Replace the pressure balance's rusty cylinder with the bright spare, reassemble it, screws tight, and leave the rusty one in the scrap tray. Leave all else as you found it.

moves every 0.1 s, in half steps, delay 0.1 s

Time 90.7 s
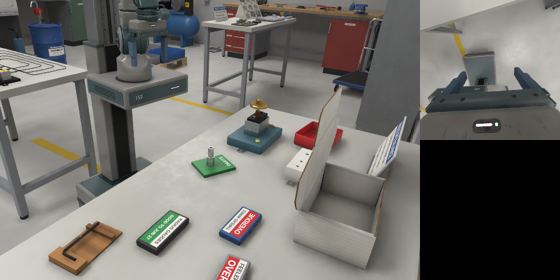C526 R453559510500600500433500426110e426461584

hold
B503500496
B509500486
B519500472
B529499457
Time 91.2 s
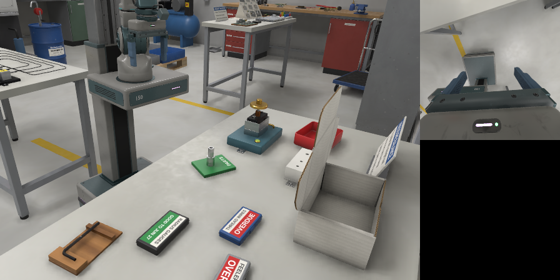C526 R452559507500600500431500427110e426461583

R500502498 B537498445
B544497435
R498500498 B549497429
B552496425
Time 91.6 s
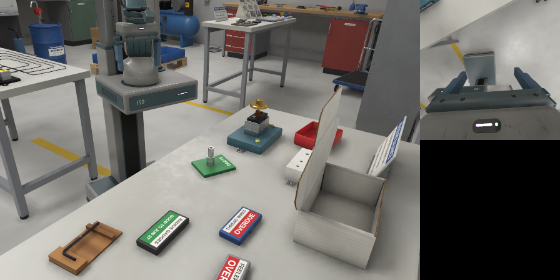C526 R447559490500600500420500440110e433461570

B553496423
B553496424
B551496428
B546497433
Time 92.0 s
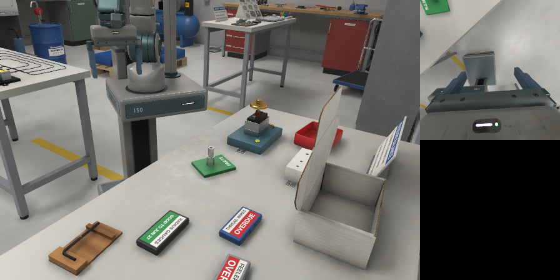C526 R434559465500600500408500462110e441461544

B540497442
B533498454
B525499466
B515499481
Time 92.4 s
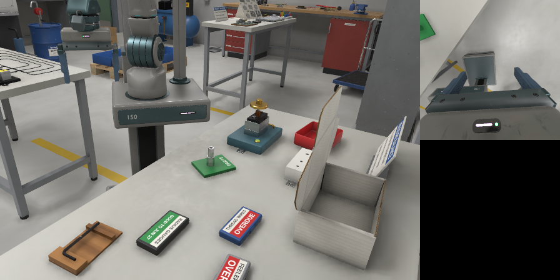C526 R423559453500600500403500476110e442461530

R500498502 B506499492
R502498502
hold
hold
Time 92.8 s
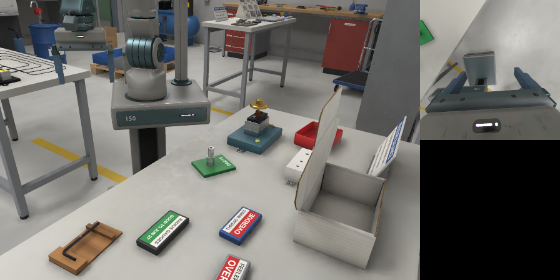C526 R423559452500600500403500477110e442461528

hold
R510502502500498500460 B500500500
R523502507500496500460
R547504515500492500460
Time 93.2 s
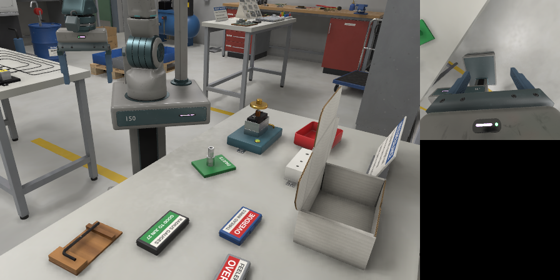C526 R425559452500600500403500476070e443461529

R566506521500488500466
R587508526500484500500
R597510528500482500500
R604512531500482500500
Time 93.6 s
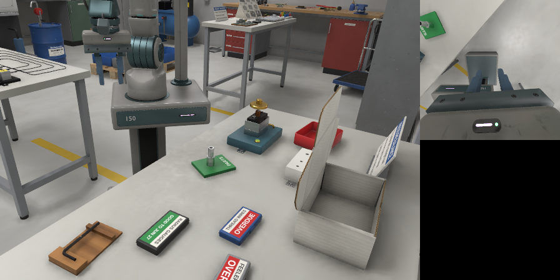C526 R439561456500600500406500467036e444461533

R604512533500482500500
R604512531500482500500
R604512531502482498500
R604510531502482498500
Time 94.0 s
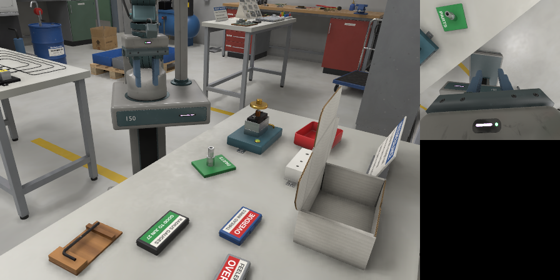C526 R464564463499600500412499453036e447461537

R604510531500482498500
R604512531500480500500
R606512531500480500500
R605510529500482498500
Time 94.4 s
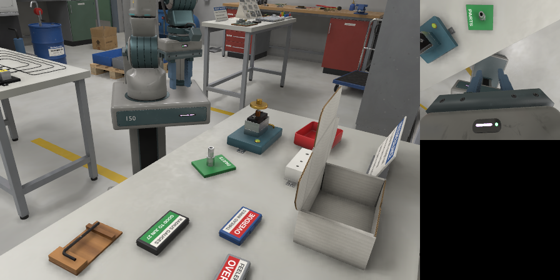C526 R486566469499600500419499441036e449461534

R604510531502482498500
R604512531502482498500
R604512531500482498500
R606510531500480498500
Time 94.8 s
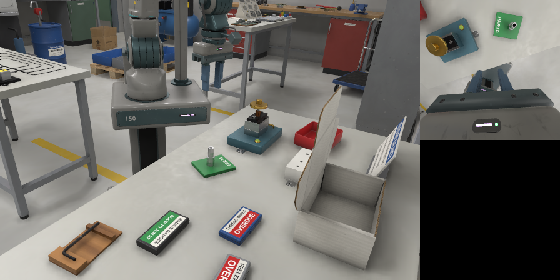C526 R509568476500600500427500431036e454462525

R606510531500480500500
R603512529500482500500
R601512530500482498500
R591508529500484498500
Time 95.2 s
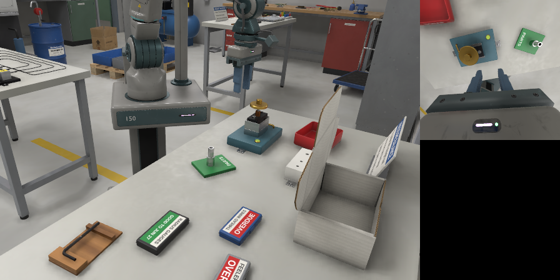C526 R528570481499600500436499423036e461465517

R576508523502486500500
R555506516502490500500
R534504509500494498500
R515500504
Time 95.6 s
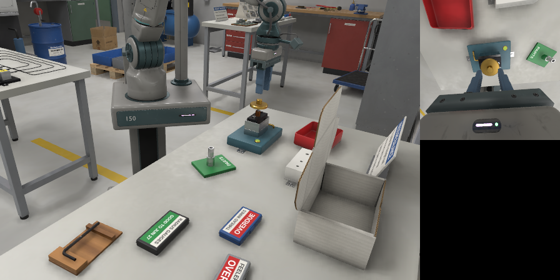C526 R544572485500600500444500417036e471469509

hold
R500500500
hold
R498500500
R494504501
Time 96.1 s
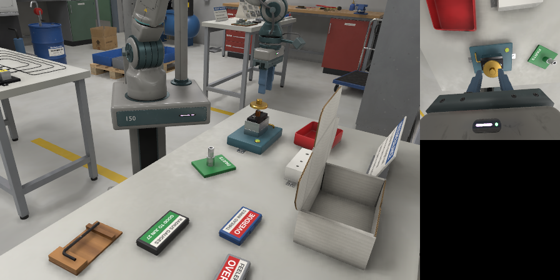C526 R544572485500600500444500417036e471469509

R490510501
R486522502500498500500
R484532502
R488536502
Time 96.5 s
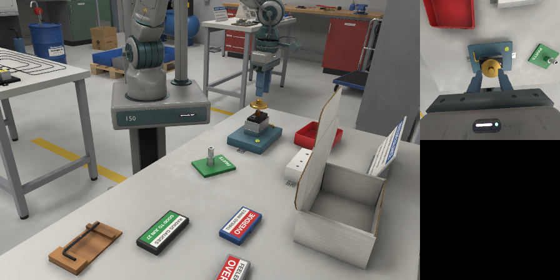C526 R541576486500600500445500417036e471470508

R494532501
R498522500e506508483
R500512500
hold
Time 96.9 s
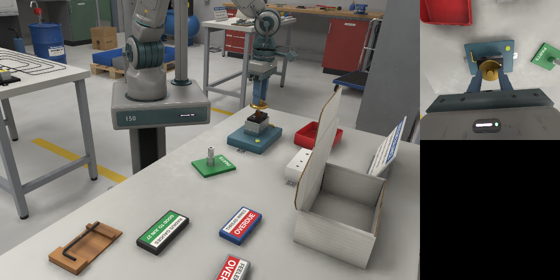C526 R541581486500600500445500417036e472471505

hold
R498500500500500500464
hold
hold
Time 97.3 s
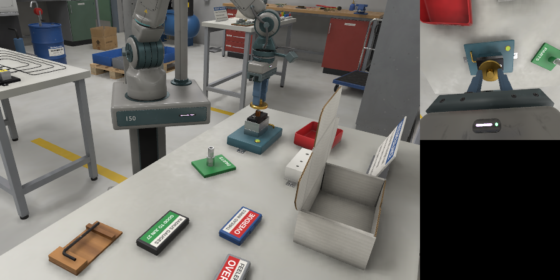C526 R541582486500600500445500417017e472471505

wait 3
R500492500
R500484500
R500468500
R500454498
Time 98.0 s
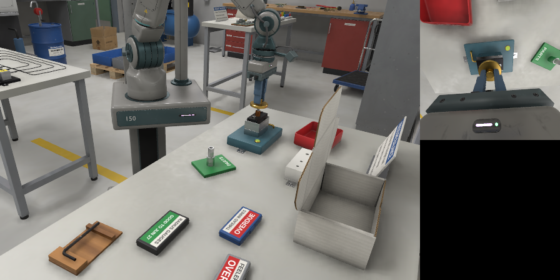C526 R541580486500600500445500417017e471470507

R500442498
R502430500
R504428497
R507438493
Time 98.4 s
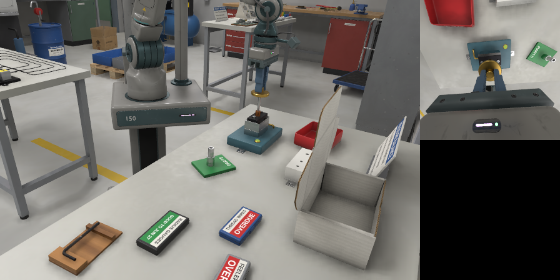C526 R541568486500600500445500417017e467467512

R517462477
R529484461
R542502445
R553508436
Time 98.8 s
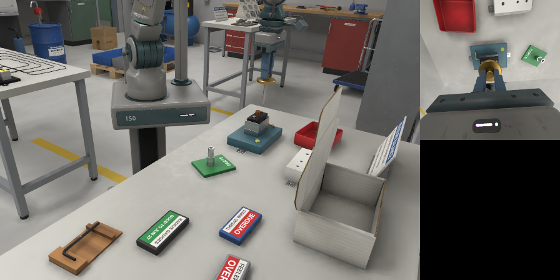C526 R545561480500600500445500417017e470470507

R562508426
R565506422
R563512422
R558520427
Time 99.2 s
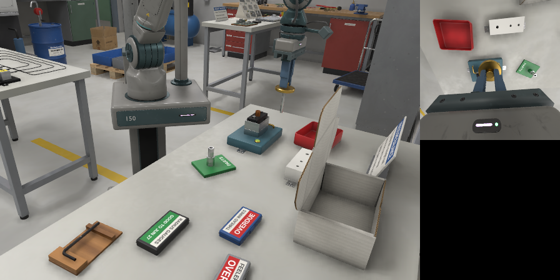C526 R558563464500600500445500417017e482480494

R551538436
R546554445
R536562456
R526558468
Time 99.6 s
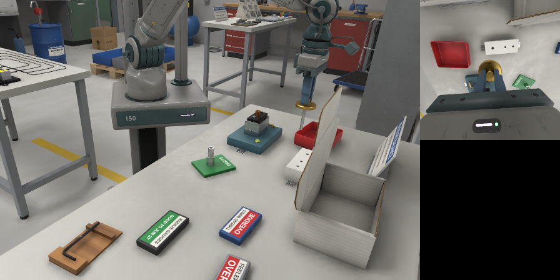C526 R568572451500600500445500417017e492493485

R515542480
R510528486
R505512493
hold
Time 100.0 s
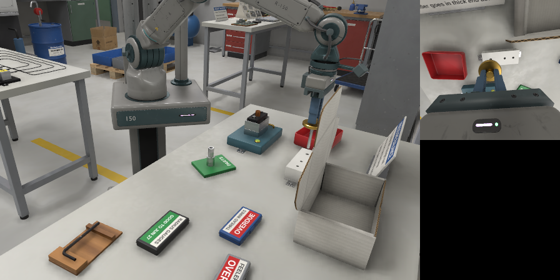C526 R572581446500600500445500417017e495498483

hold
hold
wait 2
R500502500
R500506500
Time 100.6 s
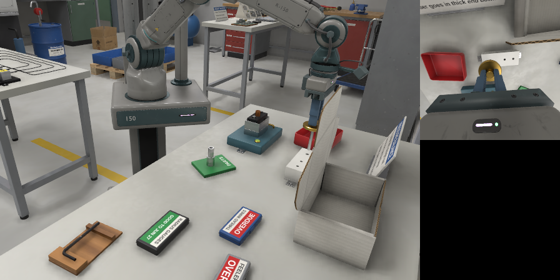C526 R572581446500600500445500417017e495498483

R498508500
R498508500
R498510500
R498510500
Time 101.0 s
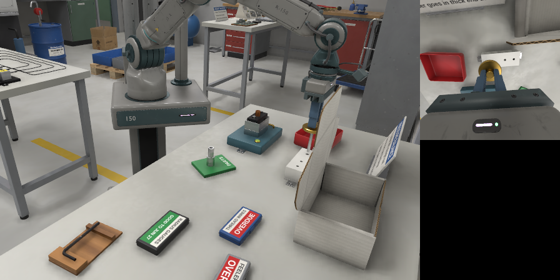C526 R571583446500600500445500417017e496498482

R498510500
R498508498
R500508498
R500508500
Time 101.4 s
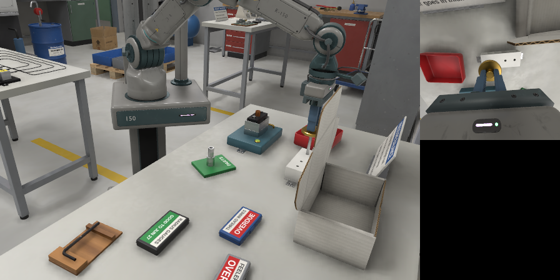C526 R571585446500600500445500417017e496499482

R500510502
R500510500
R500510500
R500508500
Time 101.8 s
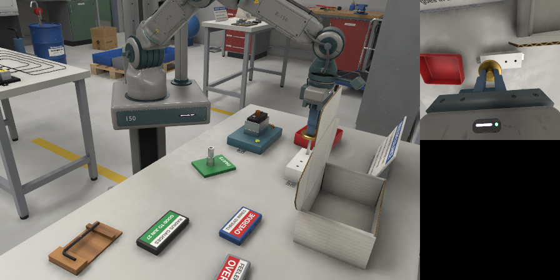C526 R571587446500600500445500417017e496500481

R498510502
R498510500
R500510500
R500510500
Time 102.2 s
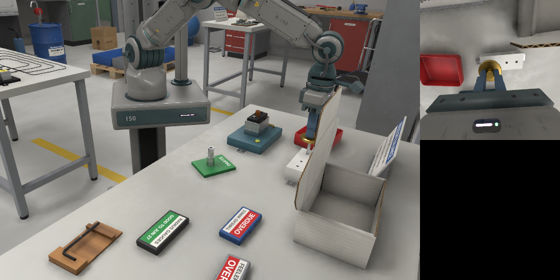C526 R571590446500600500445500417017e497501481

R500510500
R498508500
R500508500
R500508500
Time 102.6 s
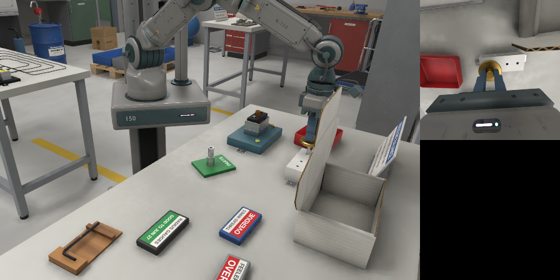C526 R571593446500600500445500416017e497502480

R500498500
hold
hold
hold
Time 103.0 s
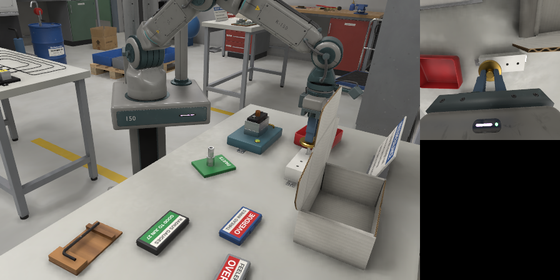C526 R571593446500600500445500417017e497502480

hold
hold
R500498500500500500516
R500500502
hold
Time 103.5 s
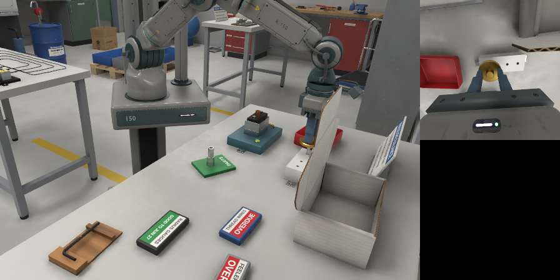C526 R571593446500600500445500417033e497502480

R498498500
R498490498
R498478500
R500468502500502500483
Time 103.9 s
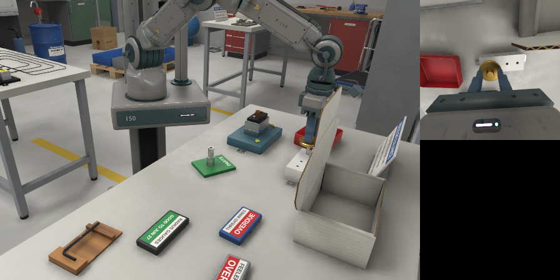C526 R571591446500600500445500417033e497501481

R495464505500512500500
R488466512500524500500
R477476522500542500500
R468486531500562500500
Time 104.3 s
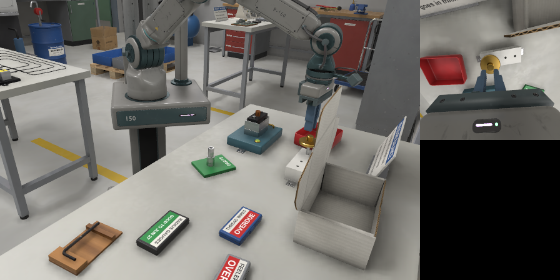C526 R569584449500600500431500427016e494495485

R459496538500576500500
R454500543502584502500
R452502544502588502500
R454502543500590502500
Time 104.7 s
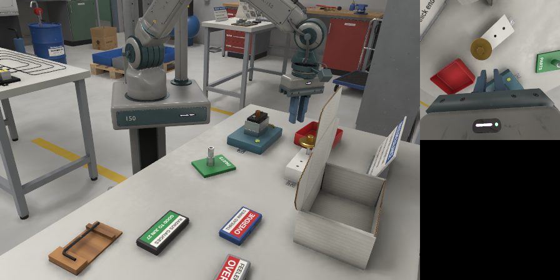C526 R560584458500600500402500478016e490485493

R454500545500590500500
R452500545500590500500
R452500544500590502500
R452502544500590502500
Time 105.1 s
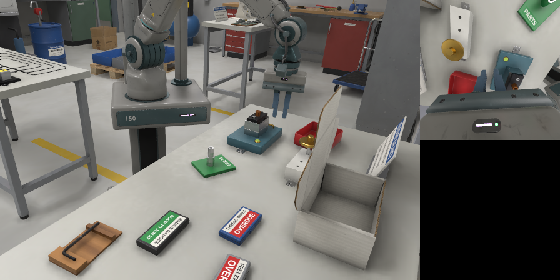C526 R550584467500600500410500543016e486477504

R454504543500588500500
R456506541500586500500
R459508538500580502500
R465510536500570502500
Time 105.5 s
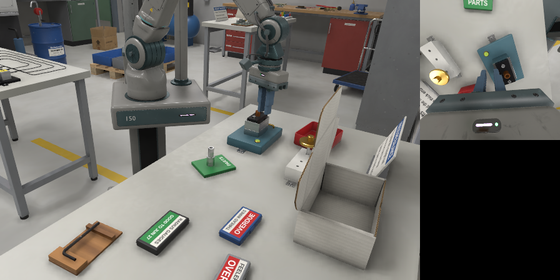C526 R541585476500600500452500588016e483472513

R474508526500554500500
R480504517500536500500
R491502507500520500500
hold
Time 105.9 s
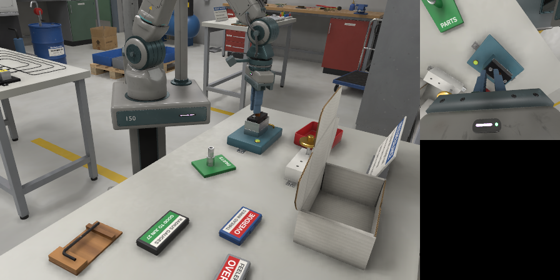C526 R537586480500600500478500598016e481471517

hold
R498500500
hold
hold
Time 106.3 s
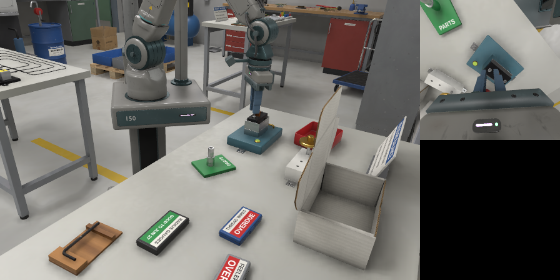C526 R537587480500600500480500598016e481470517

R502504500
R502508500
R500514500
R500520498
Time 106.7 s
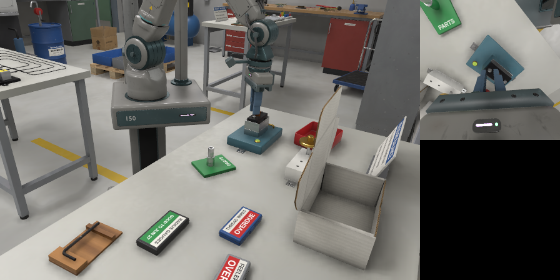C526 R537588480500600500480500598016e482471517

R500520498
R500514500
R498506500
R498502500500500500484
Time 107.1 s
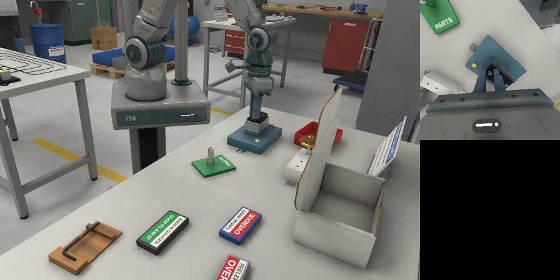C526 R537591480500600500480500598016e484472515

hold
R500500500
hold
hold
R500500500500472500500e494500487
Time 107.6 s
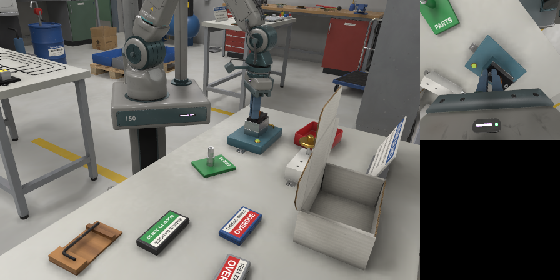C526 R537591480500600500479500598008e484472515

R500500500500424500500
R500500500502394500500
R500500500502384500500
R500500500500382500500
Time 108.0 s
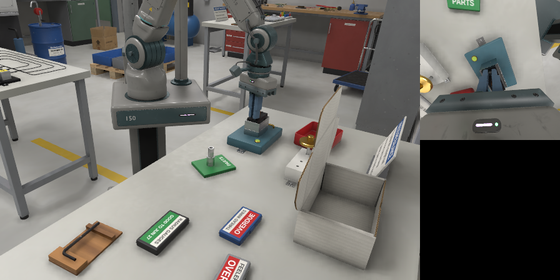C526 R537591480500600500423500564008e481472511

R500500500500382500500
R500500500500382500500
R500500500502382500500
R500500500502384500500
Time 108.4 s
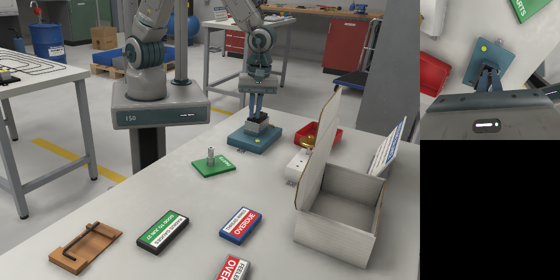C526 R537591480500600500401500483008e478473506

R500500500500384500500
R500498500500382498500
R498498500500382498500
R498498500500382500500e479510467
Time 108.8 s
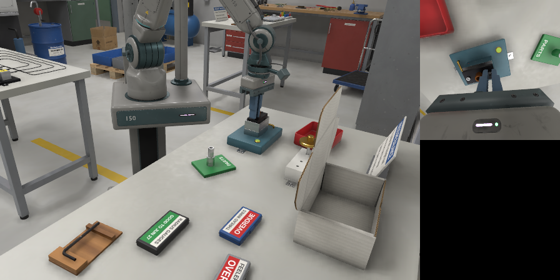C526 R537591480500600500448500415008e475474501

R498498500500382500500
R498498500500382500500
R498498500500384500500
R500498500500384500500
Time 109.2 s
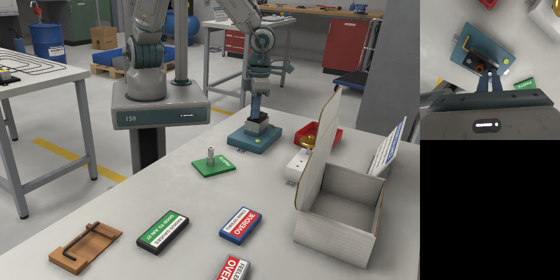C526 R537591480500600500530500405008e471476493

R500498500500382500500
R500498500500382500500
R500496500500384498500
R500496500500384498500e475526451
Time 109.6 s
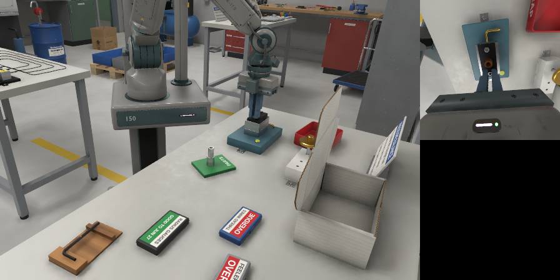C526 R537592480500600500592500460008e467480485

R500496498500382500500
R500496498500412500500
R500496498500458498500
hold
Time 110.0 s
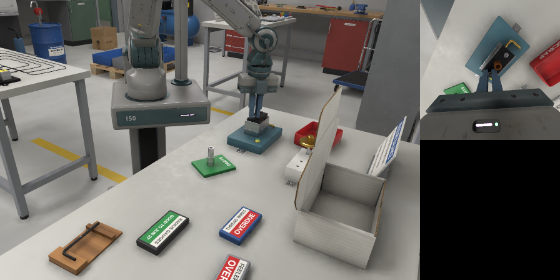C526 R537592480500600500598500521008e463485478

hold
R500490498500550500510
R500484498500598500508
R498478498500618502500
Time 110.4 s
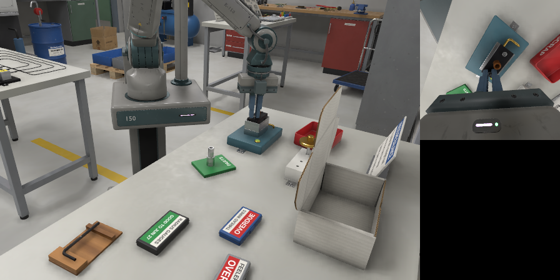C526 R537591480500600500599500489008e465482481

R498474498500620500500
R498480498498622500500
R500494500500620502500
R502498500500618502500
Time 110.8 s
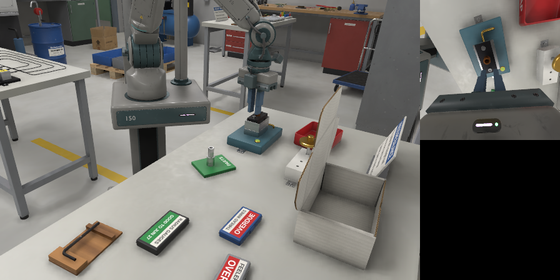C526 R537588480500600500555500417016e468476492

R500498500500618500500
R500500500500618500500
R500500500500616500500
R500500500500616502500e514494524
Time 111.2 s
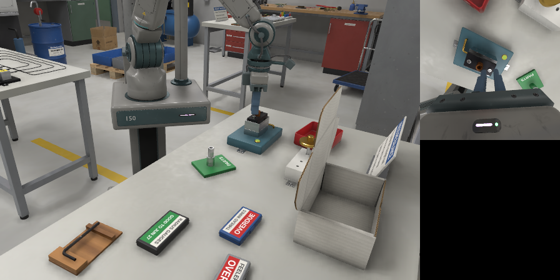C526 R537588480500600500473500404016e472473500

R500500500500618502500
R500502500500618500500
R500500500500618500500
R498500502500616500500
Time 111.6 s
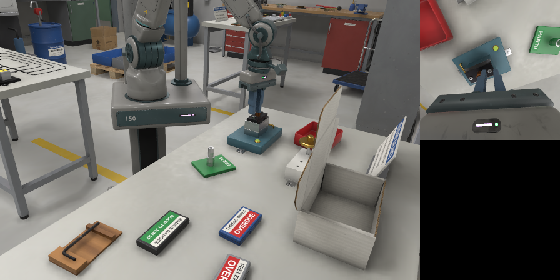C526 R537588480500600500410500457016e475472505

R500502500500616500500
R500506500500618502500
R500510500500618502500
R500514500500618500500
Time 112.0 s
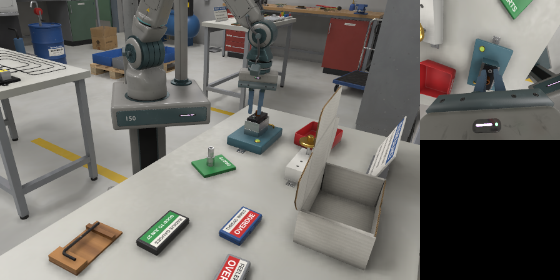C526 R537589480500600500408500540016e479472510

R498514500500618500500
R498510500500618500500
R500508500500608500500
R500504500500568500500
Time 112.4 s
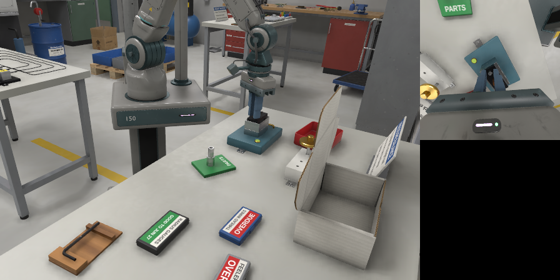C526 R537591480500600500460500592016e482472513

R500500500500518500484
R500500500500458500500e492500487
R500500500500410500500
R498500498500386500500
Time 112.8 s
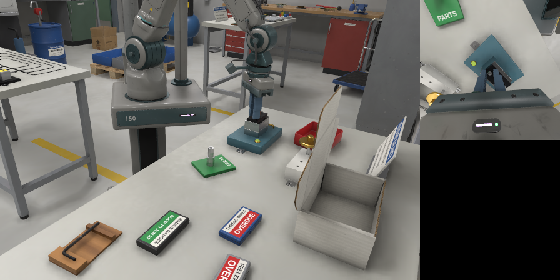C526 R537591480500600500449500586016e482472512

R500498500500382500500
R500498500500382498500
R500498500500382498500
R500498500500382500500
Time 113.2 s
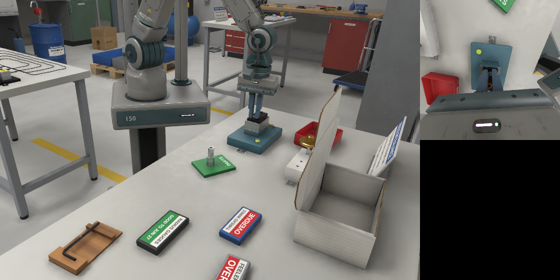C526 R537591480500600500402500518009e479473507

R498498500500382500500
R498498500500384500500e481506468
R498498500500384500500
R498498500500382500500
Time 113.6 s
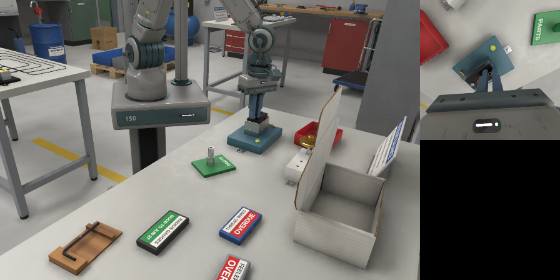C526 R537591480500600500422500438009e475474501

R498498500500382500500
R498498500500382500500
R498498500500382500500
R498498498500384500500
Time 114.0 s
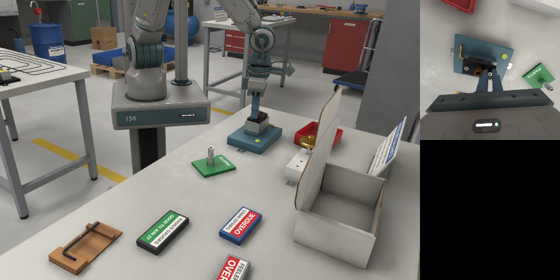C526 R537591480500600500497500400009e472476495

R498498498500384500500
R498498498500382500500e477518457
R498498498500382500500
R498498498500384500500
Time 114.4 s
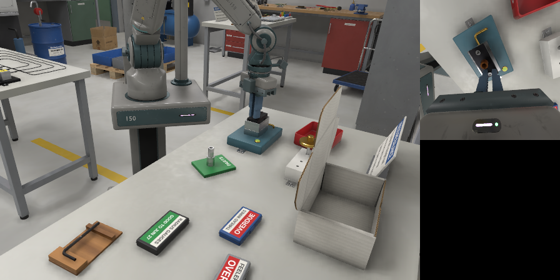C526 R537591480500600500573500432009e468479487

R497498496500384500500
R497498496500382498500
R497496496500390498500
R499496496500430500500
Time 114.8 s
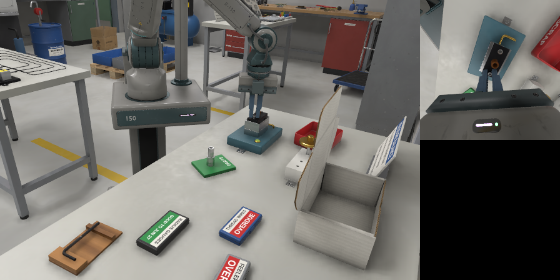C526 R537592480500600501600500509009e463485478

R499496496498482500510
R499490496498544500507
R498486500500592500500e508472537
R500486502500614500500
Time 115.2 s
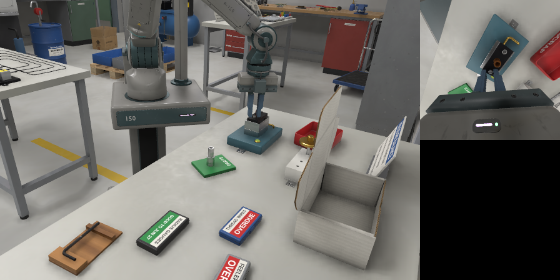C526 R537590480500600500600500498016e463484478

R500488502500618502500
R500490502500618502500
R500494500500616500500
R500498500500616500500
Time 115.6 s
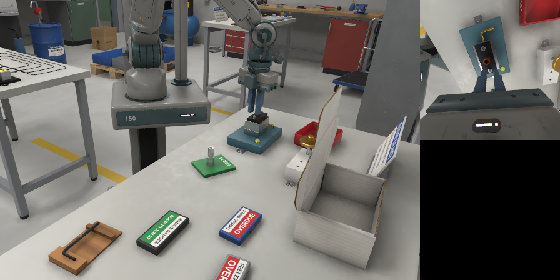C526 R537588480500600500555500417016e467477491

R500500500500618500500
R500500500500618500500
R498500500500618500500
R500500500500616500500e514492524
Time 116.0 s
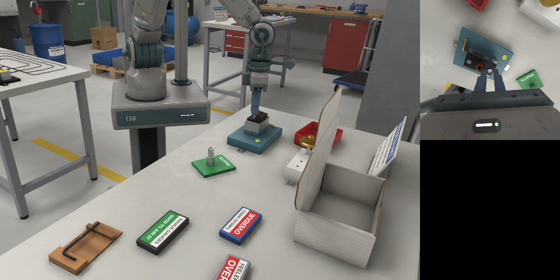C526 R537588480500600500473500404016e471473499

R500500500502616502500
R500500500502618502500
R500500500500618500500
R500500500498616500500
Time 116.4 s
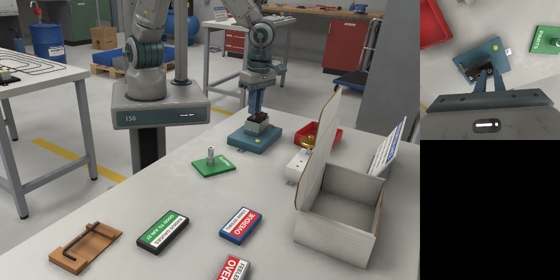C526 R537588480500600500410500457016e474472504

R500502500500616500500
R500506500500618500500
R500510500500618502500
R500512500500618502500
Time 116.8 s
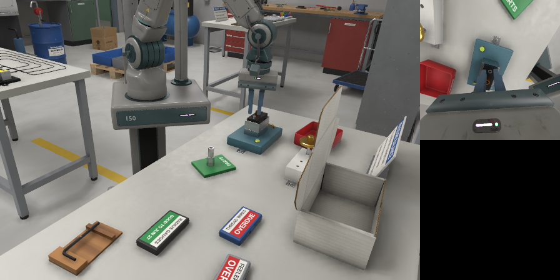C526 R537589480500600500408500540016e478472509

R500512500500618500500
R498510500500618500500
R498508502500608500500
R500504502500570500500
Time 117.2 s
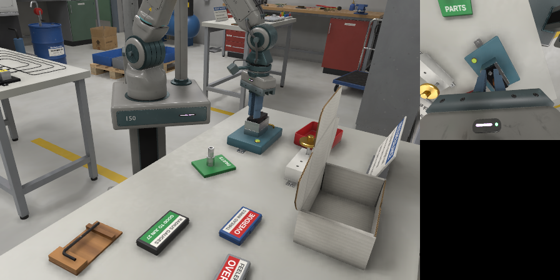C526 R537591480500600500468500595016e482472513

hold
hold
hold
R500500498500452500484e491502483
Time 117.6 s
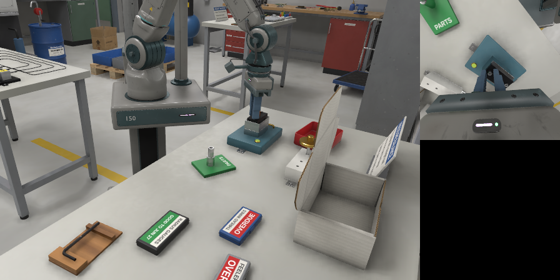C526 R537591480500600500480500598016e482472514

R500500498500404500500
R500500498500384500500
R500500498500382500500
R500500498500382498500
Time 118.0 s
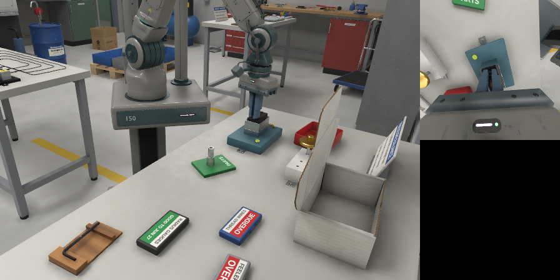C526 R537591480500600500418500557008e480472509

R500500498500382498500
R500500498500382500500
R500500498500382500500
R500500498500384500500
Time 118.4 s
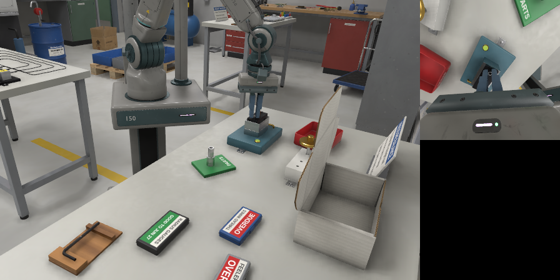C526 R537591480500600500401500486008e477473505

R500500498500384498500e481508466
R500500498500382498500
R500500498500382498500
R500500498500382500500
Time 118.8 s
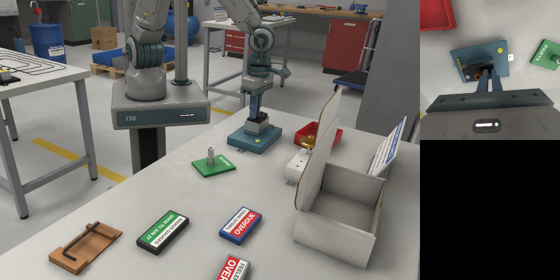C526 R537591480500600500455500411008e473475497

R498500498500382500500
R498500498500382498500
R498500498500384498500e478518459
R498500498500384500500
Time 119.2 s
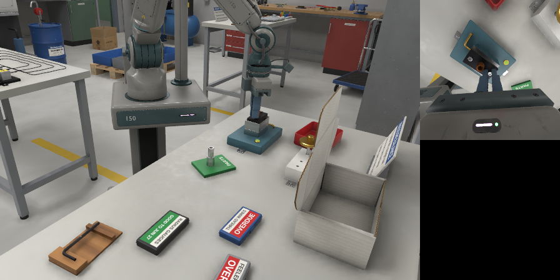C526 R537591480500600500538500408008e469478490

R498500498498382500500
R498498498498382500500
R498498498500382500500
R498498498500382500500
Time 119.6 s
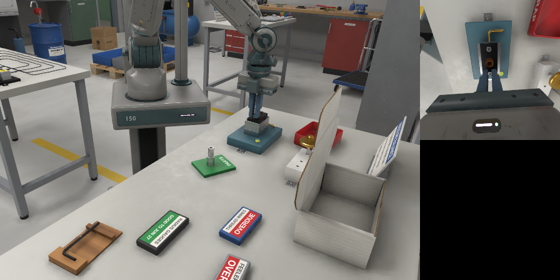C526 R537591480500600500595500469008e465483481

R498498498500390498500e479534453
R500498498500430498500
R500498498500482500510
R498492498500544500508
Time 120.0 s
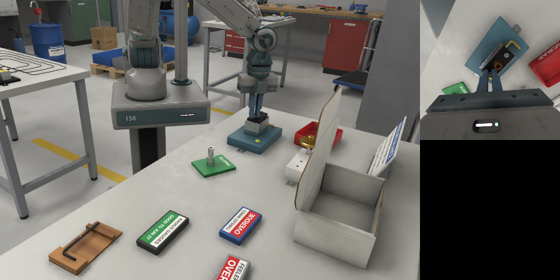C526 R537591480500600500598500519017e462487475

R498486498500592500500
R498486502500614502500
R502488502500618502500
R502492500500618502500
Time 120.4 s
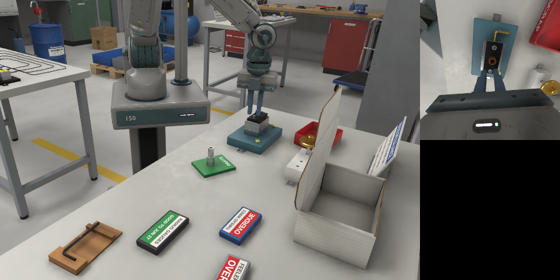C526 R537589480500600500585500447016e465480484

R500494500500618500500e516478542
R500498500500616500500
R498500500500616500500
R500500500500618502500
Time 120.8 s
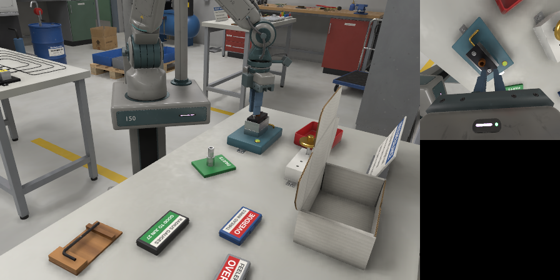C526 R537588480500600500516500401016e468475493

R500500502500618502500
R500500500500618500500
R500500500500616500500
R500500500500616500500
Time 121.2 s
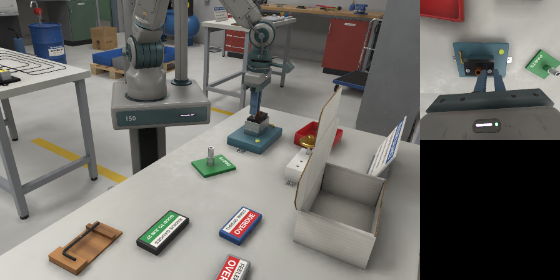C526 R537588480500600500436500423016e472473501

R500500500500618500500e513494522
R500500500500618500500
R500502500500618502500
R500506500500618502500
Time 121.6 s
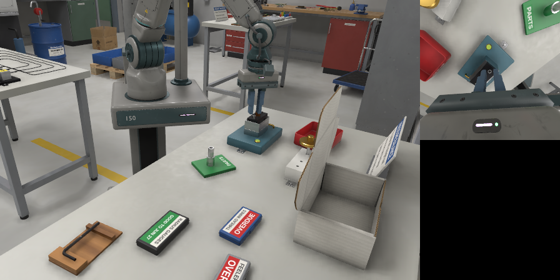C526 R537588480500600500401500488016e475472504

R500508500500616500500
R498512500500616500500
R500512500500618500500
R500510500500618500500
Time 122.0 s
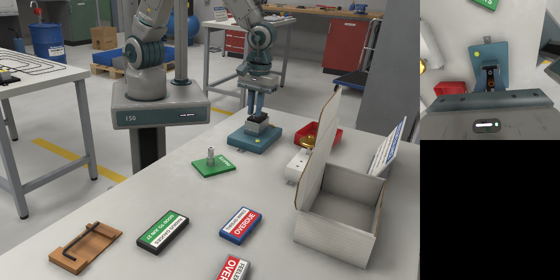C526 R537590480500600500433500575016e480472510

R498506500500610502500
R498504500500570502500
R500502500498518500484
R500500500500456498500e490500487
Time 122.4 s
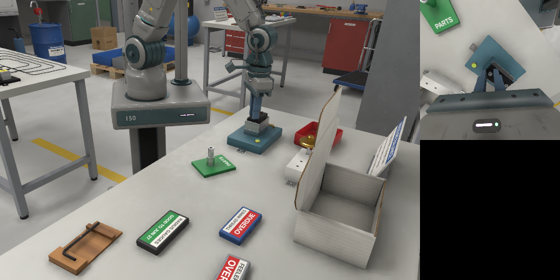C526 R537591480500600501479499598013e482472513

R500498498500408498500
R500498500500386500500
R500498500500382500500
R500498500500382500500
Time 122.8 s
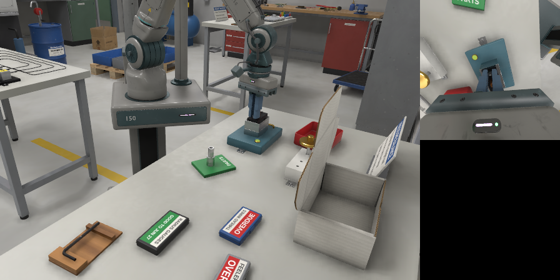C526 R537591480500600500418500557009e479472508

R500498500500382498500
R500498500500382498500
R500498500500382500500e481506466
R498498500500382500500
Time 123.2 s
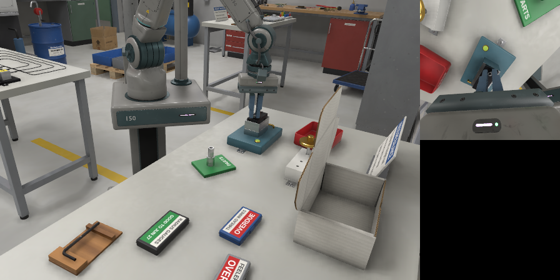C526 R537591480500600500403500475009e476473503

R498498500502382500500
R498498500500384500500
R498498498500384500500
R498498498500382500500
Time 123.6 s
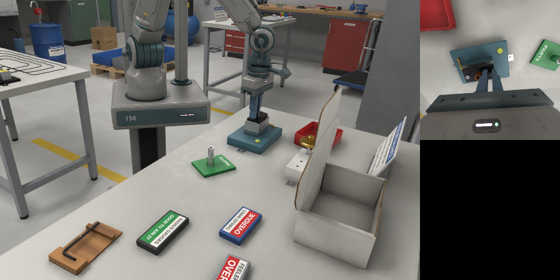C526 R537591480500600500455500411009e472475496

R498498498500382500500
R498498498500382500500
R498498498500384500500e476520459
R498498498500384498500
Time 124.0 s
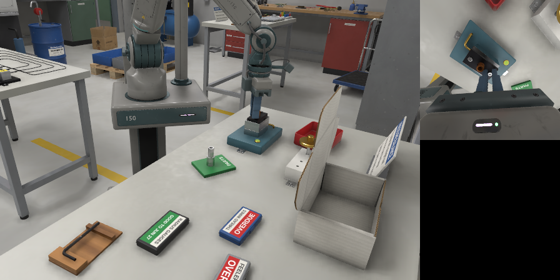C526 R537591480500600500528500404009e470477491

R498496498500382498500
R498496498500382498500
R498496498498384500500
R497496496498384500500
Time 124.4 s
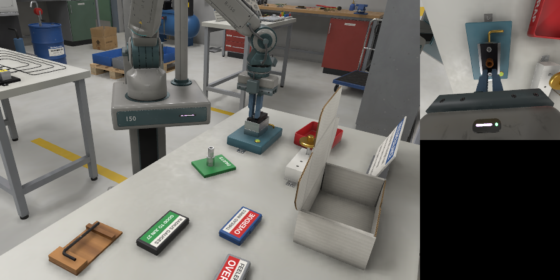C526 R537591480500600500595500468009e464484480

R497496496498390498500e479534453
R499496496500430498500
R499496496500474500500
hold
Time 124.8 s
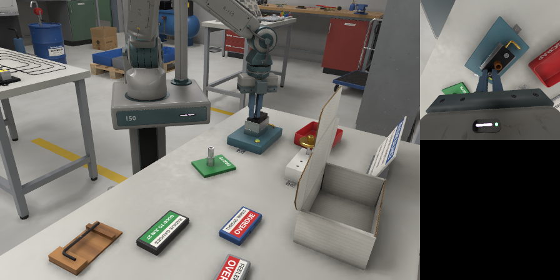C526 R537591480500600501598500520009e461489473

R499496496498500500500
R499496496498508500510
R499490496498548500507
R498486500500592500500
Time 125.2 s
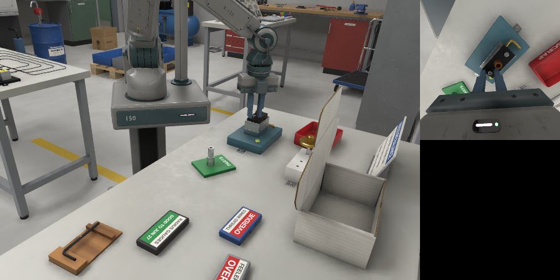C526 R537591480500600500600500507019e461487475

R498488502500614502500
R500490500500618502500
R502492500500618500500
R500494502500618500500
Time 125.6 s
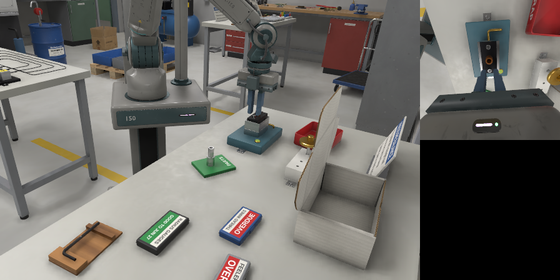C526 R537588480500600500572500430016e465479486

R500498502500618502500e518480538
R500500500500618502500
R500500498500618500500
R500498500500616500500
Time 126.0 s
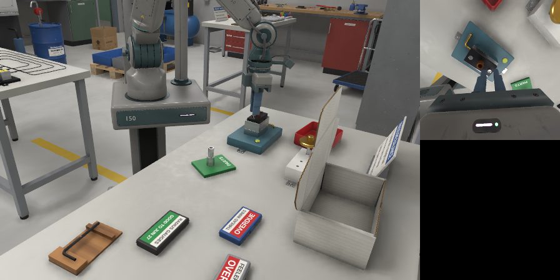C526 R537588480500600500505500400016e468476492

R500500500500616500500
R500500500500618500500
R498500500500618500500
R498500500500618500500
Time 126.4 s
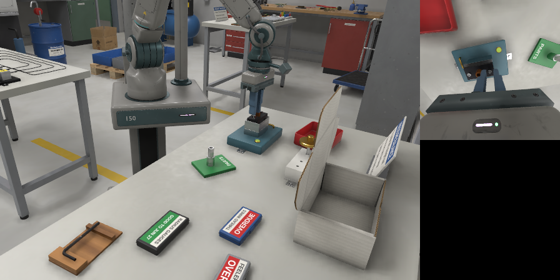C526 R537588480500600500421500439016e473473501

R500502500500616500500e513496520
R500502500500616502500
R500504500500618502500
R500508500500618500500
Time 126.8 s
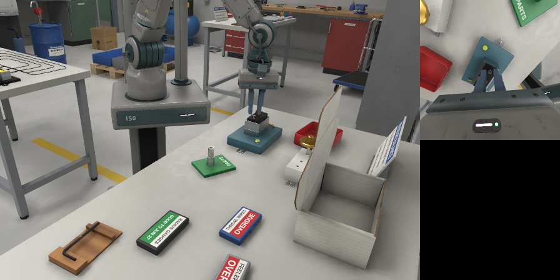C526 R537588480499600500402499520016e476472506

R500510500500618500500
R500512500500618500500
R500510500500616500500
R500506500500608500500
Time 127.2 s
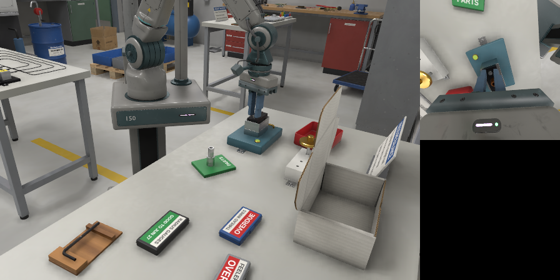C526 R537590480500600500442500581016e479472509

R498502500500570500500
R500500500500520500484
R500500500500456500500
R500500500500408500500
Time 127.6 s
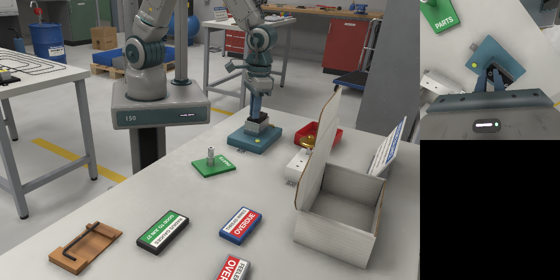C526 R537591480500600501467500594008e481472511

R500500498500386500500e484504472
R500500498500382498500
R500500498500382498500
R500500498500382498500
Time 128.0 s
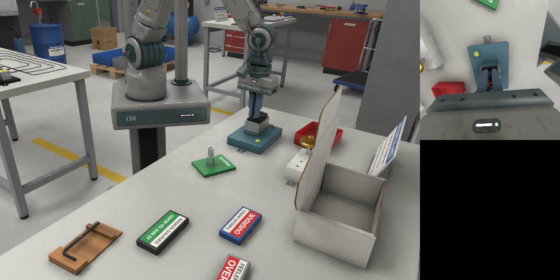C526 R537591480500600500408500538008e478473506

R500500498500382500500
R500500498500382500500
R500500498500384500500
R500500498500384498500e481508466
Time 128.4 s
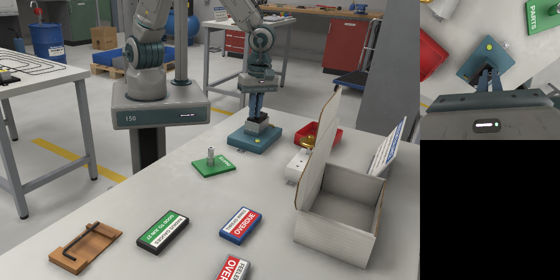C526 R537591480500600501406500465008e476473502

R498500498500382498500
R498500498500382498500
R498500498498382500500
R498500498498382500500
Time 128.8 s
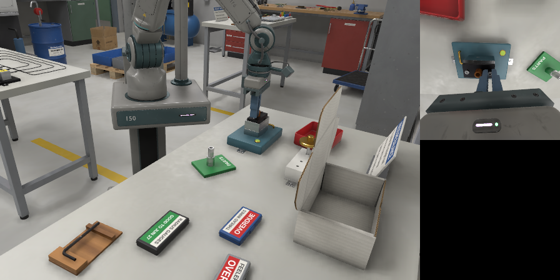C526 R537591480500600500465500406008e472475495

R498500498500382500500e477520457
R498500498500384500500
R498500498500384498500
R498500498500382498500
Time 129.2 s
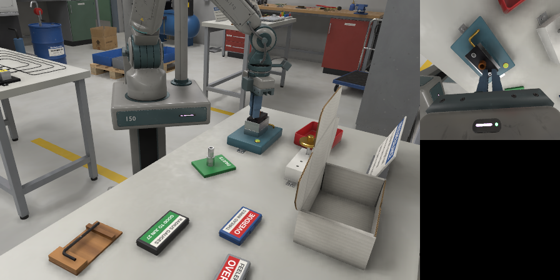C526 R537591480500600500548500412008e468479487

R498500498500382500500
R497500496498382500500e481532450
R497500496498382500500
R497498496500390500500
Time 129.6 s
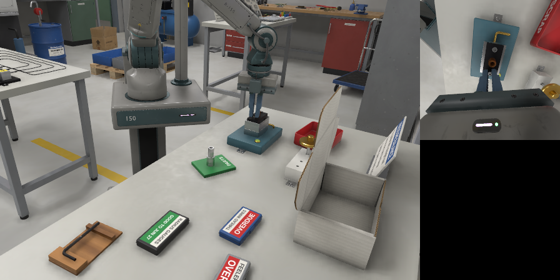C526 R537591480500600500599500490008e462486476

R499498496500430500500
R499498496500482500510
R499494496498544500508
R498488498498592500500
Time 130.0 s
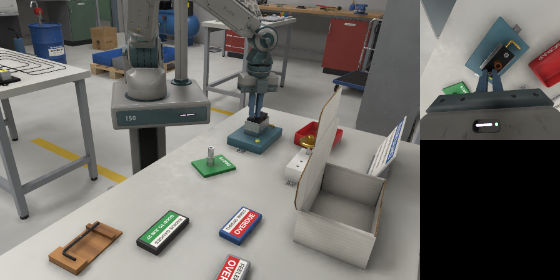C526 R537591480500600500600500507016e461488474

R500486502500614500500e511462549
R500490502500618500500e513468547
R500494500500618502500
R500494502500618502500
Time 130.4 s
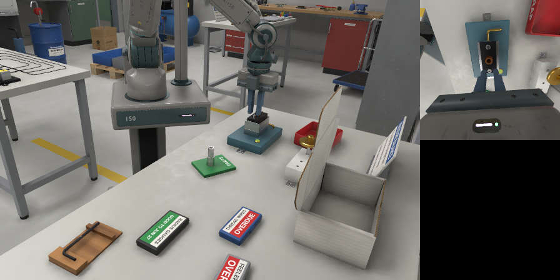C526 R537588480500600500572500430016e464480484

R500496500500618500500
R500500498500618500500
R500500500500616500500
R500500502500616500500
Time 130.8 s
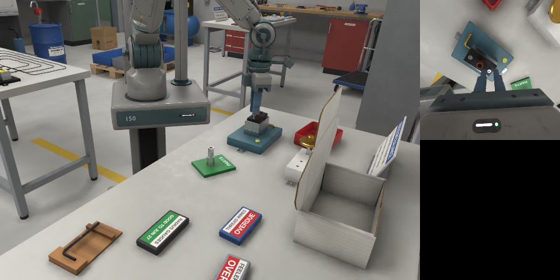C526 R537588480500600500505500400016e468476491

R498500500500618500500e514488528
R500500500500618500500
R500500500500616500500
R500500502500616502500
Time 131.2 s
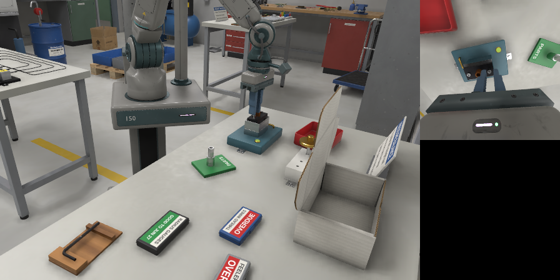C526 R537588480500600500428500431016e471474498

R500500500502618502500
R500502498500618500500
R500506500500618500500
R500508502500616500500
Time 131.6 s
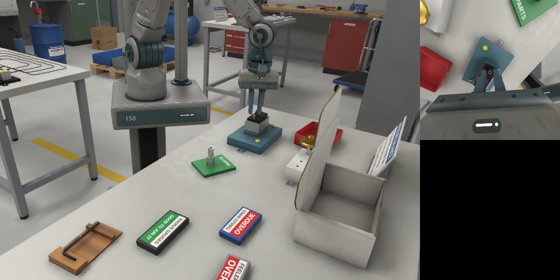C526 R537588480500600500400500509016e475472504

R500510500500616500500
R498510500500618500500
R498508500500618502500e515502516
R500506500500610502500e514502514
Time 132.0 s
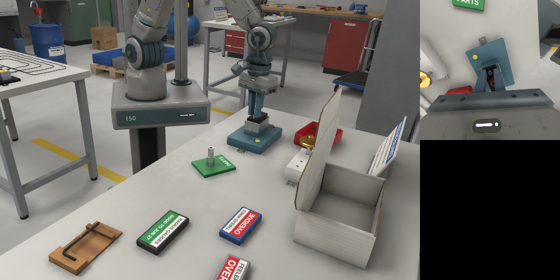C526 R537590480500600501451500587016e480472510

R500504500498570500500
R500502500498526500500
R498500498500504500500
hold
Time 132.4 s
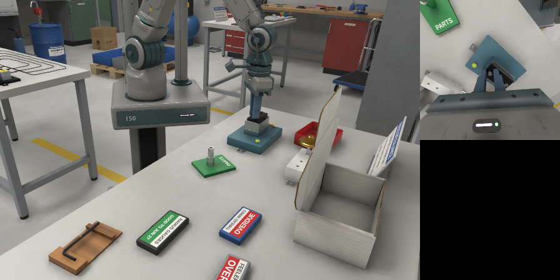C526 R537591480500600500480500598016e481472511

hold
R500498502500452500484
R500498502500404500500
R500498500500382500500
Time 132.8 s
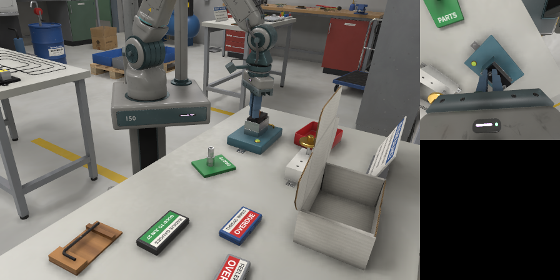C526 R537591480500600500449500586009e480472510

R500498500500382498500
R500498500500382498500
R500498500500382500500
R500498500500382500500e483506468
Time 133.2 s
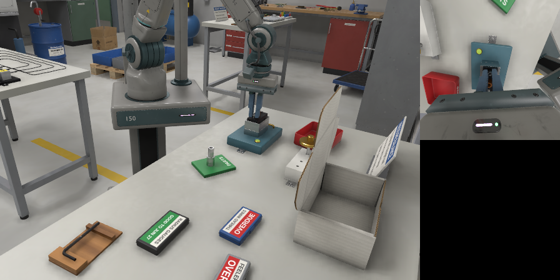C526 R537591480500600500402500518009e477473505

R500498500500384500500
R500498500502384500500
R500498500500382500500
R498498500500382498500
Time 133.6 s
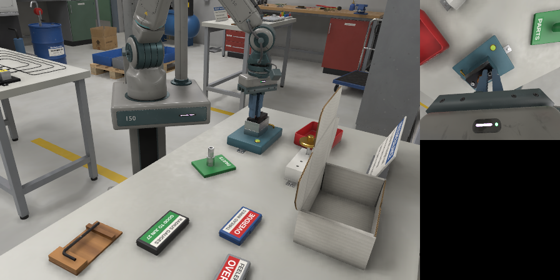C526 R537591480500600500422500437009e473474498

R498498500500382498500
R498498500500384500500e478516461
R498498500500384500500
R498498500500382500500
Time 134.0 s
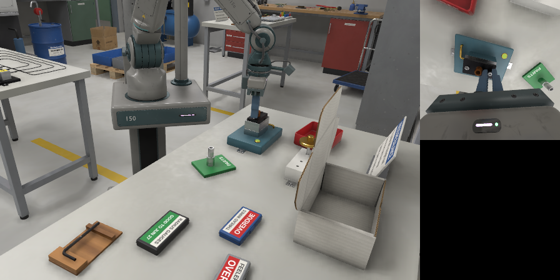C526 R537591480500600500496500400009e469477491

R498498498500382500500
R500498498500382500500
R500500498500384500500
R498500498500384498500e479530453
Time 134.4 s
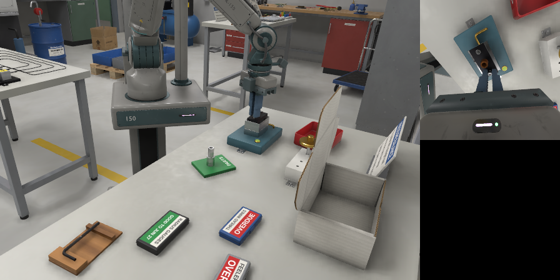C526 R537591480500600500573500432009e465482482

R498500498500382498500
R498500498500382498500
R500500500498390500500
R500500500498430500500
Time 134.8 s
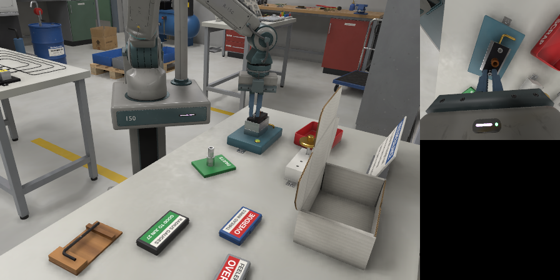C526 R537591480500600500600500500009e461487475

R500500500500474500500
hold
hold
R500500500500500500510
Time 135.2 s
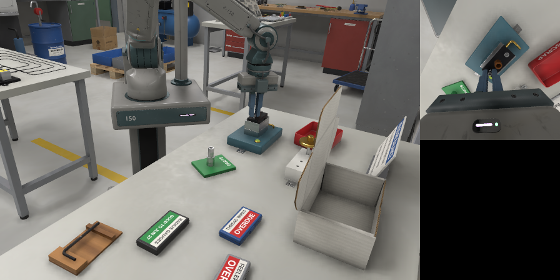C526 R537591480500600500598500520009e460490472

R500500500500500500507e497506494
hold
hold
R500498500500508500500
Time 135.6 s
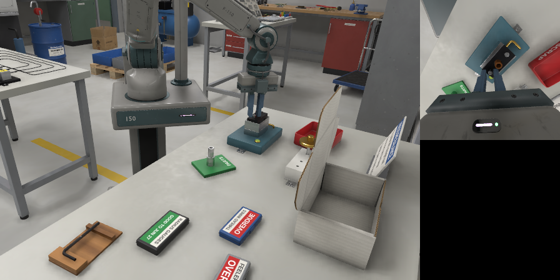C526 R537591480500600500598500520016e460491471

R500494500500544500500
R500490500500584500500
R500488502500604500500
R500488502500606502500
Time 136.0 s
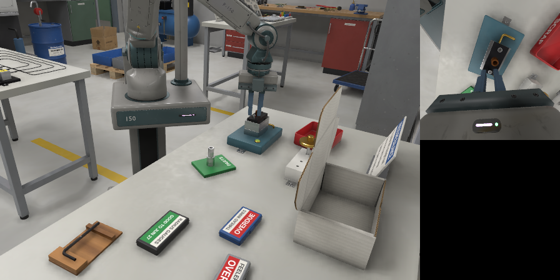C526 R537589480500600500596500471016e462485478

R503492504500606502500
R505496507500608500500e520474540
R508498513500608500500
R508498515500608500500
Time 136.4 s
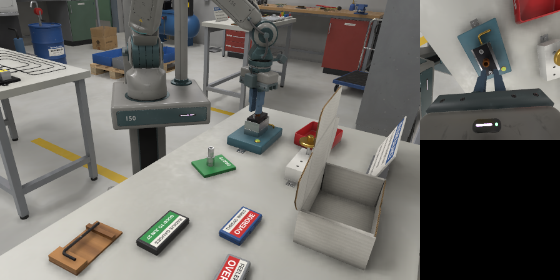C526 R538588482500600500547500412016e466479487

R511500519500608500500
R511500519500608500500
R511500519500606502500
R513500518500606502500
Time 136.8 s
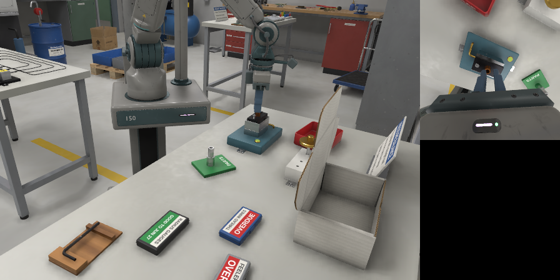C526 R540588485500600500471500404016e472475496

R513500518500608500500e519494530
R511500517500608500500
R509500519500608500500
R511500519500608500500
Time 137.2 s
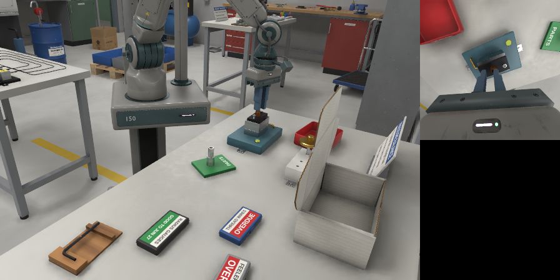C526 R543588489500600500417500445016e475474501

R508500515500608500500
R505502509500608500500
R503508506500606500500
R502512502500606500500
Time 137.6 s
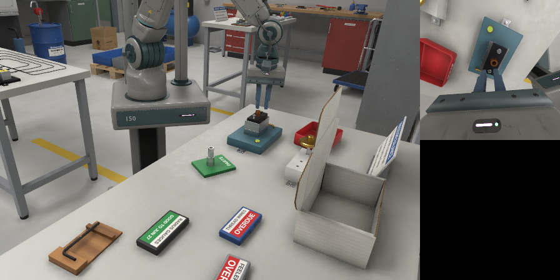C526 R544588492500600500404500529016e480472509

R500514500500608500500
R500514500500608500500
R500510500500608500500
R500508500500600500500e512500514
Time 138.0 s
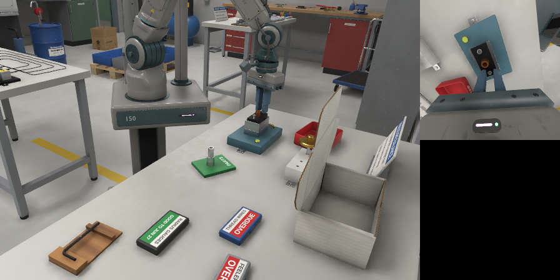C526 R545591491500600500453500588016e484473514

R500504500500564500500e507500507
R500502500500524500484
R500500500
hold
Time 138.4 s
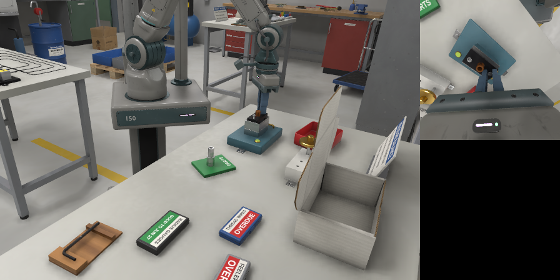C526 R545592492500600500480500598009e485473515

hold
R500498500500492500500
R500498500500452500500
R500498500500408500500
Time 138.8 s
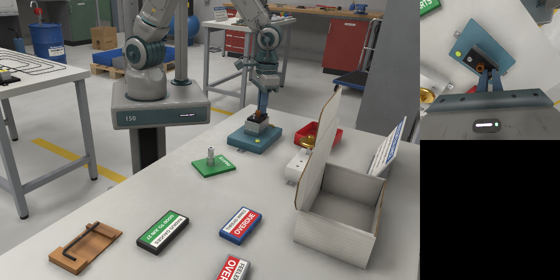C526 R545592492500600500467500594009e485473514

R498498500500386500500
R498498500500384500500
R498498500500384500500
R498498500500382500500e485506466
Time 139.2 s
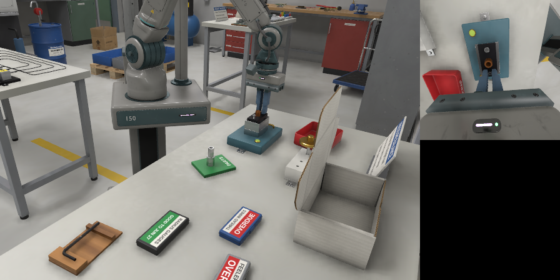C526 R545592492500600500412500548008e483473510

R498498500502382500500
R498498500502382500500
R500498500500384498500
R500498500500384498500
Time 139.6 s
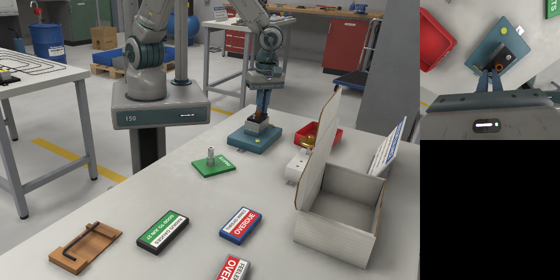C526 R545592492500600500411500455008e479475502

R500496500500382500500
R498496500500382500500
R498496500500382500500e482516458
R498496500500382500500
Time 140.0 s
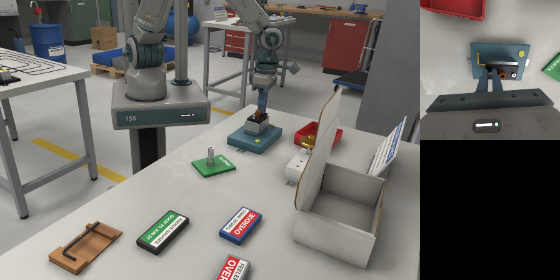C526 R544592491500600500476500403008e476478494

R498496500500384500500
R498496500500384500500
R498496500502382500500
R498496500502382500500e482528448
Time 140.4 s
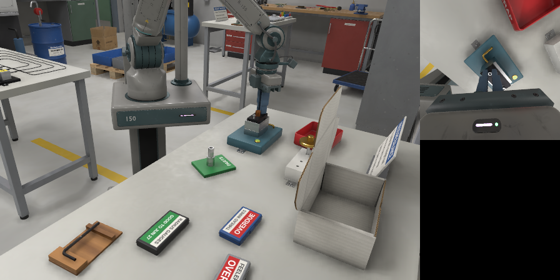C526 R544592491500600500557500418008e473482485

R498496500500384498500
R498494500500384498500
R498494500500382500500e485538452
R498494500500390500500
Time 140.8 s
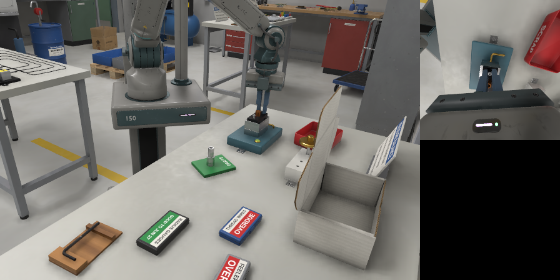C526 R544592491500600500599500489008e470489475

R498494500500430500500
R498494500500474500500
hold
hold
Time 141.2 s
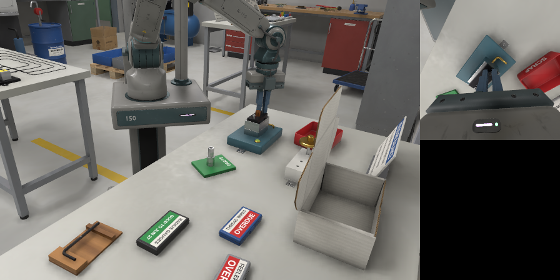C526 R544592491500600500598500521008e469493472

R500488500500548500510
R500480500500596500508
R500480502500616500500e503456550
R500488502500618502500e507464547
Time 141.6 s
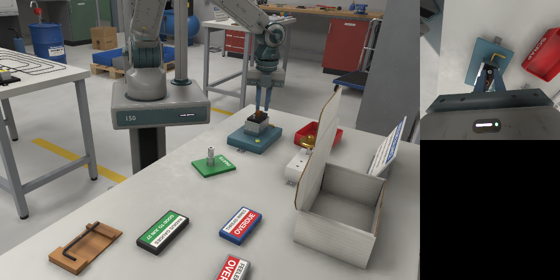C526 R545589492500600500594500467016e470486479

R500492500502618502500
R500494502500618500500
R498498500500618500500
R498500500500616502500
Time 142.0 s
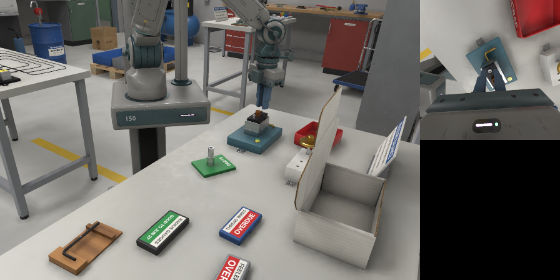C526 R545588492500600500536500407016e472479489

R500500500500616502500
R500498500500618500500e513484536
R500498500500618500500
R498500500500618500500
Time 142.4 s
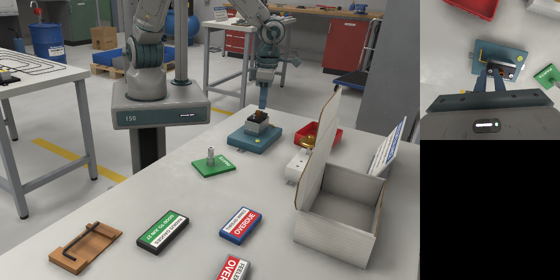C526 R544588491500600500453500412016e475475498

R500500500500616500500
R500500500500616500500
R500502500500618500500
R500502500500618502500
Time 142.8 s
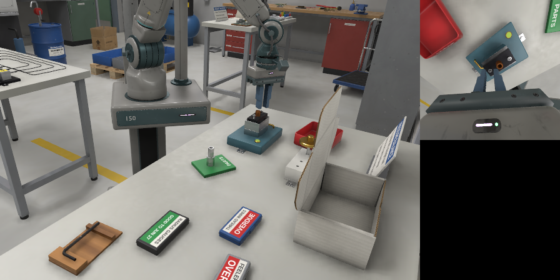C526 R545588492500600500403500477016e478473505

R498506500500618502500e511498521
R498510500500616500500
R500514500500616500500
R500514500500618500500
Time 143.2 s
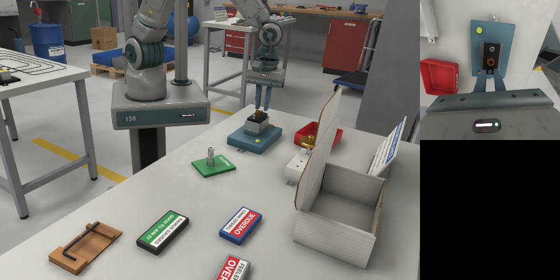C526 R545590492500600500419500558016e481473510

R500512500500618500500
R500506500500610500500
R500502500500570500500
R500500500500518500484
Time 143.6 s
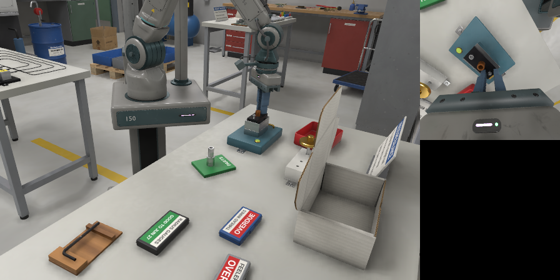C526 R545591492500600500478500598016e484473514

R498500500500456500500
R500500500500408500500
R500500500500386500500e487504470
R500500500500382500500
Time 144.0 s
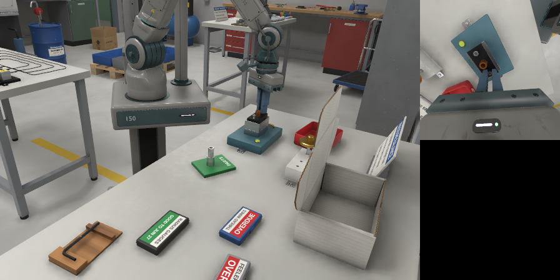C526 R545591492500600500440500580009e484473513

R500500500500382498500
R500498500500384498500
R500498500500384500500
R500498500500382500500e487508464
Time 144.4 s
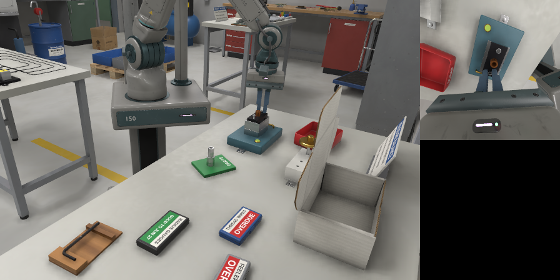C526 R545591492500600500400500497009e480474505

R500498500502382500500
R500498500502382500500
R500498500500382498500
R500498500500382498500
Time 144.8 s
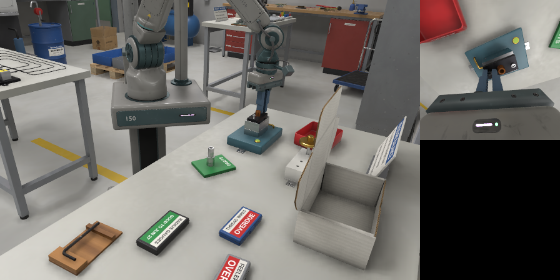C526 R544591492500600500437500422009e477476497

R500498500500384498500
R502498500500384500500e483520454
R502498500500382500500
R502496500500382500500
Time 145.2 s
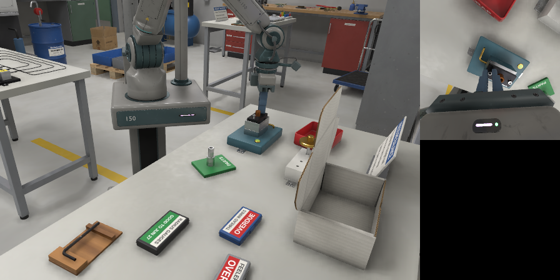C526 R544591491499600500518500402009e474480489

R502496502500384498500
R502496502502384498500
R502496502502382498500e482534448
R502496502500382498500
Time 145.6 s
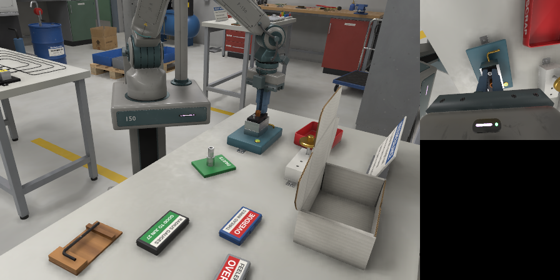C526 R544592491499600500586501449009e471486479

R502496500500382498500
R502496500500390498500
R502496500500430498500e492526471
R500494500500482498510
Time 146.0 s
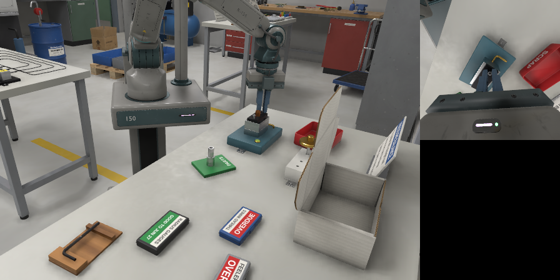C526 R544592491500600500598500519009e469493471

R500488502500544500507
R500484502502592500500
R500486502500614500500
R500488500500618502500e507460547
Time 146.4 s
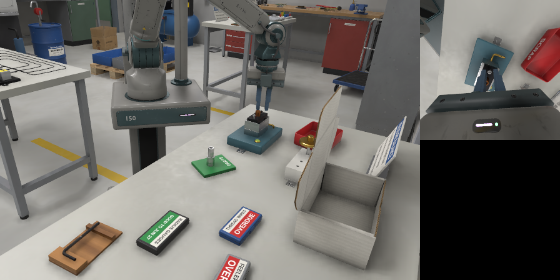C526 R545589492500600500594500467016e470487478

R498490500500618502500e509466545
R498496500502616500500
R498498500500616500500
R500500500500618502500
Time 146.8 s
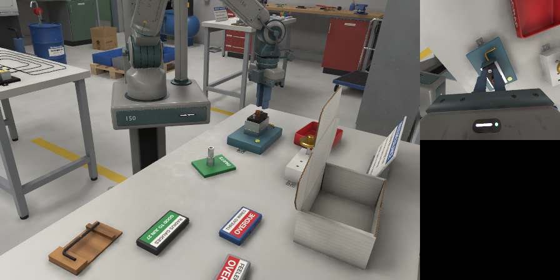C526 R544588492500600500537500407016e472480488

R500500500500618502500
R500500500500618500500
R500500500500616500500e510486537
R500500500500616500500
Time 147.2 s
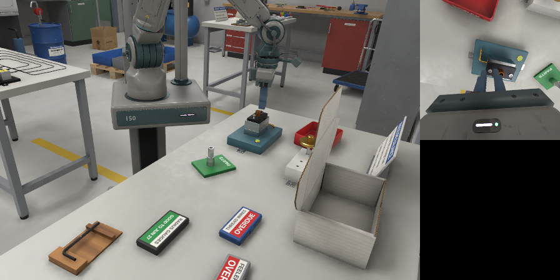C526 R545587492500600500463500407016e474476495

R500500500500618500500
R498500502500618502500
R498500500500618502500
R500502498500616500500e512494525
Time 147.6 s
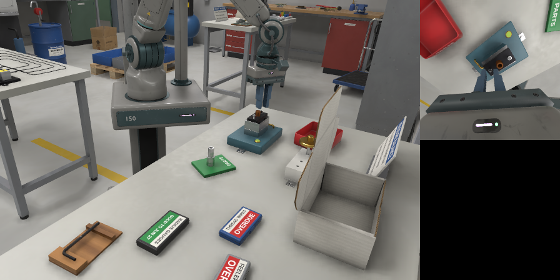C526 R545588492500600500406500467016e477474503

R500506500500616500500
R498510500500618500500
R500512500500618500500
R500512500500618500500
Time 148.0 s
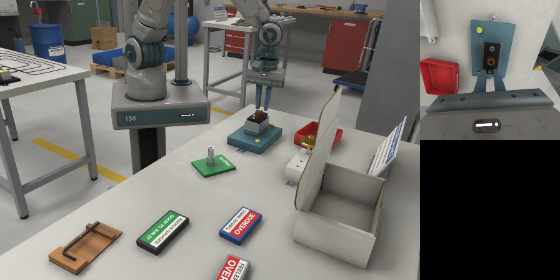C526 R545589492500600500419500559016e481473510

R500510500500618502500
R500508500500610502500
R500504500498568500500
R498500500498526500500
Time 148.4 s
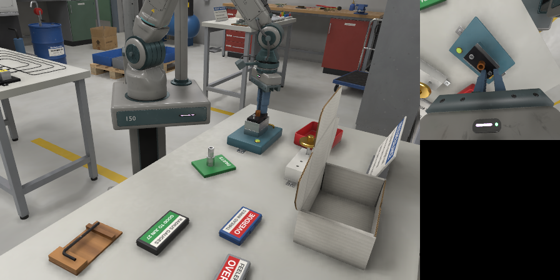C526 R545591492500600500478500598016e484473514

R498498500500504500500
hold
hold
R502500500500452500484e493502481
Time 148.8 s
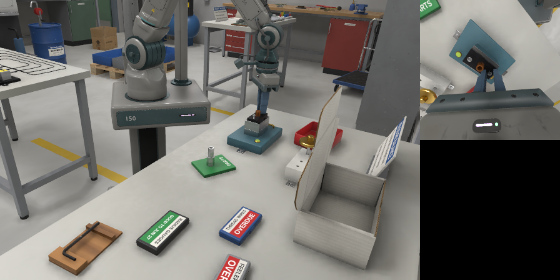C526 R545591492500600500480500598016e484473514

R502500498500404498500
R500500498500384498500
R500500498500382500500
R500500498500382500500
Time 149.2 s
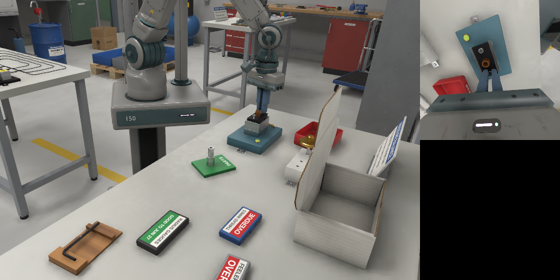C526 R545591492500600500418500557008e482473509

R500500498500382500500
R500500498500382498500
R502500498500382498500e486510462
R502500498500382500500
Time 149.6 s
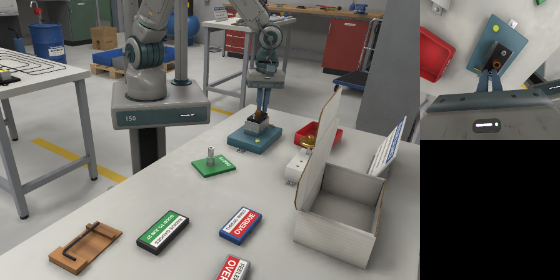C526 R545591492500600500403500475008e479475502

R502500498500382500500
R502500500500384498500
R502500500500384498500
R502500500500382498500e485520456
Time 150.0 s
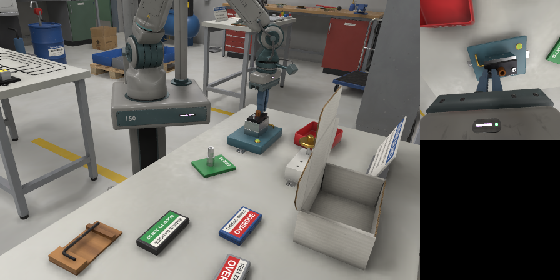C526 R544591492500600500446500416008e477477497

R502500500500382498500
R502500500502382498500
R502500500500382500500
R502500500500382500500
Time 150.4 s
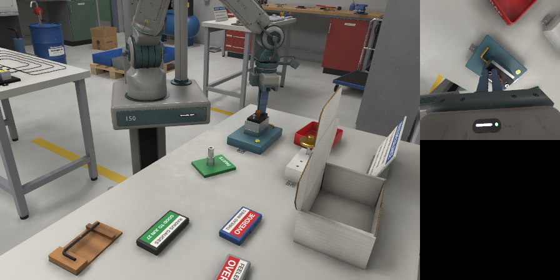C526 R544591491500600500528500404008e474481488

R502500500500382498500e484534450
R502500500502382498500
R502498500502382498500
R502498500500384498500
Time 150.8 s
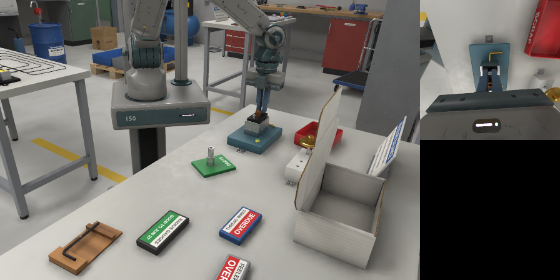C526 R544591491500600500595501469008e470489475

R502498500500392498500e490540457
R502498500500430498500
R502498500500480498510
R502492500500542500508
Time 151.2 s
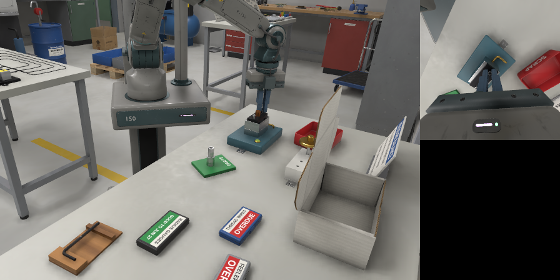C526 R544591491500600500598500520008e469494470

R500486502500592500500
R498486502500614500500e505456548
R498488502500618502500e507460546
R500492500502618502500e509464547
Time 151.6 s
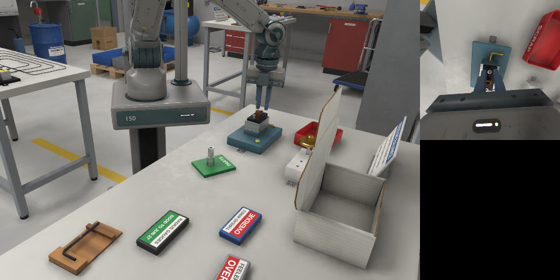C526 R545589492500600500590500457016e469488476

R500494500500618500500e511464549
R498498500500618500500
R500500500500618500500
R500500500500616502500
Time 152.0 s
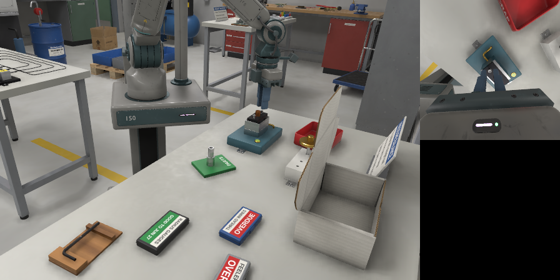C526 R545588491500600500526500403016e471480486

R500500500500616502500
R500500500500618500500
R500500500500618500500e509486535
R498500500500616500500
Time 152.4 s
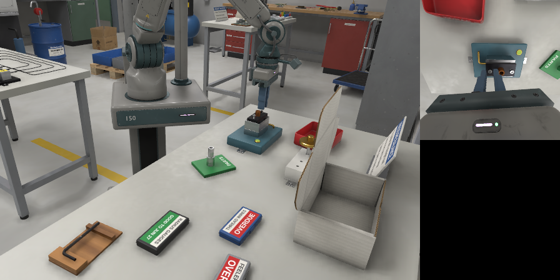C526 R545588492500600500436500424016e476475498

R498500498500616502500
R500500500500618500500
R500502502500618500500
R498506500500618500500
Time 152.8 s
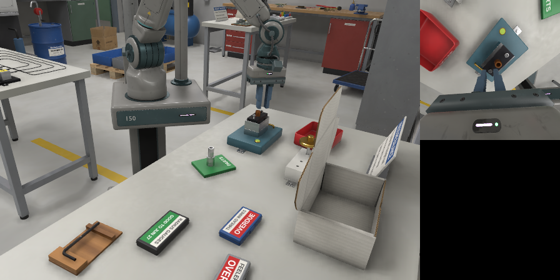C526 R545588491500600500400500499016e478473505

R500510500500616500500
R500512500500616500500e517500518
R500512500500618502500e516502516
R500510500500618502500
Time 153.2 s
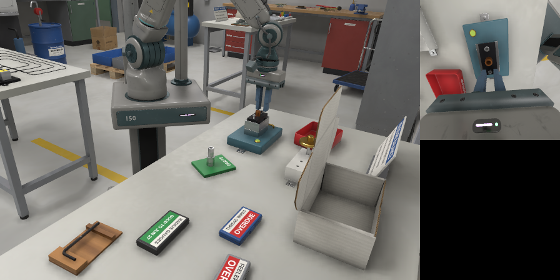C526 R545590491500600500433500575016e482473510

R500508500500610500500
R500502500500570500500
R498500500500518500484
R500500500500456500500
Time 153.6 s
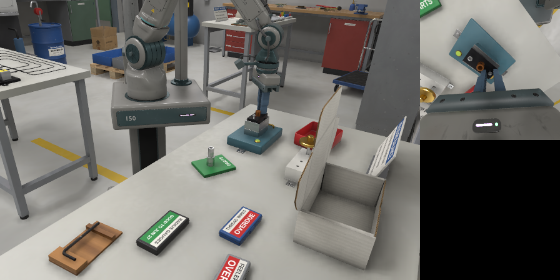C526 R545591492500600501478499598009e484473513

R500500500500408498500
R500500500500386498500
R500500498500382498500
R500500498500382500500e487506466
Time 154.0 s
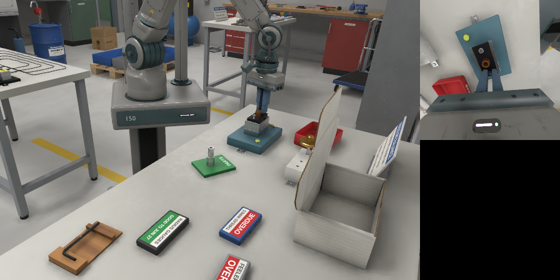C526 R545591492500600500418500557009e482473509

R500500498500384500500
R500500498500384498500
R500500498500382498500
R502500498500382498500
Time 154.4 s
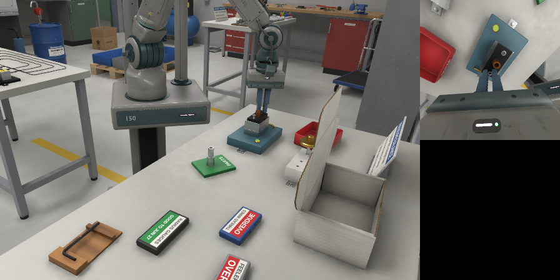C526 R545591492500600500403500475009e479475502

R502500500500382500500e486514460
R502500500500382498500
R502500500500382498500
R502498500500384498500
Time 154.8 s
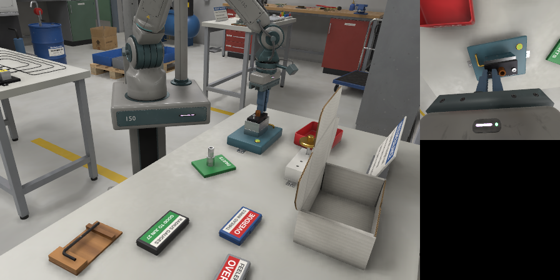C526 R544591492500600500455500410009e476478494

R502498500500384498500e485522454
R502498500500382498500
R502498500500382498500
R502498500500382498500
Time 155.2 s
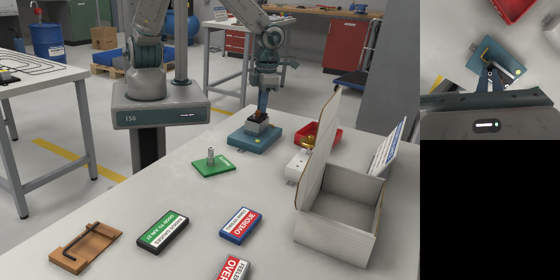C526 R544591491500600500528500404009e473481487

R502498500500382498500
R502498500500382498500e486538449
R502498500500384498500
R502498500500384498500
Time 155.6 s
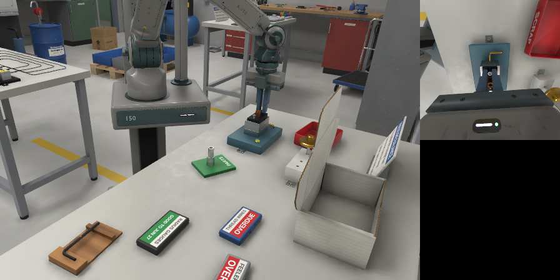C526 R544591491500600500595500468009e470490474

R502498500500390498500
R502498500500430498500
R502498500500474500500e496514486
R502498500500496500500
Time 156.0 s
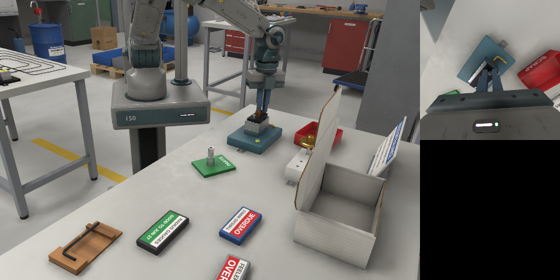C526 R544591491500600500598500520009e469495469

hold
R502496500500508498510
R502492500500548500507
R500486502500592500500
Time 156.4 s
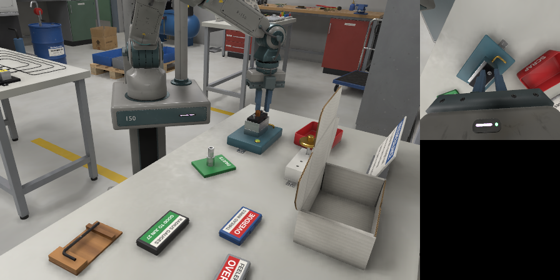C526 R545591491500600500600500508016e468494470

R498486502500614502500
R498490500500618502500e505458548
R500494500500618500500e507464546
R500496500500618500500
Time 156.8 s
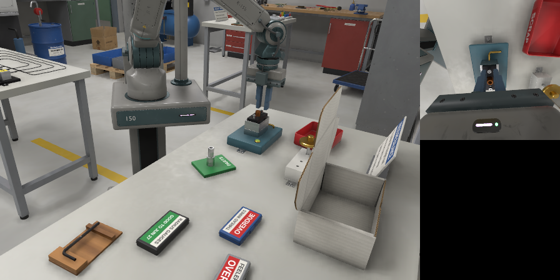C526 R545588491500600500579500439016e470487478

R498496502500618502500
R498498500500618502500
R500500500500616500500
R500500500500616500500e512480539
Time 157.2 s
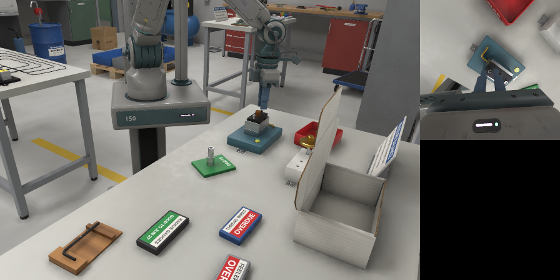C526 R545588491500600500495500400016e473478491

R500500500500618500500
R500500500500618500500
R498500500500616500500
R498500500500616500500
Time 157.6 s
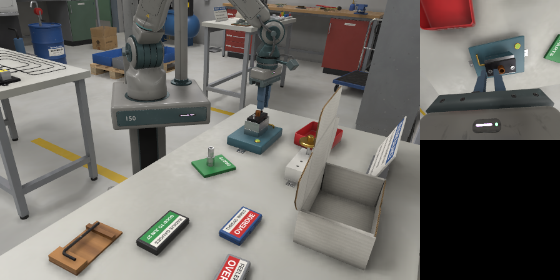C526 R545588492500600500421500439016e476475499

R500502500500618502500e512492529
R500502500500618500500
R500506500500618500500
R500508500500618500500
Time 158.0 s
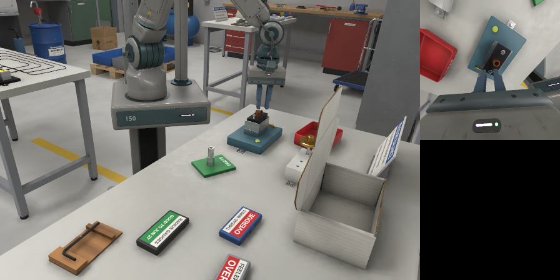C526 R545588491500600500402500520016e479473506

R500510500500616500500
R500512500500616500500
R498510500500618500500
R500506500500610500500e513500516
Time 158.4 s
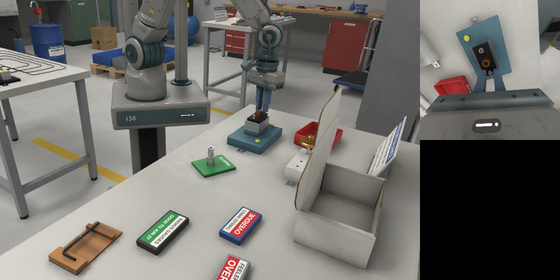C526 R545591491500600500451500587016e483473511

R500502500500570500500
R500500498500518500484
R500500500500456500500
R500500500500408500500
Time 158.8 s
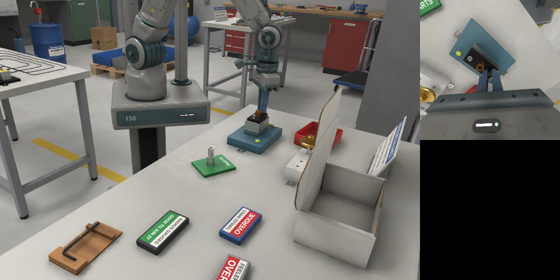C526 R545591492500600500474500597008e483473512

R500500500500386500500
R500500498500382500500
R500500498500382498500
R502500498500382498500e485508466
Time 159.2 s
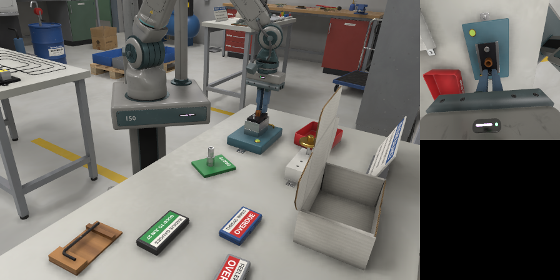C526 R545591492500600500408500538008e481474507

R502498498500382500500
R502498498500384500500
R502498498500384498500
R502498500500382498500
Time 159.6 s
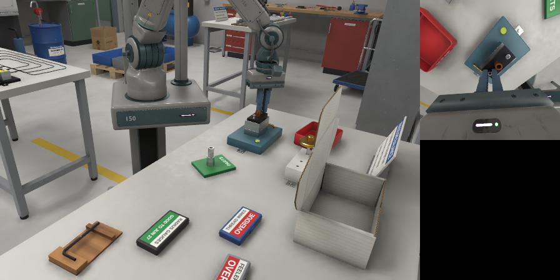C526 R544591492500600500410500456008e478476500

R502498500500382498500e484516458
R502498500500382498500
R502498500500382498500
R502498500500382498500
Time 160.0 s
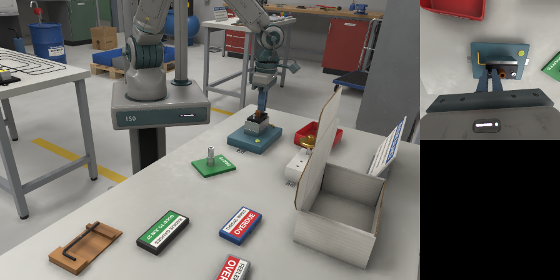C526 R544591492500600500475500403008e475479491

R502498500500382500500
R502496500500382500500e484528448
R502496500500384498500
R502496500502384498500
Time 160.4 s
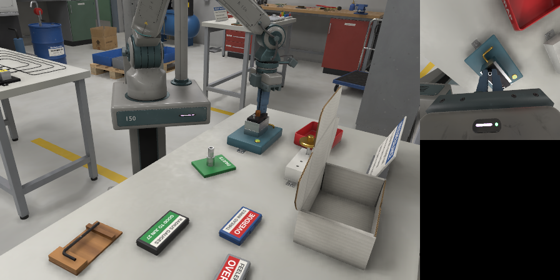C526 R544591491499600500557500418008e472485481

R502496500500382498500
R502496500500382498500e485540452
R502496500500382498500
R502496500500390498500
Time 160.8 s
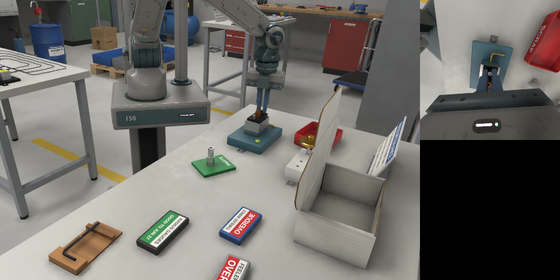C526 R544591491500600500599500489008e469493471

R502496500500430498500
R502494500500482500510
R502490500500544500508
R500486502500590500500e501464534
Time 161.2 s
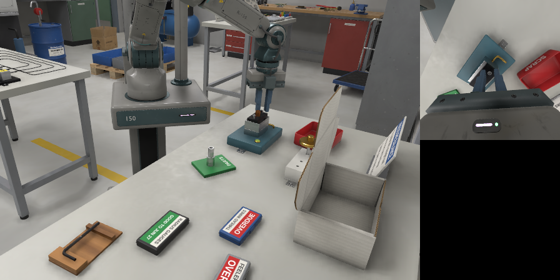C526 R545590491500600500600500507016e469494470

R498488502500614500500e502458542
R498490500502618500500
R498494500502618500500
R500496502500618502500
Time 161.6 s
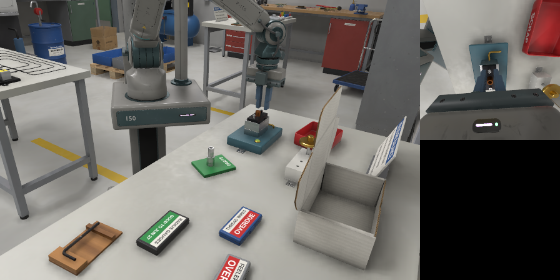C526 R545588491501600500572500431016e469485480

R500498500500618502500e515470546
R500498500500616502500
R498500498500616500500
R500500500500618500500
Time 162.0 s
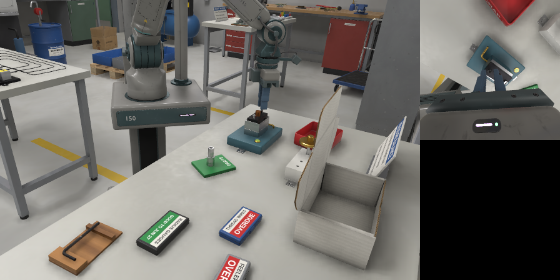C526 R545588491500600500495500400016e473479490

R500500500500618500500
R500500500500618502500e513486534
R498500500500616502500
R500500500500616500500
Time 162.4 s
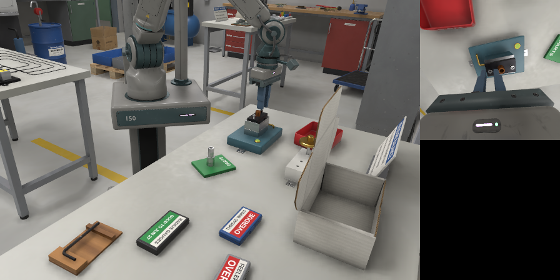C526 R545588491500600500428500431016e475476497

R500500502500618500500
R500502500500618500500
R500506498500618500500
R498508500500616500500e513496522
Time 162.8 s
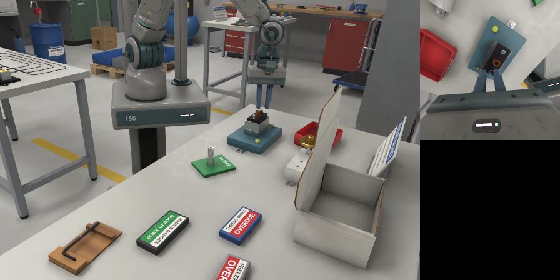C526 R545588491500600500402500520016e479473506

R498510502500616500500e513498520
R500512500500618502500
R500508500500618502500
R500506500500610500500
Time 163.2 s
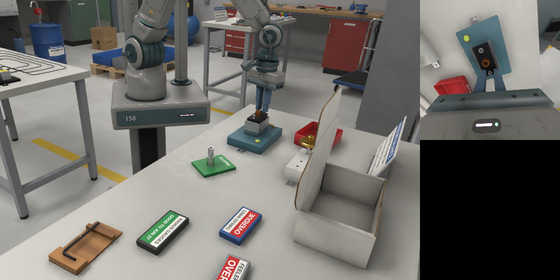C526 R545590491500600500451499587016e482473510

R498502500500570500500
R500500500500526500500
hold
hold
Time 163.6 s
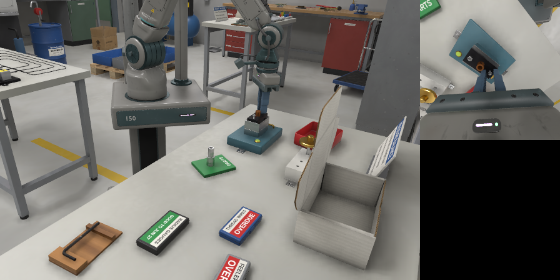C526 R545591491500600501480499598016e483473512

R500500500500452500484
R498500498500404500500
R498500498500384498500e485504470
R498500498500382498500
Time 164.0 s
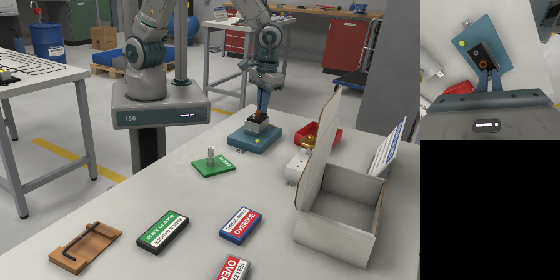C526 R545591492500600500432500573009e482473509

R500498498500382500500
R500498498500382500500
R500498498500382498500
R500498498500382498500e484510462
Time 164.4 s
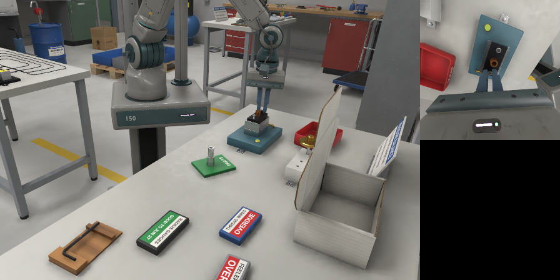C526 R545591492500600500400500496009e479474503

R502498498500384498500
R502498498500384500500
R502498498500382498500
R502498498500382498500
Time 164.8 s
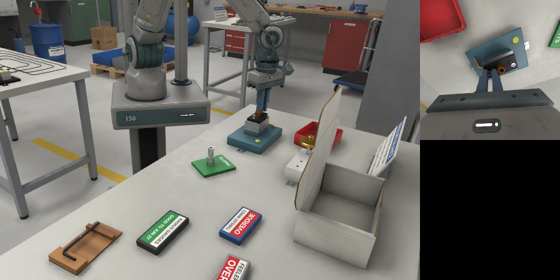C526 R544591492500600500437500422009e476477495

R502500498500382498500e483522454
R502500500500382498500
R502500500500384498500
R502498500500384498500
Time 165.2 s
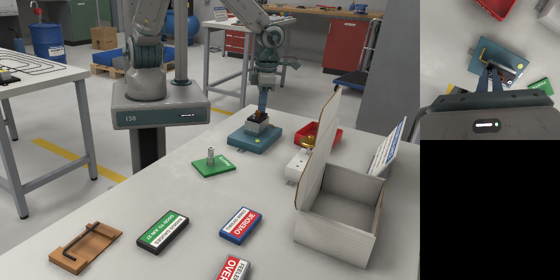C526 R544591491500600501518501402009e473482486

R502500500498382498500e486532449
R502500500500382498500
R502500500500382500500
R500500500500382500500
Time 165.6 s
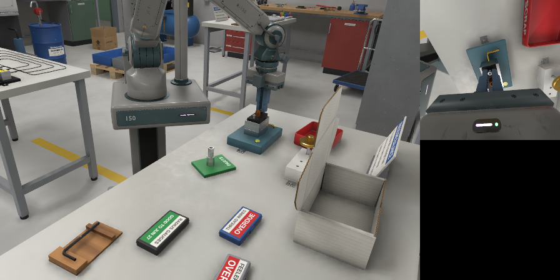C526 R544591491500600500586500449009e470489475

R500500500500384498500e487542455
R498500500500392498500
R500500500500430500500
R500500502500472500500
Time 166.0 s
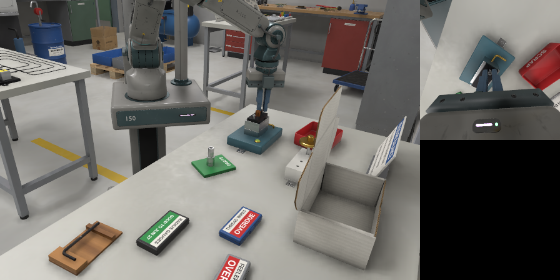C526 R545591491500600500598500518009e468496468

hold
hold
R500500498500502500510
R500500500500500500507
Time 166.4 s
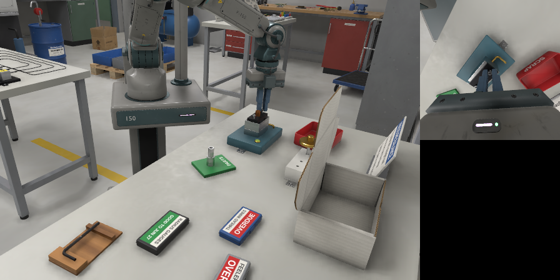C526 R545591491500600500598500521009e468496468

R500500500500500500500
hold
hold
R500494500
R498486500
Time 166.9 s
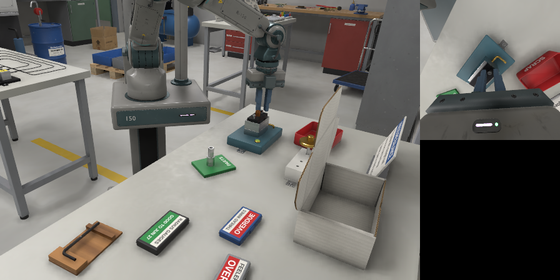C526 R545591491500600500598500520016e468496468

R498478498500506500500
R497474496500516500532
R495480493500532500500
R492488489500548500500e490480516
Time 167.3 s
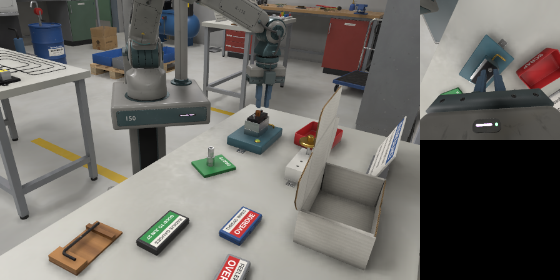C526 R544586491500600500599500512033e465493470

R489494483500560502500e490480518
R489498481500568502500e493478521
R489504483500566500500e495478521
R490510487500556500500
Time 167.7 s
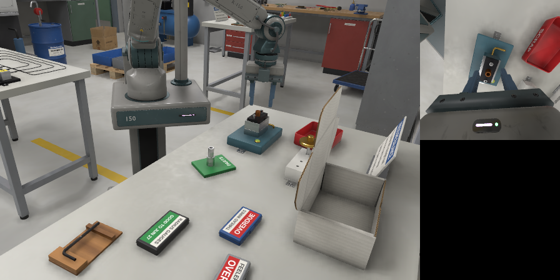C526 R542585488500600500595500468048e464488474

R493520491500540500500
R497530494500522500500
R500534498500508500500
R500532500500502500500
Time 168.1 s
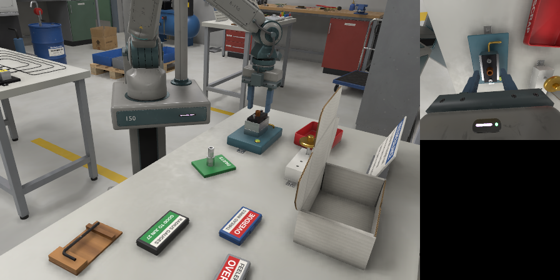C526 R541590486500600500584500445048e466488475

R500522500
R500512500
hold
R498502500500500500460
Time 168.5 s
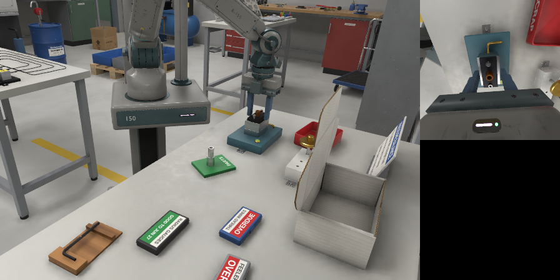C526 R541594486500600500584500445048e467489474

R500500500500500500460
R500500500500500500465
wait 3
R500498500
R500496500
R500492500
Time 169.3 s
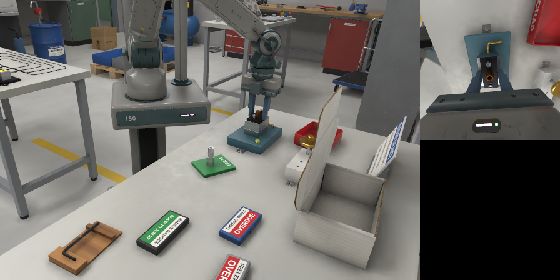C526 R541594486500600500584500445036e467489474

R500490500
R500490500
R500500500
hold
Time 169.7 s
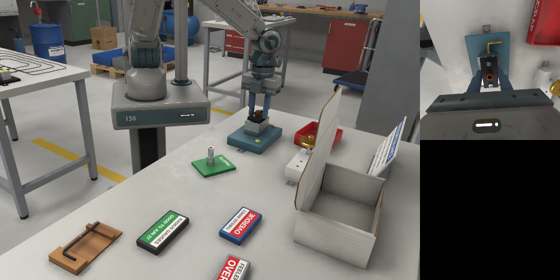C526 R541593486500600500584500445036e467489474

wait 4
R500498500
R500496500
hold
R500496500
hold
hold
R500494500
hold
R500492500
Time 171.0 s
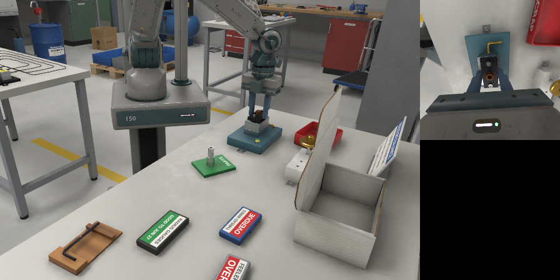C526 R541593486500600500584500445036e467489474

R500490500
R500488500
hold
hold
hold
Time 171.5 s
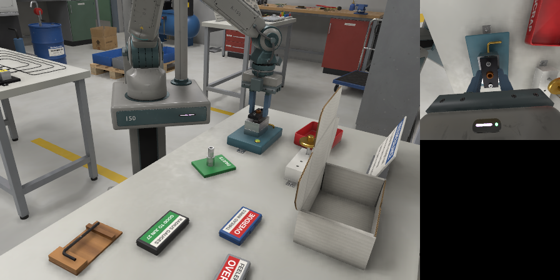C526 R541592486500600500584500445036e466488475

R498492500
R498482500
R498468500
R498460500
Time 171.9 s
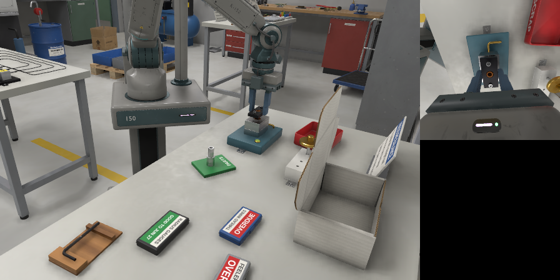C526 R541588486500600500584500445036e465487476

R489456506
R476464516
R456482529
R441504537
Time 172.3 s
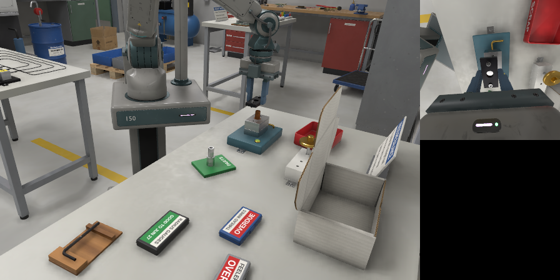C526 R536582489500600500584500445036e459481481

R431526542
R433544542e478486515
R443562537e498498502
R454574529
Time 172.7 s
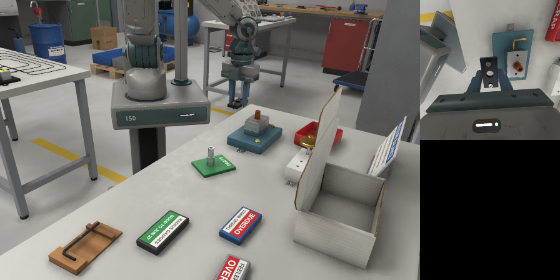C526 R523591498500600500584500445036e455478484

R467580521
R476576516
R487560510
R495544505
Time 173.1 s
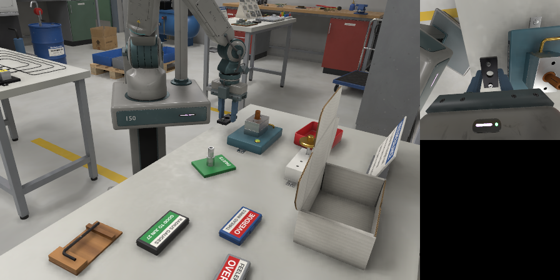C526 R517606501500600500584500445036e463481482

R498530500
R500518500
hold
R500500500
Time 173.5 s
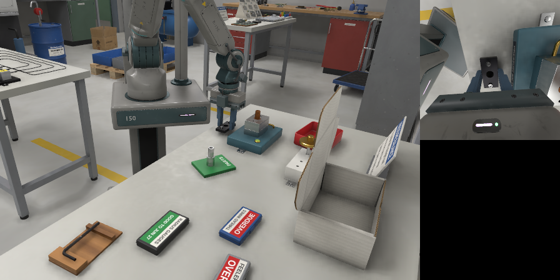C526 R517611502500600500584500445036e467483481

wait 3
R500500500
R500502500
R500506500
R500508500
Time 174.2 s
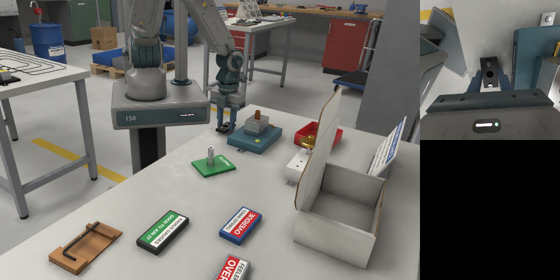C526 R517612501500600500584500445036e468484480

R500508500
R500506500
R498508500
R498508500
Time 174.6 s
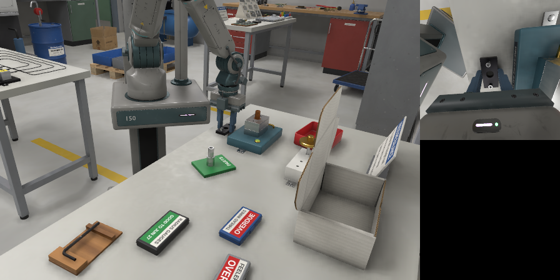C526 R517613501500600500584500445036e469485480

R500498500
hold
hold
hold
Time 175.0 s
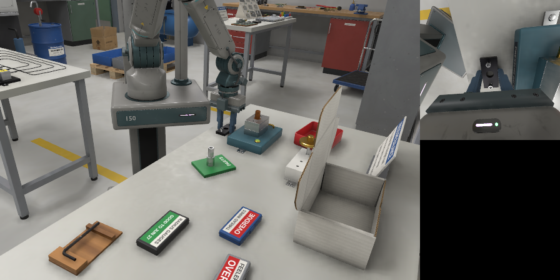C526 R517614501500600500584500445036e469485480

hold
hold
R498500500500500500512
hold
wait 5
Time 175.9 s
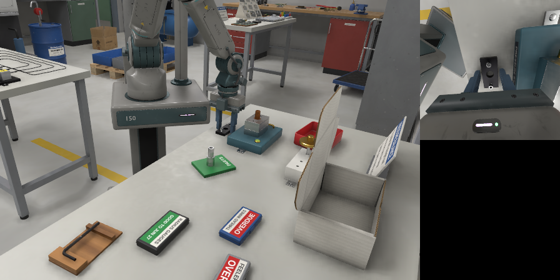C526 R517614501500600500584500445048e469485480

R500496500
R500488500
R500474500
R500460500500500500484
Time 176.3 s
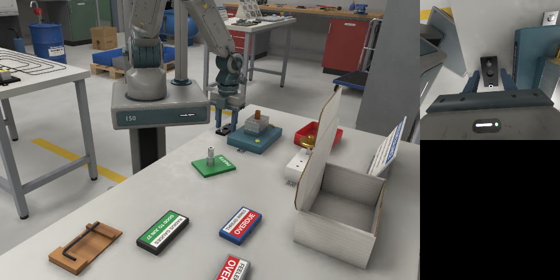C526 R517611502500600500584500445048e467483481

R505444495
R511430492
R522424485
R533422477
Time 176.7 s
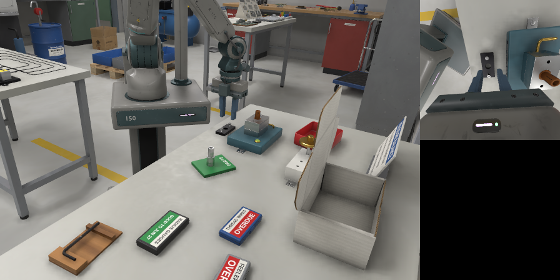C526 R520597500500600500584500445032e458478485

R550432468
R565446460e509516478
R572468455e528528468
R568490456e539534466
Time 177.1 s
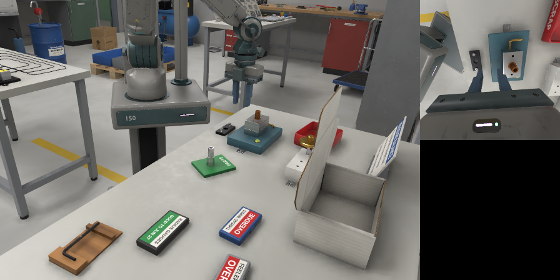C526 R530586493500600500584500445032e456478484

R556502466e536530472
R539504476
R520502487
hold
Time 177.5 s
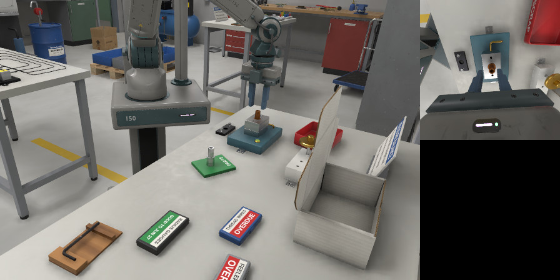C526 R540586486500600501584501445032e464485478

hold
R500500500
hold
R500502500
R498510500
R498518500
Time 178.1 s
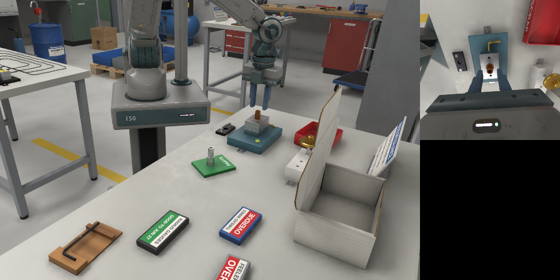C526 R541586486500600500584500445032e464485478

R500530500
R500536500
R500528500
R498514500
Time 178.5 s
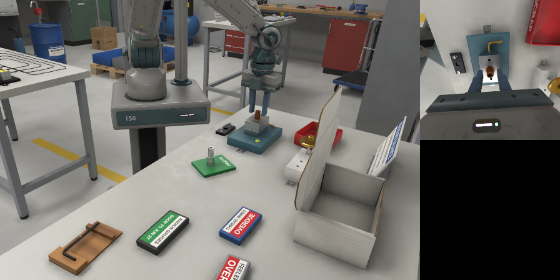C526 R541593486500600500584500445032e467488476

R498506500
hold
hold
R500498500500500500468
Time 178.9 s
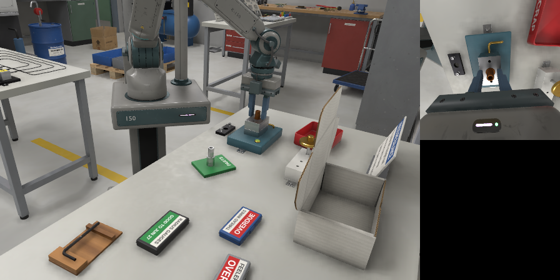C526 R540594486500600500584500445032e467488476

hold
hold
R498500500
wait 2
R498494500
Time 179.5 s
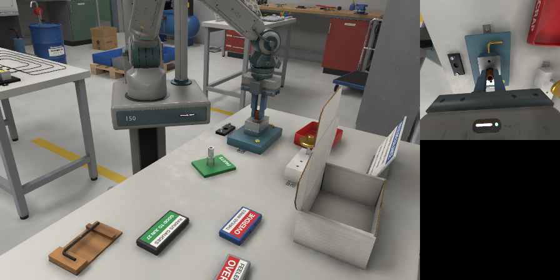C526 R541594486500600500584500445015e467488476

R498484500
R498470500
R500458500
R506452501
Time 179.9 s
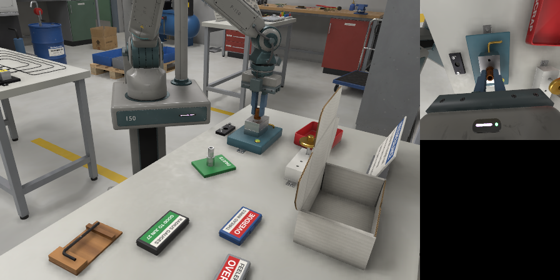C526 R541590486500600500584500445015e465486477

R516452500
R536466501
R557482502e539520490
R579498500e562536485
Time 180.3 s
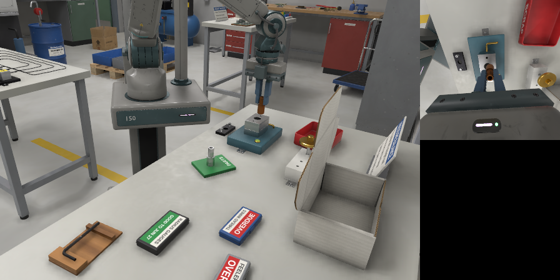C526 R546581486500600500584500445015e468486478

R595506500e579544488
R602508503e586548495
R602508503e585550502
R599516502e584554506
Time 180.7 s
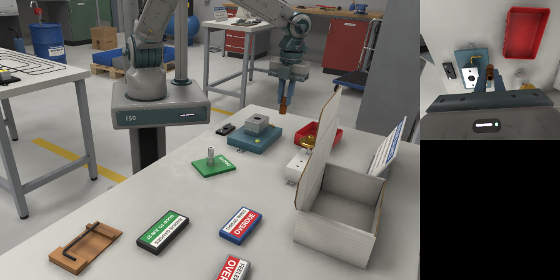C526 R566582486499600501584501445015e486496477

R595526502e582558510
R581534502
R563536501
R542530500
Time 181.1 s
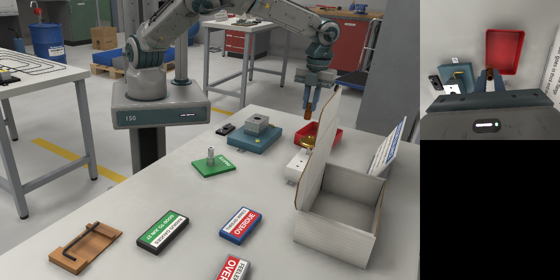C526 R584588486499600500584501445015e501508479

R524522500
R512510500
hold
hold
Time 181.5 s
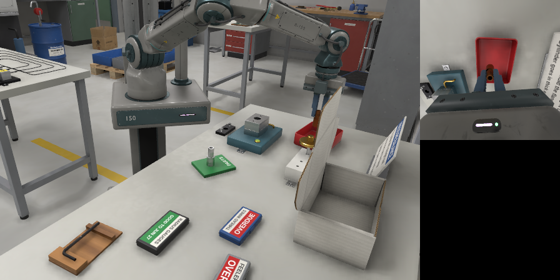C526 R589592486500600500584500445015e505511480

hold
hold
R498504498
R498512498
R498524498
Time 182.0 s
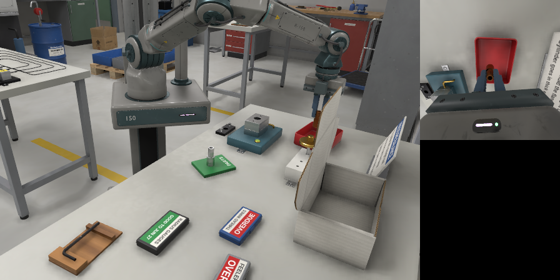C526 R589594486500600500584500445015e505511479

R498534498
R498536498
R500532500
R500524502
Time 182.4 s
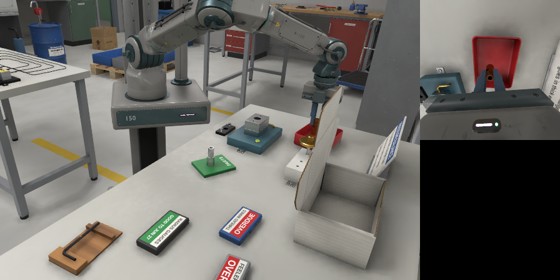C526 R589600486500600500584500445015e505513478

R500516500
hold
hold
hold
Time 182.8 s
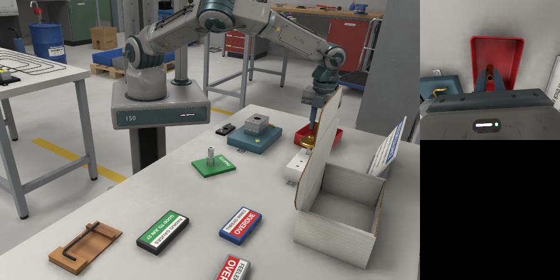C526 R589603486500600500584500445015e506515478

hold
R500500500
R500502500
R500504500
R498508500
R498510500
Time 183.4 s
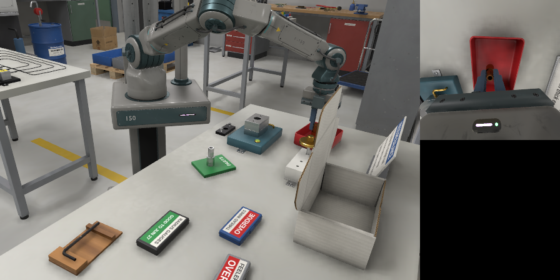C526 R589604486500600500584500445015e507516478

R500510500
R500510500
R500508502
R500498500
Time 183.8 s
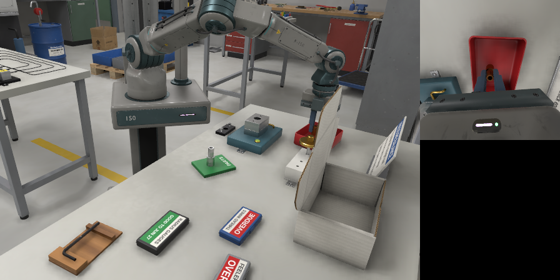C526 R589605486500600500584500445015e507516478

hold
hold
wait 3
R498500500500500500515
hold
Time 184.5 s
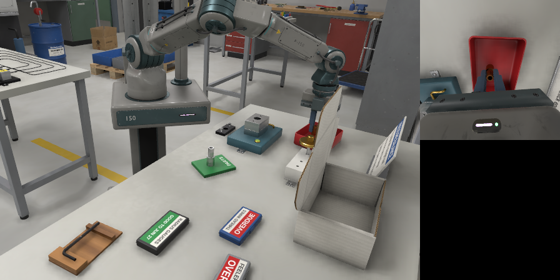C526 R589605486500600500584500445015e507516478

hold
hold
R500498502
R500492502
R500480500
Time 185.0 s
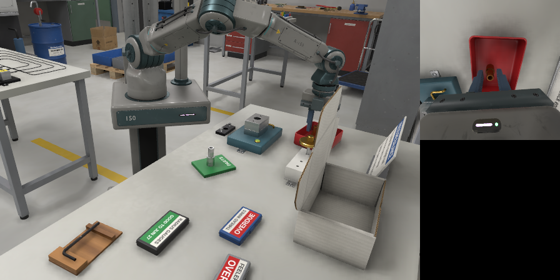C526 R589605486500600500584500445030e507516478

R500464498
R495452497500500500504
R485444492
R467442483
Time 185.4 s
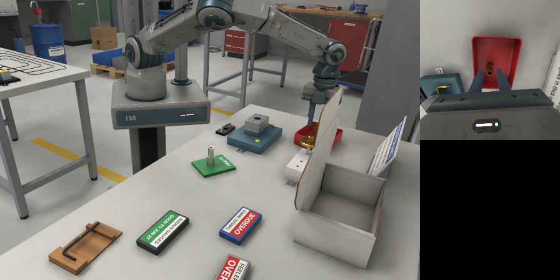C526 R588597485500600500584500445034e504511479

R445450470
R427462460
R412478450e417460470
R403488446e410464469
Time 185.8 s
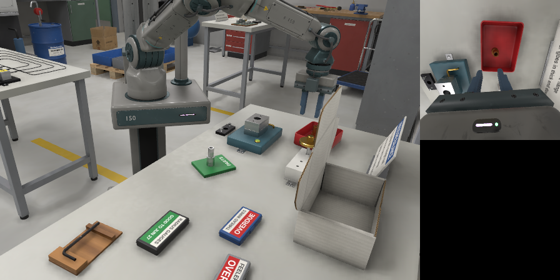C526 R576588479500600500584500445034e490501475

R399496444e409466475
R399498446e412468481
R401500446e415472486
R403500446500500500500e416474490
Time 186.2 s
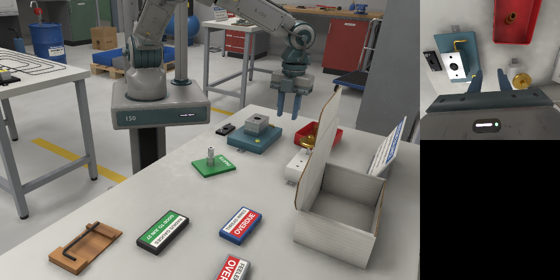C526 R554587467500600500584500445034e471494471

R403500446e416478494
R401500444e417480498
R398500442e417484500
R399502444e419488502
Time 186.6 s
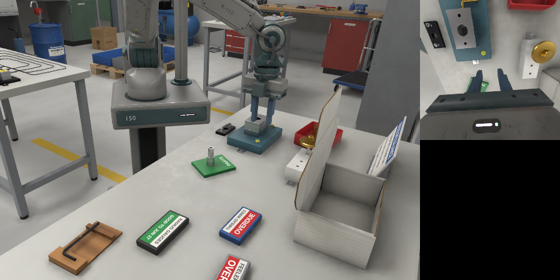C526 R533587456500600500584500445034e453490470

R403508446e426492503
R407516447e434498502
R418526453e445506496
R434530463e457510494
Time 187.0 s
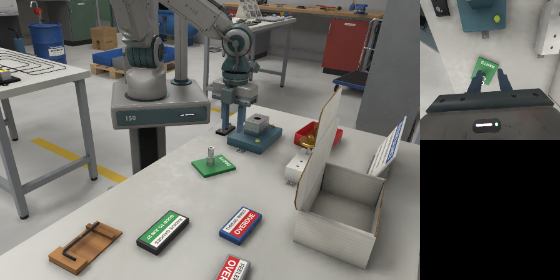C526 R513589445500600500584500445034e438489470

R456526476e473510494
R474518486
R487510494
hold
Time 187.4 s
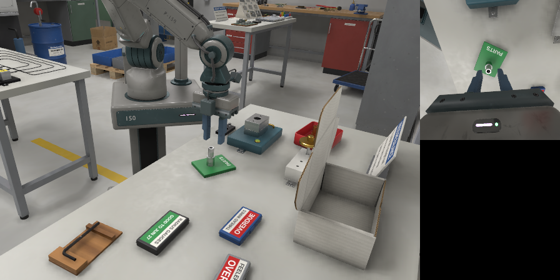C526 R504594441500600500584500445034e434491469

hold
R500500500
R498504498
R498512498
R496522499
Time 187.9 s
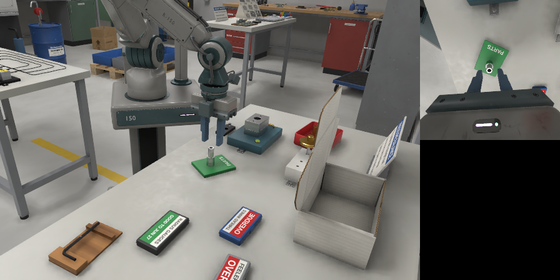C526 R503595440500600500584500445034e434491469

R496530501
R498532500
R500530500
R500520500
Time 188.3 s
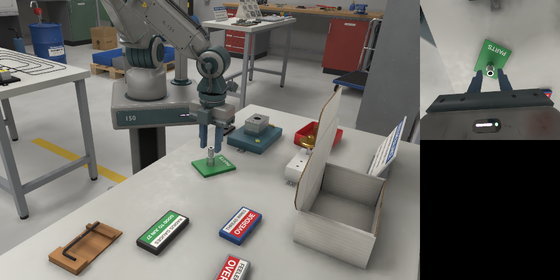C526 R503600440500600500584500445034e435493467

R500510500
R500504500
hold
hold
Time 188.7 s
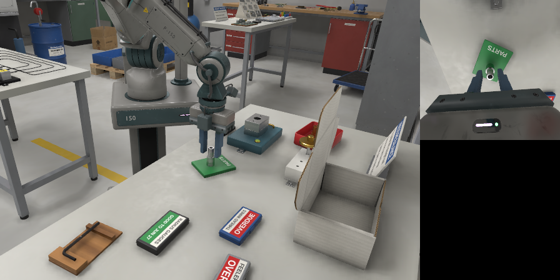C526 R503603440500600500584500445034e436495466

R500500500500500500466
hold
hold
hold
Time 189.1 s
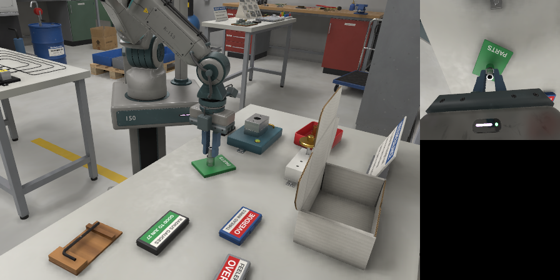C526 R503604440500600500584500445015e436495466

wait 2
R500492500
R500482500
R503468504
R505454509
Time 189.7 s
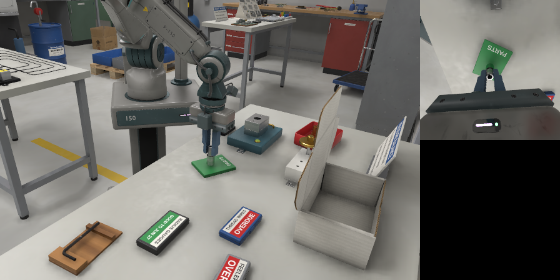C526 R503602440500600500584500445015e435494467

R515438520
R525426531e501466532
R537432547e511468533
R547444560e523470531
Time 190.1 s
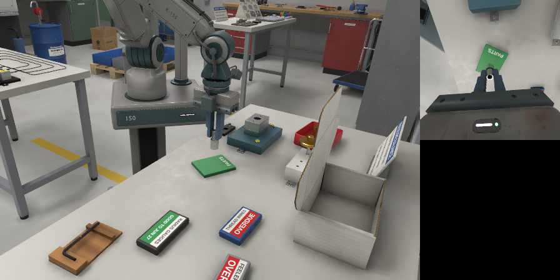C526 R507588445500600500584500445015e436486474

R557464570e536474525
R562478578e545482518
R565492581e550488513
R565498585e556492512
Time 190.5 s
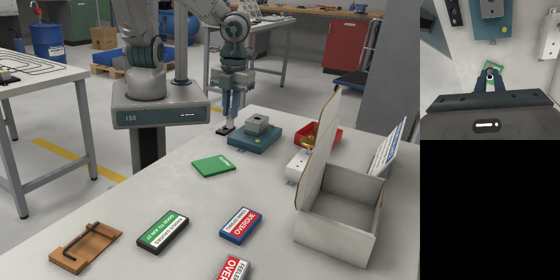C526 R519581460500600500584500445015e445482478

R567504587e562496509
R567508585e566500508
R559512574e561504505
R550512561e553508504
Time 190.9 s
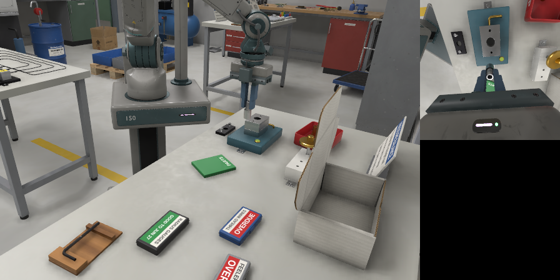C526 R534582478500600500584500445015e459482480

R535510543e539508502
R520508527
R508504511
hold
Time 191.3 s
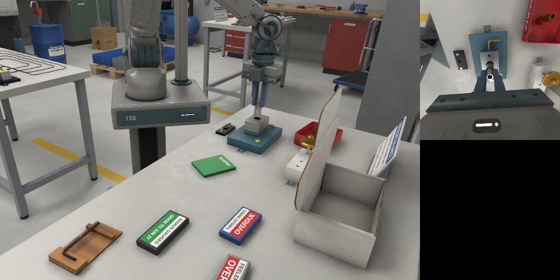C526 R541585486500600500584500445015e464483480

hold
R500498500
hold
R500500500
R500502500
R500506500
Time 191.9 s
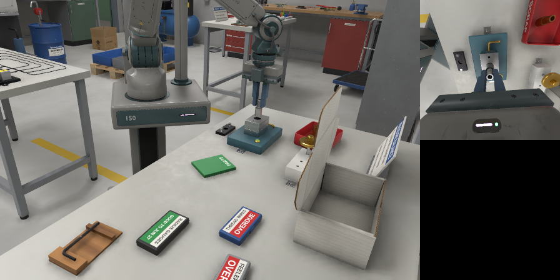C526 R541585486500600500584500445015e465483480

R498508498
R498510498
R498510498
R500510500
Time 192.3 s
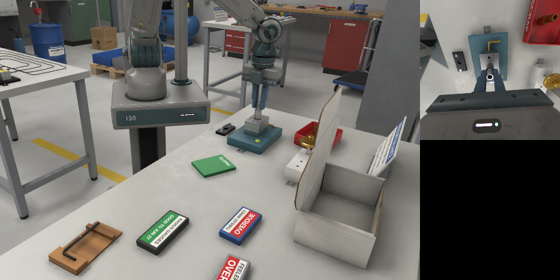C526 R541587486500600500584500445015e465483480

R500510500
R500510500
R500510500
R500510502
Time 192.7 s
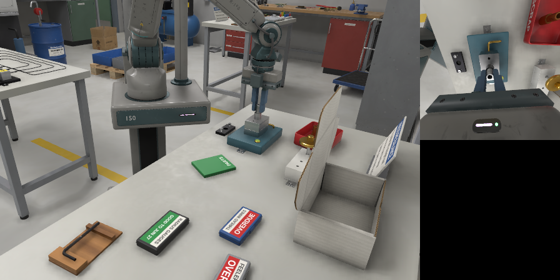C526 R541589486500600500584500445015e466484479

R500510502
R500508502
R500510500
R500510500
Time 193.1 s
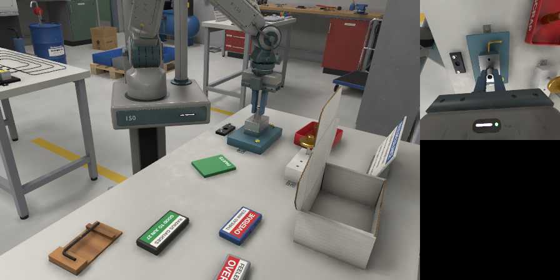C526 R541591486500600500584500445015e467485478

R500510500
R500510502
R500510502
R500508502
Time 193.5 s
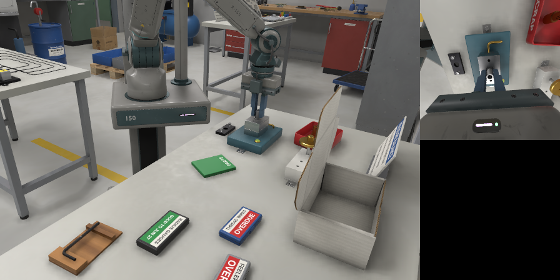C526 R541594486500600500584500445015e468486478

R500506502
R500500500
hold
hold
hold
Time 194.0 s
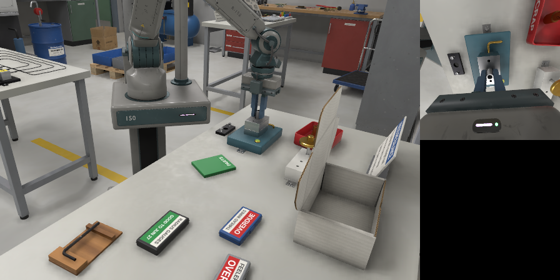C526 R541594486500600500584500445015e468486478

hold
hold
R500500502500500500517
hold
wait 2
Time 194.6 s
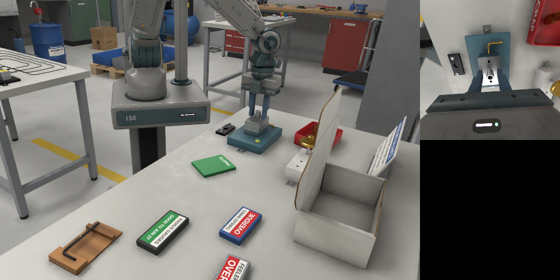C526 R541594486500600500584500445032e468486478

R500496500
R500490500
R500480500
R498466498
R494460503
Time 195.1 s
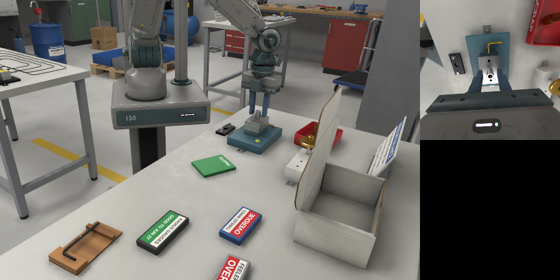C526 R541591486500600500584500445032e466484479

R489460506
R478472515500500500520
R461490524
R446512534
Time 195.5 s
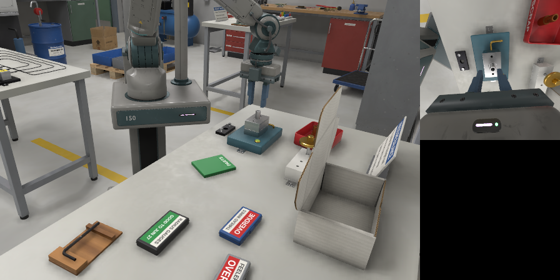C526 R537584488500600500584500445047e461479484

R435532540
R435550542
R443564537
R456568529e519508493
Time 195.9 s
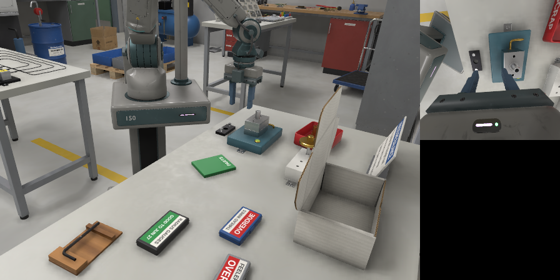C526 R526590496500600500584499445052e458476488

R467566523
R476554516
R483538511
R491520505
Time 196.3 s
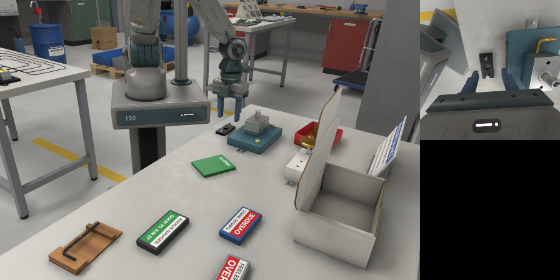C526 R518604501500600500584500445052e464478486

hold
hold
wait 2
R500510500
R500520500
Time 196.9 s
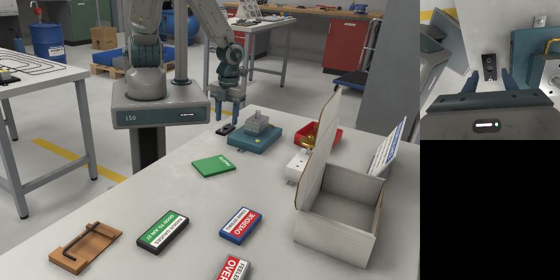C526 R517606501500600500584500445052e465479486

R500532500
R498536500
R498528500
R500516502
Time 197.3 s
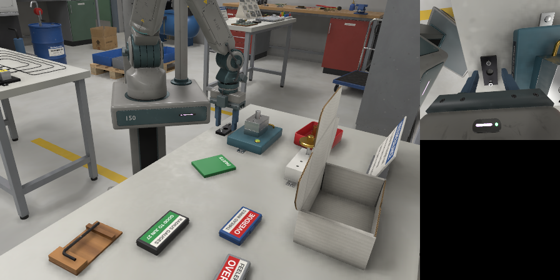C526 R517612501500600500584500445052e470481484

R500508500
hold
hold
hold
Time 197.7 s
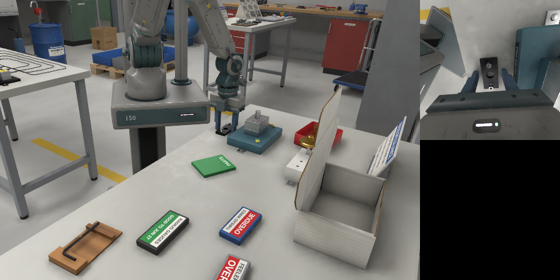C526 R517614501500600500584500445052e472482484

R500500500500500500460
R500500500500500500460
R500498500500500500465
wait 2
R500500500
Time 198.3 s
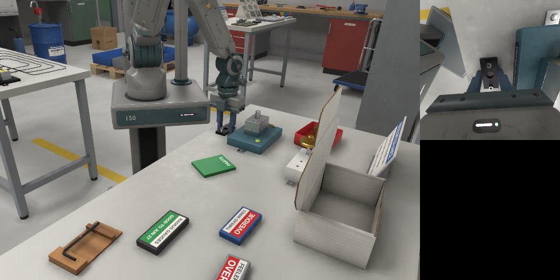C526 R517614501500600500584500445036e472482484

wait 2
R500492500
R500484500
R500472500
R502458498
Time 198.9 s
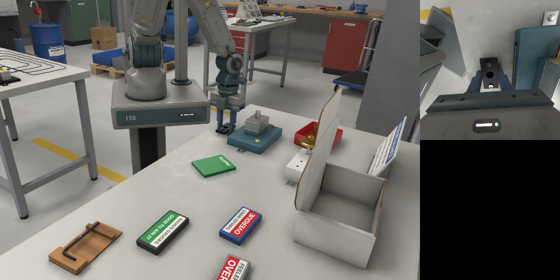C526 R517611501500600500584500445036e469481485

R507440495
R515426490
R522418487e449480514
R531416479e457486510
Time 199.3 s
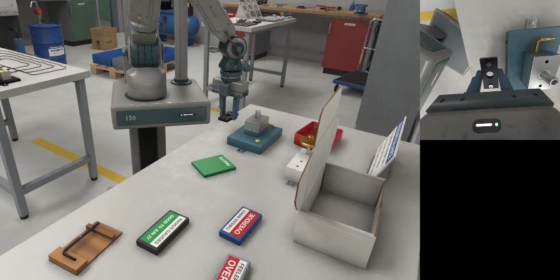C526 R520597500500600500584500445036e459476489

R541422474e474494504
R550434468
R559452463
R565468460
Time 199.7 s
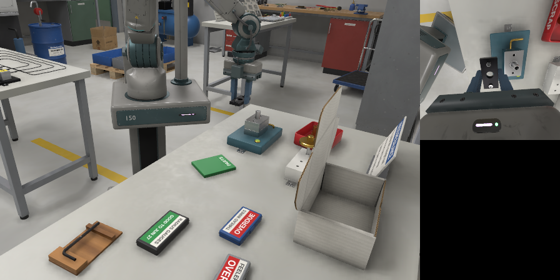C526 R530583493500600500584500445036e457476488

R559488463
R546504469
R530516481
R515520492
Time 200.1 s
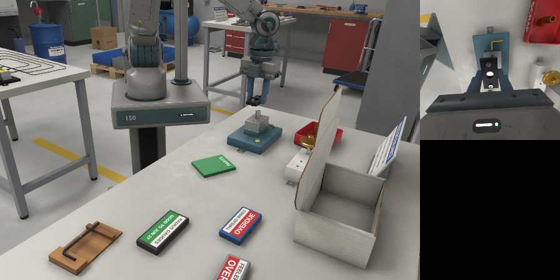C526 R540583486500600500584500445036e464481482

R506518497
R500514500
hold
hold
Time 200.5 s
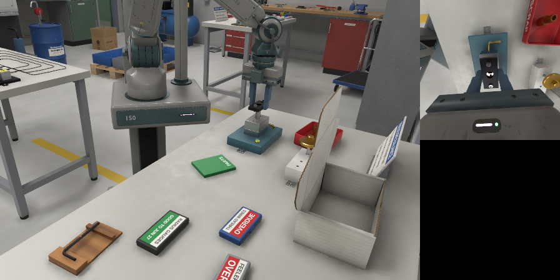C526 R541586486500600500584500445036e465482481

R500498500
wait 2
R500500500
R500502500
R498506498
R498508498
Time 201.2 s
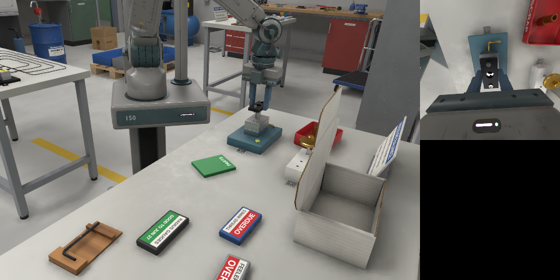C526 R541587486500600500584500445036e466483481

R498510498
R500510500
R500508500
R500498500
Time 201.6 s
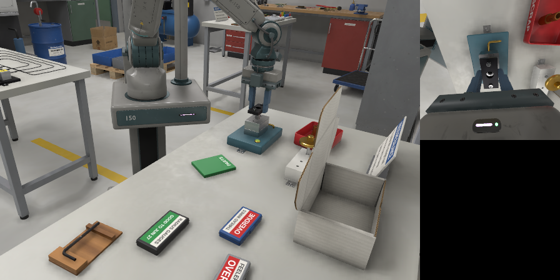C526 R541588486500600500584500445036e466483480

hold
hold
hold
hold
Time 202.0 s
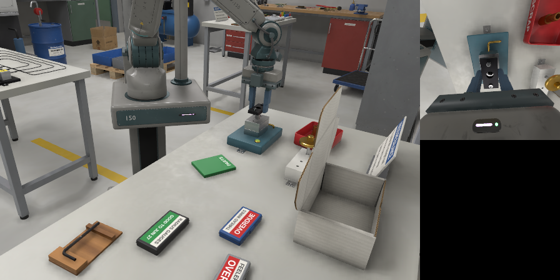C526 R541588486500600500584500445036e466483480

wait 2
R498498500
R498496500
R500498500
R500502500
R500506500
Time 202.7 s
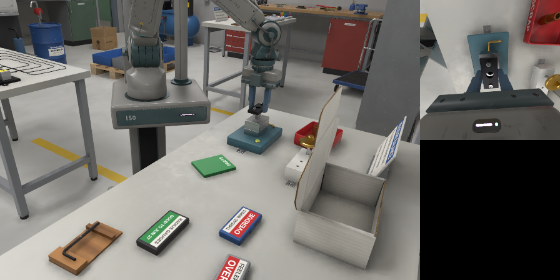C526 R541588486500600500584500445036e466483480

R500508500
R500510500
R500510500
R500510500
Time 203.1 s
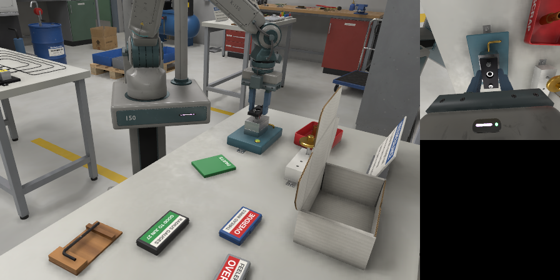C526 R541590486500600500584500445036e467484479

R498510500
R498510500
R498510500
R500510502
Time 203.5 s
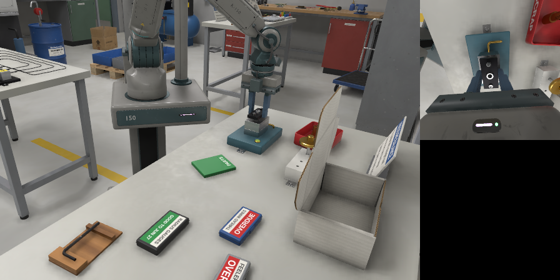C526 R541593486500600500584500445036e468485479

R500510500
R500508500
R500504500
R500502500
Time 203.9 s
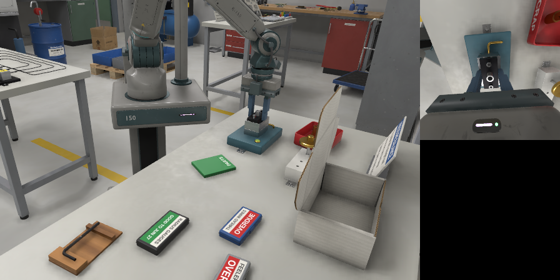C526 R541595486500600500584500445036e469486478

hold
hold
R500498500500500500500
hold
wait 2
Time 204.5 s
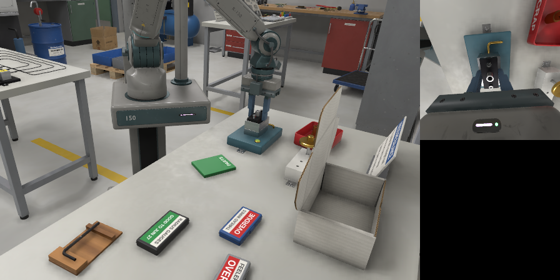C526 R541595486500600500584500445036e469486479

R500500500500500500510
hold
hold
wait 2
R498496500
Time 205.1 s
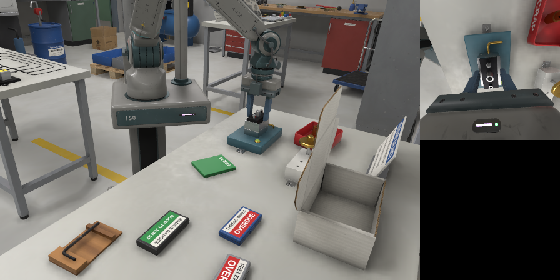C526 R541595486500600500584500445046e469486479

R498492500
R500482498
R500472498500498500470
R497468496502488500500
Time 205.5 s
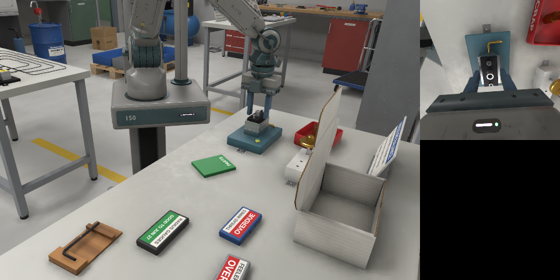C526 R541591486500600500584500445028e468484480

R495470495500476500500
R495478491500462500500
R492486489500450500500
R491496483500440500500
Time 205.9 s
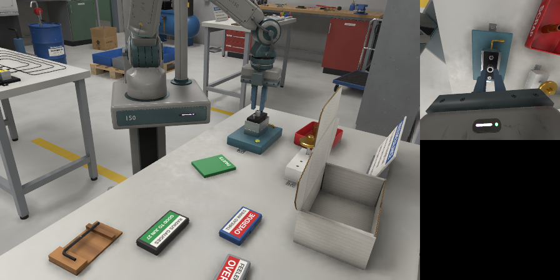C526 R539586484500600500595500469016e463484478

R489500483500434500500
R492502487500440500500
R492500489500452500500e484522474
R495500493500468500500
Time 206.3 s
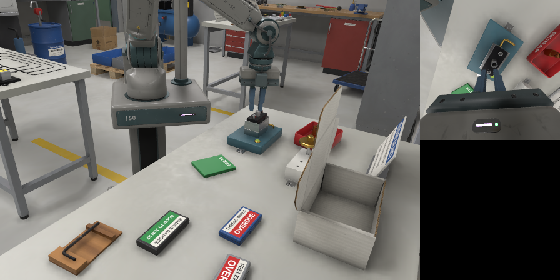C526 R538587481500600500600500507016e460488474

R495500495500480500500
R498500498500490500500
hold
hold
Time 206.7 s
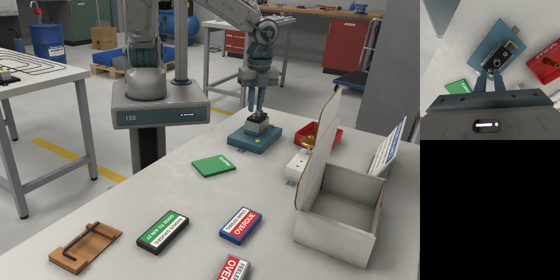C526 R537587480500600500598500520016e458490471

R500500500
R500504498
R500510498
R500516498
R500520498
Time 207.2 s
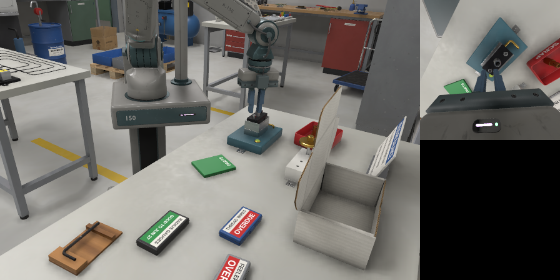C526 R537588480500600500598500520016e459491470

R500516500
R500510500
hold
R498502500500500500484
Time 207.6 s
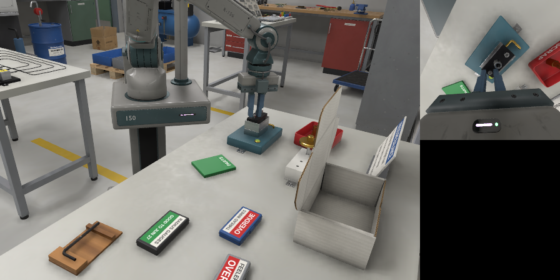C526 R537591480500600500598500520016e460492469

hold
hold
hold
R498500500500508500500
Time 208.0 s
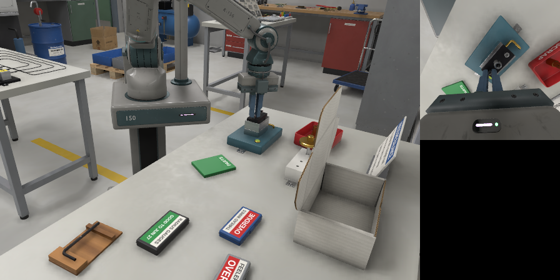C526 R537591480500600500598500520008e460492470

R498500500500548500500
R498500500500590500500
R498500500500612500500e516466540
R500502500500618502500
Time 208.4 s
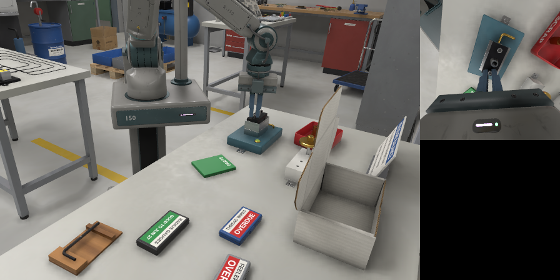C526 R537591480500600500597500477008e461488473

R500502500500618502500
R500502500500618500500
R500502500500616500500
R502502500500616500500
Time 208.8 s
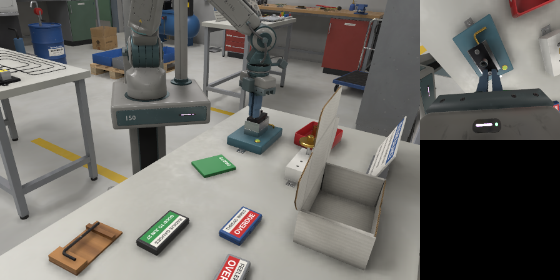C526 R537591480500600500536500407008e467480485

R502502500500618500500e519482536
R502502498500618500500
R502502498500618500500
R502504498500618500500
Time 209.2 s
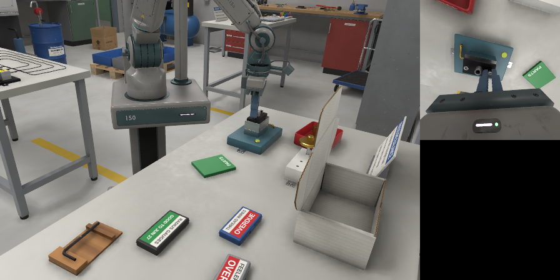C526 R537591480500600500453500412008e471476493

R502504498500618500500
R501504496500616500500
R499504496500616502500
R499504496500618502500
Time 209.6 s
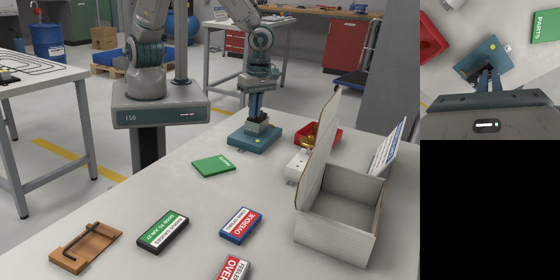C526 R537591481500600500403500477008e475473501

R499504496500618500500e515496522
R499504496498618500500
R497504496500618502500
R497504496500618502500
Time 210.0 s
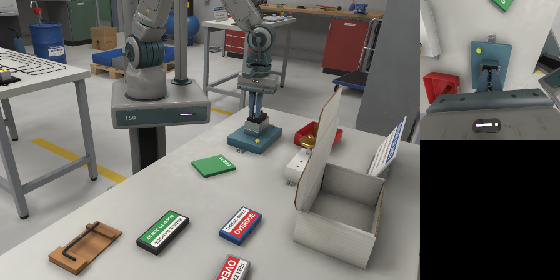C526 R537591481501600501419500559008e478472506

R497504496498618502500
R495504497498610502500
R495504497500570502500
R495504497500526502500
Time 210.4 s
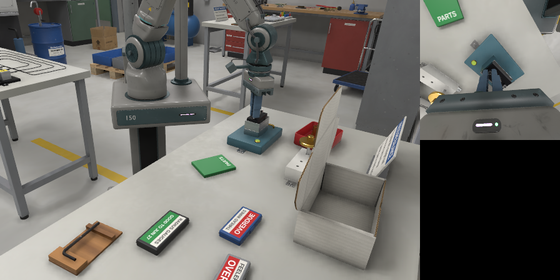C526 R537591480501600500478500598008e481472511

hold
hold
R495498497498452502510
R498492498498404500508e481500479
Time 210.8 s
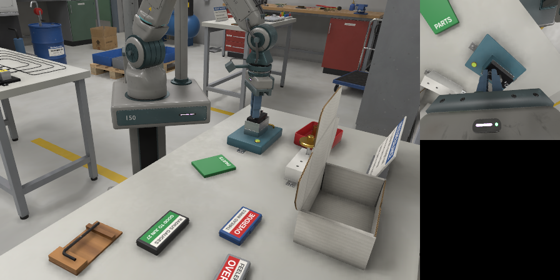C526 R537591480500600500469500595008e481472510

R498488498500382500500
R497484496500378500500
R497482496498378500500
R497480496498380498500
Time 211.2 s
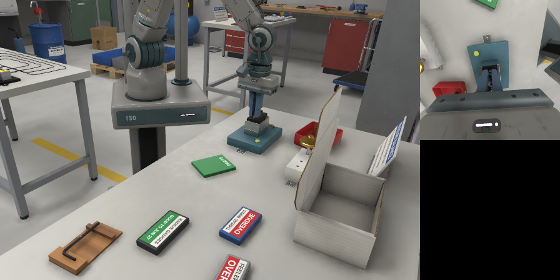C526 R537589480500600500408500540016e476472505

R500492500500380500500
R500502500500380500500
R500502500500382500500
R498500500500382500500
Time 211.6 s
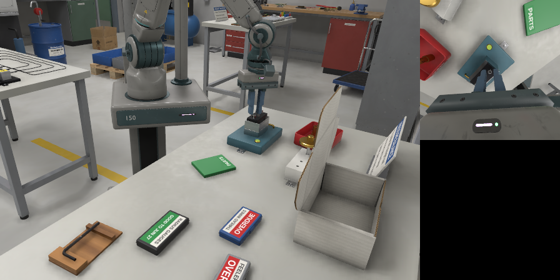C526 R537588480500600500410500456016e473473500

R500500500500382500500e483512464
R500500500500382500500
R500500500500384500500
R500500500500384498500
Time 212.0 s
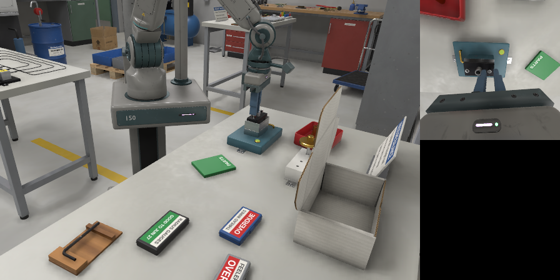C526 R537588480500600500475500403016e469475493

R500500500500382498500e477520457
R500500498500382500500
R500504498500384500500
R500508500500384500500
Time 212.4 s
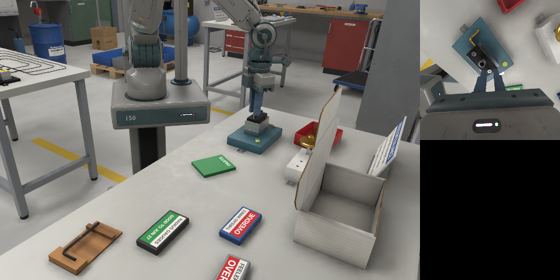C526 R537588480500600500548500412016e466478487

R498510500500382498500
R500512500500382498500e482538448
R500510500498382498500e484542448
R500506500498390500500
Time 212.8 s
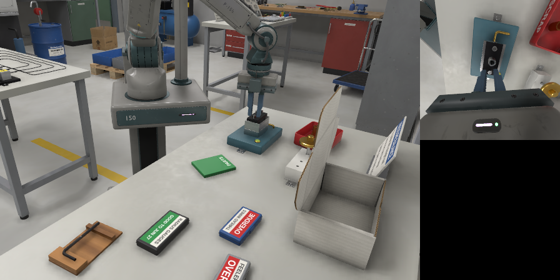C526 R537591480500600500598500479016e462485477

R500502500500430500500
R500500500500482500484
R500500500500544500500
R498500502500592500500
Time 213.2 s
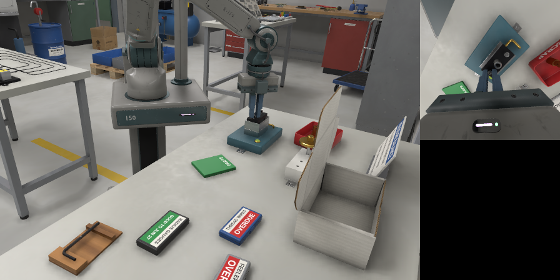C526 R537591480500600500599500515009e460490471

R498500502500614500500
R500500502502618502500e518468542
R500502502502618502500
R500502500500618500500
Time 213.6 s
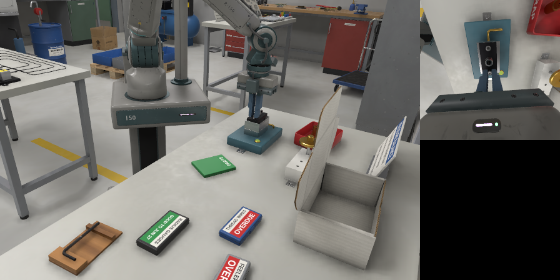C526 R537591480500600500572500430008e465482481

R502502500500618500500
R502502500500618500500e520482538
R502502500500618500500
R504502499500616500500
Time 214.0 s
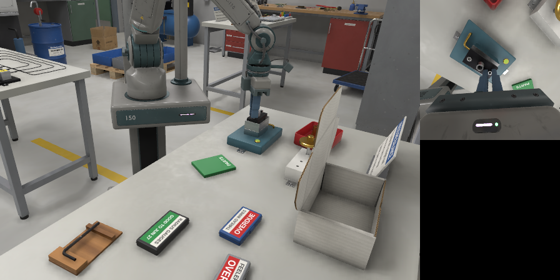C526 R537591480500600500505500400008e468478488

R504502497500616500500
R504502497500618500500
R504502497500618500500
R503502495500618500500
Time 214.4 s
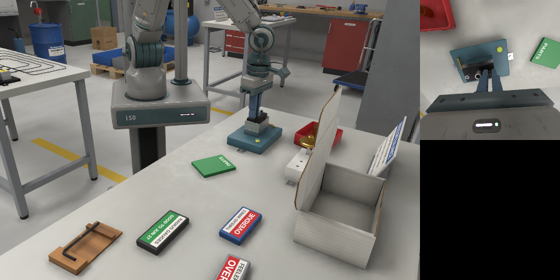C526 R537591481500600500421500439008e473474498

R501504496500618500500
R501504496498618500500e516496524
R501504496498618502500
R499504496500618500500
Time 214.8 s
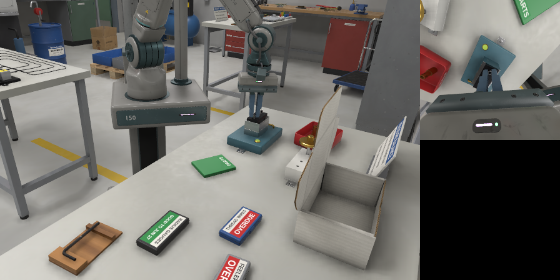C526 R537591481500600500402500520008e477473504

R499504496500616500500
R499504496500616502500
R497504496500618502500
R497504496498610502500
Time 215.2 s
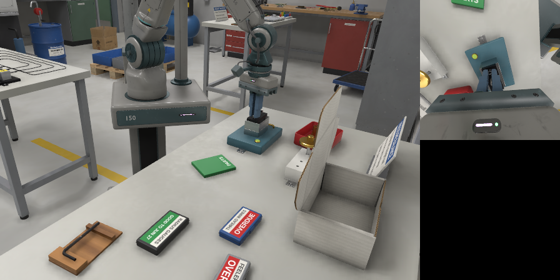C526 R537591480501600501451500587008e480472509

R497504496498570502500
R496502499500520502510
R496498499500458500508
R498492498500408500500
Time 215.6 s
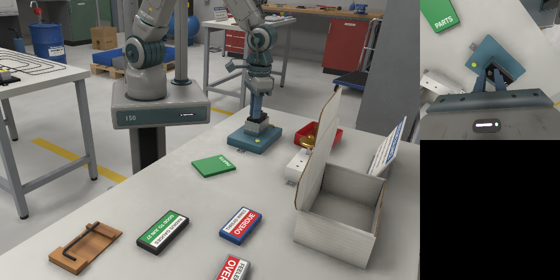C526 R537591480500600501468500595016e481472511

R500488498498386500500e478498477
R500488500500382500500
R500492500500382500500
R500494500500382500500
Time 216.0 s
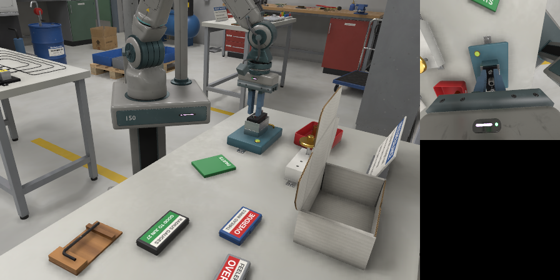C526 R537588480500600500408500539016e476472506

R500498500500382500500
R500500500500382500500
R500500500500382500500
R500500500500382500500
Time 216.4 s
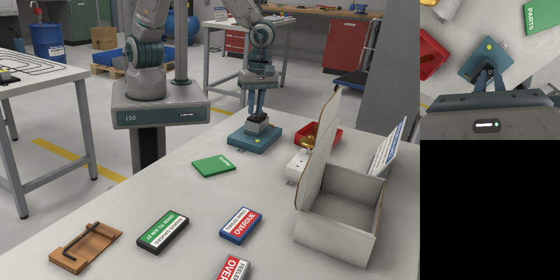C526 R537588480500600500411500455016e474473501

R500500498502384500500e481510464
R498500500500384500500
R498500500500382498500
R500498500500382498500
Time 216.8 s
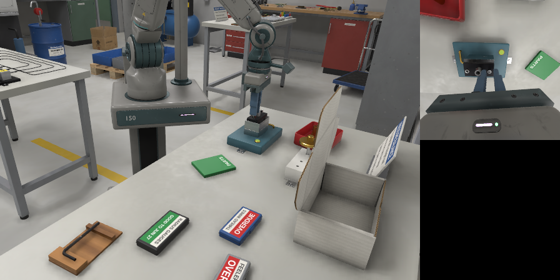C526 R537588480500600500475500403016e470475495

R500500498500382500500e479520455
R500502500500382500500
R500506500500384500500
R500508500500384500500
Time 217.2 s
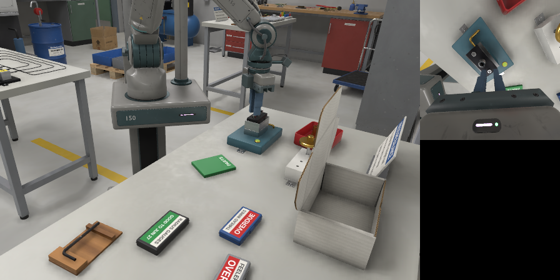C526 R537589480500600500548500412016e466478488

R500512500500382500500
R500512500500382498500
R500510500500384498500e482538448
R498506500498392498500e483540452
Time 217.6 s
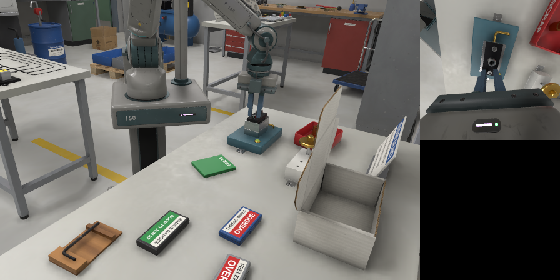C526 R537591480500600500599500489016e462486475

R498504500498430500500
R500500500
R502498500500496500500
R500500500
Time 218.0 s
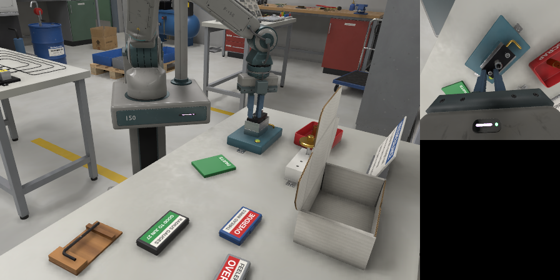C526 R537591480500600499598500520016e461490471

R498500500502508500484
R500500500500548500500
R500500500500592500500
R498500500500614502500
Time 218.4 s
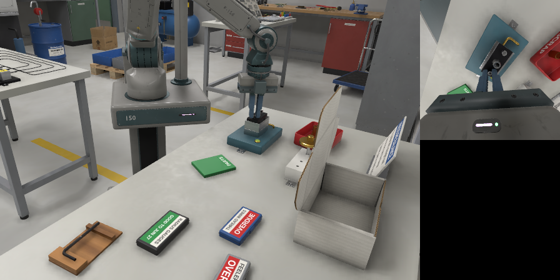C526 R537591480500600500599500487009e462486475

R500500500500618502500
R500500500500618500500
R500500500500618500500
R500500500500616500500e518478538
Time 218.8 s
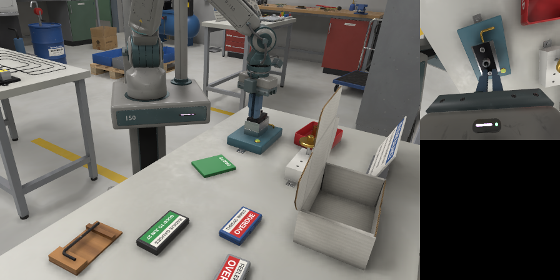C526 R537591480500600500555500417009e467480485

R500500500500616500500
R502500500500618500500
R502500498500618502500
R502500498500618502500
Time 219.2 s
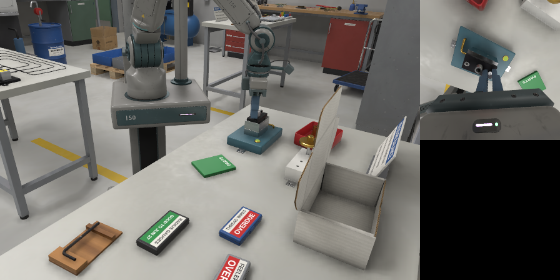C526 R537591480500600500473500404009e471476493

R502500498500618500500
R502500498500618498500
R502500498500616500500
R501500496498616500500e514494524
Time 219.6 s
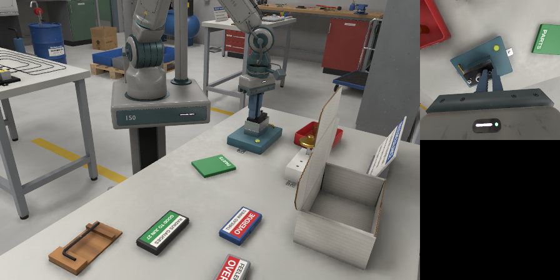C526 R537591481500600501410500457009e475473501

R499500496498618500500
R499502496500618500500
R499502496500618500500
R499502496500618502500
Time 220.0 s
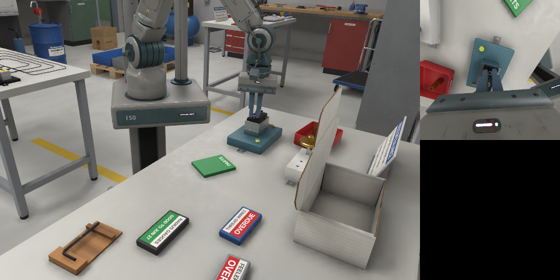C526 R537591481501600501408500540009e478472506

R497502496498618502500
R497502496498616502500
R498502498498608502500
R498502498500570500500
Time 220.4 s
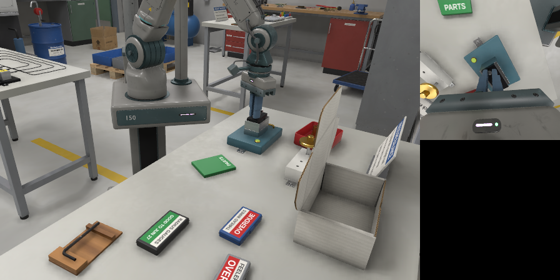C526 R537591480500600500468500595009e482472511

R498500498500520500510
R498494498500456500507
R498488498498408502500
R498486500500386500500
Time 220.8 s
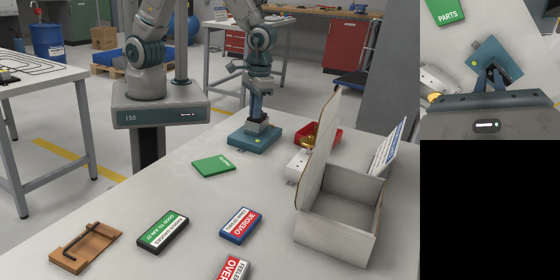C526 R537590480500600500449500586016e480471511

R498488500500382500500e476500475
R498492498500382500500
R500494500500382500500
R502498502500382500500
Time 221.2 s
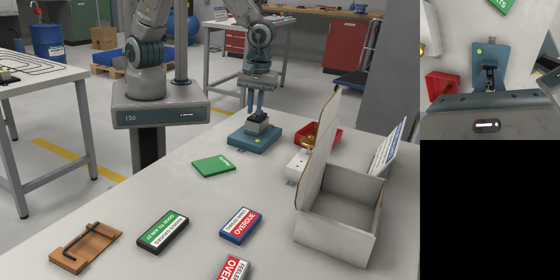C526 R537588480500600500402500518016e476471506

R500500500500382500500
R498500498500384500500
R500498500500384500500
R500500500500382500500
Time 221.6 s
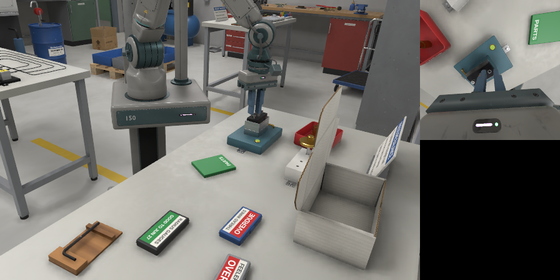C526 R537588480500600500422500438016e473473501

R500500500500382500500e480512462
R500500500500382500500
R500500498500382500500
R500500500500384500500
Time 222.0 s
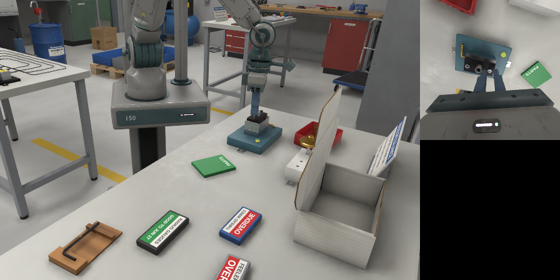C526 R537588480500600500497500400016e469475494

R498502500500384500500
R500506500500382500500
R500508500500382500500
R500512500500384500500e482532446
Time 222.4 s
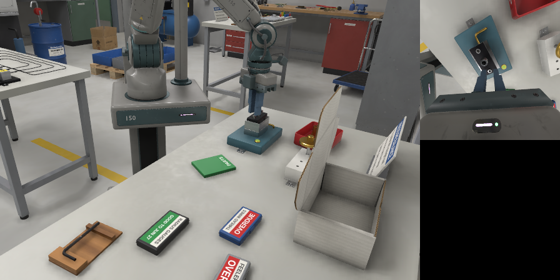C526 R537589480500600500573500432016e466479485

R498512500500384498500
R500510498500382498500
R500506500500390500500
R500504500500430500500
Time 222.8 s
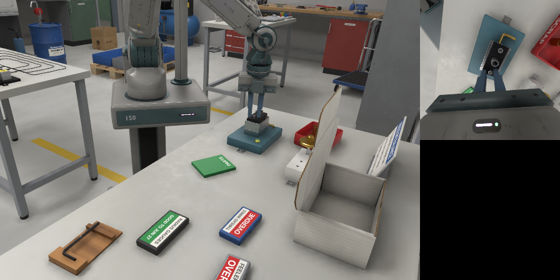C526 R537591480500600500600500509016e462487475

R500502500500482500484
R500500502500544500500
R498500500500592502500
R498500500500614502500
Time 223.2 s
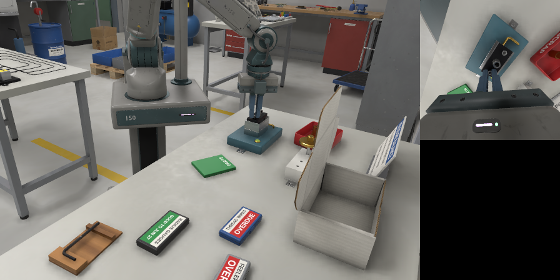C526 R537591480500600500599500487008e463485477

R498500500500618500500e518472542
R500500502500618500500
R500500500500616500500
R502502500500616500500
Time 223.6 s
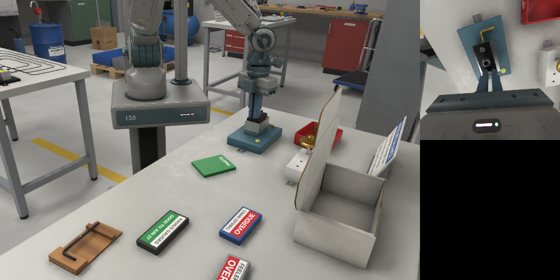C526 R537591480500600500555500417008e467479486

R502502500500618500500
R502502500500618500500
R502502500500618500500
R502502498500618500500
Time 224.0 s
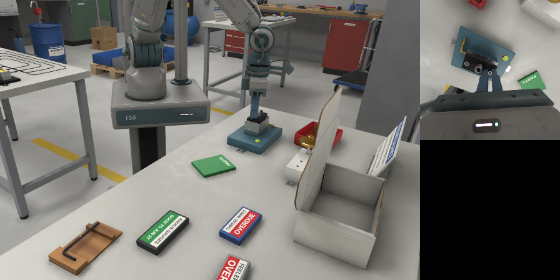C526 R537591480500600500473500404008e472475495

R502502498500618500500e516492526
R502502498500616500500
R501502496500616500500
R501502496500618500500
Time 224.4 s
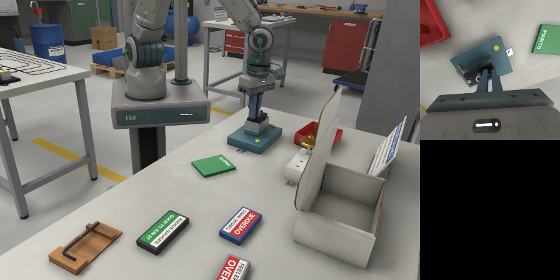C526 R537591481500600500415500447008e474474500

R501502496500618502500
R499502496500618502500
R499502496498618500500
R499502496498618500500
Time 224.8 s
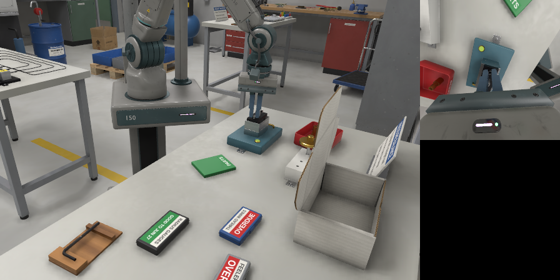C526 R537591481500600500408500540008e479472507

R497502496500618502500
R497502496500616502500
R497502496498608502500
R495502497498570502500e505500509
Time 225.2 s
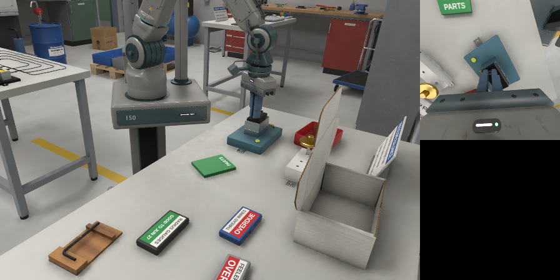C526 R538591480501600500468500595008e482472512

hold
R496502499500504500500
hold
hold
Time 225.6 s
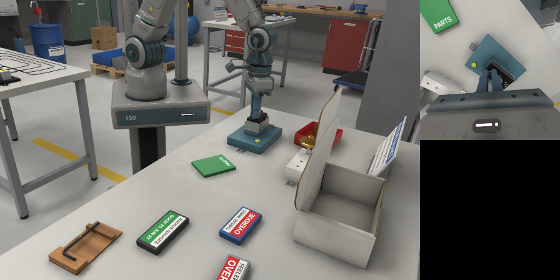C526 R538591480501600500481500598008e482472512

R496494499500452502510
R495488497500404502508
R495484497500382500500
R500488500500380500500
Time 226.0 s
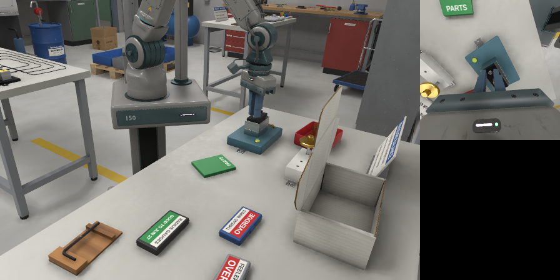C526 R537589480500600500433500574016e479471510

R500492502500380500500
R500494500500382500500
R500496500500382500500
R500498500500382500500
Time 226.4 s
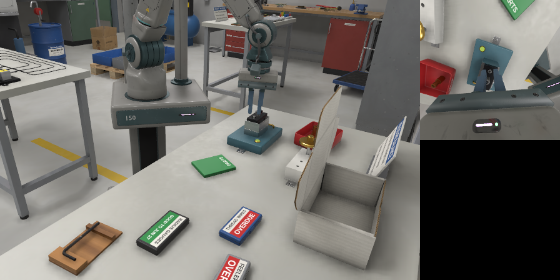C526 R537588480500600500400500497016e476471506

R500500500500382500500
R498500498500384500500
R500500500500384498500e481508466
R500500500500382498500
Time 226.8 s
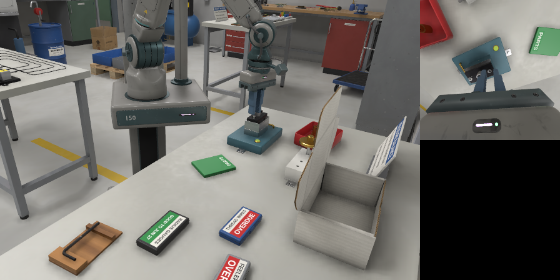C526 R537588480500600500437500422016e473473500

R500500498500382500500
R500500500500382500500
R500500500500384500500
R498502500500384500500
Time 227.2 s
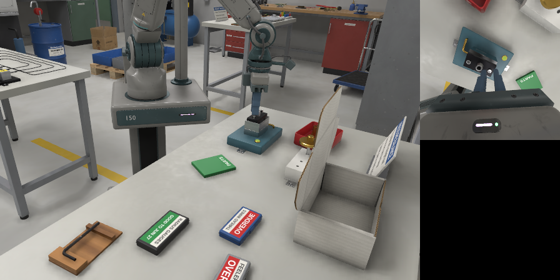C526 R537588480500600500517500402016e469475493

R500506500500382500500
R500510500500382498500e481526452
R500512500500382498500e480530448
R498512500500382500500e484534450
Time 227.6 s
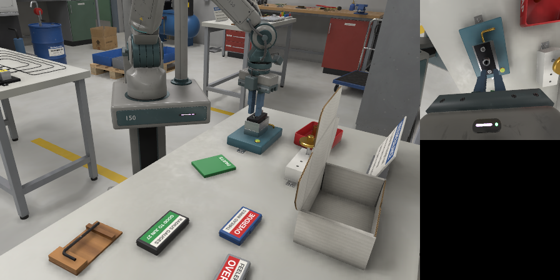C526 R537590480500600500586500449016e465480484

R500510500500384500500e485534452
R500506500500392498500e483534456
R500504500500430498500
R500502500498480500484
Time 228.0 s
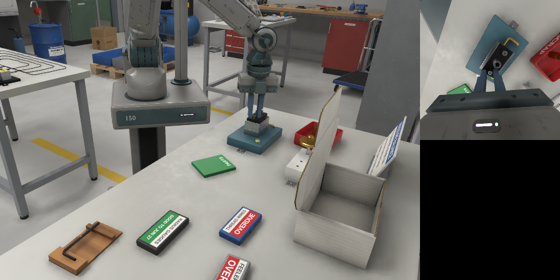C526 R537591480500600500598499518016e462487475

R500500500500544502500
R498500500500592500500
R498500500500614500500
R500500500500618500500
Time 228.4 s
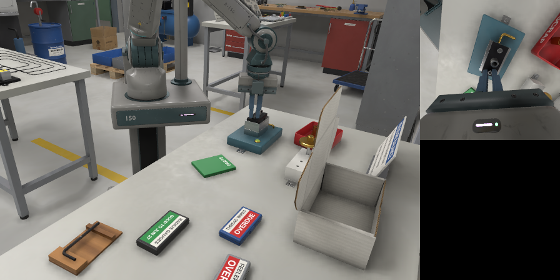C526 R537591480500600500594500467008e465482481

R500500500500618502500e520476540
R500500500500618502500
R500500500500618500500
R502500500500616500500
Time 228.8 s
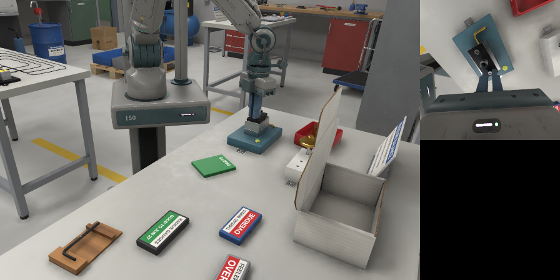C526 R537591480500600500536500407008e469477490

R502500500500616500500
R502502498500618500500
R502502498500618500500
R502502498500618500500
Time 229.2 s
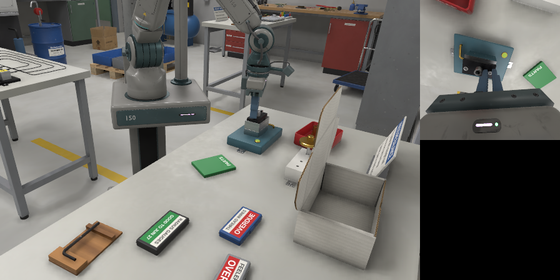C526 R537591480500600500453500412008e474474498

R502502498500618500500e516494524
R501502496500618500500
R501502496500616500500
R501502496498616500500
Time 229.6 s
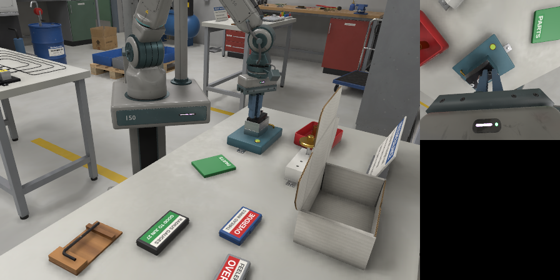C526 R537591481500600501403500477008e477473504

R499502496498618500500
R500502498500618500500
R500502498500618500500
R500502498500618502500
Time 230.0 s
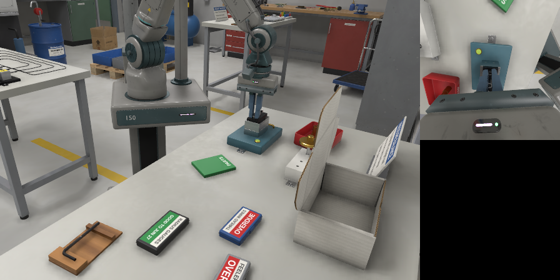C526 R537591480500600500413500550008e480472508

R500502498500618502500
R500502498500610500500
R500502498498570500500
R500500498498518500510
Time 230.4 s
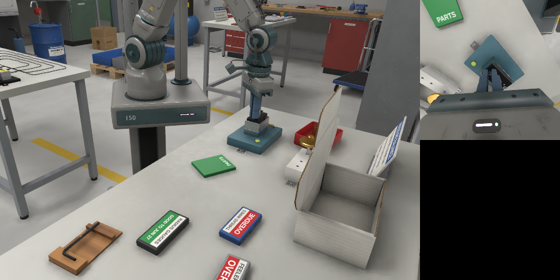C526 R537591480500600500479500598008e483472514

R500494498500456500508
R500488498500408500500e479498479
R498486500500386500500
R498486500500382500500
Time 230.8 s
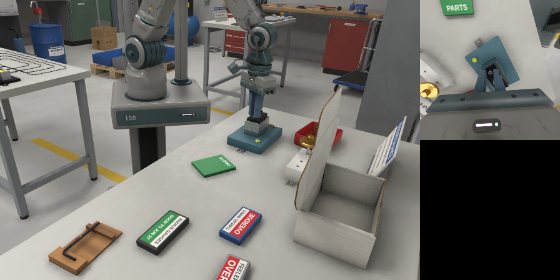C526 R537589480500600500432500574016e480471511

R500490500500382500500
R500494500500382500500
R500498500500382500500
R500498500500382500500
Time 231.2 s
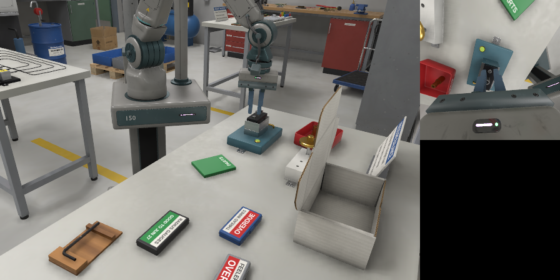C526 R537588480500600500400500497016e476471507

R500500500500382500500
R500500500500382500500
R500500500502384500500
R500500500502384500500
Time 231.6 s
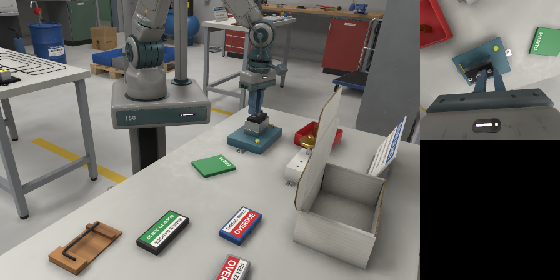C526 R537588480500600500429500429016e474472503

R500500500500382498500e481510464
R500498500500382498500
R498500500500382500500
R500502498500382500500
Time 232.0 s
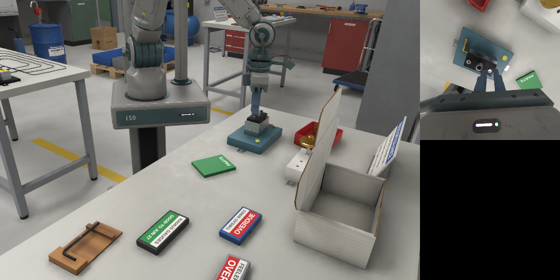C526 R537588480500600500507500400016e470474496

R500506500500384500500
R498510500500384498500
R500514500500382498500
R500514500500382500500
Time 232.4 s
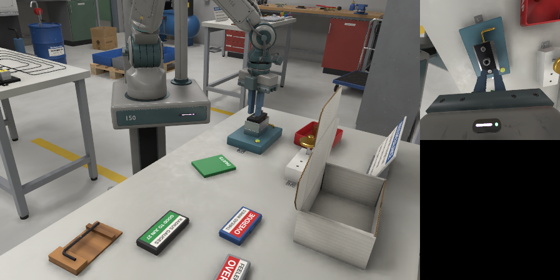C526 R537590480500600500586500449016e466479486

R500510500498382500500e484534448
R500506500500390498500
R498504500500432498500
R500502500500474500500
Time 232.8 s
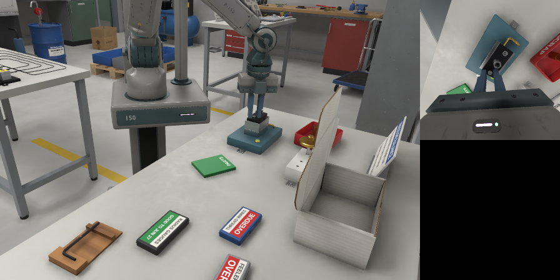C526 R537592480500600500598500518016e463485477

hold
hold
R500500500500548500484
R500500500500594500500
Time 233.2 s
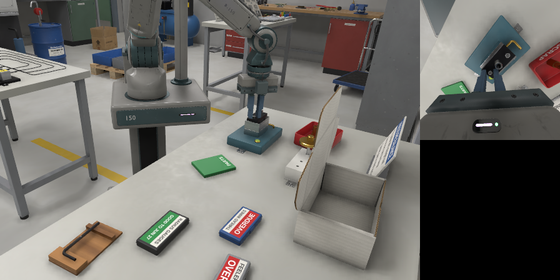C526 R537592480500600500600500509014e464484478

R500500502500614500500
R500500502500614500500
R500500500500614500500
R500500502502614500500
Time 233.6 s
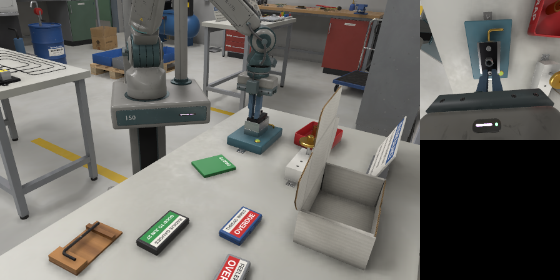C526 R537592480500600500580500440008e467480485

R502500500502614500500
R502500500500614502500
R502500500500614502500e519490530
R504500499500614500500
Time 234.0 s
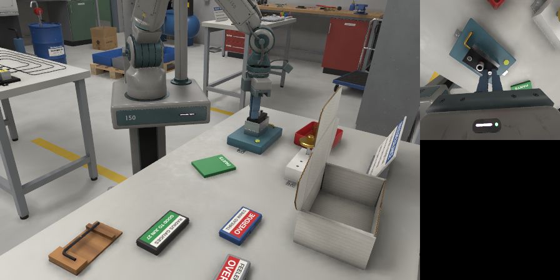C526 R537592480499600500499500400008e472475495

R504500497500614500500
R504500497500614500500
R504502497498614500500
R501502496498614500500
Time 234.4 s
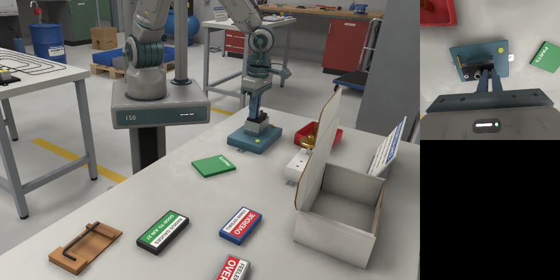C526 R537592481500600501426500433008e476473502

R501502496498614500500
R501502496498616500500
R501502496498616500500
R499502496498606500500
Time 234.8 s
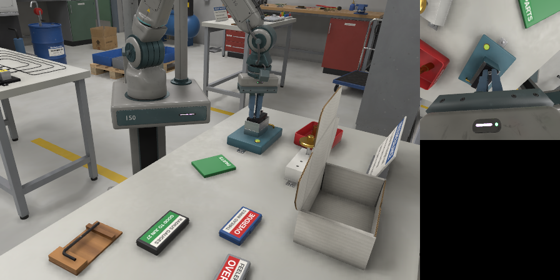C526 R537591481500600500401500510008e480472508

R499502496500568500500
R499502496500528500500
hold
hold
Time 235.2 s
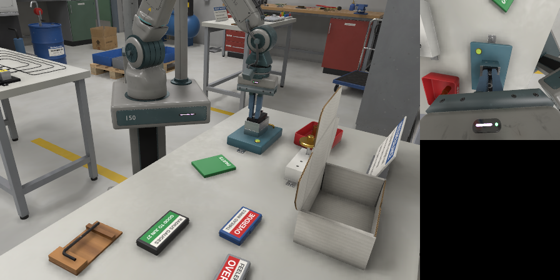C526 R537591480500600500408500540008e481472509

R500488498498458500510
R500478498498416500508e476496485
R498476498500396500500
R498488500500396500500
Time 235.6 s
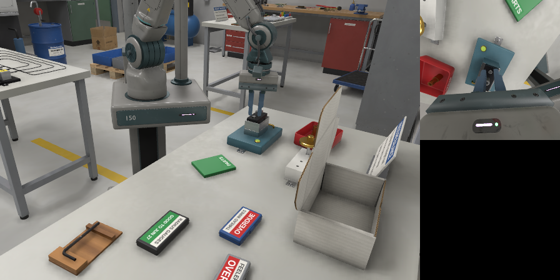C526 R537588480500600500400500493016e477471507

R505498505500398500500
R508500513500398500500
R511500519500396500500
R514500524500396500500
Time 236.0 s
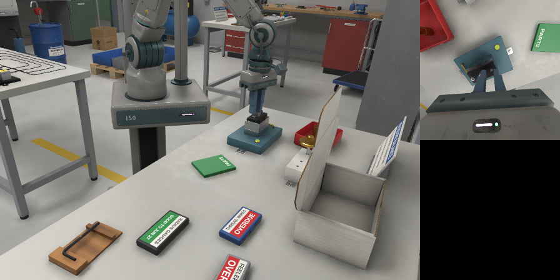C526 R538588482500600500432500427016e475472503

R516500526500398500500
R518500526500398500500
R518498528500398500500
R516500528500398500500
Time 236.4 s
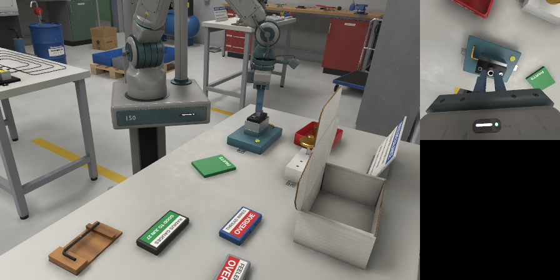C526 R542588488500600500500500400016e475474500

R513500520500398500500
R510502515500398500500
R505504507500398500500e492520459
R501508504502398498500
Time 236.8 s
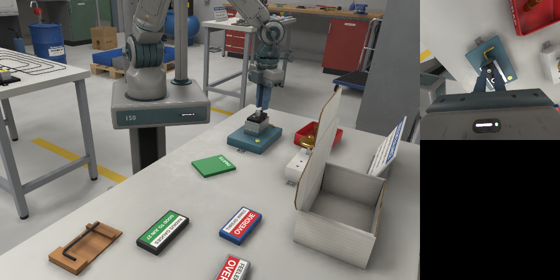C526 R544588491500600500561500421016e475476495

R498510498502398498500
R498510500500398500500
R500508500498398500500
R500506500500404500500
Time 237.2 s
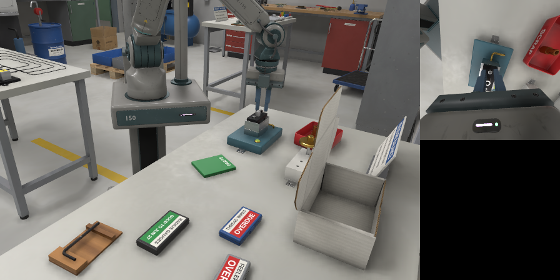C526 R544590491500600500600500493016e472482484

R500502500500438498500
R500502500500476500484
R500500500
hold
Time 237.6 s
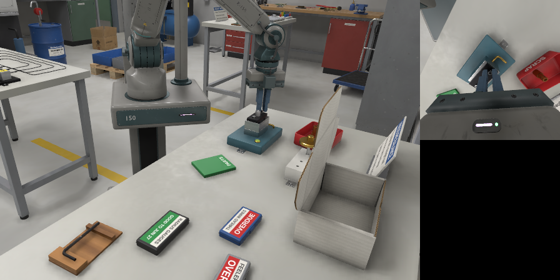C526 R545591491500600500598500521008e471484481

hold
R498500498500510500500
R498500500500548500500
R498502500500590500500
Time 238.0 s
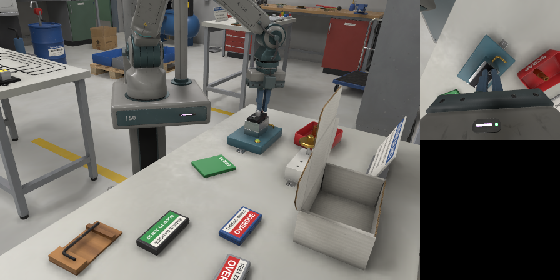C526 R545591491500600500600500507008e472483482

R498502500500614500500
R500502500500618502500
R500502500500618502500e516480540
R500502500500618502500
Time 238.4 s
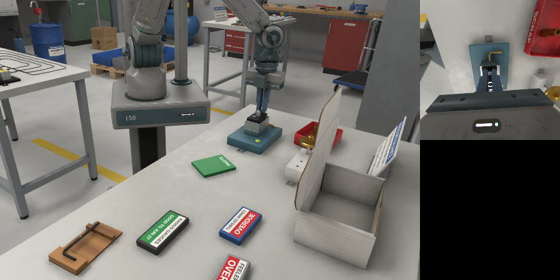C526 R544591491500600500579500439008e474479490

R500502498500620500500
R500502498500618500500
R500502498500618500500
R502502498500618502500
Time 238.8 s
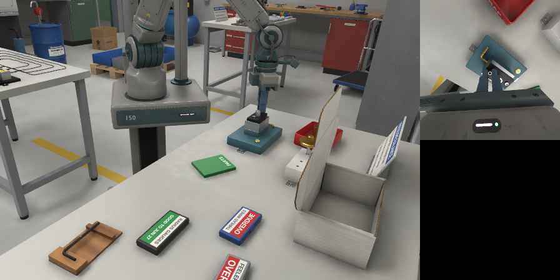C526 R544591492501600500495500400008e478475500

R502502498500618502500
R502502498500618502500
R502502498498618500500
R500502498498618500500e510496525
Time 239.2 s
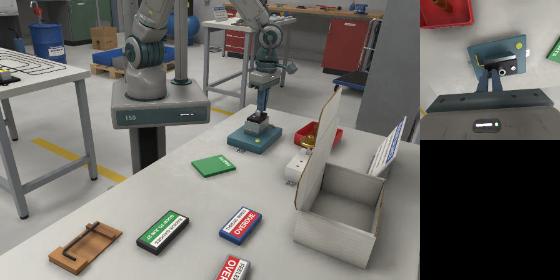C526 R544590492500600500421500439008e481473507

R499502496498618500500
R499502496500618500500
R499502496500618500500
R499502496500618500500
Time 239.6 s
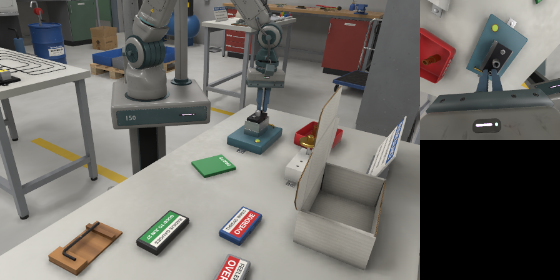C526 R545590492500600500402500520008e483472512

R499502496498618502500
R497502496498618502500
R497502496498618500500
R498502498500610500500
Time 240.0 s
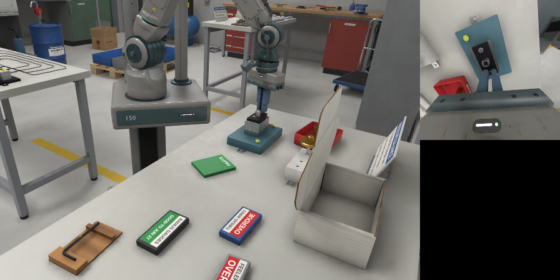C526 R545590492500600500451500587008e486472518

R498502498500570502500
R498502498500518502510
R498496498500456500508
R498490498500408500500
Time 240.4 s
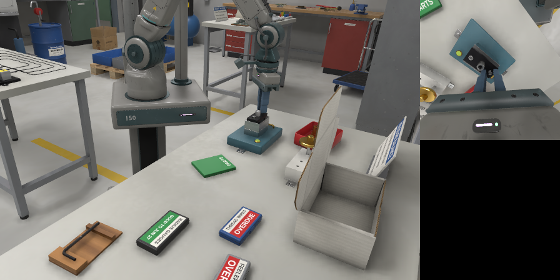C526 R545590491500600500467500594017e486472519

R498486500500386500500
R500488500500382500500
R500492500500382500500
R500496500500382500500
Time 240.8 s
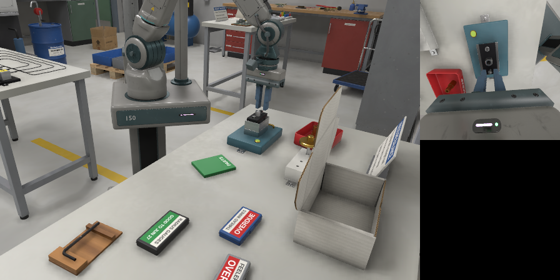C526 R545588491500600500412500548016e483471516

R500498500500382500500
R500500500500384500500
R500500500500384500500e485504468
R498500500502382500500
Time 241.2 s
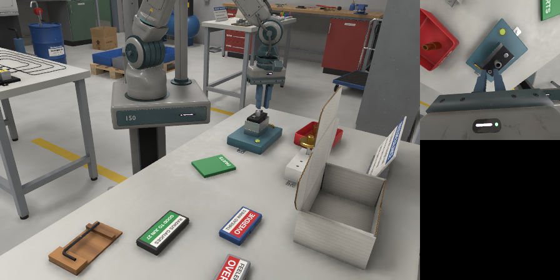C526 R545588491500600499410499456016e480472510

R498500498502382500500
R500500500500382498500
R500500500500384498500
R500498500500384500500
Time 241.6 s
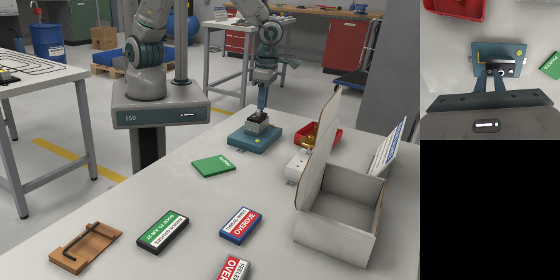C526 R544588491500600500475500403016e477473503

R500500500500382500500
R500502500500382500500
R500506500500382500500
R500508500500382500500
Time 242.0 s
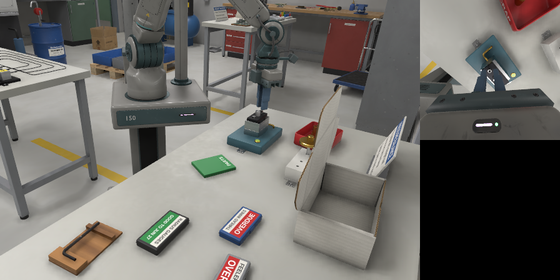C526 R544588491500600500548500412016e476475498

R500510500500384498500
R500510500500384498500
R498508500500382500500e488530447
R500506498500390500500
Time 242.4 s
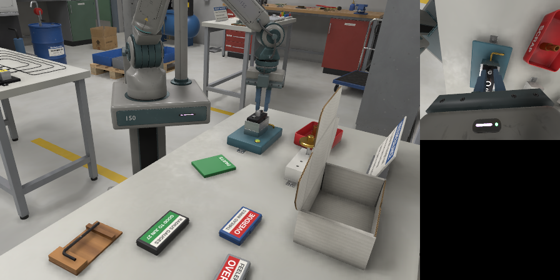C526 R544590491500600500599500489016e473481486

R500504498500430498500
hold
hold
hold
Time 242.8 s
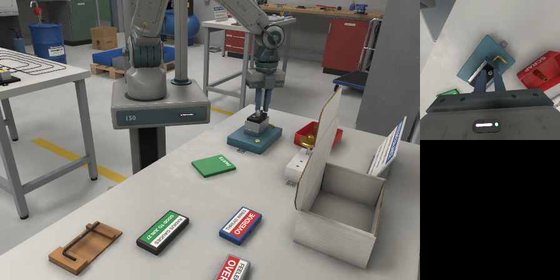C526 R544591491500600500598500520016e472483482

R500500500500548502484
R500500502500596502500
R498500502500616502500
R500500502500618500500
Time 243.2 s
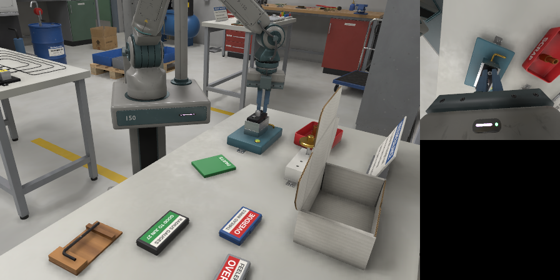C526 R544591491500600500594500467009e474480489

R500500502500618500500
R500500500500618500500
R500500500500616500500
R502500500500616502500
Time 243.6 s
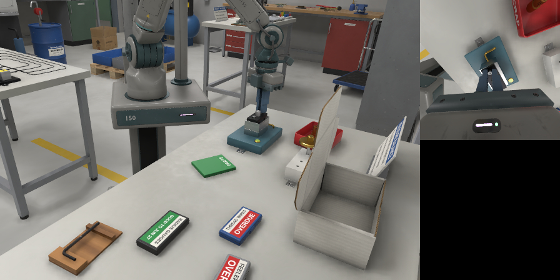C526 R544591491500600500536500407009e477476498

R502500500500618502500
R502500500500618500500
R502500498500618498500e510492525
R502502498500618500500
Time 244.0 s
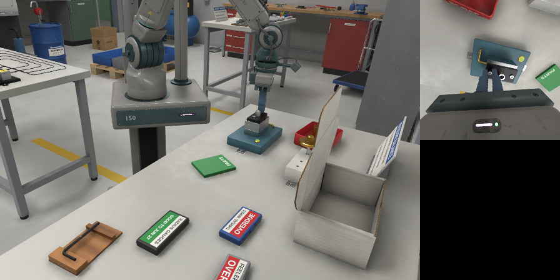C526 R544591492500600500453500412009e480474505

R502502498500618500500
R502502498500616500500
R501502496498616500500
R501502496498618500500
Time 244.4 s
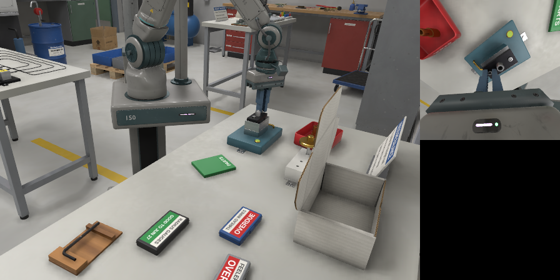C526 R545591492500600500403500477009e483472511

R499502496500618500500
R499502496500618500500
R499502496498618502500
R499502496498618502500
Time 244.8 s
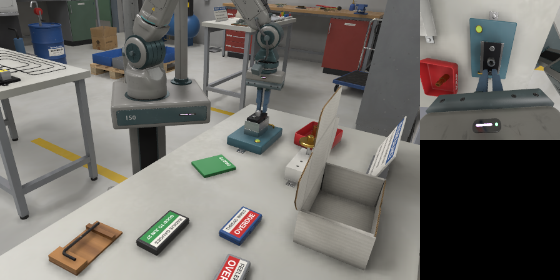C526 R545591492500600500419500559009e485472517

R497502496500618502500
R497502496500610500500
R497502496498570500500
R497502496498518502510
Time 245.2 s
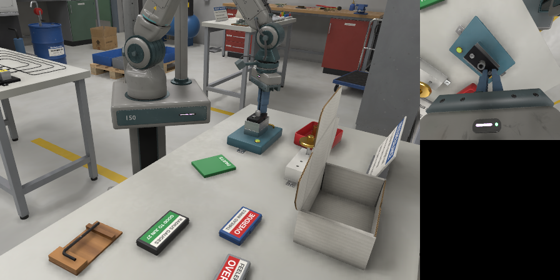C526 R545591492501600500476500597009e487472520

R497496496500456502507
R498490498500408500500
R498486500500386498500
R498488502500382500500
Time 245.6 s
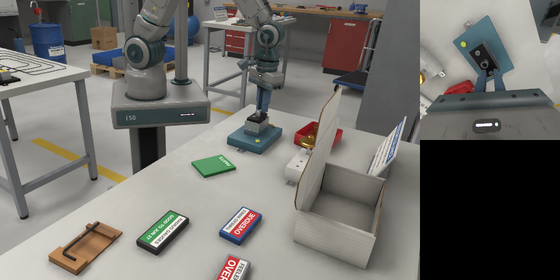C526 R545589491500600500432500574016e485471518

R500492500500382500500
R500494500500382500500
R498496500500382500500e485502470
R500500500500382500500
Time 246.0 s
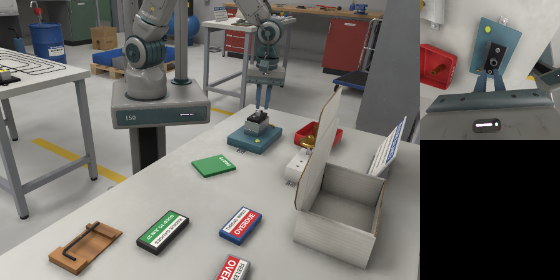C526 R544588491500600500400500507016e483471515

R500500500500384500500
R500500500500384500500
R500500500500382500500
R500500500500382500500
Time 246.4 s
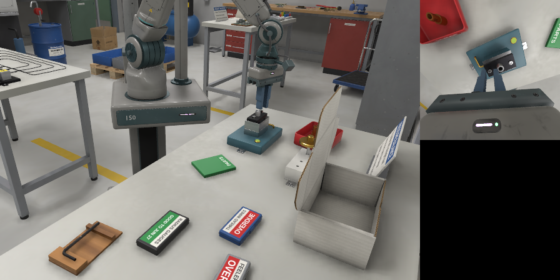C526 R545588491500600500437500422016e480472508

R500500500500382500500
R498500500500382500500
R500500500500382500500
R500502500500384500500
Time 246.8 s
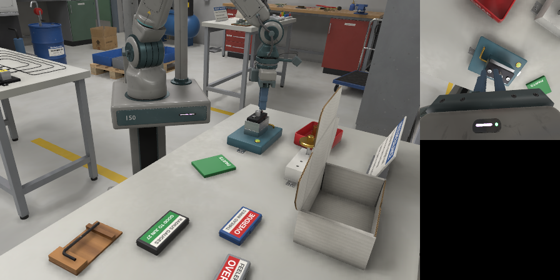C526 R544588491500600500507500400016e478473503

R500506500500384500500
R500508500500382500500
R498510500500382500500
R498512500500384500500e486526449
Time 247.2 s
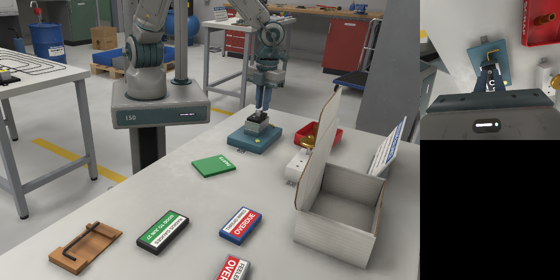C526 R545589491500600500580500440016e476476496

R500510500500384500500
R502506500502390498500
R500502500500430498500
R498500500500482500484
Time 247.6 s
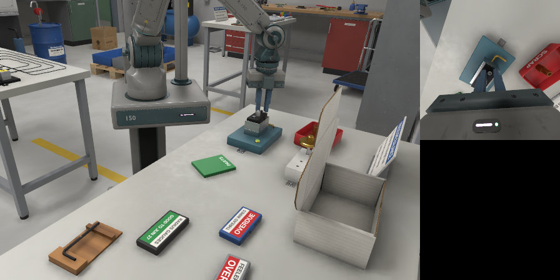C526 R544591491500600500598500518016e473482484

R500500502500544500500
R498500500500590502500
R498502500500614502500
R500502500500618502500
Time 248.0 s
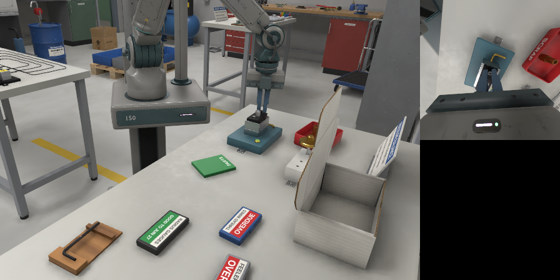C526 R544591491500600500597500477008e474480488

R500502500500618500500
R500502500500618500500
R500502500500618500500
R500502500500618500500
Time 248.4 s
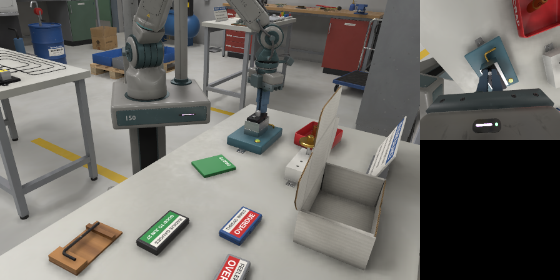C526 R544591491500600500536500407008e478475499

R500502500500618500500
R500502498500618500500
R500502498500616500500
R500502498500616500500
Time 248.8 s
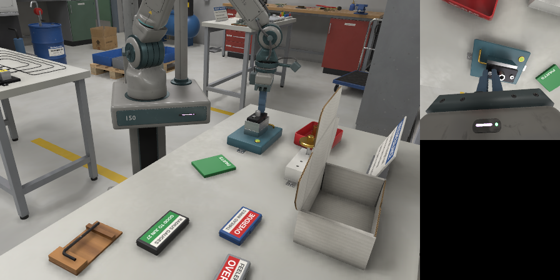C526 R544591492500600500463500407008e480474505

R500502498500618502500
R500504498500618502500
R500504498500618500500
R500504498500618500500
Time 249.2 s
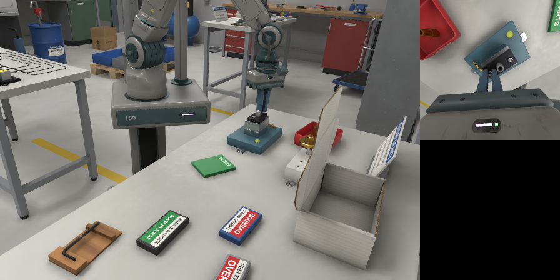C526 R545591492500600500403500477008e484472513

R500504498500618500500
R500504498500618500500e511500519
R499504496498616502500
R499504496498616502500
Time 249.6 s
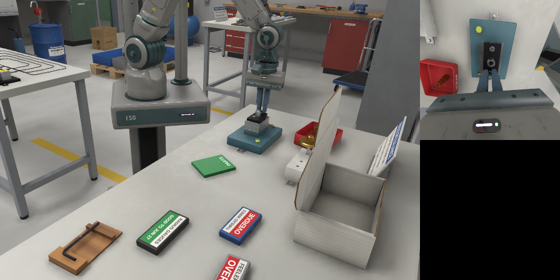C526 R545591492500600500419500559008e486472517

R499504496500618500500
R499504496500610500500
R497504496498570500500
R498504498498528502500
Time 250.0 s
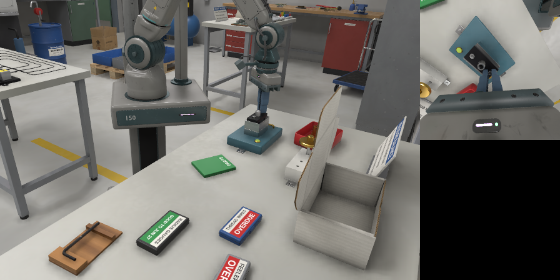C526 R545591492501600500478500598008e488472522

hold
hold
R498498498500450500510
R498490498500402500508
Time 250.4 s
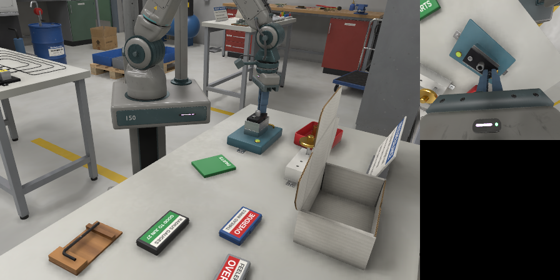C526 R545591492500600500469500595018e488472521

R500486498500382500500
R500486500500382500500
R500492500500382500500
R500494500500382500500
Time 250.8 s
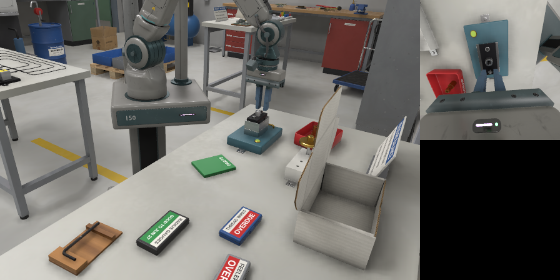C526 R545588491500600500408500539016e484471517

R500498500500382500500
R500500500500382500500
R498500500500382500500
R498500500500384500500
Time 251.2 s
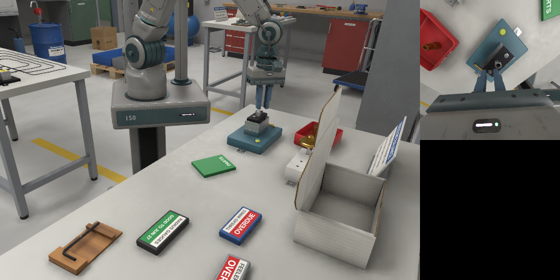C526 R545588491500600499406500465016e482471514

R500500500502384500500
R500500500502382500500
R500498500500382500500
R498498500500382500500
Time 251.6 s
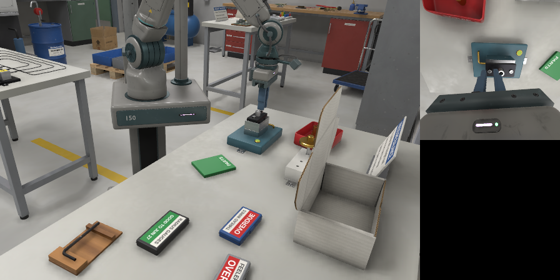C526 R544588491500600500475500403016e479472507

R500500500500382500500e487510464
R500502500500384498500
R500506500500384498500
R500510500500382500500
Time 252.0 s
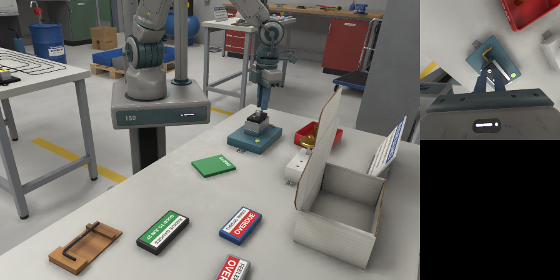C526 R544588491500600500547500412016e477474501

R500512500500382500500
R500512500500382498500
R498510500500382498500
R500506500500392500500
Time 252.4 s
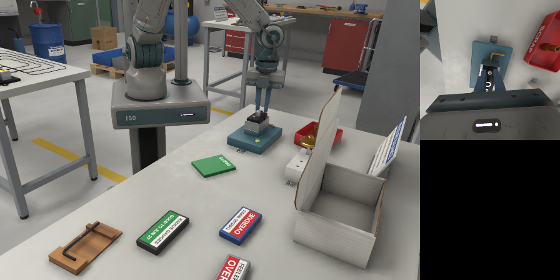C526 R544591491500600500599500490016e474479490

R500504500500432500500
R500502500500482500484
R500500500500542500500
R500500500500590500500
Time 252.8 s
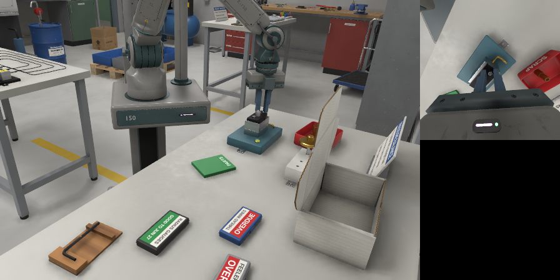C526 R544592491500600500600500507016e474480488

R500500502500614500500
R500500500500618500500
R500500500500618502500
R500500500500618502500
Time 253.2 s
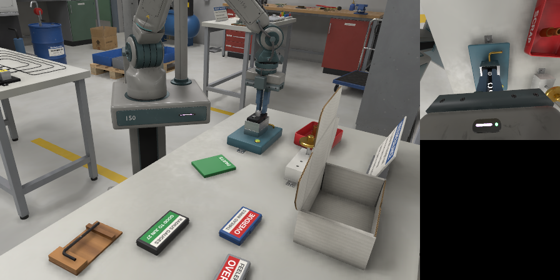C526 R544591491500600500572500430008e477476497

R500500500500618500500
R500500500500618500500
R502500500500616500500
R502500500500616502500
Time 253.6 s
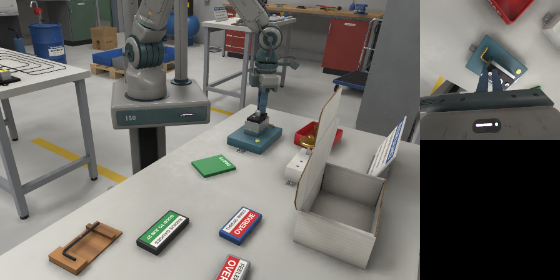C526 R544591492500600500494500400008e480474505

R502500498500618500500
R502500498500618500500
R502500498498618500500
R502500498498618500500e511498521
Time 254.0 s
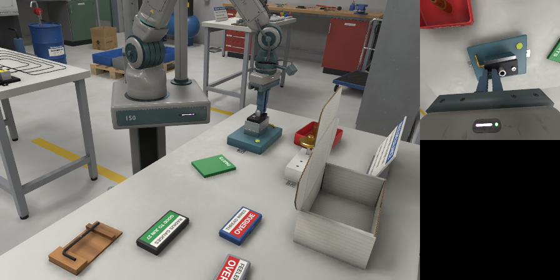C526 R544591492500600500421500439008e483473511

R502500498500618500500
R500500498500616500500
R499500496500616500500
R499500496498618500500
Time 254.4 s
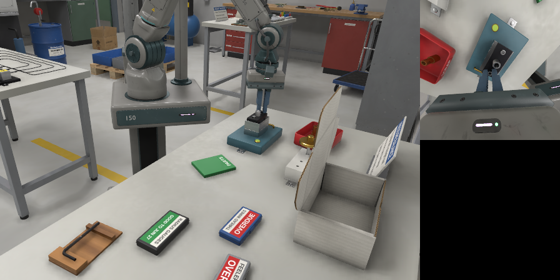C526 R545591492500600500402500520008e485472515

R499500496498618502500
R499500496498618502500
R499500496500618500500
R499500496500610500500
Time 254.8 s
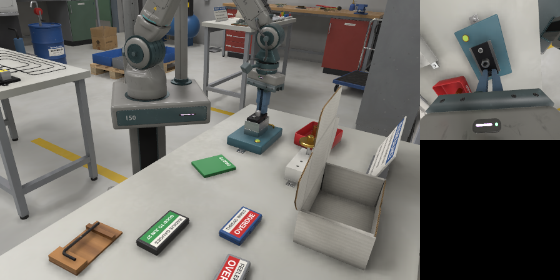C526 R545591492500600501451500587008e488472521

R500500498498568500500
R498500498498518500510
R498494498500456500508
R498488498500410500500
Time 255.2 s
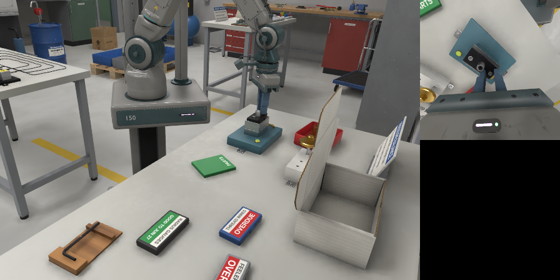C526 R545591491500600500467500594016e488472522

R500484500500386500500
R500486500500382500500
R500490500500382500500
R500494500500382500500
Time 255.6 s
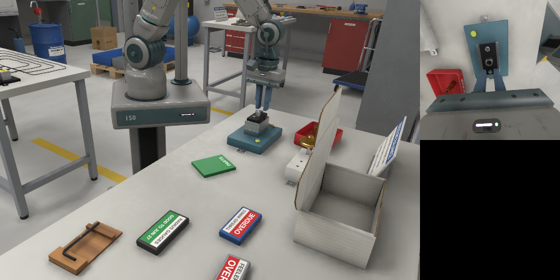C526 R545588491500600500408500539016e484471518

R500498500500382500500
R498500500500382500500
R498500500500384500500
R498500500500384500500
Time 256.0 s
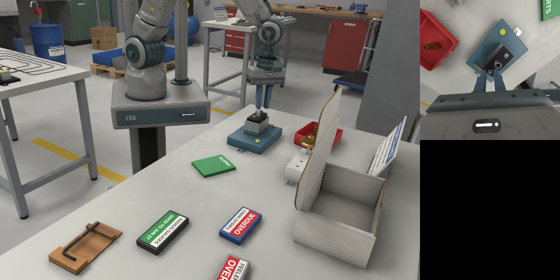C526 R545588491500600500410500456016e482471513

R500500500502382500500
R500500500502382500500
R500498500500382500500
R500500502500382500500
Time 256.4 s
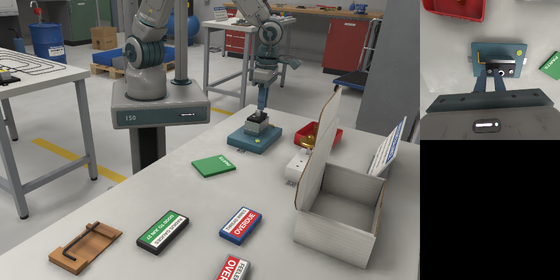C526 R544588491500600500475500403016e480472508

R500500502500382498500
R500502500500384498500
R498506500500384500500
R500510500500382500500
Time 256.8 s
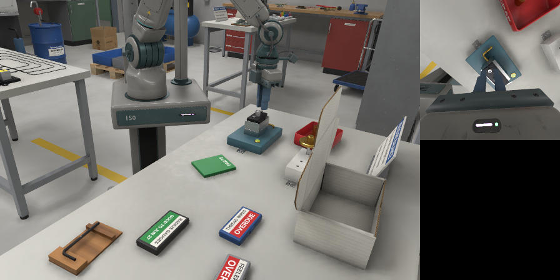C526 R544588491500600500548500412016e478473503

R500512498500382500500
R498512500500382498500
R500510500500384498500
R500508500500392500500
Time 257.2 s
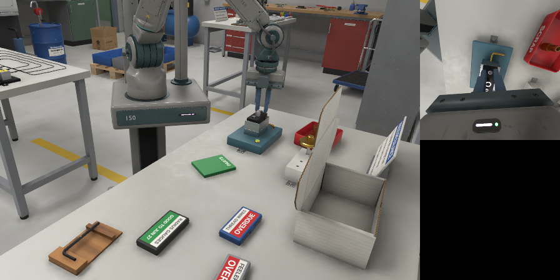C526 R544591491500600500598500479016e476477495

R500504500500430500500
hold
R500500500500496500500
hold
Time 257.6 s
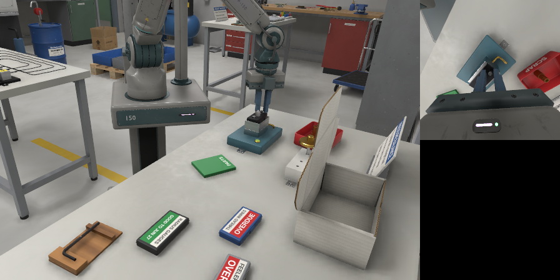C526 R544592491500600500598500520016e475480489

R500500500500508500484
R500500500500548500500
R498498500500592500500
R498500500500614500500
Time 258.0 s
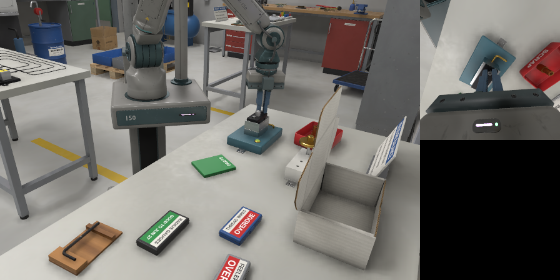C526 R544592491500600500599500487009e476478493

R498500500500618500500
R500500500500618502500
R500500500500616502500
R500500500500616502500
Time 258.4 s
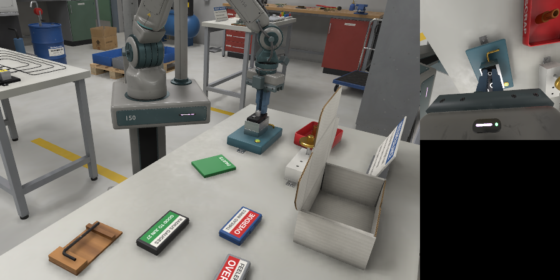C526 R544592491500600500555500417009e479475501

R500500500500618500500
R500500500500618500500
R502500500500618500500
R502500498500616500500
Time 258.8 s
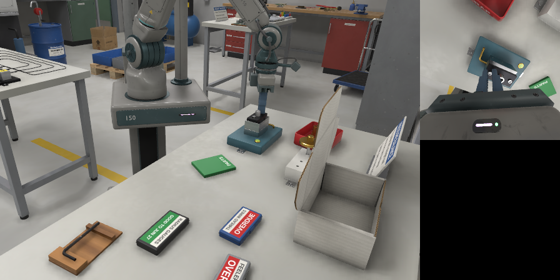C526 R544592492500600500473500404009e482473508

R502500498500616500500
R502500498500618500500
R502500498498618502500e509498521
R500500498498618502500
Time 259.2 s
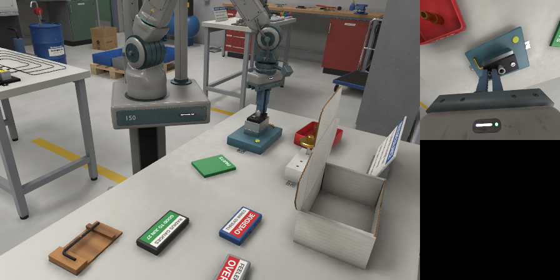C526 R545591492500600500410500457009e484473513

R499500496500618500500
R499500496500618500500
R499500496498616500500
R499500496498616500500
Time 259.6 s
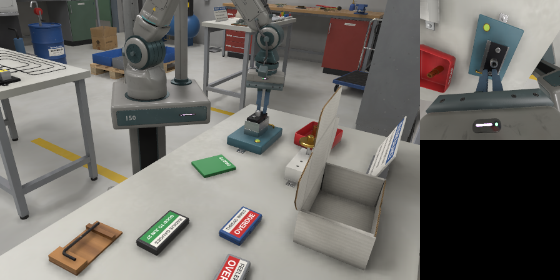C526 R545591492500600500408500540009e487472518

R499500496498618500500
R499500496500618500500
R497500496500610502500
R497500496498570502500
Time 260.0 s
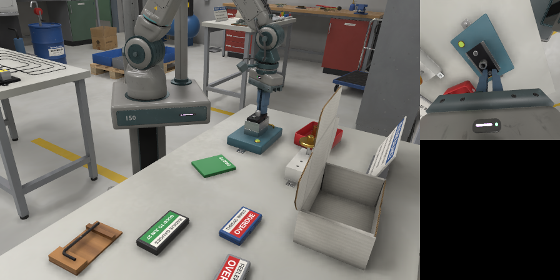C526 R545591492500600501469499595009e489473523

R498500498498518500510
R498492498498456500507
R498486498500408500500
R500484500500386500500
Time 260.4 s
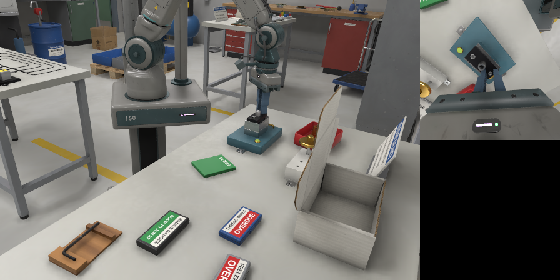C526 R545590491500600500449500586016e488472522

R500486500500382500500
R500490500500382500500
R500494500500382500500
R498498500500382500500
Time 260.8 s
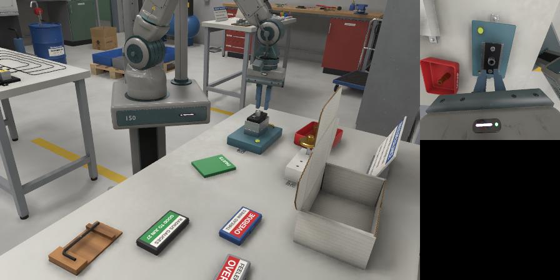C526 R545588491500600500404500528016e485471519

R498500500500384500500
R500500500500384500500
R500500500502382500500
R500500500500382500500
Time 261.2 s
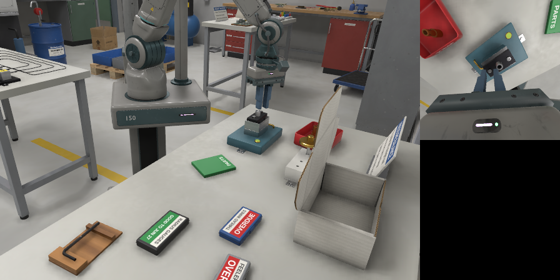C526 R545588491500600500422500438016e482471513

R498500500500382500500
R500500500500382500500
R500500500500382500500
R500500500500384500500
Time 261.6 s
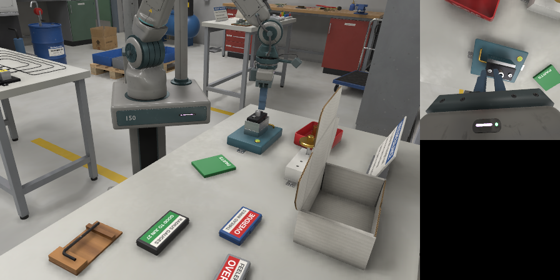C526 R545588491500600500496500400016e480472508

R498502500500384500500
R500506500500382500500
R500510500500382500500
R500512500500382500500
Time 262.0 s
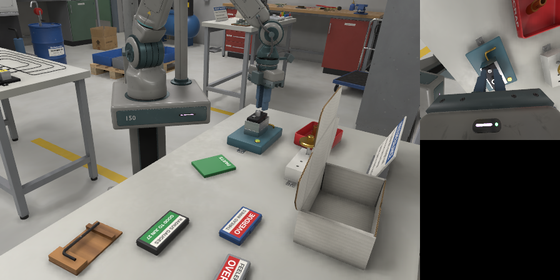C526 R545589491500600500573500432016e478474501

R498514500500382498500
R498510500502384498500
R500506500500392500500
R502504500500430500500
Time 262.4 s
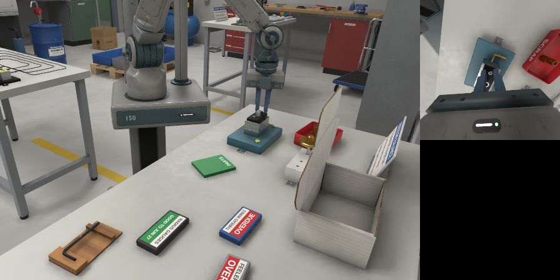C526 R544591491500600500600500499016e476477495

R502502500500480500484
R500500500500542500500
R498500500500590500500
R498500500500612500500
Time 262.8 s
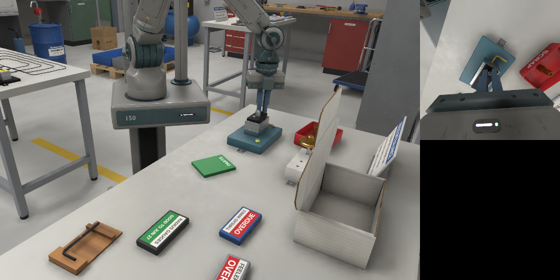C526 R544592491500600500599500488008e477477495

R498500500500614500500
R500500500500614502500
R500500500500614502500
R500500500500614502500
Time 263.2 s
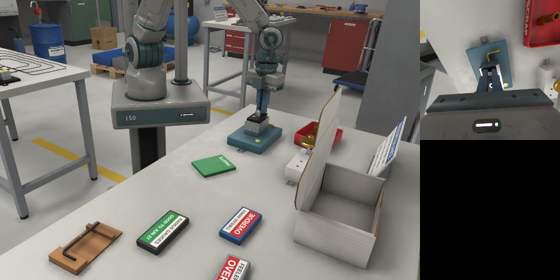C526 R544592491500600500558500419008e480475502

R500500500500614500500
R500500500500614500500
R500500498500614500500
R500500498500614502500
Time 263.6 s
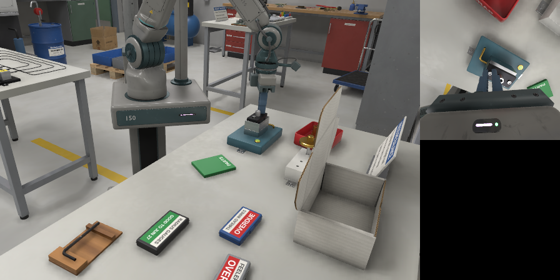C526 R544592492500600500479500402008e482473509

R500500498500614502500
R500502498500614500500
R500502498498616500500
R500502498498616500500
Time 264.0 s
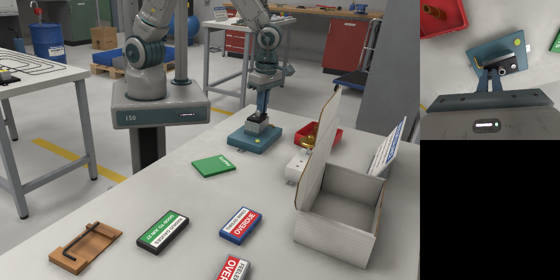C526 R545591492500600500419501441008e484473513

R500502498500616502500
R500502498500616500500
R500502500500608500500
R500502500500568500500
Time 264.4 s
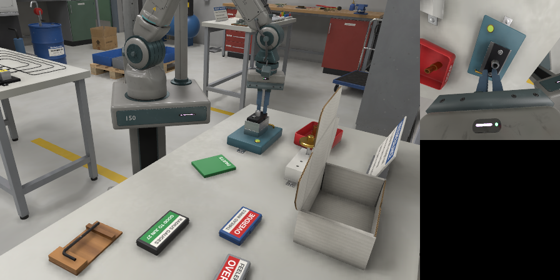C526 R545591491500600500404500529008e487472519

hold
R500502500500504500500
hold
hold
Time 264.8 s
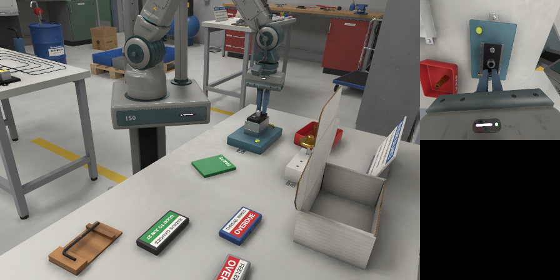C526 R545591491500600500408500540008e487472520

R500502500500498500510
R500502500500498500508
hold
hold
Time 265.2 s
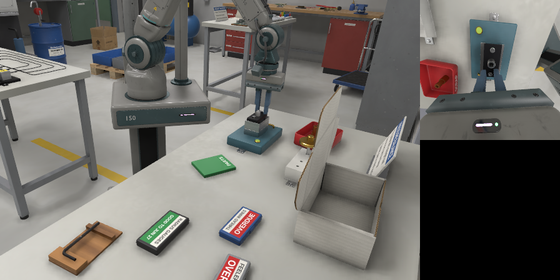C526 R545592491500600500408500540016e488472520

R500498500
R500496500
R500490500
R500482498500496500500
R502476498500490500497
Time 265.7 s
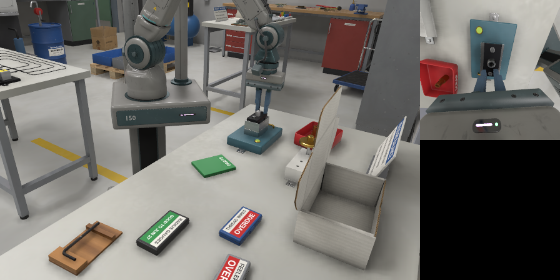C526 R545590491500600500408500539016e486472520

R503476493500478500500
R504480489500464500500
R506486485500448500500
R510494482500436500500
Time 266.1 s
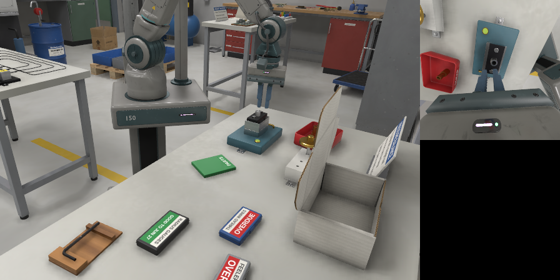C526 R545586490500600500402500520013e484471519

R511500480500430500500
R511502478500428500500
R509500478500426500500
R509500478500424500500
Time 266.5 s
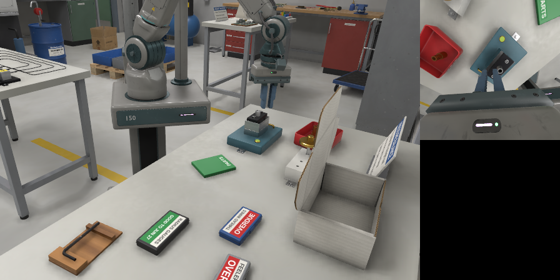C526 R547585485500600500405500470013e485473514

R513502478500428500500
R515506478500434500500
R521514477500444500500
R527526476500458500500
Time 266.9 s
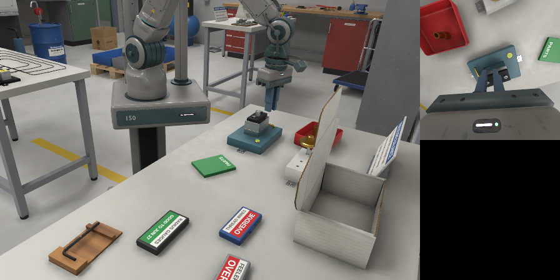C526 R550586481500600500428500431013e485474510

R531540477500474500500
R527548480500488498500
R518550487
R509546493
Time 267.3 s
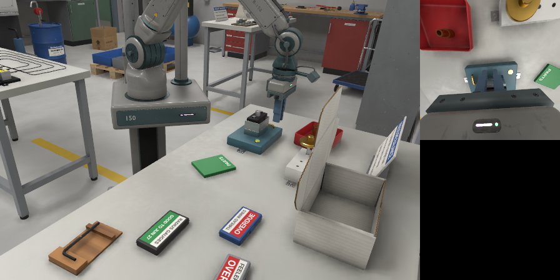C526 R556595476500600500445500416013e493482502

R504534497500500500500
R502522500
hold
hold
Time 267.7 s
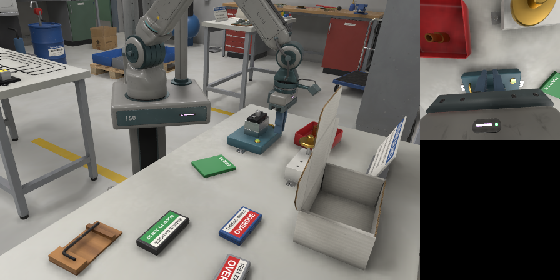C526 R557601475500600500445500416013e496485500

R498500500
hold
R500498500
R500492500
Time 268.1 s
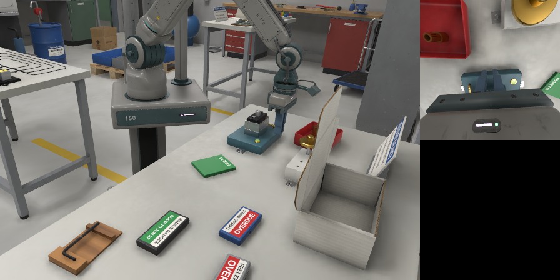C526 R557601475500600500445500416013e496485500

R500484500
R495472497
R491460491500496500500
R477456479500492498500
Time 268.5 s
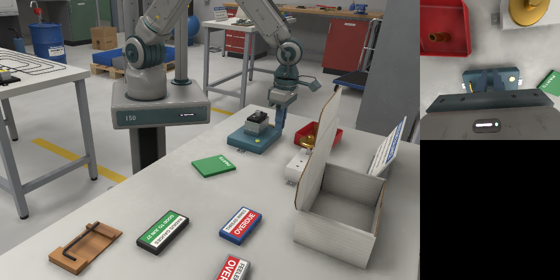C526 R556596475500600500446500416013e493482501

R463460465497486496500
R444474450495480495500
R432484437495474493500
R423492429495472493500
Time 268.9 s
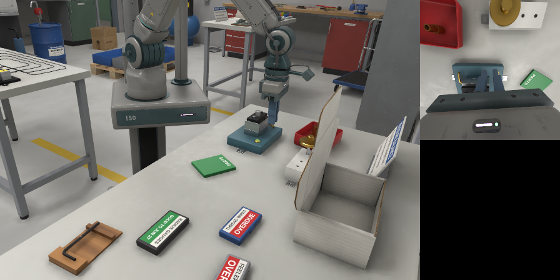C526 R547590467503600498456499410013e485478501

R420496425495470493500
R418500425493468493500
R418500423491468493500
R418498423491470493500
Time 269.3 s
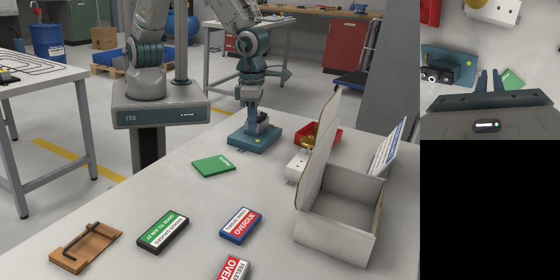C526 R528589449510599494480496402013e470474495

R420500425491470493500
R420500425491470493500
R420500427491470493500
R418500425491470493500
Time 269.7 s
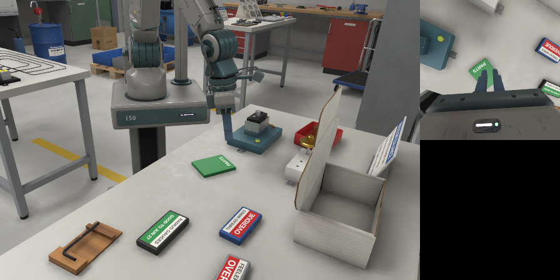C526 R510589434517598490501490400013e457475490

R418500423489470496500
R418498423487470496500
R420498425487470496500
R420498425487470496500
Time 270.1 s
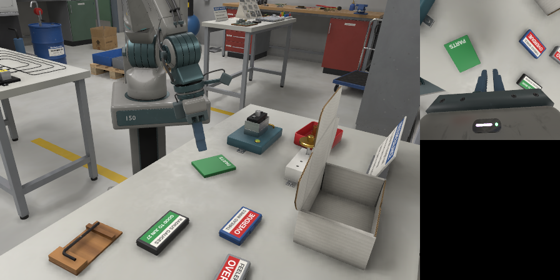C526 R493589418523597487522482404013e442478484

R420500425487472496500
R420500427487472496500
R420498427487472496500
R418498423485472496500
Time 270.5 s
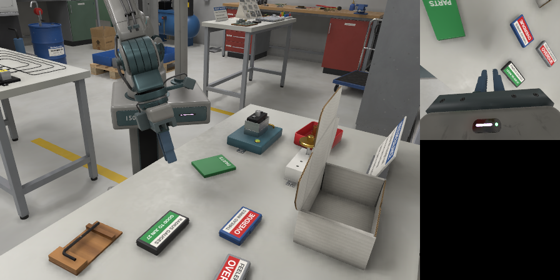C526 R475589403528595484541473413013e427484478

R418498421485470496500
R418500423485470496500
R418500425483472496500
R420500427483474496500
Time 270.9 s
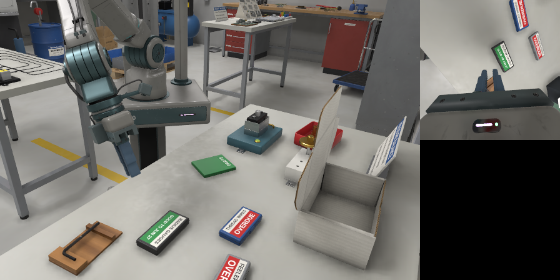C526 R460589389534592481556464425013e415492473

R423502429483474496500
R427516430484474498500
R430530436484474498500
R441542446484476498500
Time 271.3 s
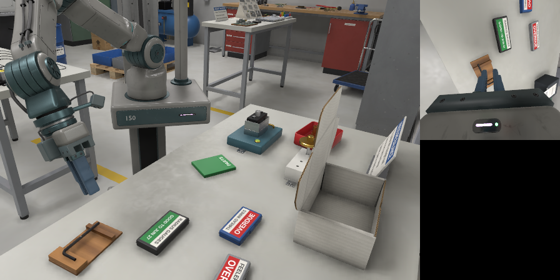C526 R442592373540589478570455444013e401510467

R451546457486480498500
R469538470490486499500
R483526482492492499500
R493510493496496501500
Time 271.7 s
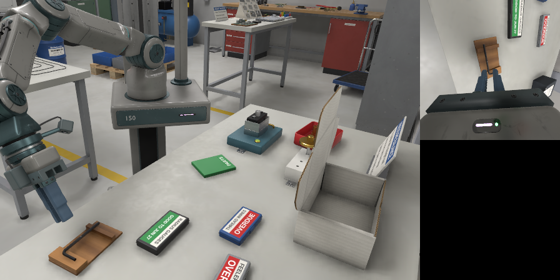C526 R434600366543587475575450456013e397522463

hold
R502500500
R502500500
R502500500
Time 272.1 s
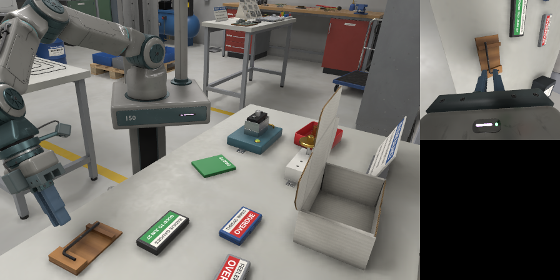C526 R434601366543587475575450457013e397522463

R504506499
R506516497500498500500
R509530495500494500500
R515538494500492500500
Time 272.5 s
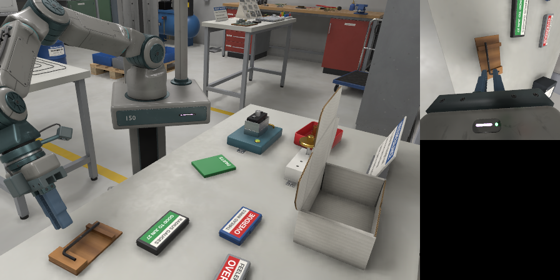C526 R435604365544587476576450458013e398525462

R517540493500494500500
R515534492500496500500
R511526494
R508516497
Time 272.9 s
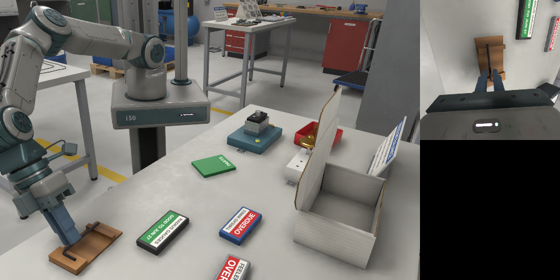C526 R438611364545587478577450461013e399530459

hold
R502506500
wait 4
R502508500
R504510499
R500500500
hold
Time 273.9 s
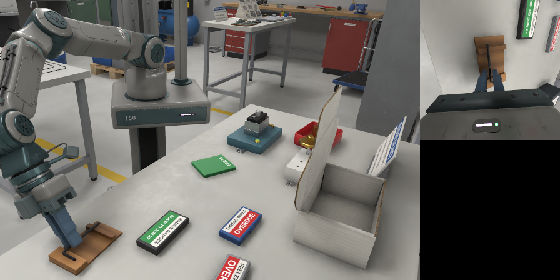C526 R438611363544587478578450461012e400531458

hold
hold
R500502500
hold
R500502500500500500487
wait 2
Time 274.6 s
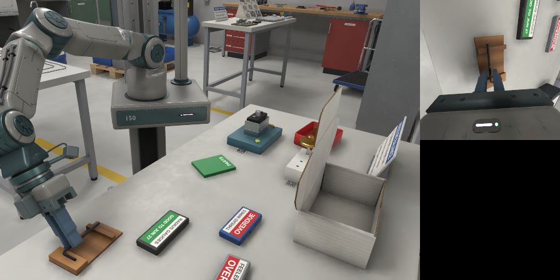C526 R438611363545587478577450461008e400531458

hold
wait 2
R500494502
R500486502
R500468500
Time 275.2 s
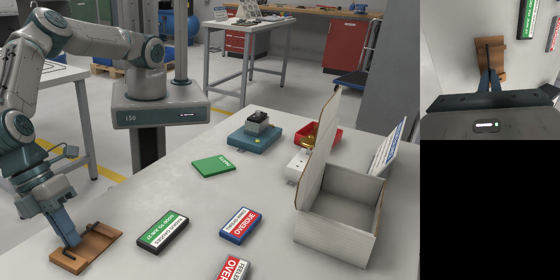C526 R438610364544587478577450461004e400530459

R502454502502502500500
R507436507508506497500
R513424516514510496500
R520414523521514495500
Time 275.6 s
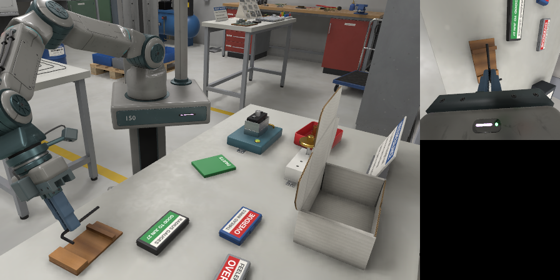C526 R440598365545587480575451455004e401523460

R527408532529518494500
R536412539534522495500
R544422548536524495500
R551446561536524495500
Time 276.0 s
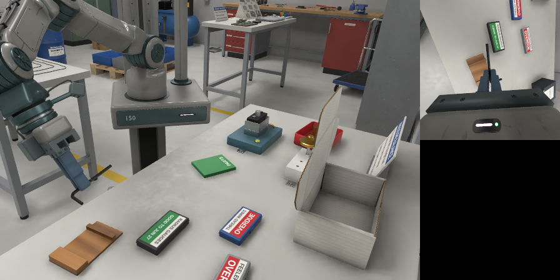C526 R447580373547588493564461434004e407512463

R561466570536522497500
R568484579536522499500
R575494584536522499500
R575500586536522499500
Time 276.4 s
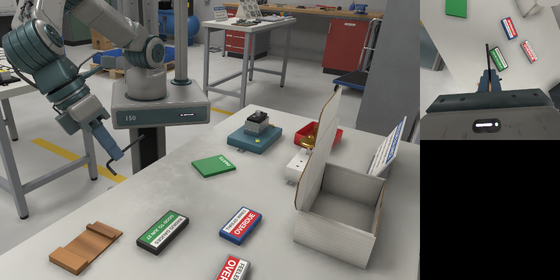C526 R461575389549587507550479416004e411502467

R575500584536522501500
R575498584537522503500
R575498586537522505500
R573498586537522505500
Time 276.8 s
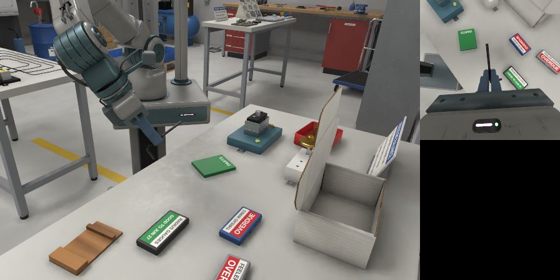C526 R477575407550584522535503406004e417495470

R575498584537522505500
R575496584535522507500
R575496586535520507500
R575498586538520509500
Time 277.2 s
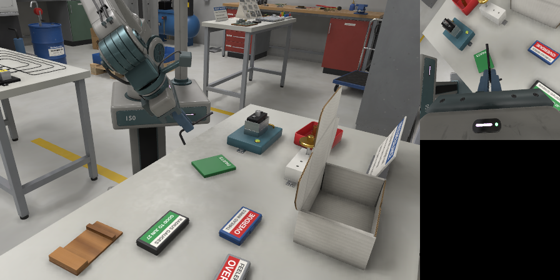C526 R494574424551579535519529406004e424490472

R575498584538520509500
R575496584536518511500
R573496584536518511500
R575496584536518513500
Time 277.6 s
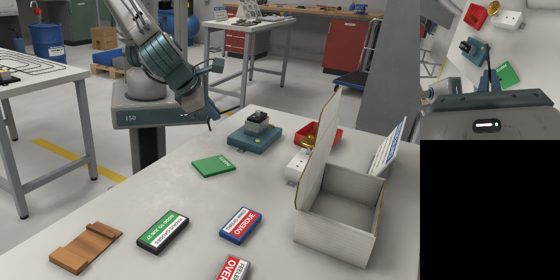C526 R510574442552571548503554416004e432488473

R577496586539518515500
R578496588537518515500
R575498584537516515500
R571502581537514515500
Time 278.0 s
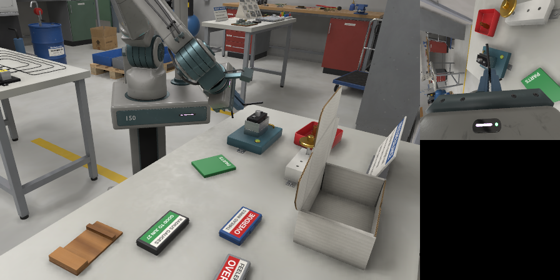C526 R527573460552562559487574434004e441488472

R568510577535514515500
R561518568530512514500
R551522557526510512500
R534520537520508509500
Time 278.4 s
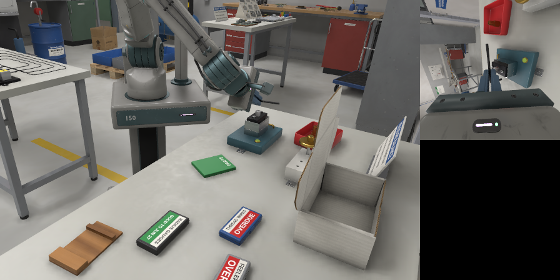C526 R539576473551553567475584452004e448490469

R520512523511506506500
R508506511505502503500
hold
hold
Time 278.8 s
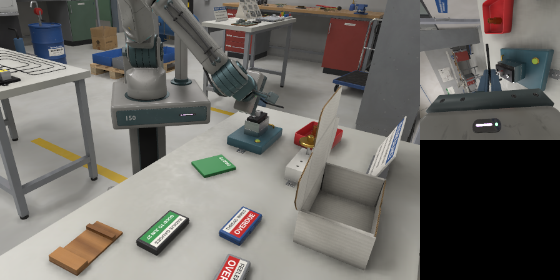C526 R543579477551550570470586460004e452493467

hold
R500502500
R498506498
R497512496
R495514497
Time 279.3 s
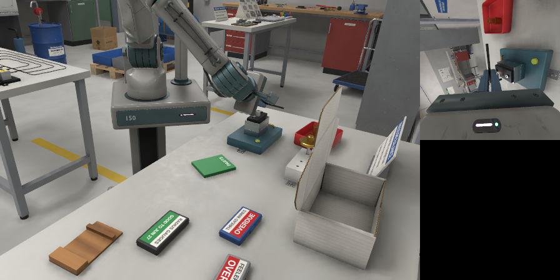C526 R543580477551550570470586460004e452494466

R498514498
R498510498
hold
hold
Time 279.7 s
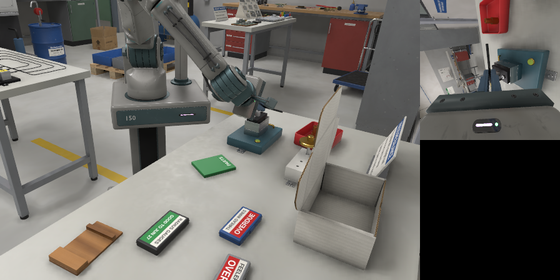C526 R542582476551550570470586460004e452496465

hold
R500504500
R502506502
R504506501
R502504502
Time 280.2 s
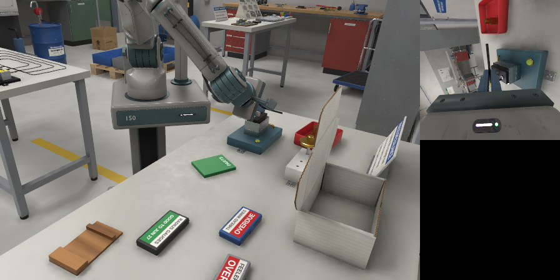C526 R542583477551550569470586460004e452496464

hold
R500502500
R500502500500498498500
R500504502500496498500
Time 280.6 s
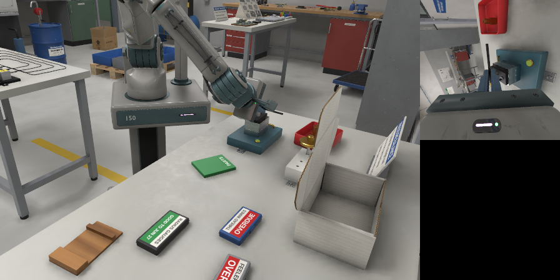C526 R543583477551550570470586460004e453497464

R500504502500492500500
R500504502498488500500
R500504502498486500500
R500504502498486500500
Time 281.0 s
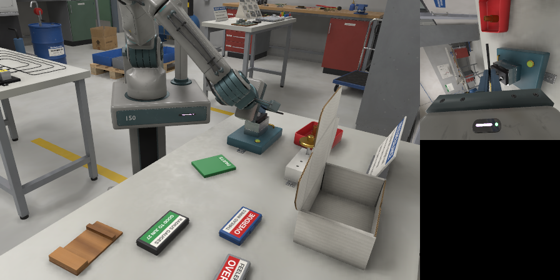C526 R543583477548550573473587459004e454498463

R502504502498486500500
R502504502498486500500
R502504502500488498500
R500504502500490498500
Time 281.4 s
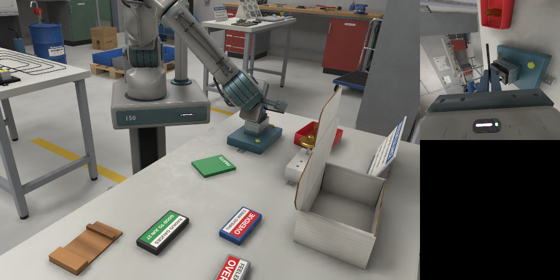C526 R543584478539550577477587456004e458500462

R500504500498498498500
R500504498498508500500
R500504498498512500500
R499504496498512498500
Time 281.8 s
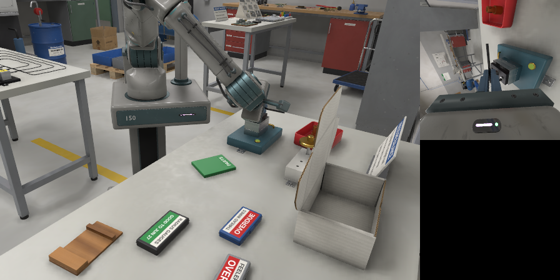C526 R543584478540550577477587456004e457500462

hold
hold
R500506500
R500506500498502500500
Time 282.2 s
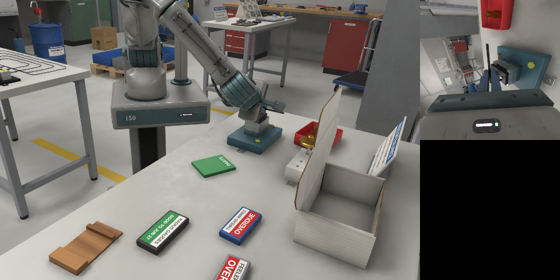C526 R543584477543549576475587457004e456499462

hold
hold
R500502500
R500496500
R500490500
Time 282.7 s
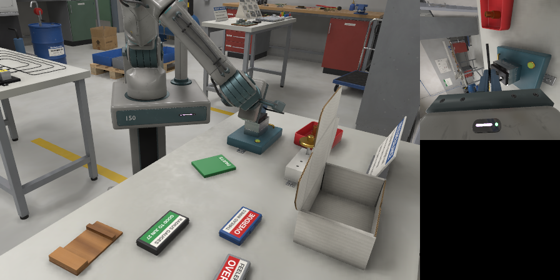C526 R543584477543550575475587457004e456499463

R500482500
R498484500
R500488500
R500494500
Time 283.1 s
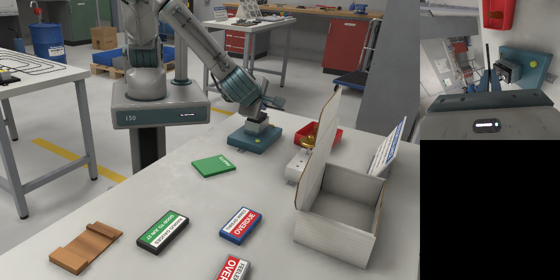C526 R543581478543550575475586456004e455497464

hold
hold
R500502498500502500500
R498506498500506500500
R495508497500512500500
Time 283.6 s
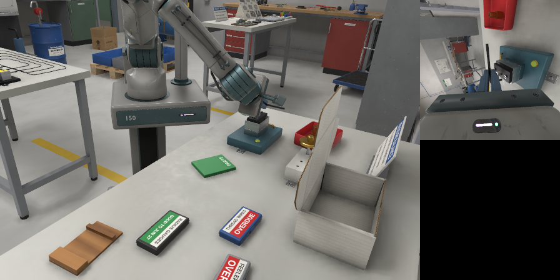C526 R543580477544550574475586457004e455497464

R495508497500514500500
R495508497500512500500
R498506498500510500500
hold
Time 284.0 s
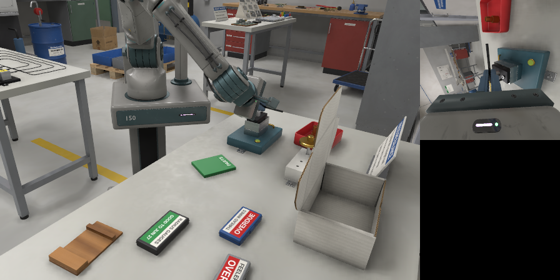C526 R542582477551550570471587459004e452496465

hold
R502504500
R502506500
R502506502
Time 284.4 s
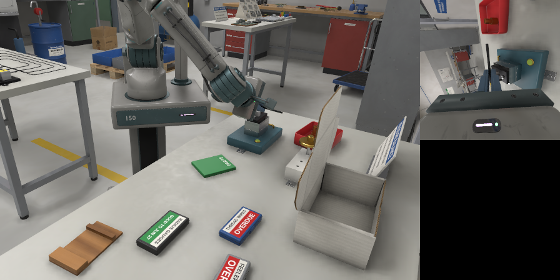C526 R542583477552550569470586460004e452496464

R502504502
R502504502
hold
R500504500500498500500
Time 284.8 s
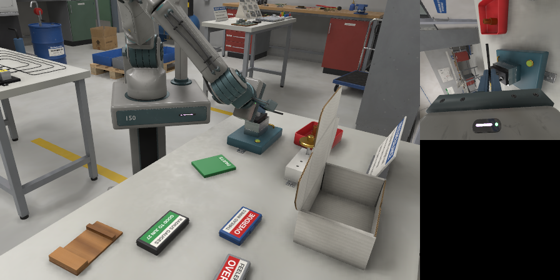C526 R543584477552550569470587460004e452497464

R500504502500496500500
R500506502498492500500
R500506502498490498500
R500506502498488498500
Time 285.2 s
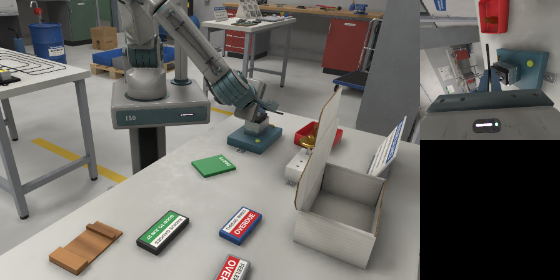C526 R543584477549550572472587459004e454498463

R501506504498486500500
R501506504498484500500
R501506504498484500500
R500506502498486498500
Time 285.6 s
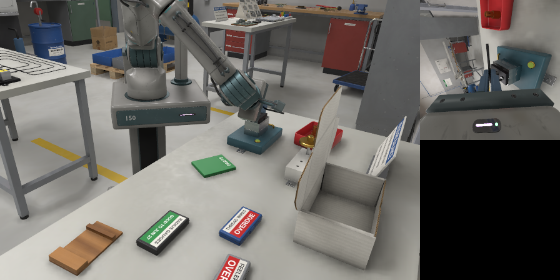C526 R543584478541550576476587456004e458500462

R502506502498490498500
R502506500498500498500
R500506498498508498500
R499506496498512498500
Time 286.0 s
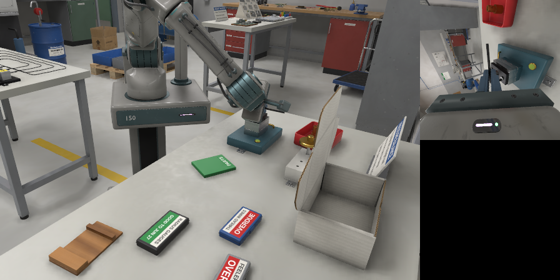C526 R543584478538549578478587456004e458500462

R499506496498512500500
hold
R500506498
hold
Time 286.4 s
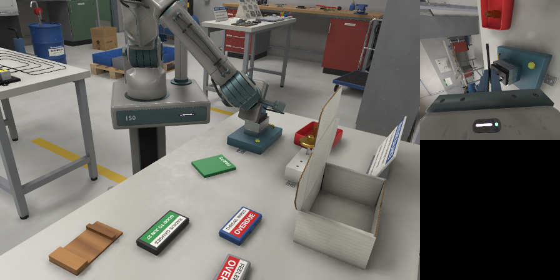C526 R543584478543549576475587457004e456499463

hold
R500502498
R500498498
R500490498
R500484500
R500484500
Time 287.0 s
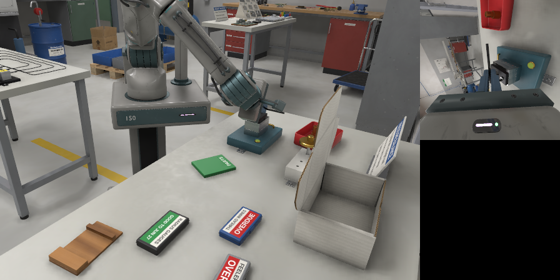C526 R543582477543550575475587456004e456498464

R500488500
hold
hold
hold
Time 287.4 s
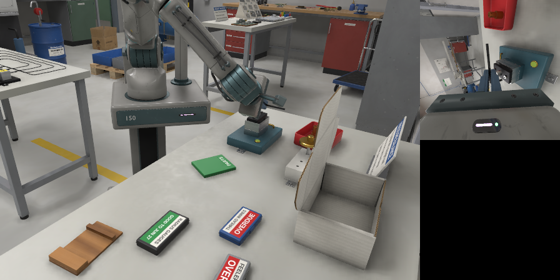C526 R543580478543550575475587456004e456497464

R498502500500496500500
R498504502500490500500
R499506504500480498500
R499508506498474498500
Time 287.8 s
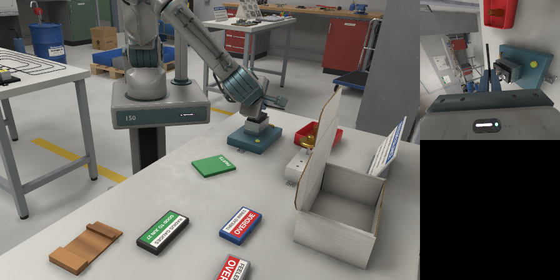C526 R543581478540550577478587455004e457498464

R499506504500476498500
R499504504500482498500
hold
hold
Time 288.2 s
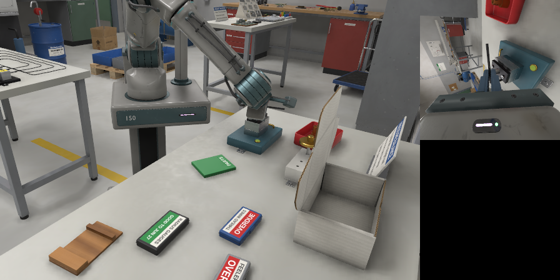C526 R543582479528550582486586452004e462502462

hold
R502504500
R504506501
R504506501
R502504502
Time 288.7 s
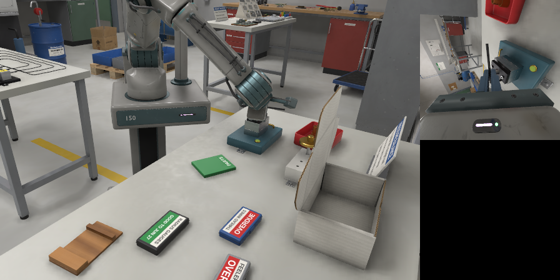C526 R543583479528550582486586452004e462503461

hold
R500502502
R500504500500498500500
R500504502500496500500
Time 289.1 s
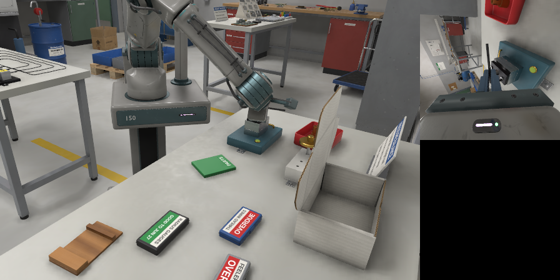C526 R543583479528550582486587452004e463503461

R500504502500492500500
R500504502500490500500
R500504502500488500500
R500504502498486498500
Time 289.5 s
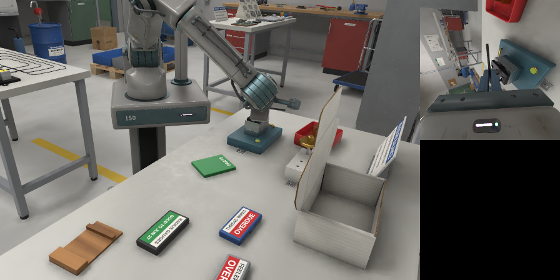C526 R543584480521550584489587452004e465505461

R501504504498486498500
R500506502498486498500
R500506502500486498500
R500506502500490500500
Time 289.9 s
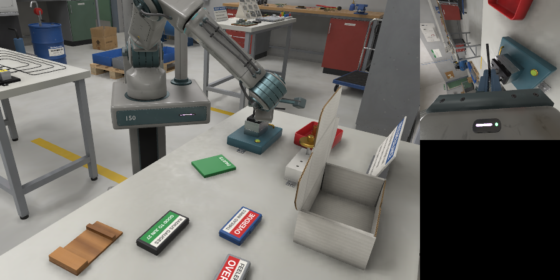C526 R543584480514550586494587450004e468506460

R500506500498500500500
R500506498498508498500
R499506496498512498500
R499506496500512498500
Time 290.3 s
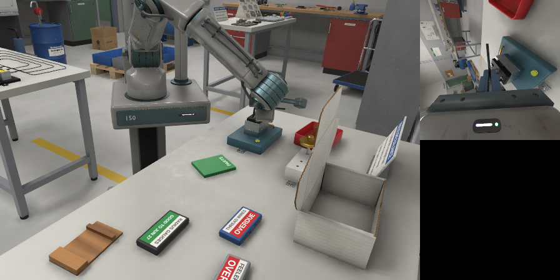C526 R544584480515550585493587451004e468506460

hold
hold
hold
R500502500
R500498500
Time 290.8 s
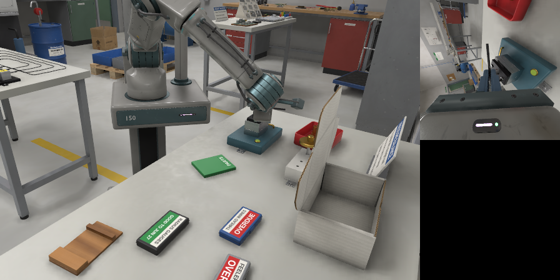C526 R544584480518549585492587451004e467506460

R500490500
R498484500
R498484500
R500488500
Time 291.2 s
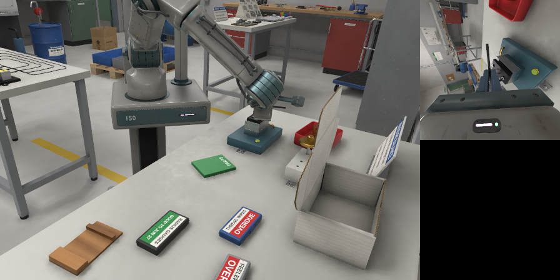C526 R543581480518550585492587451004e466504461

hold
hold
hold
R500500498496508503500
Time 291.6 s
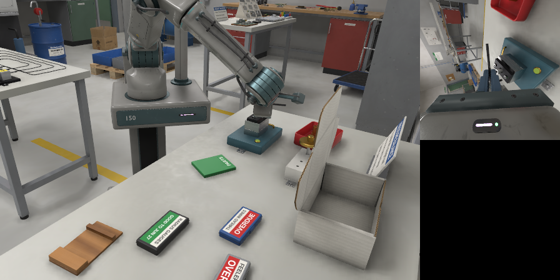C526 R543580480518550585492587451004e466504462

R497502496494518503500
R495504495492526503500
R495506493490534503500
R497504490490538503500
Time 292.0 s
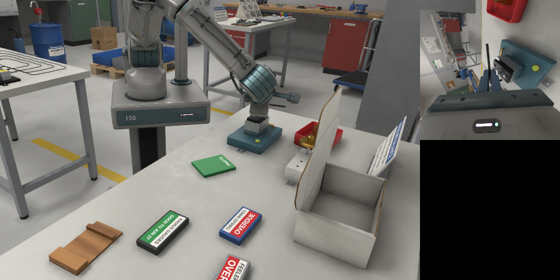C526 R543581479529554579483584449004e461498465

R495504493494538501500
R495504493496536501500
R495504493498536498500
R497502490500538498500
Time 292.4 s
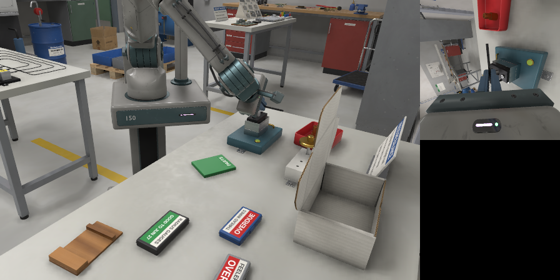C526 R542582477548557566468582452004e453491469

R494502489503538495500
R495500491505536493500
R495500491507536493500
R497500492507530493500
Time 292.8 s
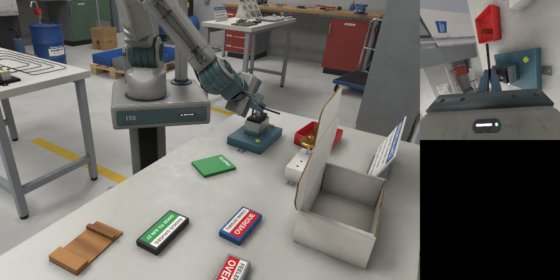C526 R541582476564555554461584462004e445489470

R497500494505522495500
hold
R498500500500504498500
hold
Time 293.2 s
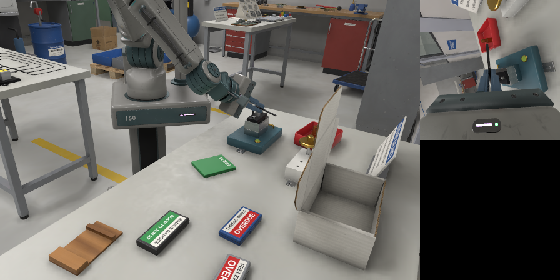C526 R541582474574550544458586472004e438491469

hold
R504500501
R507504503
hold
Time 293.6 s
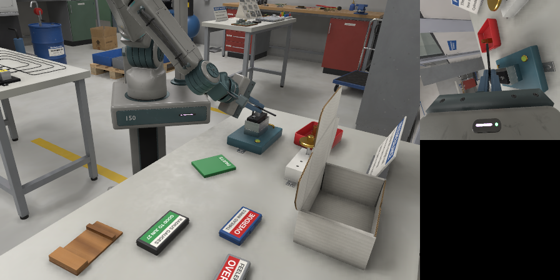C526 R541583474575550543458586472004e438491469

R502504502
hold
R500504500
R500502500500498500500
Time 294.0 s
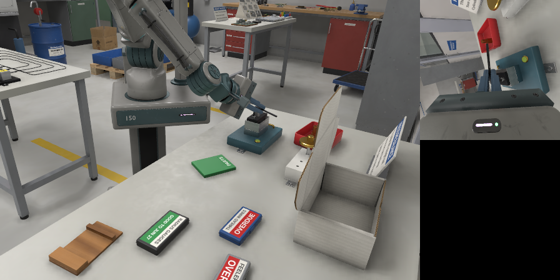C526 R541583475575550543458586472004e438492468

R500504500500496500500
R500504502500492500500
R500504502500490500500
R502504502500486500500
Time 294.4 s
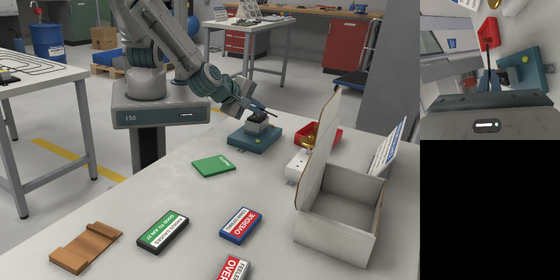C526 R541584475573549547460587471004e440492467

R502504502498486500500
R502504502498486500500
R502504502498486500500
R502504502498486500500
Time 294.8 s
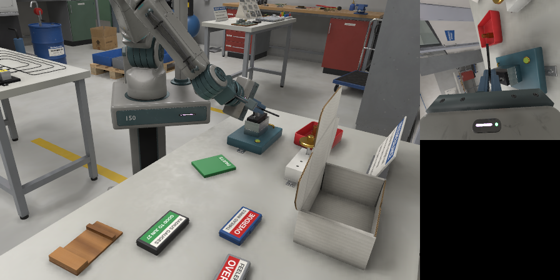C526 R542584476568549554463587467004e444493466

R502504502498490500500
R500504500498500500500
R500504498498508500500
R498504498498512500500
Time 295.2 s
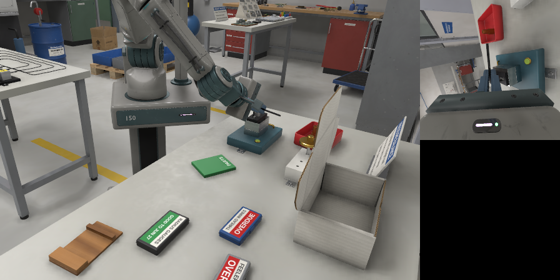C526 R542584476566550557464587466004e445493466

R498504498498512500500
hold
hold
hold
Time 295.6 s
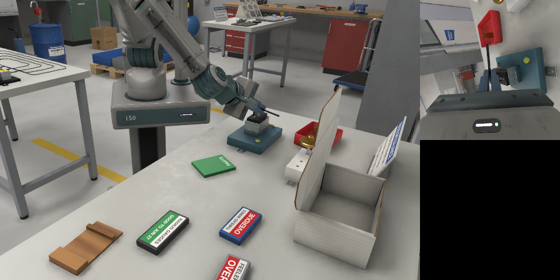C526 R542584476569550552462587468004e443493467

R500502500
R500498500
R500494500498498500500
R500490502500492500500
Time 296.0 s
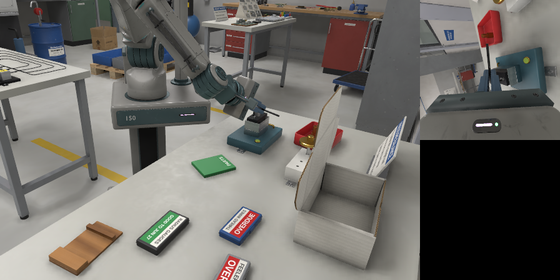C526 R542583475569550552462586467004e443493467

R503490504500482498500
R505496505498474498500
R505502507500476498500
R503504506500482498500
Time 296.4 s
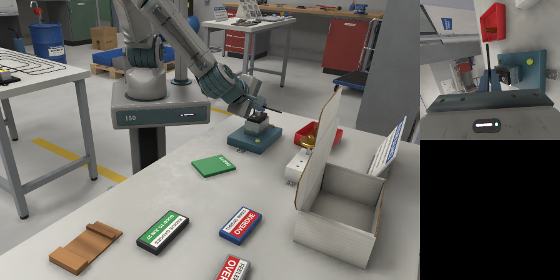C526 R543582477561550562468587461004e447494466

R500504502500490498500
hold
hold
R500500500
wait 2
R500502500500498502500
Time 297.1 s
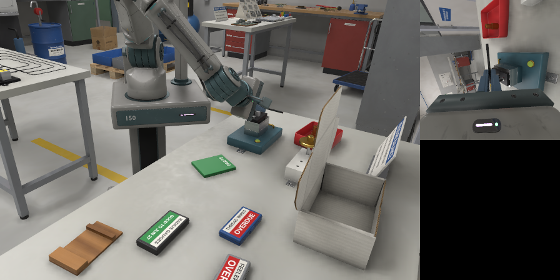C526 R543583477558549564471587460004e449495465

R500504500502496502500
R500504500
R500502500
R498502500
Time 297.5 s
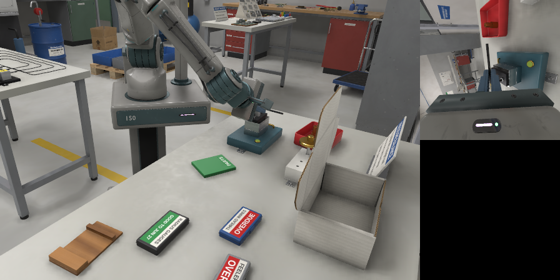C526 R543583477557549566471587460004e450496464

R500504500
R500504500500498500500
R500504500498496500500
R500504502498492500500
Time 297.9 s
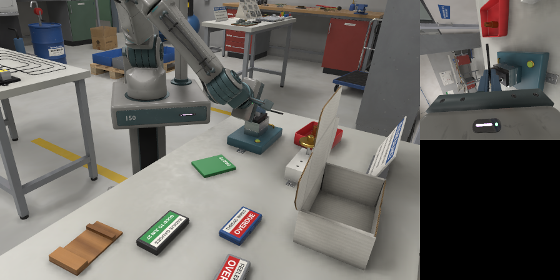C526 R543584477556549567471587460004e450496464

R498504502498490500500
R498504502500488500500
R500500502500486500500
R500500502500484500500
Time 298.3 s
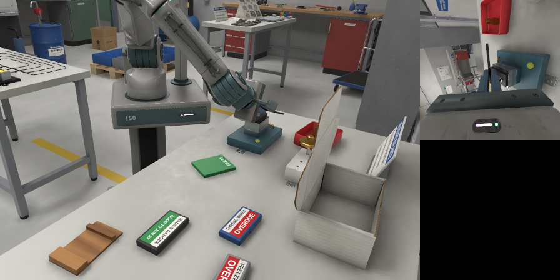C526 R543584478550549571475587457004e453498463

R501500504500484500500
R500500502500488500500
R500500502500490500500
R498500500500498500500
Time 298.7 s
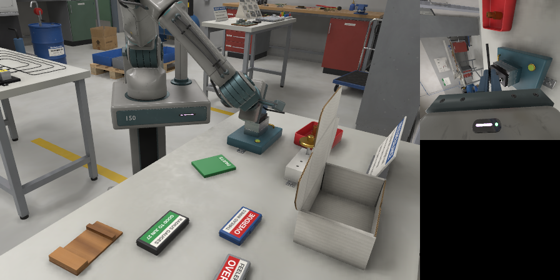C526 R543584478544549575479587456004e455500462

R498500498500508500500
R497500496498512500500
R498500498498510500500
R498500498500506500500
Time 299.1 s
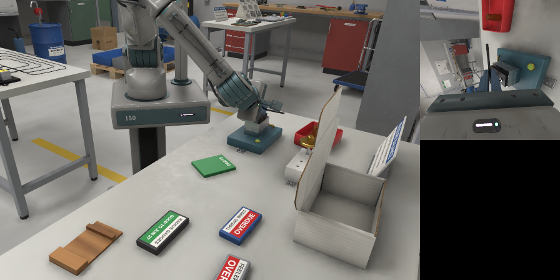C526 R543584478548550572476587456004e454499463

hold
hold
R500500500500500502511
hold
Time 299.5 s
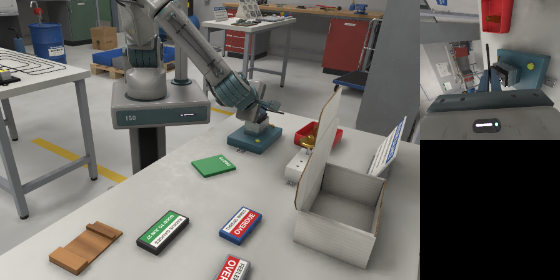C526 R543584478549549572476587457013e453499463

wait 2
R498500500
R498498498
R495496495
R494490487
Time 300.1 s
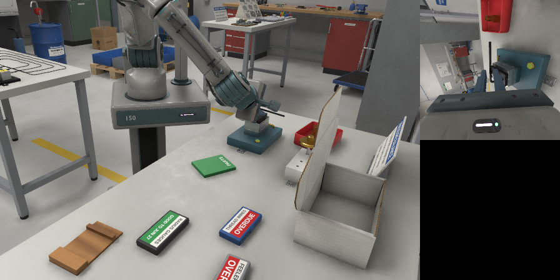C526 R543584477549549572475587457015e453498463

R491486483
R495478481498500500500
R501474482494500503503
R512476486485500510500
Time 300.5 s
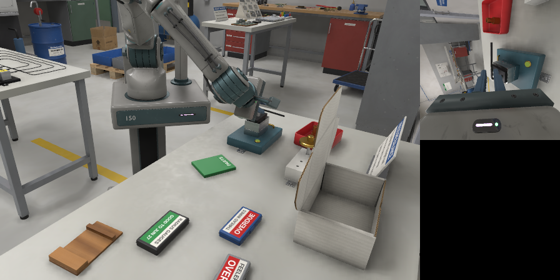C526 R542580473548551571475586455018e452496465

R519484491476498518500
R524494496465496525500
R524506500456496533500
R522510501449496536500
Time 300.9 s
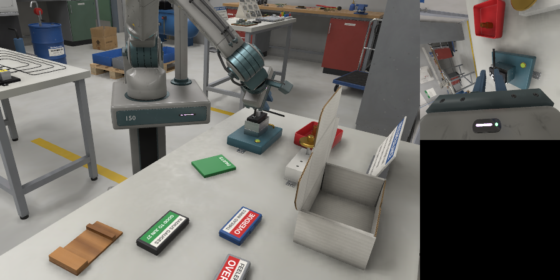C526 R546578472536574557462568437018e462486476

R522510499447496536500
R520510497449496538500
R520508497451496538500
R518506497454496533500
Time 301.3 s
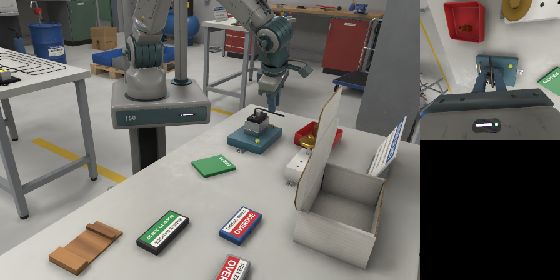C526 R550580472514594531451533419018e473480488

R516502498460496528500
R510502497471498521500
R506502499482498513500
R502502500491500507500
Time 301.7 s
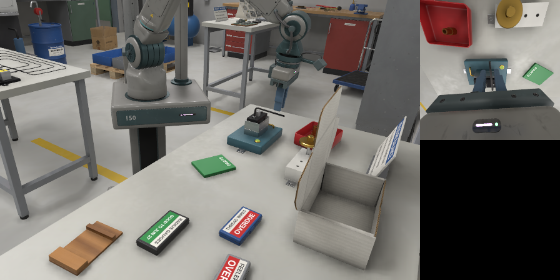C526 R553580471495600505450501413018e486479499

R500500500
R498500500500500500500
R498500500
hold
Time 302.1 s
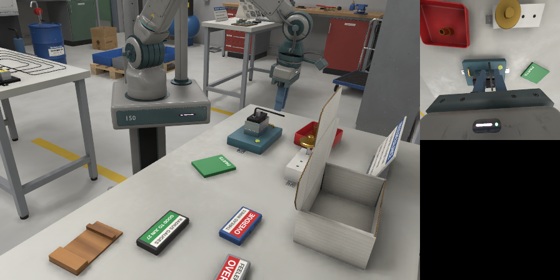C526 R553580471493600503450500413018e486479499

R500502500
R500506500
R500514500502500502500
R500522500
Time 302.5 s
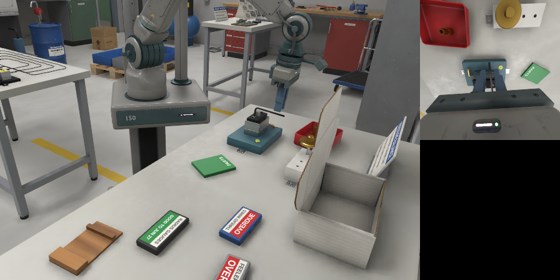C526 R553582471493600504450500413018e487480499

R502526498502498502500
R500520500
R500512500
hold
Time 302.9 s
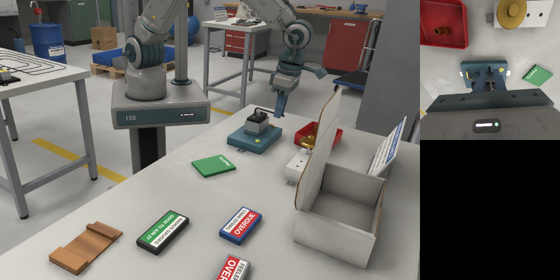C526 R553586471492600505451501413018e489482497

R500502500
R500500500500500500482
hold
hold
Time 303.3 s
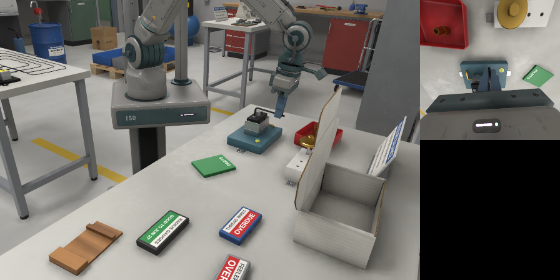C526 R553586471492600505451501413004e489482497

hold
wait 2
R498500498500504498500
R495498495500510498500
R492496489497518496500
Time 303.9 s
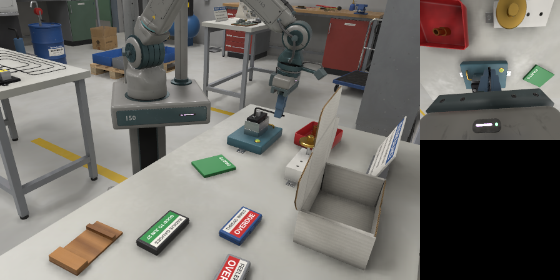C526 R553586470493600505448501415004e488481497

R490496485497526496500
R485496484495534497500
R483496482495538497500
R481494483493540495500
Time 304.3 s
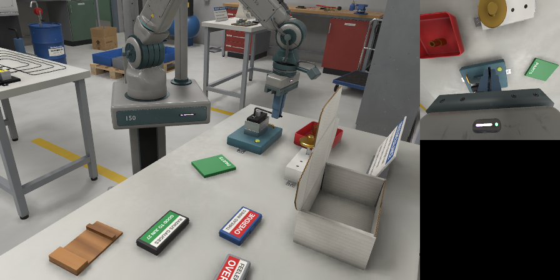C526 R550585467498600503430501428004e486479499

R477494483495540495500
R478496485496540499500
R476498485498540500500
R476500487500540502500
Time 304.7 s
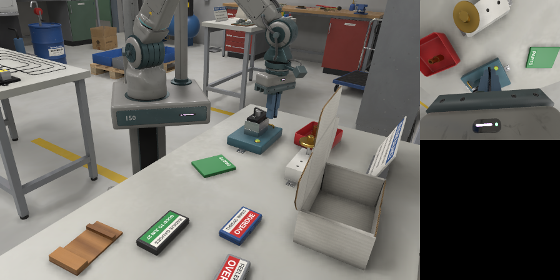C526 R546585464501600500413501451004e483476502

R474500488500540502500
R474500490500540502500
R473500492500540502500
R473500494500542502500
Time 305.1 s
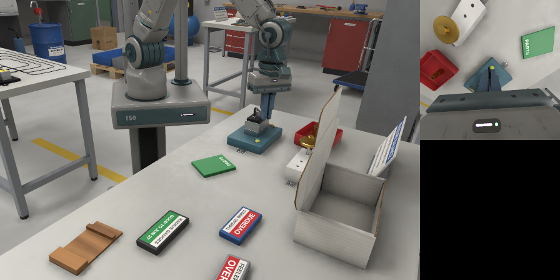C526 R541585462501600500402501478004e482475503

R471500496500542502500
R471500498500542502500
R470500500500542502500
R470500502500540502500
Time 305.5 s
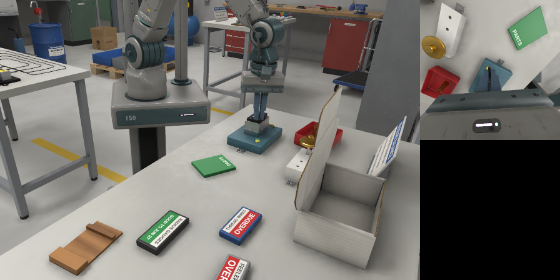C526 R536585462501600500400501507004e480473506

R470500504500540502500
R471500506500542502500
R469500509500542502500
R469500511500542502500
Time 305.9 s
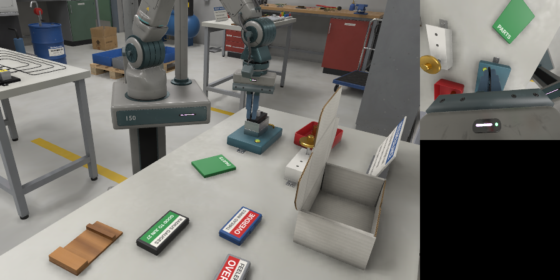C526 R531585463501600499406502535004e478471509

R471500512502542502500
R473500512502538502500
R475500512502534502500
R481500511503526504500
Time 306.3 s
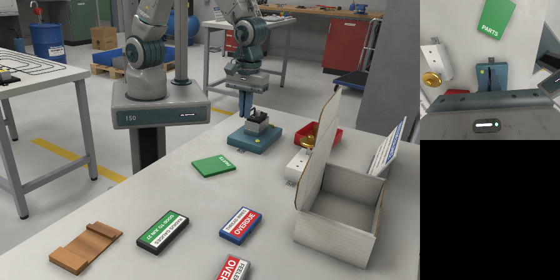C526 R527585465502600499418502558004e476470512

R485500508501516504500
R491500505500510502500
hold
R492500503
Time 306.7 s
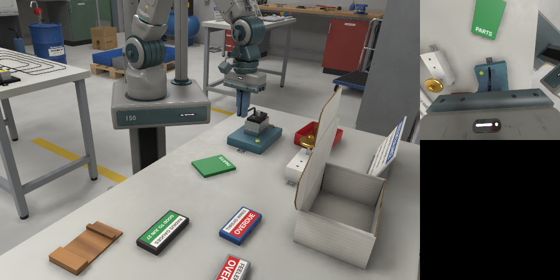C526 R526585466502600499422502563004e476469513

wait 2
R496500501502498502500
R498500500502494502500
R502500498500488502500
R505498495500484502500
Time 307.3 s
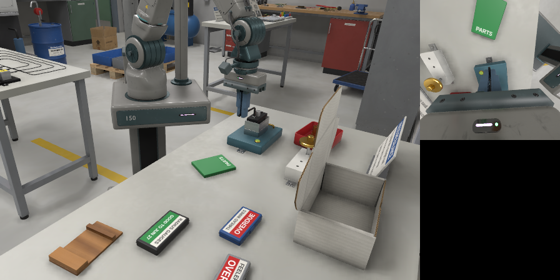C526 R526585466501600500421501561004e476470512

R507498495500484502500
R506500497500486500500
R504500499500492500500
R500500500
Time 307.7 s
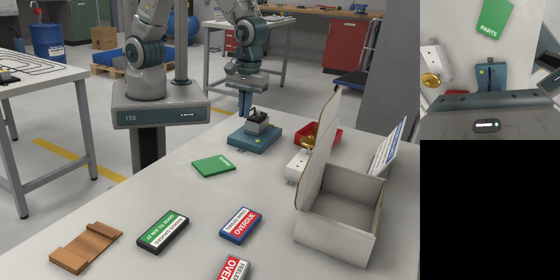C526 R527585465501600500415501553004e477470511

hold
hold
R500498500
R500496500
R500494500
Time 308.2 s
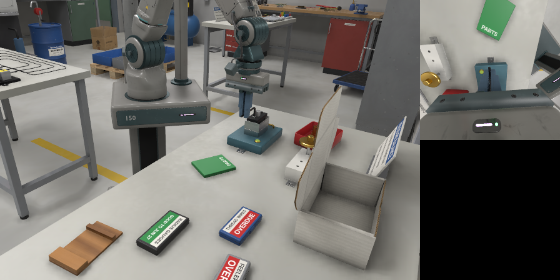C526 R527585465500600500415500552004e477470511

R500492500
R500490500
R500488500500498500500
R504484497500490500500
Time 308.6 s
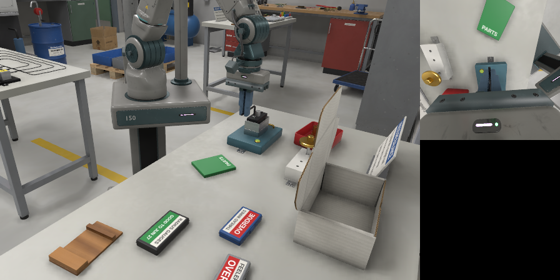C526 R527583465500600500415500552004e476470512

R511482494500480500500
R523480491500462500500
R535482489500444500500
R548488495502428500500
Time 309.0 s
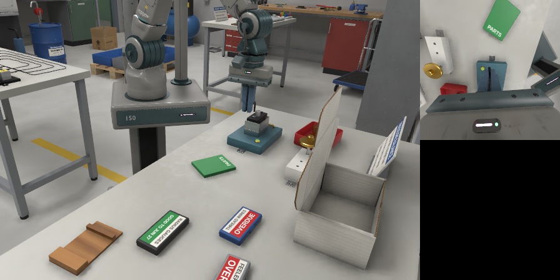C526 R531579463500600500406500533004e476470510

R557494506502418500500
R563498517502414500500
R563500527500412498500
R560500538500412498500
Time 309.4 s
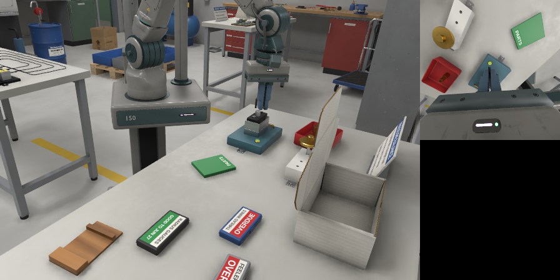C526 R543578465500600501403500474004e481474506

R557500544500412500500
R552500553500412500500
R545500558502412500500
R536498563502412500500
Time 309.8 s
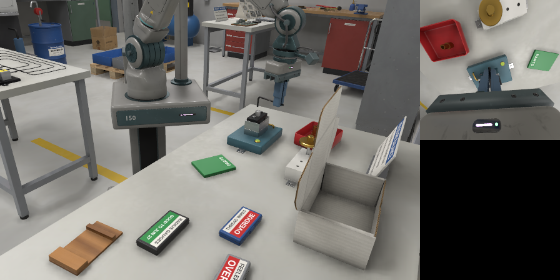C526 R555578475499600501439500421004e485476505

R528500567500412500500
R520500570500412500500
R512500571500412500500e500500500
R502500570500412500500
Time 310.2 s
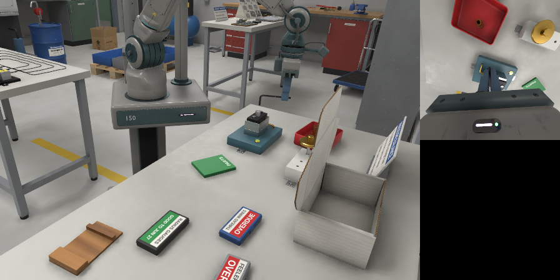C526 R561578489498600500499500400004e487477505

R494500568500414500500
R481502561500414500500
R473506550500414500500
R467510537500422500500
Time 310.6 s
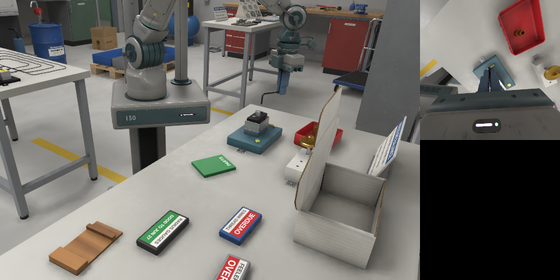C526 R559579502498600499559500419004e484475506

R468512529500432500500
R474512518500452500500
R483512511500472502500
R492508503500486502500
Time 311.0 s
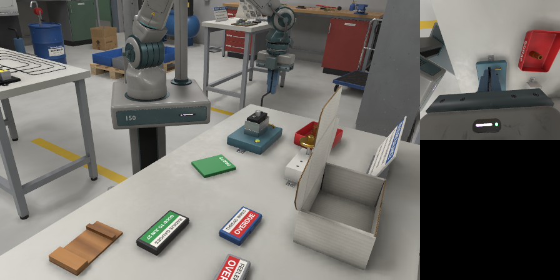C526 R553581508499600498587500451004e481474506

R498504500
R500500500
hold
hold
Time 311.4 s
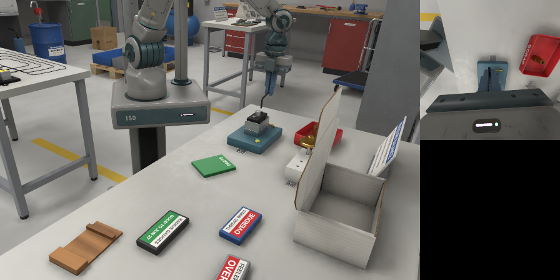C526 R553582508498600498589501455004e481474506

R500502500
R500506500
R502508500
R502508500
hold
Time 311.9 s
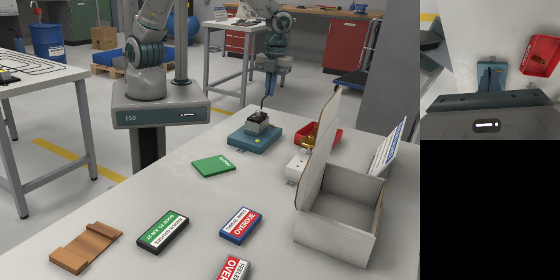C526 R553583508498600498589501454004e482474505

hold
hold
R500502500
R500504498
R500504498
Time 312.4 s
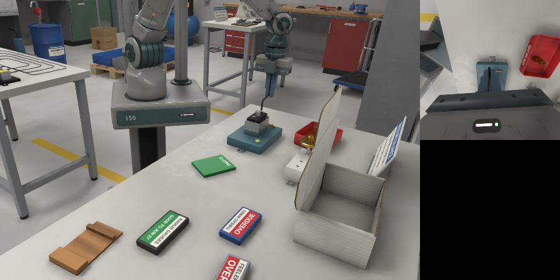C526 R553584508498600498589501454004e482475505

R500504500
hold
R498502500500496498500
R492502501500490498500
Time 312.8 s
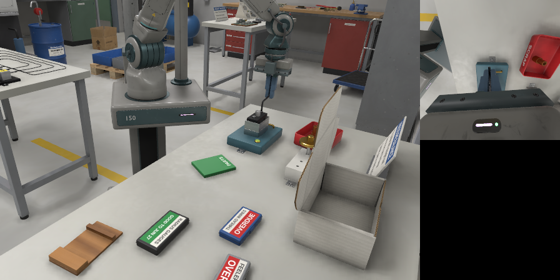C526 R553585508498600498589501455004e482475505

R488500504500484500500
R487502506500480500500
R487502506500478500500
R486500504500478500500
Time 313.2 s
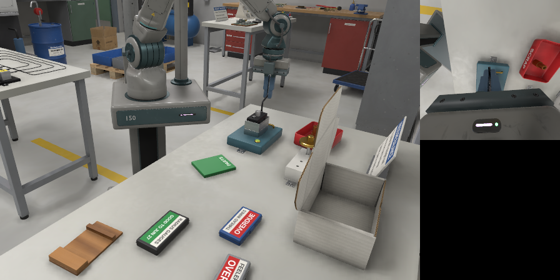C526 R551585509500600498594500466004e481474505

R486500504500480502500
R494500501500492502500
R502500500500504500500
R506500499500510500500
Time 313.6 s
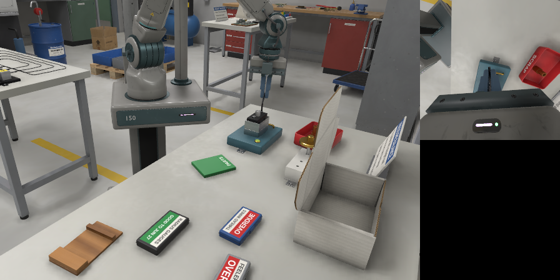C526 R549585509499600498597500476004e480474504

R508500497500512500500
R510500497500516500500
R512500496500520500500
R511502494500522500500
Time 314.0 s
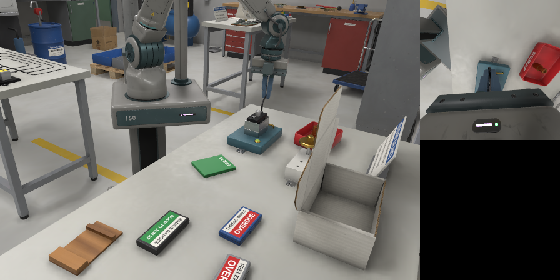C526 R551585509499600498594500466004e482474505

R513502494500524500500
R517500491500528498500
R519500489500532498500
R518500487500534500500
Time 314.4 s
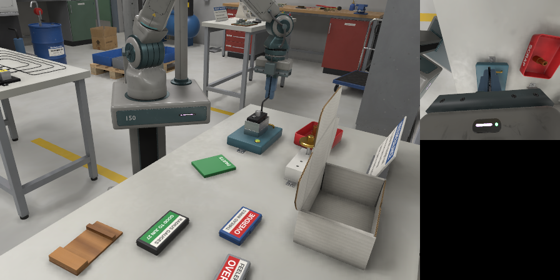C526 R554585507499600498586500449004e484475505

R518502485500536500500
R518502485500536500500
R516500485500534498500
R510500488500522498500
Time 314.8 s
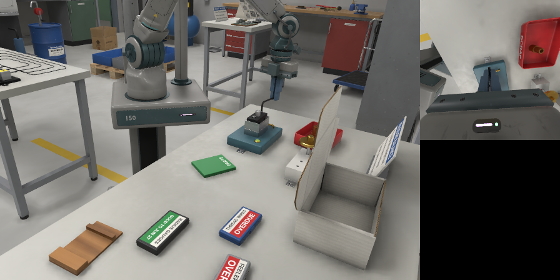C526 R557585505498600498573501431004e486477505

hold
hold
hold
R495502505500488500500
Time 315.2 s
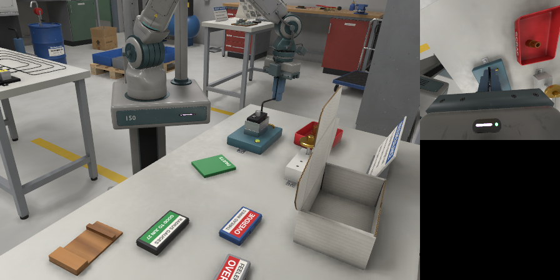C526 R559585504498600499566500425004e487477505

R487502510500478500500
R487502510500480500500
R493502505500488500500
R498502500500498500500
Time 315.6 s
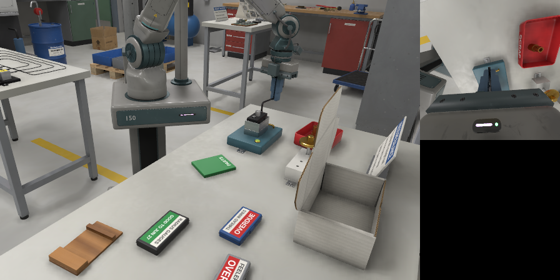C526 R557585505499600498574500433004e486476505

R500502498500504500500
R502502498500508500500
R503502495500510500500
R507502491500518500500
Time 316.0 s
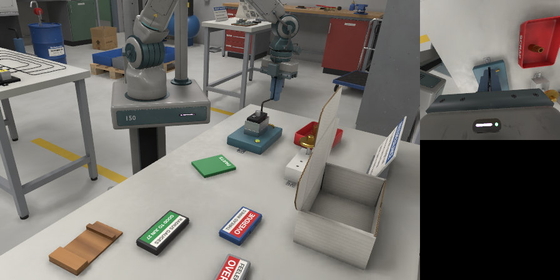C526 R557586505499600498573499431004e486476505

R510502486500526500500
R512502482500534500500
R513502480500540500500
R513502476500542500500
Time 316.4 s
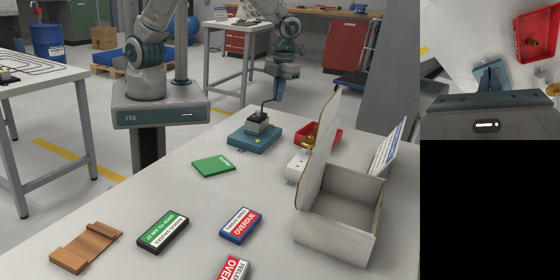C526 R560585502498600499558500418004e488478505

R513502476500542500500
R510502474500542500500
R508504475498542502500
R506504473498544502500
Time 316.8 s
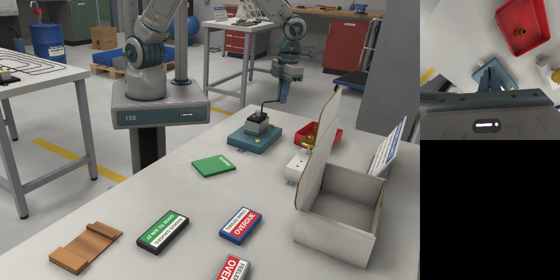C526 R562585498498600500533500405004e490479505

R506504471498544500500
R504504469498544500500
R502504469498544500500
R498504470500544500500
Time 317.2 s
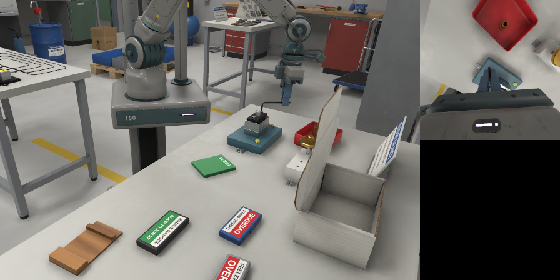C526 R563585493498600500504500400004e491480505

R496504470500544500500
R494504471498544500500
R492504471498544502500
R489504469498544502500
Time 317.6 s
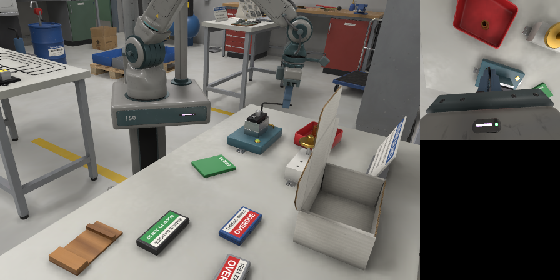C526 R563585488498600501476500403004e491480505

R487504470500546502500
R485504470498546502500
R482506472498546502500
R480506473498546502500
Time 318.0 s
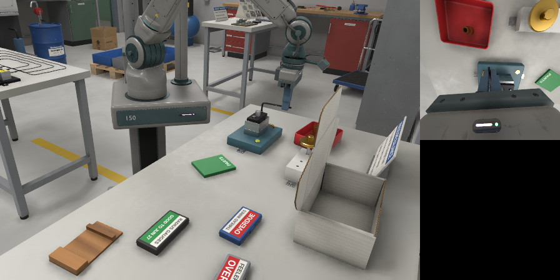C526 R561585483499600501449501414004e491479505

R478506473500546502500
R476506473500546502500
R474506476500546502500
R472506478499546504500
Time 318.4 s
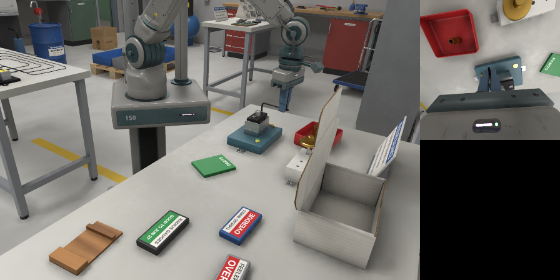C526 R558585479500600502427501432004e489478505

R470506478499546504500
R467508481501546504500
R465508483501546504500
R463508485501546504500
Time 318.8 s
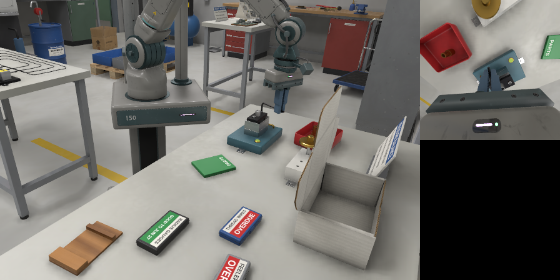C526 R554585476501600502410501456005e488477507

R464508487501546504500
R462508489501546504500
R460508492501546504500
R459508494501546504500
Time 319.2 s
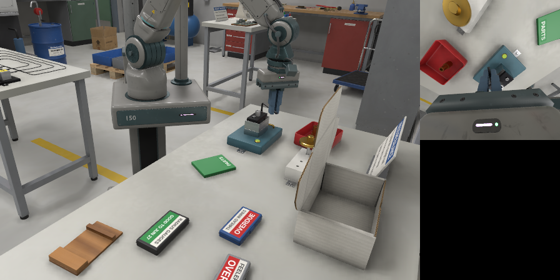C526 R549585474502600502401502483005e486475509

R459508496501546506500
R458508500501544506500
R458508502503546506500
R456508506503546504500
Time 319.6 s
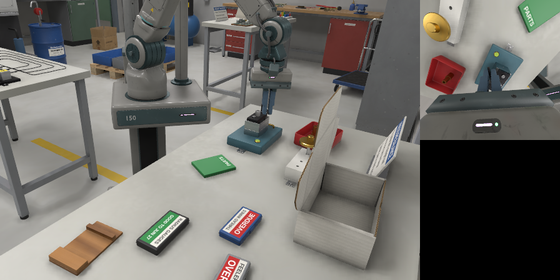C526 R544585473502600501401502512005e483473511

R459508508503544504500
R459508510503542506500
R463508511503538506500
R469508511503528506500
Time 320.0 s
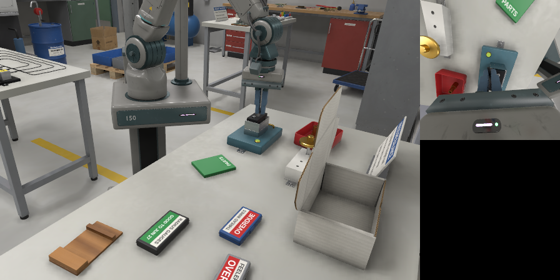C526 R539585474504600501408503538005e481471514

R473508510503518506500
R477508507505512505500
R479508507
hold
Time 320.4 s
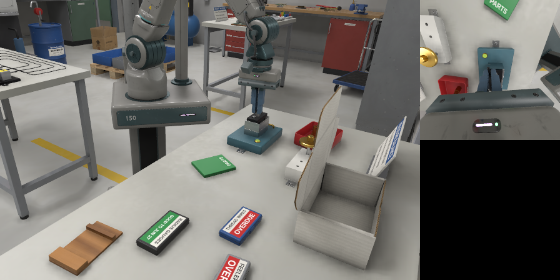C526 R538585474504600501411503546006e480470515

hold
R483508507503500506500
R487506506503496506500
R492506503503490506500
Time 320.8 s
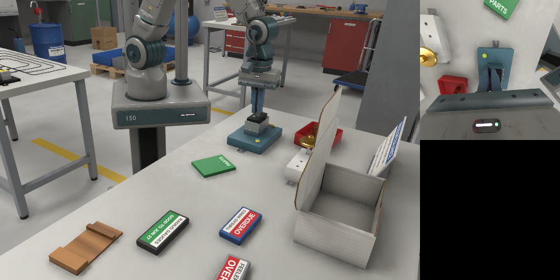C526 R538585474503600501410503543005e481471514

R498504502503484506500
R504502499503480504500
R508500499500480502500
R508500499500484500500
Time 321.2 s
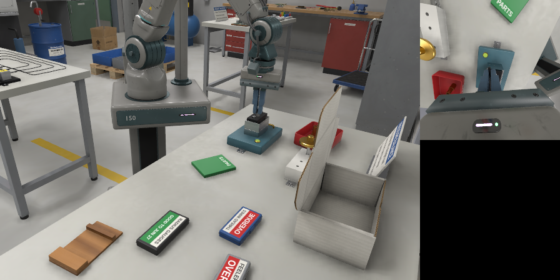C526 R539585474501600502405500531004e482472513

R506500499500486500500
R504500499
hold
hold
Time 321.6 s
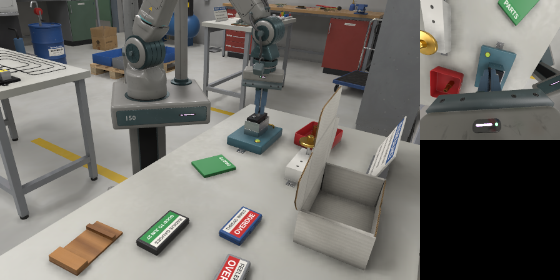C526 R540585474501600502403500525004e483472512

R500498500
R500496500
R500494500
R500492500
R500490500
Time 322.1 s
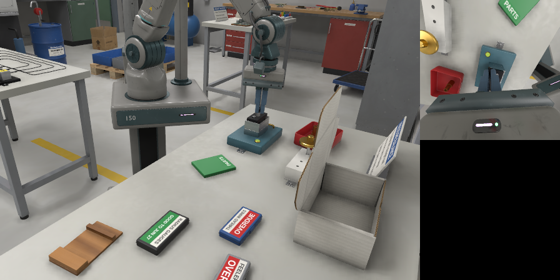C526 R540584474501600502403500525004e482472512

R500488500500498500500
R504484499500492500500
R512482498500482500500
R524482496500464500500
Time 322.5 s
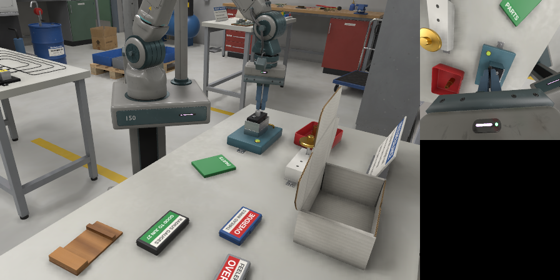C526 R541581474501600502402500519004e481471513

R532484497500448500500
R538488498500432500500
R542492498500420500500
R541496502500416500500
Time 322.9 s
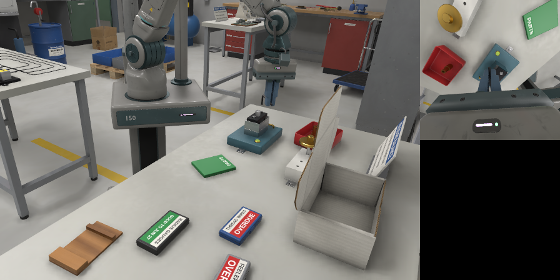C526 R549578473499600502404500472004e484474509

R537500507500416500500
R531500516500414500500
R525500521502414498500
R518500526502416500500
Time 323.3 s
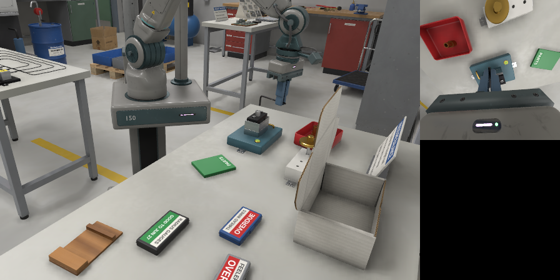C526 R556578476498600501439500421004e486476506

R513498530500416500500
R505498534500414500500
R497500537500414498500
R487500536500416498500
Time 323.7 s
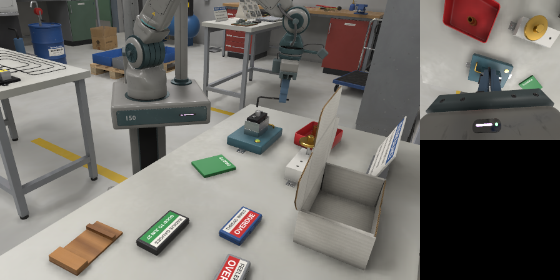C526 R557578482497600500489500401004e486476505

R479500535500416500500
R473502538500414500500
R471506539500416500500
R471508535500426500500
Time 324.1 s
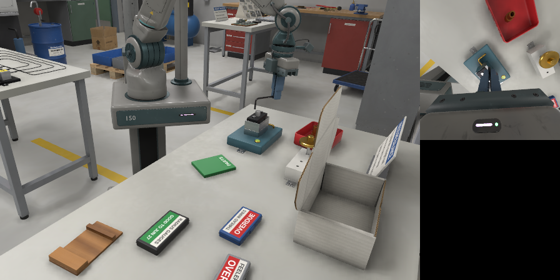C526 R552579491498600498555500417004e480473506

R472512528500438500500
R479514519500454502500
R486512512500472502500
R495508505502488500500
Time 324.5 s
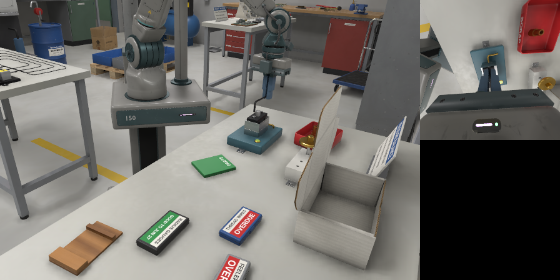C526 R548581495498600498580500441004e478472506

R498502500500496500500
R498500500500500500500
R500500500
hold
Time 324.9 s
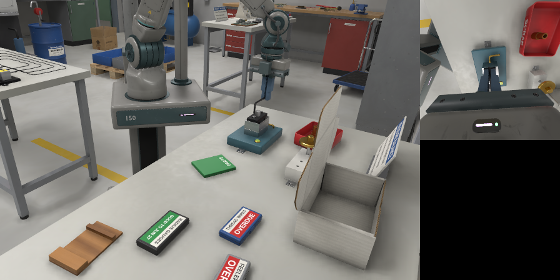C526 R548582496498600498581500442004e477472506

R500504498
R500508500
R500508500
R500506500
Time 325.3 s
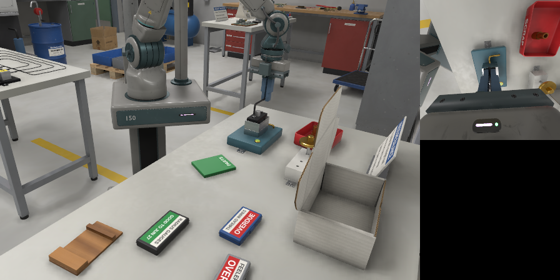C526 R548583495498600498581500442004e478473505

R500504500
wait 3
R500500500
R500502500
R500504500
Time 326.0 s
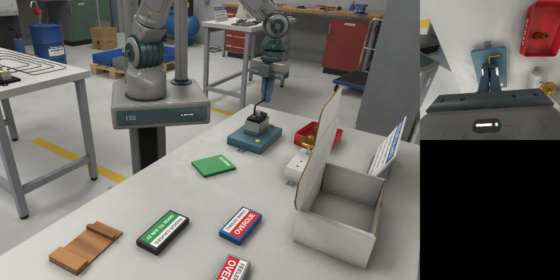C526 R548584495498600498581500442004e478473505

R500504500
R500504500500498500500
hold
R496502503500494500500
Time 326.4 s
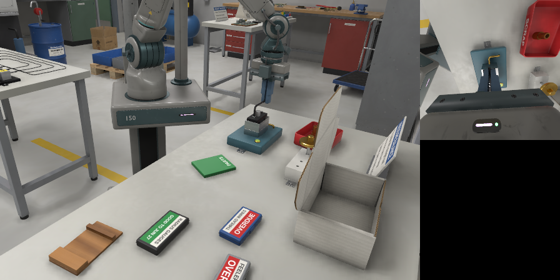C526 R548585495498600498582500442004e479473505

R495500505500490500500
R493500505500488500500
R493500505500486500500
R493500505500486500500
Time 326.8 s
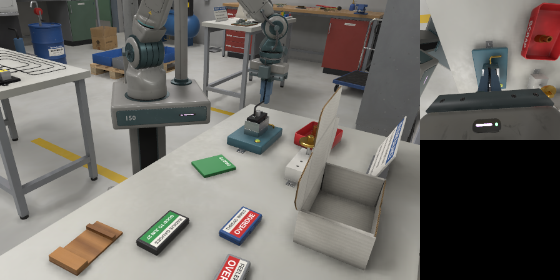C526 R547585496498600498586500449004e478473505

R494500503500490500500
hold
R502502500502504500500
R506502497502510500500
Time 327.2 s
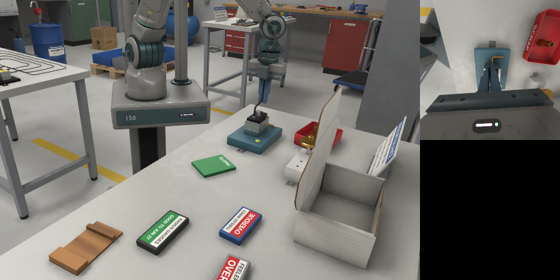C526 R546585496499600498589500454004e478473505

R508502497500514500500
R509502495500516500500
R509502495500518500500
R511500492500522498500
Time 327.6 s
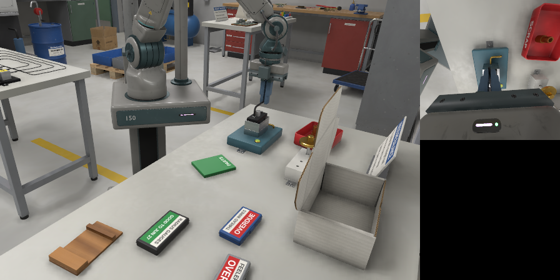C526 R547585496498600498583500444004e479473505

R513500490500526498500
R516500485500532498500
R518500483500534500500
R514500488500524498500
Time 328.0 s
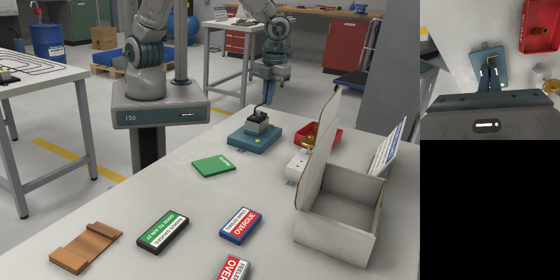C526 R549585494498600498574500433004e481474505

R509500493500512498500
hold
hold
R497500505500488498500
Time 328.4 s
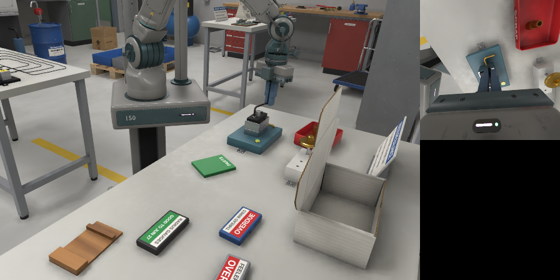C526 R550585493497600499568501426004e482475504

R488502512500472498500
R488502512500474498500
R491504507502486500500
R498504500502498500500
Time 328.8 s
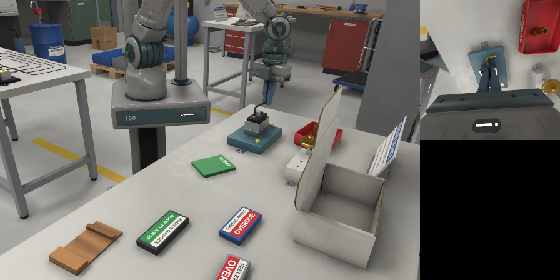C526 R549585495499600498578500437004e480474505

R502504498500504500500
R503502495500508500500
R503502495502510500500
R507502493502518500500
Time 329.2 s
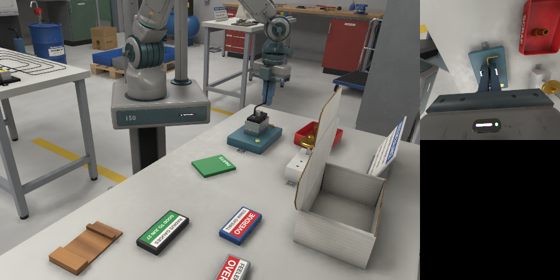C526 R549586494498600498576500435004e481474504

R510502488500524500500
R514502484500532500500
R517502479500540498500
R519504475498544498500
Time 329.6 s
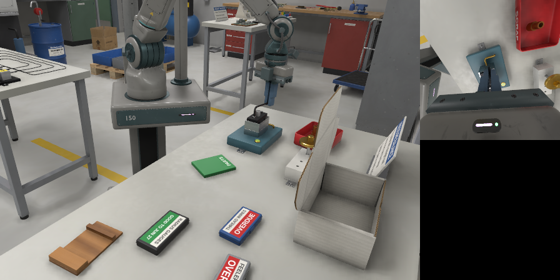C526 R551586493498600499564501423004e483475504

R516504473498544500500
R516504471498544500500
R516504469498544500500
R512504470498544498500
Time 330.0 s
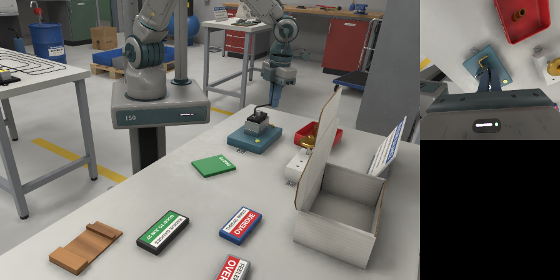C526 R554586489497600500541501409004e485477503

R511504468498546498500
R509504464498546498500
R507504463498546500500
R503504463498546500500
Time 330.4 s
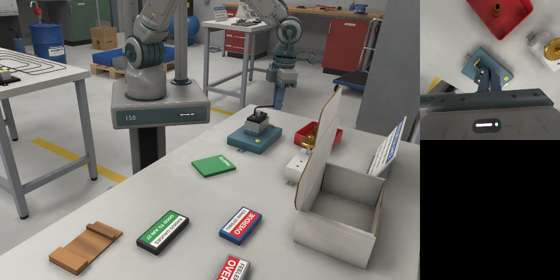C526 R555585484498600501514501401005e487478503

R501506464496546501500
R498506462496544501500
R496506460498544500500
R494504458498546500500
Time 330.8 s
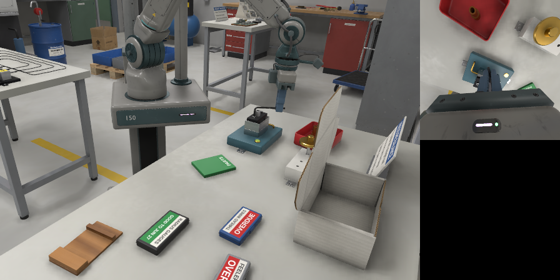C526 R556586480498600501487501401005e488479502

R490506459496546501500
R488506459496546501500
R484506460496546503500
R482506462496542503500
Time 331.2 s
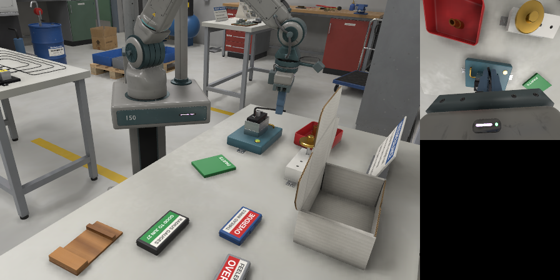C526 R555585475499600502459502409006e488479502

R483506466496536503500
R483506470496528503500
R484506474498520502500
hold
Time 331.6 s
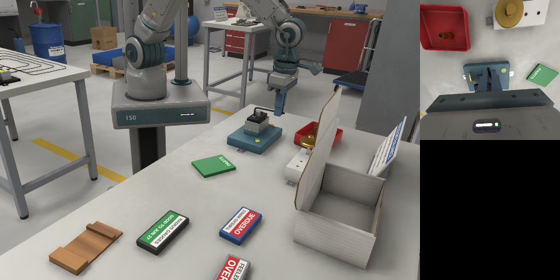C526 R554585472499600502444502417006e488479502

hold
hold
R489506483497502505500
R490506487496496503500
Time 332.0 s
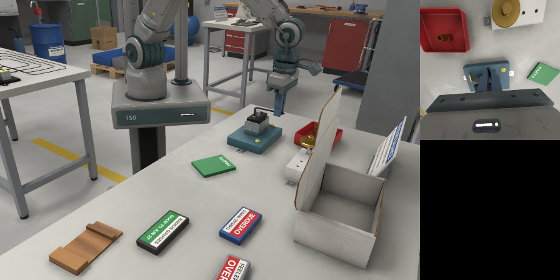C526 R553585472500600503442502418006e488478502

R493504493496490503500
R496504499496484503500
R499502504498478502500
R501502510500478502500
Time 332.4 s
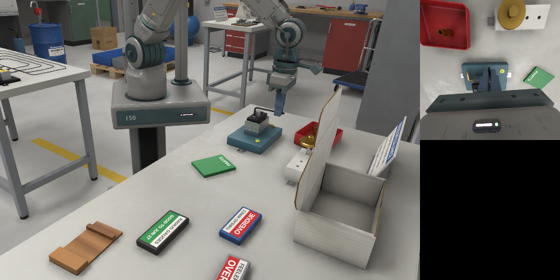C526 R553585472499600501454500411004e488478502

R501502510500480502500
R501500510500484502500
R501500508
R501500504500496500500
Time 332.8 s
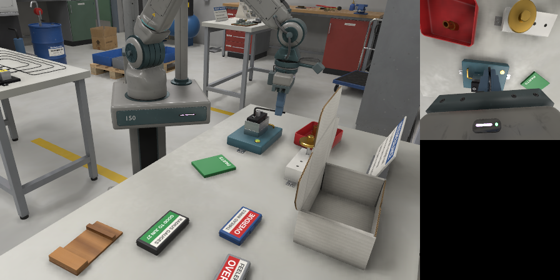C526 R554586473498600501464500407004e488479502

hold
hold
R498500502500502500512
R498500500
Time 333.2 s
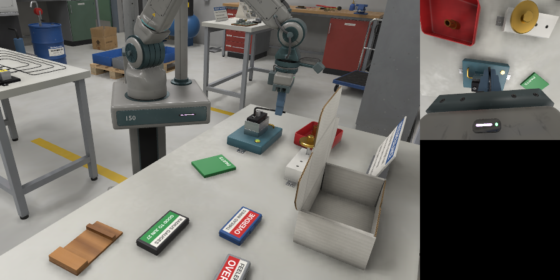C526 R554586474498600501465500406009e488479502

hold
hold
R500498498
R500494500
R500488500
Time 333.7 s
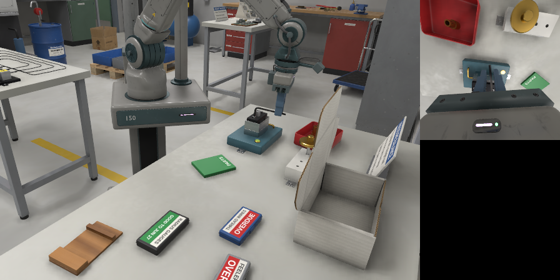C526 R554585474498600501464500407016e488478503

R498480500504500497500
R496472499508500497500
R492472497518502495500
R488478498529502492500
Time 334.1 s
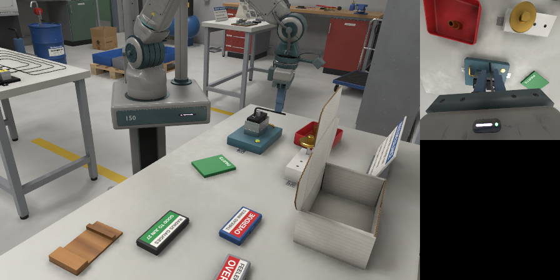C526 R554581474499600505464504407016e485477502

R481486497542502486500
R477492495554502482500
R475496494562504481500
R475496492564504480500
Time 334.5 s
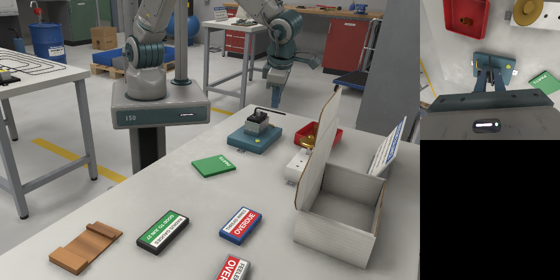C526 R550578473510593536465537414016e477481488

R473494494562502481500e458556407
R473494494560502481500
R477500495552502484500
R484506498543502488500
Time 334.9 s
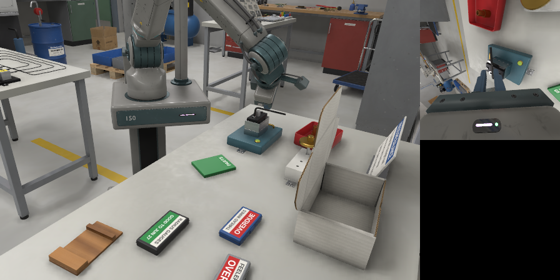C526 R544577472523566571472575440016e469493471

R491512505529502492500
R495516507518500495500
R499516510508500499500
R501512506
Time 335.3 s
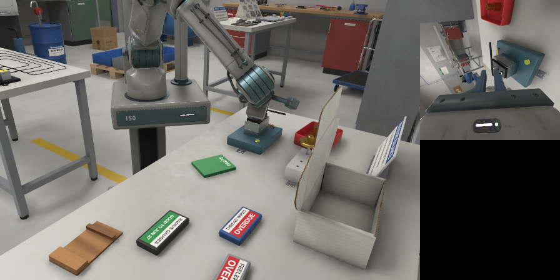C526 R542580473527550582476586455016e467500465

R501506504
hold
R500502500
hold
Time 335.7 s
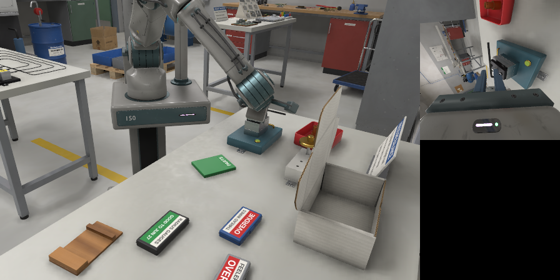C526 R542581474527550582476586456016e467500464

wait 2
R501502504498500500500
R501504508
R502508516496498501500
R505510519494498501500
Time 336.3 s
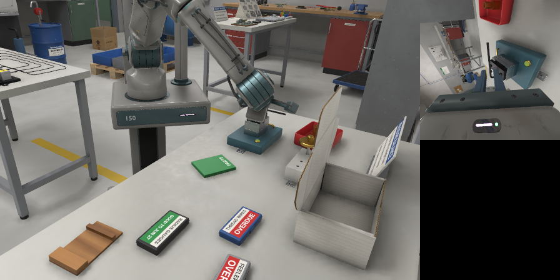C526 R543582475527551582476586455016e468500465

R505512519
R504510516498500500500
R504508512
R503504508
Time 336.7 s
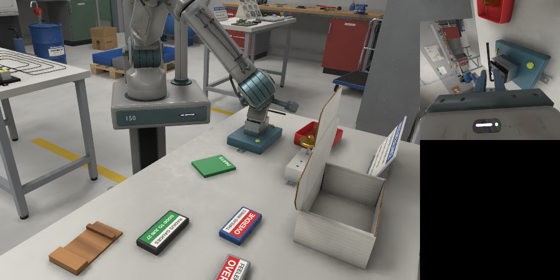C526 R544584478526553581476584452016e469499466

hold
hold
R498500500500500500484
hold
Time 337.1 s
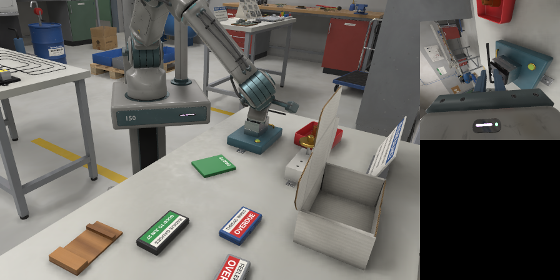C526 R544585479526553581476584452013e469499466

hold
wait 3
R500496500
R500492498
R495484495498500498500
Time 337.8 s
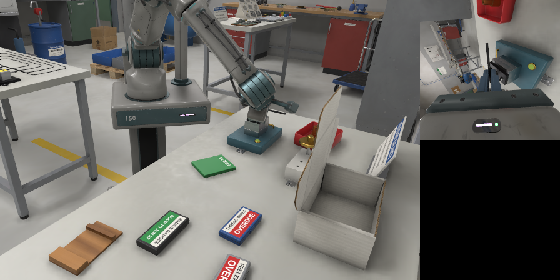C526 R544584479526553581476584452004e469499466

R488478490495498497500
R474476474491496491500
R457480456484494486500
R438486436477490481500
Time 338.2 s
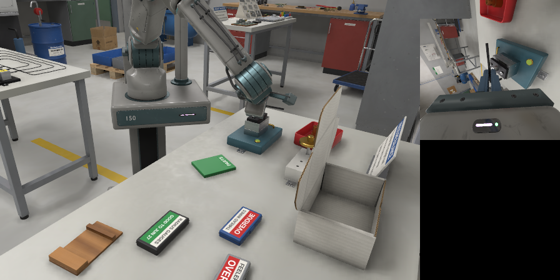C526 R540580475527556578480583447004e466496468

R426492426473488480500
R424498420470486478500
R421502419469486478500
R419504417467484479500
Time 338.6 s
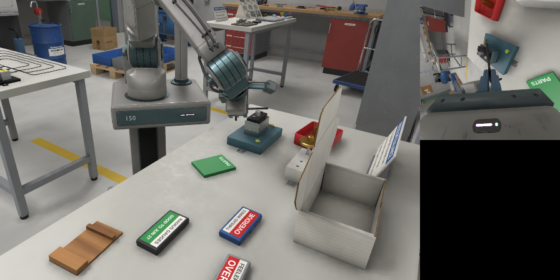C526 R525579460530567568497572431004e455491470

R419504415467484481500
R419504415467482481500
R419504415467482481500
R419504415467482483500
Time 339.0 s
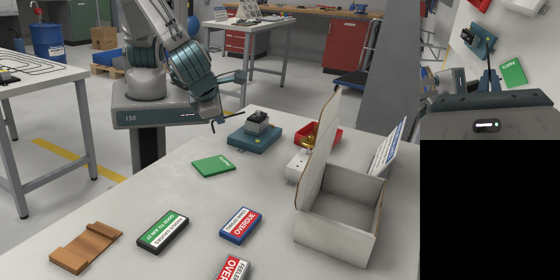C526 R505580440533578552518549415004e442489471

R418502413467482483500
R418502413467480485500
R419502415465480485500
R421502415466480487500
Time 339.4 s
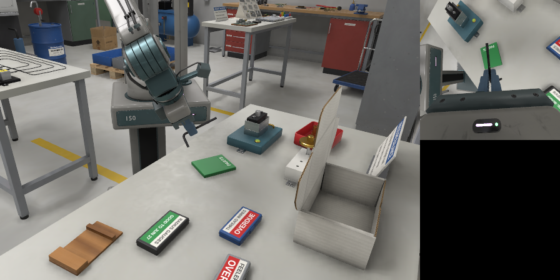C526 R487580422536585537535525410004e432490471

R419502415466480487500
R418502413466480489500
R418500413464480489500
R418500413464478491500
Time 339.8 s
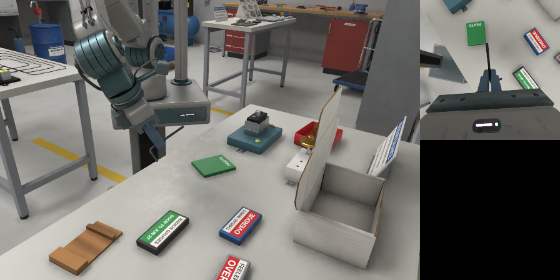C526 R469580404539590521550498413004e422494469

R418500413465478493500
R421502415465480493500
R421502419465480493500
R424508420465480495500
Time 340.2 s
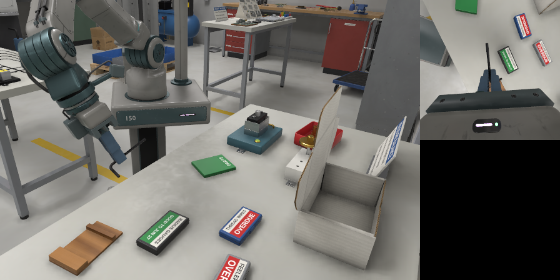C526 R452580386541591504562475426004e413502467

R428518422463480497500
R437540430463480497500
R447560441464480499500
R459572454468482501500
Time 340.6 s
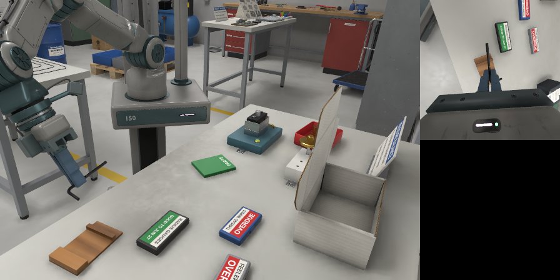C526 R439586373543590489571459443004e407509464

R468570464472484500500
R478552475478488499500
R488534486486492500500
R495514493
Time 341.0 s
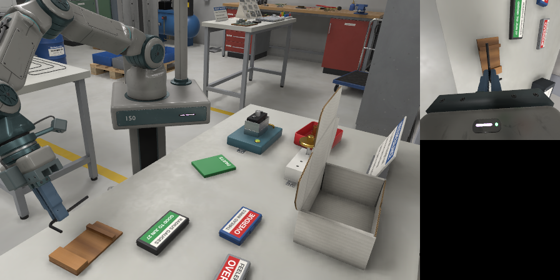C526 R433600366545587477577450460004e400520462

R500506498
hold
hold
R506504499
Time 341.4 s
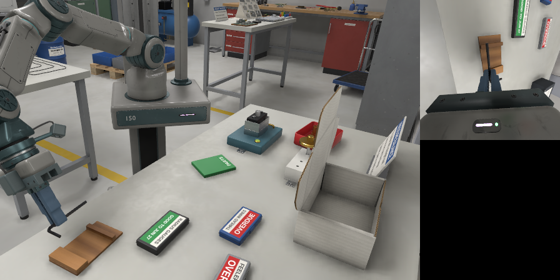C526 R432601366545587477577450460004e400521462

R510510497
R517522491
R521528489
R521532489
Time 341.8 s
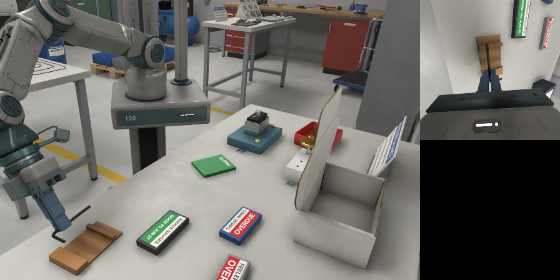C526 R436605364545587477577450460004e402524460

R517528491
R507520495
R504514497
hold
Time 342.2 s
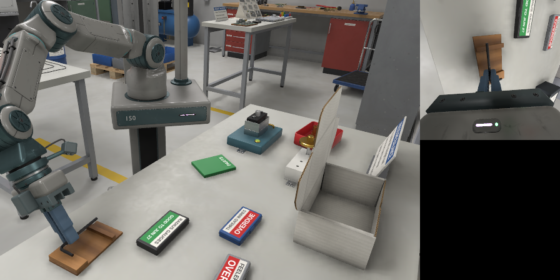C526 R438609363544587477577450460004e403527458

hold
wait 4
R500502502
hold
R500504500
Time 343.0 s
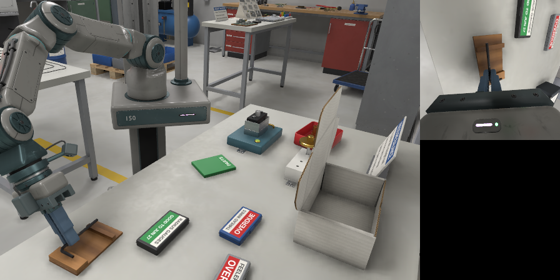C526 R438610363544587477577450460004e403527458

R500504500
R500506500
R500504500
R500504500
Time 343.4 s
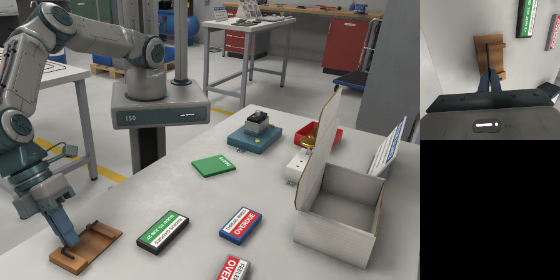C526 R438611363544587477577450460004e403528458

R500504500
R500506500
hold
R500500500
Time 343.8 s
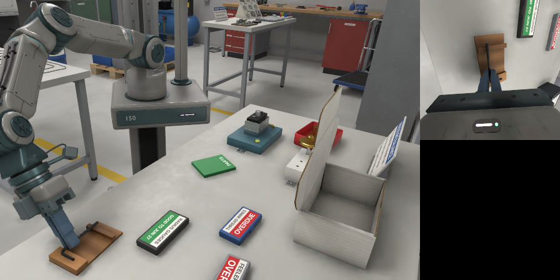C526 R438611363544587477577450460004e403528457

hold
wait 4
R500500500500500500510
R500500500500500500508
hold
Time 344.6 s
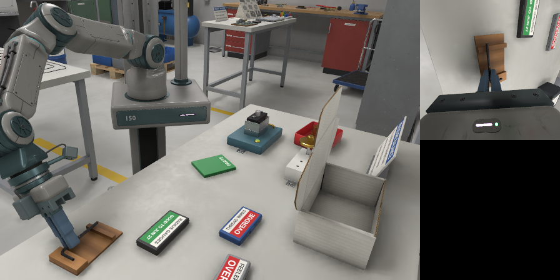C526 R438611363544587477577450460013e403528457

hold
R500500502
R498496502
R494488503
R489476506
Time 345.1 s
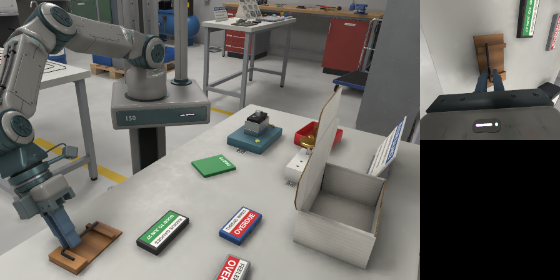C526 R437611363544587477577450460012e402527458

R483468509
R481464509
R483468509
R489476506
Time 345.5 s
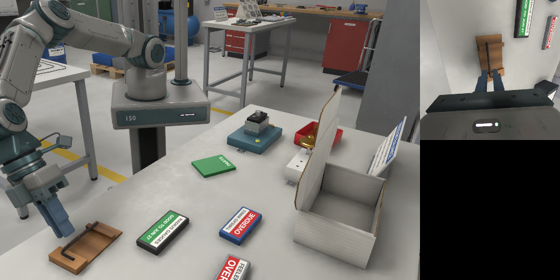C526 R434604365544587477577450460012e400523461

R492486503
hold
hold
hold
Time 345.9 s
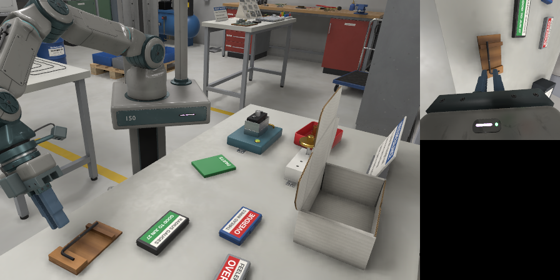C526 R433602365544587477577450460012e400522461

R505490503500504500522
R511478508504506499500
R520458515508512501500
R531444520510516502500
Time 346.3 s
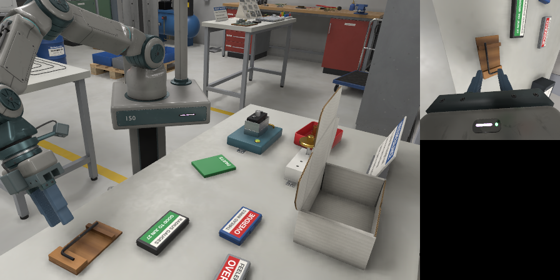C526 R434599367544587477575451457034e401517463

R544432526512522502500
R556434534516526502500
R567452543518526501500
R578470547517526504500
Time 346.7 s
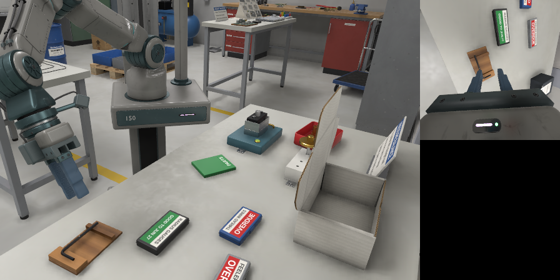C526 R444585372539590479567457440034e410503467

R589486554517528504500
R595496557517528504500
R594502559517528504500
R593502557515528504500
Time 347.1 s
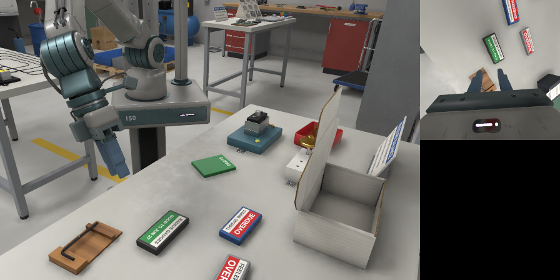C526 R463583383533593482554466423034e423492471

R593502557513528504500
R593502557513528504500
R591502557515528504500
R591500557515530504500
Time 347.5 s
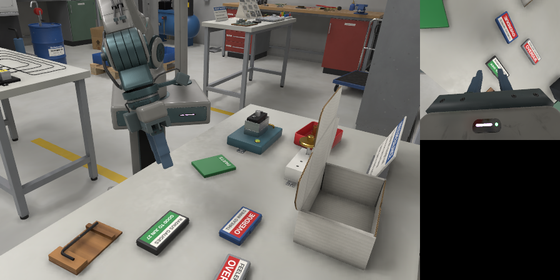C526 R483583395527595485537475411034e438485475

R593500555513530504500
R593500557511528506500
R591500555511528506500
R591502557511530504500
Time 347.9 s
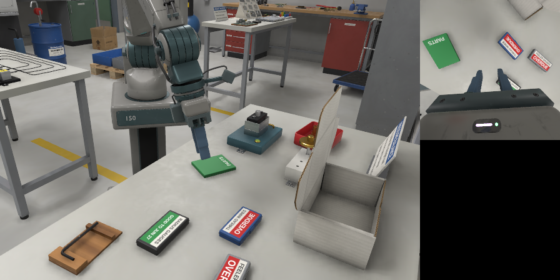C526 R503583406521597488518485403034e453482479

R591502555511530504500
R591500557511530506500
R593500557509530507500
R593500557509530507500
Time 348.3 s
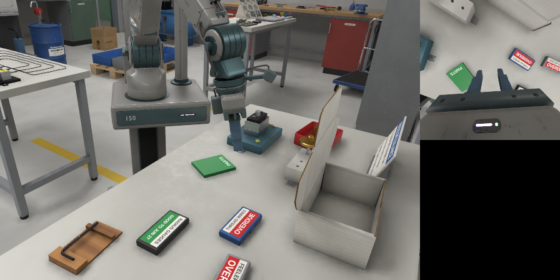C526 R523583418515599492496492400034e468482483

R593500557509530507500
R593500557507532507500
R595502557507532507500
R593502557507530507500
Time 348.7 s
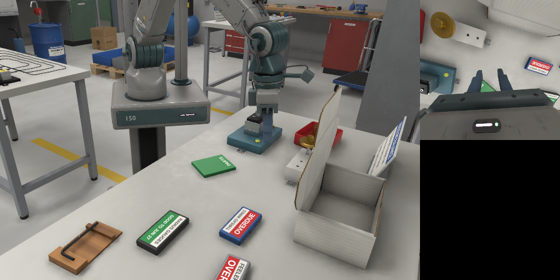C526 R543583430509599495474497403034e482485486

R591506555507530507500
R587508554505530507500
R578512547505526507500
R567514541503522506500
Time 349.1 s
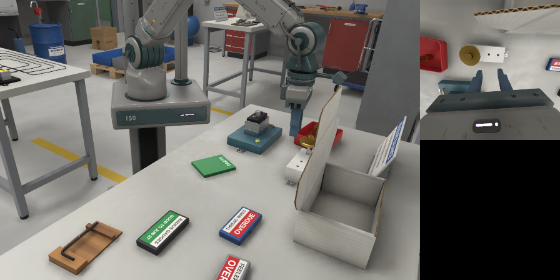C526 R560584440503600498456499410034e493490489

R545514528503516504500
R527510518502510502500
R511504506
hold
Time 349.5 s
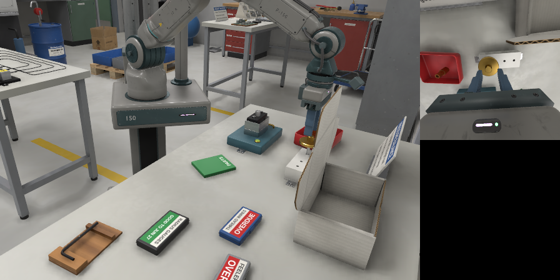C526 R571587446500600500445500416034e502496491

hold
R500506500
R502514500
R502524500
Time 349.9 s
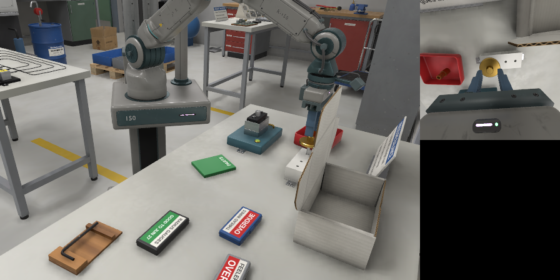C526 R571589446500600500445500416034e503497490

R500528500
R500522500
R500512500
R500504500
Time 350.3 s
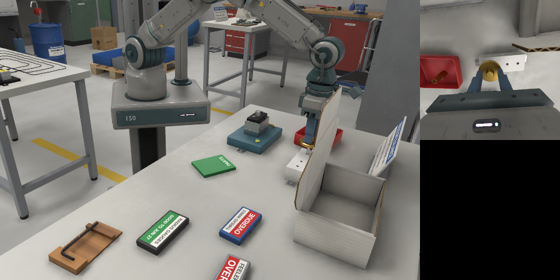C526 R571593446500600500445500416034e504499490

hold
hold
R500500500498500500466
hold
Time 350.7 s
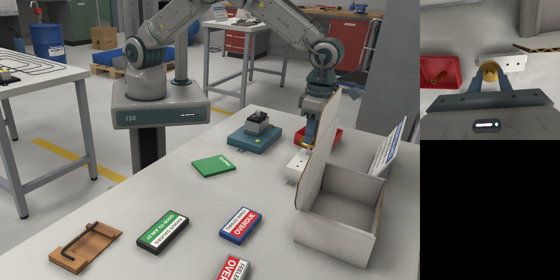C526 R571593446500600499445499416020e504499490

R500500500500500500500
hold
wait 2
R500494500
R500486500
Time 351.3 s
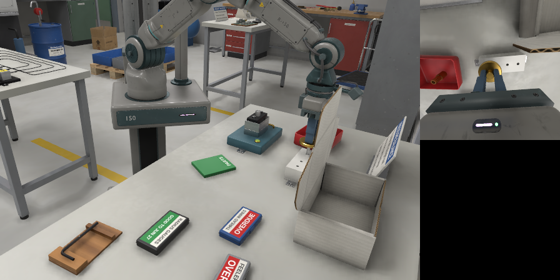C526 R571593446500600499445499416017e504499490

R500470500
R498456500
R498442500
R498436502
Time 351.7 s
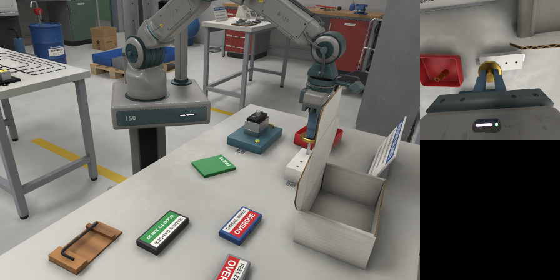C526 R571588446500600499445499416017e503497491

R493432509
R485432518
R473434534
R463438548
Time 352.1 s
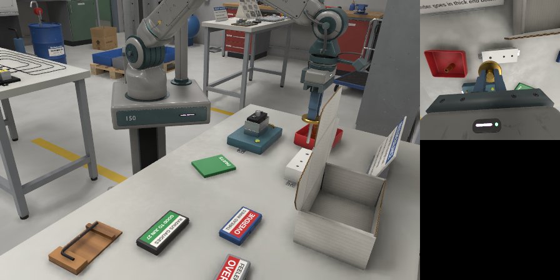C526 R569573449500600499445500417017e497488496

R452450560
R445464567
R442480573
R439492578
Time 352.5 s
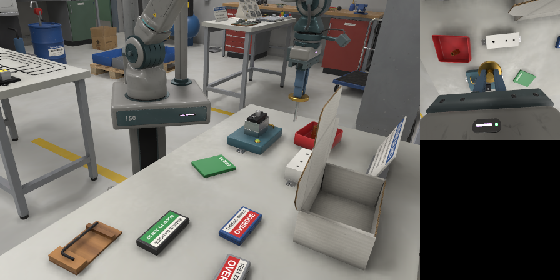C526 R561564460500600499445500417017e489479503

R437500578
R438504576
R445508567
R452510558
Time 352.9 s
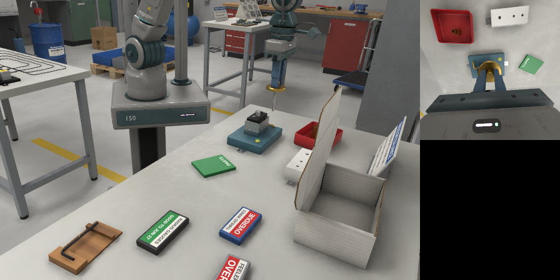C526 R547564478501600499445500417017e475468516

R467508539
R479506525
hold
hold
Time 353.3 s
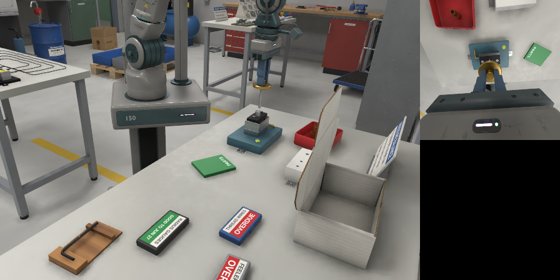C526 R541567486500600500445500417017e471466520

hold
R500498500
hold
R498500500
R500502500
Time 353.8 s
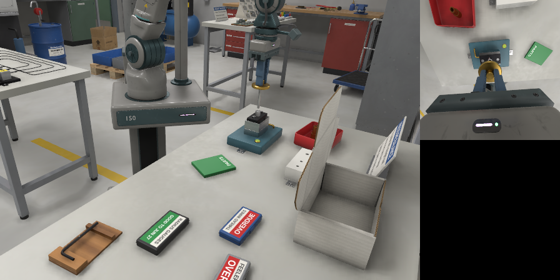C526 R541566486500600500445500417017e471466520

R500506500
R500508500
R498510500
R498510500
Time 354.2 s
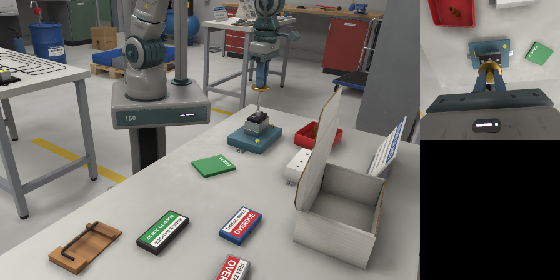C526 R541568486500600500445500417017e472466520

R500510500
R500510500
R500510500
R498512500
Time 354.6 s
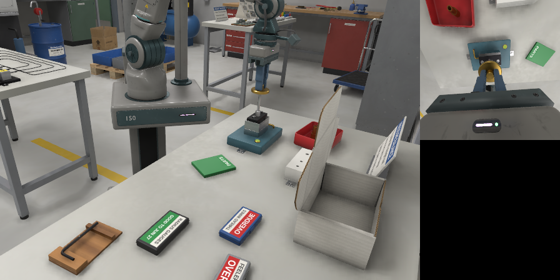C526 R541571486500600499445500417017e473467519

R498512500
R498512500
R500512500
R500512500
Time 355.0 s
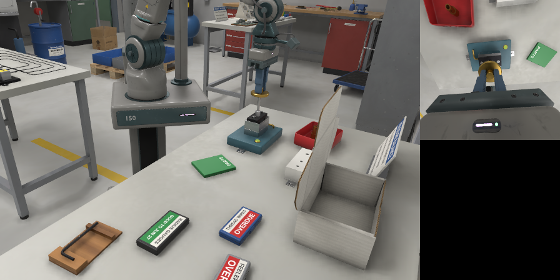C526 R541573486500600500445500417017e474467518

R500512500
R498512500
R498512500
R498512500
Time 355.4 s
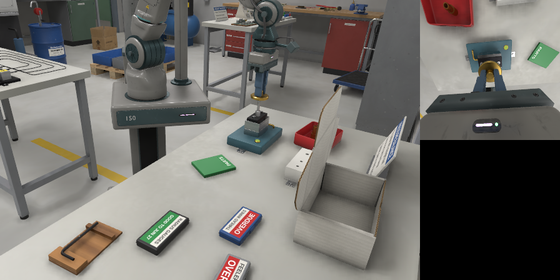C526 R541576486500600500445500417017e475468517

R500512500
R500512500
R500512502
R498512502
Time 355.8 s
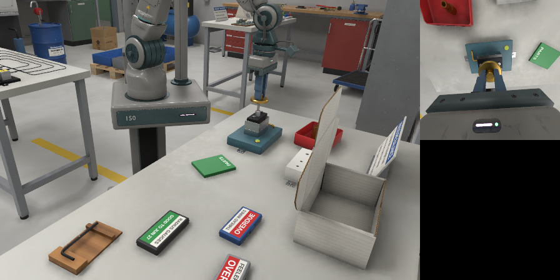C526 R541578486500600500445500417017e475468517

R498512500
R500512500
R500512500
R498512500
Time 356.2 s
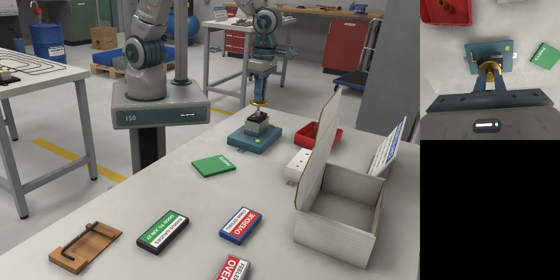C526 R541580486500600499445500417017e477469516

R498512500
R498512500
R500510500
R500498500
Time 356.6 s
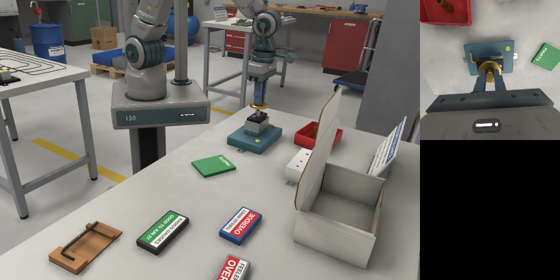C526 R541582486501600499445500417017e478469515

hold
hold
hold
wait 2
R498500500500500500533
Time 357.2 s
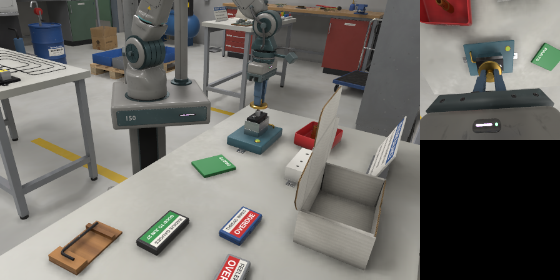C526 R541582486500600500445500417017e478469515

hold
hold
hold
R500498500
R500494502
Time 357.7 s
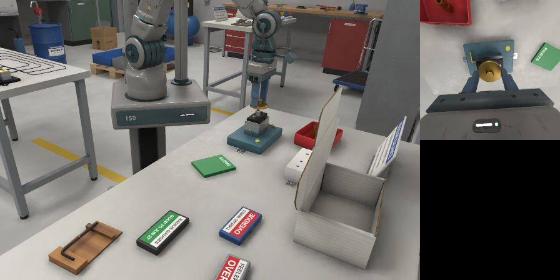C526 R541582486500600500445500417050e477469515

R500486502
R500470500
R498456500
R493446505
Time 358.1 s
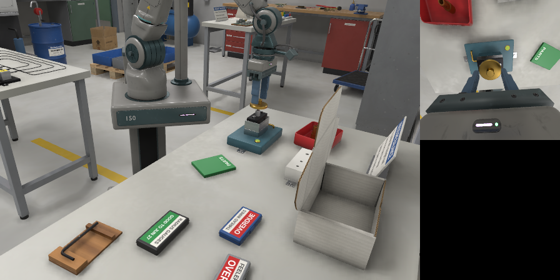C526 R541578486500600500445500417050e475468517

R484440515
R468440527
R453442539
R445446549
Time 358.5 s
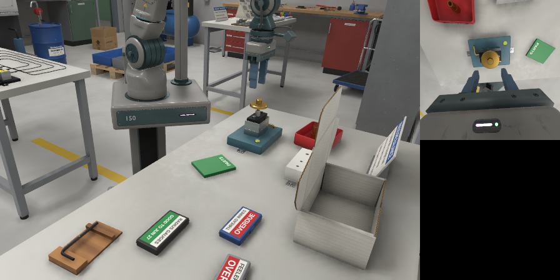C526 R536565490501600500445500417050e464463525

R441450553
R443456549
R450462542500500502500
R464474530
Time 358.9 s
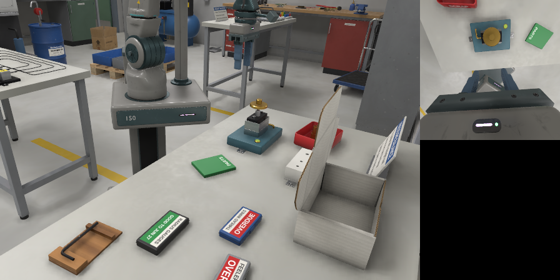C526 R524555501501600499445500417050e450460537

R479484519
hold
R498498502
hold
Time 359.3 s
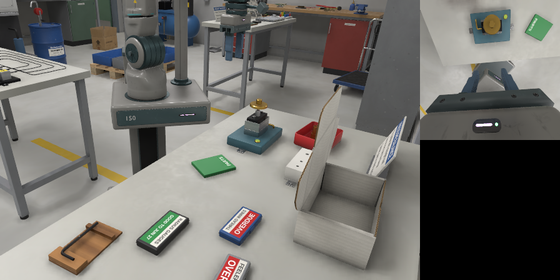C526 R520552505500600500445500417050e447460540

hold
hold
hold
hold
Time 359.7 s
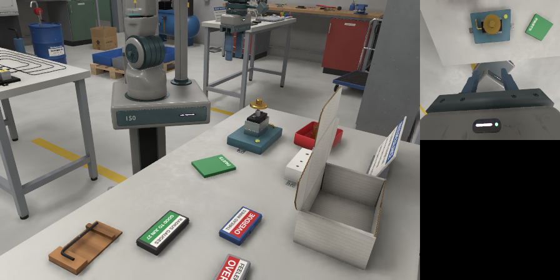C526 R520552505500600500445500417050e447460540

hold
hold
hold
hold
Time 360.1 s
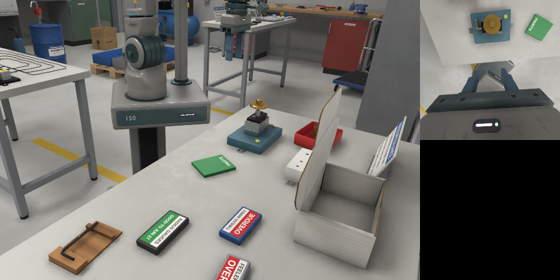C526 R520552505500600500445500417050e447460540

done
